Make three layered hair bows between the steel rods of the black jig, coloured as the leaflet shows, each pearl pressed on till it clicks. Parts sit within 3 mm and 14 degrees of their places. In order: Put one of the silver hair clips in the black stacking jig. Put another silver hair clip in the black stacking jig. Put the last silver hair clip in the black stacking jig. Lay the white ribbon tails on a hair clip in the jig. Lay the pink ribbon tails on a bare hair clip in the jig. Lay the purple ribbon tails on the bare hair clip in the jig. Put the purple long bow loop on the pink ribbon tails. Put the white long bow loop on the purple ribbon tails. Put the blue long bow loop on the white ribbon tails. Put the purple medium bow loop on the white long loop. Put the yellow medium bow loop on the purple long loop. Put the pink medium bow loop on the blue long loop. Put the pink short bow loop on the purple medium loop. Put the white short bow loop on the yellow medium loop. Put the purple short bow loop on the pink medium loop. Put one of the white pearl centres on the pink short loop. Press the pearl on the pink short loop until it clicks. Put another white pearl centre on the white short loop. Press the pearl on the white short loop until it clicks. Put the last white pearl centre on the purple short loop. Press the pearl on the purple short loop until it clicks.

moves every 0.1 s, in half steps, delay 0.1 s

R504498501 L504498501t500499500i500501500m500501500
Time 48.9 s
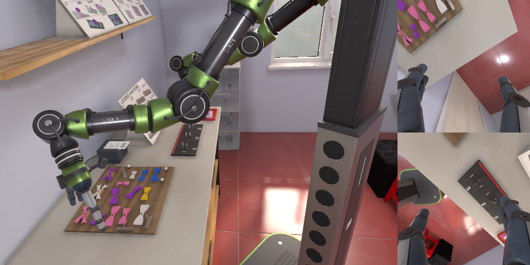C528 R486634560500600500430500571126t500425646i512574647m488574647e553554547 L421627387500600500570500429126t500575645i512426647m488426647e490569428

R503500516501504504500 L499500496498496507500t500491500i500509500m500509500
R501502540503510509500 L488502489494490515500t500488500i500512500m500512500
R502502567505516515500 L484506484493482522500t500489500i500511500m500511500
R505502587508520518500 L487506486494472525500t500489500i500511500m500511500
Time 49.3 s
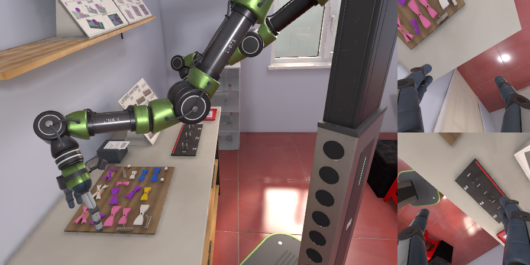C528 R486634563497600501432497573126t500425646i512574647m488574647e554555548 L419627386496600498573502431113t500566646i512436647m488436647e491570428

R513500606509524520500 L488506483493466530500t500489500i500511500m500511500
R521500617512528521500 L487504479493460534500t500489500i500511500m500511500
R534496630512530521500 L482504472491456537500t500489500i500511500m500511500
R549494636511530520500 L483502468493450541500t500489500i500511500m500511500
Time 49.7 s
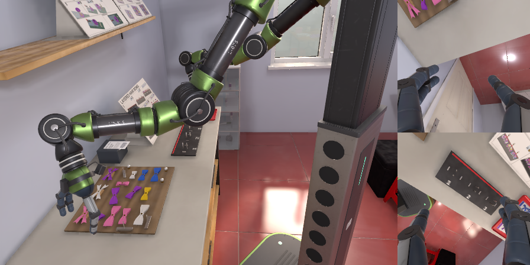C528 R487635582486599508445486582126t500425646i512574647m488574647e560559554 L416629382479597491584513447088t500553646i512448647m488448647e494571427

R565490640510532518500 L484500465493446542500t500489500i500511500m500511500
R583490643512532515500 L487496462494442544500t500489500i500512500m500512500
R600488643511534513500 L493494460495438546500t500489500i500511500m500511500
R614484643511536513500 L500492458495432548500t500492499i500506499m500506499
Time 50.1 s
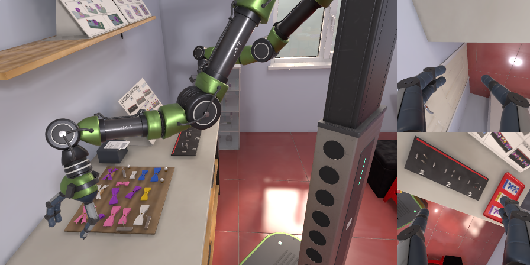C528 R498633607478596517463476590126t500425646i512574647m488574647e571564561 L412629376460589477591534475063t500540646i512461647m488461647e497574427

R630480637513538513500 L506490456497428547500t500497500i500503500m500503500
R643480633515538512500 L514488455502424548500t500492498i500506499m500506499
R655476626514538510500 L520488455504420547500t500483496i500514498m500514498
R665474619516540509500 L530490458508416548500t500494499i500504499m500504499
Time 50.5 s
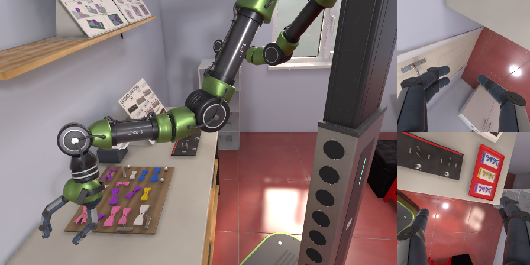C528 R520630631476593529486467593126t500425646i512574647m488574647e585570565 L412627368451575456580559513048t500532645i512468646m488468646e503577427

R674470607516540509500 L540492461510414547500t500505502i500497501m500497501
R683470596518542509500 L548496467513412544500t500510502
R689466583520542508500 L552496474517412543500i500495501m500495501
R694462573522544509500 L558502478521410542500t500503500
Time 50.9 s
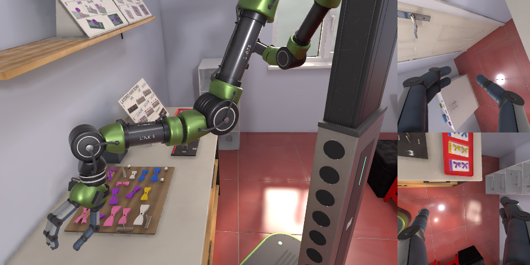C528 R550625650480588543511459590126t500425646i512574647m488574647e600576566 L419626361460566437544574550047t500532645i512468647m488468647e509579428

R697458562524544509500 L561506487524410540500
R698454548523544507500 L564510495528410539500
R697452532525542504500 L563512506529412536500
R694450516524542502500 L560514513533412533500
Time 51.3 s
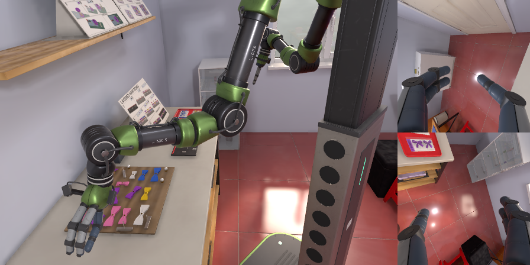C528 R584617661488580558535448578126t500425646i512574647m488574647e614581561 L429627359481569430492570571050t500534645i512467647m488467647e515582429

R689450503524540502500 L556516523536416532500
R683448490523540500500 L550516529538418531500
R674446478523540499500 L546518537539422529500
R664446467523538499500 L540514541541424526500
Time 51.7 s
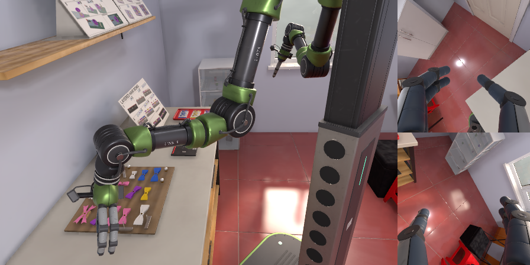C528 R617609662502571570553439560126t500425646i512574647m488574647e622584552 L439630363499581442444548567050t500534645i512467647m488467647e520584431

R653448458520536497500 L533512546542430524500
R643450453520534497500 L527508548541434522500
R629450450518532496500 L521504548541440520500
R617452447517530494500 L516502547541444520500
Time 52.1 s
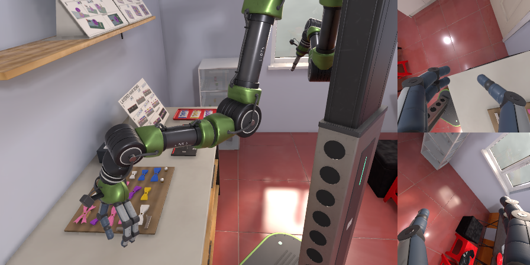C528 R644599655519562576563433539126t500425646i512574647m488574647e626586543 L445633372507593465414524546050t500534645i512467647m488467647e525585433

R602456446515528495500 L510498543537450517500
R590460448513526495500 L508498542535456516500
R576464451511522496500 L504494537532462512500
R565468456509518497500 L503494533529468511500
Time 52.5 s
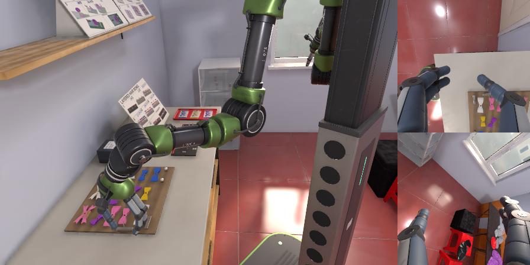C528 R662591646532555577566429523126t500425646i512574647m488574647e627587536 L446633380504599488403506521050t500534645i512467647m488467647e529586435

R546478467507514496500 L501494523520478508500
R525488481 L500496513512488504500
R510496492
hold
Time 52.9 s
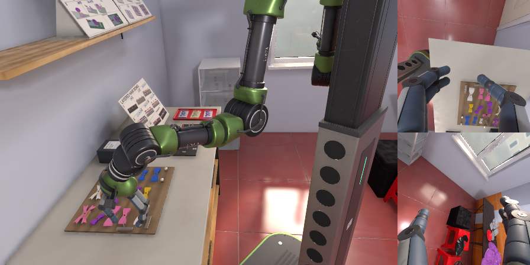C528 R669588641539551577566426515126t500425646i512574647m488574647e627588533 L446632384500600500400500509050t500534645i512467647m488467647e531587436

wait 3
L503500497
R504500499
L503498497
L504498499
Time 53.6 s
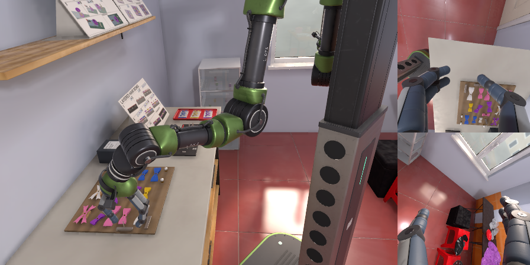C528 R669588641539551577566426515126t500425646i512574647m488574647e626588533 L446632384500600500400500509050t500534645i512467647m488467647e530587436

hold
hold
hold
B501500499
B509497496
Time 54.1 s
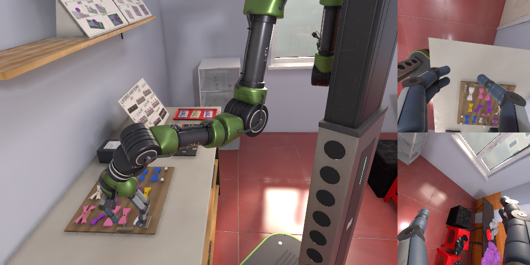C528 R669588641539551577566426515126t500425646i512574647m488574647e626588533 L447632384500600500400500509050t500534645i512467647m488467647e531587436

B522493490
B535489483
B544487479
B549485477
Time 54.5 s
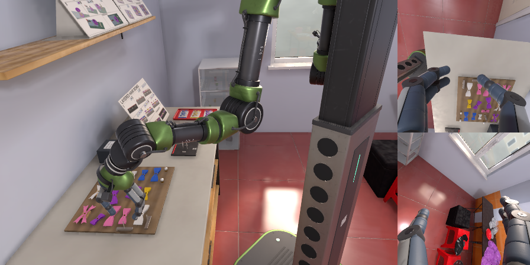C528 R671587644542550576567426513126t500425646i512574647m488574647e624588540 L441632394500600501401500512050t500534645i512467647m488467647e525587446

B547485478
B540487481
B528491486
B514496493
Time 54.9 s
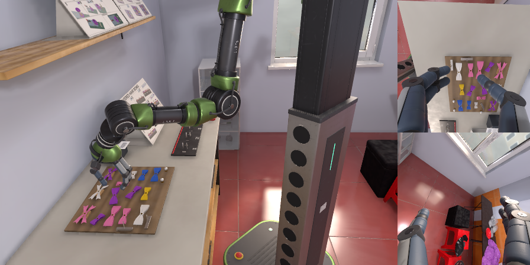C528 R671589662547551572567426509126t500425646i512574647m488574647e619588557 L425632427501600500402501518050t500534645i512467647m488467647e515587469

hold
hold
L499502496500500500500
hold
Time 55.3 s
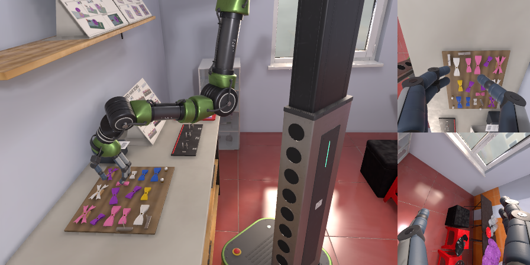C528 R673588662547551572567426508126t500425646i512574647m488574647e618588559 L425632430500600500402500519050t500534645i512467647m488467647e513587473

hold
hold
hold
hold
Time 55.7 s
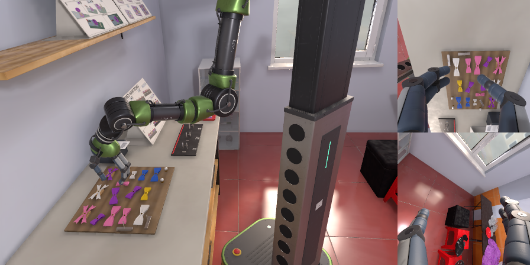C528 R672588663547551572567426508126t500425646i512574647m488574647e619588559 L424632431500600500402500520050t500534645i512467647m488467647e513587473

L502500493
hold
hold
hold
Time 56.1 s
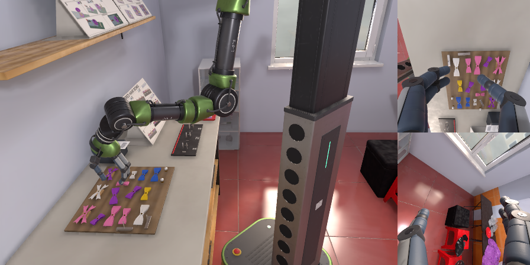C528 R673588662547551572567426508126t500425646i512574647m488574647e618588559 L424632430500600500402500519050t500534645i512467647m488467647e513587473

R501502502 L501500502
R502510499e500510500 L502508499e500510500
R502524499e500524500 L502524499e500524500
R501540497e499540498 L501540497e500540500
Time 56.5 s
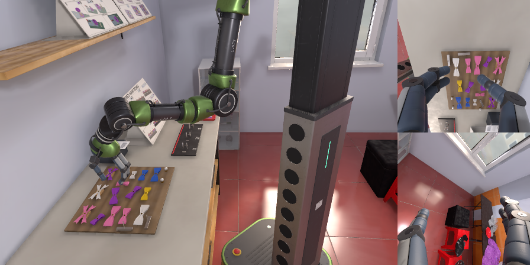C528 R673588663547551572567426508126t500425646i512574647m488574647e618588559 L424632430500600500402500520050t500534645i512467647m488467647e513587473

R501554497e499548496 L501556497e500548500
R501562497e496552495 L502560499e500552500
R502558499e499552496 L502558499e501552502
R502552499e500552500 L502552499e500552500
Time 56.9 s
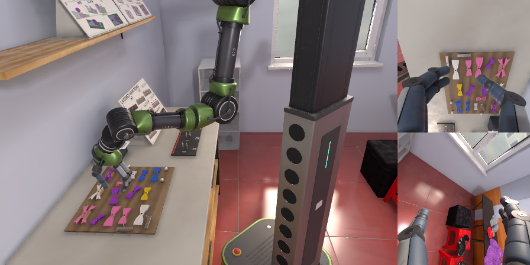C528 R673597662547551572567426508126t500425646i512574647m488574647e618596559 L424641430500600500402500520050t500534645i512467647m488467647e513594473

R502552499e500552500 L502552499e500552500
R502550499e500552500 L502550499e500552500
R502552499e500552500 L500550500e500552500
R502550499e501552502 L500548500e500552500
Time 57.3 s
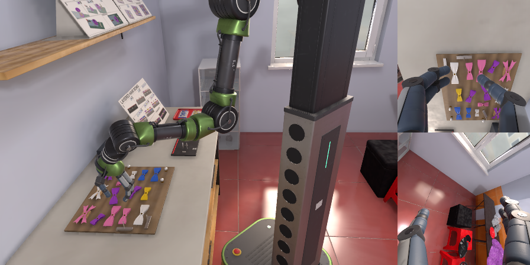C528 R673606662547551572567426508126t500425646i512574647m488574647e618605559 L424651430500600500402500520050t500534645i512467647m488467647e513604473

R502550499e501552502 L500550500e500552500
R502548499e501552502 L501548497e500552500
R502540499e504552505 L501540497e499552498
R502526499e504538505 L501526497e499538498
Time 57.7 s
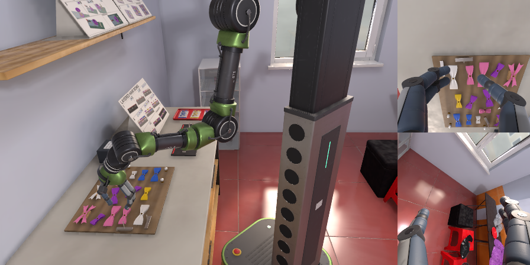C528 R673615662547551572567426508126t500425646i512574647m488574647e618614559 L424659430500600500402500520050t500534645i512467647m488467647e513613473

hold
hold
hold
hold
L502506499
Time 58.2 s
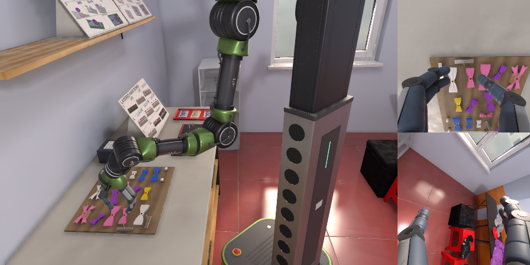C528 R673618663547551572567426508126t500425646i512574647m488574647e619618559 L424663430500600500402500519050t500534645i512467647m488467647e513617473

L501510497
L501512497
L501512496
L501512496
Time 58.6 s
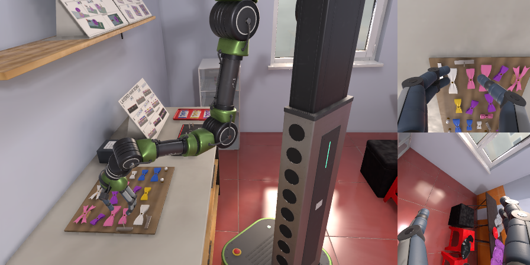C528 R673618663547551572567426508126t500425646i512574647m488574647e619618559 L424664430500600500402500520050t500534645i512467647m488467647e513617473

L501512496
L501514496
L501514497
L501514497
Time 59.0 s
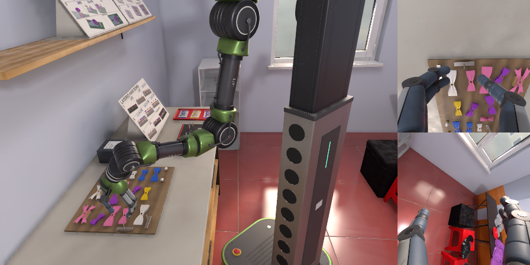C528 R673619662547551572567426508126t500425646i512574647m488574647e619618559 L424667429500600500402500519050t500534645i512467647m488467647e513617473

L501512496
L502512495
L502512495
L501514497
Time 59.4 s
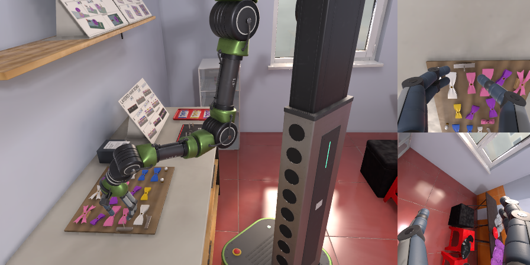C528 R673619662547551572567426508126t500425646i512574647m488574647e618618559 L424669429500600500402500520050t500534645i512467647m488467647e513617473

L501514497
L501512497
L501512496
L501512497
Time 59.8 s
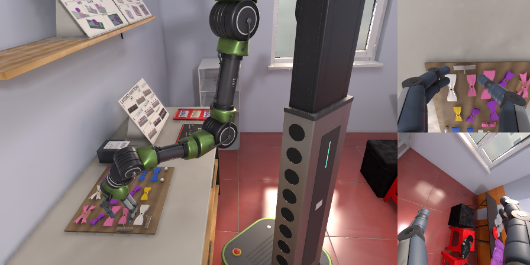C528 R673619662547551572567426508126t500425646i512574647m488574647e618618559 L424671428500600500402500520050t500534645i512467647m488467647e513617473

L501512497
L502512499
L502514499
L500514500
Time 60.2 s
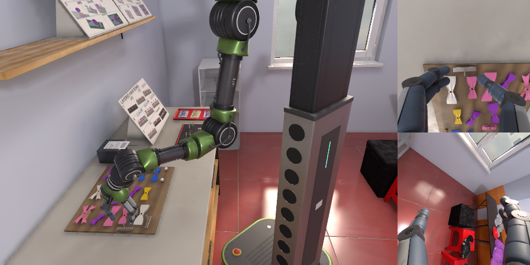C528 R673619662547551572567426508126t500425646i512574647m488574647e618618559 L424674428500600500402500520050t500534645i512467647m488467647e513617473

L500514500
L500512500
L502512499
L502512499
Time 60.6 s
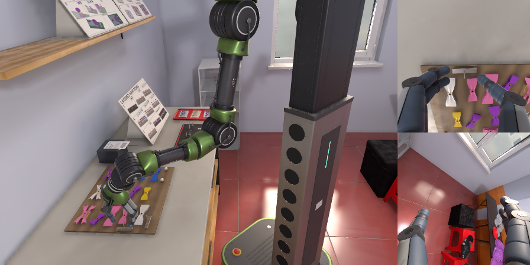C528 R673619662547551572567426508126t500425646i512574647m488574647e618618559 L424676428500600500402500520050t500534645i512467647m488467647e512617473

L501512497
L501512497
L501512497
L502514499
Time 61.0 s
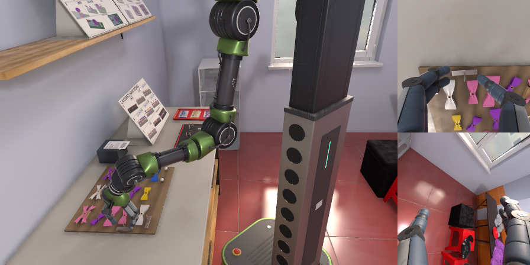C528 R673619662547551572567426508126t500425646i512574647m488574647e618618559 L424678428500600500402500520050t500534645i512467647m488467647e512617472

L502514499
L500512500
L500512500
L500512500
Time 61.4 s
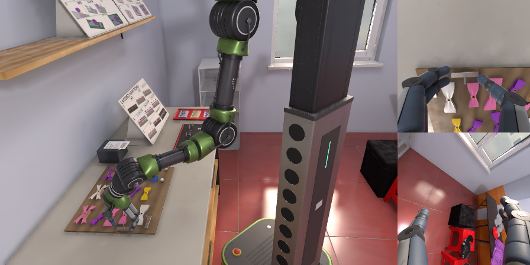C528 R673619662547551572567426508126t500425646i512574647m488574647e618618559 L424681428500600500402500520050t500534645i512467647m488467647e512617472

L502514499
L502512499
L502512499
L502512499
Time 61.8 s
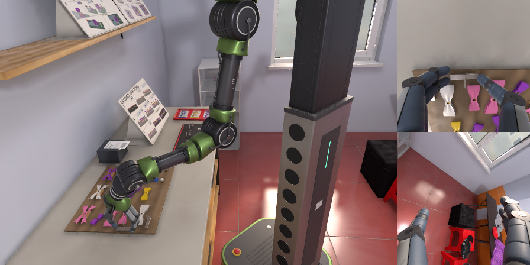C528 R673619662547551572567426508126t500425646i512574647m488574647e618618559 L424683428500600500402500520050t500534645i512467647m488467647e512617472

L500512500
L500510500
L502500499
L502498499
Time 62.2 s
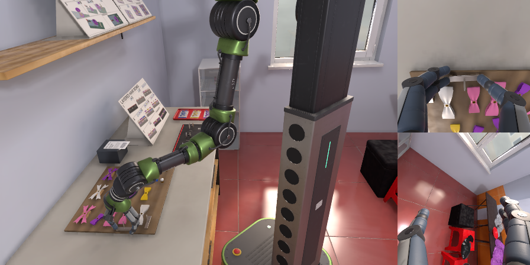C528 R673619663547551572567426508126t500425646i512574647m488574647e618618559 L424684428500600500402500520049t500533645i512467647m488467647e512617472

hold
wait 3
Lt500501501
L502502499t500497501i500504500m500504500
Lt500488500i500512500m500512500
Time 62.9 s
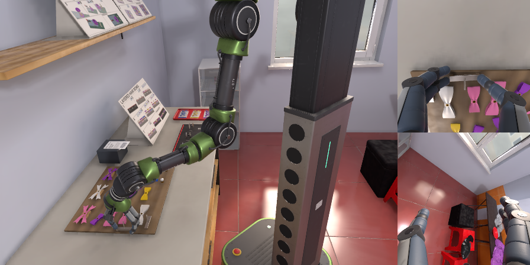C528 R673619663547551572567426508126t500425646i512574647m488574647e618618559 L424684428500600500402500520050t500534645i512467647m488467647e512617472

Li500512500m500512500
Lt500496499i500502500m500503500
Lt500496498i500500499m500504499
hold
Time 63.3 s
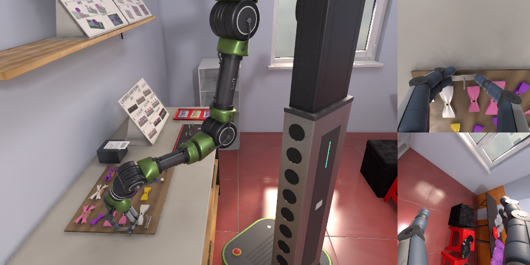C528 R673619663547551572567426508126t500425646i512574647m488574647e618618559 L424684428500600500402500520038t500529646i512477647m488471647e512617472

hold
hold
L502498499
L502492499501500502500
L502474499
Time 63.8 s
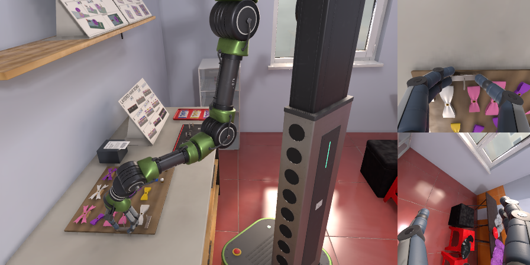C528 R673619663547551572567426508126t500425646i512574647m488574647e618618559 L424684428501600500402501520039t500529645i512475646m488471647e512617472

L501452502
L503426516500504500500
L506414536500512500500
L510428577500522500500
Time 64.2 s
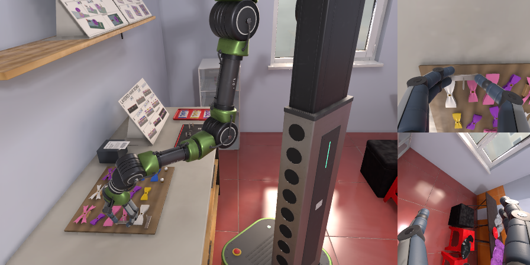C528 R673618662547551572567426508126t500425646i512574647m488574647e618618559 L424675429500600500402500521039t500529645i512475646m488470647e513617473

L516454615500530500500
L521478641502538499500
L522490651502544499500
L525496652502548499500
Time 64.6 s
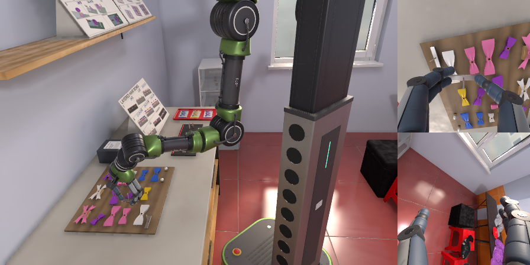C528 R673619663547551572567426508126t500425646i512574647m488574647e618618559 L426667449500600500408500538039t500529645i512475646m488470647e519618479

L527500653502550499500
L531500652502552499500
L533500652502554499500
L539502650502556499500
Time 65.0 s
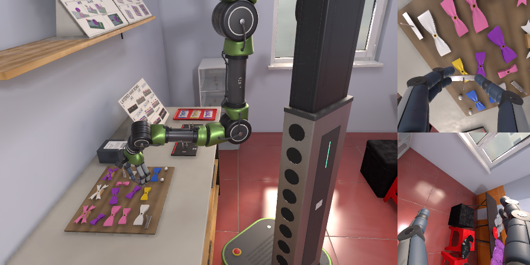C528 R673619663547551572567426508126t500425646i512574647m488574647e618618559 L431667476500600499423500564039t500529645i512475646m488470647e528619483

L540500649502558499500
L546502647502558499500
L550500646502558499500
L556500644504558499500
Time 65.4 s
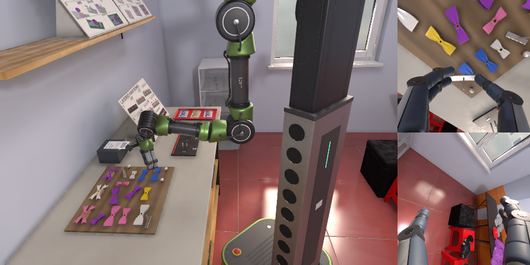C528 R673619663547551572567426508126t500425646i512574647m488574647e618618559 L438667502500600499449501586039t500529645i512475646m488470647e532619482

L559500642504556499500
L567500640504556499500
L573500638504554499500
L576500635504552499500
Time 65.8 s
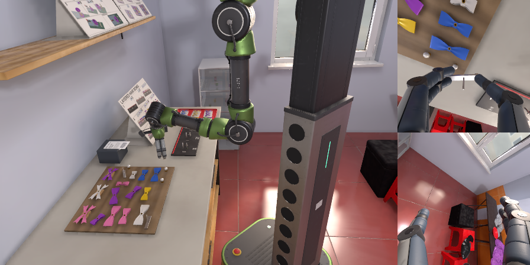C528 R673619663547551572567426508126t500425646i512574647m488574647e618618559 L449667526500600499481501598039t500529645i512475646m488470647e533619481

L576500635502548499500
L574500631502544499500
L572500623502540499500
L562506608504532499500
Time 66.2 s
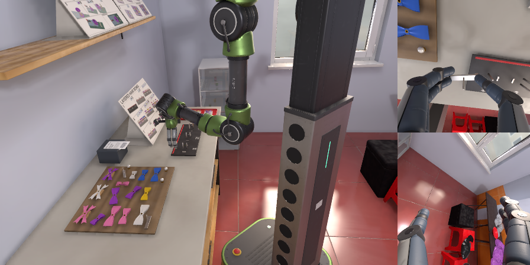C528 R673619663547551572567426508126t500425646i512574647m488574647e618618559 L461667550500600499509501600039t500529645i512475646m488470647e530619481

L553510587504526499500
L535518558504518499500
L520524533
L509526514502504499500
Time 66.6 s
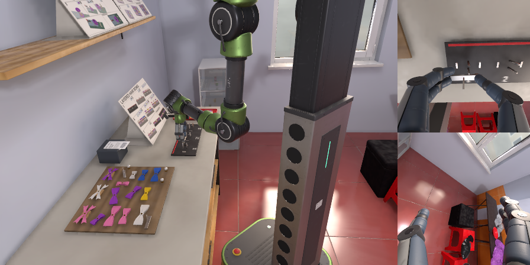C528 R673619663547551572567426508126t500425646i512574647m488574647e618618559 L470669564500600500524500597039t500529645i512475646m488470647e525619484

L504524505
hold
hold
hold
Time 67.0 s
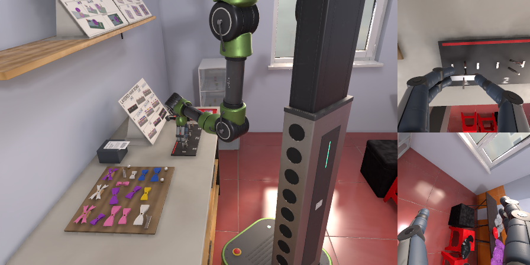C528 R673619663547551572567426508126t500425646i512574647m488574647e618618559 L471673565500600500525500597039t500529645i512475646m488470647e525619485

hold
hold
hold
L499500496
hold
hold
L499498498
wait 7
L498502501
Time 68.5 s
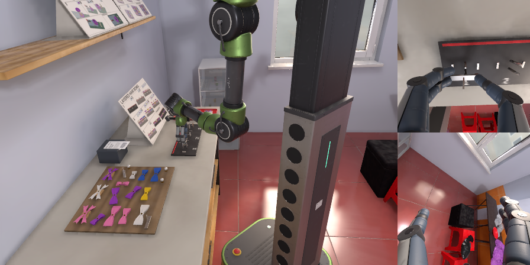C528 R673619663547551572567426508126t500425646i512574647m488574647e618618559 L470673565500600500525500597039t500529645i512475646m488470647e525619485

L497504503
L495504504
L495506504
L497516503
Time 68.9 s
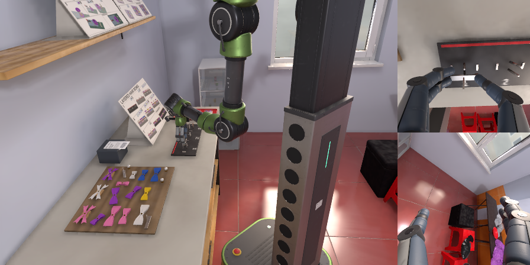C528 R673619663547551572567426508126t500425646i512574647m488574647e618618559 L470673566500600500525500597039t500529645i512475646m488470647e524619486

L498526501
L500534500
L499536498
L499528498
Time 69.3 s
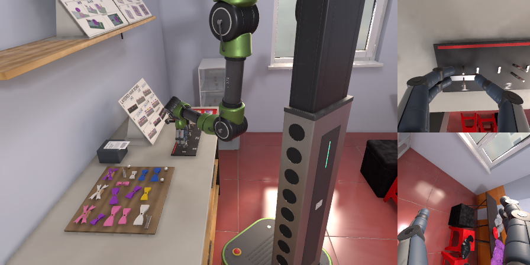C528 R673619663547551572567426508126t500425646i512574647m488574647e618618559 L469678567500600500525500597039t500529645i512475646m488470647e524619486

L499518498
L499508498
hold
hold
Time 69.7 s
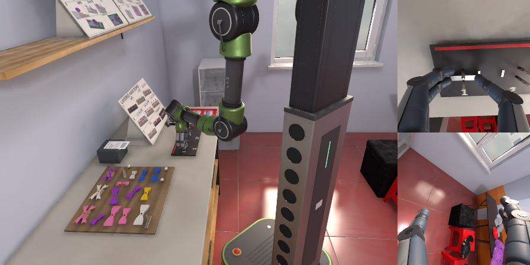C528 R673619663547551572567426508126t500425646i512574647m488574647e618618559 L469681567500600500525500597039t500529645i512475646m488470647e524619486

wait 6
L501502497498498501500
hold
L501504497
L499504498
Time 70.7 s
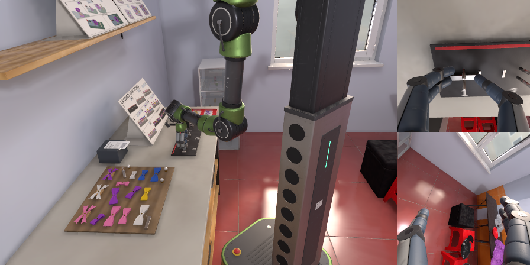C528 R673619663547551572567426508126t500425646i512574647m488574647e618618559 L469682566500600499524501597039t500529645i512475646m488470647e524619486

L499506498
L499506498i500499500m500504499
Lt500499500i500498500m500502499
Lt500502500i500494500m500499499
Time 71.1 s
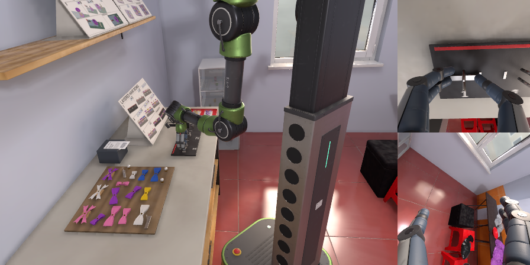C528 R673619663547551572567426508126t500425646i512574647m488574647e618618559 L469683566500600499524501597039t500529645i512475646m488470647e524619486

Lt500505501i500493501m500497500
Lt500506501i500494501
Lt500504500m500497500
Li500498500
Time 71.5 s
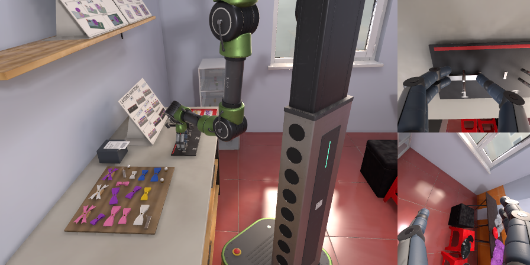C528 R673619663547551572567426508126t500425646i512574647m488574647e618618559 L469683566500600499524501597048t500533646i512468647m488468647e524619486

hold
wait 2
L501474497
L499446498502500499500
L494414494503510501500
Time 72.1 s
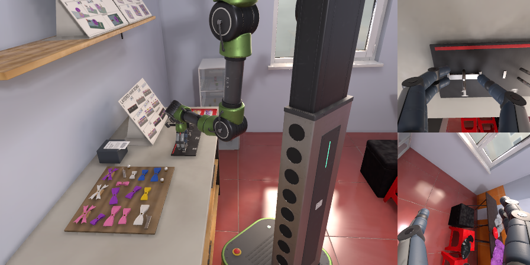C528 R673619663547551572567426508126t500425646i512574647m488574647e618618559 L469681566500600499524501597050t500534645i512467647m488467647e524619486

L486396484503524501500
L461394460510540509500
L436404435518552521500
L421424417530556545500
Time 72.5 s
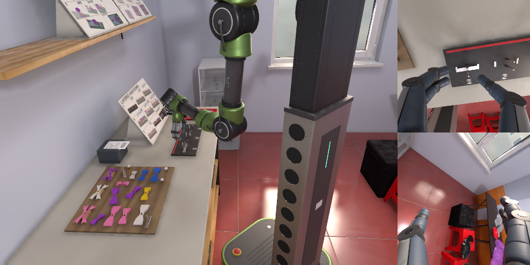C528 R673619663547551572567426508126t500425646i512574647m488574647e618618559 L465664563497600504539498592050t500534645i512467647m488467647e523619486

L416442408535558566500
L413458401527562579500
L409464396510566583500
L407474390484566582500
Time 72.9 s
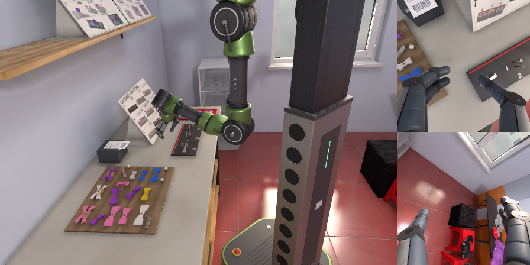C528 R673619662547551572567426508126t500425646i512574647m488574647e618618559 L450654548466590527569504572050t500534645i512467647m488467647e531619481

L407482384463566576500
L413488376442564566500
L419492369430562556500
L432496363419562547500
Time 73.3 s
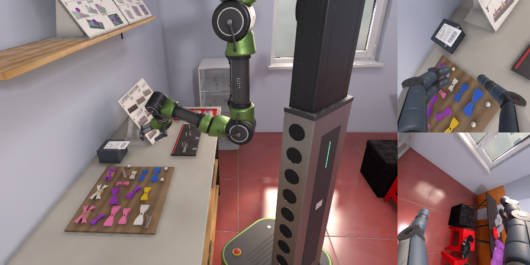C528 R673619663547551572567426508126t500425646i512574647m488574647e619618559 L433650528441575529580549535050t500534645i512467647m488467646e533619481

L444500356411560537500
L462500352406560528500
L478500349403560519500
L499502348403560506500
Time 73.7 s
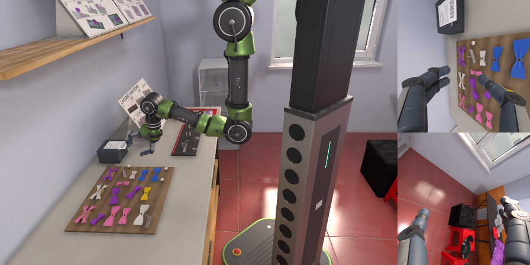C528 R673619663547551572567426508126t500425646i512574647m488574647e618618559 L424650503433572515568569475050t500534645i512467647m488467647e531619482

L515504347405560494500
L533508349411562480500
L545512354417564467500
L554520357430566450500
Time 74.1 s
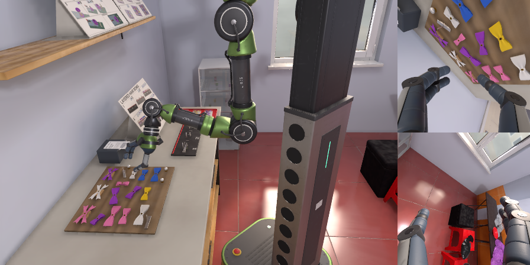C528 R673619663547551572567426508126t500425646i512574647m488574647e618618559 L427651477439579499550538422050t500534645i512467647m488467646e535619481

L556526360446566436500
L552534368469566422500
L546540374488564415500
L545552379499562429500
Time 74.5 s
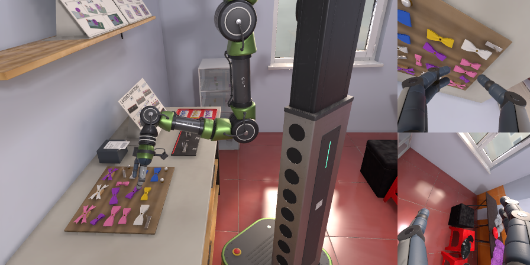C528 R673619663547551572567426508126t500425646i512574647m488574647e619618559 L437656454471596494520500402050t500534645i512467647m488467646e535619483

L543564386503560448500
L538578413503552472500
L525584445501542489500
L514576474499526498500
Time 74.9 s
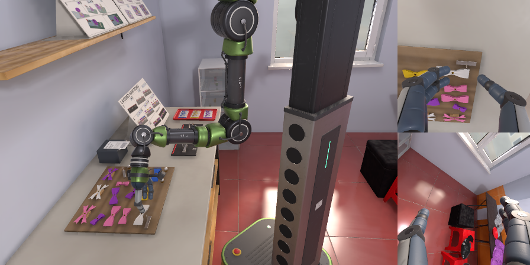C528 R673618662547551572567426508126t500425646i512574647m488574647e618618559 L444667437500600501486501401050t500534645i512467647m488467646e527619483

L507560489498514501500
L502536495
L501518497
hold
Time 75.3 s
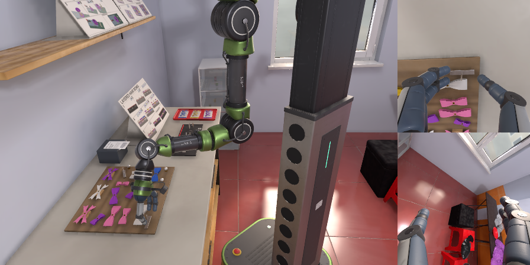C528 R673619663547551572567426508126t500425646i512574647m488574647e619618559 L445677435500600500477500403050t500534645i512467647m488467647e529619483

hold
hold
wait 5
L499510503
L498520505
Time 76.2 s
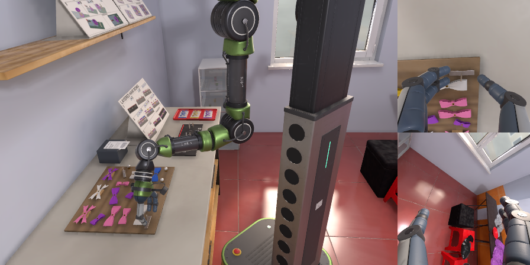C528 R673619663547551572567426508126t500425646i512574647m488574647e618618559 L445677435500600500477500403050t500534645i512467647m488467647e529619483

L496528508
L498530505501502502500
L499528503
L500522500
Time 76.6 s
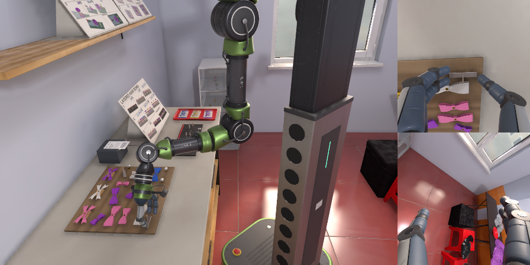C528 R673619663547551572567426508126t500425646i512574647m488574647e618618559 L445681436500600500477500403050t500534645i512467647m488467647e529619483

L502514499500500500500
hold
hold
Li500504500
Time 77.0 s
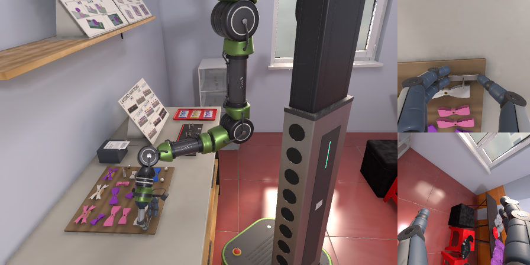C528 R673619663547551572567426508126t500425646i512574647m488574647e618618559 L445684436500600500476500403050t500534645i512467647m488467646e529619483

Li500512500
Li500512500
Lt500497500i500500499m500502500
hold
Lt500495500i500496500m500505500
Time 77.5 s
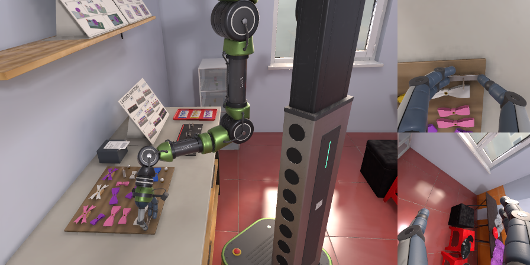C528 R673619663547551572567426508126t500425646i512574647m488574647e618618559 L445684436500600500476500403045t500534645i512477647m488467646e529619483

Li500499500
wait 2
Lt500497500i500501500
hold
L499500498
L499496498t500497500i500501500m500504500
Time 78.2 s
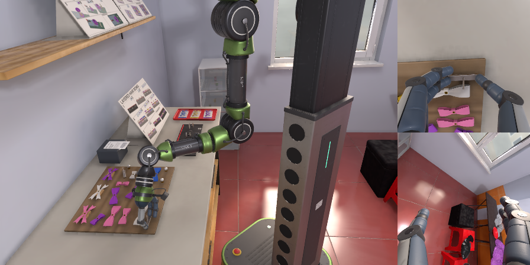C528 R673619663547551572567426508126t500425646i512574647m488574647e618618559 L445684436500600500476500403042t500530645i512473646m488469647e529619483

L499482498
L499462498500496500500i500501500
L501434502500490500500t500498499
L498406507500478500500m500503499
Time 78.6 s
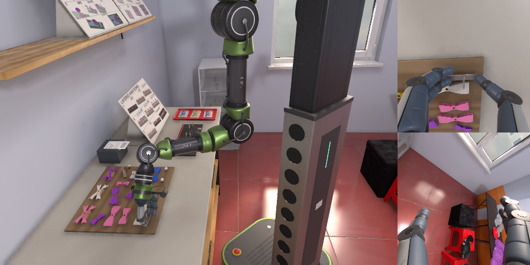C528 R673619663547551572567426508126t500425646i512574647m488574647e618618559 L445680436500600500478500403040t500529646i512474646m488470647e529619483

L491382522499468504500
L483370542496458512500
L477376563493456534500
L474394579487458566500
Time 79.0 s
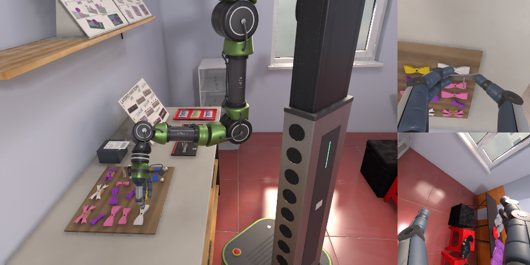C528 R673619663547551572567426508126t500425646i512574647m488574647e618618559 L443660440495600497497497400040t500529645i512474646m488470647e528619483

L472418592491458584500
L467436607503458590500
L459454620523456581500
L452470631544456565500
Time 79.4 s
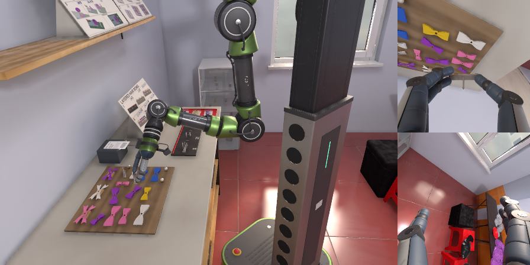C528 R673619663547551572567426508126t500425646i512574647m488574647e618618559 L436646457452587487524499403039t500529645i512474646m488470647e541618483

L448482638559456549500
L447490643571458535500
L451494646577460522500
L455496646582462512500
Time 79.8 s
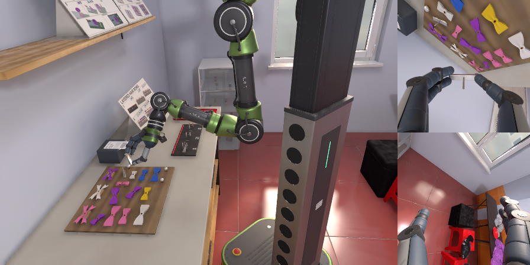C528 R673619663547551572567426508126t500425646i512574647m488574647e618618559 L427642481430572498543540419039t500529645i512474646m488470647e541618480

L460498649585462501500
L465498651586462492500
L472498651585462483500
L477498654583462478500
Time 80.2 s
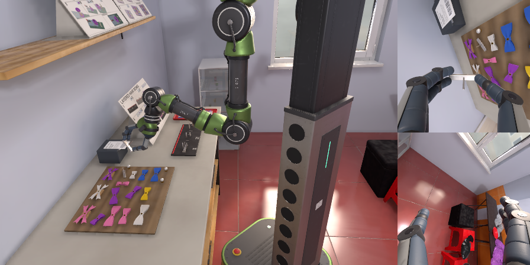C528 R673619663547551572567426508126t500425646i512574647m488574647e618618559 L420642507427567515557571459039t500529645i512474646m488470647e530619482

L485498653581460470500
L496500656577460465500
L512502652572458456500
L527504652565458448500
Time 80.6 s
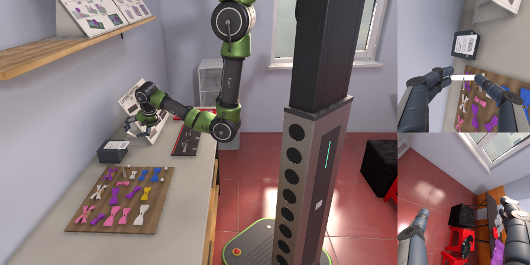C528 R673619663547551572567426508126t500425646i512574647m488574647e618618559 L418642535433568529573568508039t500529645i512474646m488470647e519619486

L544508646553456438500
L563512639539452428500
L582518628522450423500
L601524616508446419500
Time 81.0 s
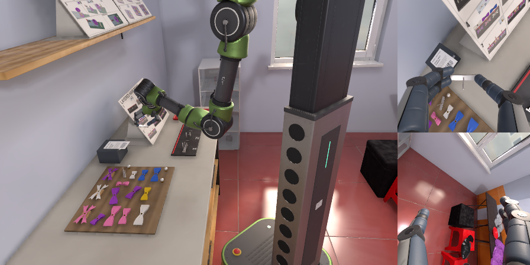C528 R673619663547551572567426508126t500425646i512574647m488574647e618618559 L426644560451580534583531546039t500529645i512474646m488470647e512617491

L613528603490444421500
L620530596474440424500
L623526593467442435500
L627522592470442451500
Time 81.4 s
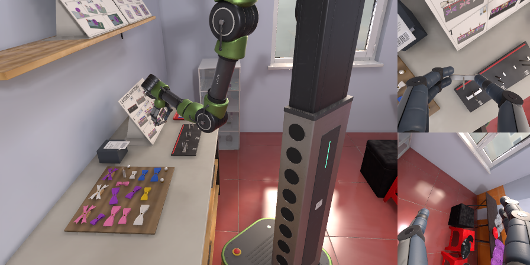C528 R673619663547551572567426508126t500425646i512574647m488574647e618618559 L445649577484597515569500573039t500529645i512474646m488470647e507615499

L624528584478444467500
L616546574488448483500
L594564559496456493500
L564578539499464498500
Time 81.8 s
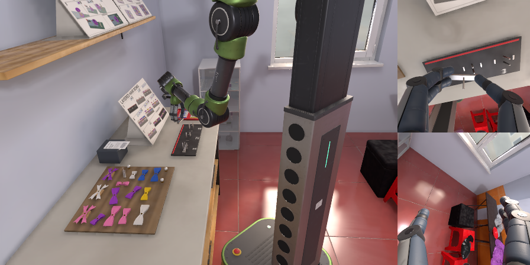C528 R673619663547551572567426508126t500425646i512574647m488574647e618618559 L466656592500600500541500591039t500529645i512474646m488470647e509614507

L534578520502474499500
L513564508502482499500
L504548501503488501500
L501534497
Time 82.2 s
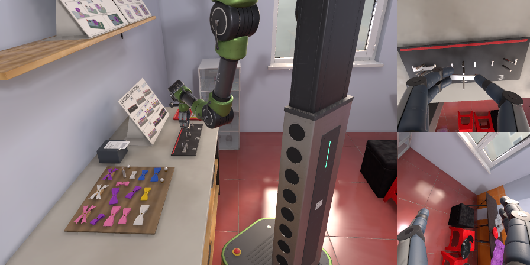C528 R673619663547551572567426508126t500425646i512574647m488574647e618618559 L473668596501600499527500596039t500529645i512474646m488470647e513615506

L501522496
hold
hold
hold
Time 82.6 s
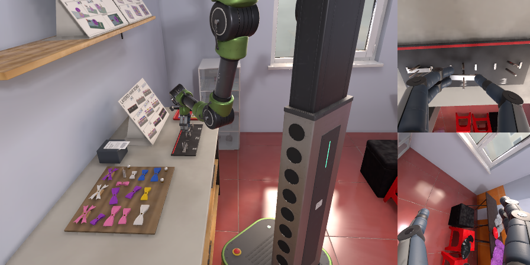C528 R673619663547551572567426508126t500425646i512574647m488574647e618618559 L473672596500600500525500597039t500529645i512474646m488470647e513615505

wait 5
L499502498499492498500
L499508496499486498500
L499520496500486500500
L501532496
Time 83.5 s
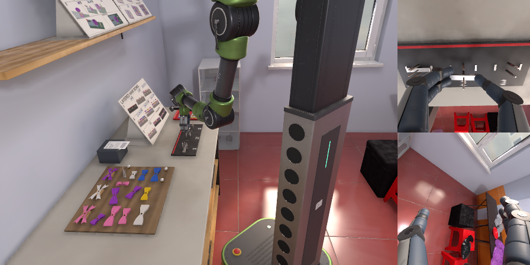C528 R673619663547551572567426508126t500425646i512574647m488574647e618618559 L473673596500600500522500598039t500529645i512474646m488470647e514615505

L501538497
L499538498
L499530498
L499520498
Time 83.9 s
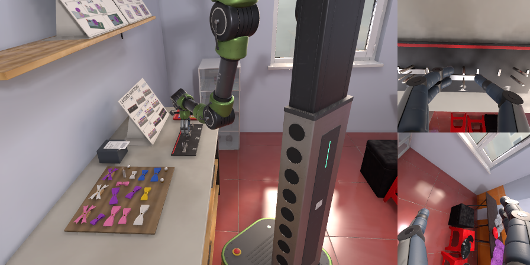C528 R673619663547551572567426508126t500425646i512574647m488574647e618618559 L473679596500600500518500598039t500529645i512474646m488470647e514615505

hold
hold
hold
hold
hold
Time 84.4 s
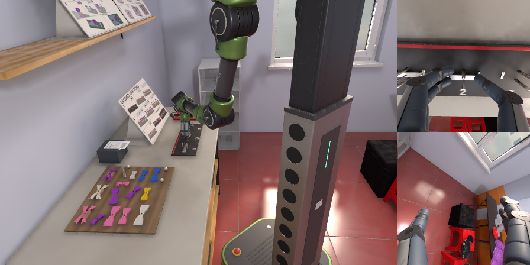C528 R673619663547551572567426508126t500425646i512574647m488574647e618618559 L473681596500600500518500598039t500529645i512474646m488470647e514615505

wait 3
L499500498
L499502498
L499504498
L501506496500498500500
L501506496
L501506497
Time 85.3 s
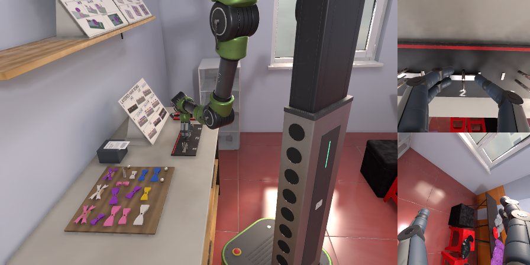C528 R673619663547551572567426508126t500425646i512574647m488574647e618618559 L473682596500600500518500598039t500529645i512474646m488470647e514615505

L499504498t500500501i500499500m500502500
Lt500503500i500495500m500499500
L499500498t500505500i500493500m500497500
Lt500505500m500496500
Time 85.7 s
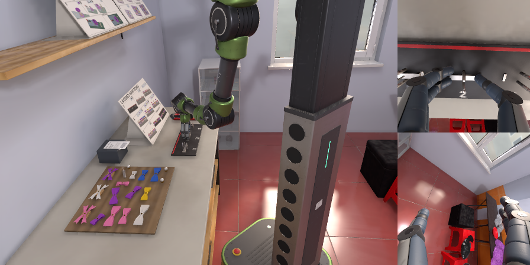C528 R673619663547551572567426508126t500425646i512574647m488574647e618618559 L473683596500600500517500598040t500529645i512473646m488471647e514615505

Lm500496500
Lm500498500
hold
hold
L499472498
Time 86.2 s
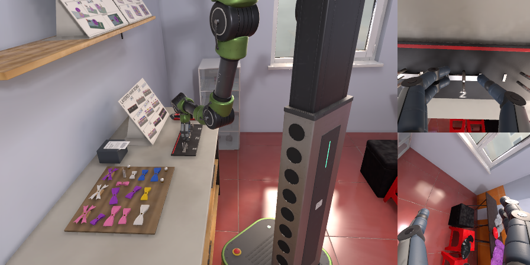C528 R673619663547551572567426508126t500425646i512574647m488574647e618618559 L473683596500600500517500598050t500534645i512467646m488467646e514615505

L498444494502500499500
L485418480502498499500
L467414459500496500500
L441432425500492500500
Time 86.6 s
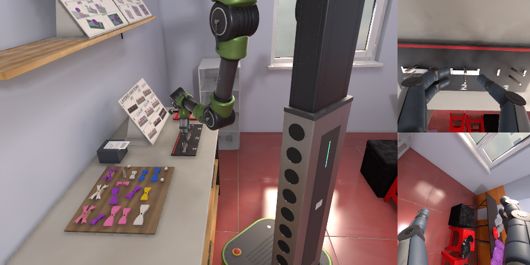C528 R673619663547551572567426508126t500425646i512574647m488574647e618618559 L471674594500600501517499599050t500534645i512467646m488467646e514616504

L417458400500490500500
L402480381500488500500
L398492376498486501500
L398498374498486501500
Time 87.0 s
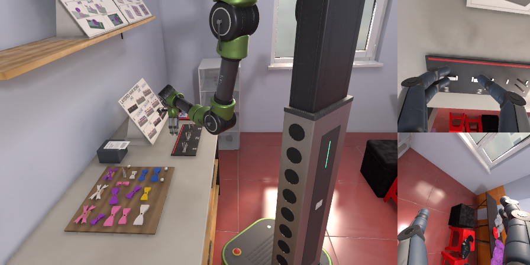C528 R673619663547551572567426508126t500425646i512574647m488574647e618618559 L457667577500600501511499599050t500534645i512467646m488467646e514617497

L398500376498484501500
L396500377500484500500
L396498377498484501500
L396498375498484501500
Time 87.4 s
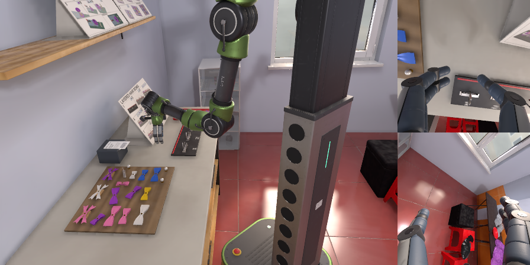C528 R673619663547551572567426508126t500425646i512574647m488574647e618618559 L439666556500600501501499600050t500534645i512467646m488467646e512617492

L396500375498484501500
L396500375498484501500
L396500377498484501500
L399504378498486501500
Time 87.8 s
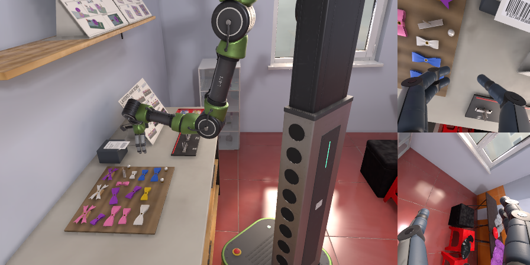C528 R673619663547551572567426508126t500425646i512574647m488574647e619618559 L421667535501600501492499600050t500534645i512467646m488467646e506616490

L405510383498486501500
L419526401501490502500
L438542424501492502500
L463550454
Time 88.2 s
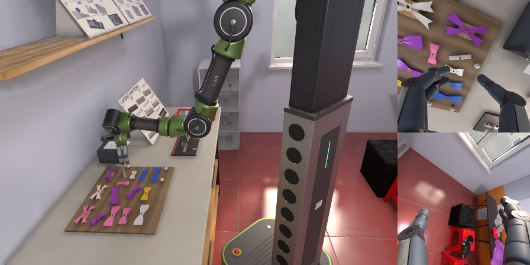C528 R673619663547551572567426508126t500425646i512574647m488574647e619618559 L405670516501600501484499599050t500534645i512467646m488467646e494613487

L484546478498496501500
L497532492
hold
hold
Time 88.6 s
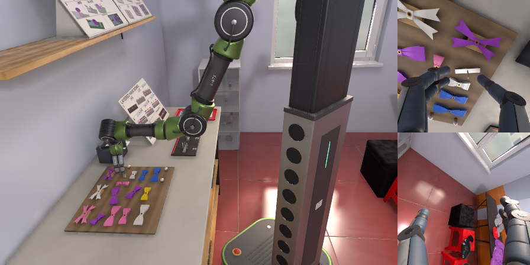C528 R673619663547551572567426508126t500425646i512574647m488574647e618618559 L402677512501600500482500598050t500534645i512467646m488467646e490611486

hold
hold
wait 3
L503498501
hold
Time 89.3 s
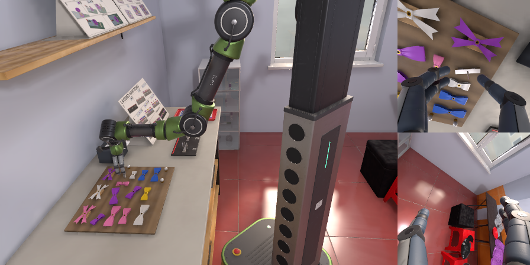C528 R673619663547551572567426508126t500425646i512574647m488574647e618618559 L402677512500600500482500598050t500534645i512467646m488467646e490611486

hold
hold
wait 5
L498506505
L495516510
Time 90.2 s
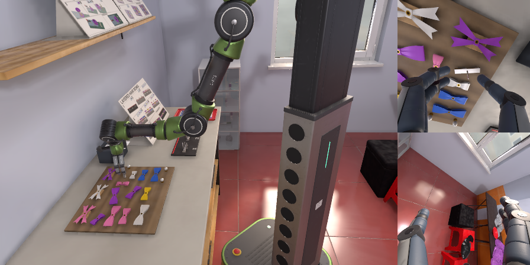C528 R673619663547551572567426508126t500425646i512574647m488574647e618618559 L402677512500600500482500598050t500534645i512467646m488467646e490611486

L493526511
L496530508499502503500
L499528504
L501522502
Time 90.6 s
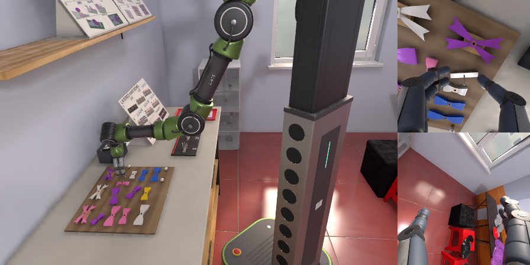C528 R673619663547551572567426508126t500425646i512574647m488574647e618618559 L401682514500600500483500598050t500534645i512467646m488467646e489610487

L500512500500500500500
hold
hold
Lt500496500i500504500
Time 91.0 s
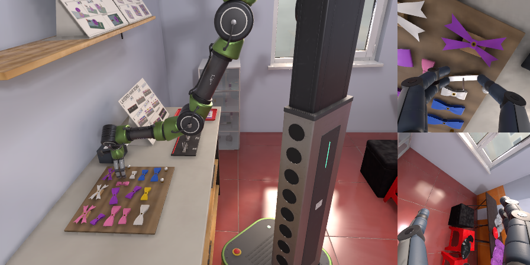C528 R673619663547551572567426508126t500425646i512574647m488574647e618618559 L401684514500600500483500599050t500534645i512467646m488467646e488610487

Lt500488500i500511500
Lt500501500i500511500
Lt500499500i500501500m500503500
Lt500498500i500499500m500507500
Li500498500
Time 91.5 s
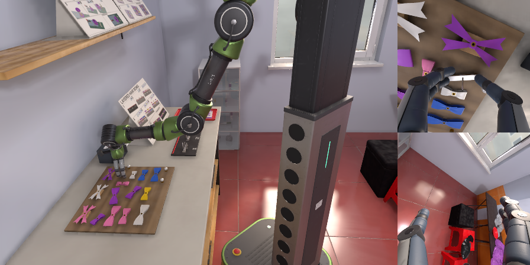C528 R673619663547551572567426508126t500425646i512574647m488574647e618618559 L401684514500600500483500599042t500530645i512476646m488467647e488610487

hold
Li500501500
Lt500497499
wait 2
L502498499
L502490499
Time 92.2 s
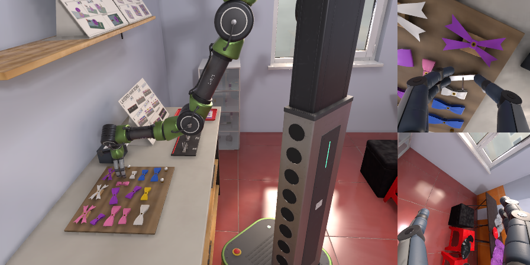C528 R673619663547551572567426508126t500425646i512574647m488574647e618618559 L401684514500600499483501599039t500527645i512475646m488469647e488610487

L502472499
L505452502
L515428518500504500500
L531416540500506500500
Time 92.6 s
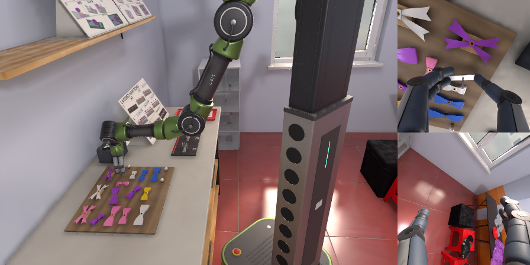C528 R673619663547551572567426508126t500425646i512574647m488574647e618618559 L401679514500600500483500599039t500527645i512475646m488469647e489611487

L552426573500508500500
L570448601500510500500
L583474618502512499500
L587488624502514499500
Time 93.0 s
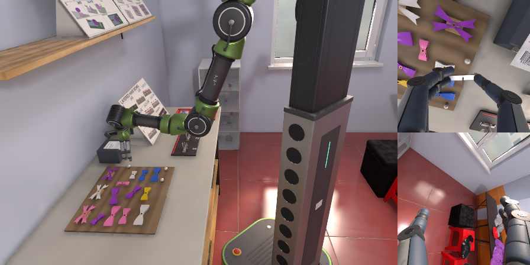C528 R673619662547551572567426508126t500425646i512574647m488574647e618618559 L410667528499600499488500599039t500527645i512475646m488469647e495613489

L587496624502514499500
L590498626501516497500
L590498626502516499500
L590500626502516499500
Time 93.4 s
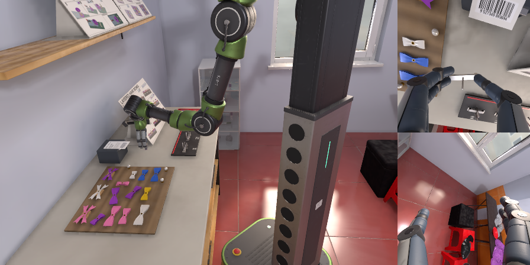C528 R673619663547551572567426508126t500425646i512574647m488574647e618618559 L425666550500600500497500600039t500527645i512475646m488469647e503615494

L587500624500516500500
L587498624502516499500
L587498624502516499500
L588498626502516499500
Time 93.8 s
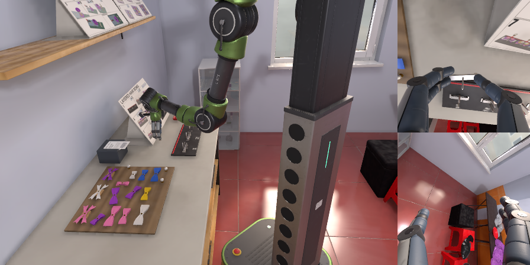C528 R673619663547551572567426508126t500425646i512574647m488574647e618618559 L440666572499600499507501600038t500527645i512475646m488469647e506615499

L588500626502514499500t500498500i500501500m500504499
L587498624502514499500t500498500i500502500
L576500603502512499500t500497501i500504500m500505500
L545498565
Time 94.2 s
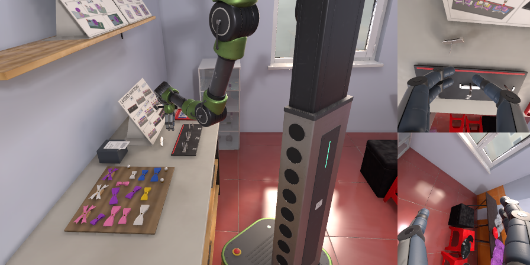C528 R673619663547551572567426508126t500425646i512574647m488574647e618618559 L455666594499600500515500599032t500524645i512476646m488474646e506613508

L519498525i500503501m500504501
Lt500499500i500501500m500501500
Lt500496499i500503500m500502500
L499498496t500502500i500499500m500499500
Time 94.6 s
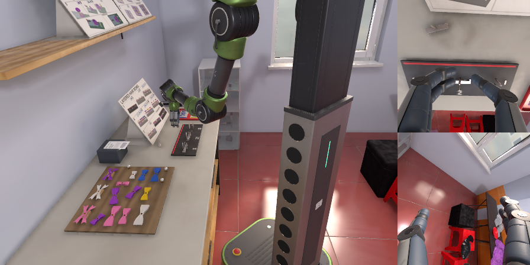C528 R673619663547551572567426508126t500425646i512574647m488574647e618618559 L459666600499600500518500598027t500522646i512479647m488478647e506612512

L487490492500498500500t500511500i500490500m500491500
L471480483499494498500t500514500i500487500m500489500
L442478467499488498500
L414486451500482500500t500505500
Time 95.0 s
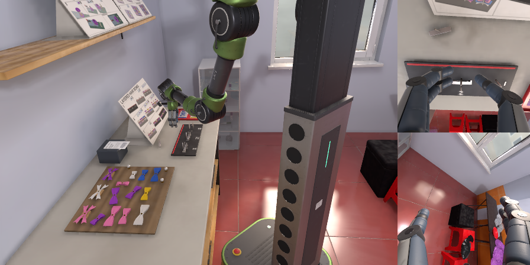C528 R673619663547551572567426508126t500425646i512574647m488574647e618618559 L456665598500600500516500599044t500531645i512470647m488470647e506612512

L395502441500478500500i500498500
L389520436500474500500
L410546448500474500500
L442570465501478502500
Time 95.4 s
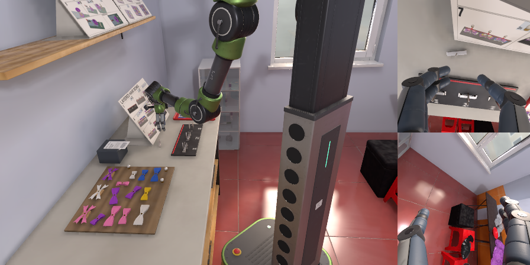C528 R673619663547551572567426508126t500425646i512574647m488574647e618618559 L439666589501600500502500600050t500534645i512467647m488467647e500611510

L473574484
L491564492501494502500
L499540496
hold
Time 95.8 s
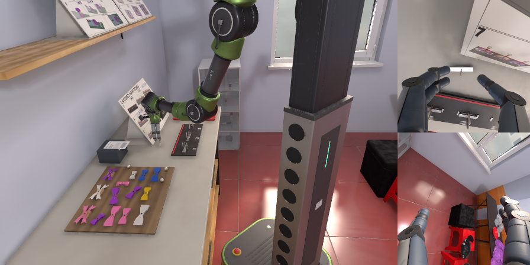C528 R673619663547551572567426508126t500425646i512574647m488574647e618618559 L433678586500600500495500600050t500534645i512467647m488467647e497610510

hold
hold
hold
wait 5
L506504498500492500500
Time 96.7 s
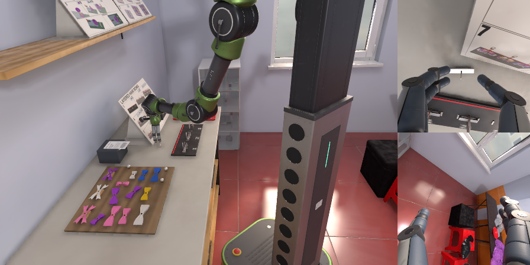C528 R673619663547551572567426508126t500425646i512574647m488574647e618618559 L433679586500600500494500600050t500534645i512467647m488467647e497610510

L509508497500482500500
L513512495500474500500
L513514495500470500500
L511520496500474500500
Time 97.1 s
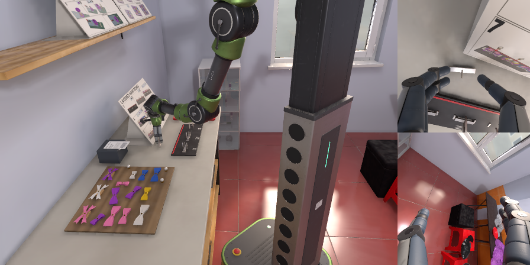C528 R673619663547551572567426508126t500425646i512574647m488574647e618618559 L435681585500600500484500599050t500534645i512467647m488467647e499611509

L509526495500480500500
L505526496
L501522497
hold
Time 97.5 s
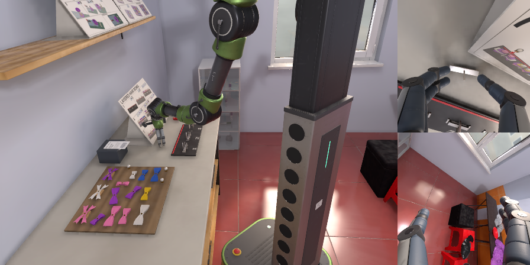C528 R673619663547551572567426508126t500425646i512574647m488574647e618618559 L436685585500600500473500596050t500534645i512467647m488467647e501611508

L499504498
hold
Lt500496500m500504500
Lt500499500m500512500
Li500501500m500501500
Lt500497500i500503500m500500499
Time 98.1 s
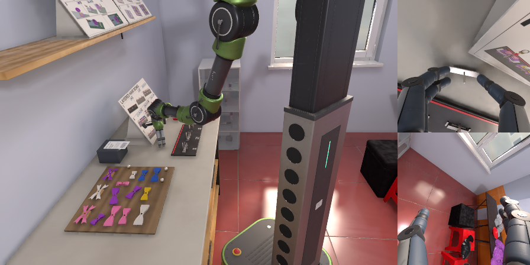C528 R673619663547551572567426508126t500425646i512574647m488574647e618618559 L436686585500600500473500596047t500533646i512467647m488471647e501611509

hold
Lt500495499i500505499m500500499
Lm500501500
hold
Li500503500
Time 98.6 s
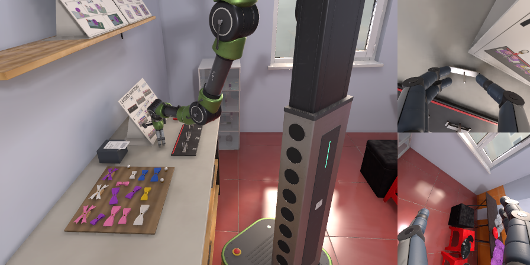C528 R673619663547551572567426508126t500425646i512574647m488574647e618618559 L436686585500600500473500596042t500530645i512469646m488472646e501611509

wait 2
L500496500
L500490500
L502474499t500499500i500503500m500501500
L502454499
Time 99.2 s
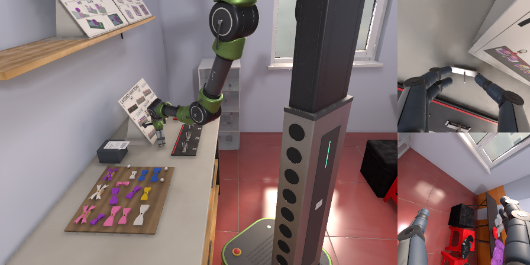C528 R673619663547551572567426508126t500425646i512574647m488574647e618618559 L436685585500600500473500596041t500529645i512470646m488472646e501611509

L510428505500504500500i500502500
L523412518500508500500
L548416543500512500500
L573434566500514500500
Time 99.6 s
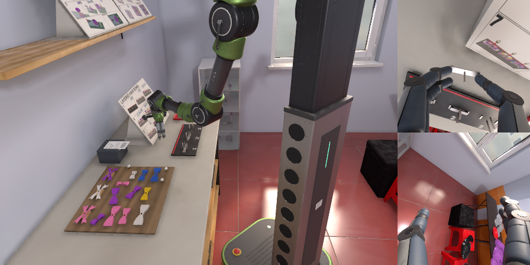C528 R673619663547551572567426508126t500425646i512574647m488574647e618618559 L438673587500600500476500597041t500529645i512470646m488473646e503612508

L595460586499516498500
L604482593499516498500
L607494596499516498500
L607498596500516500500
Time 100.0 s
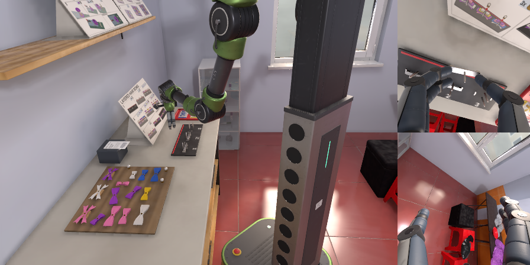C528 R673619663547551572567426508126t500425646i512574647m488574647e618618559 L454667602500600499485501599041t500529645i512470646m488473646e506611512

L603498591500516500500
L594498584502514499500
L580504572502512499500
L566508558502508499500
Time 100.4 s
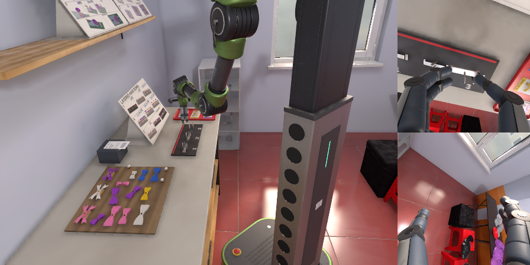C528 R673619663547551572567426508126t500425646i512574647m488574647e618618559 L472667618500600499494501600041t500529645i512470646m488473646e509609521

L544516536502506499500
L524520519
L508524506
L503520501
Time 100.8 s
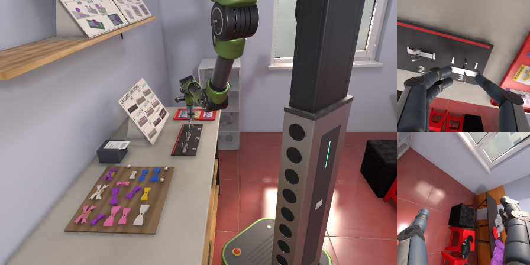C528 R673619663547551572567426508126t500425646i512574647m488574647e618618559 L479670625500600499497501600041t500529645i512470647m488473646e510606526

L502512499
L501506497
hold
hold
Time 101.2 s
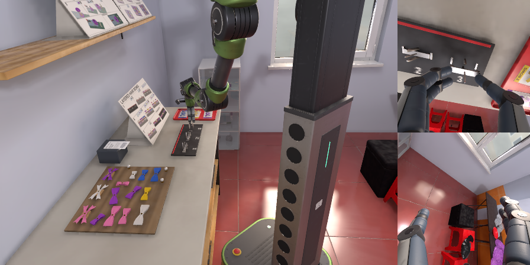C528 R673619663547551572567426508126t500425646i512574647m488574647e618618559 L479672625500600500497500600041t500529645i512470647m488473646e510606527

hold
hold
hold
L499498496
hold
L499498496
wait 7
L499502498500498500500
L501506497
L501518497500498500500
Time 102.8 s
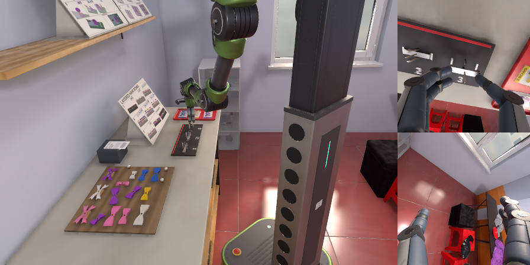C528 R673619663547551572567426508126t500425646i512574647m488574647e618618559 L479672625500600500497500600041t500529645i512470647m488473646e510606527

L501530496
L501538496
L499538498
L499530498
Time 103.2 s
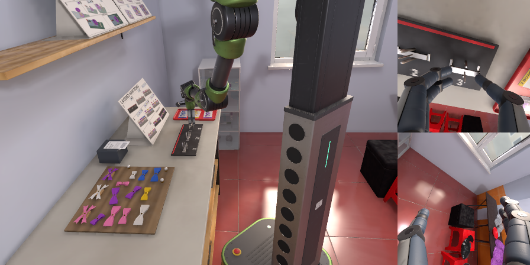C528 R673619663547551572567426508126t500425646i512574647m488574647e618618559 L479677625500600500496500600041t500529645i512470647m488473646e510606527

L499518498
L501508496
hold
L501500496
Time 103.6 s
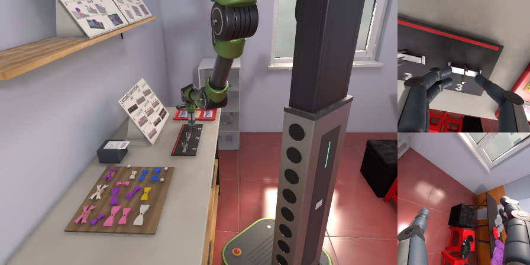C528 R673619663547551572567426508126t500425646i512574647m488574647e618618559 L479681625500600500496500600041t500529645i512470647m488473646e510605528

hold
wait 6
L499500498500498500500
L499502498
L501504497
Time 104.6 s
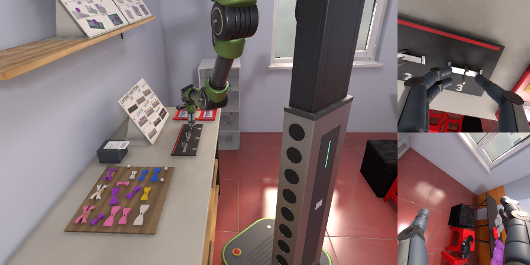C528 R673619663547551572567426508126t500425646i512574647m488574647e618618559 L479681625500600500496500600041t500529645i512470647m488473646e510605528

L501506497
L501506497
L499506498
Lt500500501i500501500m500499500
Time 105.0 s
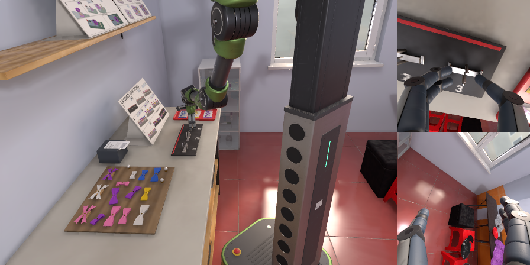C528 R673619663547551572567426508126t500425646i512574647m488574647e618618559 L479683625500600499495501600041t500529645i512471646m488473646e510605529

Lt500503501i500498500m500496501
Lt500505501i500497500m500494501
Lt500505500i500496500
Lt500504500m500497500
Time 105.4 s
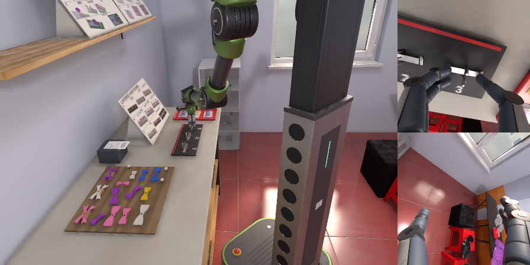C528 R673619663547551572567426508126t500425646i512574647m488574647e618618559 L479683625500600500495500600046t500532646i512469646m488469647e510605529

Lt500503500
Lt500501500
hold
Lt500499500
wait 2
L499474498503500501500
L499448496503502501500
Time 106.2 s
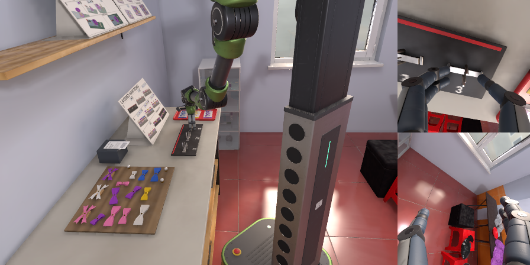C528 R673619663547551572567426508126t500425646i512574647m488574647e618618559 L479683625500600500495500600050t500534646i512467646m488467647e510605529

L490422482503512501500
L478414461500524500500t500504500i500496500m500496500
L454430429500542500500t500513500i500488500m500487500
L434454400500556500500t500521500i500480500m500479500
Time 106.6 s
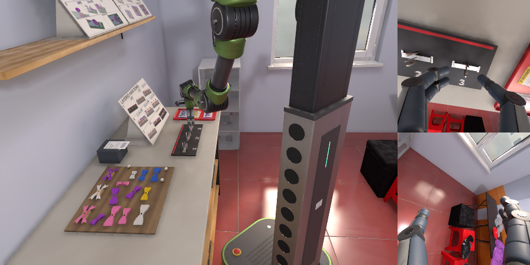C528 R673619663547551572567426508126t500425646i512574647m488574647e618618559 L478672622499600501501499600051t500535646i512466646m488467647e510607524

L421478379500570500500t500525500i500474500m500474500
L416488372501576502500
L415492370507584508500
L417490370517586518500
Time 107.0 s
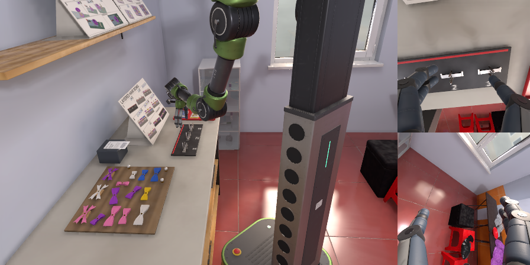C528 R673619663547551572567426508126t500425646i512574647m488574647e618618559 L465666604499600501538499593101t500559646i512442647m488442647e507611514

L424484376528586537500
L429478380535582553500t500501500
L434472383532580567500
L433470385522578575500
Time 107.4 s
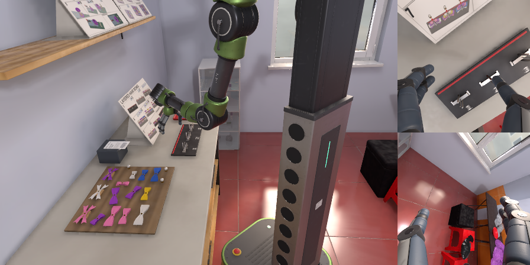C528 R673619663547551572567426508126t500425646i512574647m488574647e618618559 L451664583484597519578500563108t500563646i512438647m488438647e508615501

L430476382501580576500
L425482380479580575500
L422490377458580567500
L419494375443578562500
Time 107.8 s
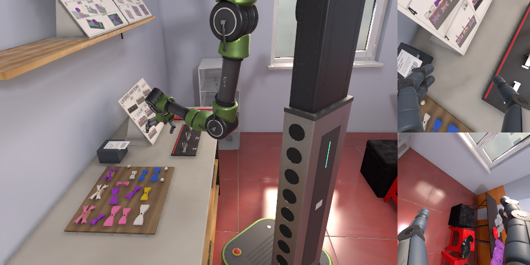C528 R673619663547551572567426508126t500425646i512574647m488574647e619618559 L439659563458582538591536521109t500563646i512438647m488438647e516618490

L417496374432576553500
L416498372425574547500
L416500372421574540500
L416504372421574534500
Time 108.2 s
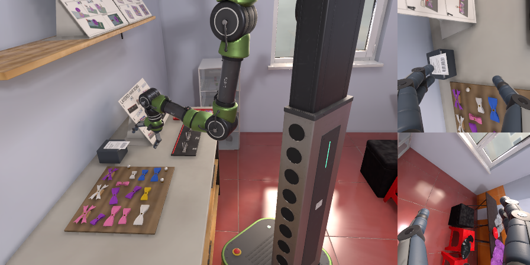C528 R673619663547551572567426508126t500425646i512574647m488574647e619618559 L424658542448579532570561463109t500563646i512438647m488438647e516618489

L414506373420574519500
L414512373421574504500
L414518379426574483500
L416526383434572461500
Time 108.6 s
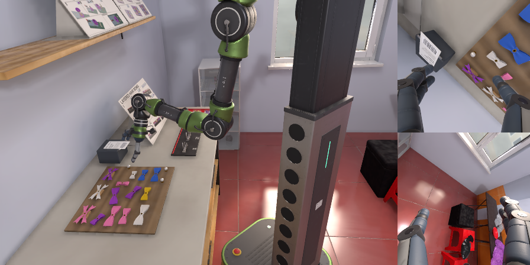C528 R673619663547551572567426508126t500425646i512574647m488574647e618618559 L410659520448584519534540415109t500563646i512438647m488438647e511617490

L417530389446570442500
L418530391458568432500
L419528388472566442500
L423528387482564460500
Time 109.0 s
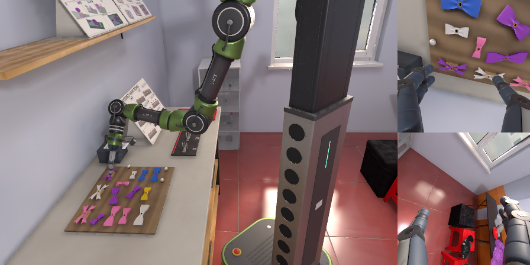C528 R673619663547551572567426508126t500425646i512574647m488574647e619618559 L397665501481598505498504400109t500563646i512438647m488438647e491611493

L437536401491556480500
L453544423496546493500
L471548453498534501500
L486544477499522503500
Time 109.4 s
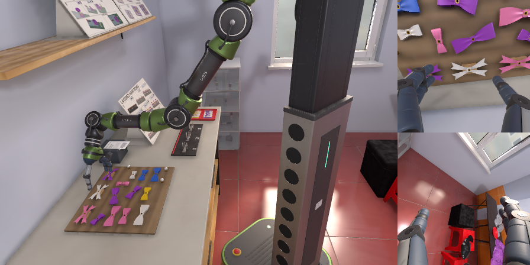C528 R673618662547551572567426508126t500425646i512574647m488574647e618618559 L385671484501600500465500406109t500563646i512438647m488438647e476604489

L495528491501512502500
hold
L500502500
hold
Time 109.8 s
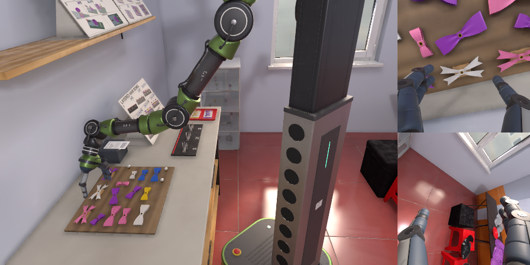C528 R673619663547551572567426508126t500425646i512574647m488574647e618618559 L383677481501600500456500410109t500563646i512438647m488438647e475603488

hold
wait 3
L503500501
hold
hold
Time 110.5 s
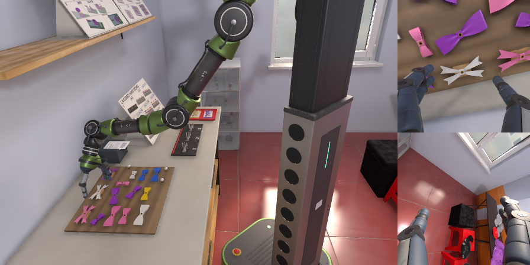C528 R673619663547551572567426508126t500425646i512574647m488574647e618618559 L383677481500600500456500410109t500563646i512438647m488438647e475603488

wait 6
L501508502
L498518507501502502500
L498528507
L498532505
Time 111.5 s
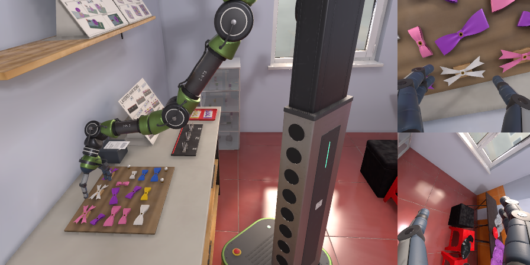C528 R673619663547551572567426508126t500425646i512574647m488574647e618618559 L383679482500600500455500410109t500563646i512438647m488438647e475603488

L501530502
L502524499500500500500
L502514499
hold
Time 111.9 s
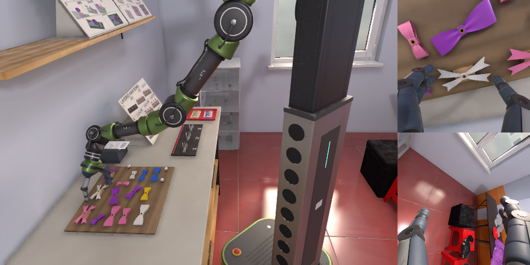C528 R673619663547551572567426508126t500425646i512574647m488574647e618618559 L383684483500600500455500411109t500563646i512438647m488438647e473601489

hold
Lt500497500i500504500m500503500
Lt500491500i500505500m500504500
Lt500496500i500505500m500504500
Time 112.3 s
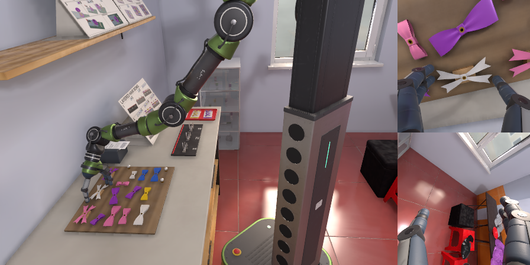C528 R673619663547551572567426508126t500425646i512574647m488574647e618618559 L383685483500600500455500411106t500562646i512439647m488439647e472601489

Lt500496500i500505500m500504500
Lt500502500i500501500m500504500
Lm500505500
Lt500498500i500502500m500501500
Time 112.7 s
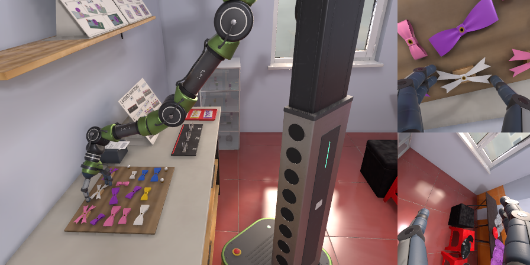C528 R673619663547551572567426508126t500425646i512574647m488574647e618618559 L383685483500600500455500411101t500560646i512442646m488443647e472601489

Lt500494501i500504501
hold
Lm500502501
hold
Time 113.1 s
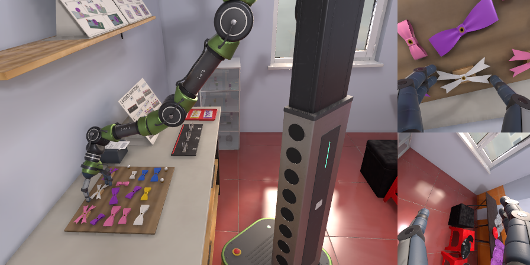C528 R673619663547551572567426508126t500425646i512574647m488574647e618618559 L383685483500600500455500411099t500558646i512442647m488442646e472601489

Lt500497500
hold
hold
L502492499
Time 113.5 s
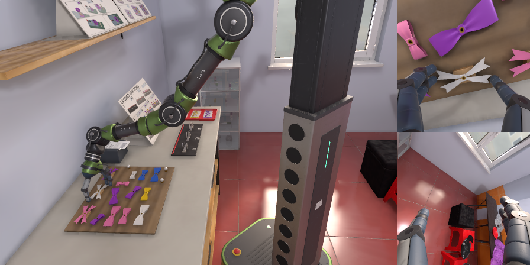C528 R673619663547551572567426508126t500425646i512574647m488574647e618618559 L383685483500600500455500411099t500558646i512442647m488442647e472601489

L502486499
L502468499500498500500
L505450502500492500500
L515426518500480500500
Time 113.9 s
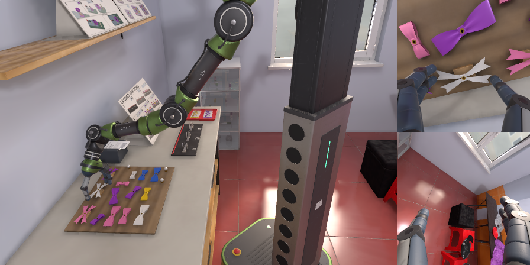C528 R673619663547551572567426508126t500425646i512574647m488574647e618618559 L383682483500600500456500410099t500558645i512442647m488442647e473601489

L529414541501468502500
L552420573503454509500
L570436601508444523500
L584454615517438545500
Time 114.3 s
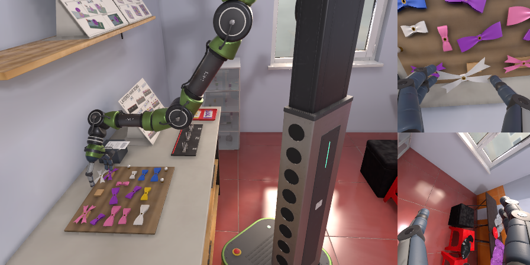C528 R673618662547551572567426508126t500425646i512574647m488574647e618618559 L388669491496600501475500403099t500558645i512442647m488442647e478605491

L588460616530436564500
L592464614544434565500
L592466614555432555500
L590474619564430533500
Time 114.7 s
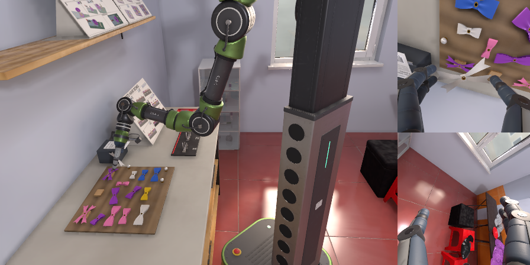C528 R673619663547551572567426508126t500425646i512574647m488574647e618618559 L402661511460591510511516402099t500558645i512442647m488442647e500614492

L589484624570432512500
L588492626572432494500
L588498626573434479500
L588500626573434466500
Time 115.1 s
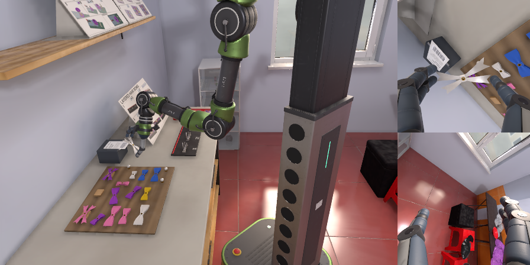C528 R673619663547551572567426508126t500425646i512574647m488574647e618618559 L417658533445580524544553428098t500558645i512444647m488442647e513618490

L590500626570434459500
L588500628568434451500
L588500628562434447500
L586504629551432440500
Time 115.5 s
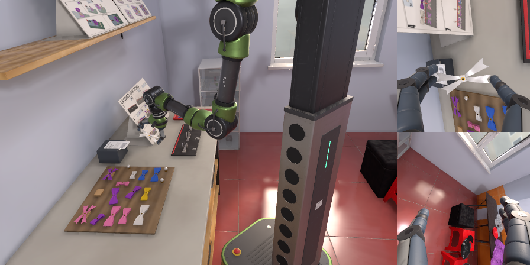C528 R673619663547551572567426508126t500425646i512574647m488574647e618618559 L432658556451579536577559477097t500558645i512445647m488442647e515618491

L585508630538430432500
L583518630515428425500
L580528629492428420500
L577532626470428424500
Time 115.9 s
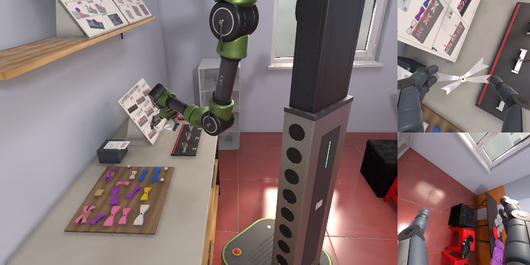C528 R673619663547551572567426508126t500425646i512574647m488574647e618618559 L447661578468589533594525523097t500558645i512445647m488442647e512617496

L574530623457430430500
L578520623461430448500
L583510626474430467500
L590502626486432484500
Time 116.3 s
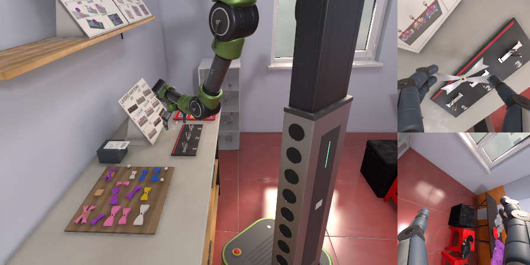C528 R673619663547551572567426508126t500425646i512574647m488574647e618618559 L460666599496600504581501559097t500558645i512445647m488442647e501609515

L586500621496438493500
L574506604501448497500
L559516586502458499500
L538524557502470499500
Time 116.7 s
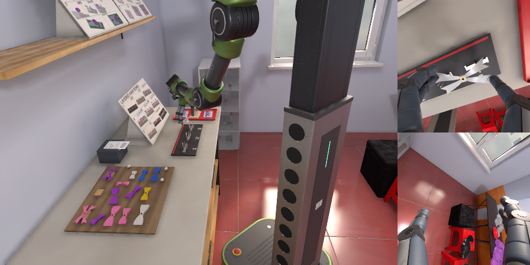C528 R673619663547551572567426508126t500425646i512574647m488574647e618618559 L474667619500600499556501583097t500558645i512445647m488442647e503604527

L522530533502482499500
L511528513503490501500
L505524502
L502514499
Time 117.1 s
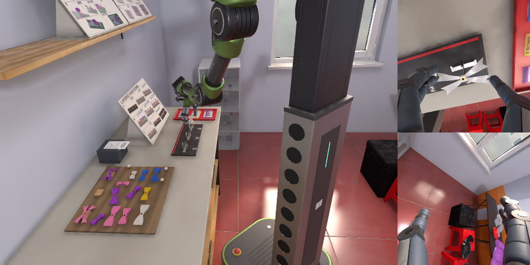C528 R673619663547551572567426508126t500425646i512574647m488574647e618618559 L478672625500600499547501589097t500558645i512445647m488442647e505602532

hold
hold
hold
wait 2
L499498496
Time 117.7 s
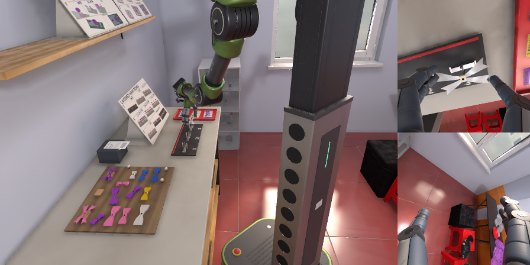C528 R673619663547551572567426508126t500425646i512574647m488574647e618618559 L478673625500600500546500589097t500558645i512445647m488442647e505602532

hold
L499498496
L499498496
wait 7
L499500498500504500500
L499504498501510497500
L497506499501512497500
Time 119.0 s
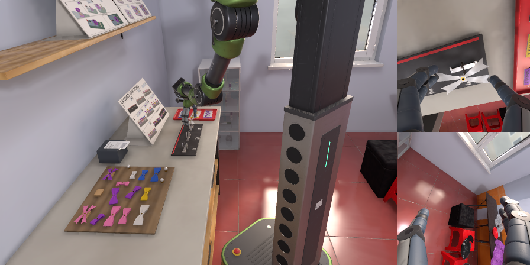C528 R673619663547551572567426508126t500425646i512574647m488574647e618618559 L478674625500600500547500588097t500558645i512445647m488442647e505602532

L497508499
L499510498500504500500
L499510496
L501510496
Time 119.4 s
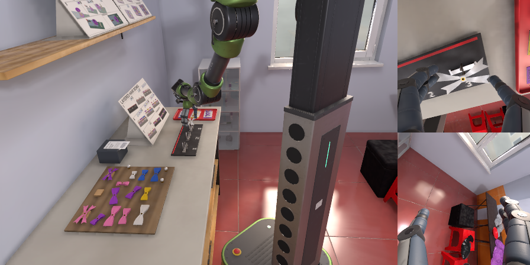C528 R673619663547551572567426508126t500425646i512574647m488574647e618618559 L477675625501600500551500586097t500558645i512445647m488442647e503600533

L499510498
L499510498
L499510498
L499508498
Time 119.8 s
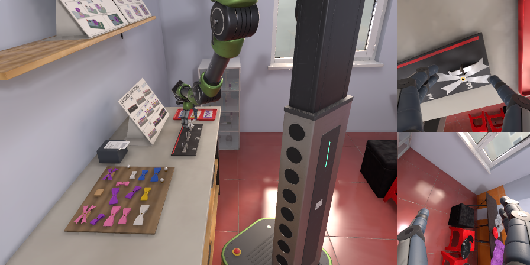C528 R673619663547551572567426508126t500425646i512574647m488574647e618618559 L477677625500600500551500586097t500558645i512445647m488442647e503600534

L501506497
hold
L501500497
hold
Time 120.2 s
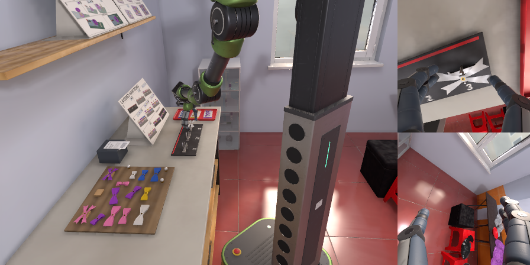C528 R673619663547551572567426508126t500425646i512574647m488574647e618618559 L477679625500600500551500586097t500558645i512445647m488442647e503599534

hold
L499506496
L499512496
L499516496501498502500
L499516498
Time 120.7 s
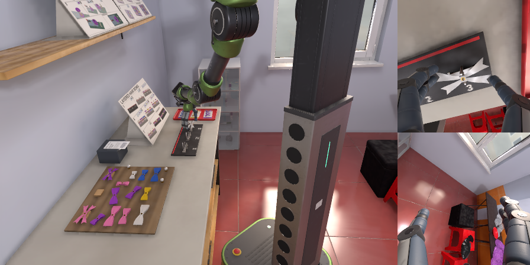C528 R673619663547551572567426508126t500425646i512574647m488574647e618618559 L477680625500600500551500586097t500558645i512445647m488442647e503599535

L499518498
L499516498
L501514496
L501510496i500501500
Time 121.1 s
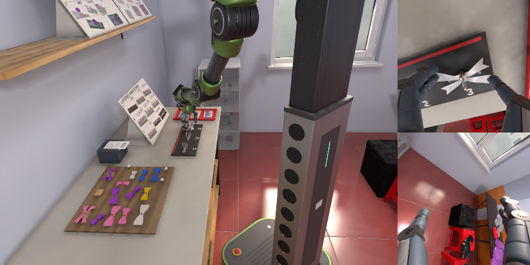C528 R673619663547551572567426508126t500425646i512574647m488574647e618618559 L477683625500600500551500586097t500558645i512445647m488442647e503598536

Lt500499500m500501500
L499502498t500501500i500499500m500499500
Lt500502500i500497500m500498500
Lt500504500i500496500m500496500
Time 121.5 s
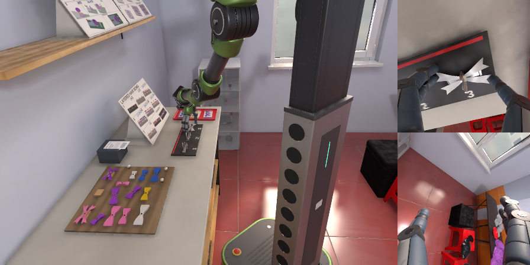C528 R673619663547551572567426508126t500425646i512574647m488574647e618618559 L477685625500600500551500586098t500558645i512446647m488441647e502598536

Lt500505500i500495500m500496500
Lm500498500
Lt500503500i500496500
hold
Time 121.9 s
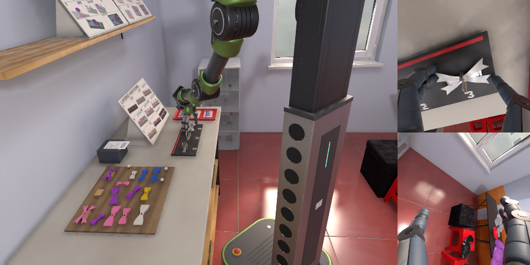C528 R673619663547551572567426508126t500425646i512574647m488574647e618618559 L477685625500600500551500586107t500563645i512441647m488437647e502598536

Li500497499
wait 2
L501470497
L498442494499502498500
L492416482499508498500m500499500
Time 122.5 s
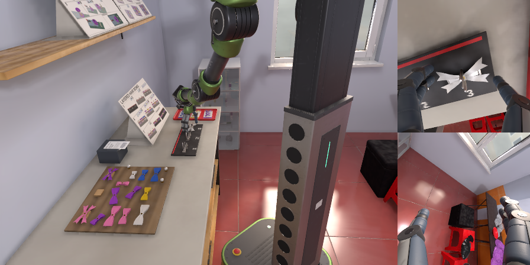C528 R673619663547551572567426508126t500425646i512574647m488574647e618618559 L477682626500600500551500586110t500564645i512437647m488438647e502598536

L480408460500518500500t500499500i500501500
L460422425500530500500m500500499
L442448391503542501500
L429472366508550506500m500501500
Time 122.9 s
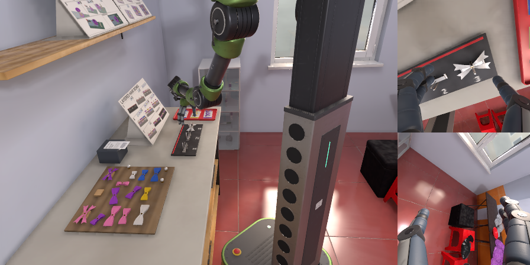C528 R673619663547551572567426508126t500425646i512574647m488574647e618618559 L473668618500600501561500579109t500564645i512438647m488437647e503603529

L425484356517556513500
L425484355530560532500
L429478355542562547500
L432472356540562562500
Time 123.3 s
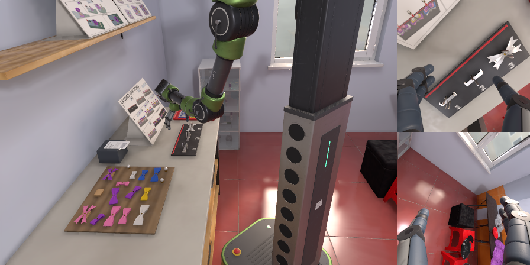C528 R673619663547551572567426508126t500425646i512574647m488574647e618618559 L460665594490598515583500555108t500563645i512438647m488438647e504611512

L434470358532560569500
L433474360511560570500
L429482361491560566500
L425488361473558562500
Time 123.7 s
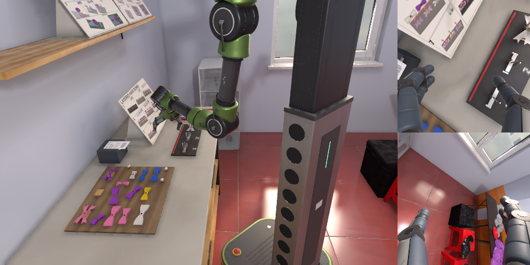C528 R673619662547551572567426508126t500425646i512574647m488574647e618618559 L447659571464585539593529524108t500563645i512438647m488438647e516618492

L425494361460556556500
L425496361447556550500
L425498361441556544500
L424500359435554539500
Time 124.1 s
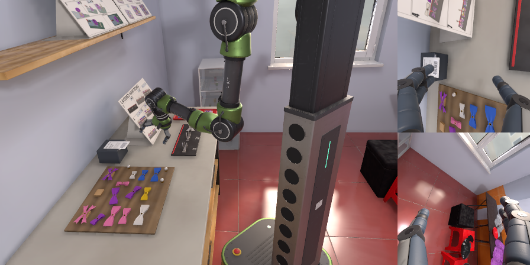C528 R673619663547551572567426508126t500425646i512574647m488574647e619618559 L434658547450579535579558483108t500563645i512438647m488438647e521619486

L424502359432554536500
L424502359430554530500
L425504361429556522500
L423508362429556508500
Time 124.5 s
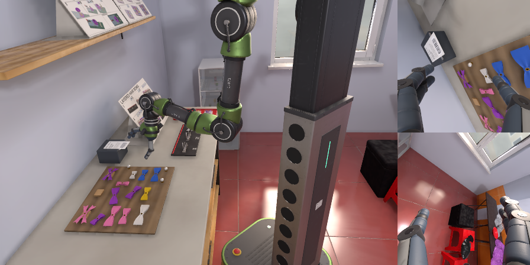C528 R673619663547551572567426508126t500425646i512574647m488574647e618618559 L421658523443579523554557438108t500563645i512438647m488438647e520619486

L420512360430558492500
L418520361434560474500
L419526363441562457500
L419532363454562440500
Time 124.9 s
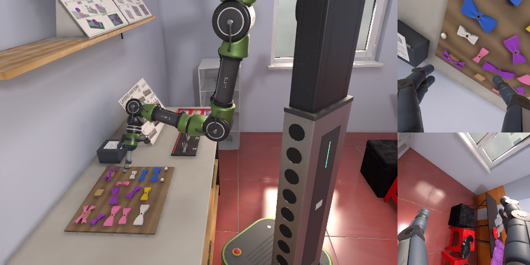C528 R673619663547551572567426508126t500425646i512574647m488574647e619618559 L407660499454588509527523407108t500563645i512438647m488438647e513618487

L419530363467564429500
L420522360479562438500
L422514358486562454500
L424512359493558475500
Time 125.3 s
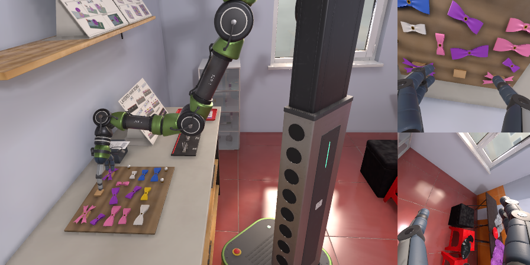C528 R673619663547551572567426508126t500425646i512574647m488574647e619618559 L394666476492600501495501400108t500563645i512438647m488438647e488610487

L429516366496554489500
L442530387497546499500
L455544412499536503500
L473550446499526503500
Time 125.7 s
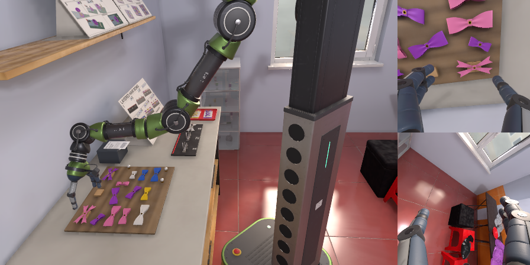C528 R673618662547551572567426508126t500425646i512574647m488574647e618618559 L382670454501600500465500406108t500563645i512438647m488438647e475603479

L486546471499518503500
L496530489
L501514496
hold
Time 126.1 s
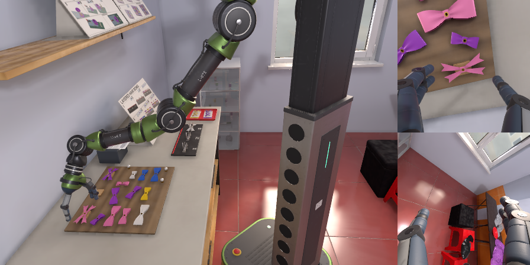C528 R672618662547551572567426508126t500425646i512574647m488574647e618618559 L380677449500600500456500410108t500563645i512438647m488438647e471600475

hold
hold
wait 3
L504498501
hold
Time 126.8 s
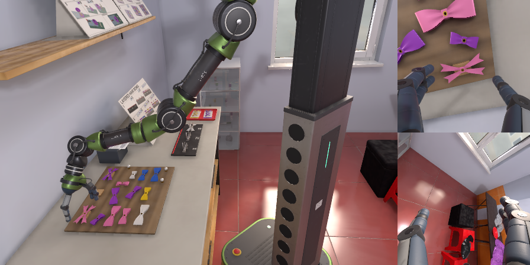C528 R673618662547551572567426508126t500425646i512574647m488574647e618618559 L380677449499600500455499410108t500563645i512438647m488438647e471600475

hold
hold
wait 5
L503510501502500499500
L503522503
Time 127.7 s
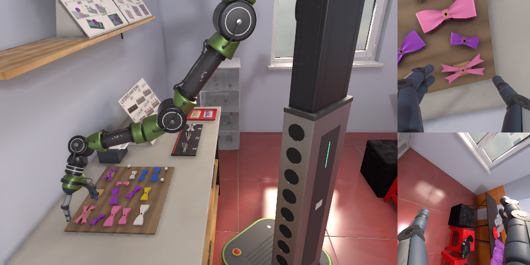C528 R673618662547551572567426508126t500425646i512574647m488574647e618618559 L380677449499600500455499410108t500563645i512438647m488438647e471600475

L503530501
L503534501500502500500
L500530500
L503524501
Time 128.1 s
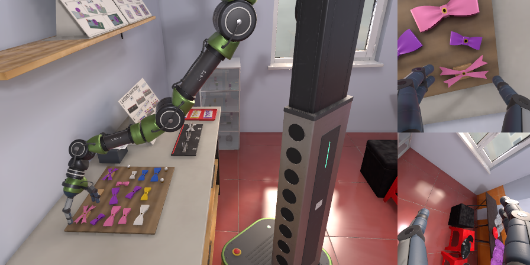C528 R673618662547551572567426508126t500425646i512574647m488574647e618618559 L380682450500600500455500411108t500563645i512438647m488438647e469599475

L502512499500500500500
hold
hold
Lt500496500i500504500m500503500
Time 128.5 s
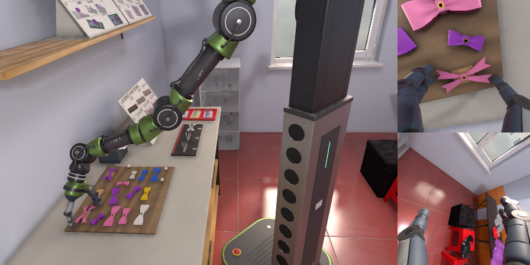C528 R673618662547551572567426508126t500425646i512574647m488574647e618618559 L380685450500600500455500411108t500563645i512438647m488438647e468597475

Lt500495500i500505500m500504500
Lt500495500i500505500
Lt500495500i500505500m500504500
Lt500501500i500501500m500504500
Lt500501500m500504500
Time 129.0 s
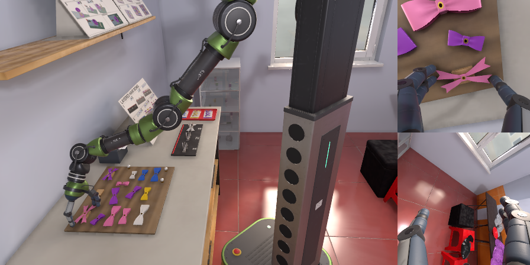C528 R673618662547551572567426508126t500425646i512574647m488574647e618618559 L380685450500600500455500411100t500559645i512442646m488442647e468597475

Lt500496501i500503501m500501500
Lt500493501i500504501
hold
Lt500495500
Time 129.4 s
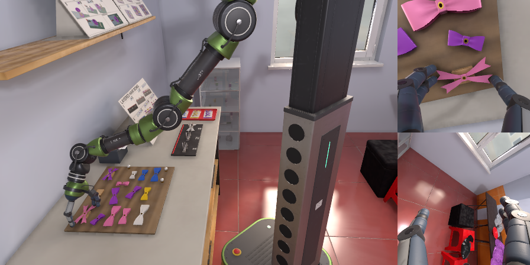C528 R673618662547551572567426508126t500425646i512574647m488574647e618618559 L380685450500600500455500411100t500559646i512442647m488443647e468597475

Lm500502500
Lt500497500
hold
hold
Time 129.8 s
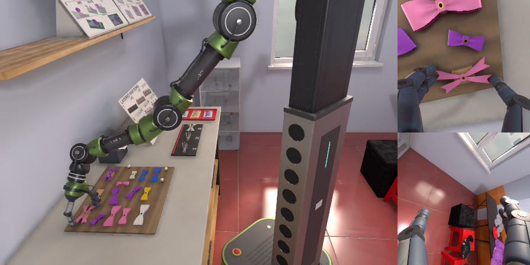C528 R673618662547551572567426508126t500425646i512574647m488574647e618618559 L380685450500600500455500411099t500558645i512442647m488442646e468597475

L502492499
L502486499
L502468499498498501500
L503450503498492501500
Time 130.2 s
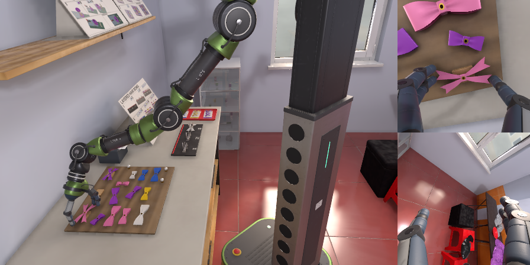C528 R673618662547551572567426508126t500425646i512574647m488574647e618618559 L380684450500600500455500411099t500558645i512442647m488442646e468598475

L515426520500480500500
L529412543500466500500
L552420577501454502500
L570440605501442508500
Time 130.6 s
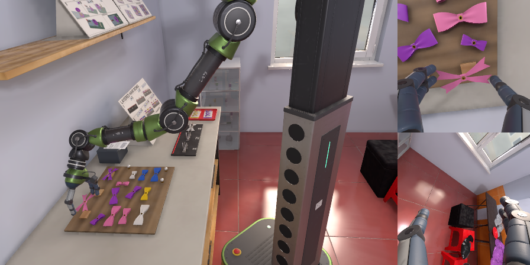C528 R673618662547551572567426508126t500425646i512574647m488574647e618618559 L383672454499600500467500405099t500558645i512442647m488442646e473601477

L585462623505436526500
L590470628509430545500
L593470623518430564500
L591466619529430572500
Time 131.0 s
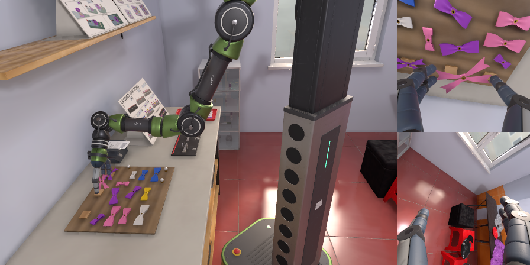C528 R672619663547551572567426508126t500425646i512574647m488574647e618618559 L396665475481598500505501400099t500558645i512442647m488442646e488610485

L591468619541430564500
L590474621555430549500
L590482626567430528500
L588490628573432511500
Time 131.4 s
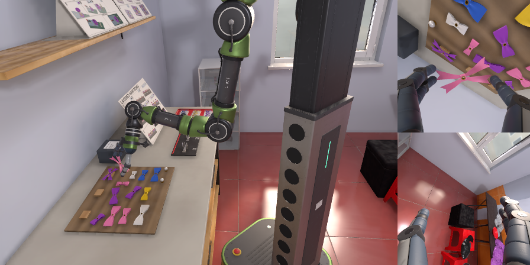C528 R673619663547551572567426508126t500425646i512574647m488574647e618618559 L410659496445584506540532414099t500558645i512442647m488442646e514618486

L586494629578432494500
L586498629578434482500
L586498629579434473500
L586500629578436467500
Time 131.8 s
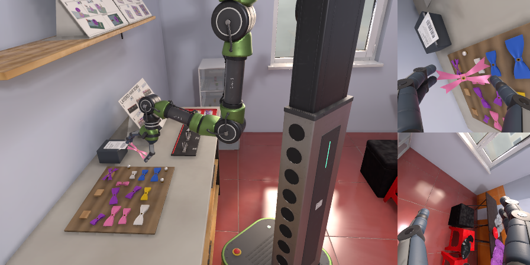C528 R673619663547551572567426508126t500425646i512574647m488574647e618618559 L425658519441579519568561458099t500558645i512442647m488442646e524619484

L586502629575436460500
L586504629570436453500
L587508631556436443500
L585512631542434433500
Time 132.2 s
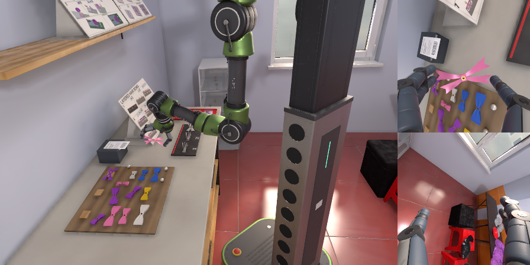C528 R673619663547551572567426508126t500425646i512574647m488574647e618618559 L440658542449580532586549514099t500558645i512442647m488442646e528619482

L581520631521434425500
L578528630501432422500
L576532628476434424500
L576530628461434431500t500496501m500503501
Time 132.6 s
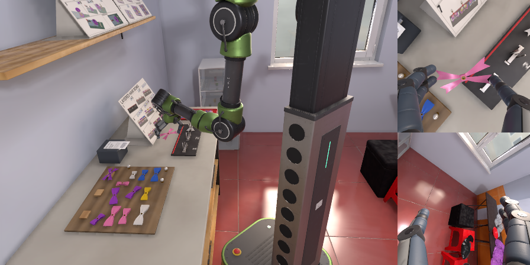C528 R673619663547551572567426508126t500425646i512574647m488574647e618618559 L454662564475594524584509553099t500558645i512442647m488442646e522619487

L578520628465438448500
L578512623476440468500
L573512608490450484500
L561518587497460492500
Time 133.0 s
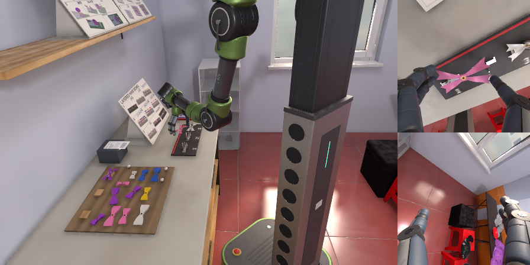C528 R673619663547551572567426508126t500425646i512574647m488574647e618618559 L467666586498600500561501579099t500558645i512442647m488442647e511615502

L543524557501472497500
L524530532502482499500
L509528514502490499500
L502524506
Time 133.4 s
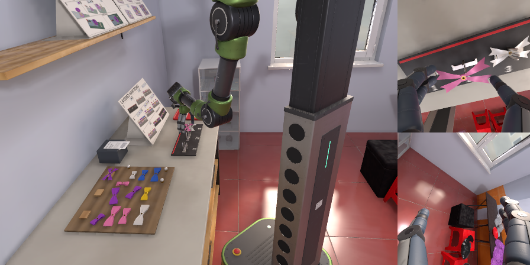C528 R673619663547551572567426508126t500425646i512574647m488574647e618618559 L474671595500600499547500588099t500558645i512442647m488442647e512614507

L500516500
hold
hold
hold
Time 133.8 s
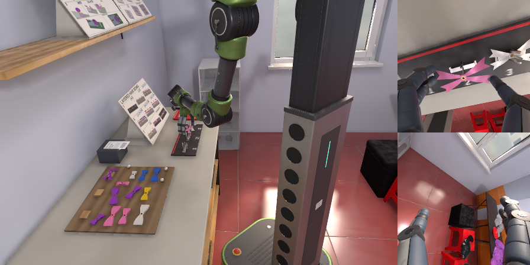C528 R673619663547551572567426508126t500425646i512574647m488574647e618618559 L474673596500600500546500589099t500558645i512442647m488442647e512614507

hold
hold
hold
hold
L499498496
hold
hold
L499500498
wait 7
L501500497
L502504495501502502500
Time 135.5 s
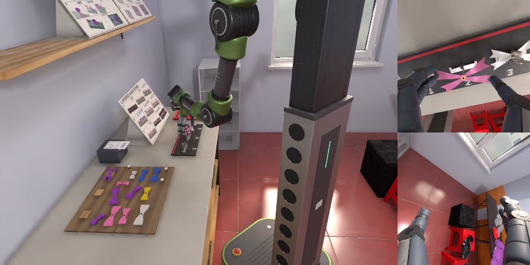C528 R673619663547551572567426508126t500425646i512574647m488574647e618618559 L474674596500600500546500589099t500558645i512442647m488442647e512614507

L502508495
L501510497
L501510497
L499510498
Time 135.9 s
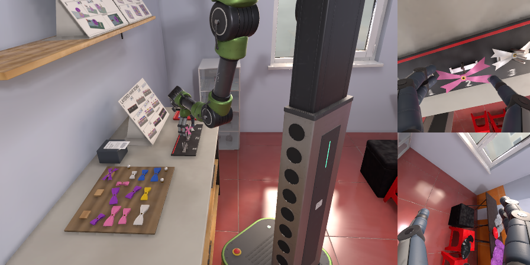C528 R673619663547551572567426508126t500425646i512574647m488574647e618618559 L474675596500600500547500588099t500558645i512442647m488442647e512615507

L499508498
L499510498
L499510498
L501510497
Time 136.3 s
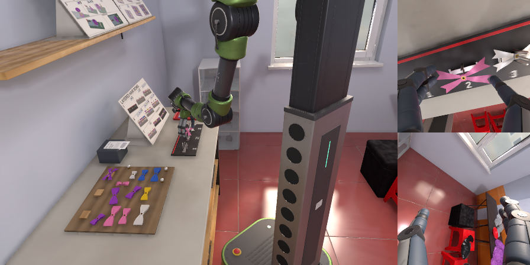C528 R673619663547551572567426508126t500425646i512574647m488574647e618618559 L474677596499600500547500588099t500558645i512442647m488442647e512614507

L501508497
L501506497
L499504498
hold
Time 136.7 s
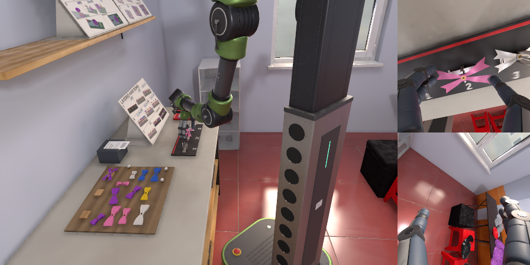C528 R673619663547551572567426508126t500425646i512574647m488574647e618618559 L475679596499600500547500588099t500558645i512442647m488442647e512614507

hold
hold
L501506497
L501512497499500498500
L501518497
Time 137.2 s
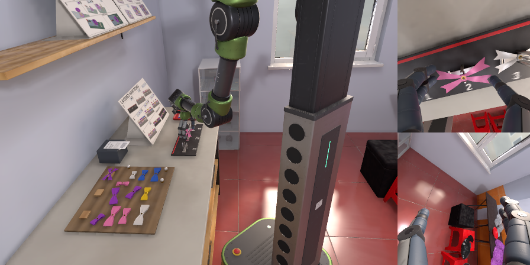C528 R673619663547551572567426508126t500425646i512574647m488574647e618618559 L474679596499600500547500588099t500558645i512442647m488442647e512614507

L499518498
L499518498
L499516498
L501512497
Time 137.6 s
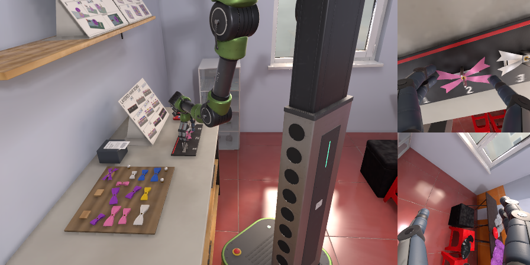C528 R673619663547551572567426508126t500425646i512574647m488574647e618618559 L474682596500600500547500588099t500558645i512442647m488442647e511614508

L501510497t500497500i500503500m500502500
Lt500499500i500501500m500501500
Lt500501500i500499500m500499500
Lt500502500i500498500m500498500
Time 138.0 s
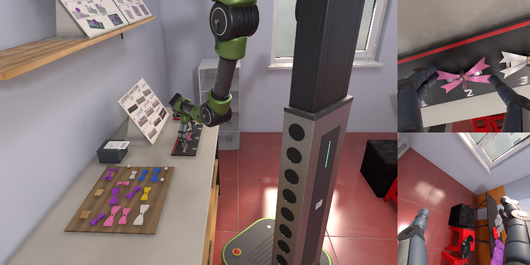C528 R673619663547551572567426508126t500425646i512574647m488574647e618618559 L474684596500600500547500588100t500558645i512441646m488442647e511614508

Lt500503500i500497500m500497500
hold
Lt500503500i500499500
hold
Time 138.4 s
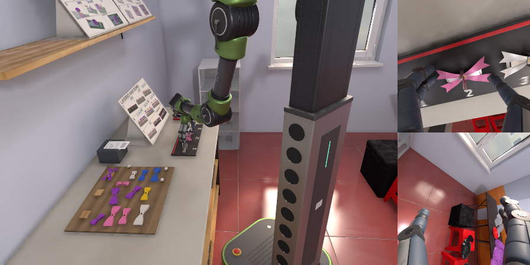C528 R673619663547551572567426508126t500425646i512574647m488574647e618618559 L475684596500600500547500588106t500562645i512439646m488439647e511614508

Lt500501500
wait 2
L499474498
L499446496
L496412493501498502500
L488392485500494500500t500501500i500499500m500499500
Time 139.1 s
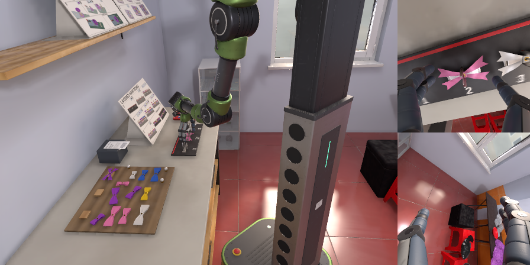C528 R673619663547551572567426508126t500425646i512574647m488574647e618618559 L474681596500600500547500588107t500563645i512439646m488439647e512614507

L462392464500490500500
L434406438500484500500
L409438413500480500500m500499500
L394466401500478500500
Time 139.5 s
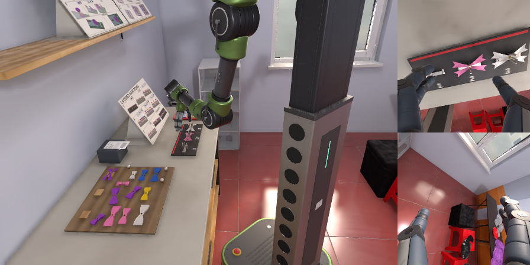C528 R673619663547551572567426508126t500425646i512574647m488574647e618618559 L469663591500600500542500591108t500563645i512438646m488438647e512615504

L388486395500476500500
L385494393498474501500
L387498393498474501500
L387500393498472501500
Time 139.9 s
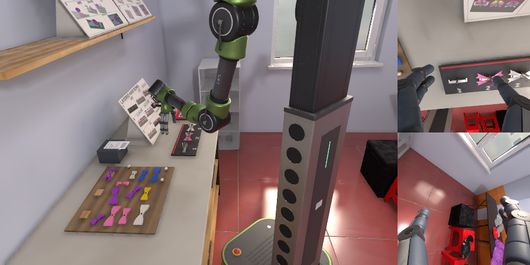C528 R673619663547551572567426508126t500425646i512574647m488574647e618618559 L450659573500600501529499596109t500564645i512438646m488438647e509616499

L385500393500472500500
L385500392498472501500
L385498392498472501500
L387500393498472501500
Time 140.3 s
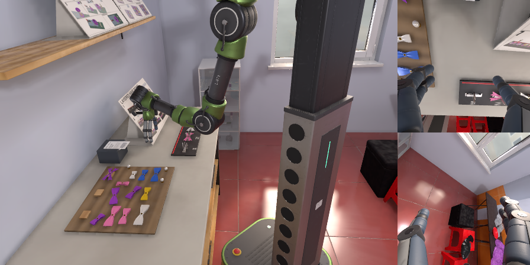C528 R673619663547551572567426508126t500425646i512574647m488574647e619618559 L430659555500600501512499599109t500564645i512438646m488438647e503615496

L385498393499470503500
L385500393499472503500
L387500393501474502500
L388506395500474500500
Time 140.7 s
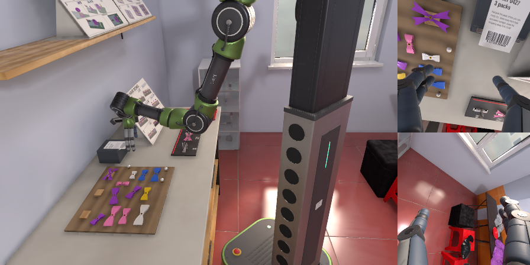C528 R673619663547551572567426508126t500425646i512574647m488574647e619618559 L410659537500600500495500600109t500564645i512438646m488438647e493612493

L394524401500476500500
L406546412498478501500
L430568433499482503500
L457578455499486503500
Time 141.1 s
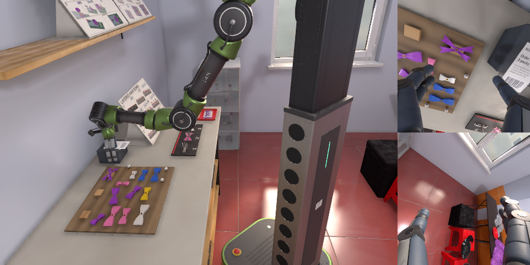C528 R673619663547551572567426508126t500425646i512574647m488574647e619618559 L391663520501600501481499598109t500564645i512438646m488438647e480606489

L480572477
L492556490499494503500
L499532498
hold
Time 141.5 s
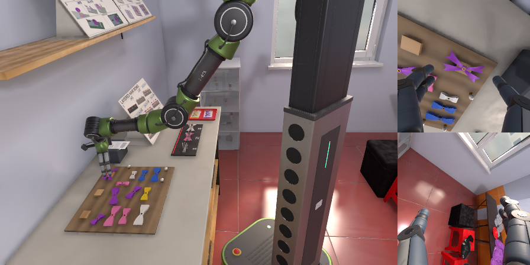C528 R673618662547551572567426508126t500425646i512574647m488574647e618618559 L385675514500600500474500597109t500564645i512438646m488438647e474602488

hold
hold
L502498499
hold
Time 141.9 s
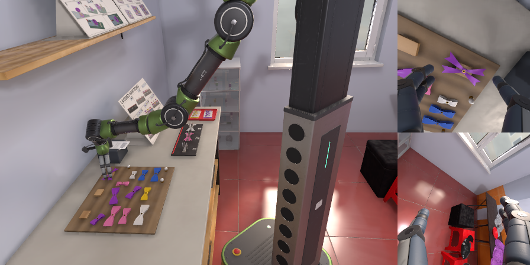C528 R673619663547551572567426508126t500425646i512574647m488574647e618618559 L385677514500600500474500596109t500564645i512438646m488438647e474602488

hold
hold
hold
L504498501
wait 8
L501508497
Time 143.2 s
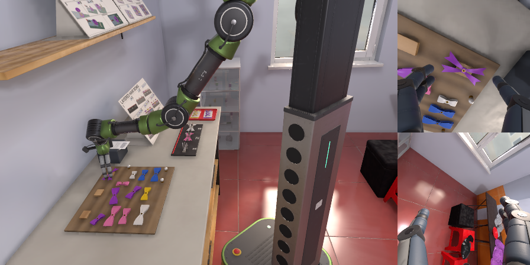C528 R673619663547551572567426508126t500425646i512574647m488574647e618618559 L386677514500600500474500596109t500564645i512438646m488438647e474602488

L501520497
L501530497
L501532497
L502528499500498500500
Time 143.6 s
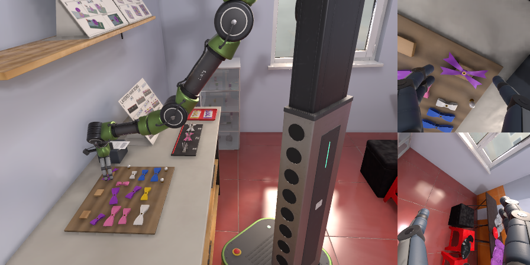C528 R673619663547551572567426508126t500425646i512574647m488574647e618618559 L386681514500600500474500596109t500564645i512438646m488438647e473602488

L502522499
L502512499
L502506499500500500500
hold
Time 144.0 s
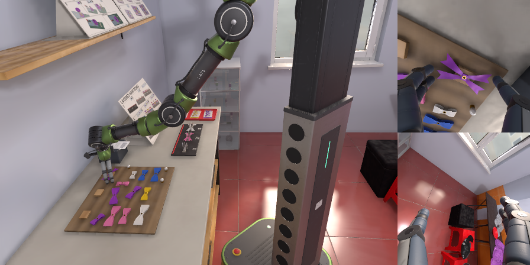C528 R673619663547551572567426508126t500425646i512574647m488574647e618618559 L386685514500600500473500596109t500564645i512438646m488438647e472601488

Lt500495500i500505500m500504500
Lt500494500
Li500505500m500505500
Lt500494500i500505500m500505500
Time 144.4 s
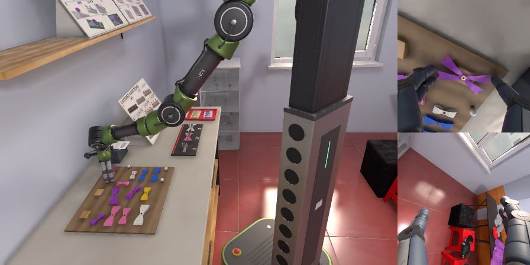C528 R673619663547551572567426508126t500425646i512574647m488574647e618618559 L386685514500600500473500596101t500559645i512442646m488441647e471600488

Lt500498500i500501500m500501500
Lt500495501i500503501m500502501
hold
Lt500495501i500505501m500504501
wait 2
L502492499
L502484499
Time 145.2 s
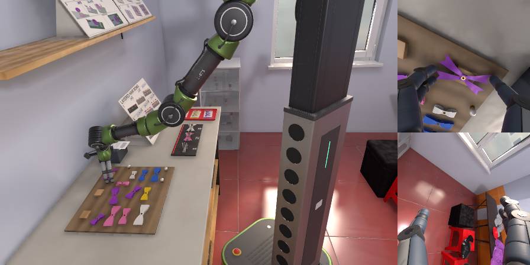C528 R673619663547551572567426508126t500425646i512574647m488574647e618618559 L386685514500600500473500596099t500558645i512442647m488441647e471600488

L502468499
L504448499
L510418505
L524396513
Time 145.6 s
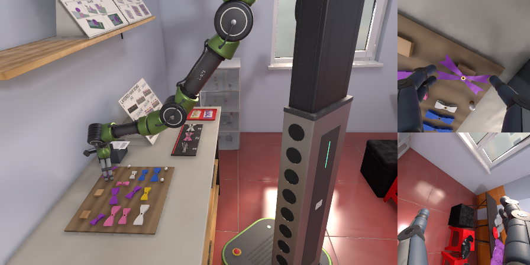C528 R673619663547551572567426508126t500425646i512574647m488574647e618618559 L386681514500600500473500596099t500558645i512442647m488441647e474602488

L553392531500502500500
L584402547
L611434565
L628462577
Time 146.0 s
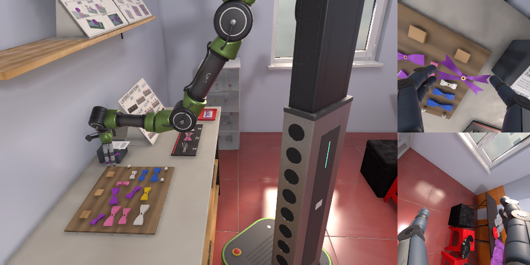C528 R673618662547551572567426508126t500425646i512574647m488574647e618618559 L393663518499600500474500596099t500558645i512442647m488441647e484608489

L636486582
L638496582
L638500582501502497500
L637500580
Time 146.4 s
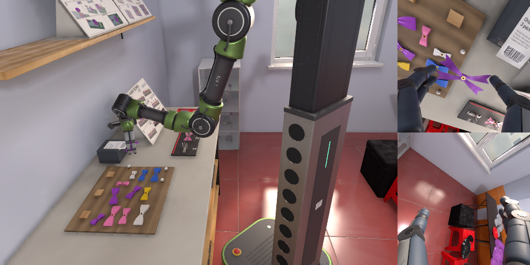C528 R673619663547551572567426508126t500425646i512574647m488574647e618618559 L415659532499600500474500596099t500558645i512442647m488441647e502615490

L637500580
L635500580
L635500580
L635500580
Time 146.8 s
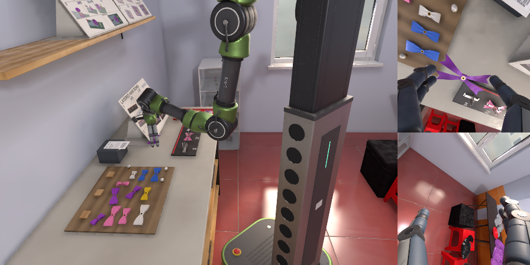C528 R673619663547551572567426508126t500425646i512574647m488574647e618618559 L439659546500600500474500597099t500558645i512442647m488441647e518618488

L632510575
L621522570
L597542555502502499500
L571556541
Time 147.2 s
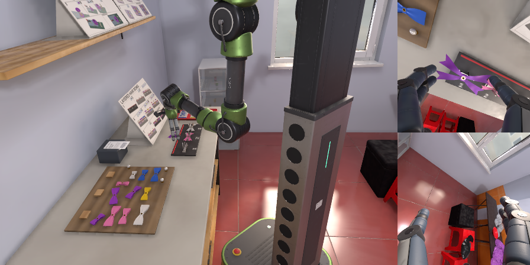C528 R673619663547551572567426508126t500425646i512574647m488574647e618618559 L461660560500600500474500597099t500558645i512442647m488441647e527619483

L541558522
L518548511
L504536501
L501528497
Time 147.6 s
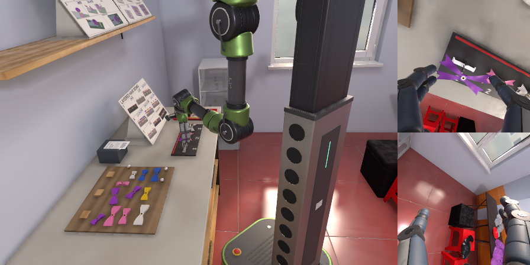C528 R673619663547551572567426508126t500425646i512574647m488574647e618618559 L471670566500600500475500597099t500558645i512442647m488441647e528619481

hold
hold
hold
hold
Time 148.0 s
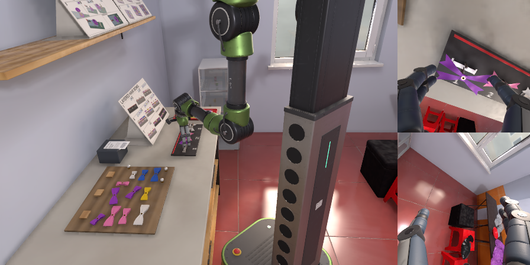C528 R673619663547551572567426508126t500425646i512574647m488574647e618618559 L471673566500600500475500597099t500558645i512442647m488441647e529619481

L499500498
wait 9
L499500496
hold
hold
hold
hold
L502502499
L500506500
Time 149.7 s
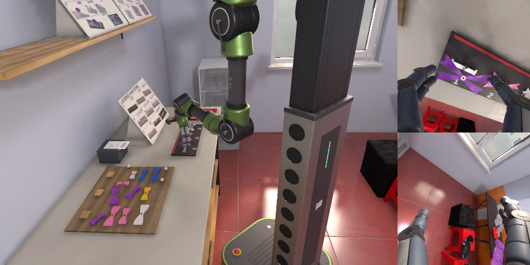C528 R673619663547551572567426508126t500425646i512574647m488574647e618618559 L471673566500600500475500597099t500558645i512442647m488441647e529619481

L500510500499498498500
L500510500
L499510498
L501510497
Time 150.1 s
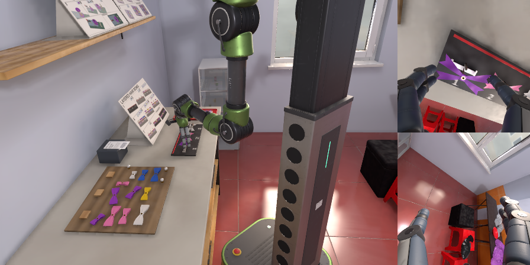C528 R673619663547551572567426508126t500425646i512574647m488574647e618618559 L471675566501600500474500597099t500558645i512442647m488441647e528619481

L501510497
L501510497
L499510498
L499510498
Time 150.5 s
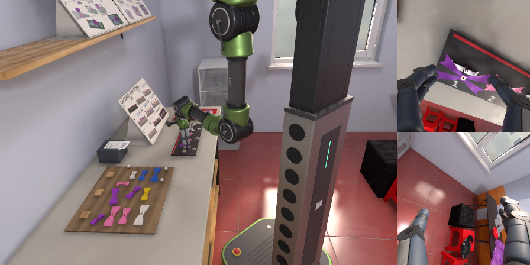C528 R673619663547551572567426508126t500425646i512574647m488574647e618618559 L471677566501600500474500597099t500558645i512442647m488441647e528619481

L499508498
hold
L501502497
hold
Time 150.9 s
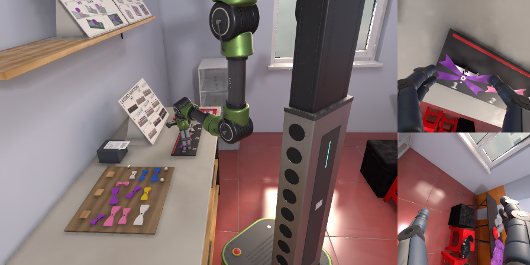C528 R673619663547551572567426508126t500425646i512574647m488574647e618618559 L471678566501600500474500597099t500558645i512442647m488441647e528619481

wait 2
L499506498501502502500
L499514498
L499518498
L499518498
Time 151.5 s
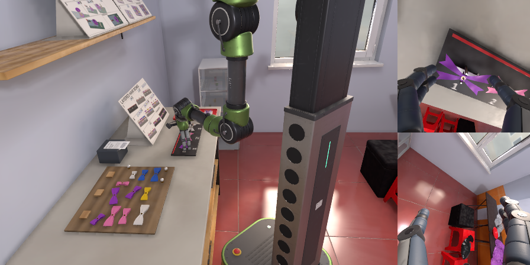C528 R673619663547551572567426508126t500425646i512574647m488574647e618618559 L471680566500600500475500597099t500558645i512442647m488441647e528619481

L499518498
L499518498
L501514497
L499510498t500497500i500503500m500503500
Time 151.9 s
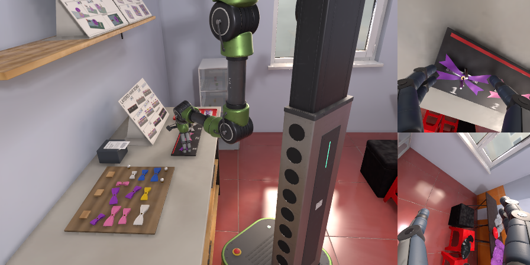C528 R673619663547551572567426508126t500425646i512574647m488574647e618618559 L471683566500600500475500597099t500558645i512442647m488441647e528619481

Lt500499500i500501500m500501500
Lt500501500i500499500m500499500
Lt500502500i500498500m500497500
Lt500503500i500496500m500496500
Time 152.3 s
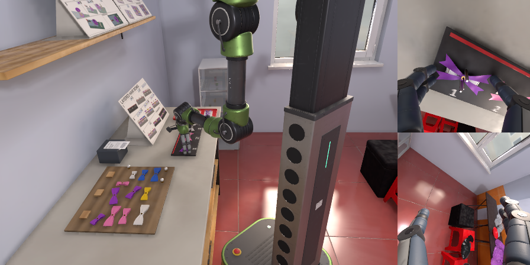C528 R673619663547551572567426508126t500425646i512574647m488574647e618618559 L471685566500600500475500597100t500559645i512442646m488441647e528619481

Lt500503500
Lt500504500m500499500
hold
hold
hold
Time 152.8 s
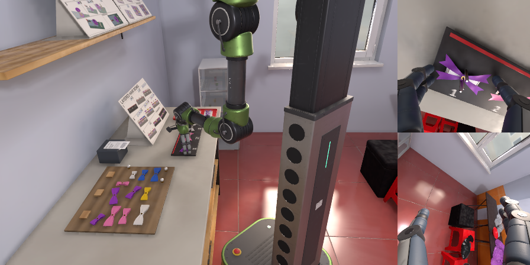C528 R673619663547551572567426508126t500425646i512574647m488574647e618618559 L471685566500600500475500597108t500563645i512438647m488438647e528619481

L501474497
L499448496
L492420488
L482410472t500498500i500501500
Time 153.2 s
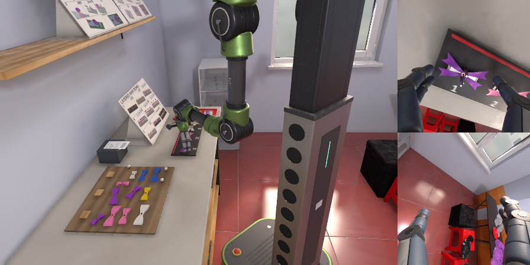C528 R673619663547551572567426508126t500425646i512574647m488574647e618618559 L470679566500600500475500597109t500564645i512438647m488438647e528619481

L456424441498502501500t500499500m500501500
L433448411
L416472389
L410488381500504500500
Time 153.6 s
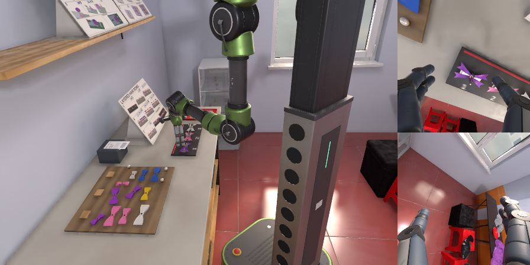C528 R673619663547551572567426508126t500425646i512574647m488574647e618618559 L462667555499600500476500597107t500563645i512439647m488438647e530619480

L407496377
L407498377500504500500
L407498377498504501500
L407500377498504501500
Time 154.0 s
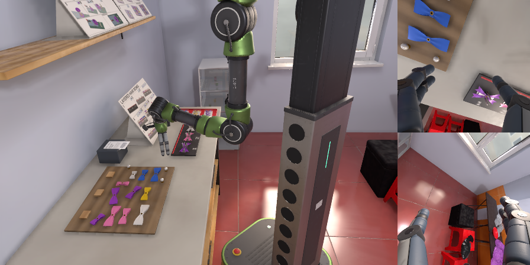C528 R673619663547551572567426508126t500425646i512574647m488574647e618618559 L446666535500600501478499598107t500563645i512439647m488439647e529619481

L407500377498504501500
L407500377
L407500377498504501500
L407500377498504501500
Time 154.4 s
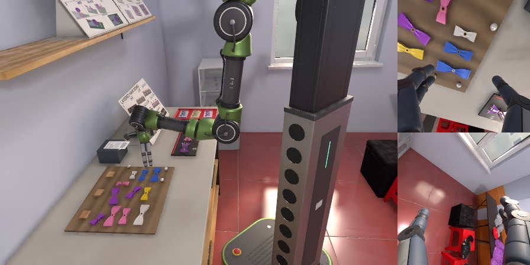C528 R673619663547551572567426508126t500425646i512574647m488574647e619618559 L430666514500600500480500598107t500563645i512439647m488439647e520619484

L409500377
L410500379498504501500
L413506382
L417514389
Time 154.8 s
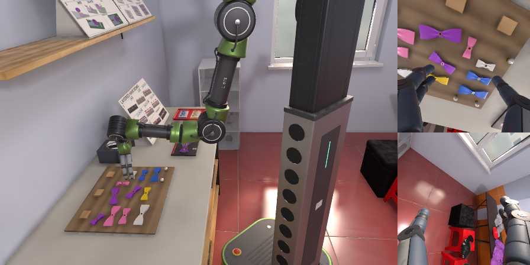C528 R673619663547551572567426508126t500425646i512574647m488574647e619618559 L414667493500600500483500598107t500563645i512439647m488439647e506616481

L430530408498502501500
L448542429
L471548457
L486542477
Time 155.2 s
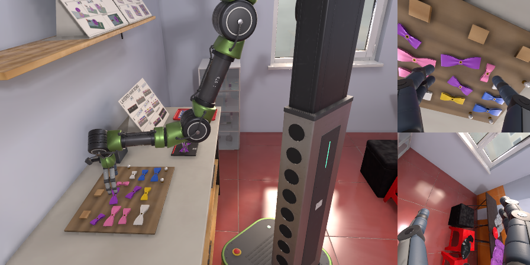C528 R673618662547551572567426508126t500425646i512574647m488574647e619618559 L403673478500600500484500599107t500563645i512439647m488439647e491611476

L496526493
L499512498
hold
hold
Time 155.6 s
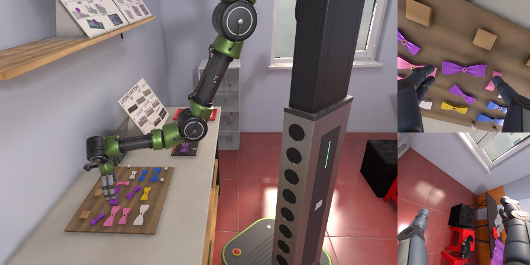C528 R673619663547551572567426508126t500425646i512574647m488574647e618618559 L401677476500600499484501599107t500563645i512439647m488439647e488610475

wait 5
L502496499
hold
L502498499
hold
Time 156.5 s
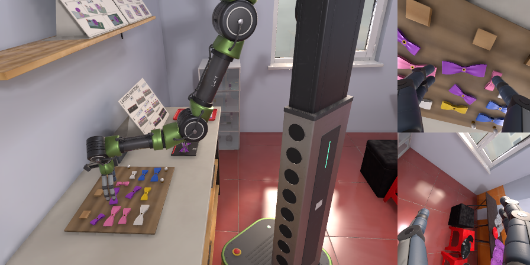C528 R673619663547551572567426508126t500425646i512574647m488574647e618618559 L401677476500600499484501599107t500563645i512439647m488439647e488610475

hold
L502498499
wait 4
L502492499501526504500
L504484499501552508500
L504474499496576525500
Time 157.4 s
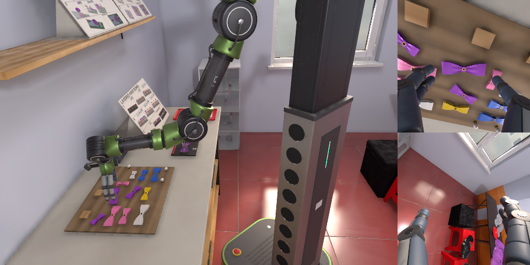C528 R673619663547551572567426508126t500425646i512574647m488574647e618618559 L402677476499600499491500600107t500563645i512439647m488439647e488610475

L506468500487586542500
L509460501480586560500
L511454501472586567500
L511454501463590559500
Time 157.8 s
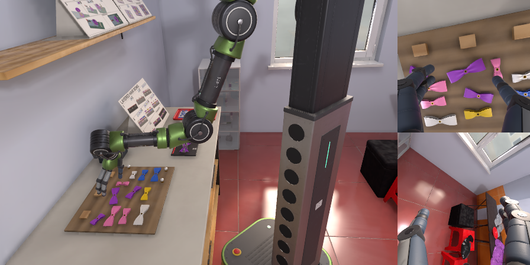C528 R672618662547551572567426508126t500425646i512574647m488574647e618618559 L401671476472596498538513591107t500563645i512439647m488439647e493612476

L506460500454596545500
L503466501444600528500
L500474500439600514500
L496484499436600505500
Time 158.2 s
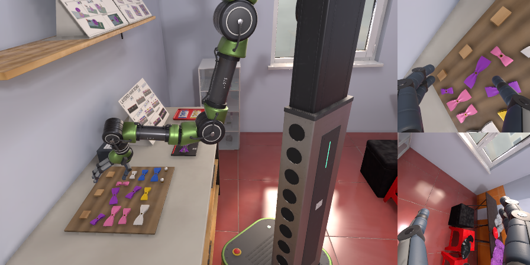C528 R673619663547551572567426508126t500425646i512574647m488574647e618618559 L402664476446584497573548549107t500563645i512439647m488439647e504616479

L494494500434600499500
L496506499433600496500
L499516498434600491500
L499522498437600483500
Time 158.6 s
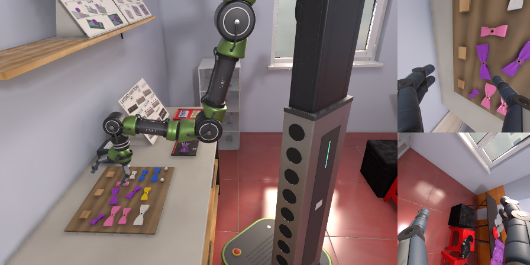C528 R673619663547551572567426508126t500425646i512574647m488574647e618618559 L401663476445583498582554479107t500563645i512439647m488439647e503616482

L499528498442598473500
L497536499455594456500
L496544499465590442500
L493544498477584434500
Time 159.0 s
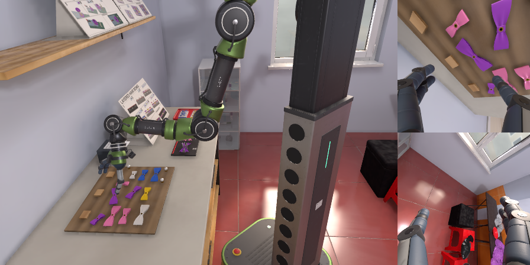C528 R673619663547551572567426508126t500425646i512574647m488574647e618618559 L401669476460592499559524423107t500563645i512439647m488439647e500615484

L495538498484578434500
L497528499491570448500
L499520498495562466500
L502510499499542484500
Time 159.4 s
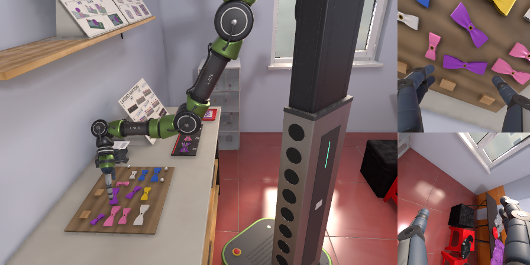C528 R672618663547551572567426508126t500425646i512574647m488574647e619618559 L400676476496600500521501402107t500563645i512439647m488439647e485609486

hold
L504500499
hold
hold
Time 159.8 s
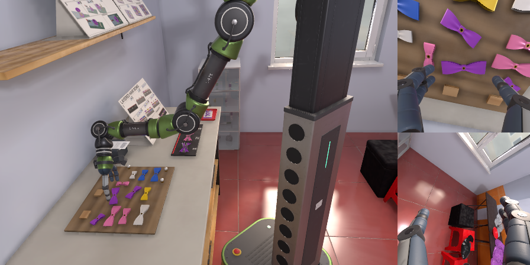C528 R673619662547551572567426508126t500425646i512574647m488574647e618618559 L400677476500600500508500400107t500563645i512439647m488439647e484608486

hold
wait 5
L500510500
L501522502
L499532503
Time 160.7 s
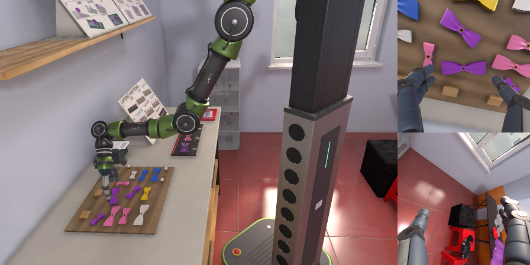C528 R673619663547551572567426508126t500425646i512574647m488574647e618618559 L400678476500600500508500400107t500563645i512439647m488439647e484608486

L501534502
L500530500
L500524500
hold
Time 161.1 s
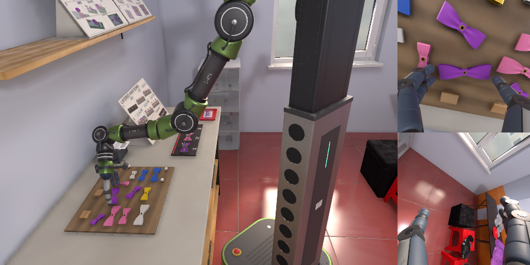C528 R673619663547551572567426508126t500425646i512574647m488574647e618618559 L400683476500600500508500400107t500563645i512439647m488439647e482607486

hold
hold
Lt500495500i500505500m500503500
Lt500494500m500504500
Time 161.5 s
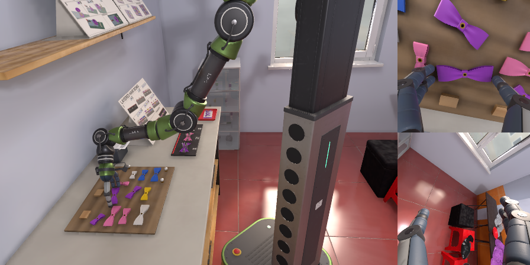C528 R673619663547551572567426508126t500425646i512574647m488574647e618618559 L400685476500600500508500400107t500563645i512439647m488439647e482607487

Li500505500m500504500
Lt500499500i500501500m500499500
Lt500496501i500504501m500501500
hold
Lt500495501i500505501m500503500
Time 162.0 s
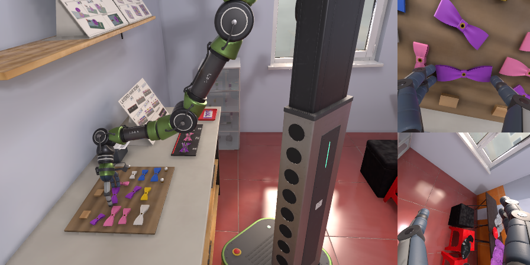C528 R673619663547551572567426508126t500425646i512574647m488574647e618618559 L400685476500600500508500400101t500559645i512441646m488441647e482607487

Li500506501
hold
hold
L501494497
L502486499
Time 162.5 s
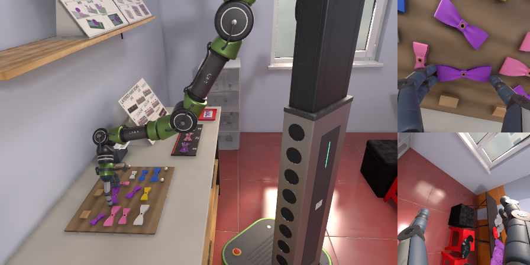C528 R673619663547551572567426508126t500425646i512574647m488574647e618618559 L400685476500600500508500400098t500557646i512442647m488443647e482607487

L502470499501496502500
L505450502501492504500
L513424514502480518500
L526406531503468539500
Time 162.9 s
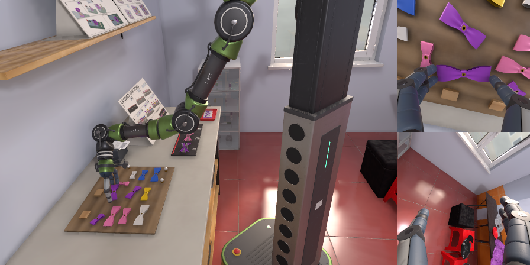C528 R673619663547551572567426508126t500425646i512574647m488574647e618618559 L400679477498600500511500401097t500557646i512443647m488443647e483608486

L543404551509458564500
L557410567517454581500
L570430588532446576500
L581450607550438559500
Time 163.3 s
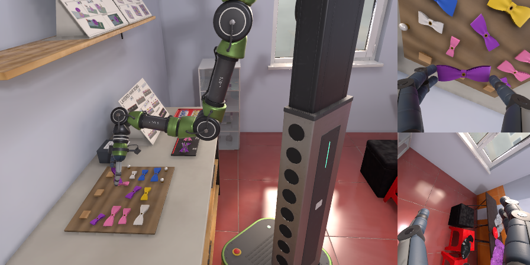C528 R673619663547551572567426508126t500425646i512574647m488574647e618618559 L406664486461592501532515406096t500556646i512443647m488444647e503616486

L586472621564432533500
L586486629576428512500
L585494631582428493500
L585498631586426479500
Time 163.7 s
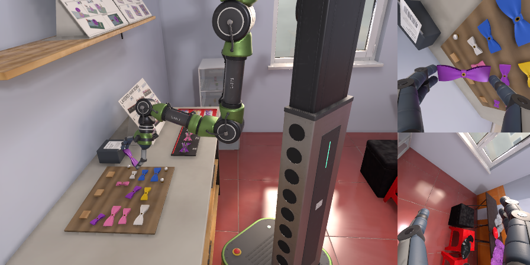C528 R673619663547551572567426508126t500425646i512574647m488574647e618618559 L420658507440579513558554439096t500556646i512444647m488444647e523619484

L588500633586426468500
L588500633586424460500
L588504633578422450500m500501500
L585508631570422440500t500497500
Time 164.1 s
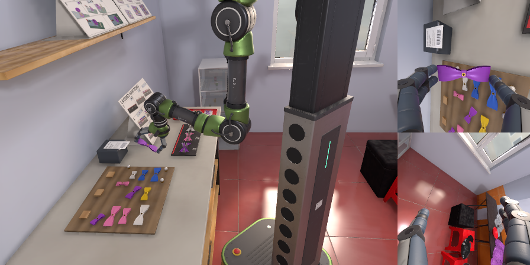C528 R673619663547551572567426508126t500425646i512574647m488574647e618618559 L434658531444579526582557501095t500556646i512444647m488444647e528619482

L582514628549420428500
L577522626527420419500i500504500
L570530618496422415500m500501500
L564534613475426415500
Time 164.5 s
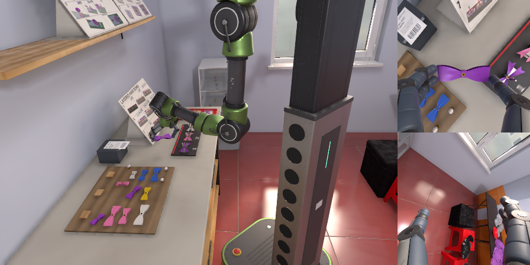C528 R673619663547551572567426508126t500425646i512574647m488574647e618618559 L448661553466591525583516553094t500555646i512444647m488444647e526619483

L567528616470424432500t500499500i500503500
L575518626475418452500i500502500m500499500
L584508628485418474500
L585502625494424487500t500499500
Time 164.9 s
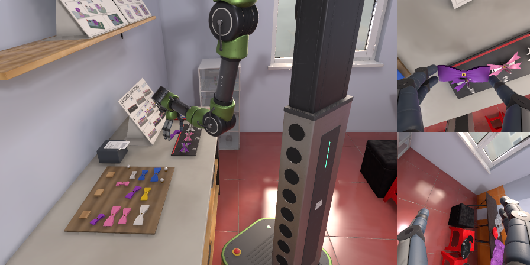C528 R672619663547551572567426508126t500425646i512574647m488574647e618618559 L460666573497600501552501585094t500556646i512444647m488445647e514617495

L576502611501436496500
L562504595504450499500i500501500
L542514566504466499500
L526522540502478499500
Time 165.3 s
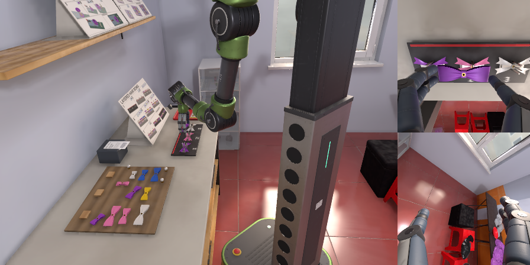C528 R673619663547551572567426508126t500425646i512574647m488574647e618618559 L473667592500600499518501598094t500556645i512444647m488444647e515616501

L513524519
L506522506
L502514499t500499500
Lt500500501m500499500
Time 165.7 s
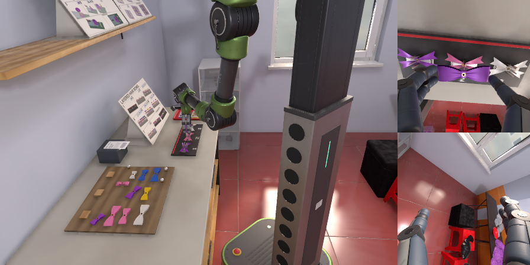C528 R673619663547551572567426508126t500425646i512574647m488574647e618618559 L475671596501600499511501599094t500556645i512444646m488444647e516616503

Lt500500501
hold
Lt500498500i500503500m500501500
Lt500497499i500504500m500502500
hold
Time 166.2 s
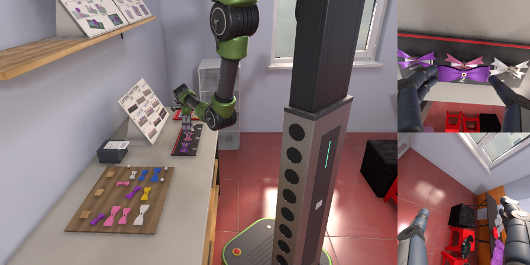C528 R673619663547551572567426508126t500425646i512574647m488574647e618618559 L475672595501600499511501599095t500556646i512444646m488444647e516616503

Lt500497500
L499500496
hold
Lt500499500i500502500
hold
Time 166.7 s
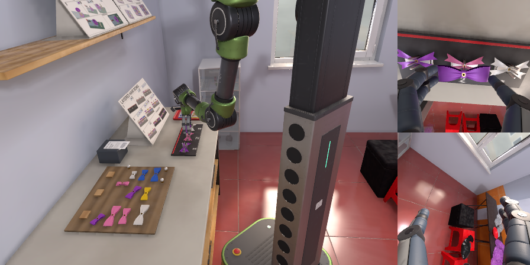C528 R673619663547551572567426508126t500425646i512574647m488574647e618618559 L475672595501600499511500599093t500555646i512445646m488445647e516616503

Lm500499500
hold
hold
hold
Lt500499500
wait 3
L501500497501502502500
L502504499503506501500i500501501
L502508499503508501500
L502510499
L499512498i500502500
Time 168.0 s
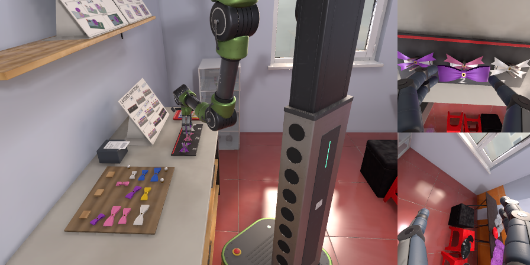C528 R673619663547551572567426508126t500425646i512574647m488574647e618618559 L475673595500600500514500599094t500555645i512444647m488444647e516616503

L499512498
L499512498
L501512497
L501510497
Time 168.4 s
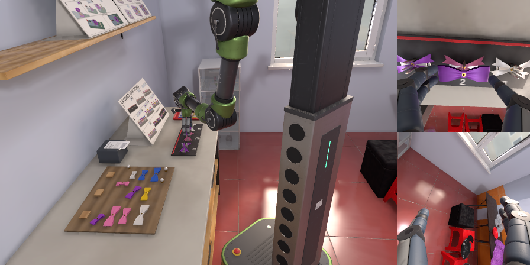C528 R673619663547551572567426508126t500425646i512574647m488574647e618618559 L475675596500600500515500599094t500555645i512445647m488444647e516616503

L501508497
L499504498
L499502498
hold
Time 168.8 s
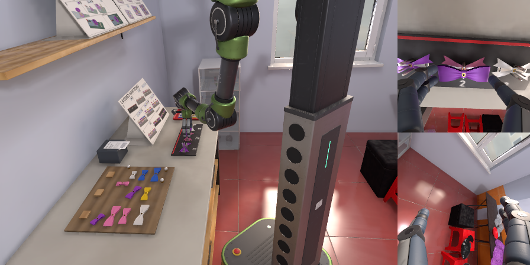C528 R673619663547551572567426508126t500425646i512574647m488574647e618618559 L476677595500600500515500599094t500555645i512445646m488444647e516616503

hold
L501506497
L501512497
L501520497498500501500
L499522498
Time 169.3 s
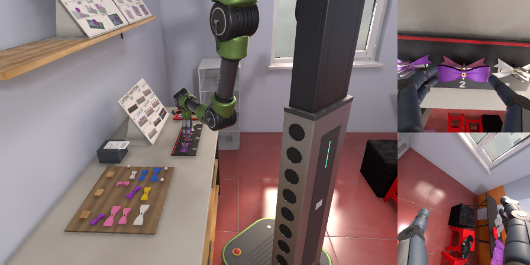C528 R673619663547551572567426508126t500425646i512574647m488574647e618618559 L476678595500600500515500599094t500555645i512445646m488444647e516616503

L499518498
L499514496i500501500
Lt500499500
Lt500501500i500499500m500499500
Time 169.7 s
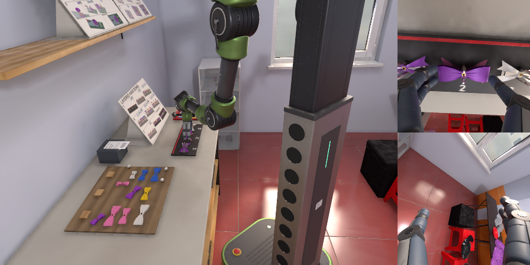C528 R673619663547551572567426508126t500425646i512574647m488574647e618618559 L475681595500600499515501599094t500555645i512445646m488444647e515616503

Lt500503500i500498500m500497500
Lt500504500i500496500m500496500
Lt500505500i500495500m500495500
Lt500506500i500495500
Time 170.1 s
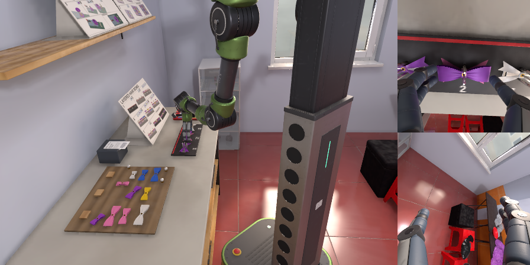C528 R673619663547551572567426508126t500425646i512574647m488574647e618618559 L475682595500600500515501599098t500558645i512443646m488442647e515616503

Li500497500
hold
Lm500499500
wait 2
L501472497502500499500
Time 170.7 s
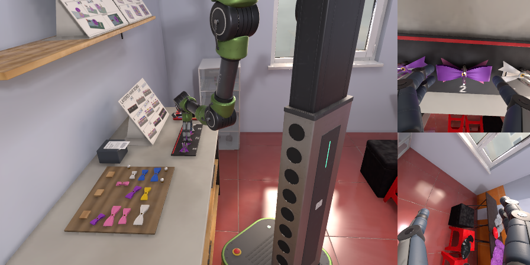C528 R673619663547551572567426508126t500425646i512574647m488574647e618618559 L475682595500600500515501599108t500563645i512438647m488439647e515616503

L498446494501504497500
L483424474501516497500
L462422450500530500500t500501500i500498500m500498500
L435440416501548502500
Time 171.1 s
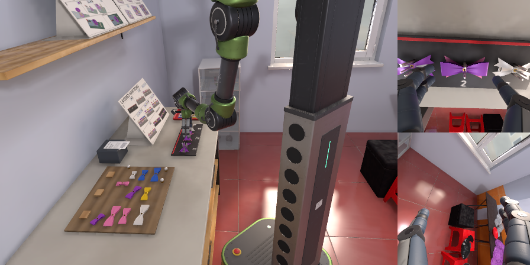C528 R673619663547551572567426508126t500425646i512574647m488574647e618618559 L475674594500600500518500598108t500563645i512438647m488438647e515616502

L419462393503560503500i500499500
L410478374511570513500
L411482370520576527500
L422478370530578549500
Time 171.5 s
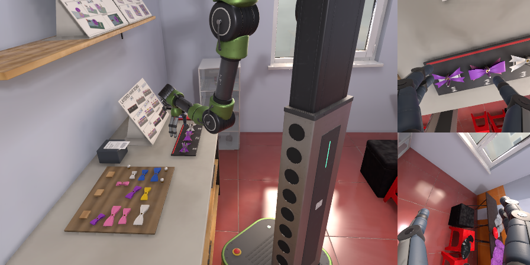C528 R673619663547551572567426508126t500425646i512574647m488574647e618618559 L462666578498600503548499588111t500564645i512437647m488437647e513617497

L431470373532576567500
L438468369521576580500
L439470365501578582500
L441480358475578576500
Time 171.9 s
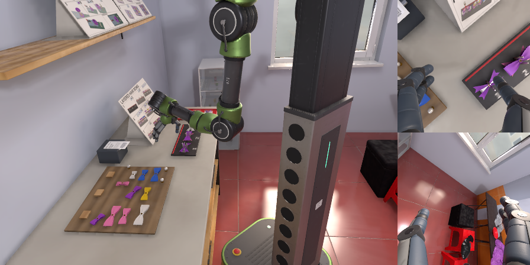C528 R673619663547551572567426508126t500425646i512574647m488574647e618618559 L448661557470592527581510557111t500564645i512437647m488437647e523619485

L444486354454576569500
L449494351437574556500
L458496347425574547500
L466498345417572537500
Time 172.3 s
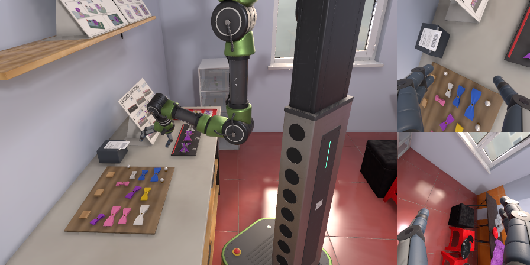C528 R673619663547551572567426508126t500425646i512574647m488574647e619618559 L438658532447580529585552510111t500564645i512437647m488437647e531619481

L477500341413570530500
L487502339412568522500
L495504339411568512500
L502508341414568496500
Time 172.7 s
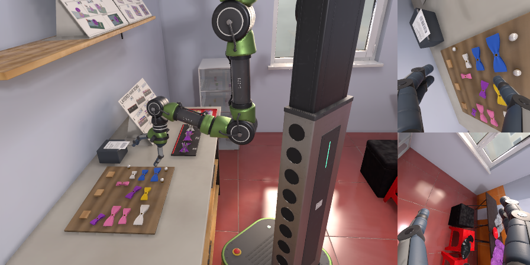C528 R673619663547551572567426508126t500425646i512574647m488574647e618618559 L433658505441579515564558449111t500564645i512437647m488437647e535619480

L505512342421568479500
L506522346434568457500
L506530350451568437500
L503540355470566424500
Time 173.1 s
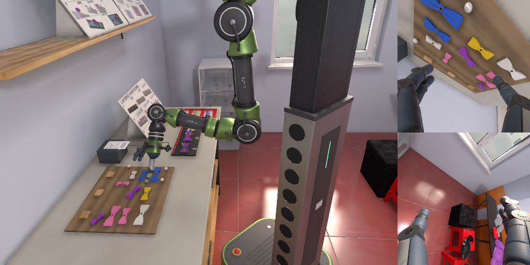C528 R673619663547551572567426508126t500425646i512574647m488574647e619618559 L434660478452588500537520409111t500564645i512437647m488437647e538618481

L503546360486562422500
L503552379494554441500
L504556401498544465500
L506554437499532485500
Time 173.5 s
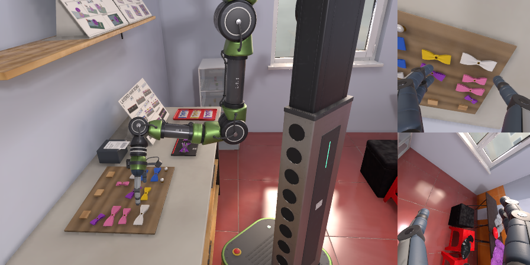C528 R673619663547551572567426508126t500425646i512574647m488574647e619618559 L435668455493600500504500400111t500564645i512437647m488437647e524619482

L505548465499522496500
L504532486
hold
hold
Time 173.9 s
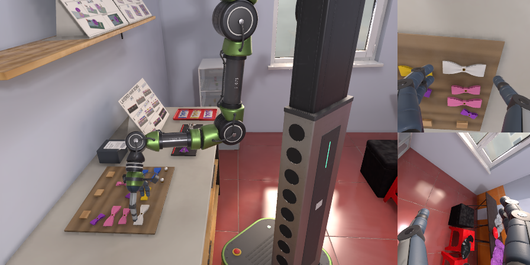C528 R673619663547551572567426508126t500425646i512574647m488574647e618618559 L436676447500600500488500401111t500564645i512437647m488437647e523619481

hold
hold
hold
hold
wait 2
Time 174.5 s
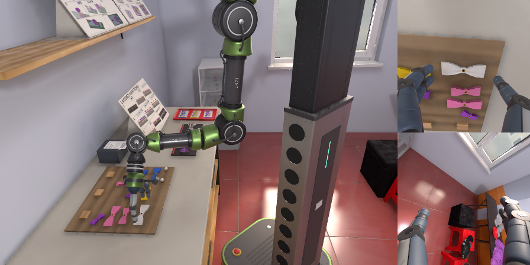C528 R673619663547551572567426508126t500425646i512574647m488574647e618618559 L436677447500600500488500401111t500564645i512437647m488437647e523619482

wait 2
L498510501
L498522501
L498532501
L497536499
L499532498
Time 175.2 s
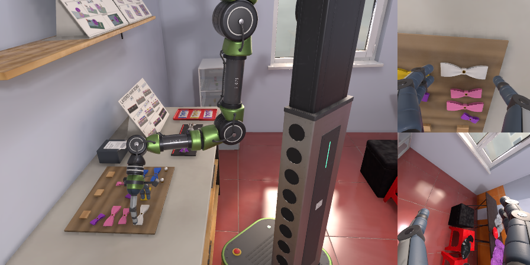C528 R673619663547551572567426508126t500425646i512574647m488574647e618618559 L436680447500600500488500401111t500564645i512437647m488437647e522619482

L499526498500498500500
hold
hold
hold
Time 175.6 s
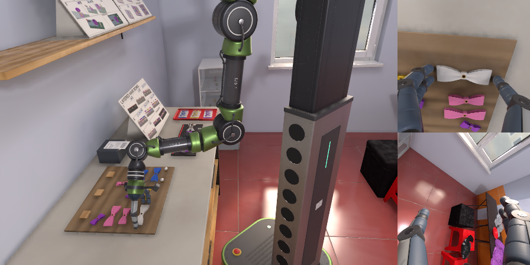C528 R673619663547551572567426508126t500425646i512574647m488574647e618618559 L435685447500600500488500401111t500564645i512437647m488437647e521619481

Lt500495500i500504500m500503500
Lt500494500i500505500m500504500
Li500505500
Lt500496500i500505500m500504500
Lm500504500
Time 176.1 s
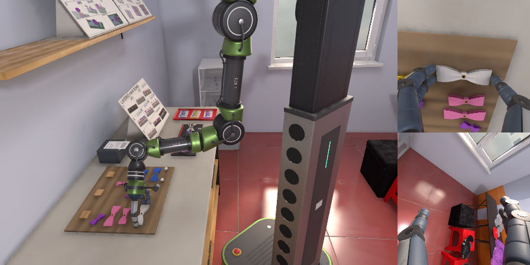C528 R673619663547551572567426508126t500425646i512574647m488574647e618618559 L435685447500600500488500401102t500559645i512441646m488440647e521619481

Lt500499500i500501500m500500499
Lt500495501i500503501m500501500
hold
Li500504501m500502501
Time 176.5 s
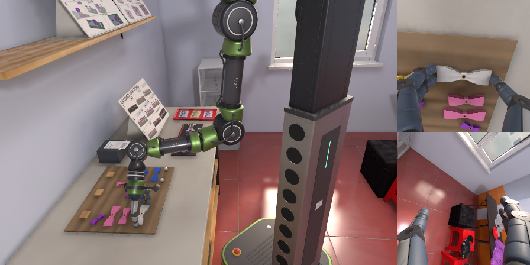C528 R673619663547551572567426508126t500425646i512574647m488574647e618618559 L435685447500600500488500401099t500558645i512442647m488441646e521619481

hold
Li500505500m500503500
hold
hold
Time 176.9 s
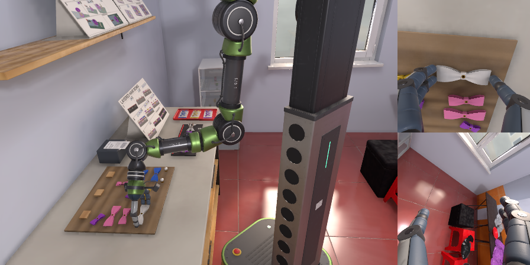C528 R673619663547551572567426508126t500425646i512574647m488574647e618618559 L435685447500600500488500401097t500557646i512443647m488442647e521619481

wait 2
L502496499
L502488499t500496500
L502470499502498499500
L499450503500492500500
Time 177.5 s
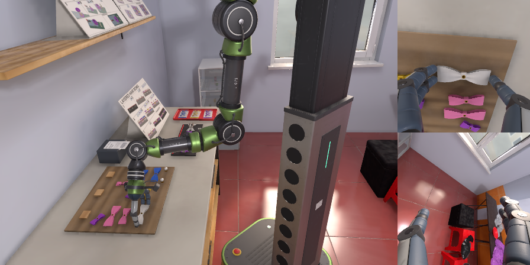C528 R673619663547551572567426508126t500425646i512574647m488574647e618618559 L435685447500600500488500401096t500556646i512444646m488443647e522619481

L496426520499474503500
L494410544498458511500t500498500
L493410572498446539500i500502500
L496422592500442568500t500499500
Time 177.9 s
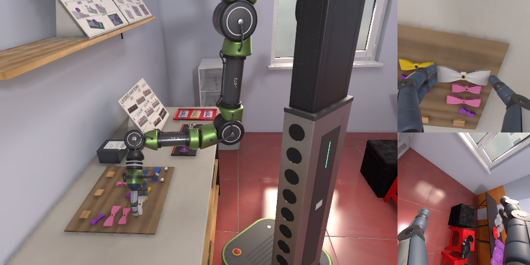C528 R673619662547551572567426508126t500425646i512574647m488574647e618618559 L435673450497600499501499400095t500555645i512444646m488443647e521619482

L495438609511434581500m500500501
L495450620527428579500
L492466632549424563500m500499500
L492478638569422546500t500499500i500501500
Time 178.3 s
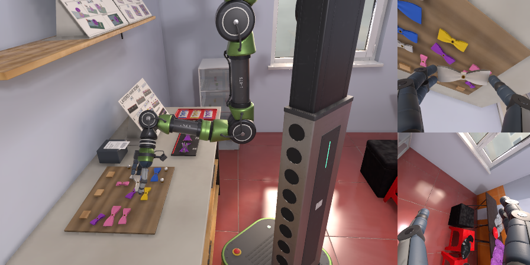C528 R673619663547551572567426508126t500425646i512574647m488574647e618618559 L432661468458590495536512408095t500556645i512444646m488443647e535619482

L496490641581420525500
L500494642589420506500
L509498638590422492500
L518498638592424483500
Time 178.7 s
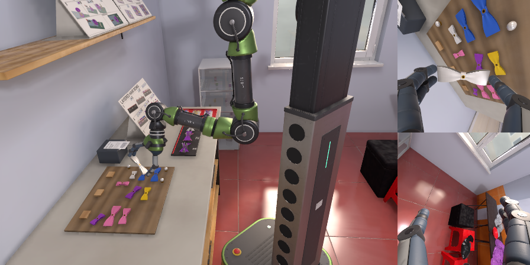C528 R673619663547551572567426508126t500425646i512574647m488574647e618618559 L431658492439579505566554448095t500555645i512444646m488442647e536618481

L528500636591424475500t500500501
L537502633588424468500
L547506630578422456500
L558512626567420443500t500498500i500502501m500501500
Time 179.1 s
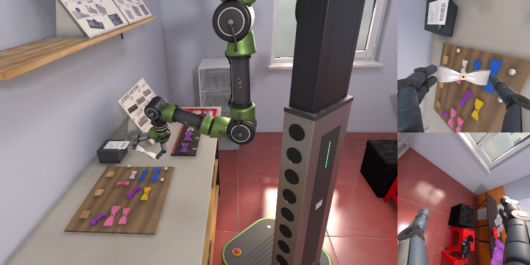C528 R673619663547551572567426508126t500425646i512574647m488574647e618618559 L434658517442579519581556514096t500556646i512444646m488442647e534619481

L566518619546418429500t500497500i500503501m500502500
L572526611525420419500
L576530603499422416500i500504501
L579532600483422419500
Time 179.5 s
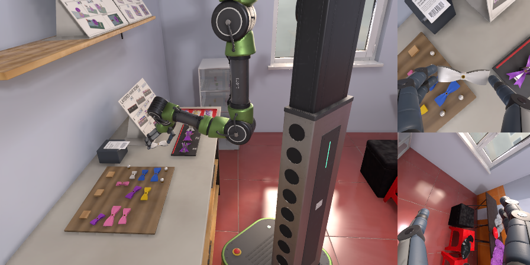C528 R673619663547551572567426508126t500425646i512574647m488574647e618618559 L445661537463591520574515565094t500555646i512444647m488443647e531619481

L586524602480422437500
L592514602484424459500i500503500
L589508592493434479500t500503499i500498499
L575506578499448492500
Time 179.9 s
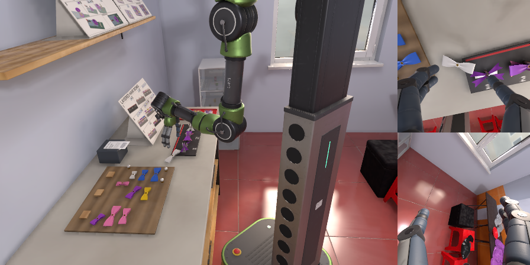C528 R672619663547551572567426508126t500425646i512574647m488574647e618618559 L460666555496600501539501592091t500553646i512447647m488444647e523619485

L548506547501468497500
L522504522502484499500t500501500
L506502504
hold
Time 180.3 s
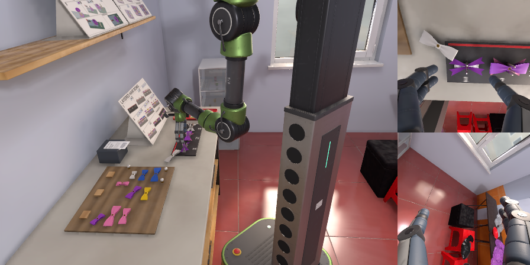C528 R673619663547551572567426508126t500425646i512574647m488574647e618618559 L470667565500600499517501599095t500557645i512445646m488444647e525619485

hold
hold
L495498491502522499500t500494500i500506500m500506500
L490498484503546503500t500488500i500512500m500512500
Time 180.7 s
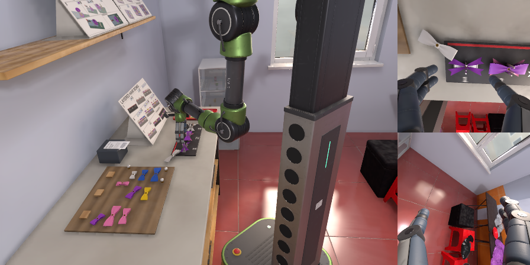C528 R673619663547551572567426508126t500425646i512574647m488574647e618618559 L470667565500600500516501599095t500557645i512445646m488444647e526619484

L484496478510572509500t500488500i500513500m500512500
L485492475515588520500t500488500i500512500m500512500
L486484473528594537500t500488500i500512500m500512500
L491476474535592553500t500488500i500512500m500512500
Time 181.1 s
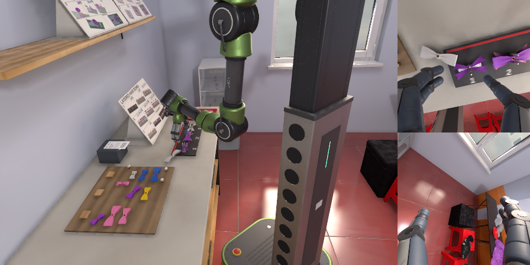C528 R673619663547551572567426508126t500425646i512574647m488574647e618618559 L467667562495600505550498587071t500544645i512457646m488456647e524619485

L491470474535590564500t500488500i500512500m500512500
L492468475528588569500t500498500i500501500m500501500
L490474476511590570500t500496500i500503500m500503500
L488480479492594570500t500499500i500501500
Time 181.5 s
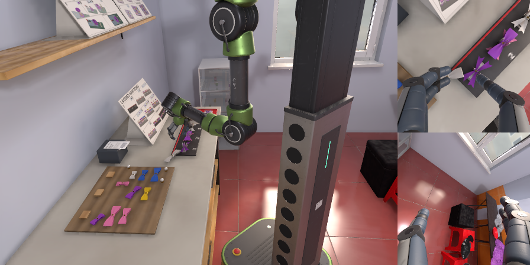C528 R673619663547551572567426508126t500425646i512574647m488574647e618618559 L465662558472590532587510548046t500532646i512469647m488468647e533619478

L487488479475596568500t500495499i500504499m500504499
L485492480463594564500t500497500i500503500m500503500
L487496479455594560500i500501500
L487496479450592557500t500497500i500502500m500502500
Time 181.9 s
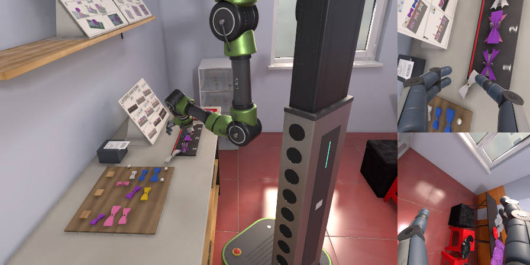C528 R673619663547551572567426508126t500425646i512574647m488574647e618618559 L462659555459580545587549493042t500529645i512471646m488470646e535618476

L487498479447592556500t500499500i500501500m500501500
L487498481447592554500t500497500i500503500m500503500
L487500481444592553500t500501500i500501500m500502500
L487502479442592552500m500501500
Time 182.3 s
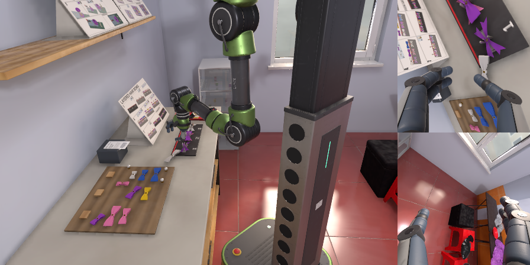C528 R673619663547551572567426508126t500425646i512574647m488574647e618618559 L460659552457579544547561437038t500527645i512472646m488471646e534618476

L485504480439592544500
L485508480436594535500
L485514482433594521500
L485518482430592507500
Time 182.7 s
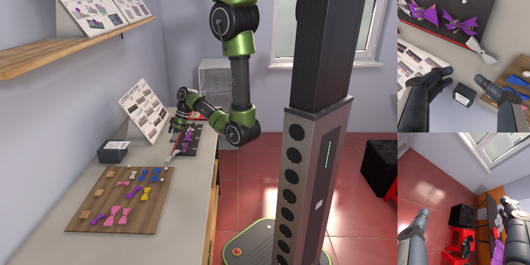C528 R673619663547551572567426508126t500425646i512574647m488574647e618618559 L457660549459582540487538408039t500528645i512473646m488473646e534618474

L484524484431590490500
L483530487431592477500
L483534487439596470500
L484532484447600469500
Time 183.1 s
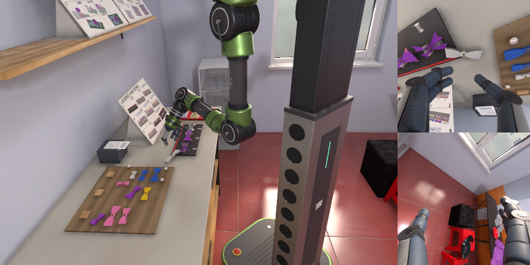C528 R673619663547551572567426508126t500425646i512574647m488574647e618618559 L455664546479596520438503422039t500528645i512473646m488473646e529619480

L485528482465606478500
L487526481480614490500
L492526484492616496500
L495526487498614501500
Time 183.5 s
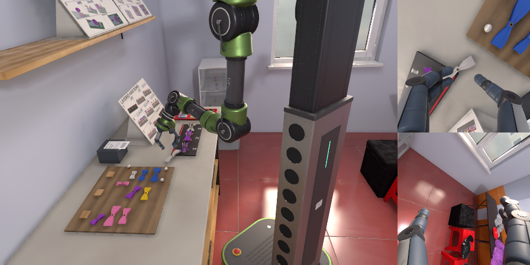C528 R673619663547551572567426508126t500425646i512574647m488574647e618618559 L453670543500600501404500474039t500528645i512473646m488473646e527619483

L495526491503604501500
L496526495503588503500
L497530497503560503500
L499532498503534501500
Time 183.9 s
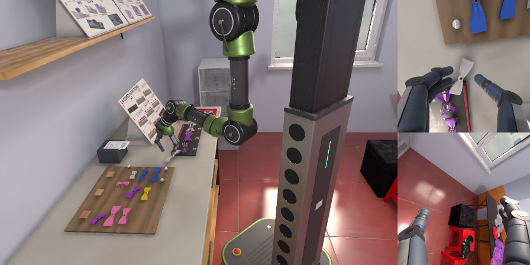C528 R673619663547551572567426508126t500425646i512574647m488574647e618618559 L452675542501600499407501536039t500528645i512473646m488473646e532619478

L501524497
hold
hold
hold
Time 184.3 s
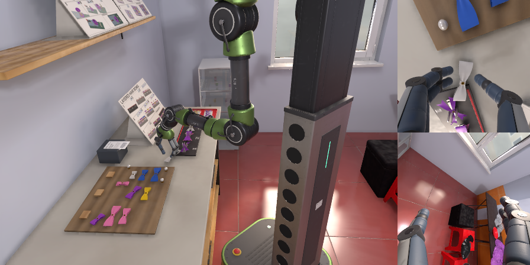C528 R673619663547551572567426508126t500425646i512574647m488574647e618618559 L452679542500600500413500550039t500528645i512473646m488473646e533619478

L501510496
L499522496
L499532496
L499532498501500502500
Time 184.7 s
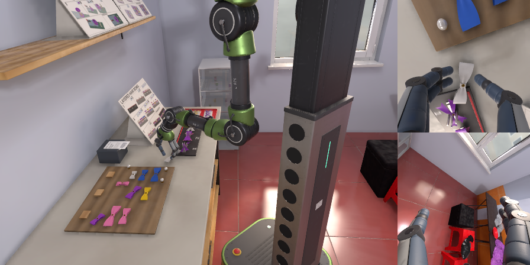C528 R673619663547551572567426508126t500425646i512574647m488574647e618618559 L452682541500600500413500549039t500528645i512473646m488473646e533619478

L499528498
L501522497
hold
L502506499
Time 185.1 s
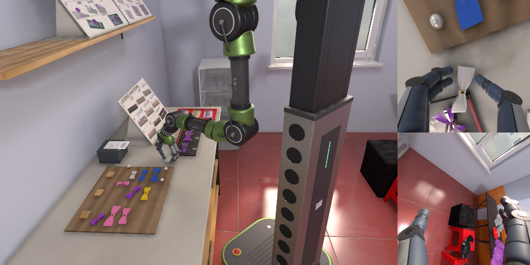C528 R673619663547551572567426508126t500425646i512574647m488574647e618618559 L452686541500600500413500550039t500528645i512473646m488473646e533619478

hold
Lt500496500i500503500m500504500
Lt500495500i500504500m500505500
hold
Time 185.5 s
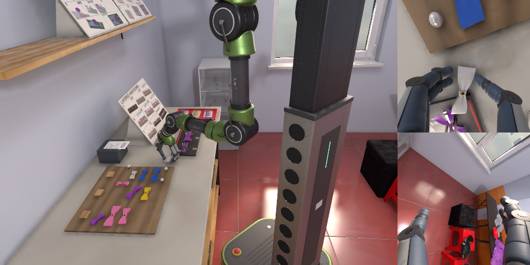C528 R673619663547551572567426508126t500425646i512574647m488574647e618618559 L452687542499600500413500550036t500527645i512474646m488474646e533619478

Lt500495500i500504500m500505500
Lt500495500i500504500m500505500
Li500504500
Lt500501500i500499500m500505500
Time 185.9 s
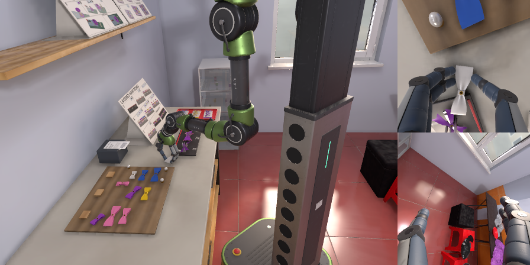C528 R673619663547551572567426508126t500425646i512574647m488574647e618618559 L452687542499600500413500550026t500522646i512477646m488479647e533619478

Lt500498500i500501500m500501500
Lt500497499i500502499m500501499
Lt500495499
hold
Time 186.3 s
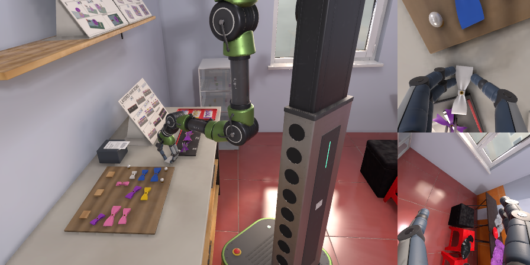C528 R673619663547551572567426508126t500425646i512574647m488574647e618618559 L452687542499600500413500550025t500521646i512477646m488480647e533619478

Lt500497499i500502500m500502500
hold
Li500503500
hold
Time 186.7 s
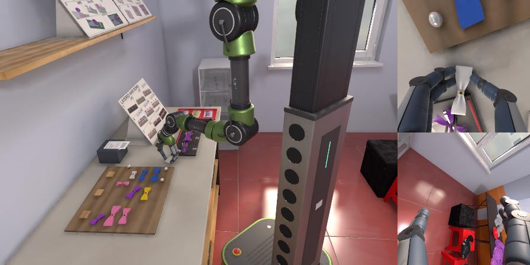C528 R673619663547551572567426508126t500425646i512574647m488574647e618618559 L452687542499600500413500550024t500520645i512477647m488480647e533619478

L499496498
L499492498502500499500
L499484498
L501478497
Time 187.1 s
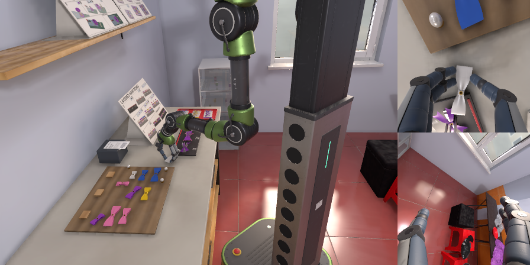C528 R673619663547551572567426508126t500425646i512574647m488574647e618618559 L452686542500600500413500550024t500520645i512478647m488481647e533619478

L501470497
L501462497
L501458497
L501456497499500498500
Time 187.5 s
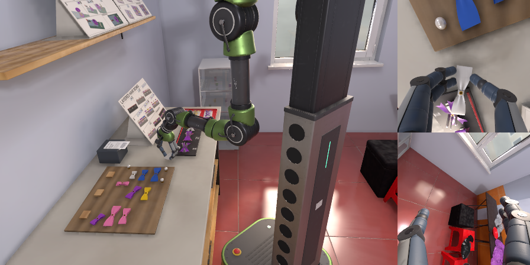C528 R673619663547551572567426508126t500425646i512574647m488574647e618618559 L452681542500600501413499549023t500520645i512478647m488481647e533619477

L499454498
L497454499
L486460496500490500500
L463470491500476500500
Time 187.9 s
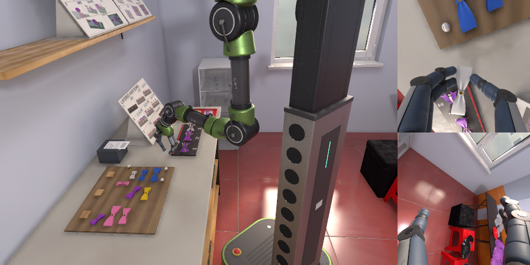C528 R673619663547551572567426508126t500425646i512574647m488574647e618618559 L452673542500600500413500549023t500520645i512478647m488481647e533619477

L443486488500460500500
L432504487500450500500
L442524490500450500500
L461540492500458500500
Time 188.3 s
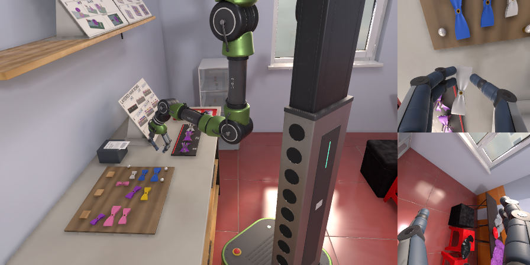C528 R673619663547551572567426508126t500425646i512574647m488574647e618618559 L442672540500600501404500528023t500520645i512478647m488481647e529619482

L482546496498472501500
L495544498
L499540498m500503499
L501540497500498500500
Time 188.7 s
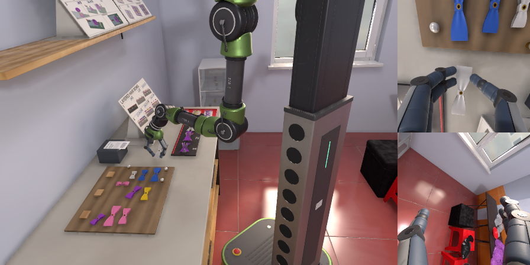C528 R673619663547551572567426508126t500425646i512574647m488574647e618618559 L439679540500600500401500512023t500520645i512478647m488481647e524619485

L501538497
L501536497
L501526497t500499500i500501500m500501500
L501516497t500499500i500499500m500499500
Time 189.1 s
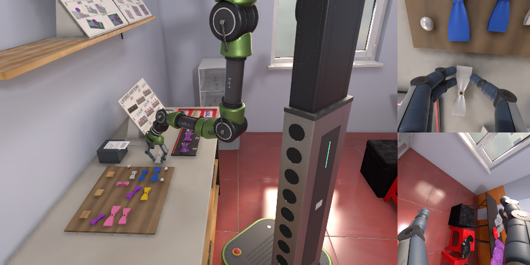C528 R673619663547551572567426508126t500425646i512574647m488574647e618618559 L439686539501600500401501511023t500520645i512479647m488481646e524619485

Lt500502500i500498500m500498500
Lt500503500i500497500m500497500
Lt500505500i500496500m500496500
Lt500508500i500492500m500491500
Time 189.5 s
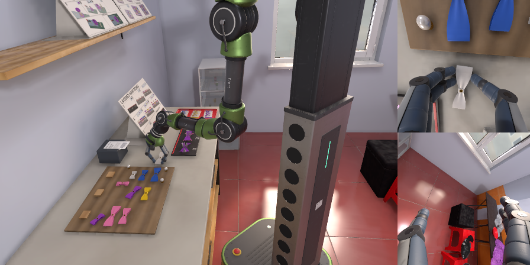C528 R673619663547551572567426508126t500425646i512574647m488574647e618618559 L439687539500600500401500512027t500522645i512477647m488479647e524619485

Lt500508500i500492500
Li500492500
hold
hold
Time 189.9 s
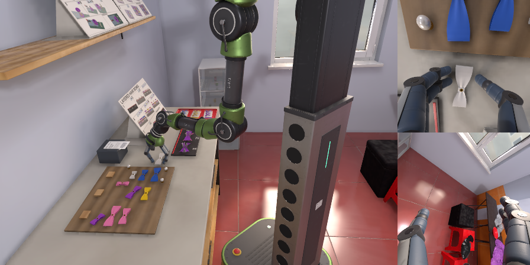C528 R673619663547551572567426508126t500425646i512574647m488574647e618618559 L439687539500600500401500512043t500530645i512469647m488471647e524619485

Li500499500
Li500502500
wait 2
L500476500501496502500
L500456500501488502500t500505500i500496500m500495500
L500454500501460502500t500513500i500487500m500486500
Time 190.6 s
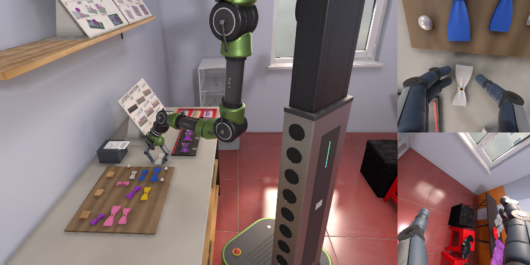C528 R673619663547551572567426508126t500425646i512574647m488574647e618618559 L439685539500600500401500510044t500530645i512469647m488471647e524619485

L501468497500428500500t500521500i500479500m500479500
L500480500500402500500t500526500i500474500m500474500
L498484501500388500500t500523500i500478500m500477500
L499484503504384505500
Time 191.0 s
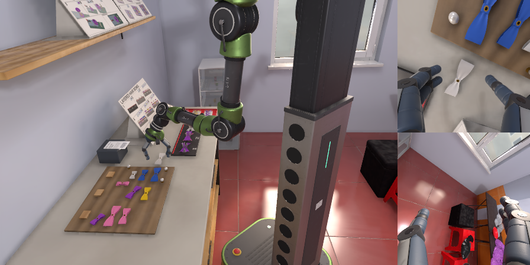C528 R673619663547551572567426508126t500425646i512574647m488574647e618618559 L439680540500600501405500468089t500554646i512447647m488448647e522619487

L501482502510384509500i500494499
L504478501524390519500
L504472499535394528500
L506470498547400532500
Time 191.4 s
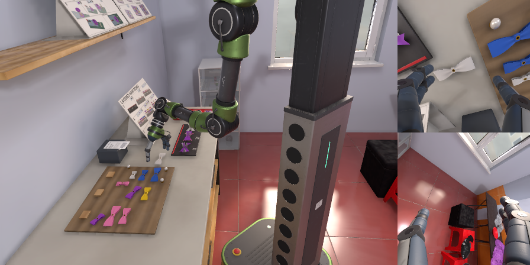C528 R673619663547551572567426508126t500425646i512574647m488574647e618618559 L439677540490599507447501415109t500564646i512437647m488437647e517618492

L506470500555402532500
L505474502558406522500
L503480503559406512500
L501486504556404496500
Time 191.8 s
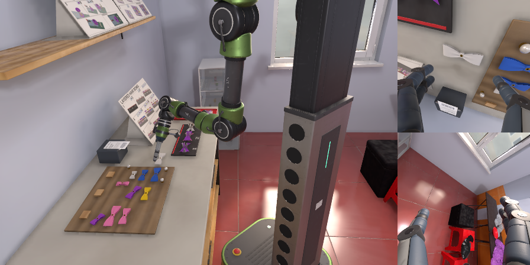C528 R673619663547551572567426508126t500425646i512574647m488574647e618618559 L440672541463590525500526404110t500564646i512437646m488437647e523619487

L500492506555402481500
L500494506554402471500
L500496506552402467500
L500498506551402464500
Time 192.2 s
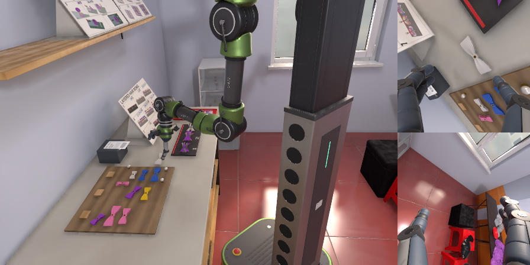C528 R673619663547551572567426508126t500425646i512574647m488574647e618618559 L439670543456585529554551433110t500564646i512437646m488437647e523619486

L502498506552402461500
L502500506550400460500
L503502508547400458500
L501506508535404454500
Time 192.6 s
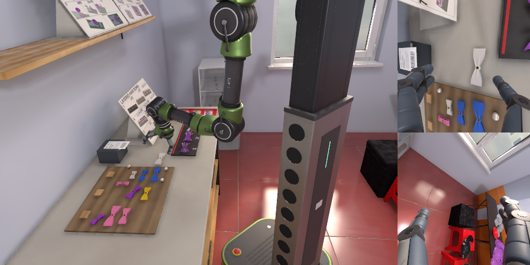C528 R673619663547551572567426508126t500425646i512574647m488574647e618618559 L439670544457586528588546494110t500564646i512437646m488437647e522619486

L501512508525408449500
L497518510510410442500
L497524510498410437500
L495526510487408437500
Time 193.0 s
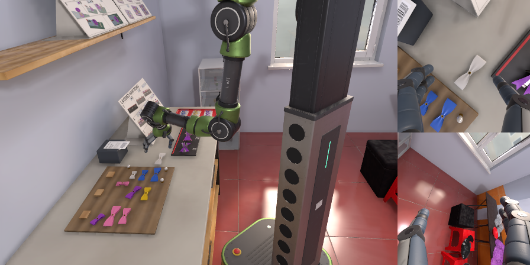C528 R673619663547551572567426508126t500425646i512574647m488574647e618618559 L440673546471594519586516549110t500564646i512437646m488437647e519618487

L497526510482406441500
L501520508485404456500
L502514506491406474500
L503510503496418489500
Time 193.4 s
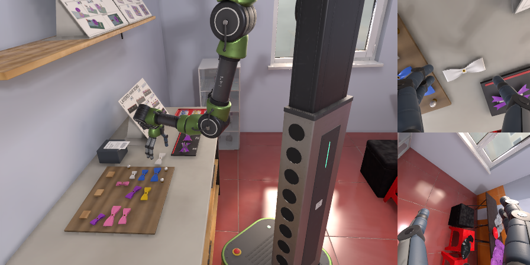C528 R673619663547551572567426508126t500425646i512574647m488574647e618618559 L439678548498600501548500588110t500564646i512437646m488437647e509617492

L503508501501434496500
L503504501502458499500
L502502499
hold
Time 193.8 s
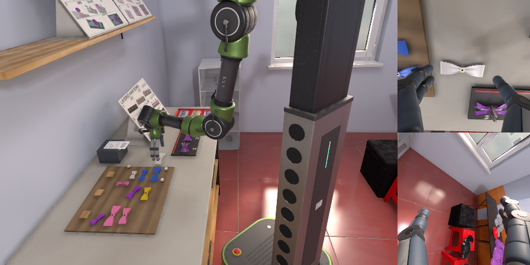C528 R673619663547551572567426508126t500425646i512574647m488574647e618618559 L440679548501600501513499599110t500564646i512437646m488437647e513617490

hold
hold
hold
hold
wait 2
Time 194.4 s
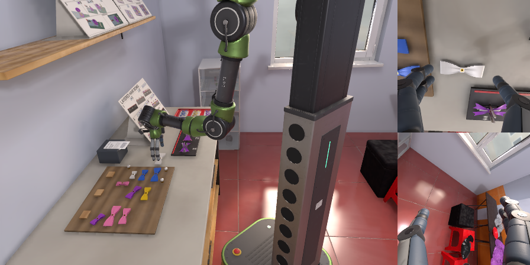C528 R673619663547551572567426508126t500425646i512574647m488574647e618618559 L440679548501600501512499599110t500564646i512437646m488437647e514618490

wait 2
L502510495498500501500
L504522492498502501500
L504534492498504501500
L502536493
L501532496
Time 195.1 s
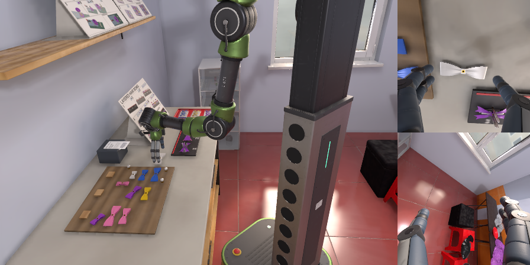C528 R673619663547551572567426508126t500425646i512574647m488574647e618618559 L440682547500600500513500599110t500564646i512437646m488437647e514618490

L501524497
L501514497
hold
hold
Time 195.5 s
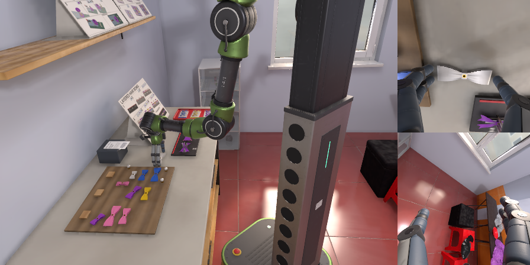C528 R673619663547551572567426508126t500425646i512574647m488574647e618618559 L440687547500600499514501599110t500564646i512437646m488437647e513618490

Lt500496500i500505500m500503500
Lt500495500i500506500m500504500
Lt500495500
Lt500496500i500504500m500504500
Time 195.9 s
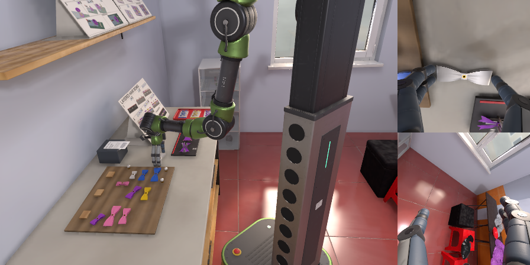C528 R673619663547551572567426508126t500425646i512574647m488574647e618618559 L440687547500600499514501599103t500560646i512441646m488440647e513618490

Lt500499500i500501500m500500499
Lt500497501i500504501m500502501
hold
Lt500496501i500505501m500502501
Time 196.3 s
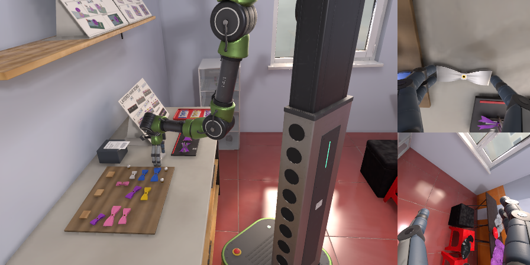C528 R673619663547551572567426508126t500425646i512574647m488574647e618618559 L440687547500600499514501599100t500559646i512442646m488441647e513618490

Lt500496500m500502500
hold
hold
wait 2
L500494500
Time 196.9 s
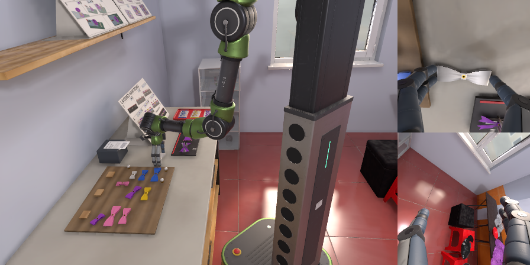C528 R673619663547551572567426508126t500425646i512574647m488574647e618618559 L440687547500600499514501599098t500557646i512443647m488442647e513618490

L500486500503500501500
L500470500
L502452499
L510422503
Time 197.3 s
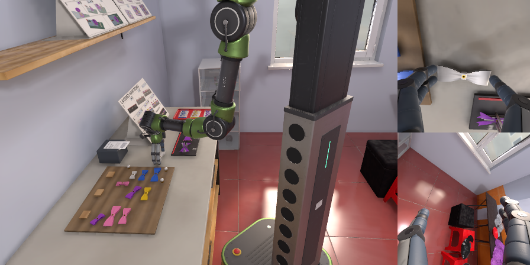C528 R673619663547551572567426508126t500425646i512574647m488574647e618618559 L440684547500600500514500599097t500557646i512444647m488443647e514618490

L523402511
L555410532500498500500
L587434550t500497500m500502500
L611464565499498498500
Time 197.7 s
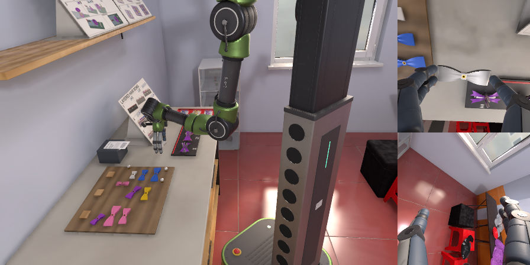C528 R673619663547551572567426508126t500425646i512574647m488574647e618618559 L446670551499600501513500599096t500557646i512444647m488443647e517618489

L615482570499498498500i500504500
L604498564i500505500m500502500
L587508550t500497501
L560516534i500503500
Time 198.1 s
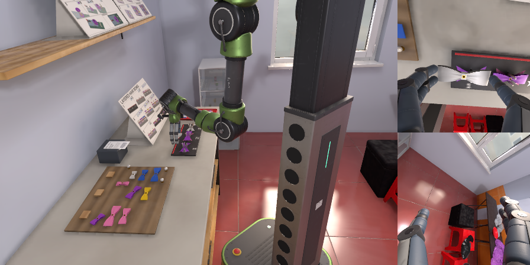C528 R673619663547551572567426508126t500425646i512574647m488574647e618618559 L465667562500600500512501599095t500556645i512445647m488444647e524619486

L536522519t500498500i500502500
L515524507m500499500
L505520502t500498500m500501500
L501514497t500499500m500500499
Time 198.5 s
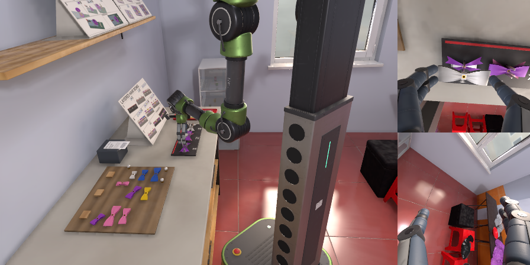C528 R673619663547551572567426508126t500425646i512574647m488574647e618618559 L471670566500600500512500599094t500556645i512445647m488444647e526619484

hold
Li500501500m500499500
hold
hold
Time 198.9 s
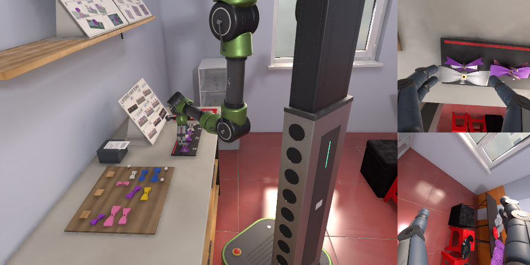C528 R673619663547551572567426508126t500425646i512574647m488574647e618618559 L471672566500600500512500599095t500556645i512445646m488444646e526619484

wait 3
Lt500500501
hold
hold
Lt500498500i500502500m500501500
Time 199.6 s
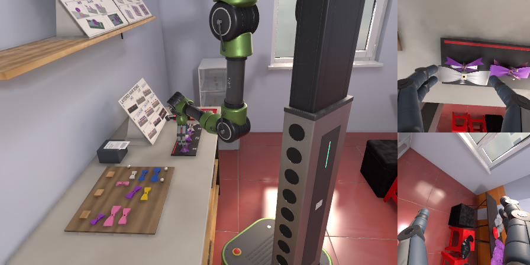C528 R673619663547551572567426508126t500425646i512574647m488574647e618618559 L471672566500600500512500599095t500557646i512445646m488443647e526619484

Lt500496499i500503500m500502500
Lt500496500
Li500504500m500502500
L502502499500496500500t500498500i500503500
L502504499500494500500t500499500m500501500
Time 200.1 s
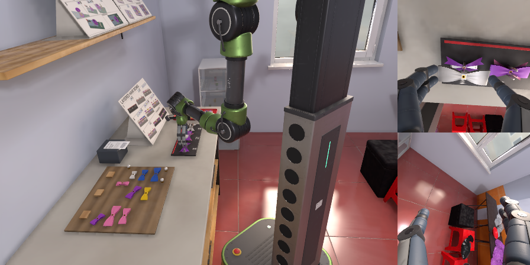C528 R673619663547551572567426508126t500425646i512574647m488574647e618618559 L471672566500600500512500599093t500555646i512446646m488444647e526619484

L502508499500492500500
L501510497
L501510497t500499500i500502500
L501510497m500499500
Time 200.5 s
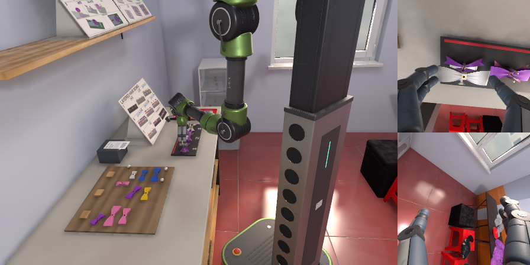C528 R673619663547551572567426508126t500425646i512574647m488574647e618618559 L471673566500600500508500600093t500555645i512446646m488445647e526619484

L501510497
L501510497
L499510498i500501500
L499510498
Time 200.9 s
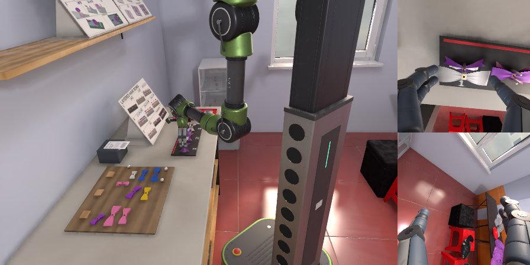C528 R673619663547551572567426508126t500425646i512574647m488574647e618618559 L471675566500600500508500600094t500556645i512446646m488444647e526619483

L499508498
L499506498
L501504497
hold
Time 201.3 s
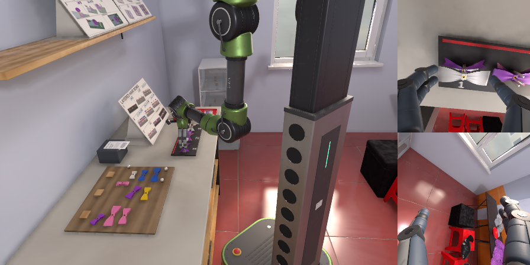C528 R673619663547551572567426508126t500425646i512574647m488574647e618618559 L471677566500600500508500600094t500556645i512446646m488444647e526619483

hold
L499500498i500501501
hold
hold
L501506497t500500501
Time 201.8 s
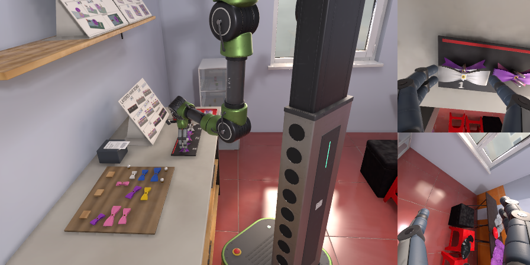C528 R673619663547551572567426508126t500425646i512574647m488574647e618618559 L471677566500600500508500600094t500555645i512445646m488444647e526619483

L501512497500502500500
L501512497
L499508498t500499500
L499506498t500497500i500503500m500502500
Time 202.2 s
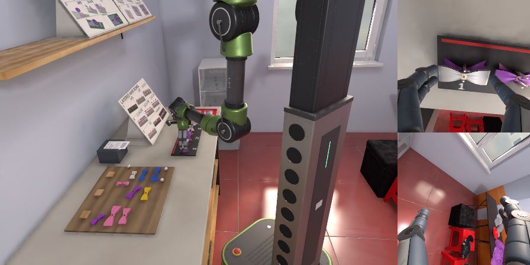C528 R673619663547551572567426508126t500425646i512574647m488574647e618618559 L471679566500600500509500600094t500556646i512445647m488444647e526619484

L499506498
L501504497t500499500i500501500m500501500
Lt500502500i500499500m500499500
Lt500503500i500497500m500497500
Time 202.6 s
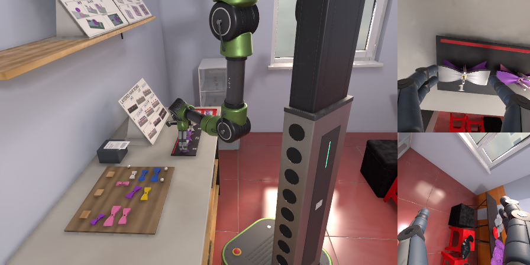C528 R673619663547551572567426508126t500425646i512574647m488574647e618618559 L471680566500600500509500600093t500555646i512446647m488445646e526619484

Lt500505500i500496500m500495500
Lt500505500i500495500m500494500
Li500495500
Lt500503500i500496500
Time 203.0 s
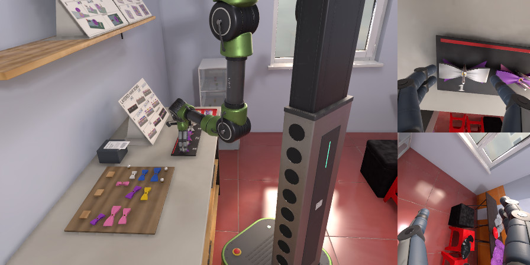C528 R673619663547551572567426508126t500425646i512574647m488574647e618618559 L471680566500600500509500600101t500560646i512442647m488441647e526619483

hold
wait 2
L499474498
L497450492t500502500i500498500m500498500
L486432471
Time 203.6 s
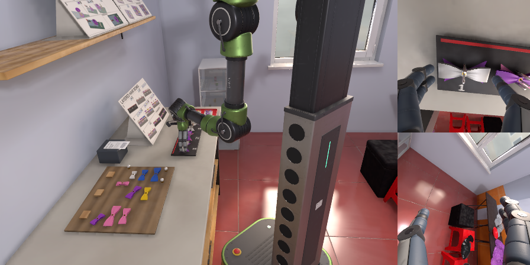C528 R673619663547551572567426508126t500425646i512574647m488574647e618618559 L471679566500600500509500600107t500563646i512438647m488438647e526619483

L472432442500498500500m500499500
L454450408500496500500
L439470384500496500500
L432488369500496500500
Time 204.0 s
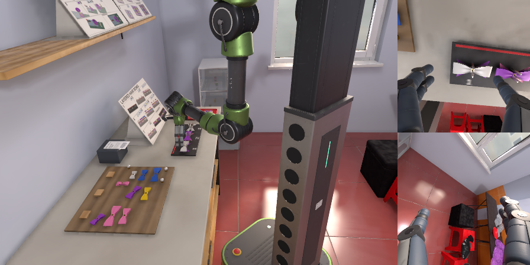C528 R673619663547551572567426508126t500425646i512574647m488574647e618618559 L467668558500600500508500600111t500565646i512437647m488437647e529619481

L430496363500496500500
L430498363498494501500
L430500363
L431506367498496501500
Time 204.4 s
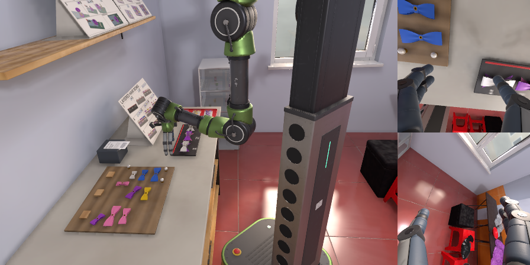C528 R673619663547551572567426508126t500425646i512574647m488574647e618618559 L455666535500600501505499600111t500565646i512437647m488437647e532619480

L435516372498496501500
L447532394498496501500
L460546421
L477552451
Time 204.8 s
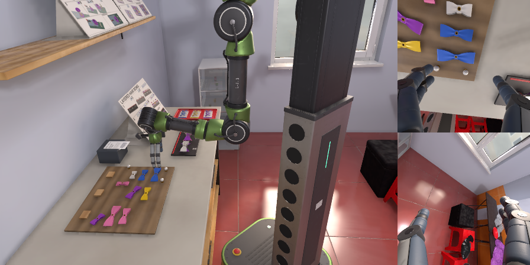C528 R673619663547551572567426508126t500425646i512574647m488574647e619618559 L444669514500600501502499600111t500565646i512437647m488437647e529619482

L487546475498498501500
L496530489
hold
hold
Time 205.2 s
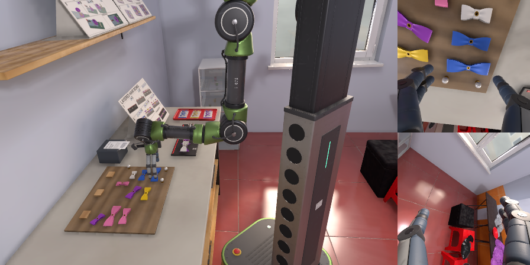C528 R673619663547551572567426508126t500425646i512574647m488574647e619618559 L441677508500600500502500600111t500565646i512437647m488437647e526619483

hold
hold
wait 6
L498510507500502500500
L496520514
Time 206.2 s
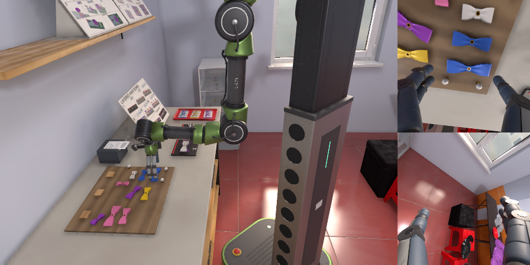C528 R673619663547551572567426508126t500425646i512574647m488574647e618618559 L441677508500600500501500600111t500565646i512437647m488437647e527619483

L495530516500504500500
L496536512
L498534507
L501526502
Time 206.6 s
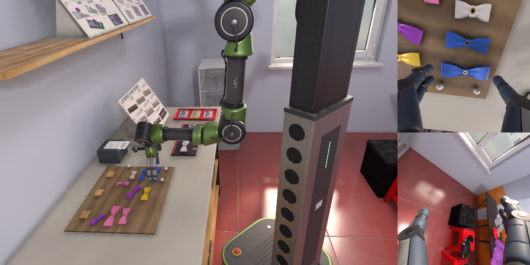C528 R673619663547551572567426508126t500425646i512574647m488574647e618618559 L440682510500600500503500600111t500565646i512437647m488437647e525619483

L502514499
L501506497
hold
Lt500497500i500503500m500504500
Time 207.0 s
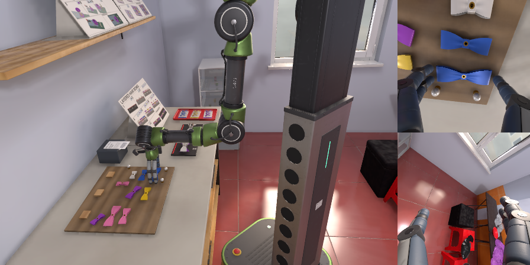C528 R673619663547551572567426508126t500425646i512574647m488574647e618618559 L440685511500600500503500600111t500565646i512437647m488437647e524619483

Lt500496500i500504500m500505500
Li500504500m500505500
Lt500497500i500504500m500505500
Lt500497500i500504500
Lt500496500i500504500
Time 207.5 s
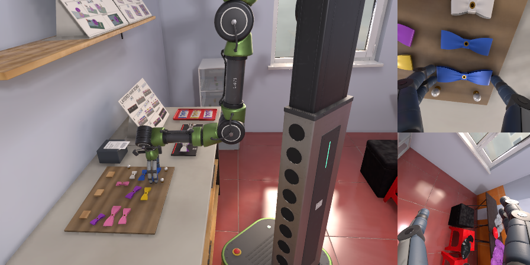C528 R673619663547551572567426508126t500425646i512574647m488574647e618618559 L440685511500600500503500600102t500561646i512441647m488442646e524619483

Lt500498500i500501500
hold
Lt500497500i500502500m500505500
hold
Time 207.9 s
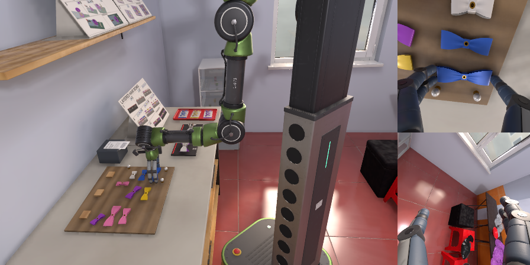C528 R673619663547551572567426508126t500425646i512574647m488574647e618618559 L440685511500600500503500600100t500560646i512442647m488443646e524619483

Li500503500
Lt500496501
Lm500503501
hold
hold
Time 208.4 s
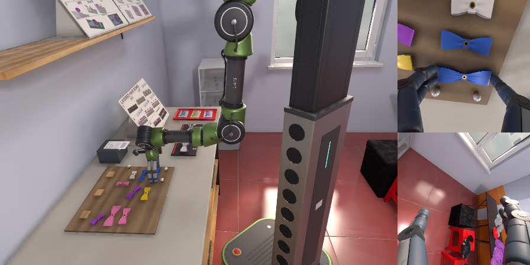C528 R673619663547551572567426508126t500425646i512574647m488574647e618618559 L440685510500600500503500600097t500558646i512444646m488444646e524619483

L501494497
L502486499
L502470499
L501452504
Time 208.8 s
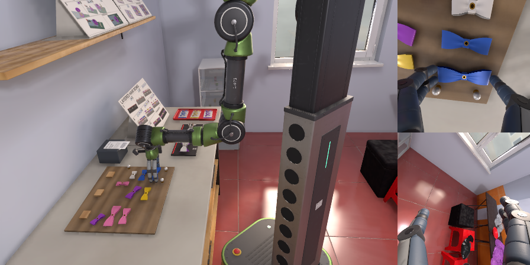C528 R673619663547551572567426508126t500425646i512574647m488574647e618618559 L440684511500600500503500600096t500558646i512444646m488445647e525619483

L506428519
L514414542500502500500
L527422578
L538442610
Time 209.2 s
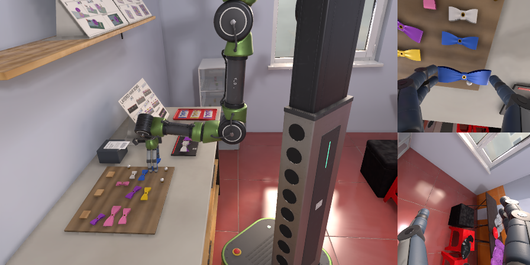C528 R673619663547551572567426508126t500425646i512574647m488574647e618618559 L441672515499600500504500600096t500557646i512444646m488445647e526619483

L547468632501502497500
L551486641501504497500t500498500i500502501m500503500
L550496646
L550498646502504499500
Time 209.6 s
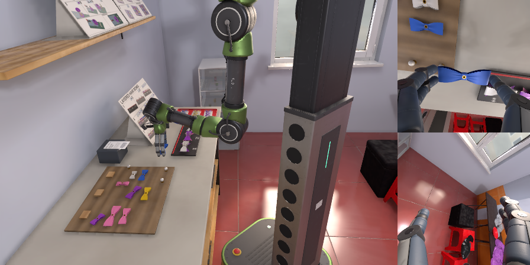C528 R673619663547551572567426508126t500425646i512574647m488574647e618618559 L449666538500600499505501600095t500557646i512445647m488445647e526619483

L548498646
L549500644
L550500646503502501500i500501500
L550500646502504499500
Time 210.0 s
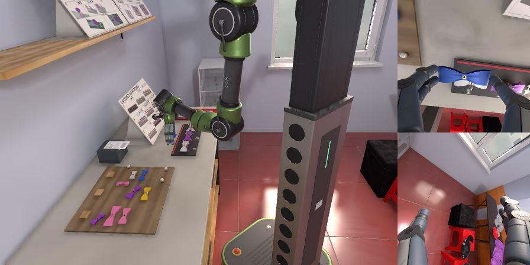C528 R673619663547551572567426508126t500425646i512574647m488574647e618618559 L457666563500600499507501600095t500557646i512445647m488446647e521619488

L550500646
L548500646502504499500t500497500
L548500646
L547498644i500501500m500503500
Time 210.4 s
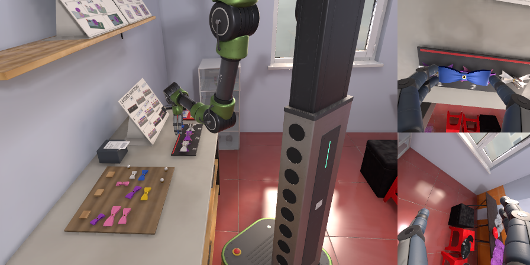C528 R673619663547551572567426508126t500425646i512574647m488574647e618618559 L466667589500600499509501600094t500557646i512445647m488446647e515616499

L546498641503502501500i500502500
L545498632
L540502615502502499500t500499500i500501500
L532506593502502499500m500502500
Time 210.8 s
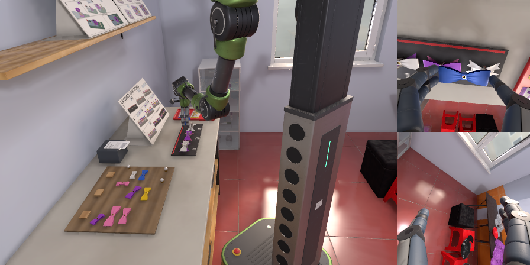C528 R673619663547551572567426508126t500425646i512574647m488574647e618618559 L474667613500600499510501599093t500556646i512446647m488446647e510611516

L520514563m500501500
L512520536t500499500
L505522513t500499500i500499500
L501520504t500501500
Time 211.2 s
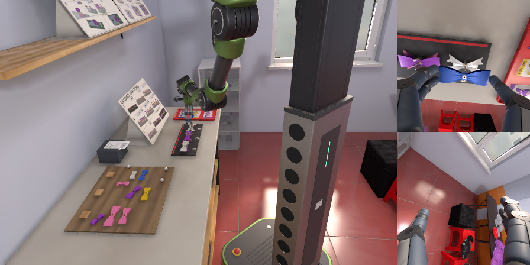C528 R673619663547551572567426508126t500425646i512574647m488574647e618618559 L477669624500600499511501599093t500557646i512446647m488446646e508606527

L499514498
hold
hold
Lt500498500i500501499
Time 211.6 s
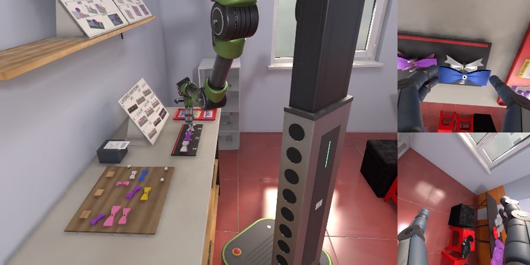C528 R673619663547551572567426508126t500425646i512574647m488574647e618618559 L477672625500600500511500599095t500558646i512445647m488447646e508605528

Lm500502500
Lt500497500i500501500
Lt500498500i500501500
L501498497
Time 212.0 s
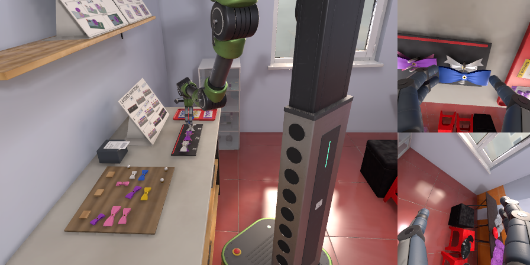C528 R673619663547551572567426508126t500425646i512574647m488574647e618618559 L477672625500600500511500599093t500557645i512446647m488447646e508605528

Lt500499500
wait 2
Lt500499500i500499500
hold
Li500500501
hold
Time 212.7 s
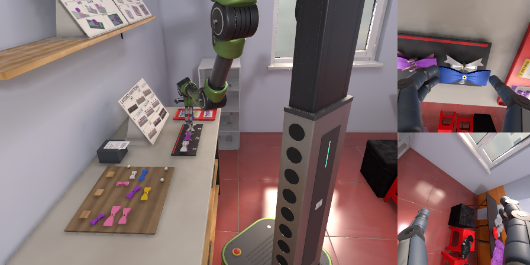C528 R673619663547551572567426508126t500425646i512574647m488574647e618618559 L478672625500600500511500599093t500557645i512446647m488447646e508605528

Li500501500m500501500
hold
L499502496500506500500
L499506496500510500500
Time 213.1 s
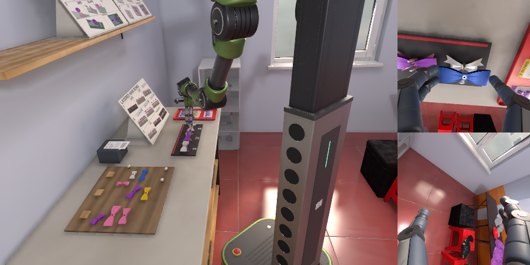C528 R673619663547551572567426508126t500425646i512574647m488574647e618618559 L478672625500600500511500599093t500557645i512446647m488447646e508605528

L499508496
L499510496
L499510496
L499508496
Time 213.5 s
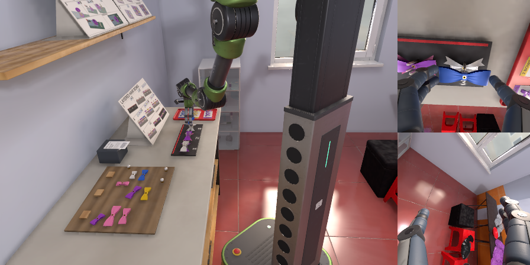C528 R673619663547551572567426508126t500425646i512574647m488574647e618618559 L477673625500600500515500599093t500557645i512446647m488447646e508605528

L499508498
L499508498
L499510498
L501508497
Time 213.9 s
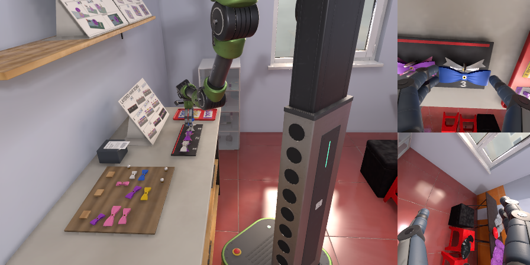C528 R673619663547551572567426508126t500425646i512574647m488574647e618618559 L477675624500600499515500599093t500557645i512446647m488447646e508604529

L501506497
L501504497
hold
L499502498
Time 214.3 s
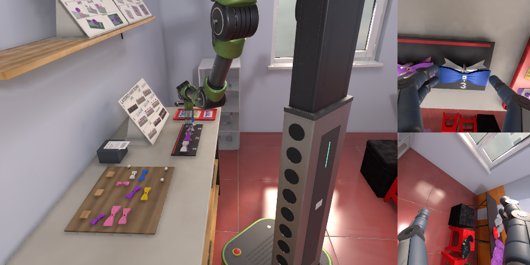C528 R673619663547551572567426508126t500425646i512574647m488574647e618618559 L477677624500600500515500599093t500557645i512446647m488447646e508604529

L499500498
hold
hold
L501504496503500501500
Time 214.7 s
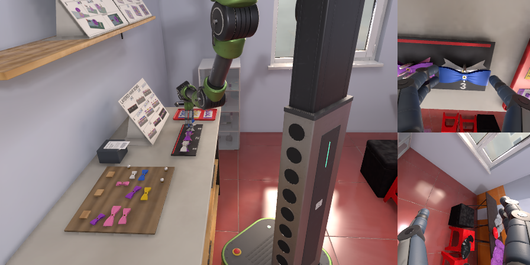C528 R673619663547551572567426508126t500425646i512574647m488574647e618618559 L477677625500600500515500599093t500557645i512446647m488447646e508604529

L501510496
L501512496
hold
L499504498
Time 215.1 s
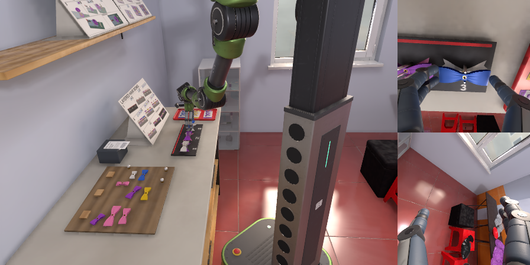C528 R673619663547551572567426508126t500425646i512574647m488574647e618618559 L477679624500600500515500599093t500557645i512446647m488447646e508605528

L499504498
Lt500499500m500501500
Lt500501500i500499500m500499500
Lt500503500i500497500m500497500
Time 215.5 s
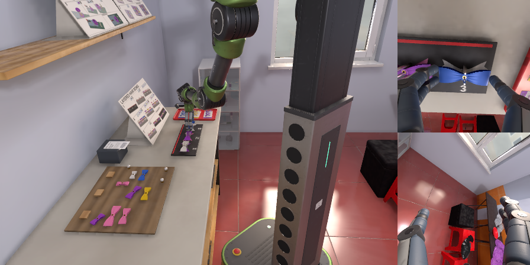C528 R673619663547551572567426508126t500425646i512574647m488574647e618618559 L477680624500600500515500599093t500557645i512446647m488447646e508604529

Lt500504500i500496500m500496500
Lt500505500i500495500m500495500
Lt500505500i500494500m500493500
Lt500503500
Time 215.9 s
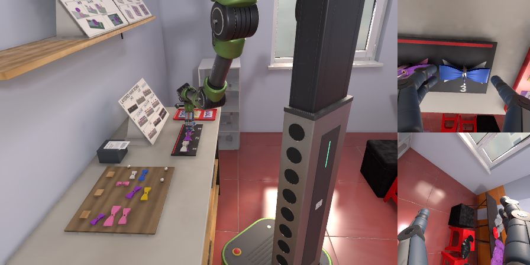C528 R673619663547551572567426508126t500425646i512574647m488574647e618618559 L477680624500600501515500599102t500561645i512442647m488442646e508604529

hold
Lm500499500
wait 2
L499474498
L497450492499502498500t500495500i500503500m500505500
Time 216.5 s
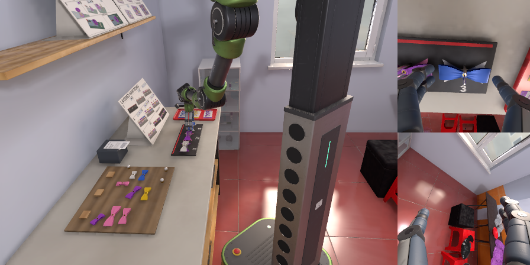C528 R673619663547551572567426508126t500425646i512574647m488574647e618618559 L477680624500600501515500599108t500563645i512438647m488438646e508604529

L489432468t500489500i500511500m500511500
L476434436497504499500t500496501i500502501m500503501
L461450399498504501500t500498500i500501500m500502500
L451470375500506500500t500496500i500504500m500504500
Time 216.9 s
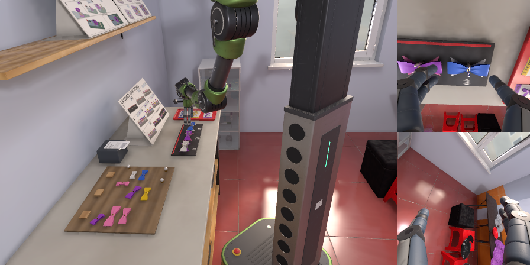C528 R673619663547551572567426508126t500425646i512574647m488574647e618618559 L476670620500600500517500599094t500556646i512445647m488445647e508607524

L446486360500506500500t500496499i500502499m500504499
L444496356500508500500t500496500i500503500m500504500
L444498354498508501500t500499500m500501500
L444500354497508499500t500496500i500503500m500503500
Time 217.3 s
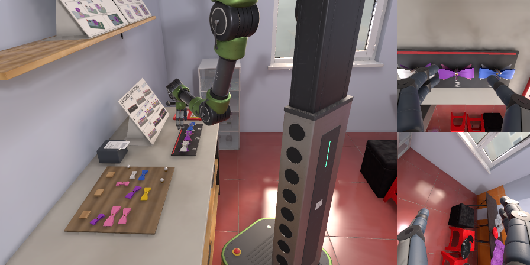C528 R673619663547551572567426508126t500425646i512574647m488574647e618618559 L467666598500600501520499598089t500553645i512446647m488448646e511614508

L444500356497508499500t500499500m500501500
L444500356500510500500t500497500i500501500m500503500
L444500356500510500500t500501500i500501500m500499500
L444500354498510501500
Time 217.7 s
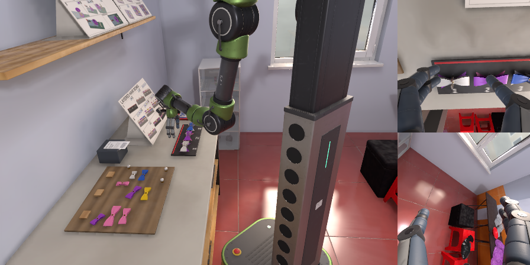C528 R673619663547551572567426508126t500425646i512574647m488574647e618618559 L457666574500600500525500597085t500551645i512448647m488449646e514617496

L444500356498510501500m500499500
L444502356498510501500t500501500
L444502356498510501500
L444500354498508501500
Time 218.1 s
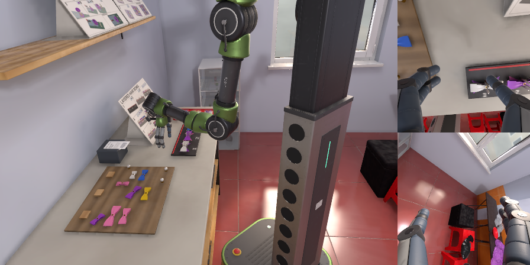C528 R673619663547551572567426508126t500425646i512574647m488574647e618618559 L448666549500600501531499595086t500552645i512448647m488449646e517618489

L444498354499508504500
L444496354501508510500
L446492356503510520500
L446490356502508525500
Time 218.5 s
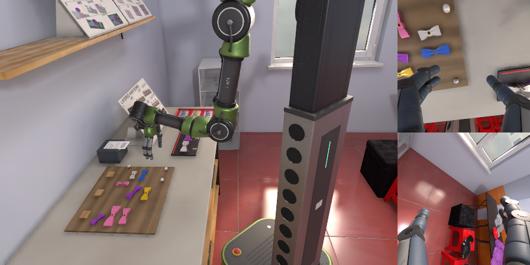C528 R673619663547551572567426508126t500425646i512574647m488574647e619618559 L438666524498600501536500593086t500552645i512448647m488449646e516618485

L447492358500508523500
L445498358496506518500
L446514362493506511500
L449530370492506503500
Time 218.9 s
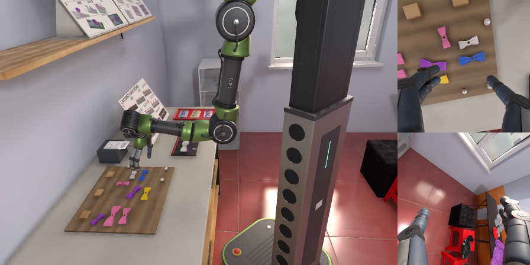C528 R673619663547551572567426508126t500425646i512574647m488574647e619618559 L428665500485599503540503592086t500552645i512448647m488449646e516618482

L462552401494506494500
L474564435495504487500
L485556469497502478500
L494536487499500473500
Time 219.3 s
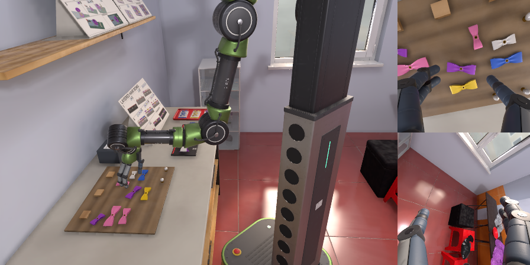C528 R673619663547551572567426508126t500425646i512574647m488574647e619618559 L421672482487599501543505590086t500552645i512448647m488449646e506616479

R502500499 L496516495499500477500
L499506498
hold
hold
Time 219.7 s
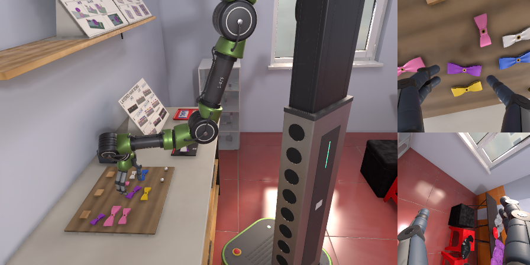C528 R672619663547551572567426508126t500425646i512574647m488574647e618618559 L420677480500600500544500590086t500552645i512448647m488449646e498614478

hold
hold
hold
hold
L502498499
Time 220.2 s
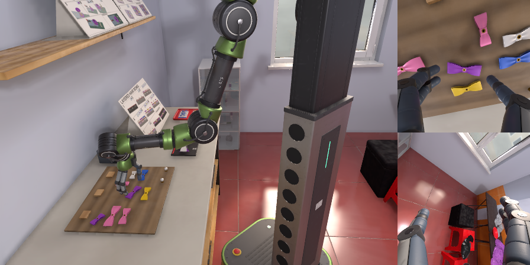C528 R673619663547551572567426508126t500425646i512574647m488574647e618618559 L420677480500600500544500590086t500552645i512448647m488449646e497614478

hold
hold
hold
L502500499
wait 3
L502510499
L504522499
L502532499
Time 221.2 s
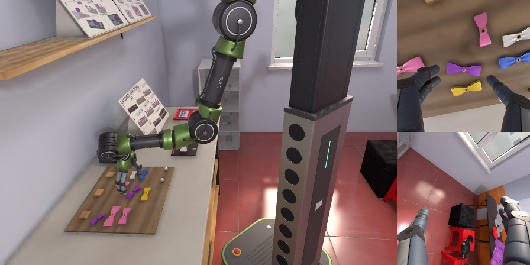C528 R673619663547551572567426508126t500425646i512574647m488574647e618618559 L420678480500600500544500590086t500552645i512448647m488449646e498614478

L501534497
L499530498
L501522497
L502512499
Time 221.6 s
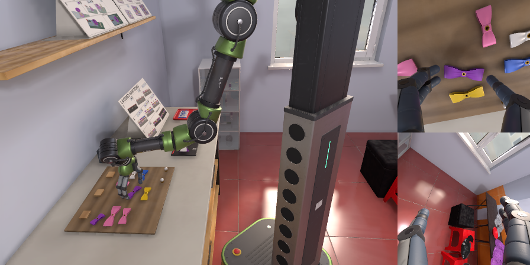C528 R673619663547551572567426508126t500425646i512574647m488574647e618618559 L421684480500600500544500590086t500552645i512448647m488449646e497614478

hold
hold
Lt500496500i500503500m500505500
Lt500495500i500504500
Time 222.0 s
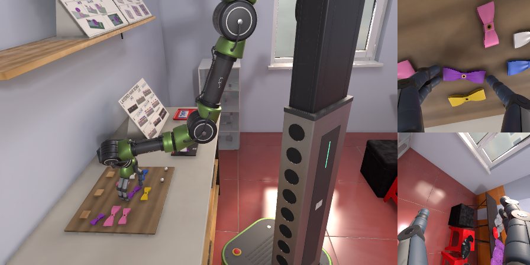C528 R673619663547551572567426508126t500425646i512574647m488574647e618618559 L421685480500600500544500590086t500552645i512448647m488449646e497614478

Lt500495500i500504500m500505500
Lt500495500i500505500m500505500
Li500505500
Lt500499500m500501500
Lt500497500i500501500m500503500
Lt500496500
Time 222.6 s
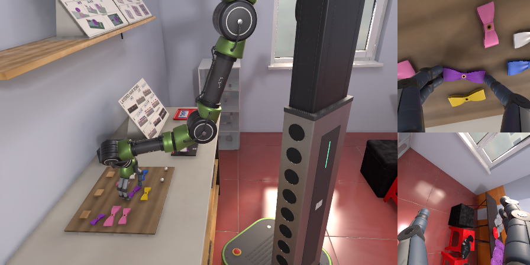C528 R673619663547551572567426508126t500425646i512574647m488574647e618618559 L421685480500600500544500590075t500546645i512453647m488454646e497614478

Li500501500m500504500
Lt500496500
Li500502500
Lt500496500m500504500
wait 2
L499494498
L501486497501500502500
L501470497501500508500
L506454500501500516500i500503500m500505500
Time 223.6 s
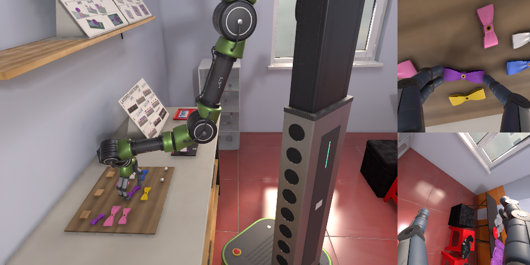C528 R673619663547551572567426508126t500425646i512574647m488574647e618618559 L420684480499600500544500590073t500544645i512454647m488455646e497614478

L511430509501498527500
L519412523501496534500
L537412553503492527500
L554426585507490514500
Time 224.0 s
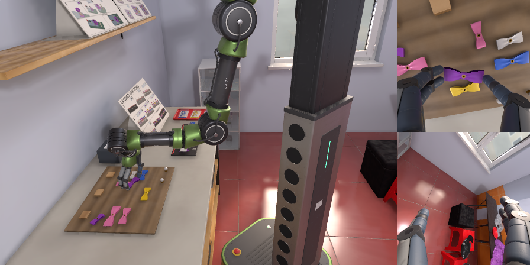C528 R673619662547551572567426508126t500425646i512574647m488574647e618618559 L422672483484599500542507591072t500544645i512455647m488456647e507617479

L567454610508488499500
L571480621509488489500i500501500m500503500
L573502627504486475500m500502500
L573512627499486466500t500498500i500499500
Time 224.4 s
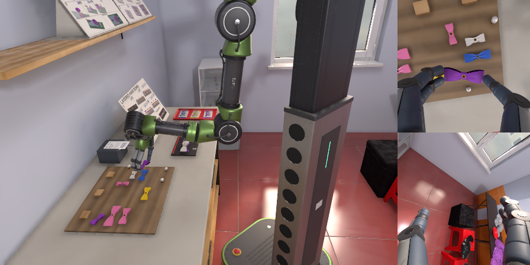C528 R673619663547551572567426508126t500425646i512574647m488574647e618618559 L433664501484599502535504594071t500544645i512456647m488456647e520619482

L576512628498484469500m500501500
L576508628497484480500t500499500
L578502630499484490500
L580500629501484496500
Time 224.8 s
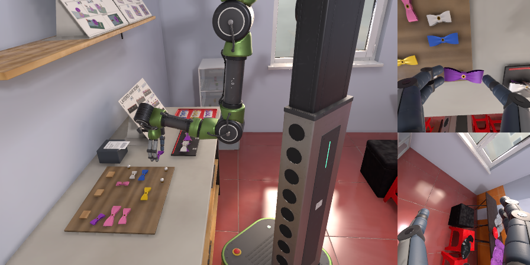C528 R673619663547551572567426508126t500425646i512574647m488574647e618618559 L446666524499600499526501596072t500544645i512455647m488456647e524619483

L580500629502484499500t500498500i500501500m500502500
L578500628504486499500
L574500623504486499500
L569500616502488499500
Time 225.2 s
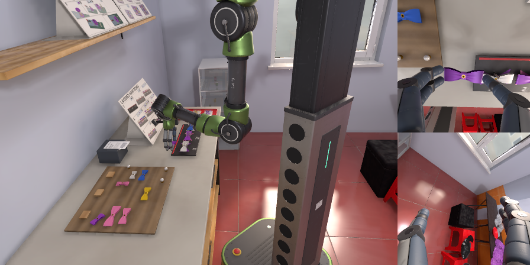C528 R673619663547551572567426508126t500425646i512574647m488574647e618618559 L459666546500600499518501598071t500544645i512455647m488456647e528619482

L560504600503490501500
L549508582503494501500t500499500
L535516553
L521520531502498499500
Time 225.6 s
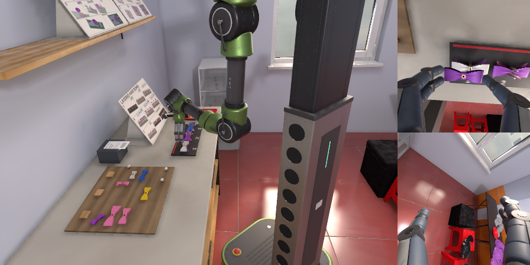C528 R673619663547551572567426508126t500425646i512574647m488574647e618618559 L469667563500600499512501599071t500544645i512455647m488456647e527619483

L508522512502498499500
L501522504m500501500
hold
hold
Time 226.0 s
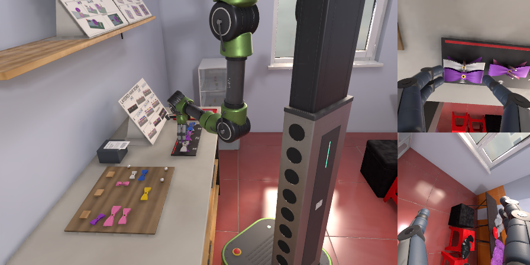C528 R673619663547551572567426508126t500425646i512574647m488574647e618618559 L471671566500600500511500599071t500544645i512455647m488456647e526619484

hold
L501500497
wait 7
L499500498500498500500
L500504500500496500500
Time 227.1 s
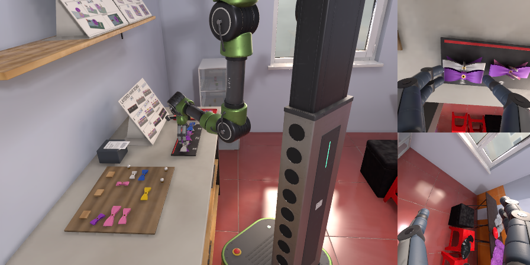C528 R673619663547551572567426508126t500425646i512574647m488574647e618618559 L471672566500600500511500599071t500544645i512455647m488456647e526619484

L500508500
L502510499
L501510497
L501510497
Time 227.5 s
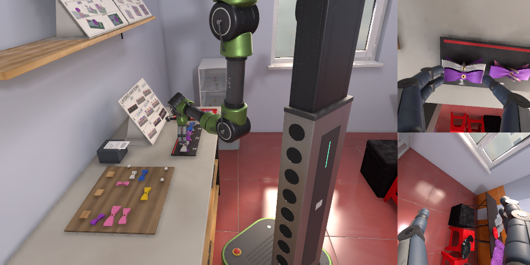C528 R673619663547551572567426508126t500425646i512574647m488574647e618618559 L471673566500600500510500600071t500544645i512455647m488456647e526619484

L499510498
L499510498
L499510498
L501510497
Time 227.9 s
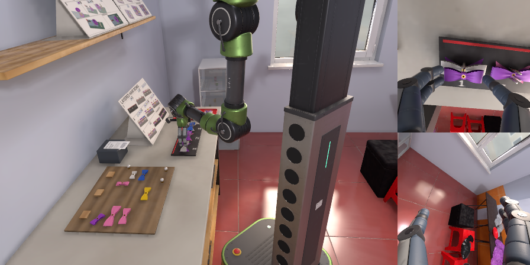C528 R673619663547551572567426508126t500425646i512574647m488574647e618618559 L471675566500600500510500600071t500544645i512455647m488456647e526619484

L501510497
L501508497
hold
L499502498
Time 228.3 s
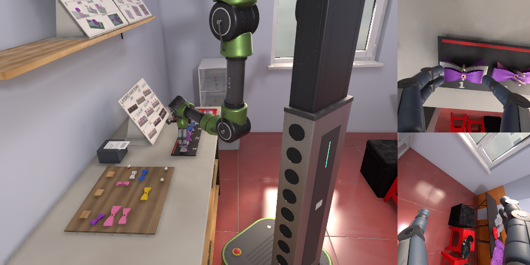C528 R673619663547551572567426508126t500425646i512574647m488574647e618618559 L471677566500600500510500600071t500544645i512455647m488456647e526619484

hold
hold
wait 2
L502506499
L502512499502498499500
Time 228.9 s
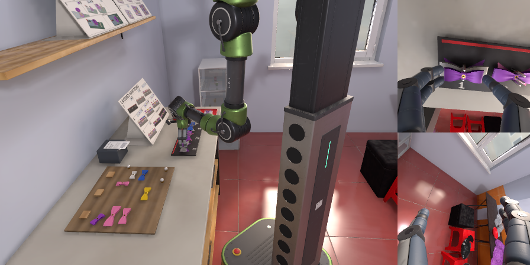C528 R673619663547551572567426508126t500425646i512574647m488574647e618618559 L471677566500600500510500600071t500544645i512455647m488456647e526619484

hold
hold
L499504498500500500500
L499506498
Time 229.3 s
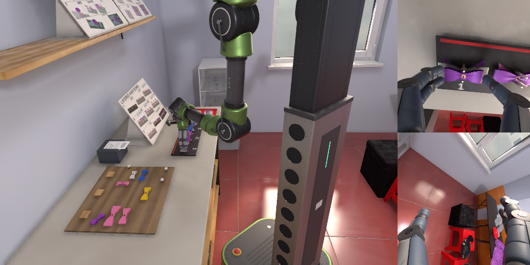C528 R673619663547551572567426508126t500425646i512574647m488574647e618618559 L471679566500600500509500600071t500544645i512455647m488456647e526619484

Lt500499500
Lt500501500i500499500m500499500
Lt500503500i500497500m500497500
Lt500504500i500496500m500496500
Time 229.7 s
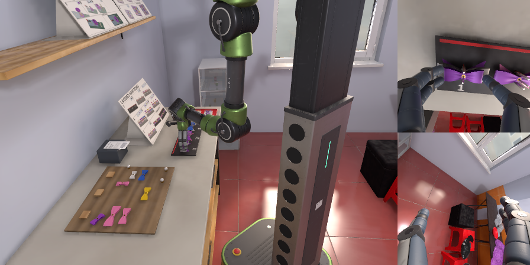C528 R673619663547551572567426508126t500425646i512574647m488574647e618618559 L471679566500600500509500600072t500544645i512455647m488456647e526619484

Lt500505500i500495500m500495500
Lt500505500i500497500
hold
hold
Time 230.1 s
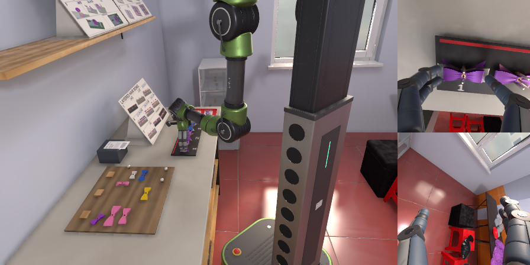C528 R673619663547551572567426508126t500425646i512574647m488574647e618618559 L471679566500600500509500600081t500549646i512451647m488451647e526619484

hold
L501474497
L499448492t500502500i500498500m500498500
L486432465
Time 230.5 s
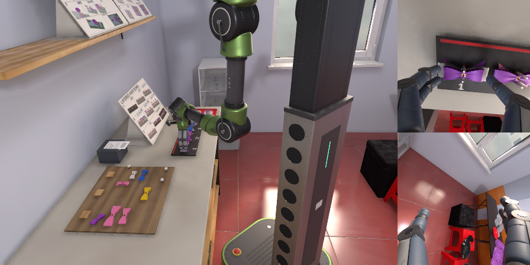C528 R673619663547551572567426508126t500425646i512574647m488574647e618618559 L471677566500600500509500600083t500551646i512450647m488450647e526619484

L472436429t500501500m500499500
L457454394
L448472372
L443488359497498499500
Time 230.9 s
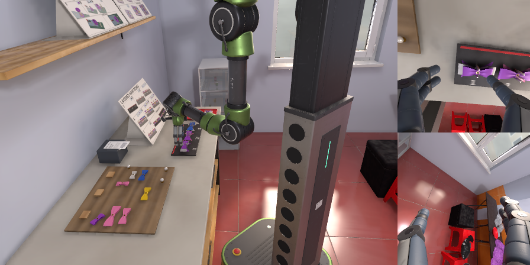C528 R673619663547551572567426508126t500425646i512574647m488574647e618618559 L466667554500600501509499600086t500552646i512449647m488449647e529619481

L441496353
L441500353498496501500
L441500353
L441500353
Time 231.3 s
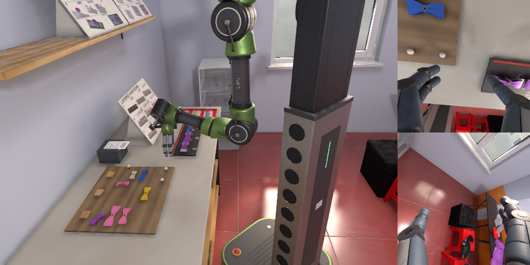C528 R673619663547551572567426508126t500425646i512574647m488574647e618618559 L456666529501600501507499600086t500552646i512449647m488449647e534619480

L441500351498498501500
L439500352
L439502352
L442508355
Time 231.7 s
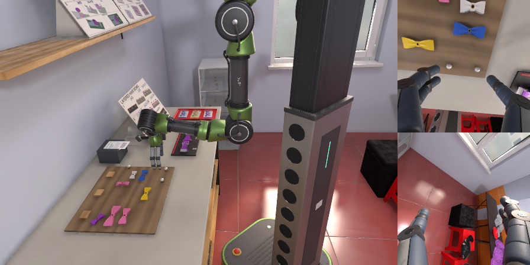C528 R673619663547551572567426508126t500425646i512574647m488574647e619618559 L446666504500600501506499600086t500552646i512449647m488449647e531619482

L444516363498498501500
L454530385
L464544409
L476550443
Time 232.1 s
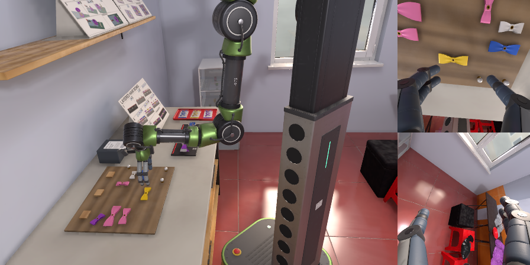C528 R673619663547551572567426508126t500425646i512574647m488574647e619618559 L437670482500600501505499600086t500552646i512449647m488449647e521619481

L488546470
L496530489
hold
hold
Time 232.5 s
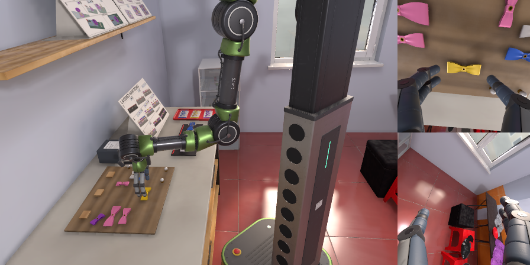C528 R673619663547551572567426508126t500425646i512574647m488574647e619618559 L434677477500600501505499600086t500552646i512449647m488449647e517618480

hold
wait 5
L502510499
L502522499498500501500
L502534499
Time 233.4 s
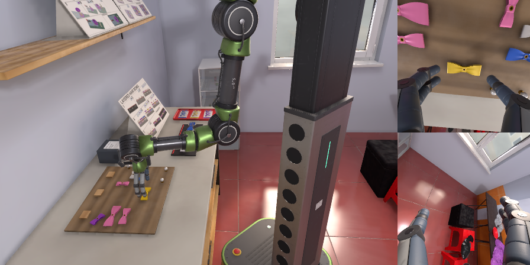C528 R673619663547551572567426508126t500425646i512574647m488574647e618618559 L434677477500600500505500600086t500552646i512449647m488449647e517618480

L502536499
L499532498
L499524498500502500500
hold
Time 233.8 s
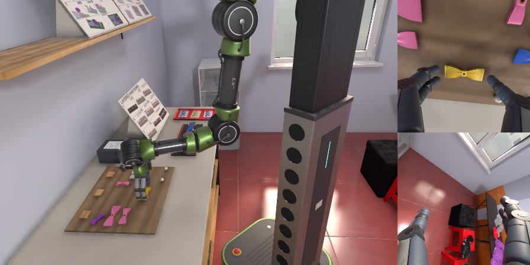C528 R673619663547551572567426508126t500425646i512574647m488574647e618618559 L434683477500600499505501600086t500552646i512449647m488449647e517618480

hold
L502502499
L502500499t500496500i500504500m500504500
Lt500495500i500505500m500505500
Lt500495500m500505500
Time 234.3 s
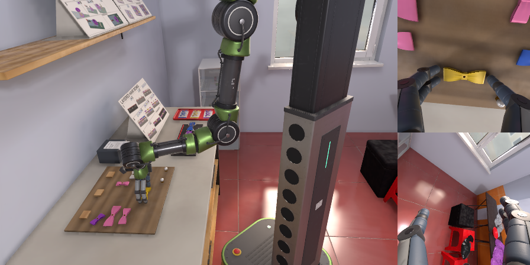C528 R673619663547551572567426508126t500425646i512574647m488574647e618618559 L434685477500600499506501600085t500552646i512449647m488450647e516618480

Lt500495500i500505500m500505500
Lt500498500i500502500m500502500
Lt500497500i500502500m500502500
Lt500496500i500502500m500503500
hold
Li500503500
Lm500504500
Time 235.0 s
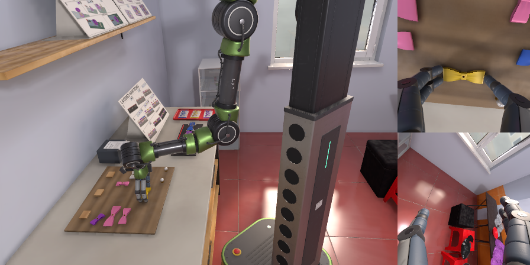C528 R673619663547551572567426508126t500425646i512574647m488574647e618618559 L434685477500600499506501600074t500546646i512454647m488455647e516618480

hold
Lt500497500i500503500
hold
L502496499
L502492499
L502480499502500499500
L500462500
L504438511
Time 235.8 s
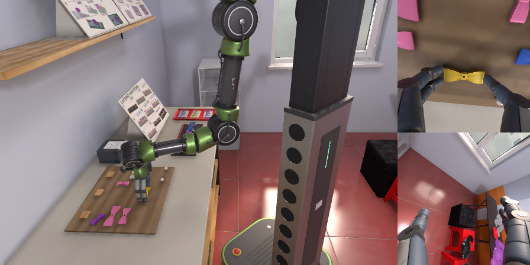C528 R673619663547551572567426508126t500425646i512574647m488574647e618618559 L435684477500600500506500600073t500546646i512455647m488456647e517618480

L513416532t500496500i500503500
L525416566
L537432602
L547458630500502500500
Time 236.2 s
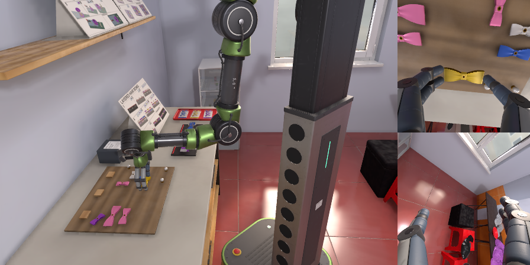C528 R673619663547551572567426508126t500425646i512574647m488574647e618618559 L436672482500600500506500600072t500545646i512456647m488456647e519619481

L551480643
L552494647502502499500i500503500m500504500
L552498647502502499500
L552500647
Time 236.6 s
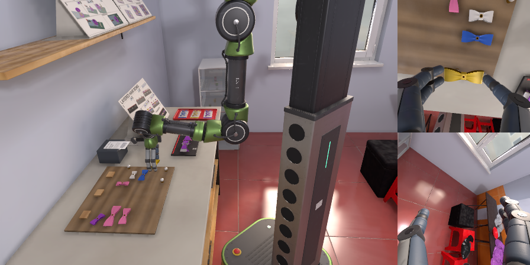C528 R673619663547551572567426508126t500425646i512574647m488574647e618618559 L444666506500600499507501600071t500544646i512456647m488456647e528619482

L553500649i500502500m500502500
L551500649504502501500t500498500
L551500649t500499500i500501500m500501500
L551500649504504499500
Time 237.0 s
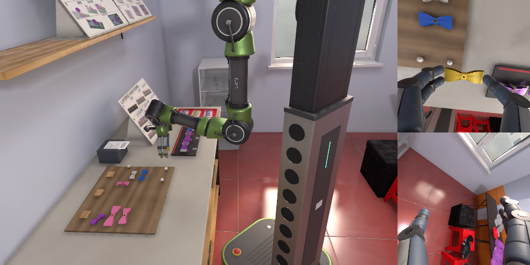C528 R673619663547551572567426508126t500425646i512574647m488574647e618618559 L453666532500600499508501600071t500544646i512456647m488457647e530619481

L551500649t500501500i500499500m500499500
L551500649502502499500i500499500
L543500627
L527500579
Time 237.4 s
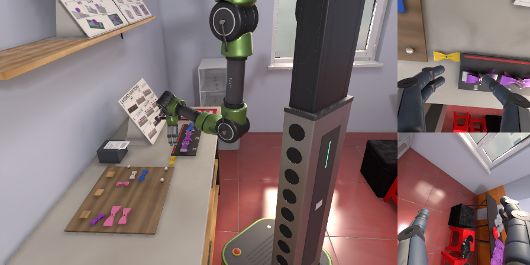C528 R673619663547551572567426508126t500425646i512574647m488574647e618618559 L462666558500600499510501600070t500544646i512457647m488457647e525619485

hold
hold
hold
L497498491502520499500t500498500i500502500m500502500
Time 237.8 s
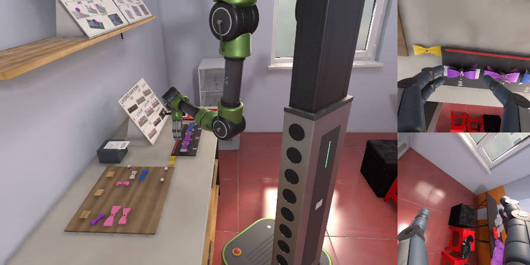C528 R673619663547551572567426508126t500425646i512574647m488574647e618618559 L465666568500600500510500600071t500544646i512456647m488457647e522619488

L494498483503544501500t500490500i500510500m500510500
L492496477506570506500t500488500i500512500m500512500
L493494473512586515500t500488500i500512500m500512500
L494486470520592529500t500488500i500512500m500512500
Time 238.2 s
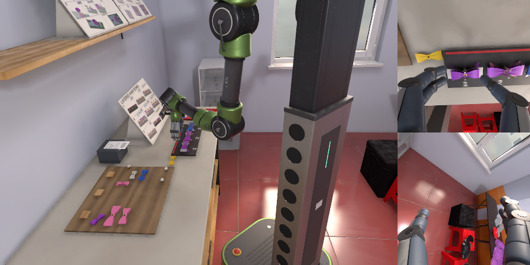C528 R673619663547551572567426508126t500425646i512574647m488574647e618618559 L464666566499600501531499595057t500537646i512463647m488463647e521619488

L496478470530592545500m500508500
L498472471535588558500t500496499i500503499m500503499
L499470473533584567500t500497500i500503500m500503500
L498474475521586569500
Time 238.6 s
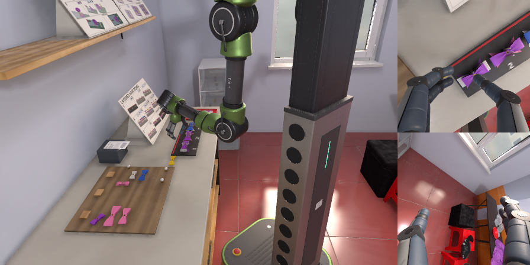C528 R673619663547551572567426508126t500425646i512574647m488574647e618618559 L463663561481596521576500565035t500526646i512474647m488474647e526619483

L496478476504588568500t500496500i500503500m500503500
L494486477485590567500t500499500i500501500m500501500
L494490477471590563500t500496499i500503499m500503499
L494494477461590560500t500499500i500503500m500503500
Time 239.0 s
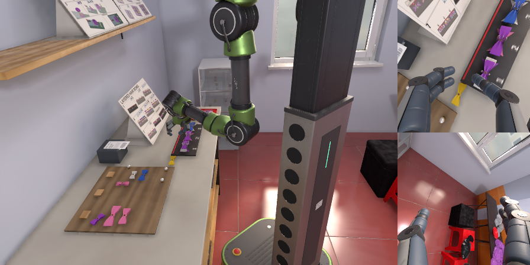C528 R673619663547551572567426508126t500425646i512574647m488574647e618618559 L462659558462582543592533520031t500523645i512476647m488476647e534619477

L494496477456590555500t500497500m500502500
L494496477451590555500t500498500i500502500m500502500
L494498477449588554500t500501500m500501500
L494498477448588552500
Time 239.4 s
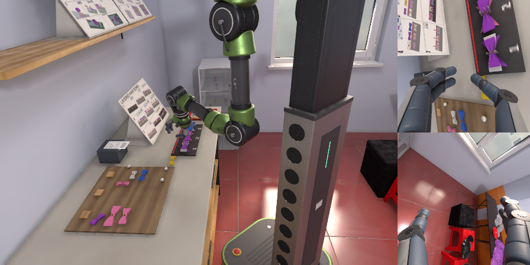C528 R673619663547551572567426508126t500425646i512574647m488574647e618618559 L460658554458579545570560462026t500521645i512478647m488478646e533619477

L492500477448588552500
L492502477445588549500
L492504477443588545500
L492506477440588535500
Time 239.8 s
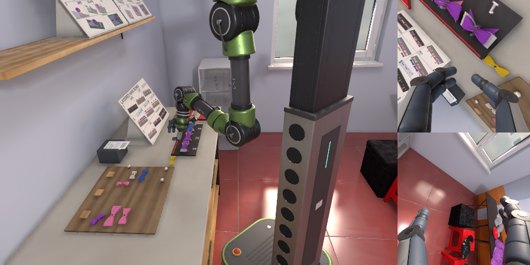C528 R673619663547551572567426508126t500425646i512574647m488574647e618618559 L459658550457579543518555418027t500523645i512479646m488479646e534618475

L492510477436588524500
L491516480434590512500
L489524480433590502500
L490530482433588485500
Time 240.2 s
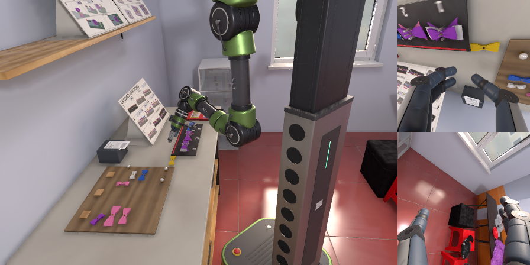C528 R673619663547551572567426508126t500425646i512574647m488574647e618618559 L458660547465587534463520409027t500523645i512479646m488479646e533618474

L488536485435584470500
L488536485444588466500
L490534482456596471500
L494530483473598482500
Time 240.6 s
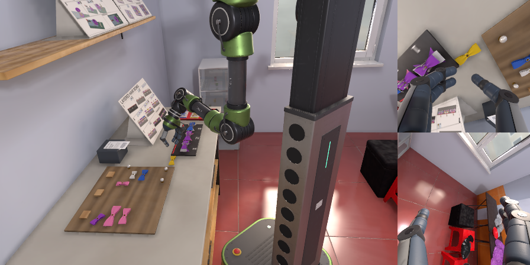C528 R673619663547551572567426508126t500425646i512574647m488574647e618618559 L456666544490599510422498437027t500523645i512479646m488479646e528619481

L497526484487594494500
L499526490497578499500
L500528494501560502500
L499532496501536502500
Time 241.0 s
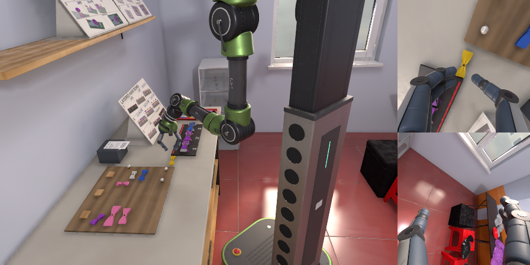C528 R673619663547551572567426508126t500425646i512574647m488574647e618618559 L456672541500600499401500488027t500523645i512479646m488479646e530619479

L501536497
L501526497
L501514497
hold
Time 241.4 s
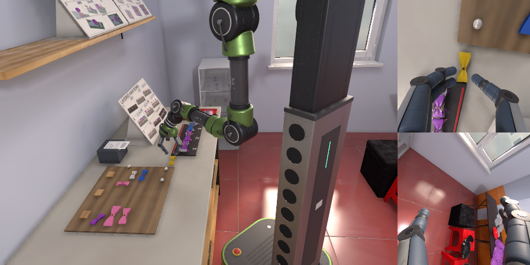C528 R673619663547551572567426508126t500425646i512574647m488574647e618618559 L456677541500600499400500504027t500523645i512479646m488479646e532619477

hold
hold
hold
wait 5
L500512500502500499500
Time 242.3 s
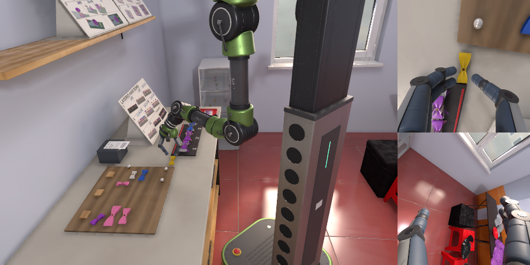C528 R673619663547551572567426508126t500425646i512574647m488574647e618618559 L456678541500600500400500504027t500523645i512479646m488479646e532619477

L501526502
L500538500
L502540499
L502536499
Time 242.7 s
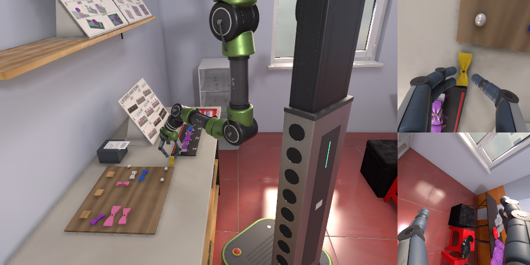C528 R673619663547551572567426508126t500425646i512574647m488574647e618618559 L456683542500600500400500504027t500523645i512479646m488479646e532619478

L502528499502502499500
L499516498
hold
L499500498500500500500
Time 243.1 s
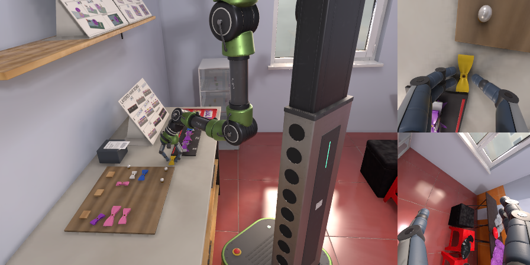C528 R673619663547551572567426508126t500425646i512574647m488574647e618618559 L456687542500600501400500505027t500523645i512479646m488479646e532619478

L501500497t500497500i500504500m500504500
Lt500496500
Li500504500m500504500
Lt500496500i500504500m500504500
Lt500496500i500504500m500504500
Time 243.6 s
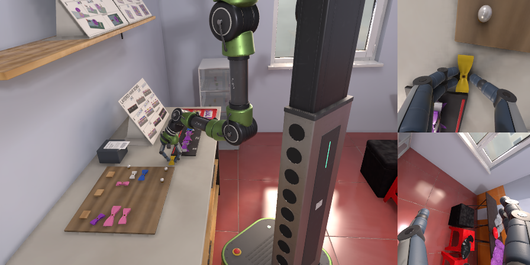C528 R673619663547551572567426508126t500425646i512574647m488574647e618618559 L456687542500600500400500505020t500519645i512483646m488483646e531619478

Lt500496500i500504500m500504500
Lt500496500i500504500m500504500
Lt500501500i500505500m500505500
Lt500499500i500501500m500501500
Lt500498499i500501499m500501499
Lt500496499i500501499m500501499
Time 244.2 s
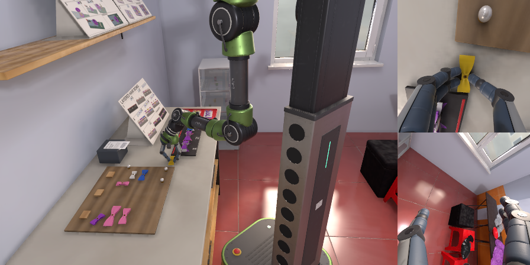C528 R673619663547551572567426508126t500425646i512574647m488574647e618618559 L456687542500600500400500505013t500517645i512487647m488487647e532619478

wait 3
L499494498
L499488498
L497480499
L491476503
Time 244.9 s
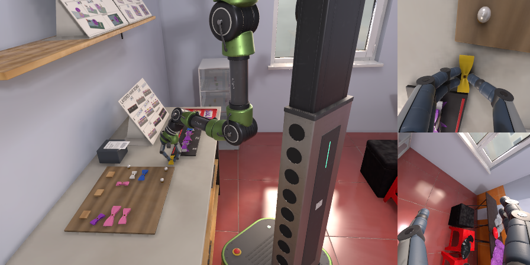C528 R673619663547551572567426508126t500425646i512574647m488574647e618618559 L456686542500600500400500505012t500515645i512487646m488487646e532619478

L470478510
L448486520
L438498523
L441508525
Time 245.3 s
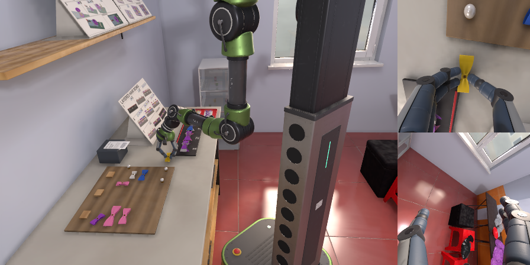C528 R673619663547551572567426508126t500425646i512574647m488574647e618618559 L450683544500600500400500505012t500515645i512487646m488487646e529619481

L461518516
L481524506t500498500
L496520499t500499500i500501500m500501500
Lt500501500i500499500m500499500
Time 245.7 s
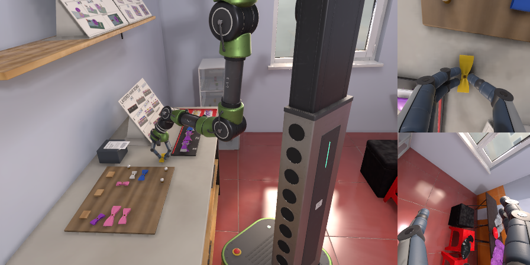C528 R673619663547551572567426508126t500425646i512574647m488574647e618618559 L444686547501600500400501505012t500515645i512487646m488487646e523619487

Lt500502500i500497500m500498500
Lt500504500i500496500m500496500
Lt500505500i500495500m500495500
Lt500508500i500492500m500492500
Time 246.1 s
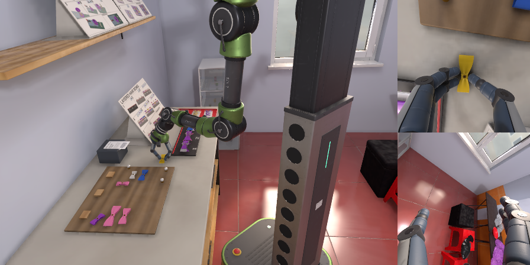C528 R673619663547551572567426508126t500425646i512574647m488574647e618618559 L444687547500600500400500505017t500518645i512484646m488484647e523619487

Lt500508500
Lt500508500m500495500
hold
Lt500501500
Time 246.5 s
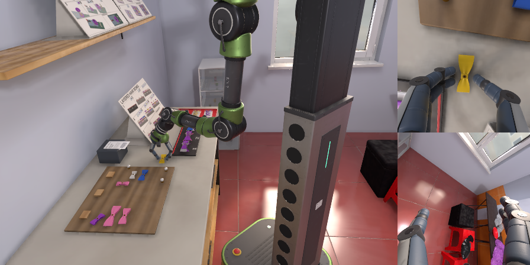C528 R673619663547551572567426508126t500425646i512574647m488574647e618618559 L444687547500600500400500505032t500527645i512477647m488477647e523619487

Lt500498500
hold
Lt500498500
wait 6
L501476496504498507500
L501454496510494516500t500505500i500495500m500495500
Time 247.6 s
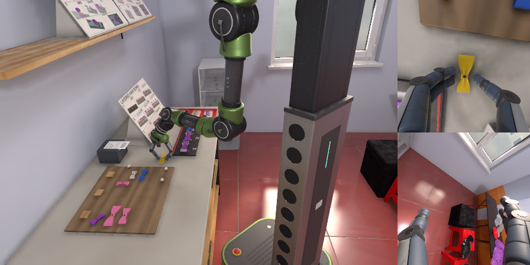C528 R673619663547551572567426508126t500425646i512574647m488574647e618618559 L444687547500600500400500504032t500525645i512477647m488477647e523619487

L502448495520472523500t500513500i500487500m500487500
L504456494530444526500t500521500i500479500m500479500
L505468496537416521500t500523500i500476500m500476500
L501476497539398514500
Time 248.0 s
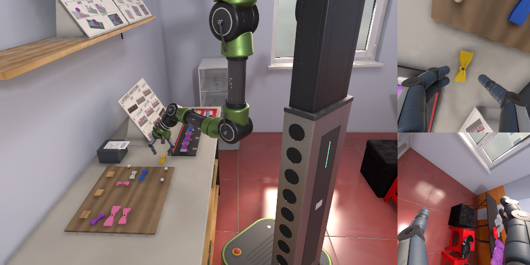C528 R673619663547551572567426508126t500425646i512574647m488574647e618618559 L444679546486598512402488483060t500540646i512463647m488463647e528619482

L499480498542390505500
L499482498544388500500
L501482496549388494500i500499500
L501484496552390491500
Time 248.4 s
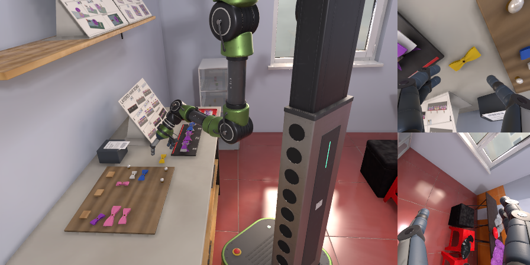C528 R673619663547551572567426508126t500425646i512574647m488574647e618618559 L444676547471593523434498425086t500552645i512449647m488449647e528619482

L501484496552392484500
L501486497550392479500
L499490498550392472500
L499492498548394469500
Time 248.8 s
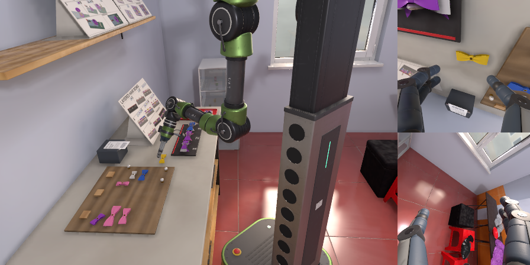C528 R673619663547551572567426508126t500425646i512574647m488574647e618618559 L444673547462588529493529405086t500552645i512449647m488449647e526619484

L499492498548394467500
L501492496547396465500
L501492496548396462500
L499494496548396462500
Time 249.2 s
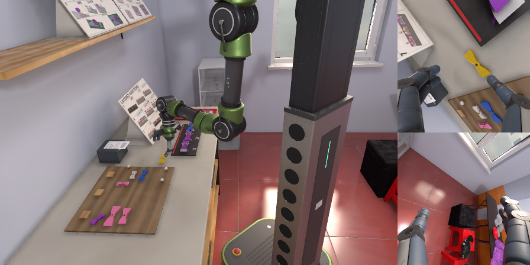C528 R673619663547551572567426508126t500425646i512574647m488574647e618618559 L444672547460587530556549433086t500552645i512449647m488449647e523619486

L499494498548396462500
L499496498546396461500
L499502498531400454500
L497510499517404445500
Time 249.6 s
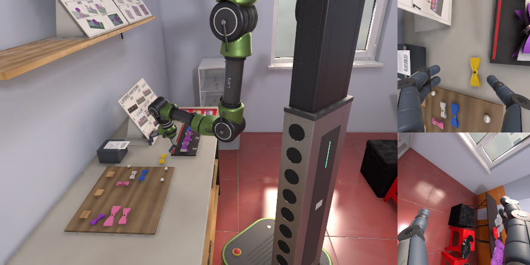C528 R673619663547551572567426508126t500425646i512574647m488574647e618618559 L444671546461587529590542495086t500552645i512449647m488449647e523619486

L496518501505406441500
L496524501499402441500
L498524501494396445500
L498520501492392452500
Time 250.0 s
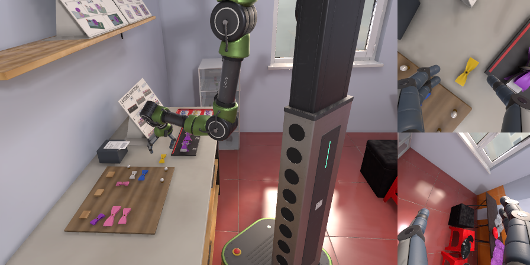C528 R673619663547551572567426508126t500425646i512574647m488574647e618618559 L443675547480597514586511550086t500552645i512449647m488449647e516618489

L500518500493388462500
L502516499495388472500
L502512499496394482500
L502508499496408489500
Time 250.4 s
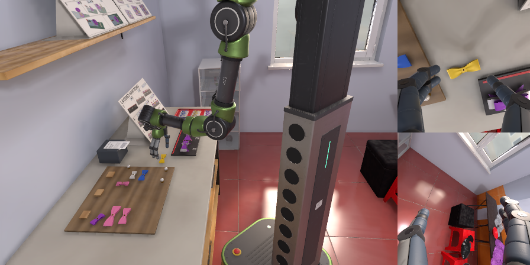C528 R673619663547551572567426508126t500425646i512574647m488574647e618618559 L443678547497600502538499593086t500552645i512449647m488449647e514618489

L502504499498440494500
L502502499499470498500
hold
hold
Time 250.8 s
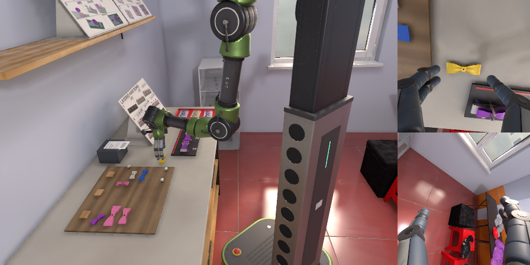C528 R673619663547551572567426508126t500425646i512574647m488574647e618618559 L443679547500600500504500600086t500552645i512449647m488449647e518618488

hold
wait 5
L501512496
L501524496500498500500
L501534496
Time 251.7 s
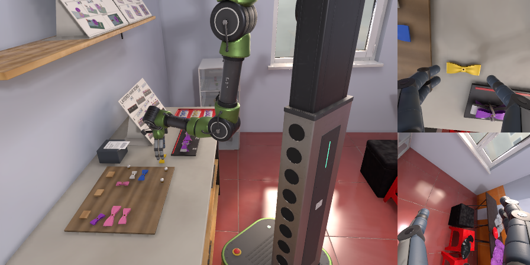C528 R673619663547551572567426508126t500425646i512574647m488574647e618618559 L443680547500600500504500600086t500552645i512449647m488449647e518618487

L499536496
L499530498
L499524498
hold
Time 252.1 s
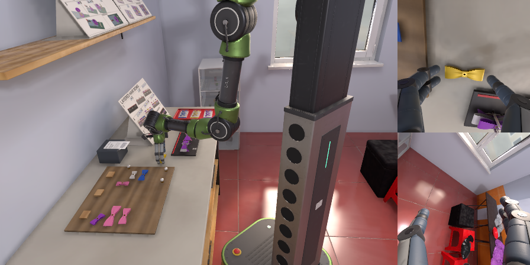C528 R673619663547551572567426508126t500425646i512574647m488574647e618618559 L443686546500600500503500600086t500552645i512449647m488449647e518618488

L501506497
hold
Lt500496500i500504500m500504500
Lt500495500i500505500m500505500
Lt500495500
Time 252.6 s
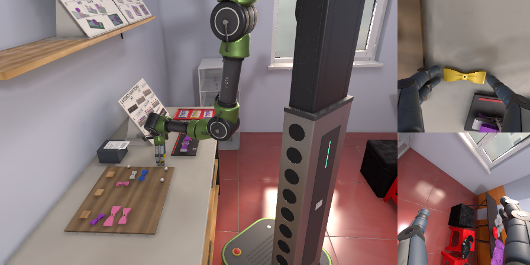C528 R673619663547551572567426508126t500425646i512574647m488574647e618618559 L443687546500600500503500600086t500552645i512449647m488449647e518618488

Lt500495500i500505500m500505500
Lt500498500i500501500m500501500
Lt500496500i500503500m500503500
hold
Li500504500m500504500
Lt500497500
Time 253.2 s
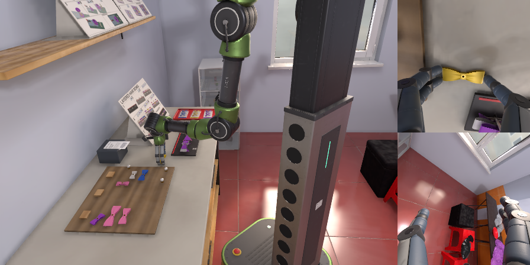C528 R673619663547551572567426508126t500425646i512574647m488574647e618618559 L443687546500600500503500600075t500546645i512453646m488453646e518618488

Li500504500m500504500
Lt500497500
Li500504500m500504500
hold
L500498500
L500492500
L500480500
L499464498t500496500
L503442503
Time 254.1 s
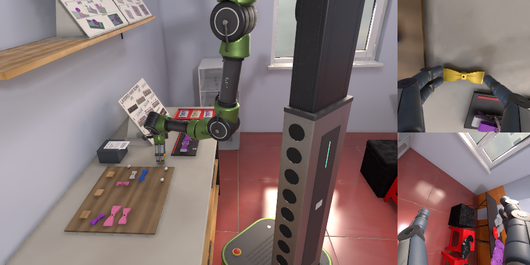C528 R673619663547551572567426508126t500425646i512574647m488574647e618618559 L443685546500600500503500600073t500545645i512455646m488455646e518618488

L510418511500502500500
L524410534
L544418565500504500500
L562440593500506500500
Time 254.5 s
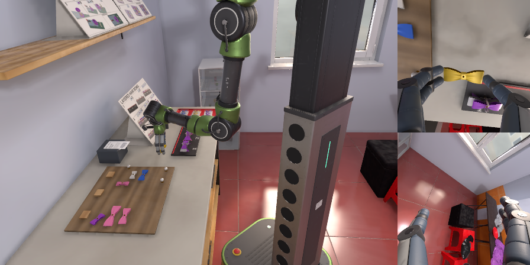C528 R673619663547551572567426508126t500425646i512574647m488574647e618618559 L446672550500600500504500600072t500544645i512455646m488455646e519618487

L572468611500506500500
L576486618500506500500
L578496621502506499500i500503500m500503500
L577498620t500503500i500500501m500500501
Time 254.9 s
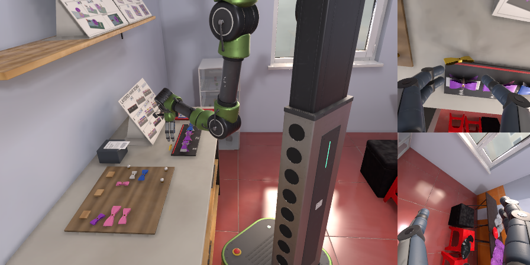C528 R673619663547551572567426508126t500425646i512574647m488574647e618618559 L458667569499600499507501600068t500542645i512457646m488457646e518618491

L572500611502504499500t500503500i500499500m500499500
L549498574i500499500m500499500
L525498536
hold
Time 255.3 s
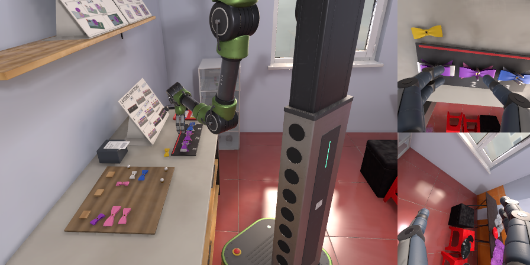C528 R673619663547551572567426508126t500425646i512574647m488574647e618618559 L468667586499600500510500600071t500544645i512457647m488457647e516617498

hold
hold
L488488485500498500500t500506500i500494500m500494500
L478480472499496498500t500508500i500492500m500492500
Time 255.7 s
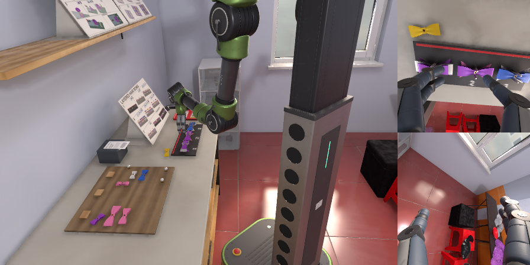C528 R673619663547551572567426508126t500425646i512574647m488574647e618618559 L469666587499600500510500600071t500545645i512457647m488457647e516617498

L460480450499494498500
L445486432500492500500
L428494415500490500500
L421500406500488500500
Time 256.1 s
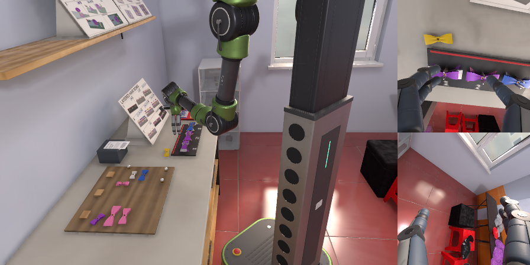C528 R673619663547551572567426508126t500425646i512574647m488574647e618618559 L462664578500600500506500600086t500552645i512449647m488449647e516617496

L425520410500486500500
L435542423500486500500
L456560445500488500500
L474568467498490501500
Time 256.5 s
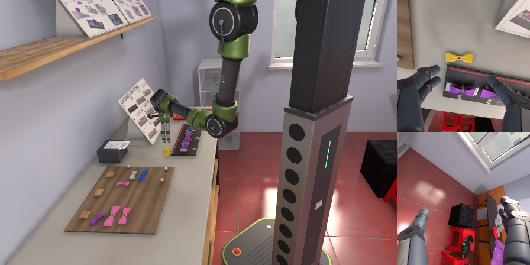C528 R673619663547551572567426508126t500425646i512574647m488574647e618618559 L449668564501600500498500600086t500552645i512449647m488449647e516618492

L488562483
L496550493499496503500
L499530496501498502500
hold
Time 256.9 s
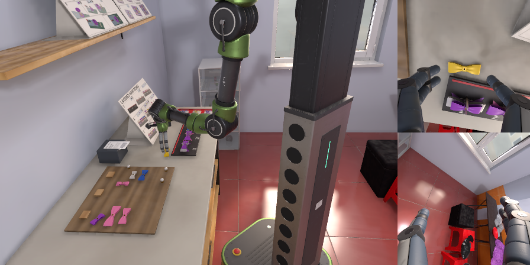C528 R673619663547551572567426508126t500425646i512574647m488574647e618618559 L447678561500600500494500600086t500552645i512449647m488449647e516618491

hold
hold
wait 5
L502510499
L503522501
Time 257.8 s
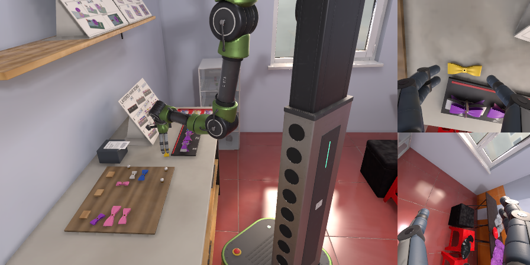C528 R673619663547551572567426508126t500425646i512574647m488574647e618618559 L447679561500600500494500600086t500552645i512449647m488449647e516618491

L503532501
L501534502
L500530500
L499522498
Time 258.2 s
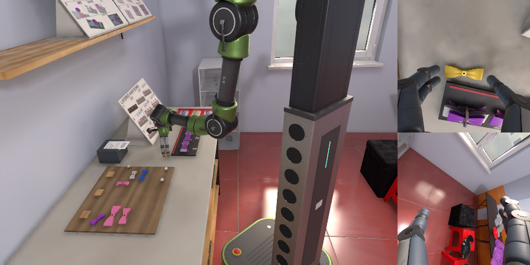C528 R673619663547551572567426508126t500425646i512574647m488574647e618618559 L447685561500600500494500600086t500552645i512449647m488449647e516618491

L501514497
hold
hold
Lt500496500i500504500m500504500
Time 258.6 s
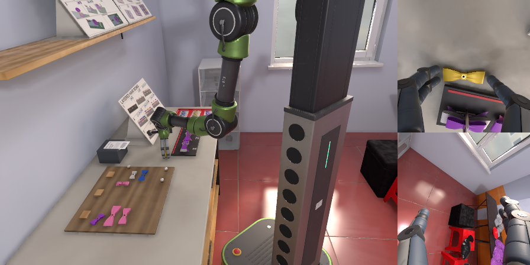C528 R673619663547551572567426508126t500425646i512574647m488574647e618618559 L447687561500600500494500600086t500552645i512449647m488449647e515618492

Lt500495500i500505500m500505500
Lt500495500i500505500
Lt500495500i500505500m500505500
Li500503500m500502500
Lt500496500m500503500
Lt500496500i500503500
Lm500503500
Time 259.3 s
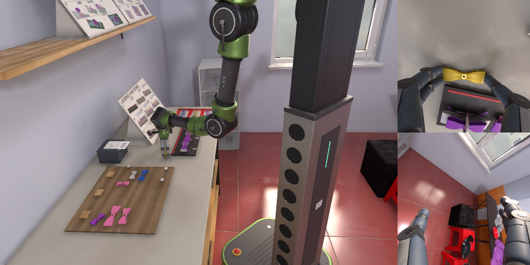C528 R673619663547551572567426508126t500425646i512574647m488574647e618618559 L447687561500600500494500600075t500546645i512454647m488454647e515618492

Li500504500
Lm500504500
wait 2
L499494498
L499486498
L499472498t500496500
L502456499
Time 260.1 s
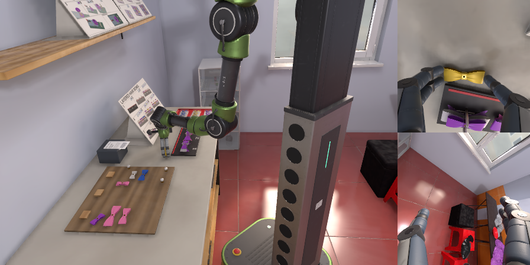C528 R673619663547551572567426508126t500425646i512574647m488574647e618618559 L447686561500600500494500600073t500546645i512456647m488456647e515618492

L506430504500502500500
L514410516500506500500
L535410541500510500500
L558426569500514500500
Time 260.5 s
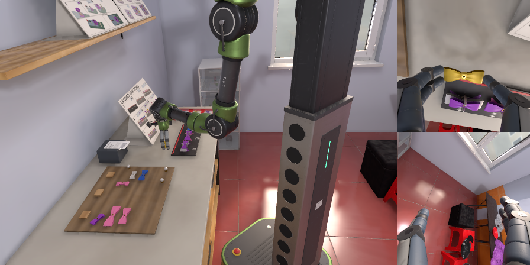C528 R673619663547551572567426508126t500425646i512574647m488574647e618618559 L448674563500600500496500600072t500545645i512456647m488456647e516618491

L576456592500514500500
L584478604500516500500
L586494604499514498500t500497500i500504500m500503500
L581498595501512497500
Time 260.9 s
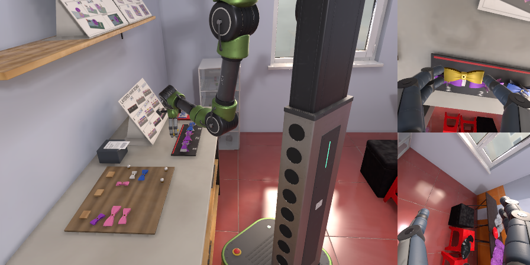C528 R673619663547551572567426508126t500425646i512574647m488574647e618618559 L461667579499600500504501600072t500544645i512456647m488456647e516617495

L570502580502510499500i500503500
L556508563502508499500i500502500m500502500
L538514542t500498500i500501500m500501500
L521520524
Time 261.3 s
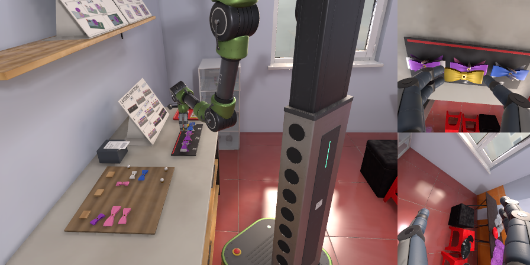C528 R673619663547551572567426508126t500425646i512574647m488574647e618618559 L472667593500600499510501599071t500544645i512457647m488456647e516616501

L508522510t500499500
L503520501
hold
L501506497
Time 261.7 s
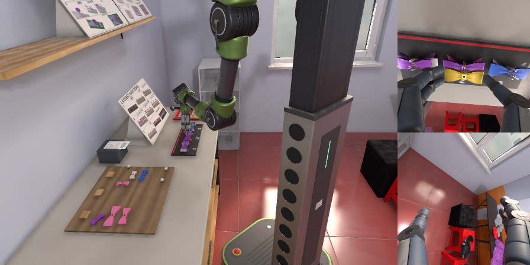C528 R673619663547551572567426508126t500425646i512574647m488574647e618618559 L474671595500600500511500599071t500544645i512457647m488456647e515616503

hold
L499500498
hold
hold
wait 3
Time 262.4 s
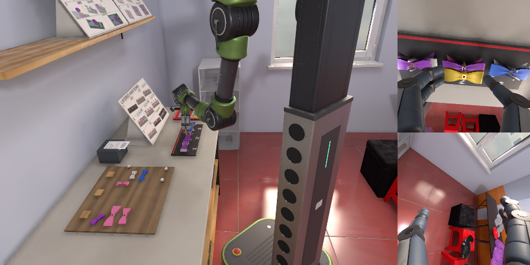C528 R673619663547551572567426508126t500425646i512574647m488574647e618618559 L474672595500600500511500599071t500544645i512457647m488456647e515616503

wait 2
L501500497
L501504497
L501508497500498500500
L501510497
L501510497
L499510498
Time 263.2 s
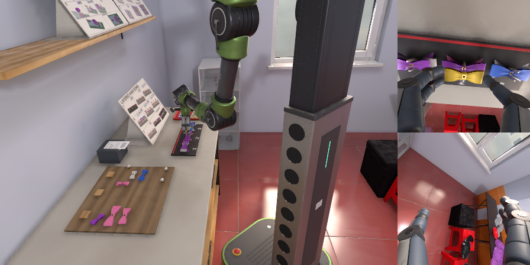C528 R673619663547551572567426508126t500425646i512574647m488574647e618618559 L474673595500600500510500600071t500544645i512457647m488456647e516616503

L499508498
L499508498
L499508498
L501510497
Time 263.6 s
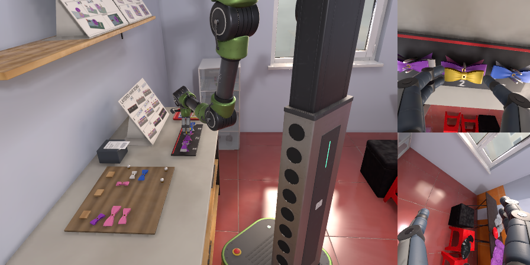C528 R673619663547551572567426508126t500425646i512574647m488574647e618618559 L474675595500600500510500600071t500544645i512457647m488456647e516616503

L501508497
L501508497
hold
L499502498
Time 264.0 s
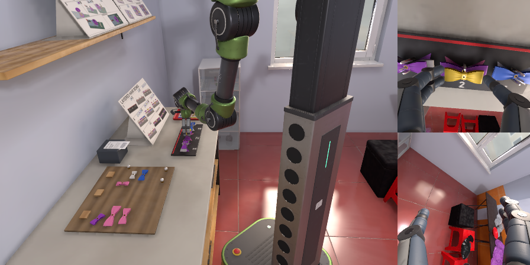C528 R673619663547551572567426508126t500425646i512574647m488574647e618618559 L474676595500600500510500600071t500544645i512457647m488456647e516616503

hold
hold
L499506498
L499512498
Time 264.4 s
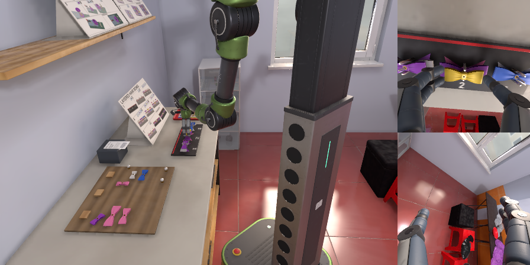C528 R673619663547551572567426508126t500425646i512574647m488574647e618618559 L474677595500600500510500600071t500544645i512457647m488456647e516616503

hold
L499506498
L499504498
L499506498t500499500i500501500m500501500
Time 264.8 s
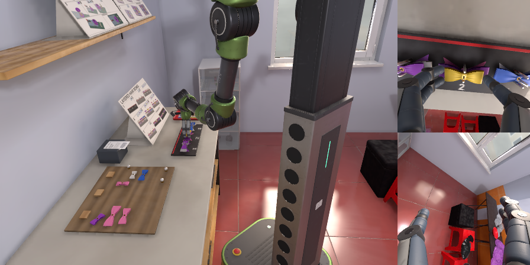C528 R673619663547551572567426508126t500425646i512574647m488574647e618618559 L474679595500600500510500600071t500544645i512457647m488456647e515616503

Lt500499500i500501500m500501500
Lt500501500i500499500m500499500
Lt500503500i500497500m500497500
Lt500504500i500496500m500496500
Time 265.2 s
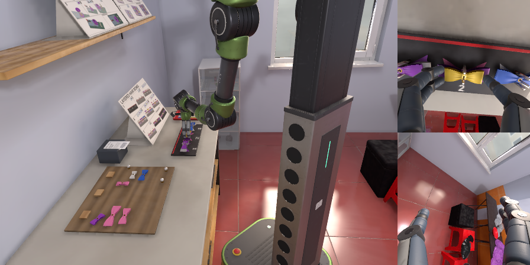C528 R673619663547551572567426508126t500425646i512574647m488574647e618618559 L474679596500600500510500600072t500545645i512456647m488456647e515616503

Lt500505500i500495500m500495500
Lt500505500i500495500m500495500
Lt500503500m500497500
Li500498500
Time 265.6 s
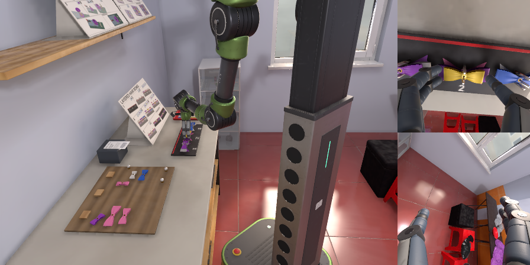C528 R673619663547551572567426508126t500425646i512574647m488574647e618618559 L474679596500600500510500600082t500550646i512451647m488451647e515616503

hold
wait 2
L501474497
L499450492t500501500i500499500m500498500
L489432468
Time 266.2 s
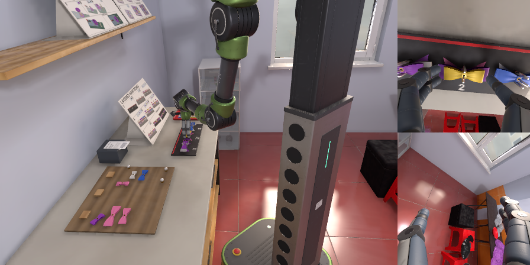C528 R673619663547551572567426508126t500425646i512574647m488574647e618618559 L474677595500600500510500600083t500551646i512450647m488450647e515616503

L477434434
L463450398t500501500
L454470372500498500500
L449486359
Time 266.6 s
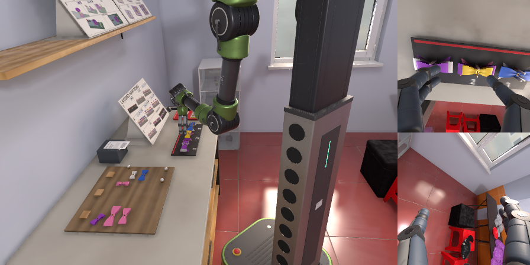C528 R673619663547551572567426508126t500425646i512574647m488574647e618618559 L470667584500600500510500600085t500552646i512449647m488449647e517617497

L448496355500498500500
L448500355500498500500
L448500355
L448500355498498501500
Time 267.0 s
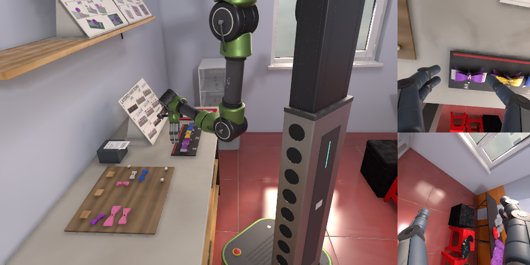C528 R673619663547551572567426508126t500425646i512574647m488574647e618618559 L461666559500600501508499600086t500552646i512449647m488449647e524619486

L448500355498498501500
L448502355
L446500356498496501500
L446500354
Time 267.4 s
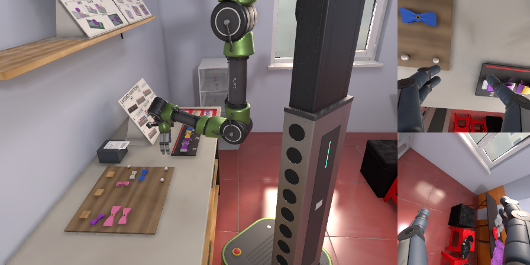C528 R673619663547551572567426508126t500425646i512574647m488574647e618618559 L452666534500600501507499600086t500552646i512449647m488449647e529619482

L446500354
L446502354498498501500
L448502353
L448500353498498501500
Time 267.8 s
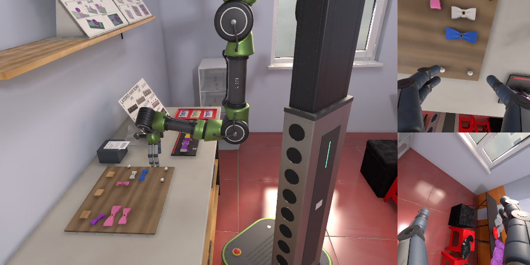C528 R673619663547551572567426508126t500425646i512574647m488574647e619618559 L443666509500600501505499600086t500552646i512449647m488449647e528619482

L448498353496498501500
L446498354498496505500
L448498353497496510500
L448498353497498510500
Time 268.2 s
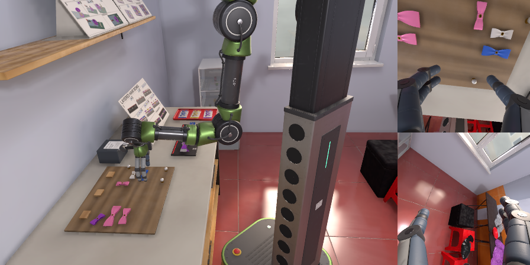C528 R673619663547551572567426508126t500425646i512574647m488574647e619618559 L434666485498600501504499600086t500552646i512449647m488449647e520619481

L448498353494498508500
L449506357
L451516364496498501500
L459534387498498494500
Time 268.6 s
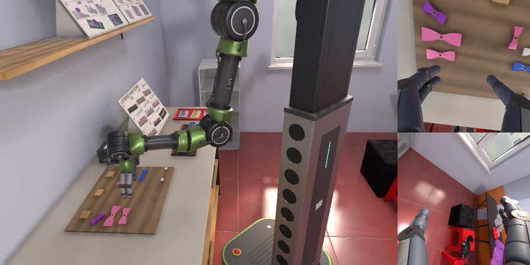C528 R673619663547551572567426508126t500425646i512574647m488574647e619618559 L425667460494600500503500600086t500552646i512449647m488449647e509617476

L469546416501498489500
L481550450501500489500
L491544474500500494500
L499528490
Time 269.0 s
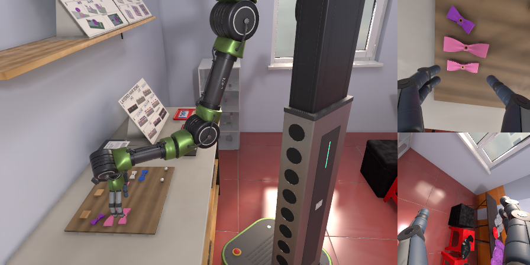C528 R672618662547551572567426508126t500425646i512574647m488574647e619618559 L419675446500600500502500600086t500552646i512449647m488449647e497613467

hold
L502502499
hold
hold
hold
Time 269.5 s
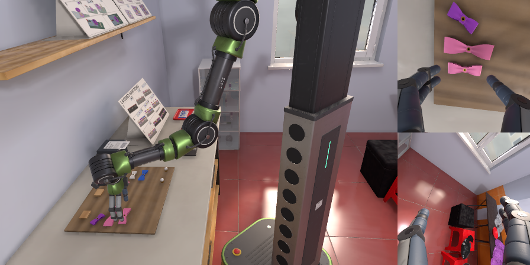C528 R673619663547551572567426508126t500425646i512574647m488574647e618618559 L419677445500600500502500600086t500552646i512449647m488449647e495612466

hold
L503498501
hold
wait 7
L502510499
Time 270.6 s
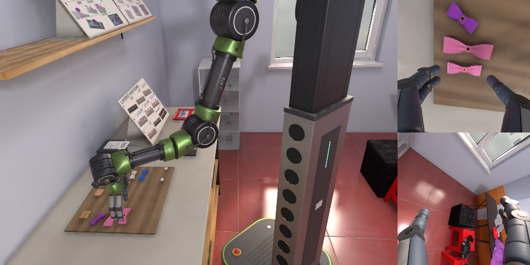C528 R673619663547551572567426508126t500425646i512574647m488574647e618618559 L419677446500600500502500600086t500552646i512449647m488449647e496612466

L502522499
L502534499
L502536499
L502532499
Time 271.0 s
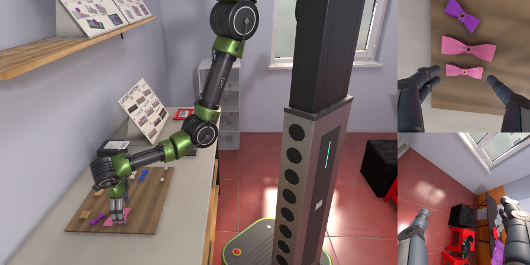C528 R673619663547551572567426508126t500425646i512574647m488574647e618618559 L419681446500600500502500600086t500552646i512449647m488449647e495612466

L502524499
hold
hold
hold
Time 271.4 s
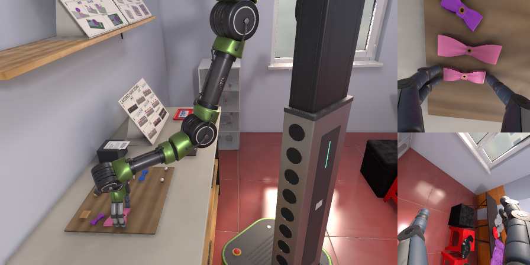C528 R673619663547551572567426508126t500425646i512574647m488574647e618618559 L420685446500600500502500600086t500552646i512449647m488449647e495611466

L502500499t500496500i500504500m500504500
Lt500495500i500505500
Lm500505500
Lt500495500i500505500m500505500
Lm500505500
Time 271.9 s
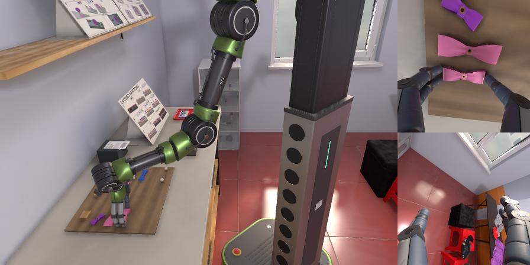C528 R673619663547551572567426508126t500425646i512574647m488574647e618618559 L420685445500600500502500600078t500547646i512453647m488452647e495611466

Li500502500m500501500
Lt500497500i500502500m500501500
Lt500496500i500503500m500502500
Li500504500
Lm500503500
hold
Li500504500
Lt500497500m500503500
L502496499
L502492499
L502480499
L502462499
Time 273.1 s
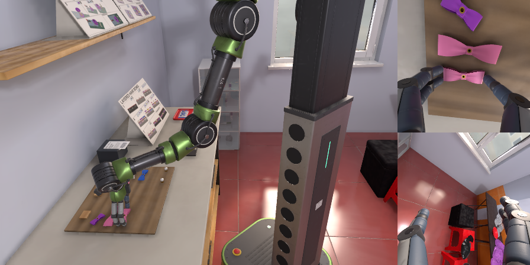C528 R673619663547551572567426508126t500425646i512574647m488574647e618618559 L420685446500600500502500600073t500545646i512455647m488454647e495612466

L506438511501502502500
L512416530499502509500
L523414562498502511500
L534428598
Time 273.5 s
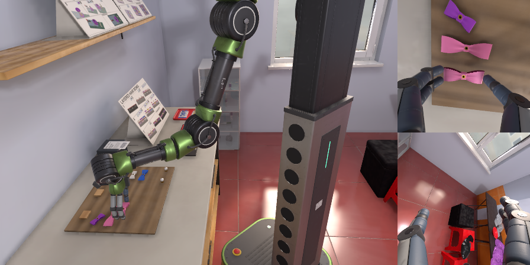C528 R672618662547551572567426508126t500425646i512574647m488574647e618618559 L420676447498600500503500600073t500545646i512455647m488455647e498613468

L543454627
L548476640502502499500t500496500i500504500m500503500
L550492646503502497500
L550500646504502492500
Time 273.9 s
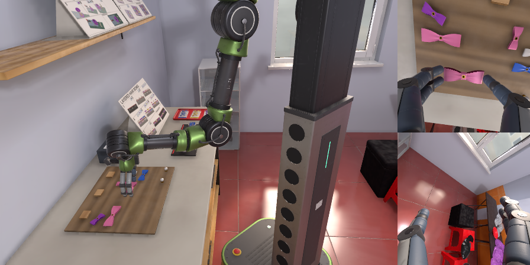C528 R673619663547551572567426508126t500425646i512574647m488574647e618618559 L426666467494600498503502600072t500544646i512456647m488455647e510617477

L548502646504502492500
L550502646504502492500t500497500i500503500m500502500
L550502646502502493500t500498500i500502500m500501500
L550500646502502495500t500499500
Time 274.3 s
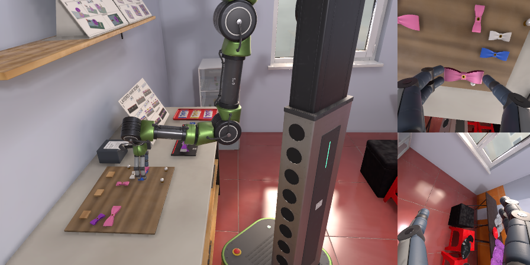C528 R673619663547551572567426508126t500425646i512574647m488574647e618618559 L435666492498600499505501600071t500544646i512456647m488456647e520619482

L551500648i500501500
L551500648502504499500
L551500648
L548500646
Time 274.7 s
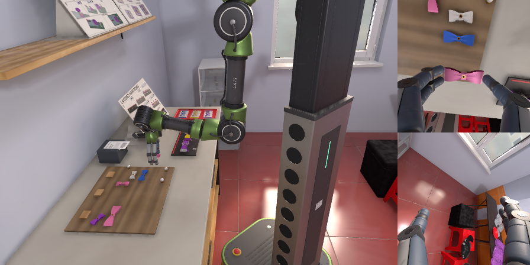C528 R673619663547551572567426508126t500425646i512574647m488574647e618618559 L443666518501600499506501600071t500544646i512456647m488456647e526619483

L548500646504502501500m500500501
L548500646504502501500m500500501
L548500646m500501500
L549500648502502499500t500498500i500502500
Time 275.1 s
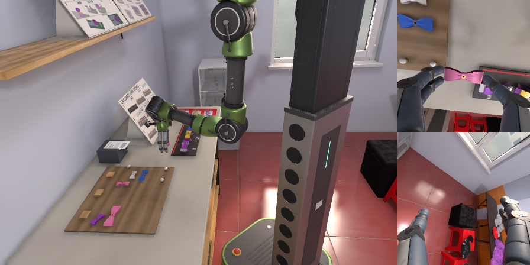C528 R673619663547551572567426508126t500425646i512574647m488574647e618618559 L451666543500600499507501600071t500544646i512456647m488455647e525619484

L549500648502504499500t500497500i500503500m500502499
L549498648
L549498648
L549498648502502499500t500498500i500502500
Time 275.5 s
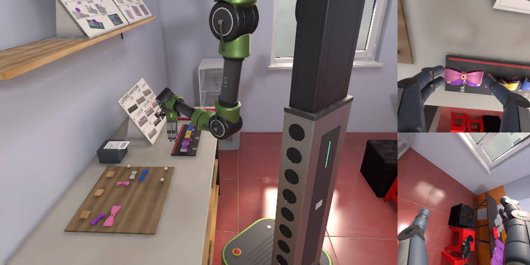C528 R673619663547551572567426508126t500425646i512574647m488574647e618618559 L460667569500600499509501600070t500544646i512456647m488456647e519618491

L548498646t500499500m500501500
L548498646503502501500i500501500
L547498644503502501500
L546498641m500500501
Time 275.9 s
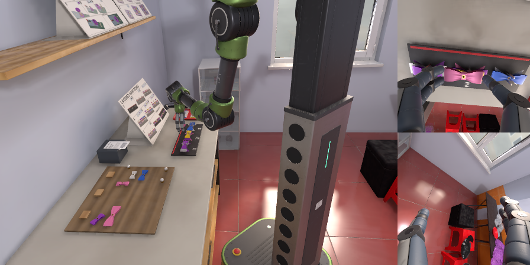C528 R673619663547551572567426508126t500425646i512574647m488574647e618618559 L468667595501600499510501599070t500544646i512457647m488456646e513615505

L542500627502502499500
L535502608
L526508582
L516516552
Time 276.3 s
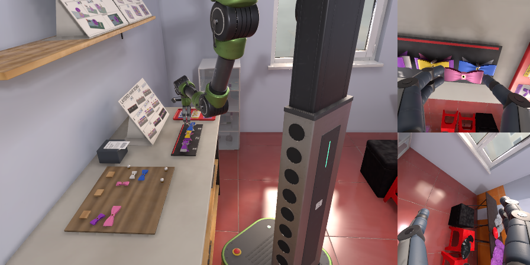C528 R673619663547551572567426508126t500425646i512574647m488574647e618618559 L476667618501600499511501599071t500544646i512456647m488456647e509608522

L508520525m500501499
L503522508i500502500
L500518500
L499510498i500501500
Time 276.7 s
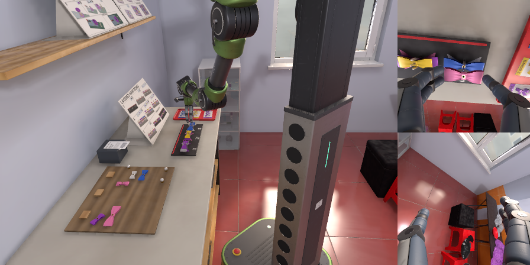C528 R673619663547551572567426508126t500425646i512574647m488574647e618618559 L478670625501600500511500599070t500544646i512456647m488456647e508605528

hold
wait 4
L499498496
hold
L499498496
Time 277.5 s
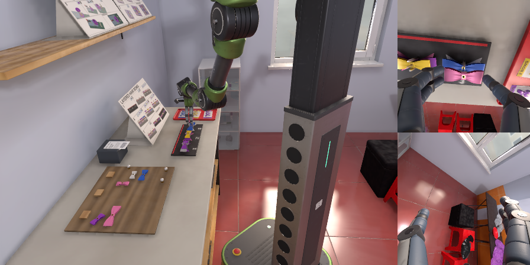C528 R673619663547551572567426508126t500425646i512574647m488574647e618618559 L478672625500600500511500599070t500544646i512456647m488456646e508605528

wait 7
L501500497500502500500
L501504497501506502500
L499506498501508502500
L499508498
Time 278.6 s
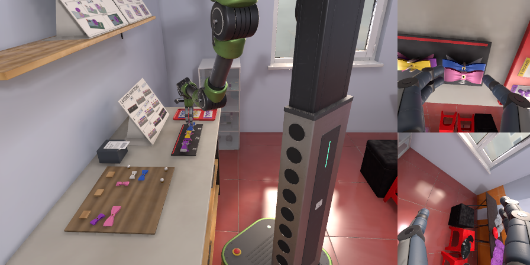C528 R673619663547551572567426508126t500425646i512574647m488574647e618618559 L478672625500600500513500599070t500544646i512456647m488456646e508605528

L499508498
L499510498
L499510498
L499508498
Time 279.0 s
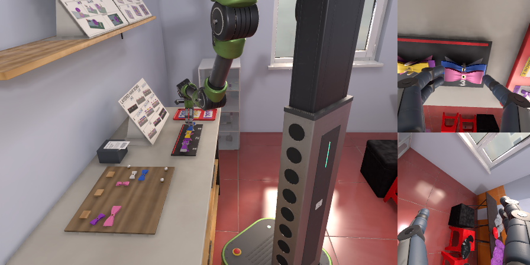C528 R673619663547551572567426508126t500425646i512574647m488574647e618618559 L478674625500600500515500599070t500544646i512456647m488456646e508605528

L501508497
L501508497
L501508496
L499506498
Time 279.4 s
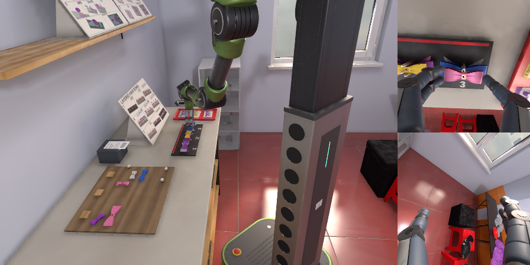C528 R673619663547551572567426508126t500425646i512574647m488574647e618618559 L478676625500600500515500599070t500544646i512456647m488456646e508605528

L499504498
L499502498
hold
hold
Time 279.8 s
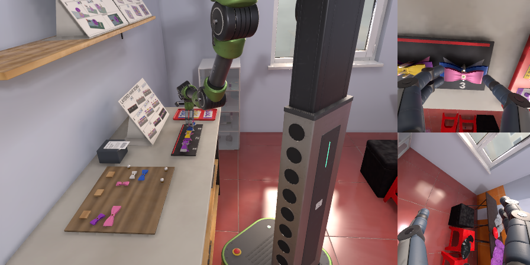C528 R673619663547551572567426508126t500425646i512574647m488574647e618618559 L478677625500600500515500599070t500544646i512456647m488456646e508604529

L499506496
L499510498499500498500
L499510498
L499506498
L501506496
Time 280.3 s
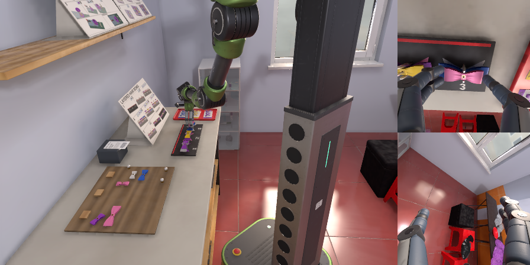C528 R673619663547551572567426508126t500425646i512574647m488574647e618618559 L478678625500600500515500599070t500544646i512456647m488456646e507604529

L501504496t500499500
Lt500499500i500501500
L499500498t500501500i500499500m500499500
L499500498t500503500i500497500m500497500
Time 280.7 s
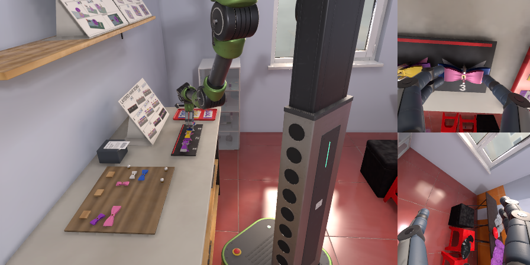C528 R673619663547551572567426508126t500425646i512574647m488574647e618618559 L478679625500600500515500599070t500544646i512456647m488456646e507604530

Lt500504500i500496500m500496500
Lt500505500i500495500m500495500
Lt500505500i500496500m500496500
Li500497500
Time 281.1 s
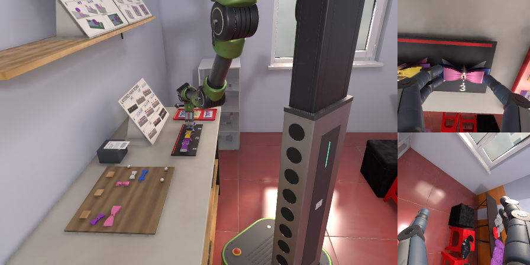C528 R673619663547551572567426508126t500425646i512574647m488574647e618618559 L478680625500600500515500599077t500547646i512453647m488453646e507604530

hold
hold
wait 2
L499472498501502502500
L497448492501508502500t500497500i500504500m500505500
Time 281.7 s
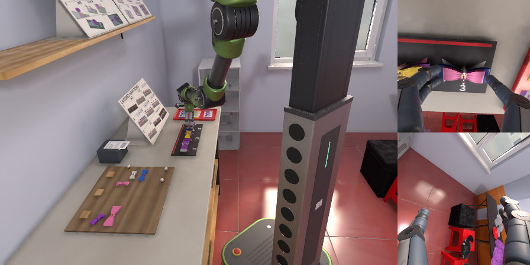C528 R673619663547551572567426508126t500425646i512574647m488574647e618618559 L478680625500600500515500599083t500551646i512450647m488450646e507604530

L484432465501528502500t500490500i500510500m500511500
L465434434500552500500t500497500i500502500m500503500
L444450399503578501500t500498500i500502500m500502500
L433468379508596506500t500500499i500500499m500501500
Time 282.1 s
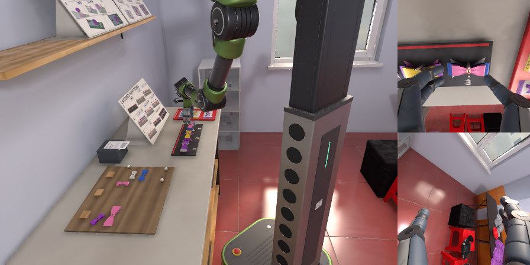C528 R673619663547551572567426508126t500425646i512574647m488574647e618618559 L475670620499600500529500596071t500545646i512456647m488457646e507606525

L431478373519604519500t500496500i500504500m500504500
L438478380533602533500t500497500i500503500m500503500
L448474393543594551500
L456472401545586563500t500496500i500503500m500503500
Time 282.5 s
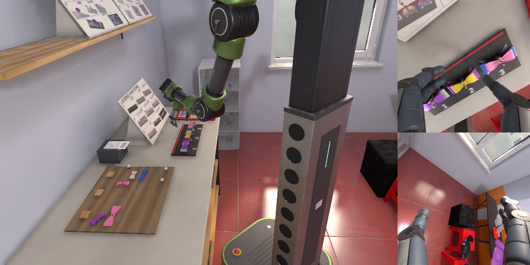C528 R673619663547551572567426508126t500425646i512574647m488574647e618618559 L464665600492599512577499564068t500543646i512458647m488459647e506611512

L456472403531584572500t500499500i500501500m500501500
L451474400513586576500t500496500i500503500m500503500
L449480399490586575500t500498500i500501500
L447488400470586572500t500499500m500501500
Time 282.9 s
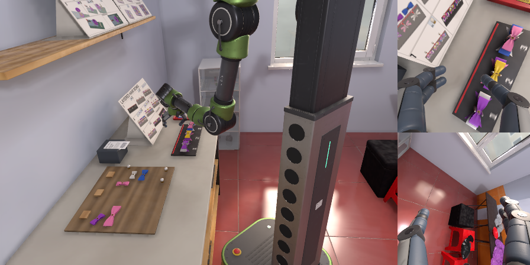C528 R673619663547551572567426508126t500425646i512574647m488574647e618618559 L455660584469585542595525520064t500541646i512460647m488460647e515617495

L447494400456586568500
L445496401446584565500t500501500
L447498400439582561500
L447500400435582558500
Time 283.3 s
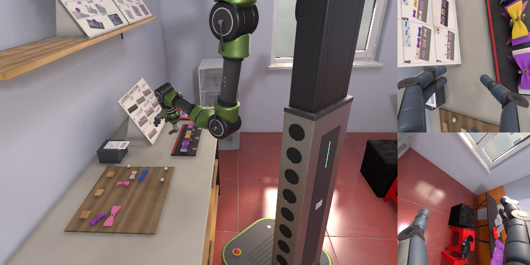C528 R673619663547551572567426508126t500425646i512574647m488574647e618618559 L445658567458578545572559465062t500540646i512460647m488461647e519618490

L445502401432582553500
L445504401428582548500
L443508401424584537500
L444512403420586521500
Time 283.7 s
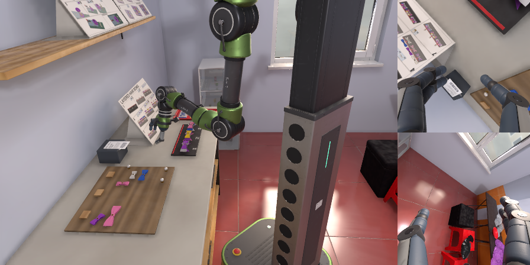C528 R673619663547551572567426508126t500425646i512574647m488574647e618618559 L436658550453580537523552418062t500540646i512460647m488461647e522619487

L444520409423584497500
L446526415424582475500
L446530417433582458500
L443528414443586450500
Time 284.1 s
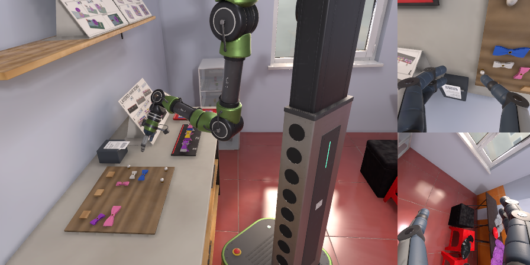C528 R673619663547551572567426508126t500425646i512574647m488574647e618618559 L427662534466592520474511404062t500540646i512460647m488461647e519618489

L438520401458596457500
L433514385473606471500
L431512373485608486500
L431516373493604498500
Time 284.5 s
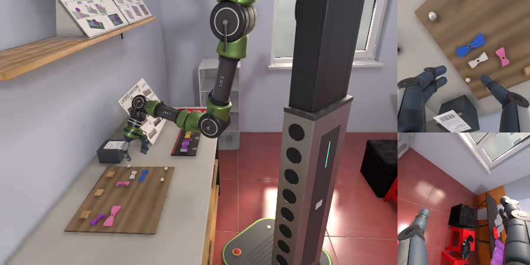C528 R673619663547551572567426508126t500425646i512574647m488574647e618618559 L417666518498600502427500432062t500540646i512460647m488461647e509617491

L440530392499590503500
L452542415499572504500
L469548447501550504500
L484544472501534504500
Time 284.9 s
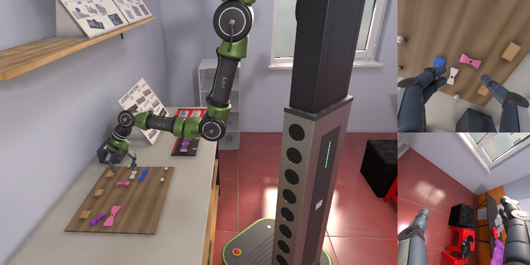C528 R673619662547551572567426508126t500425646i512574647m488574647e619618559 L407671499502600499402502481062t500540646i512460647m488461647e508617486

L494530489501518504500
L501514496
hold
hold
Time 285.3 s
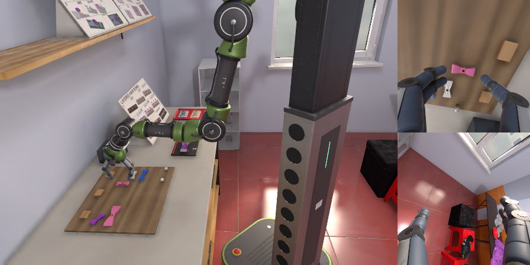C528 R673619663547551572567426508126t500425646i512574647m488574647e619618559 L405677495500600500400500496062t500540646i512460647m488461647e508617485

hold
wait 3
L503500501
hold
hold
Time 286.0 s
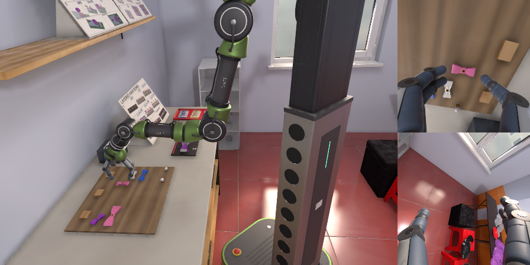C528 R673619663547551572567426508126t500425646i512574647m488574647e618618559 L405677495500600500400500496062t500540646i512460647m488461647e508617485

hold
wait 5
L501510497
L502520499
L502530499
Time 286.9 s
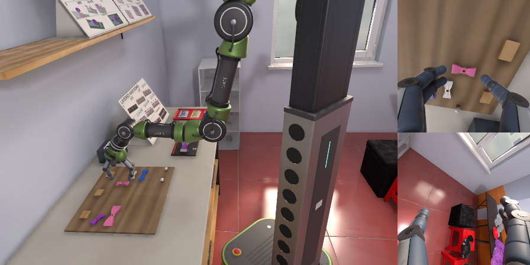C528 R673619663547551572567426508126t500425646i512574647m488574647e618618559 L405678496500600500400500496062t500540646i512460647m488461647e508617485

L502534499502502499500
L501530497
L501524497
L501512497500500500500
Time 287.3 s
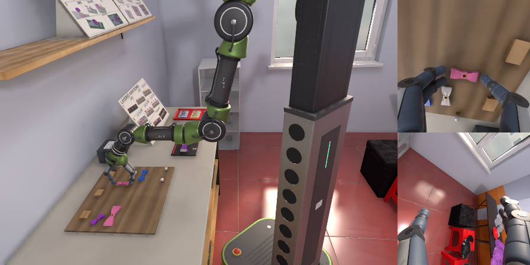C528 R673619663547551572567426508126t500425646i512574647m488574647e618618559 L405684496500600500400500497062t500540646i512460647m488461647e507617485

L502506499
hold
Lt500496500i500504500m500504500
Lt500495500i500505500m500505500
hold
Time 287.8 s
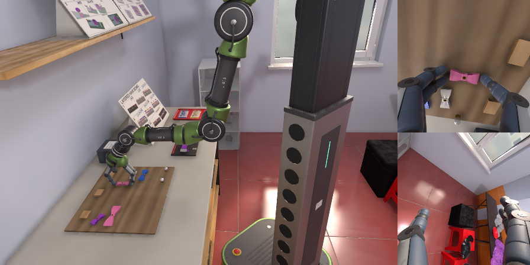C528 R673619663547551572567426508126t500425646i512574647m488574647e618618559 L405685496500600500400500497062t500540646i512461647m488462647e507617485

Lt500495500i500505500m500505500
Lt500498500i500501500m500501500
Lt500497500i500502500m500502500
Lt500497499
Lt500496499i500502499m500504499
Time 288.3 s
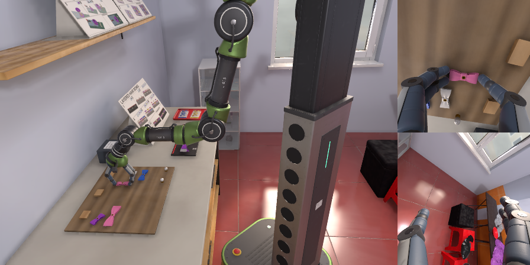C528 R673619663547551572567426508126t500425646i512574647m488574647e618618559 L405685496500600500400500497053t500535646i512466647m488465647e507617485

hold
Li500502500
Lm500504500
hold
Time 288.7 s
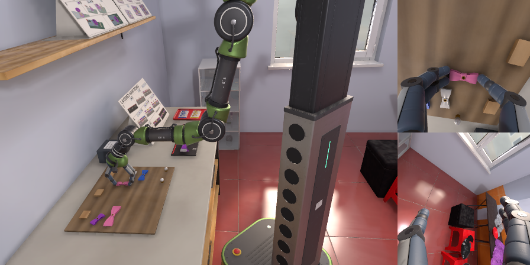C528 R673619663547551572567426508126t500425646i512574647m488574647e618618559 L405685496500600500400500497051t500534645i512467646m488466646e507617485

Li500502500
L501496497
L501492497
L501480497501496502500
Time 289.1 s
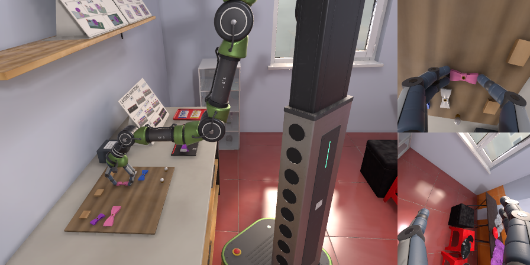C528 R673619663547551572567426508126t500425646i512574647m488574647e618618559 L405685496500600500400500497050t500534645i512467647m488467647e507617485

L502462499500492500500
L506444506500472500500
L516426516500446500500
L530424532500418500500
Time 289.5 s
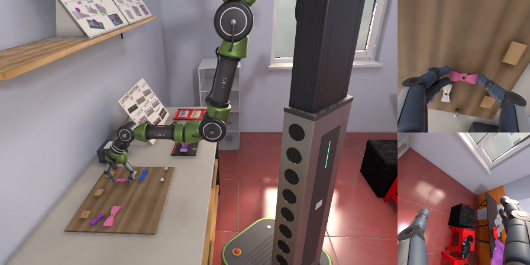C528 R673619663547551572567426508126t500425646i512574647m488574647e618618559 L405680496500600500400500491049t500534645i512468647m488467647e508617485

L546434548500400500500
L556450557502390506500
L561464561507388514500
L560472558519394530500
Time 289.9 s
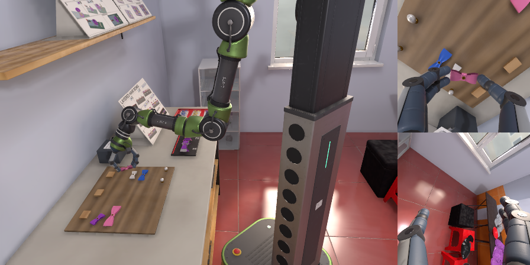C528 R673619663547551572567426508126t500425646i512574647m488574647e618618559 L412668503499600501419500441049t500534645i512468647m488467647e509617488

L557474550530404545500
L553472543540412554500
L552472541550414553500
L550474542560414541500
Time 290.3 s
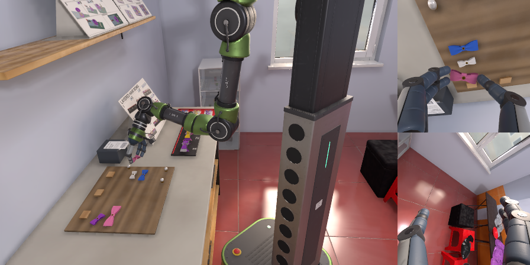C528 R673619663547551572567426508126t500425646i512574647m488574647e618618559 L421663513472596509467499406049t500534645i512468647m488467647e519618486

L550478546568414525500
L550484548572414507500
L550490548573414492500
L551494550575414478500
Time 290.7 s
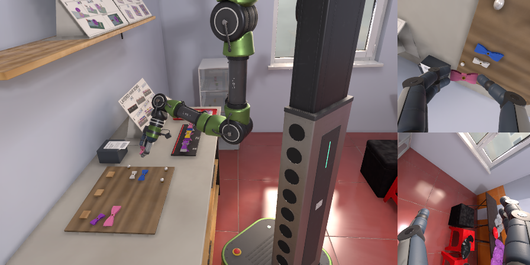C528 R673619663547551572567426508126t500425646i512574647m488574647e618618559 L429659522446582521515534407049t500533645i512468647m488467647e529619481

L549496551574416468500
L549498551574418462500
L549498551573418460500
L550498553570418457500
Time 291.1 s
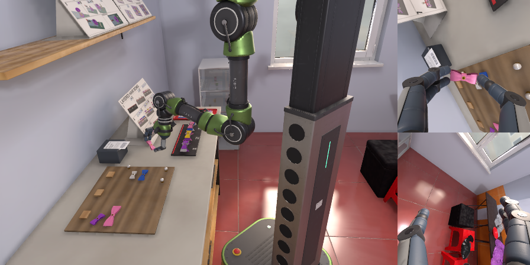C528 R673619663547551572567426508126t500425646i512574647m488574647e618618559 L438658531445579528561561449049t500533645i512468647m488467647e531619480

L550500553569418453500
L550502555563418449500
L550504555556416443500
L550510555544414436500
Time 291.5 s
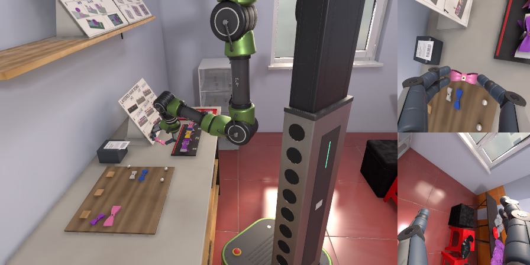C528 R673619663547551572567426508126t500425646i512574647m488574647e618618559 L447658540450580533586550510049t500533645i512468647m488467647e534619479

L549516557528414429500
L545524557506416426500t500497500i500502500m500504499
L540528556484422423500
L540528556472422429500
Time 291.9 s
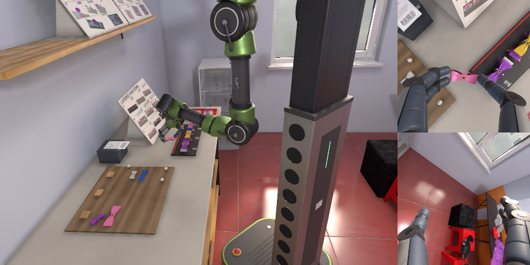C528 R673619663547551572567426508126t500425646i512574647m488574647e618618559 L456661550468591527579510560048t500533645i512468647m488467647e533619479

L545522558472418442500
L552516558478418461500
L555512555488424477500
L547512545497438491500
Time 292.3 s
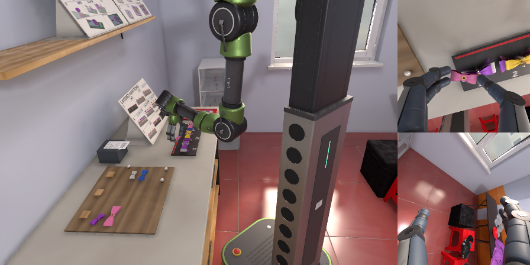C528 R672619663547551572567426508126t500425646i512574647m488574647e618618559 L464666559496600503543499590048t500533645i512469647m488468646e524619486

L532516531501454497500
L518522517502472499500
L506524506
L502518499
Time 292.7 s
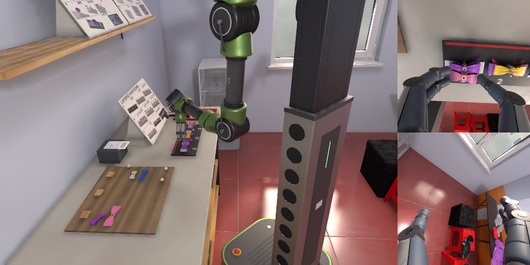C528 R673619663547551572567426508126t500425646i512574647m488574647e618618559 L470669566500600500513500599047t500533645i512469647m488468646e526619484

L499510498
hold
hold
hold
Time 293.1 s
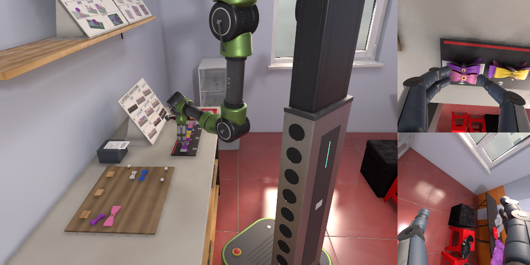C528 R673619663547551572567426508126t500425646i512574647m488574647e618618559 L470672566500600500511500599047t500533645i512469647m488468646e526619484

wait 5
Lt500497500
hold
hold
L501502497500496500500
L499504496498492501500t500498500m500502500
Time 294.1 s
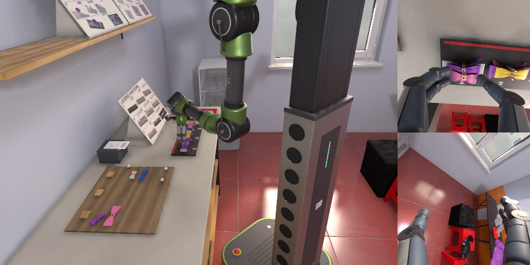C528 R673619663547551572567426508126t500425646i512574647m488574647e618618559 L470672566500600500512500599047t500533646i512469647m488468646e526619484

L501508496498492501500t500499500
L499510496i500500499
L501512497m500502500
L499512498i500499500
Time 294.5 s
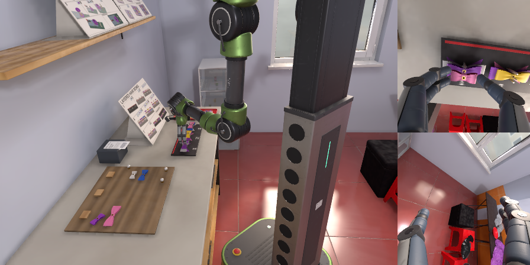C528 R673619663547551572567426508126t500425646i512574647m488574647e618618559 L470673566500600499508501600047t500533646i512469647m488468646e526619484

L501512497
L499512498t500498499i500501500
L499512498t500497499m500503499
L499512498
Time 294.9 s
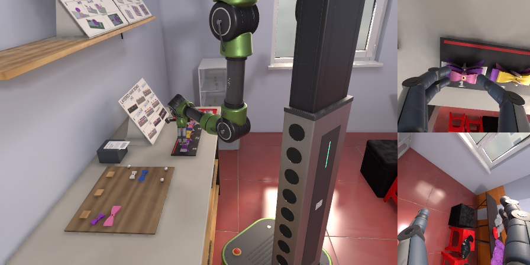C528 R673619663547551572567426508126t500425646i512574647m488574647e618618559 L470675566500600499508501600048t500533646i512468646m488468647e526619484

L501510497i500502500m500504500
L501508497m500504500
hold
L499502498t500497500
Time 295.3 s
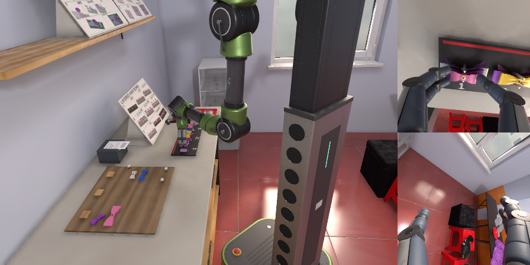C528 R673619663547551572567426508126t500425646i512574647m488574647e618618559 L470677566500600499508501600047t500532645i512469646m488468647e526619484

hold
Lt500498500i500501500m500503499
hold
Lt500499500i500500501m500502500
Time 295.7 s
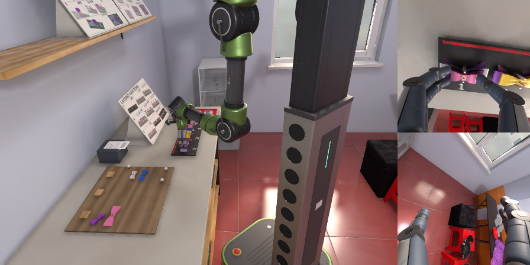C528 R673619663547551572567426508126t500425646i512574647m488574647e618618559 L470677566500600499508501600047t500532645i512469646m488468647e526619484

Li500499500m500501500
Lt500499500i500500499
Lt500501500i500500499m500499500
Lt500502500i500498500m500498500
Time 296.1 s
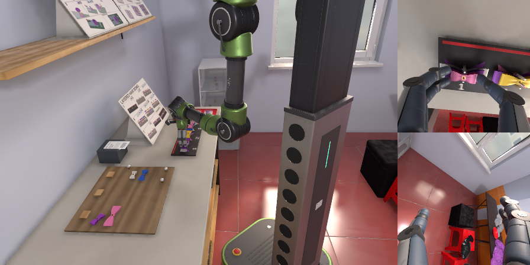C528 R673619663547551572567426508126t500425646i512574647m488574647e618618559 L470677566500600499508501600048t500533646i512468647m488468647e526619484

Lt500504500i500496500m500497500
Lt500505500i500495500m500496500
Lt500505500i500495500m500495500
Lm500497500
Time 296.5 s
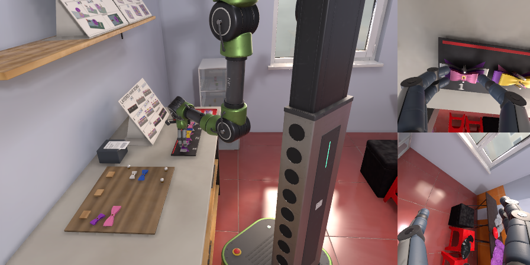C528 R673619663547551572567426508126t500425646i512574647m488574647e618618559 L470677566500600499508501600054t500536646i512465646m488465647e526619484

Lm500498500
hold
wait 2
L499476496
L492454490502500499500t500501500i500499500m500499500
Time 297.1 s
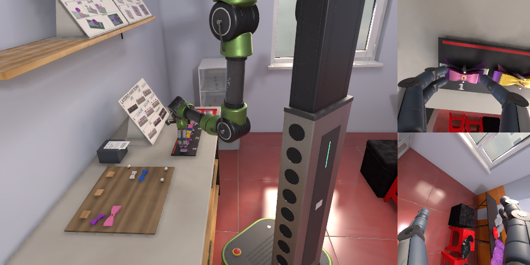C528 R673619663547551572567426508126t500425646i512574647m488574647e618618559 L470677566500600499508501600060t500539646i512462646m488462647e526619484

L471442470
L448446446
L423462423500498500500m500499500
L405478408
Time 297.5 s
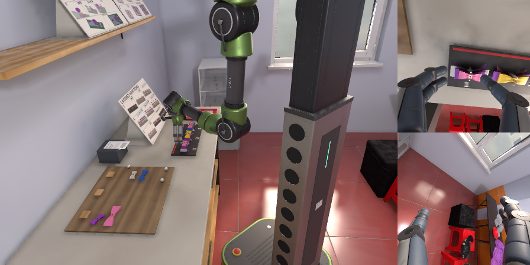C528 R673619663547551572567426508126t500425646i512574647m488574647e618618559 L465668561500600501507499600061t500540646i512462646m488462647e526619484

L395490398500496500500
L392496395
L394498395
L394498395498498501500
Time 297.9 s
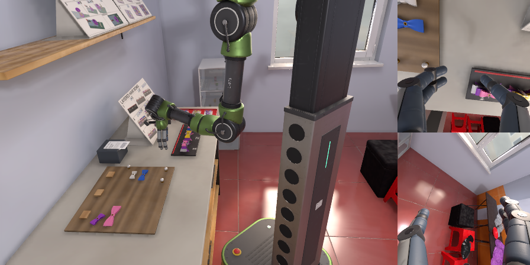C528 R673619663547551572567426508126t500425646i512574647m488574647e618618559 L447666544500600501506499600061t500540646i512462646m488461647e523619485

L394500395
L392502395498496501500
L395508398
L402516407
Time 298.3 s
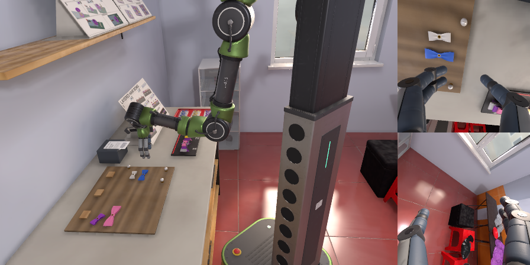C528 R673619663547551572567426508126t500425646i512574647m488574647e619618559 L428667526501600501504499600061t500540646i512462646m488461647e512618487

L420532422
L441544440
L466548463498498501500
L483540481
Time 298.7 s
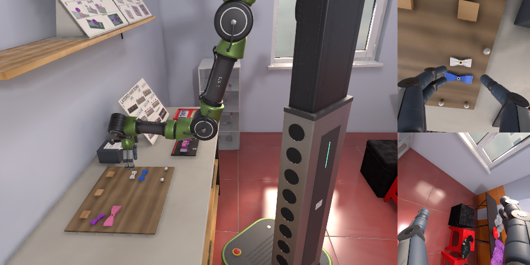C528 R673619663547551572567426508126t500425646i512574647m488574647e619618559 L415673513501600501504499600061t500540646i512462646m488461647e500615486

L496526493
hold
hold
hold
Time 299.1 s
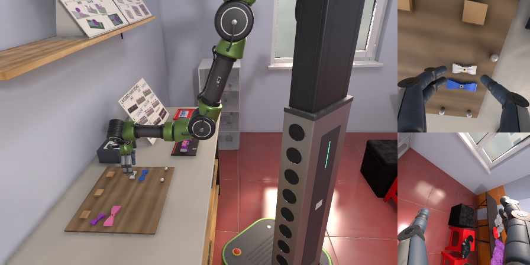C528 R673619663547551572567426508126t500425646i512574647m488574647e618618559 L413677511501600500503500600061t500540646i512462646m488461647e498614485

hold
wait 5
L502510499501500502500
L502522499
L502532499
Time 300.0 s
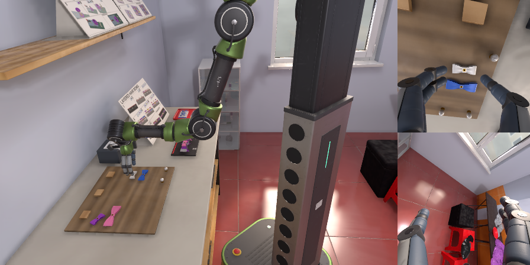C528 R673619663547551572567426508126t500425646i512574647m488574647e618618559 L413678511500600500503500600061t500540646i512462646m488461647e498614485

L500534500
L500530500
L500524500
L502514499
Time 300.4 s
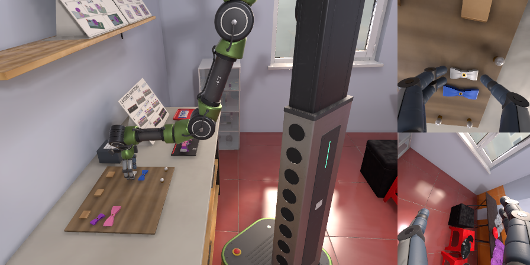C528 R673619663547551572567426508126t500425646i512574647m488574647e618618559 L413684512500600500503500600061t500540646i512462646m488461647e498614485

hold
hold
Lt500496500i500504500m500504500
Lt500495500i500505500m500505500
Lt500495500
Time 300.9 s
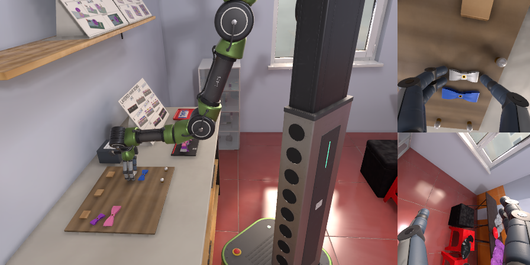C528 R673619663547551572567426508126t500425646i512574647m488574647e618618559 L413685512500600500503500600059t500539646i512463646m488462647e498614485

Lt500495500i500504500m500505500
Li500502500m500502500
Lt500497499i500502500m500502499
Lt500496499i500503500m500503500
hold
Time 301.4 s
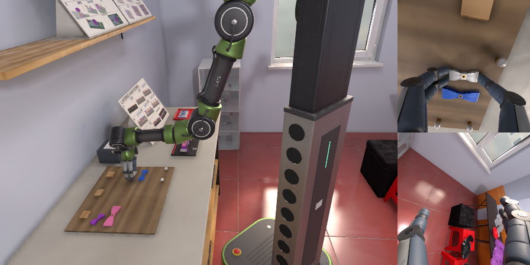C528 R673619663547551572567426508126t500425646i512574647m488574647e618618559 L413685512500600500503500600052t500535646i512466646m488466647e498614485

Li500504500m500503500
hold
hold
L501494497
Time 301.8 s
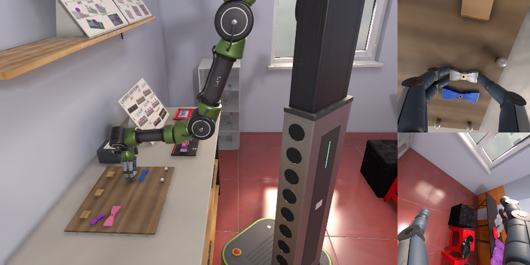C528 R673619663547551572567426508126t500425646i512574647m488574647e618618559 L413685512500600500503500600050t500534645i512467647m488466647e498614485

L501488497
L502472499
L503452503
L512430517
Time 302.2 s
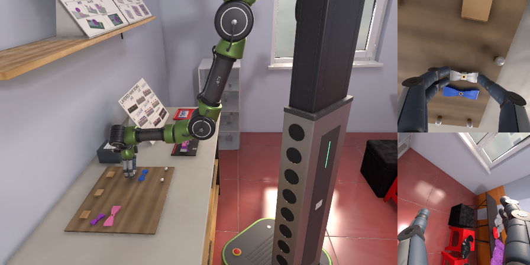C528 R673619663547551572567426508126t500425646i512574647m488574647e618618559 L413682512500600500503500600049t500534645i512467647m488467647e498614485

L526414533
L549422563500502500500
L569442590
L583466611500504500500
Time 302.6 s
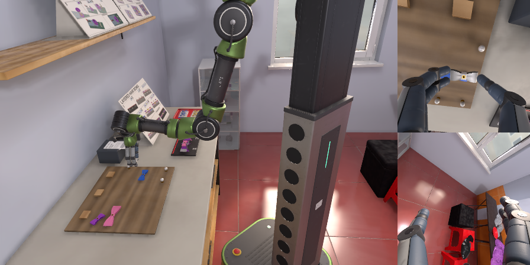C528 R673619663547551572567426508126t500425646i512574647m488574647e618618559 L419669519499600500503500600049t500533645i512468647m488467647e502615486

L589484618
L591494619502504499500
L592498621501504497500
L590500621
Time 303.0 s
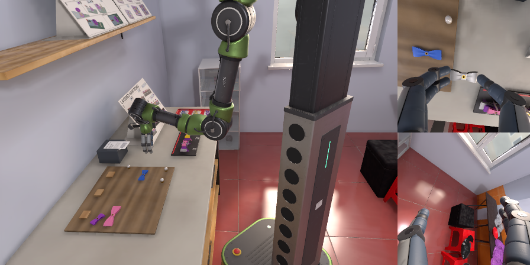C528 R673619663547551572567426508126t500425646i512574647m488574647e618618559 L434666540499600499505501600049t500533645i512468647m488467647e512617488

L590500619502504499500
L590500619502504499500
L590500619502504499500
L590500619502504499500
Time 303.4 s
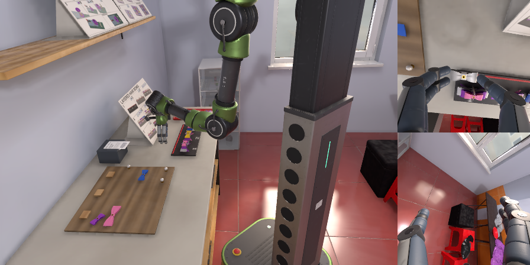C528 R673619663547551572567426508126t500425646i512574647m488574647e618618559 L449667561500600499507501600048t500533645i512468647m488467647e516618491

L590498619502504499500
L586498614
L581498607502504499500
L570502592
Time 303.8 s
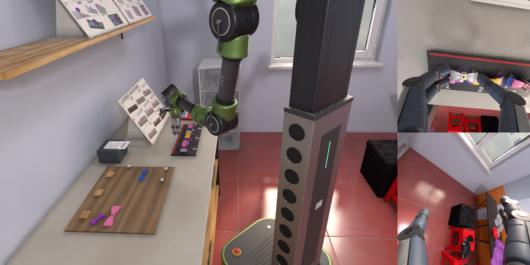C528 R673619663547551572567426508126t500425646i512574647m488574647e618618559 L464667582500600499509501600048t500533645i512468647m488467647e516617496

L558506575
L538512550
L522520528
L510522511
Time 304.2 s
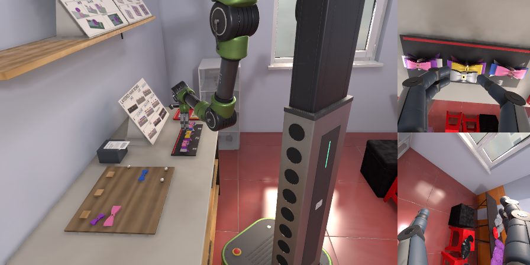C528 R673619663547551572567426508126t500425646i512574647m488574647e618618559 L474668594500600499511501599048t500533645i512468647m488467647e516616502

L503520503
L502514499
hold
hold
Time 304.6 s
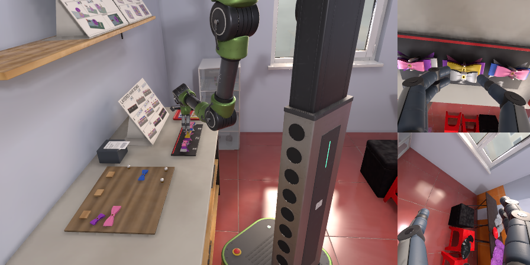C528 R673619663547551572567426508126t500425646i512574647m488574647e618618559 L474672596500600500511500599048t500533645i512468647m488467647e516616503

hold
hold
hold
L499498496
hold
L499498496
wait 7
L499502498500498500500
L499504498500496500500
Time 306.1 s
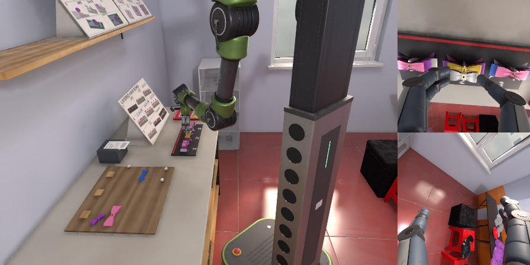C528 R673619663547551572567426508126t500425646i512574647m488574647e618618559 L474672595500600500511500599048t500533645i512468647m488467647e516616503

L500508500500494500500
L500510500
L499512498
L499510498t500497500i500503499m500503499
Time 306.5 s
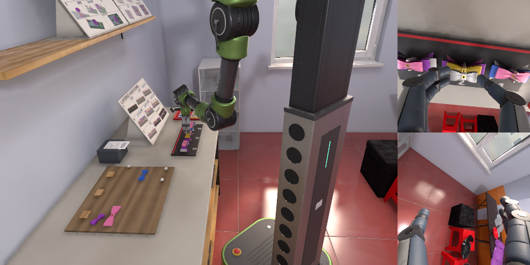C528 R673619663547551572567426508126t500425646i512574647m488574647e618618559 L474673596500600500508500600048t500533645i512468647m488467647e516616503

L499510498
L501512497
L501512497
L501512497
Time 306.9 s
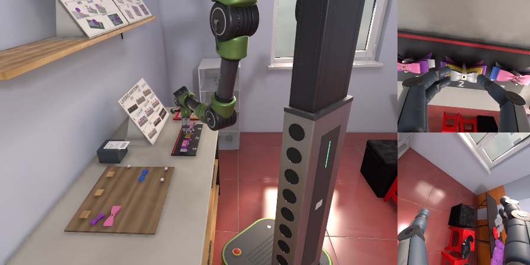C528 R673619663547551572567426508126t500425646i512574647m488574647e618618559 L474675596500600500508500600047t500533645i512469646m488468646e516616503

L499510498
L499506498
L499504498
hold
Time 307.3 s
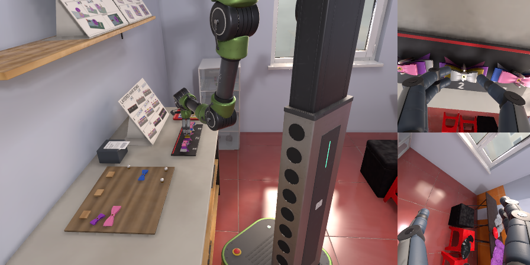C528 R673619663547551572567426508126t500425646i512574647m488574647e618618559 L474677596500600500508500600047t500533645i512469646m488468646e516616503

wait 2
Lt500498500m500501500
Lt500499500i500501500
Lt500501500i500499500m500499500
Lt500502500i500497500m500498500
Lt500504500i500496500m500496500
Lt500505500i500495500m500495500
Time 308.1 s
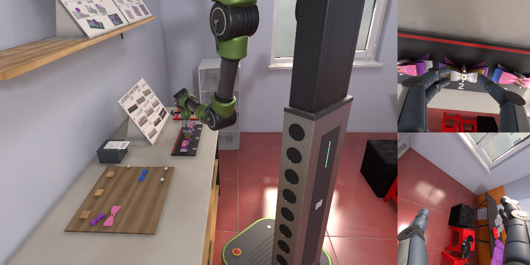C528 R673619663547551572567426508126t500425646i512574647m488574647e618618559 L474677596500600500508500600049t500534645i512468646m488468646e516616503

hold
Lt500503500i500497500
hold
Lm500499501
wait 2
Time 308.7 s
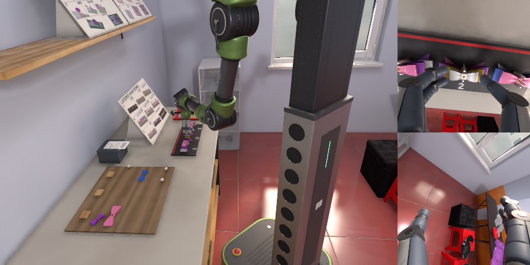C528 R673619663547551572567426508126t500425646i512574647m488574647e618618559 L474677596500600500508500600059t500539645i512463646m488463646e516616503

L498474494502504499500
L493450486502512499500t500501500i500498501m500499500
L479440457502526499500
L461446424500540500500
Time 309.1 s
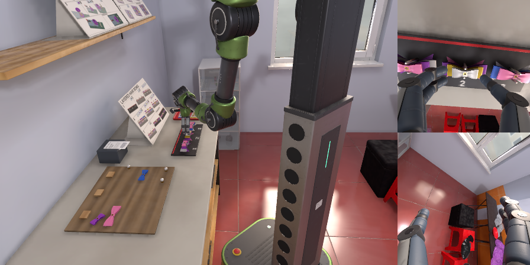C528 R673619663547551572567426508126t500425646i512574647m488574647e618618559 L474673594500600501512499599060t500539645i512462646m488462647e516616502

L444462392503556501500t500501500
L435476372506566506500
L432482363517576524500
L434480362527578542500
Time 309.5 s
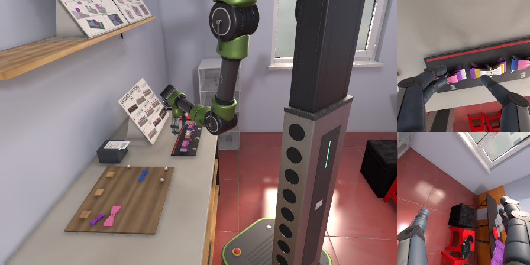C528 R673619663547551572567426508126t500425646i512574647m488574647e618618559 L464666576498600503543498590062t500540645i512461647m488462647e515617496

L440472368532578561500
L446468373530576574500
L445470371510578579500
L440476368487578580500
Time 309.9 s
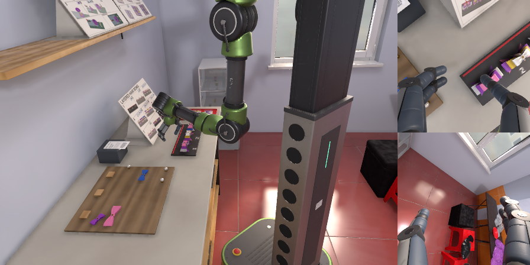C528 R673619663547551572567426508126t500425646i512574647m488574647e618618559 L453661554470591528579507561062t500540645i512461647m488461647e526619483

L433484366461578572500
L430490363444578564500
L429494361427578552500
L429498361418576543500
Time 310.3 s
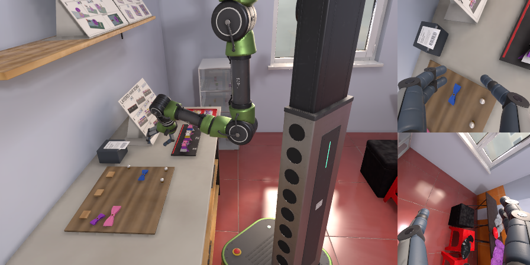C528 R673619663547551572567426508126t500425646i512574647m488574647e619618559 L441658532448579531585551513062t500540645i512461647m488461647e534619480

L430498363413574536500
L429500361410574529500
L429502361411574518500
L427506360412576507500
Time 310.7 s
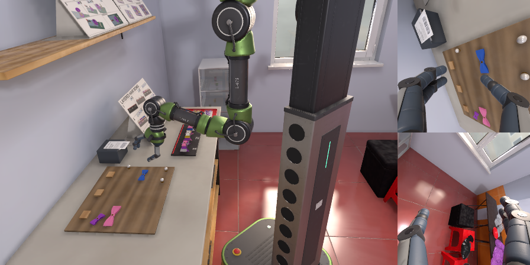C528 R673619663547551572567426508126t500425646i512574647m488574647e618618559 L428658508441579517564558450062t500540645i512461647m488461647e531619481

L425512363418578488500
L426518365425580466500
L426526371441578444500
L427530375457576430500
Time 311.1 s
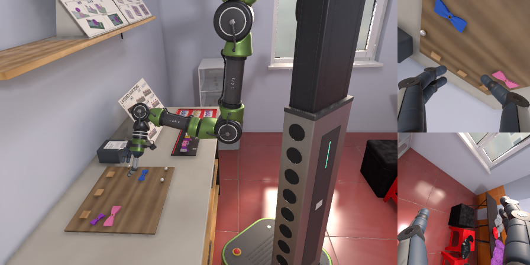C528 R673619663547551572567426508126t500425646i512574647m488574647e619618559 L416661485455589504532520407062t500540645i512461647m488461647e522619483

L427528373472576429500
L427522367483578438500
L428518364490578459500
L433520366495572479500
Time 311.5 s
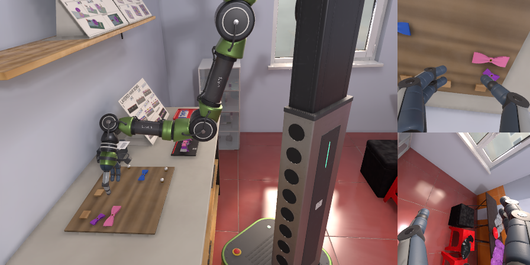C528 R672619663547551572567426508126t500425646i512574647m488574647e619618559 L404666463494600501490500401062t500540645i512461647m488461647e498614483

L445532388496562495500
L458544413498550501500
L474548448499536503500
L486544471499522503500
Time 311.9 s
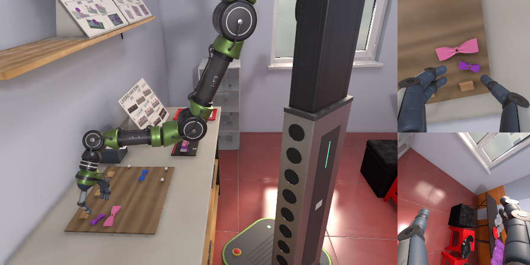C528 R673618662547551572567426508126t500425646i512574647m488574647e618618559 L395672445501600501456501410062t500540645i512461647m488461647e488610476

L494530489499512503500
hold
hold
hold
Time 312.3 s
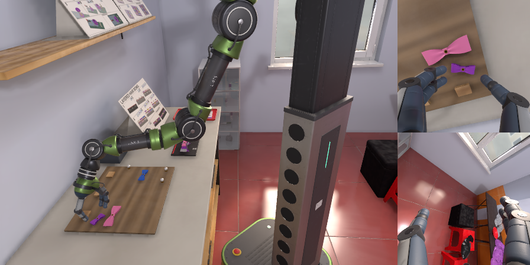C528 R672619663547551572567426508126t500425646i512574647m488574647e618618559 L394677443500600500449500414062t500540645i512461647m488461647e487609474

hold
hold
hold
L503498501
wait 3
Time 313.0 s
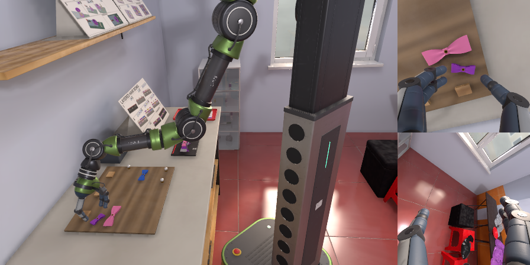C528 R673619663547551572567426508126t500425646i512574647m488574647e618618559 L394677443500600500449500414062t500540645i512461647m488461647e487609475

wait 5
L504510499501502502500
L504522501
L504534501500502500500
L502536499
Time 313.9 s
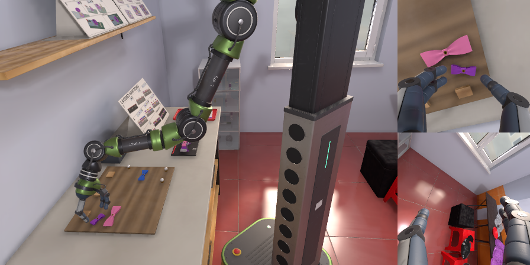C528 R673619663547551572567426508126t500425646i512574647m488574647e618618559 L394680443500600500448500414062t500540645i512461647m488461647e487610475

L502530499
L502524499
hold
hold
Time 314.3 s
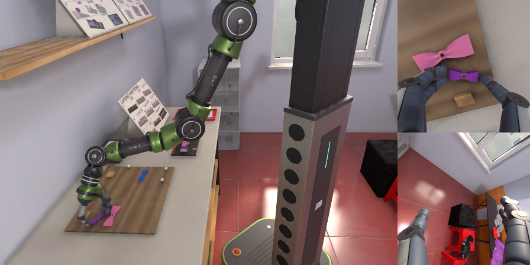C528 R672619663547551572567426508126t500425646i512574647m488574647e618618559 L394685443500600500448500415062t500540645i512461647m488461647e486609474

hold
Lt500496500i500504500m500504500
Lt500495500i500505500m500505500
Lt500495500
Lt500495500i500505500m500505500
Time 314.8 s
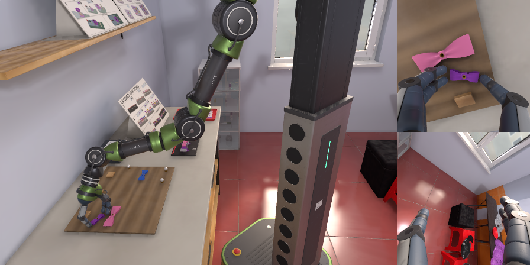C528 R673619663547551572567426508126t500425646i512574647m488574647e618618559 L394685443500600500448500414058t500538645i512462647m488463647e486609474

Li500505500
Li500502499
Lm500503499
Lt500496499i500502499m500504499
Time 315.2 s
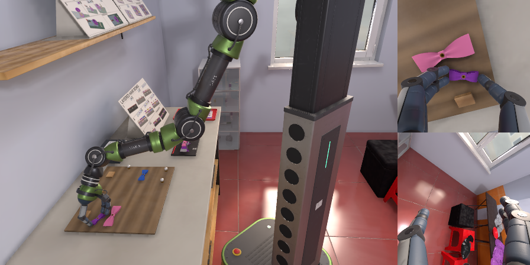C528 R673619663547551572567426508126t500425646i512574647m488574647e618618559 L394685443500600500448500414052t500534646i512465647m488466647e486609474

Li500502500
hold
hold
L502494499
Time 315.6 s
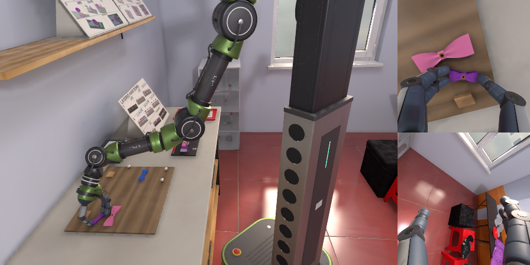C528 R673619663547551572567426508126t500425646i512574647m488574647e618618559 L394685443500600500448500414050t500533645i512466646m488466646e486609474

L501488497
L502470499501498502500
L503450503500494500500
L512426521500482500500
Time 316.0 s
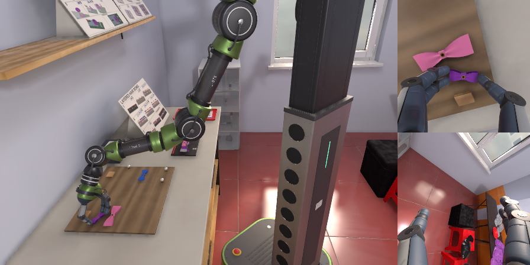C528 R672619663547551572567426508126t500425646i512574647m488574647e618618559 L394683443500600500448500414050t500533645i512466646m488467646e487609474

L524412545500468500500
L540422579501454502500
L553440611501444508500
L564462632502436525500
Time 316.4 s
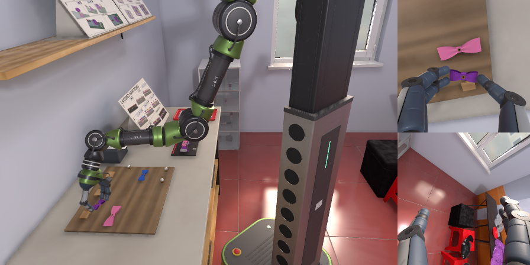C528 R673618662547551572567426508126t500425646i512574647m488574647e618618559 L397670450499600500463499407049t500533645i512466646m488467646e490611478

L571470639506432542500
L573472633515432562500
L572468630525434572500
L572470630540432567500
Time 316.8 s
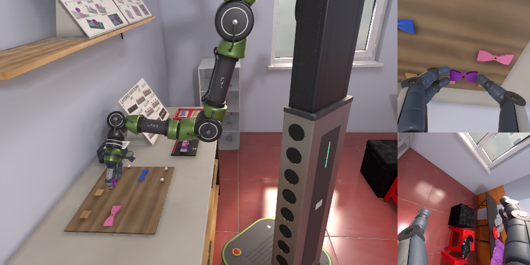C528 R672619663547551572567426508126t500425646i512574647m488574647e618618559 L408664473476597499501499400049t500533645i512466646m488467646e507617484

L571474632554432551500
L569482635565432530500
L566488638574434513500
L566494638579434496500
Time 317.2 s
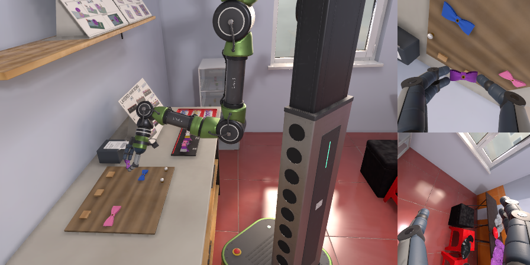C528 R673619663547551572567426508126t500425646i512574647m488574647e618618559 L419659496444583506536531412049t500533645i512466646m488467646e526619483

L567498640581436483500
L567498640579436473500
L567498640579436466500
L567500640575436460500
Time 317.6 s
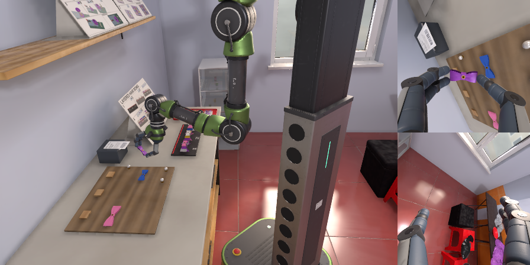C528 R673619663547551572567426508126t500425646i512574647m488574647e618618559 L430658521442579521565560454049t500533645i512466646m488467646e528619482

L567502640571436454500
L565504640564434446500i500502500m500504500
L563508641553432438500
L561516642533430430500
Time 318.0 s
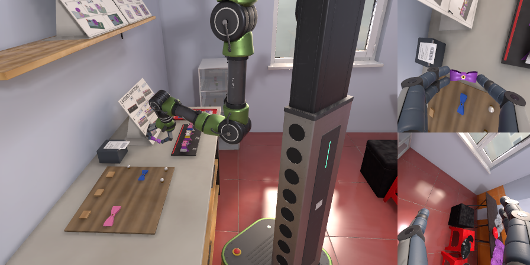C528 R673619663547551572567426508126t500425646i512574647m488574647e618618559 L442659545451580533586549509049t500533645i512467646m488467646e527619482

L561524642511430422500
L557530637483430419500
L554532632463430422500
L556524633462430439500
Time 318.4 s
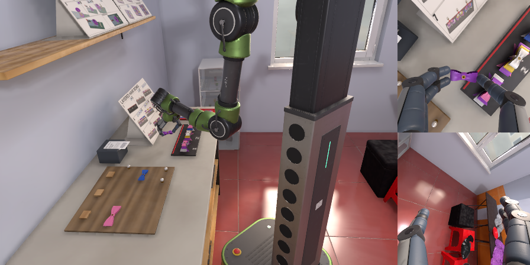C528 R673619663547551572567426508126t500425646i512574647m488574647e618618559 L452663569475594525586509551048t500533645i512467647m488468647e517618491

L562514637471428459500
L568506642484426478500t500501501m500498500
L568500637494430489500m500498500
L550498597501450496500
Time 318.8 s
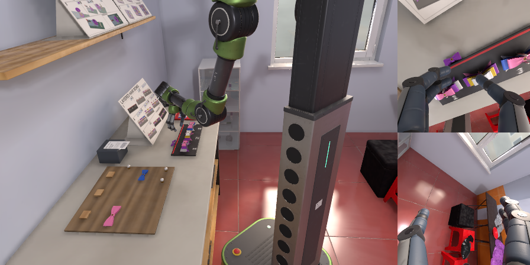C528 R673619663547551572567426508126t500425646i512574647m488574647e618618559 L462667592499600500558501581045t500531645i512468647m488470646e506612510

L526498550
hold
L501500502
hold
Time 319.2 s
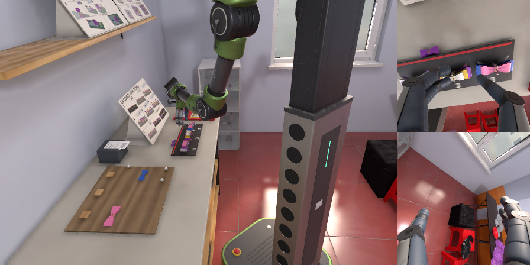C528 R673619663547551572567426508126t500425646i512574647m488574647e618618559 L469666605501600499539500592047t500532646i512468647m488469646e507611515

hold
L487494481500498500500t500506500i500495500m500494500
L472492463501496502500t500508500i500492500m500492500
L454492440501492502500i500493500
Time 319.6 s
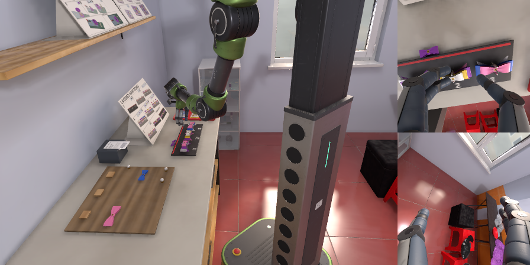C528 R673619663547551572567426508126t500425646i512574647m488574647e618618559 L468666605501600500539500592048t500533646i512468647m488468646e507611515

L440496423500488500500
L430506412500486500500
L430520412500484500500
L448542433500486500500
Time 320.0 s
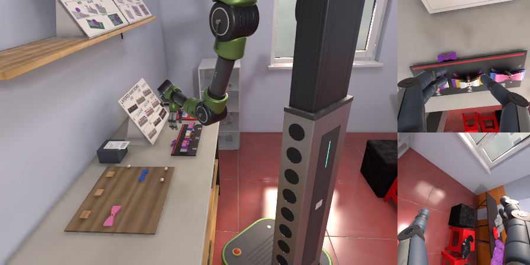C528 R673619663547551572567426508126t500425646i512574647m488574647e618618559 L459666593500600500533500594062t500540646i512461646m488461646e507613508

L469560458498488501500
L487560479
L495550491
L499530496
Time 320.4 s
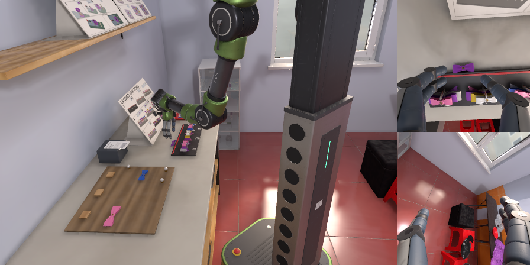C528 R673619663547551572567426508126t500425646i512574647m488574647e618618559 L452675584500600500526500597062t500540646i512461646m488461646e506614505

hold
hold
hold
hold
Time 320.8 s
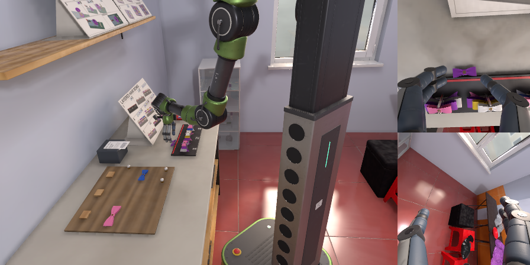C528 R673619663547551572567426508126t500425646i512574647m488574647e618618559 L452678584500600500526500597062t500540646i512461646m488461646e506614505

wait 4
L502510499
L503522501502500499500
L503534501
L500536500
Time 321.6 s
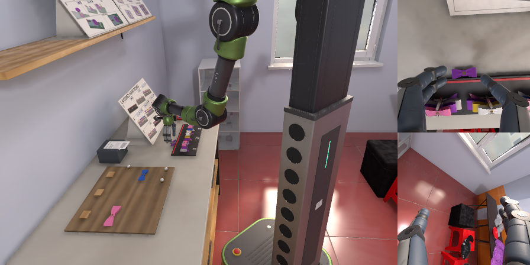C528 R673619663547551572567426508126t500425646i512574647m488574647e618618559 L452681584500600500526500597062t500540646i512461646m488461646e506614505

L500534500
L499526498
L501516497
hold
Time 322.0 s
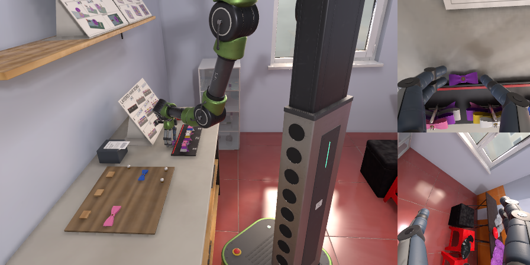C528 R673619663547551572567426508126t500425646i512574647m488574647e618618559 L452687584500600500526500597062t500540646i512461646m488461646e505613506

hold
Lt500496500i500504500m500504500
Lt500495500i500505500m500505500
Lt500495500
Lt500495500i500505500m500505500
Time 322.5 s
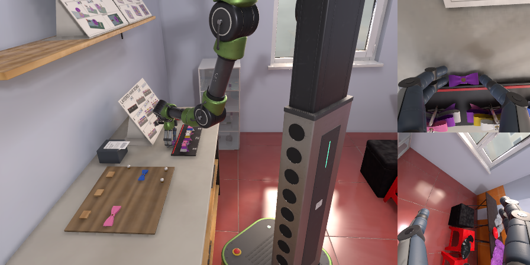C528 R673619663547551572567426508126t500425646i512574647m488574647e618618559 L452687584500600500526500597057t500538646i512463647m488463646e505613506

Lt500498500i500501500m500501500
Lt500497499i500502500m500502500
Lt500497499i500502500m500503500
hold
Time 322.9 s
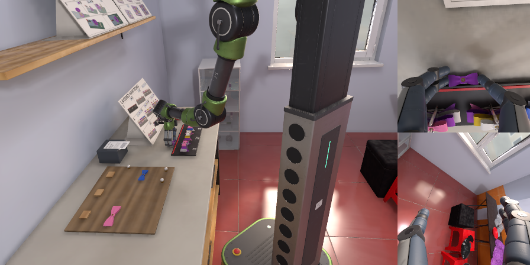C528 R673619663547551572567426508126t500425646i512574647m488574647e618618559 L452687584500600500526500597051t500534645i512467647m488465647e505613506

hold
L496496499500502500500m500504500
L492494501t500498500
L484492501
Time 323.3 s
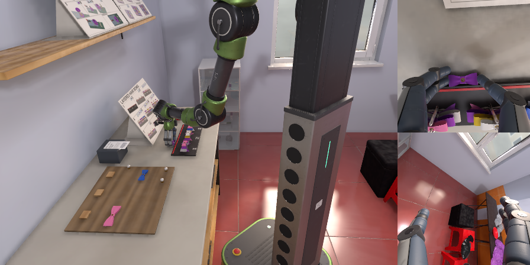C528 R673619663547551572567426508126t500425646i512574647m488574647e618618559 L452687585500600500526500596049t500533645i512468647m488466647e505613506

L477494500
L475498500
L477500501
L485504501
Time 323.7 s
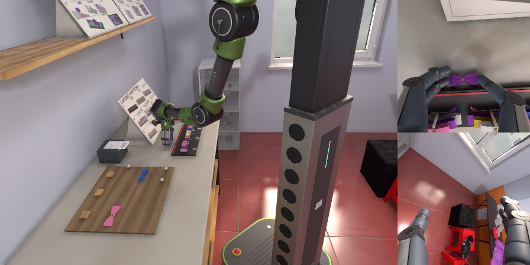C528 R673619663547551572567426508126t500425646i512574647m488574647e618618559 L448686585500600500527500596049t500533645i512468647m488467647e503612507

Li500501500
L499502498t500499500m500501500
Lt500501500i500499500m500499500
Lt500503500i500497500m500497500
Lt500504500i500495500m500496500
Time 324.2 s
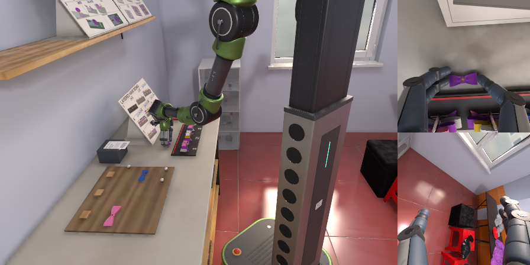C528 R673619663547551572567426508126t500425646i512574647m488574647e618618559 L447687585500600500527500596049t500533645i512468647m488466647e501611508

Lt500505500i500494500m500495500
Lt500507500i500492500m500494500
Li500494500
hold
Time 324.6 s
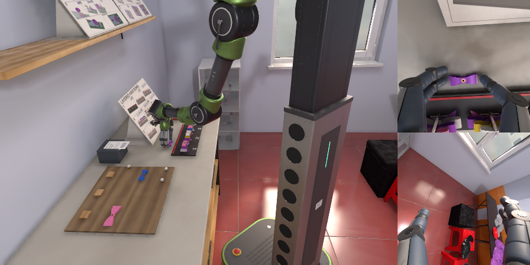C528 R673619663547551572567426508126t500425646i512574647m488574647e618618559 L447687585500600500527500596061t500540645i512462647m488461647e501611508

hold
L499498498
L499488498
L499478498
L501478497
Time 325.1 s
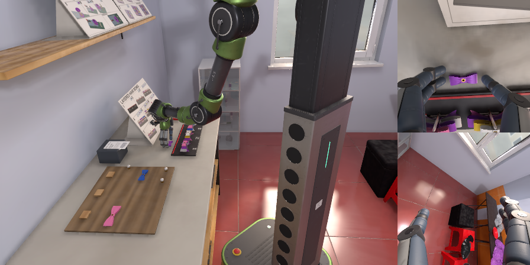C528 R673619663547551572567426508126t500425646i512574647m488574647e618618559 L446686585500600500527500596066t500542645i512459647m488459647e501611508

hold
hold
hold
hold
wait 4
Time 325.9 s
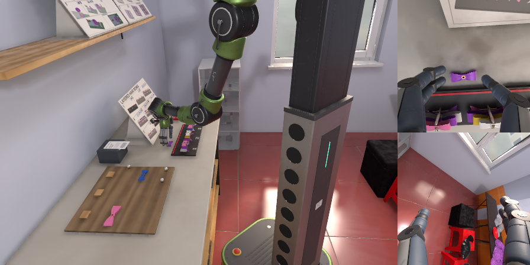C528 R673619663547551572567426508126t500425646i512574647m488574647e618618559 L447684585500600500527500596066t500542645i512459647m488459647e502612508

hold
L507502496501492502500t500498500i500502500m500502500
L513504495499482503500t500496500i500503500m500503500
L514506493498474501500t500498500i500501500m500501500
L509506497500472500500i500501500m500501500
L505512496500478500500
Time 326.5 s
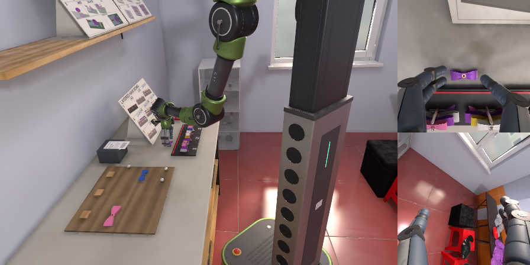C528 R673619663547551572567426508126t500425646i512574647m488574647e618618559 L448685585500600499519501598061t500539645i512461647m488461647e504613506

L503516497500486500500
L501512497
L499506498
hold
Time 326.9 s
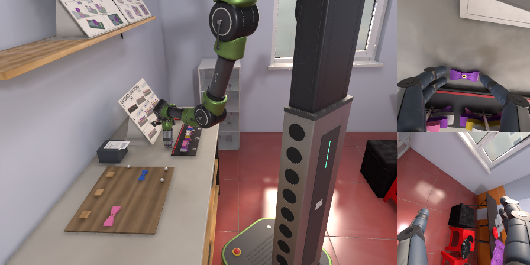C528 R673619663547551572567426508126t500425646i512574647m488574647e618618559 L449687584500600499508501600062t500540645i512461647m488461647e506613505

Lt500496500i500504500m500504500
Lt500495500i500505500m500505500
Li500505500
Lt500496500i500505500m500505500
Lt500500501i500501500m500501500
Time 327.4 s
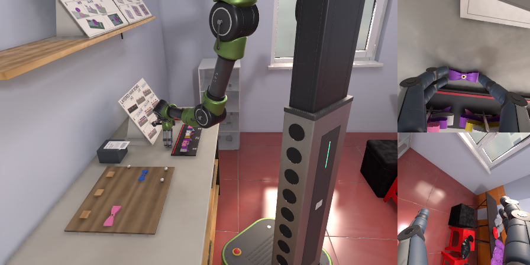C528 R673619663547551572567426508126t500425646i512574647m488574647e618618559 L449687584500600499508501600055t500536645i512465647m488463647e505613506

Lt500497500i500502500m500503500
hold
Lt500496499i500503499m500503499
Li500504499
hold
Lm500502500
Li500503500
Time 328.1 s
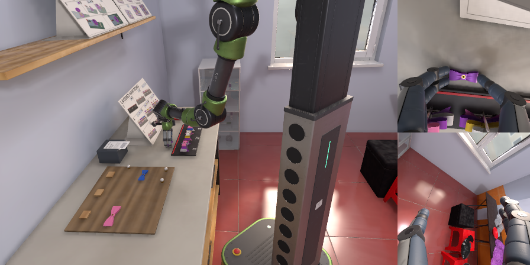C528 R673619663547551572567426508126t500425646i512574647m488574647e618618559 L449687584500600499508501600050t500534645i512467646m488466646e505613505

hold
L499496498
L499492498502500499500
L500478500
L501462497
L505438502
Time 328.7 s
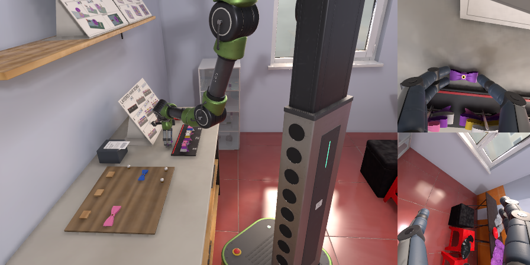C528 R673619663547551572567426508126t500425646i512574647m488574647e618618559 L449686584500600500508500600050t500533645i512467646m488466646e506614505

L511412513
L528406537500502500500
L551420569
L571446596499504498500
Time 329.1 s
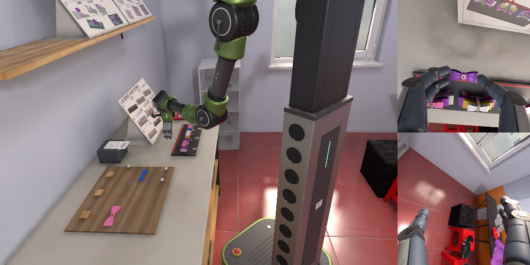C528 R673619663547551572567426508126t500425646i512574647m488574647e618618559 L450673587500600500508500600049t500533645i512467646m488467646e507614505

L583472613
L585488619
L584496617502502499500
L578500604
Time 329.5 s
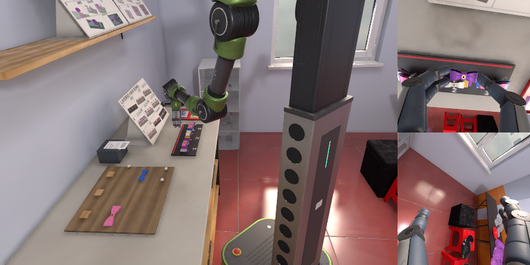C528 R673619663547551572567426508126t500425646i512574647m488574647e618618559 L463667605500600500510500599049t500533645i512467646m488467646e507611514

L566504587502502499500
L550508565
L531516540
L517522519t500497500i500503500m500502500
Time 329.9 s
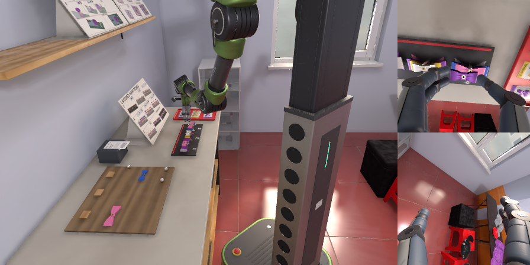C528 R673619663547551572567426508126t500425646i512574647m488574647e618618559 L475667622500600500511500599049t500533645i512467646m488467646e508606525

L506522506
L502518499
Lt500497500
Lm500502500
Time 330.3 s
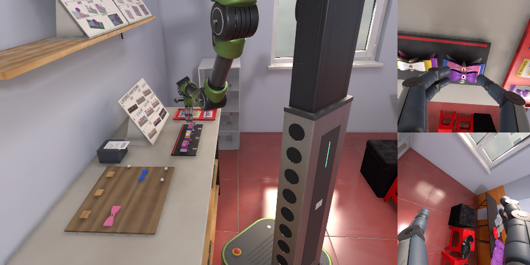C528 R673619663547551572567426508126t500425646i512574647m488574647e618618559 L477671625500600500511500599048t500533645i512468647m488467647e508605528

hold
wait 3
L499498496
Li500503500
hold
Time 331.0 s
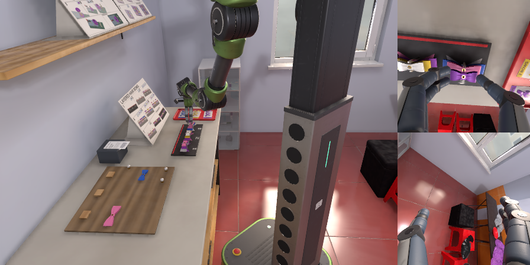C528 R673619663547551572567426508126t500425646i512574647m488574647e618618559 L477672625500600500511500599047t500532645i512468647m488467647e508605528

hold
Lt500498500i500502500m500501500
Lt500499500
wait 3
L499500498501498502500
L502504499499494503500i500501500m500500499
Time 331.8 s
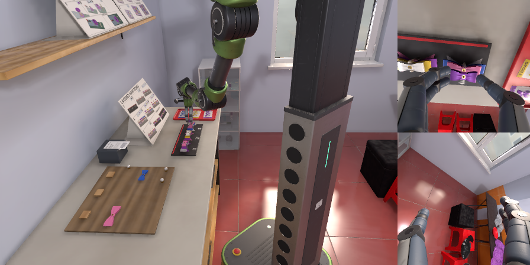C528 R673619663547551572567426508126t500425646i512574647m488574647e618618559 L477672625500600500511500599048t500532646i512468647m488467647e508605528

L502508499498492501500
L502510499
L499510498i500502499m500501500
L499510498t500497499i500503499m500502500
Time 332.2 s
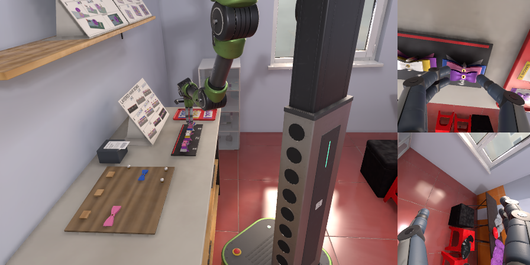C528 R673619663547551572567426508126t500425646i512574647m488574647e618618559 L478673625500600499508501600048t500532646i512468647m488467646e509605528

L499510498i500504499
L499510498t500496499
L499510498m500502500
L499510498
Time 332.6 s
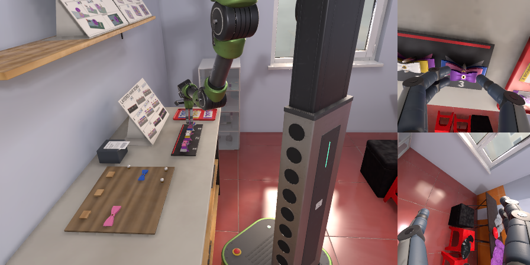C528 R673619663547551572567426508126t500425646i512574647m488574647e618618559 L477675625500600499507501600047t500532645i512468647m488467646e508605529

L501510497
L501508497
hold
hold
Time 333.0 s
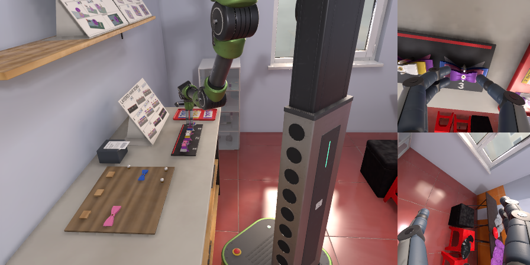C528 R673619663547551572567426508126t500425646i512574647m488574647e618618559 L478677625500600499507501600047t500532645i512468647m488468646e508604529

hold
Lt500498500i500503500
Lt500499500i500501500m500501500
Lt500501500i500499500m500499500
Lt500502500i500497500m500497500
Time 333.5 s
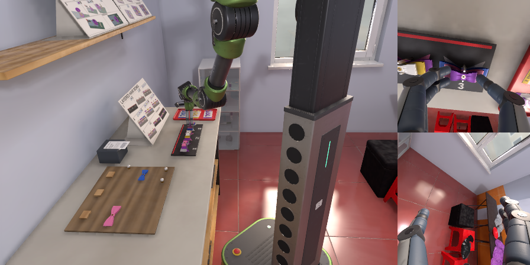C528 R673619663547551572567426508126t500425646i512574647m488574647e618618559 L478677625500600499507501600047t500532645i512468647m488468646e508604529

Lt500504500i500496500m500496500
Lt500505500i500495500m500495500
Lt500505500
Lt500504500
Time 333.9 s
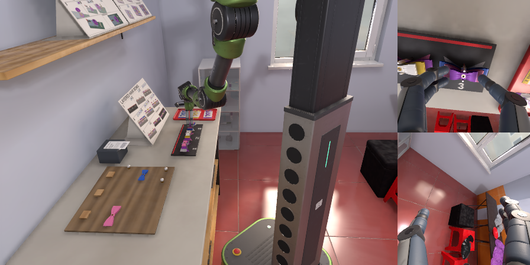C528 R673619663547551572567426508126t500425646i512574647m488574647e618618559 L478677625500600499507501600055t500536645i512464647m488464646e508604529

hold
hold
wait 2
L498474494
L497452484503500501500t500496500i500504500m500504500
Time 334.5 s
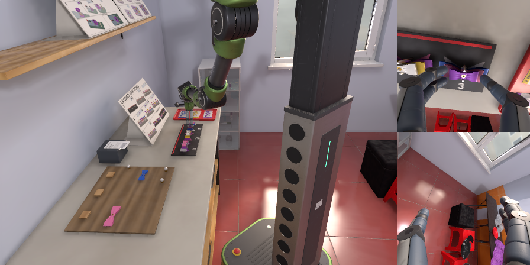C528 R673619663547551572567426508126t500425646i512574647m488574647e618618559 L478677625500600499507501600059t500539645i512462647m488462646e508604529

L489440455503498501500t500488500i500512500m500512500
L480446418i500512500
L471462385500496500500t500488500i500512500m500512500
L465478362499494498500t500499500i500501500m500501500
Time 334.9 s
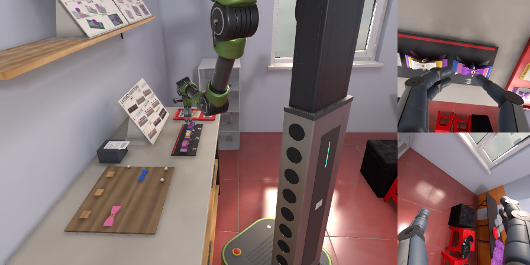C528 R673619663547551572567426508126t500425646i512574647m488574647e618618559 L475668617499600501507499600040t500529645i512472647m488472646e510609522

L464492352499494498500t500497499i500503499m500502500
L463498348497494499500t500497500i500504500m500503500
L463500348498494501500
L463500348498494501500t500496500i500504500m500504500
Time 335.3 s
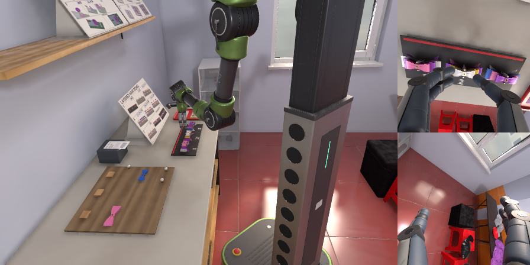C528 R673619663547551572567426508126t500425646i512574647m488574647e618618559 L469666592500600501503499600032t500525645i512477647m488475646e515616503

L463500348498494501500t500499500i500501500m500501500
L463500348498492501500t500497499i500503499m500502499
L463500348t500499500i500501500m500501500
L463500348499494498500t500498500i500503500m500502500
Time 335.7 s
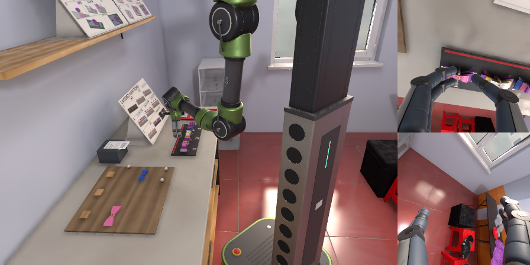C528 R673619663547551572567426508126t500425646i512574647m488574647e618618559 L462666566499600501499499600026t500522645i512480646m488478646e522619488

L463500348500494500500i500502500
L463502350498492501500t500500501i500500501
L465508354498494501500i500499500
L465518362498494501500
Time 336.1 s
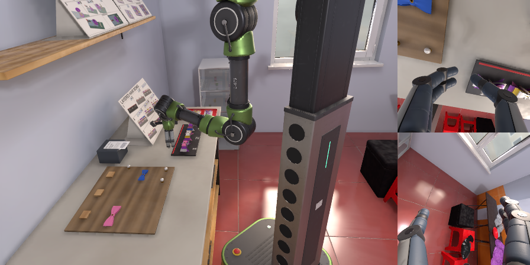C528 R673619663547551572567426508126t500425646i512574647m488574647e618618559 L456666540500600501495499600024t500521645i512481647m488480646e531619480

L472534383
L478546410
L487552443498498501500
L492546471
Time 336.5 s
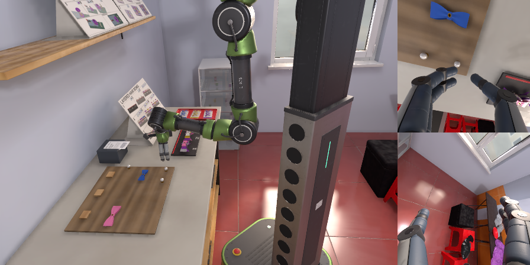C528 R673619663547551572567426508126t500425646i512574647m488574647e619618559 L451672521500600501493499600024t500521646i512480647m488480646e536618480

L497530486
hold
hold
hold
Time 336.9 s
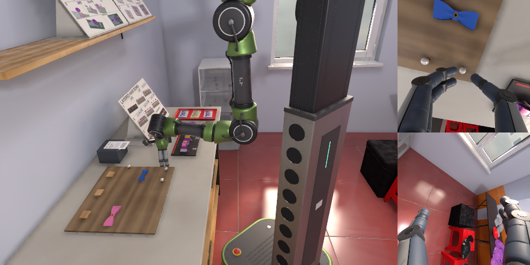C528 R673619663547551572567426508126t500425646i512574647m488574647e618618559 L451677519499600501492499600024t500521646i512480647m488480646e536618480

hold
hold
L500500500
hold
L502500499
L502500499
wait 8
L499510498499500498500
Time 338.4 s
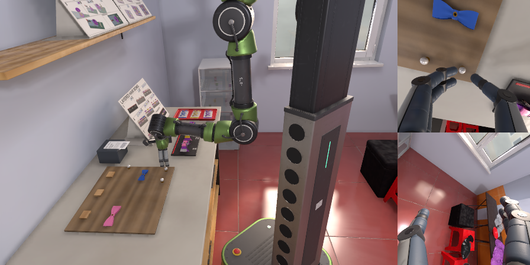C528 R673619663547551572567426508126t500425646i512574647m488574647e618618559 L451677519499600500492500600024t500521646i512480647m488480646e536618480

L499522496
L499530496
L499532496
L501530497
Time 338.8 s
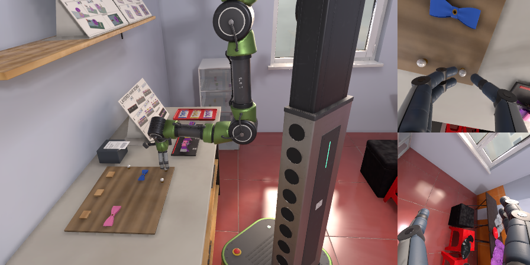C528 R673619663547551572567426508126t500425646i512574647m488574647e618618559 L451681519500600500492500600024t500521646i512480647m488480646e536619481

L501524497
hold
hold
hold
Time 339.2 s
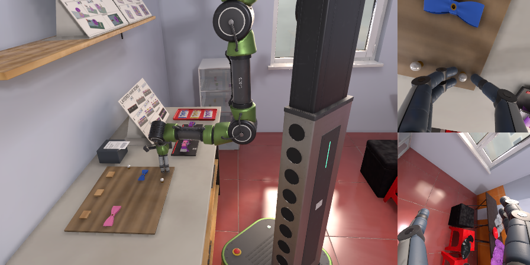C528 R673619663547551572567426508126t500425646i512574647m488574647e618618559 L451685518500600500492500600024t500521646i512480647m488480646e535619481

Lt500495500i500504500m500503501
Lt500494500i500505500m500504501
Lt500494500m500504500
Lt500494500i500505500m500506500
Lt500494500i500505500m500506500
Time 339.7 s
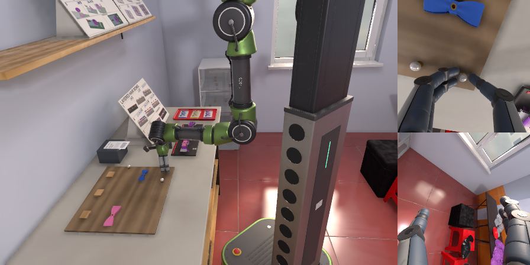C528 R673619663547551572567426508126t500425646i512574647m488574647e618618559 L451685518500600500492500600016t500516646i512484647m488483647e535619481

Lt500494500i500505500
Lt500494500i500505500m500506500
Lt500497499i500501500m500502499
Lt500496498i500502499m500504498
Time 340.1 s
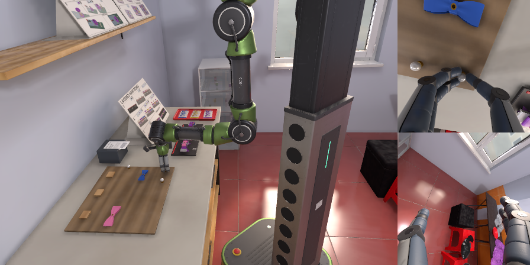C528 R673619663547551572567426508126t500425646i512574647m488574647e618618559 L451685518500600500492500600007t500512647i512488647m488487648e535619481

Lt500496497
Li500503498
hold
hold
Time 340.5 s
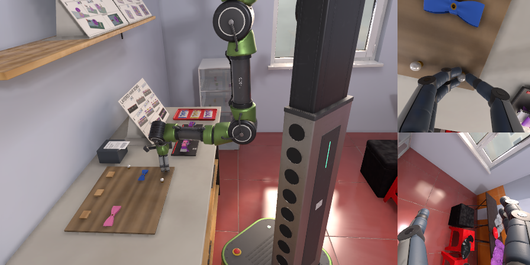C528 R673619663547551572567426508126t500425646i512574647m488574647e618618559 L451685518500600500492500600007t500511645i512488647m488487647e535619481

hold
L502494499
L502488499
L502470499
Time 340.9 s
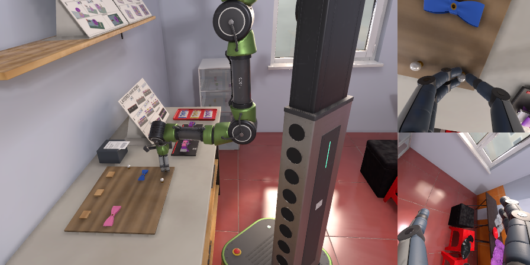C528 R673619663547551572567426508126t500425646i512574647m488574647e618618559 L451685518500600500492500600006t500511645i512488646m488487647e535619481

L501450502
L505422513
L515404531
L529414566
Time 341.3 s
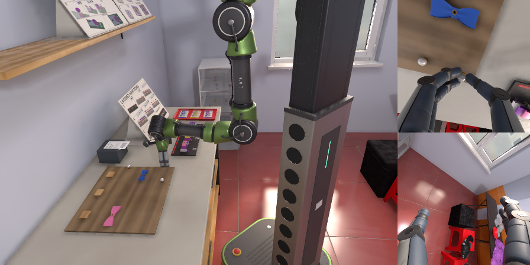C528 R673619663547551572567426508126t500425646i512574647m488574647e618618559 L451677519500600500492500600006t500511645i512488646m488487647e536618480

L544438603
L554466627
L558484639
L560496638
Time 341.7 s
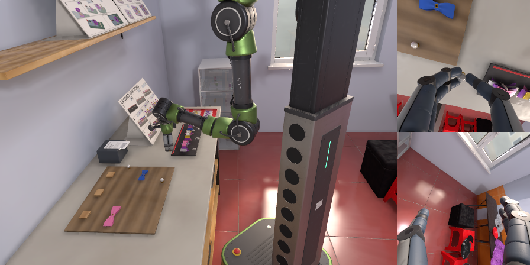C528 R673619663547551572567426508126t500425646i512574647m488574647e618618559 L457665535500600499492501600006t500511645i512488646m488487647e535618478

L559502634502498499500
L551508618
L541514596
L528522564502500499500
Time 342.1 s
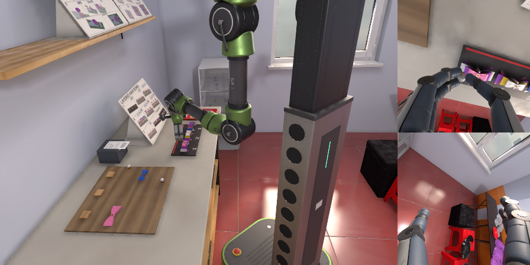C528 R673619663547551572567426508126t500425646i512574647m488574647e618618559 L467665558500600499491501600006t500511645i512488646m488487647e530619480

L516528535
L507526514
L501524504
L502516499
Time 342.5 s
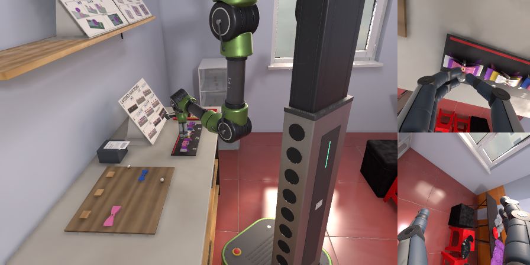C528 R673619663547551572567426508126t500425646i512574647m488574647e618618559 L471669567500600499491501600006t500511645i512488646m488487647e527619483

hold
hold
hold
hold
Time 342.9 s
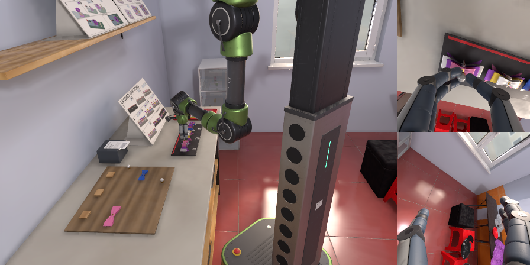C528 R673619663547551572567426508126t500425646i512574647m488574647e618618559 L471671567500600500491500600006t500511645i512488646m488487647e527619483

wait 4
L499500498
L497504499
L496508499
L497512499
L499512498
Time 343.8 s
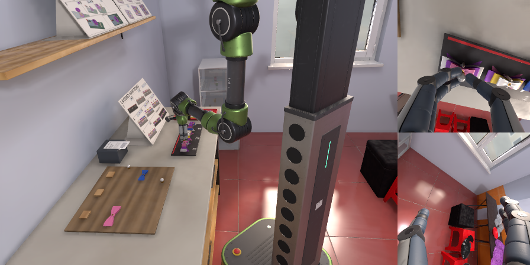C528 R673619663547551572567426508126t500425646i512574647m488574647e618618559 L471672567500600500492500600006t500511645i512488646m488487647e527619483

L499512498
L499510498
L499508498t500497499m500504498
hold
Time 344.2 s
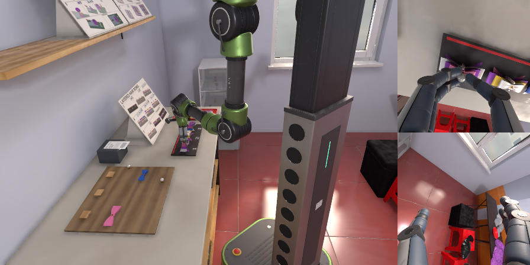C528 R673619663547551572567426508126t500425646i512574647m488574647e618618559 L470674567500600500491500600006t500511645i512488646m488487647e527619483

hold
L501500497
hold
hold
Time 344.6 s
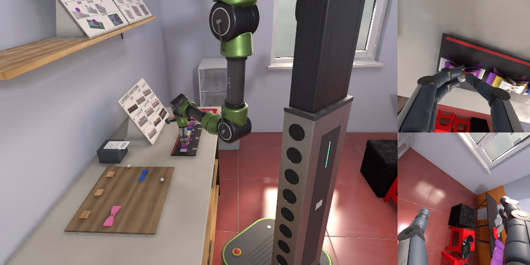C528 R673619663547551572567426508126t500425646i512574647m488574647e618618559 L470675567500600500491500600007t500511645i512488646m488487646e527619483

Lt500499500i500501500m500502500
Lt500499500i500501500m500501500
Lt500501500i500498500m500498500
Lt500503500i500497500m500497500
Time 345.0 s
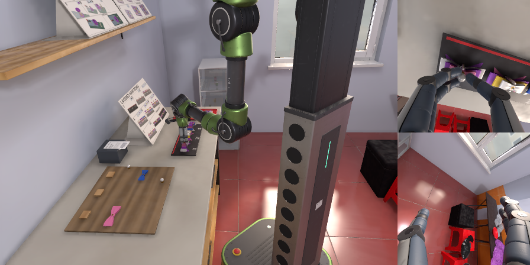C528 R673619663547551572567426508126t500425646i512574647m488574647e618618559 L471675567500600500491500600008t500512646i512488647m488487647e527619483

Lt500504500i500496500m500496500
Lt500507500i500493500m500494500
Li500496500m500496500
Li500497500
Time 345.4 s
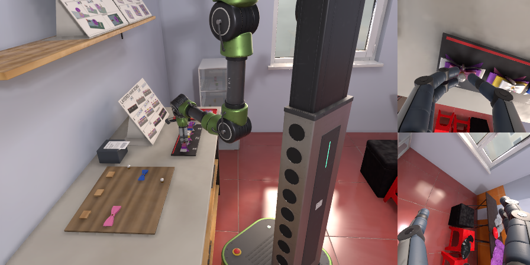C528 R673619663547551572567426508126t500425646i512574647m488574647e618618559 L471675567500600500491500600018t500517646i512483646m488482647e527619483

hold
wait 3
L499490498
L499478496
L501468491
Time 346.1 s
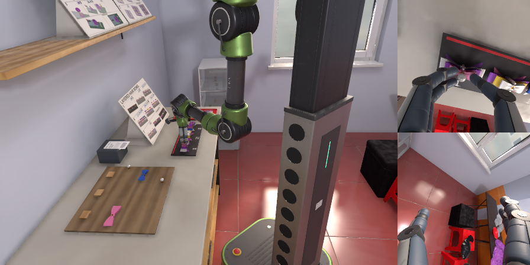C528 R673619663547551572567426508126t500425646i512574647m488574647e618618559 L471675567500600500491500600022t500520646i512481647m488481647e527619483

L501466485
L504474475
L502486470
L503496472
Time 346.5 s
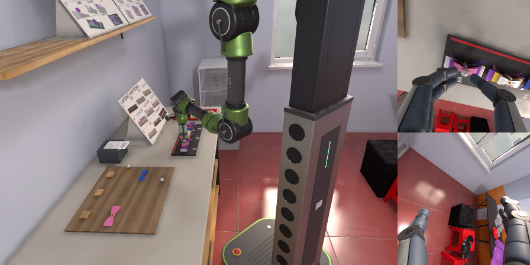C528 R673619663547551572567426508126t500425646i512574647m488574647e618618559 L471669565500600500491500600022t500520646i512481647m488481647e528619482

L502502476
L501504485
L500504494
L501506497
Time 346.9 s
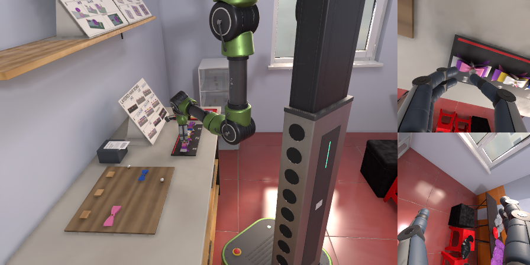C528 R673619663547551572567426508126t500425646i512574647m488574647e618618559 L471669561500600500491500600022t500520646i512481647m488481647e530619479

L501508497
L501508497
L501510496
L501512496t500501500
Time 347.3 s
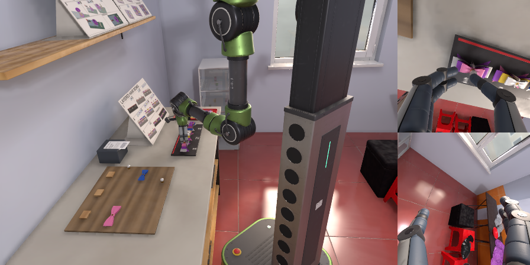C528 R673619663547551572567426508126t500425646i512574647m488574647e618618559 L471670561500600500491500600021t500519646i512481647m488481647e530619479

L501516496
L502518493
L502520493t500502501
Lt500503502
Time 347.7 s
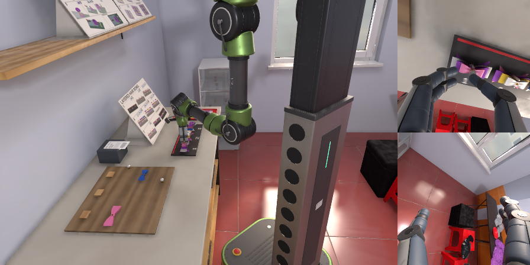C528 R673619663547551572567426508126t500425646i512574647m488574647e618618559 L471671561500600501491499600020t500518644i512481647m488481647e530619479

Lt500504502
hold
Lt500505502
hold
Lt500506503
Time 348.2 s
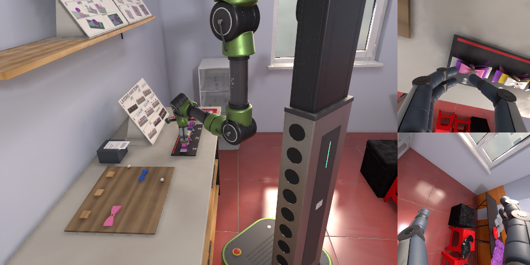C528 R673619663547551572567426508126t500425646i512574647m488574647e618618559 L471671561499600502491498600020t500518644i512481647m488481647e531619479

L500508494
L499486490t500506503
L487470479t500507503i500499500m500499500
L457464455
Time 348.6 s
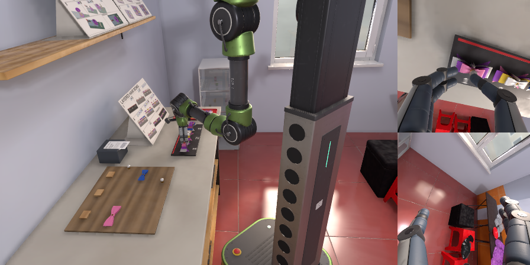C528 R673619663547551572567426508126t500425646i512574647m488574647e618618559 L471671561500600501491499600023t500521646i512481647m488481647e531619479

L431470428t500499499
L415484400t500496498
L413494382
L421498368
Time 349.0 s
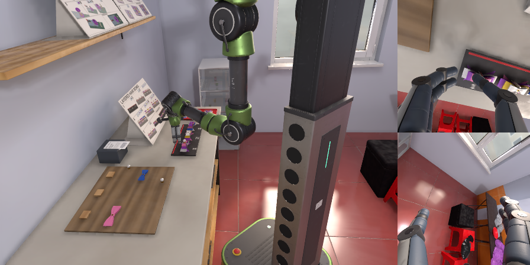C528 R673619663547551572567426508126t500425646i512574647m488574647e619618559 L461666550500600500491500600026t500524647i512480647m488480647e531619480

L437500361
L458500354
L478502349
L493510350
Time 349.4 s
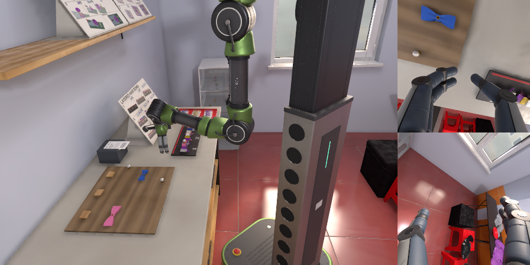C528 R673619663547551572567426508126t500425646i512574647m488574647e619618559 L450666527500600501491499600024t500522646i512480647m488480647e532619481

L501522362
L503540387
L504552420498502501500
L503554453
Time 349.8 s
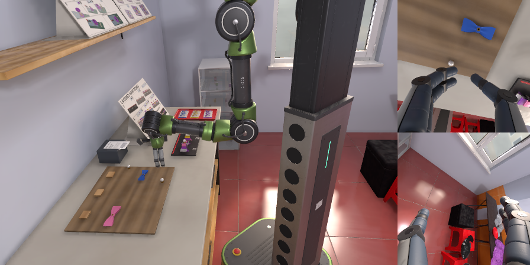C528 R673619663547551572567426508126t500425646i512574647m488574647e619618559 L449669503500600501491499600024t500522646i512480647m488480647e536619482

L500542477
L501524491
hold
hold
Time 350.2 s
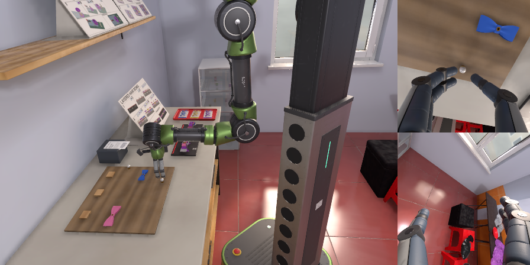C528 R673619663547551572567426508126t500425646i512574647m488574647e619618559 L449677498500600500492500600024t500522646i512480647m488480647e536618483

hold
hold
L499500498
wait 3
L502512499
L502522499500498500500
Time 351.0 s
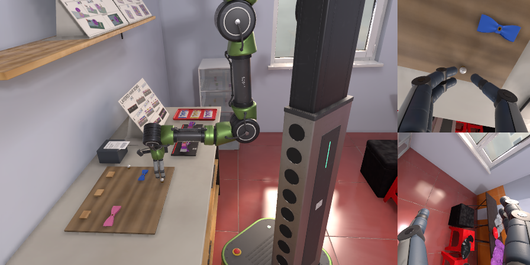C528 R673619663547551572567426508126t500425646i512574647m488574647e618618559 L449677497500600500492500600024t500522646i512480647m488480647e536618483

L502532499
L500534500
L500530500
L500524500
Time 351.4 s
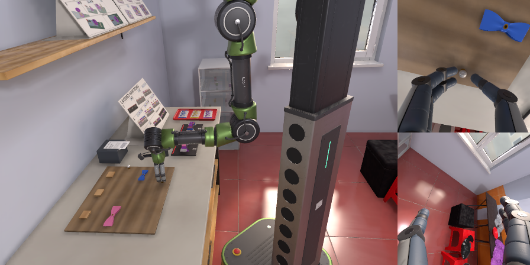C528 R673619663547551572567426508126t500425646i512574647m488574647e618618559 L449683498500600500491500600024t500522646i512480647m488480647e536618483

hold
hold
hold
L501500497t500495500i500504500m500505500
Li500505500m500506500
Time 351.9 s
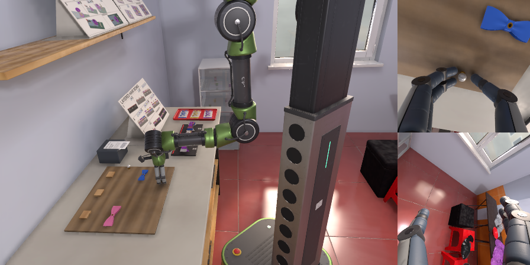C528 R673619663547551572567426508126t500425646i512574647m488574647e618618559 L449685498500600500491500600024t500522646i512480647m488480647e536619483

Lt500495500i500505500
Lt500495500i500505500m500506500
Lt500495500i500505500m500506500
Lt500495500i500505500m500506500
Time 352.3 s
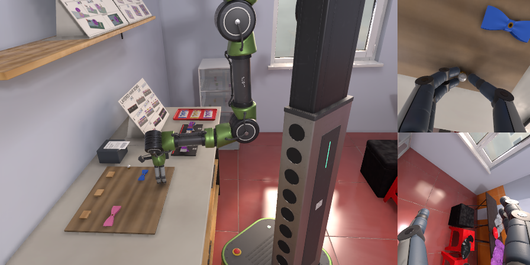C528 R673619663547551572567426508126t500425646i512574647m488574647e618618559 L449685498500600500491500600014t500516646i512485647m488486647e536618483

Lt500495500i500505500m500506500
Lt500498499i500501499m500502499
Lt500496498i500503498m500503498
hold
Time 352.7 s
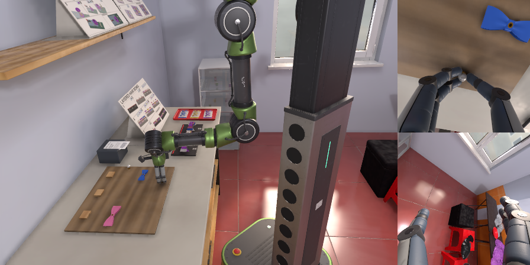C528 R673619663547551572567426508126t500425646i512574647m488574647e618618559 L449685498500600500491500600007t500513646i512488647m488490648e536618483

hold
Lm500502499
hold
hold
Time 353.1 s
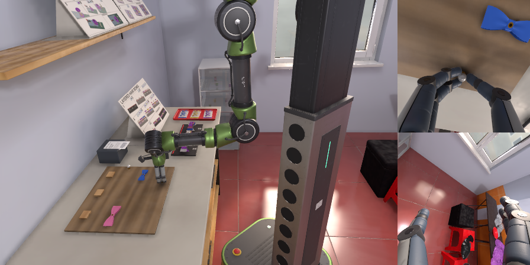C528 R673619663547551572567426508126t500425646i512574647m488574647e618618559 L449685498500600500491500600006t500512645i512488646m488490646e536618483

L499494498
L499488498
L502472499503500501500
L503454501
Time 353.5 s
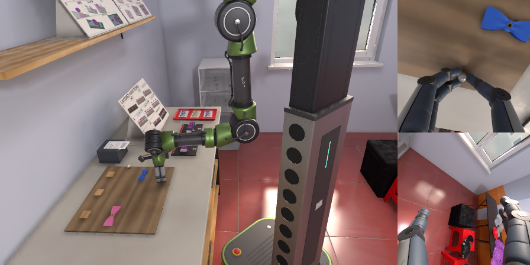C528 R673619663547551572567426508126t500425646i512574647m488574647e618618559 L449684498500600500491500600006t500512645i512488646m488490646e536618483

L505428515
L510410535
L518414570
L527432603
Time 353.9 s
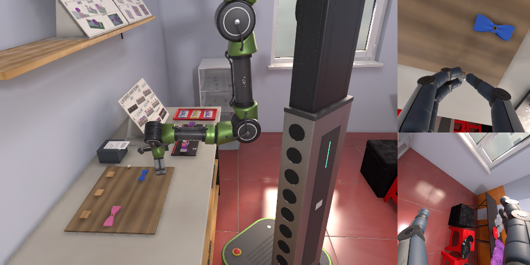C528 R673619663547551572567426508126t500425646i512574647m488574647e618618559 L450673500499600501491499600006t500512645i512488646m488490646e538618483

L535460627
L537480639
L539494643
L537498646502500499500
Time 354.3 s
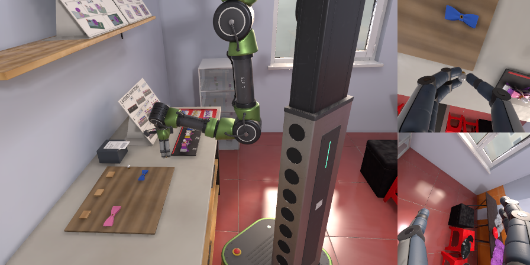C528 R673619663547551572567426508126t500425646i512574647m488574647e618618559 L455665520499600500491500600006t500512645i512488646m488490646e539618479

L539500645
L540500647
L538500648
L538500648
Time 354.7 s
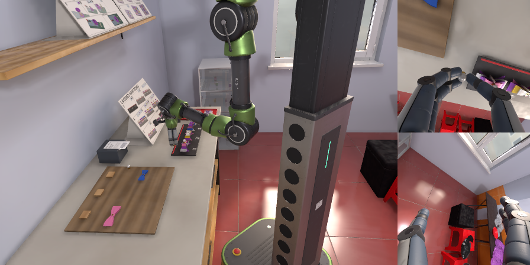C528 R673619663547551572567426508126t500425646i512574647m488574647e618618559 L461664546500600499491501600006t500512645i512488646m488490646e533619479

L537500646
L539500645
L537500639502502499500
L535502632
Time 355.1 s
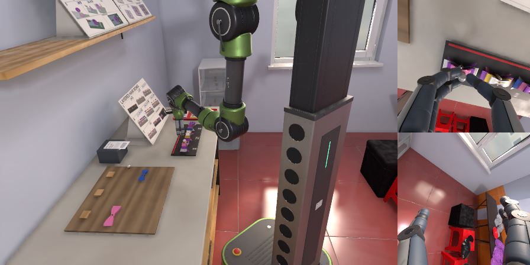C528 R673619663547551572567426508126t500425646i512574647m488574647e618618559 L468664571499600500491500600006t500512645i512488646m488490646e524619487

L528510613
L523516592
L516522558
L508526531
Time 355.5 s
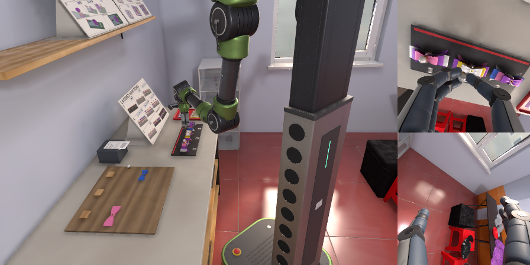C528 R673619663547551572567426508126t500425646i512574647m488574647e618618559 L473666592500600500492500600006t500512645i512488646m488490646e517617500

L503526509
L501522502
L500514500
hold
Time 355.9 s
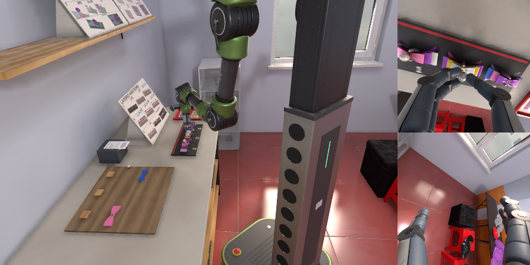C528 R673619663547551572567426508126t500425646i512574647m488574647e618618559 L474670596500600500492500600006t500512645i512488646m488490646e517616502

hold
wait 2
L501498496
hold
hold
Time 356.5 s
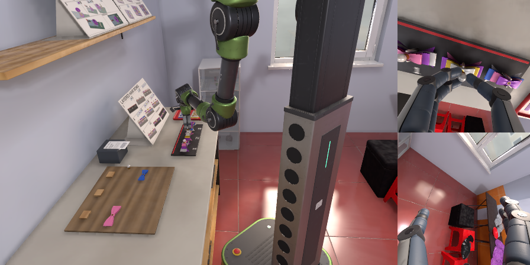C528 R673619663547551572567426508126t500425646i512574647m488574647e618618559 L474671596500600500492500600006t500512645i512488646m488490646e517616502

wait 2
L499500498
L501504497
L501508497499500498500
L501512497
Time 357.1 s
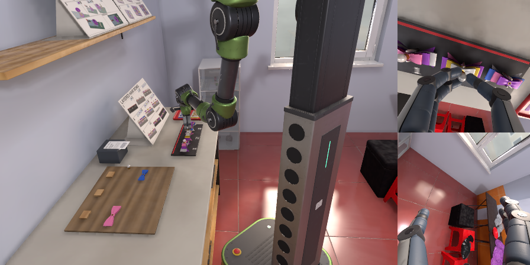C528 R673619663547551572567426508126t500425646i512574647m488574647e618618559 L474672596500600500492500600006t500512645i512488646m488490646e517616502

L499512498
L499512498
L499510498
L499508498
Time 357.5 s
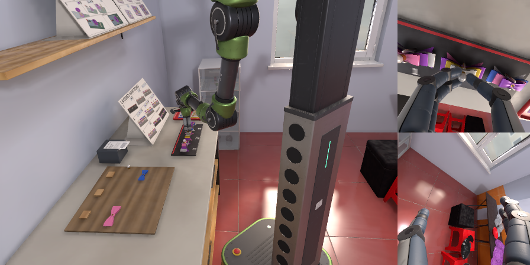C528 R673619663547551572567426508126t500425646i512574647m488574647e618618559 L474674596501600500492500600006t500512645i512488646m488490646e516616503

hold
hold
hold
Lt500498499m500501500
Lt500499500i500501500m500501500
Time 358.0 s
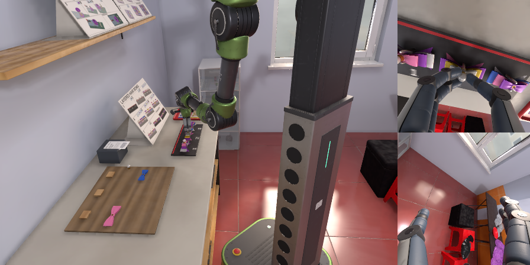C528 R673619663547551572567426508126t500425646i512574647m488574647e618618559 L474675596501600500492500600006t500512645i512488646m488490646e516616503

Lt500501500i500499500m500499500
Lt500502500i500498500m500498500
Lt500504500i500496500m500496500
Lt500505500i500495500m500495500
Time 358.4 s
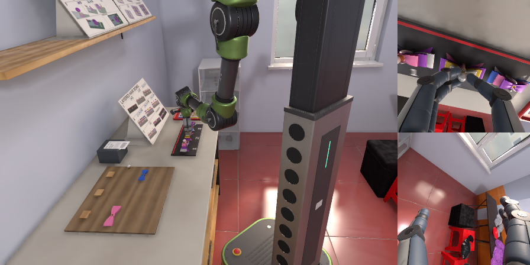C528 R673619663547551572567426508126t500425646i512574647m488574647e618618559 L474675596501600500492500600008t500514646i512487647m488489647e516616503

Lt500506500i500494500m500492500
Lt500504500i500496500m500494500
Li500498500
hold
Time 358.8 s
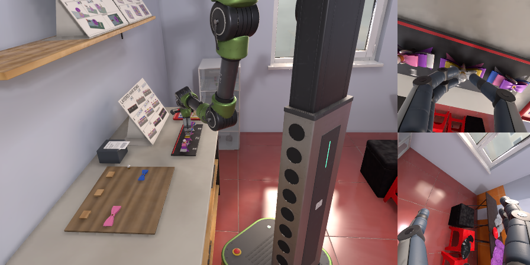C528 R673619663547551572567426508126t500425646i512574647m488574647e618618559 L474675596501600500492500600020t500519646i512481647m488483647e516616503

hold
hold
L501490497
L501478496501498502500
L501468491
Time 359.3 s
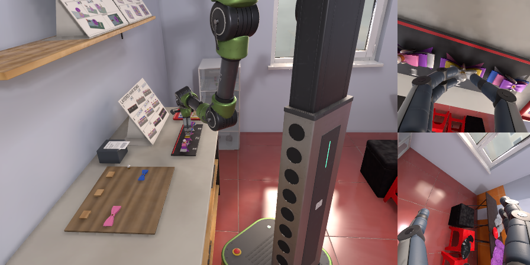C528 R673619663547551572567426508126t500425646i512574647m488574647e618618559 L474674596500600500492500600022t500520646i512481647m488481647e516616503

L502464487
L501474478
L502486470
L502496470
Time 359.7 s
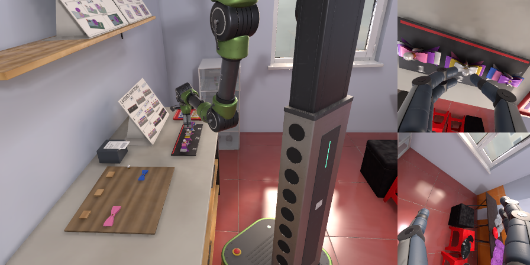C528 R673619663547551572567426508126t500425646i512574647m488574647e618618559 L474669594500600500491500600022t500520646i512481647m488481647e517617501

L500500477
L501504485
L499504492
L499506496
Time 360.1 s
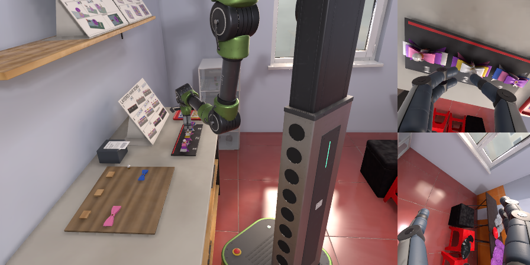C528 R673619663547551572567426508126t500425646i512574647m488574647e618618559 L475670590500600500491500600022t500520646i512481647m488481647e519617498

L499506498
L501508497
L501508497
L501512496
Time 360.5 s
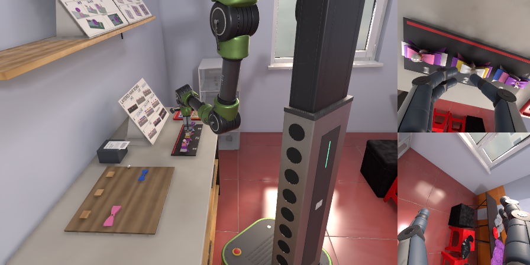C528 R673619663547551572567426508126t500425646i512574647m488574647e618618559 L475671590500600500491500600022t500519645i512481647m488481647e519617497

L501516496
L501518496
L502520493t500502501
L502520493t500504502
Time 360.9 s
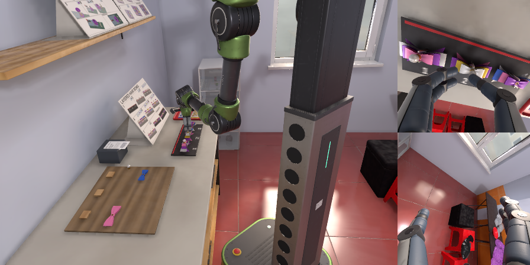C528 R673619663547551572567426508126t500425646i512574647m488574647e618618559 L475671591499600501491499600020t500518644i512481647m488481647e519617497

hold
Lt500505502
Lt500506503
hold
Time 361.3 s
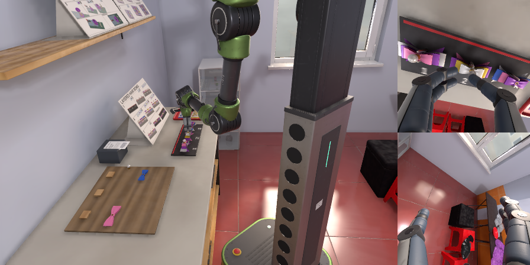C528 R673619663547551572567426508126t500425646i512574647m488574647e618618559 L475671591499600502491498600020t500518644i512481647m488481647e519617497

Lt500506503
L499506492t500507503
L499482490
L481468477t500508503i500499500m500499500
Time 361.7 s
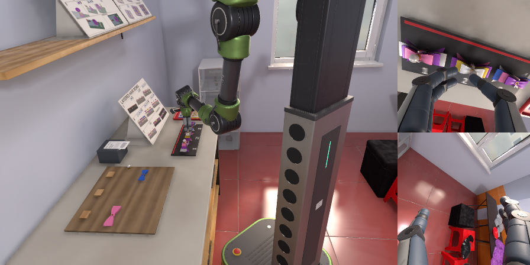C528 R673619663547551572567426508126t500425646i512574647m488574647e618618559 L475671590499600502491498600022t500520645i512481647m488481647e519617497

L453464455t500505501
L425474429t500498499
L407486407t500496498
L395494398
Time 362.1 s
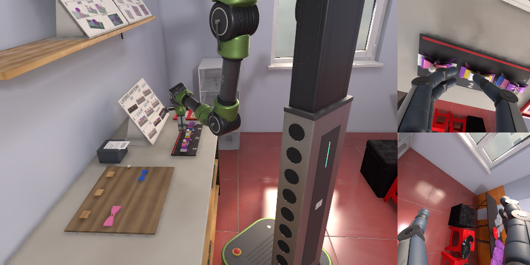C528 R673619663547551572567426508126t500425646i512574647m488574647e619618559 L466666582500600500491500600027t500524647i512480647m488480647e519618495

L390498396
L388500397
L388500397t500499500
L388500397
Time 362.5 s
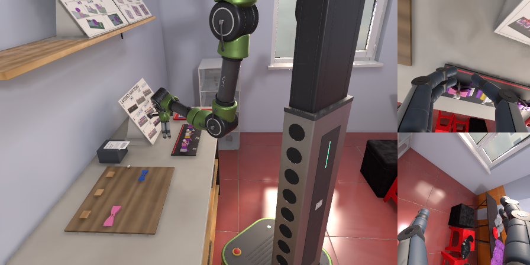C528 R673619663547551572567426508126t500425646i512574647m488574647e619618559 L447666565500600501491499600025t500522646i512480647m488480647e516618492

L390498396
L390498396
L390500394
L391504398
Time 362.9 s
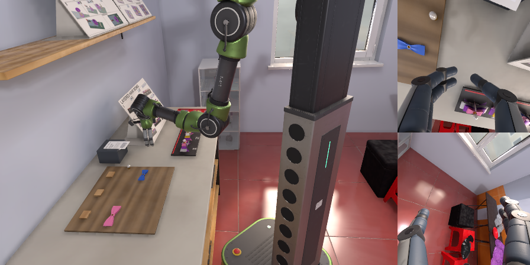C528 R673619663547551572567426508126t500425646i512574647m488574647e619618559 L428666547500600501491499600024t500521646i512480647m488480647e508616492

L394512401
L409526413
L430542431
L454550452
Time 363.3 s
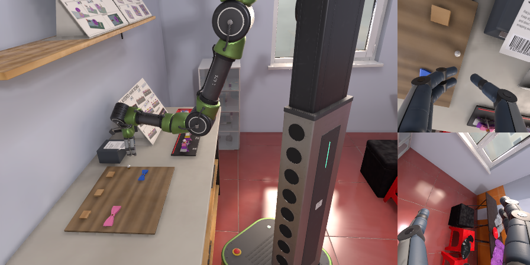C528 R673619663547551572567426508126t500425646i512574647m488574647e619618559 L410669530501600500492500600024t500521646i512480647m488480647e496613491

L474548475
L490536489
hold
L501506497
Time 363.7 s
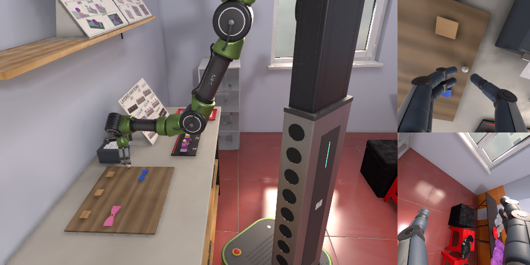C528 R673619663547551572567426508126t500425646i512574647m488574647e619618559 L405677526501600500492500600024t500521646i512480647m488480647e491611490

hold
hold
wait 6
L499508504
L498520507
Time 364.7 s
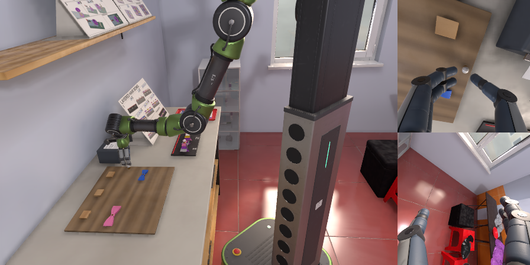C528 R673619663547551572567426508126t500425646i512574647m488574647e618618559 L405677526500600500491500600024t500521646i512480647m488480647e491611490

L499530509
L499534504
L501530502
L500522500
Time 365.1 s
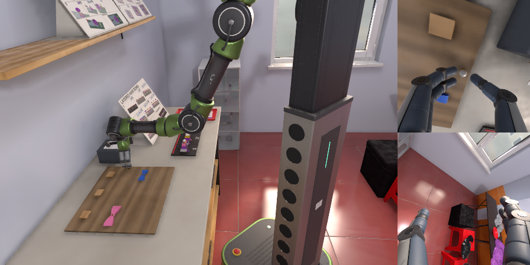C528 R673619663547551572567426508126t500425646i512574647m488574647e618618559 L405682527500600500491500600024t500521646i512480647m488480647e489611491

hold
L502504499
hold
Lt500496500i500504500m500505500
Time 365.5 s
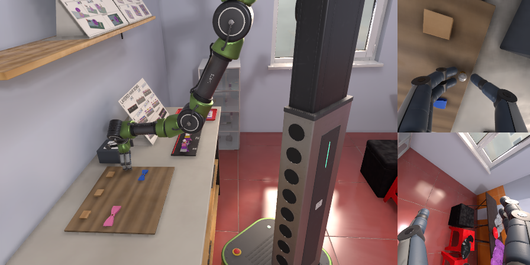C528 R673619663547551572567426508126t500425646i512574647m488574647e618618559 L405685527500600500492500600024t500521646i512480647m488480647e489610491

Lt500495500i500505500
Lt500495500i500505500m500505500
Lt500495500i500505500m500505500
Lt500495500i500505500m500505500
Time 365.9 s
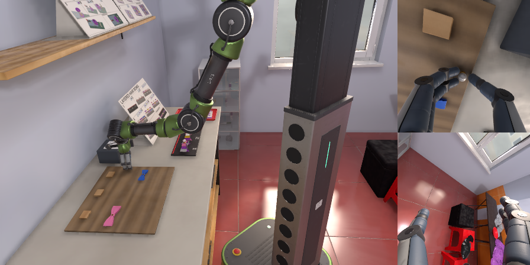C528 R673619663547551572567426508126t500425646i512574647m488574647e618618559 L405685527500600500492500600015t500516646i512484647m488485647e489610491

Lt500495500i500505500m500505500
Lt500495500i500505500m500506500
Lt500500499i500501500m500506500
Lt500497499i500502499m500502499
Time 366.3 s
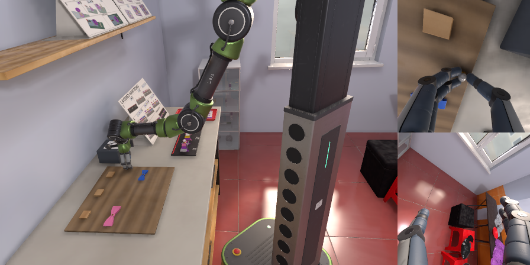C528 R673619663547551572567426508126t500425646i512574647m488574647e618618559 L405685527500600500492500600007t500513646i512488647m488489647e489610491

Lt500495498i500504498m500502498
hold
Li500503499
Lt500496499
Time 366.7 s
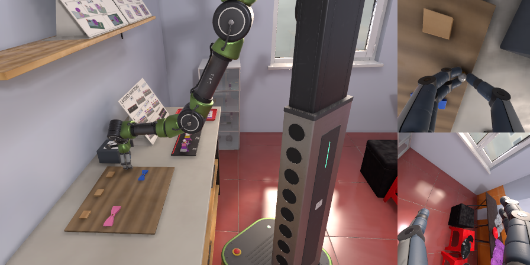C528 R673619663547551572567426508126t500425646i512574647m488574647e618618559 L405685527500600500492500600006t500512646i512488647m488489647e489610491

hold
hold
L500494500
L500486500
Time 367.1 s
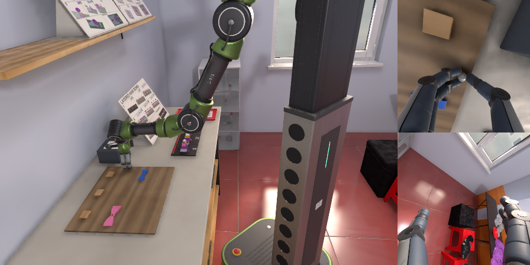C528 R673619663547551572567426508126t500425646i512574647m488574647e618618559 L405685527500600500492500600007t500512646i512488647m488489647e489610491

L502468499
L504450501
L513424514500502500500
L528408533
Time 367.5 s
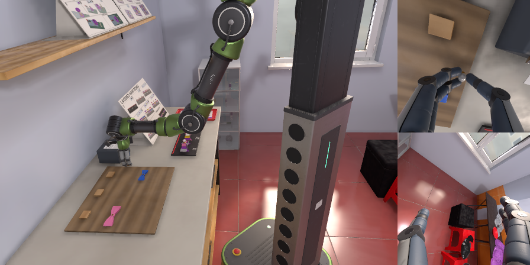C528 R673619663547551572567426508126t500425646i512574647m488574647e618618559 L405679528500600500492500600007t500512646i512488647m488489647e490611491

L552414565
L572436594
L588464614
L592482621
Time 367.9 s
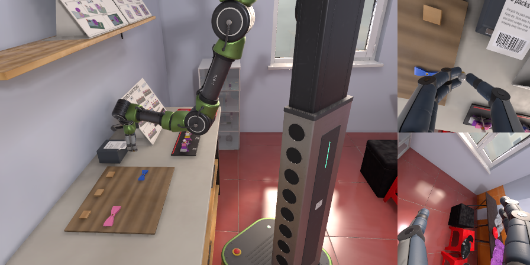C528 R673619663547551572567426508126t500425646i512574647m488574647e618618559 L414666540499600500492500600007t500512646i512488647m488489647e496613493

L595494624
L595498624
L595500624
L593498624
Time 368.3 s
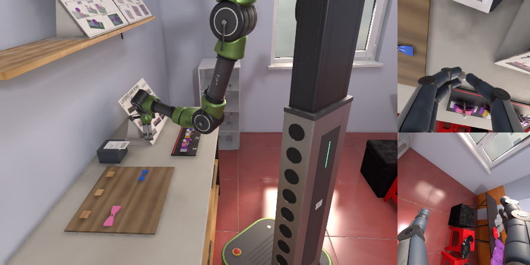C528 R673619663547551572567426508126t500425646i512574647m488574647e618618559 L430664562500600499492501600007t500512646i512488647m488489647e503615497

L595500624
L593498624
L595498624
L593498624
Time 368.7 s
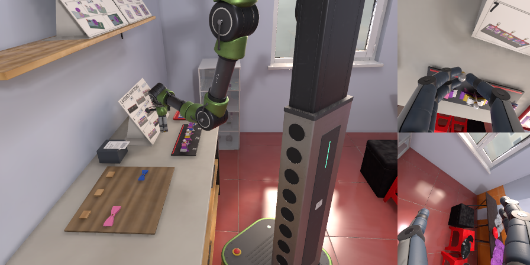C528 R673619663547551572567426508126t500425646i512574647m488574647e618618559 L446664584500600499492501600007t500512646i512488647m488489647e507614503

L595500624
L593498624
L592498621
L588500614
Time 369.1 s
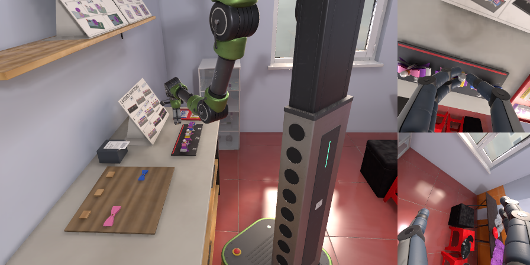C528 R673619663547551572567426508126t500425646i512574647m488574647e618618559 L463665606500600499492501600007t500512646i512488647m488489647e508612512

L576506599
L563512580
L542520553
L525526530
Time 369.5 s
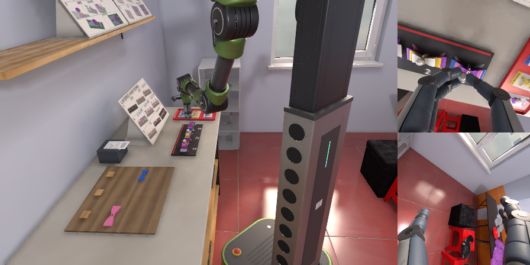C528 R673619663547551572567426508126t500425646i512574647m488574647e618618559 L475666623500600500492500600007t500512646i512488647m488489647e510607524

L510526511
L503522501
L499514498
hold
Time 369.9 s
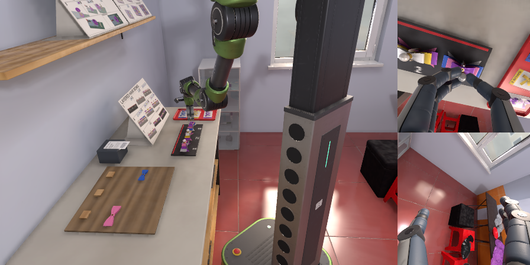C528 R673619663547551572567426508126t500425646i512574647m488574647e618618559 L478671626500600500492500600007t500512646i512488647m488489647e510606527

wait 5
L499498496
hold
hold
hold
hold
Lt500496498i500504498m500502500
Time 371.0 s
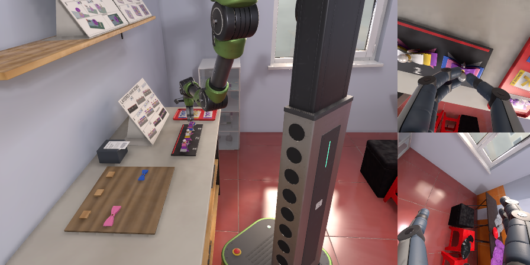C528 R673619663547551572567426508126t500425646i512574647m488574647e618618559 L477671625500600500492500600007t500512646i512488647m488489647e510606527

hold
hold
L501500497
L502504499
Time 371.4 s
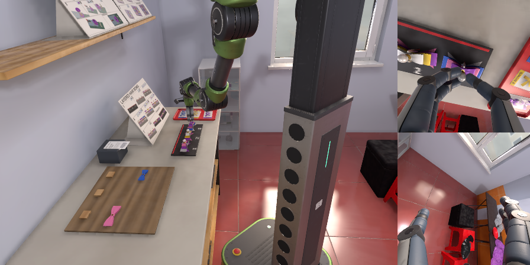C528 R673619663547551572567426508126t500425646i512574647m488574647e618618559 L477671625500600500492500600006t500512645i512488647m488489647e510606527

L502508499499500498500
L502510499
L501510497
L499512496
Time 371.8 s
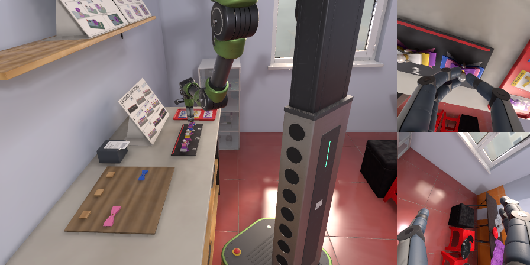C528 R673619663547551572567426508126t500425646i512574647m488574647e618618559 L478673626500600500492500600006t500512645i512488647m488489647e510605528

L499510498
L499508498
L501504497
hold
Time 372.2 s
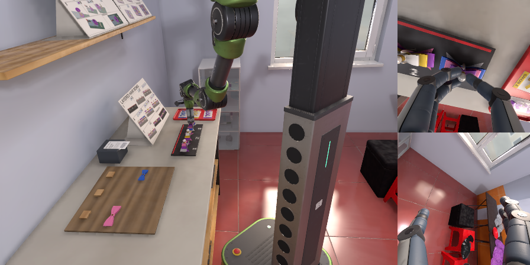C528 R673619663547551572567426508126t500425646i512574647m488574647e618618559 L478675626500600500492500600006t500512645i512488647m488489647e509605528

hold
hold
Lt500499499i500502499m500501499
Lt500499500i500501500m500501500
Lt500501500i500498500m500498500
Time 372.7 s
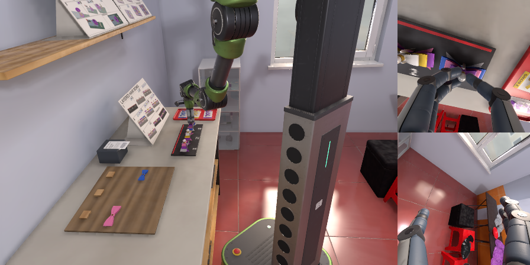C528 R673619663547551572567426508126t500425646i512574647m488574647e618618559 L478675626500600500492500600007t500512645i512487647m488489647e510605528

Lt500503500i500497500m500497500
Lt500504500i500496500m500495500
Lt500507500i500493500m500492500
Li500496500m500494500
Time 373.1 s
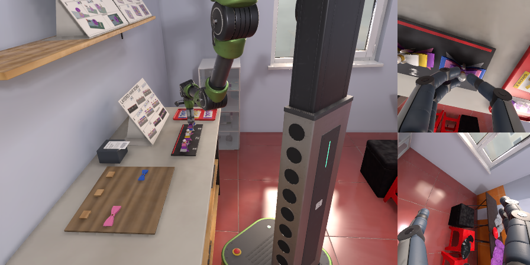C528 R673619663547551572567426508126t500425646i512574647m488574647e618618559 L478675626500600500492500600012t500515645i512485647m488487647e510605528

hold
hold
hold
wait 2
L499488498
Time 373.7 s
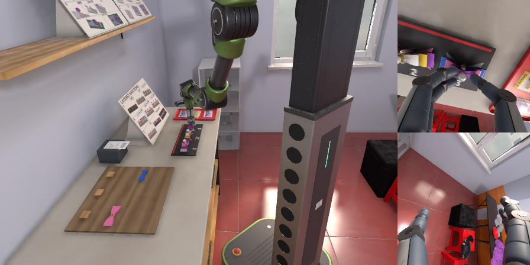C528 R673619663547551572567426508126t500425646i512574647m488574647e618618559 L478675626500600500492500600022t500520646i512481647m488481647e510605528

L499478496501500502500
L499468492
L501466485
L502474476
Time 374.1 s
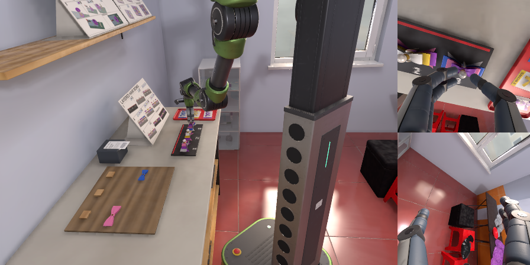C528 R673619663547551572567426508126t500425646i512574647m488574647e618618559 L478671625500600500492500600022t500520646i512481647m488481647e510606527

L500484470
L500496470
L500500477
L499504485
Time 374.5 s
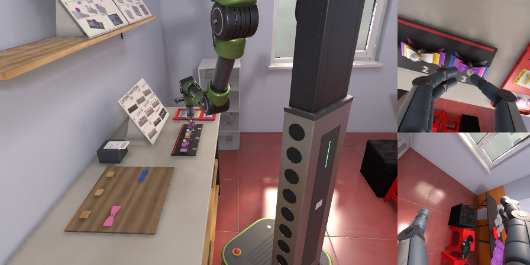C528 R673619663547551572567426508126t500425646i512574647m488574647e618618559 L478669621499600500492500600022t500520646i512481647m488481647e511608523

L499506492
L499506496
L499506498
L501508496
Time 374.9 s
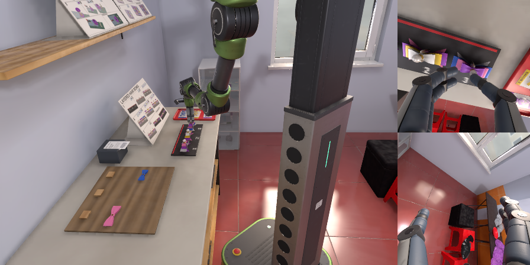C528 R673619663547551572567426508126t500425646i512574647m488574647e618618559 L478670620500600500492500600022t500520646i512481647m488481647e511609522

L501508496
L501512496
L501514496
L500518494
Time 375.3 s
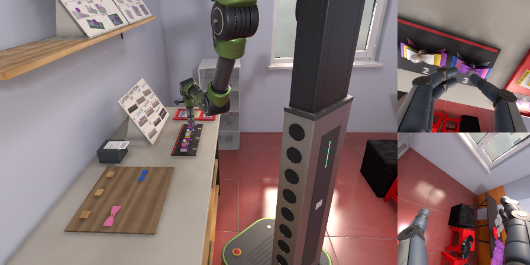C528 R673619663547551572567426508126t500425646i512574647m488574647e618618559 L478671620499600501492499600021t500519645i512481647m488481647e511609522

L499520492
L499520492t500502502
Lt500503502
L501518491
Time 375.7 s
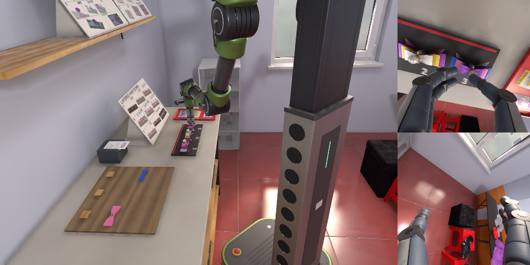C528 R673619663547551572567426508126t500425646i512574647m488574647e618618559 L478671620499600502492498600020t500518644i512481647m488481647e511609522

Lt500504503
Lt500505503
hold
L501506491t500506503
L501484491
L501452491t500515502i500492500m500493500
L502416493t500524500i500484500m500484500
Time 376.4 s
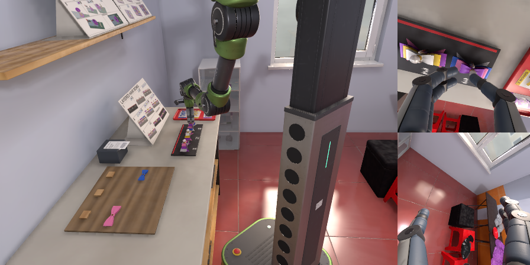C528 R673619663547551572567426508126t500425646i512574647m488574647e618618559 L478671620499600501492499600023t500520646i512481647m488481647e512609521

L507392483t500523498i500477500m500477500
L514392461t500514498m500482499
L520416442t500505498m500489499
L525450426t500500499
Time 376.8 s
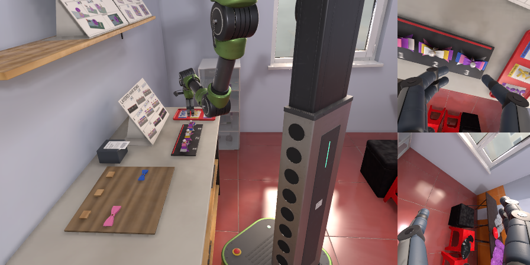C528 R673619663547551572567426508126t500425646i512574647m488574647e618618559 L479655617499600500492499600066t500544646i512462647m488462647e512610519

L525480426t500499500
L521496438
L515500457
L507500477
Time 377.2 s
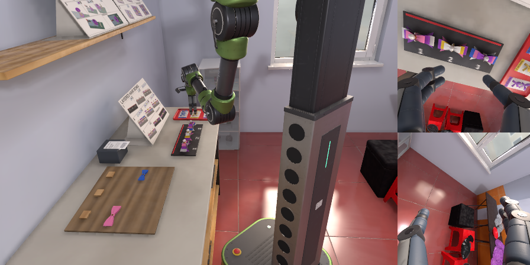C528 R673619663547551572567426508126t500425646i512574647m488574647e618618559 L483649606499600500492500600070t500544645i512457647m488457646e516614510

hold
hold
hold
hold
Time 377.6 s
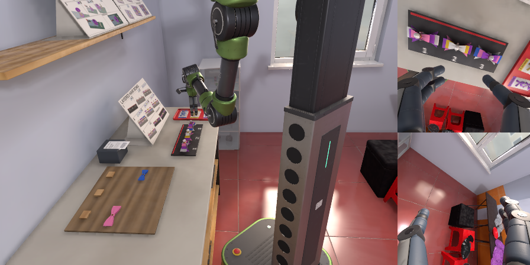C528 R673619663547551572567426508126t500425646i512574647m488574647e618618559 L484649603500600500492500600070t500544646i512457647m488457646e517615508

hold
hold
hold
hold
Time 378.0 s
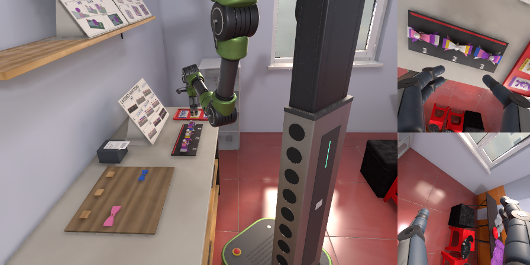C528 R673619663547551572567426508126t500425646i512574647m488574647e618618559 L484649603500600500492500600070t500544646i512457647m488457646e517615508

hold
hold
hold
hold
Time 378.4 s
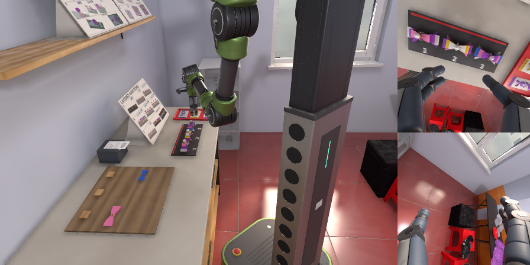C528 R673619663547551572567426508126t500425646i512574647m488574647e618618559 L484649603500600500492500600070t500544646i512457647m488457646e517615508

done
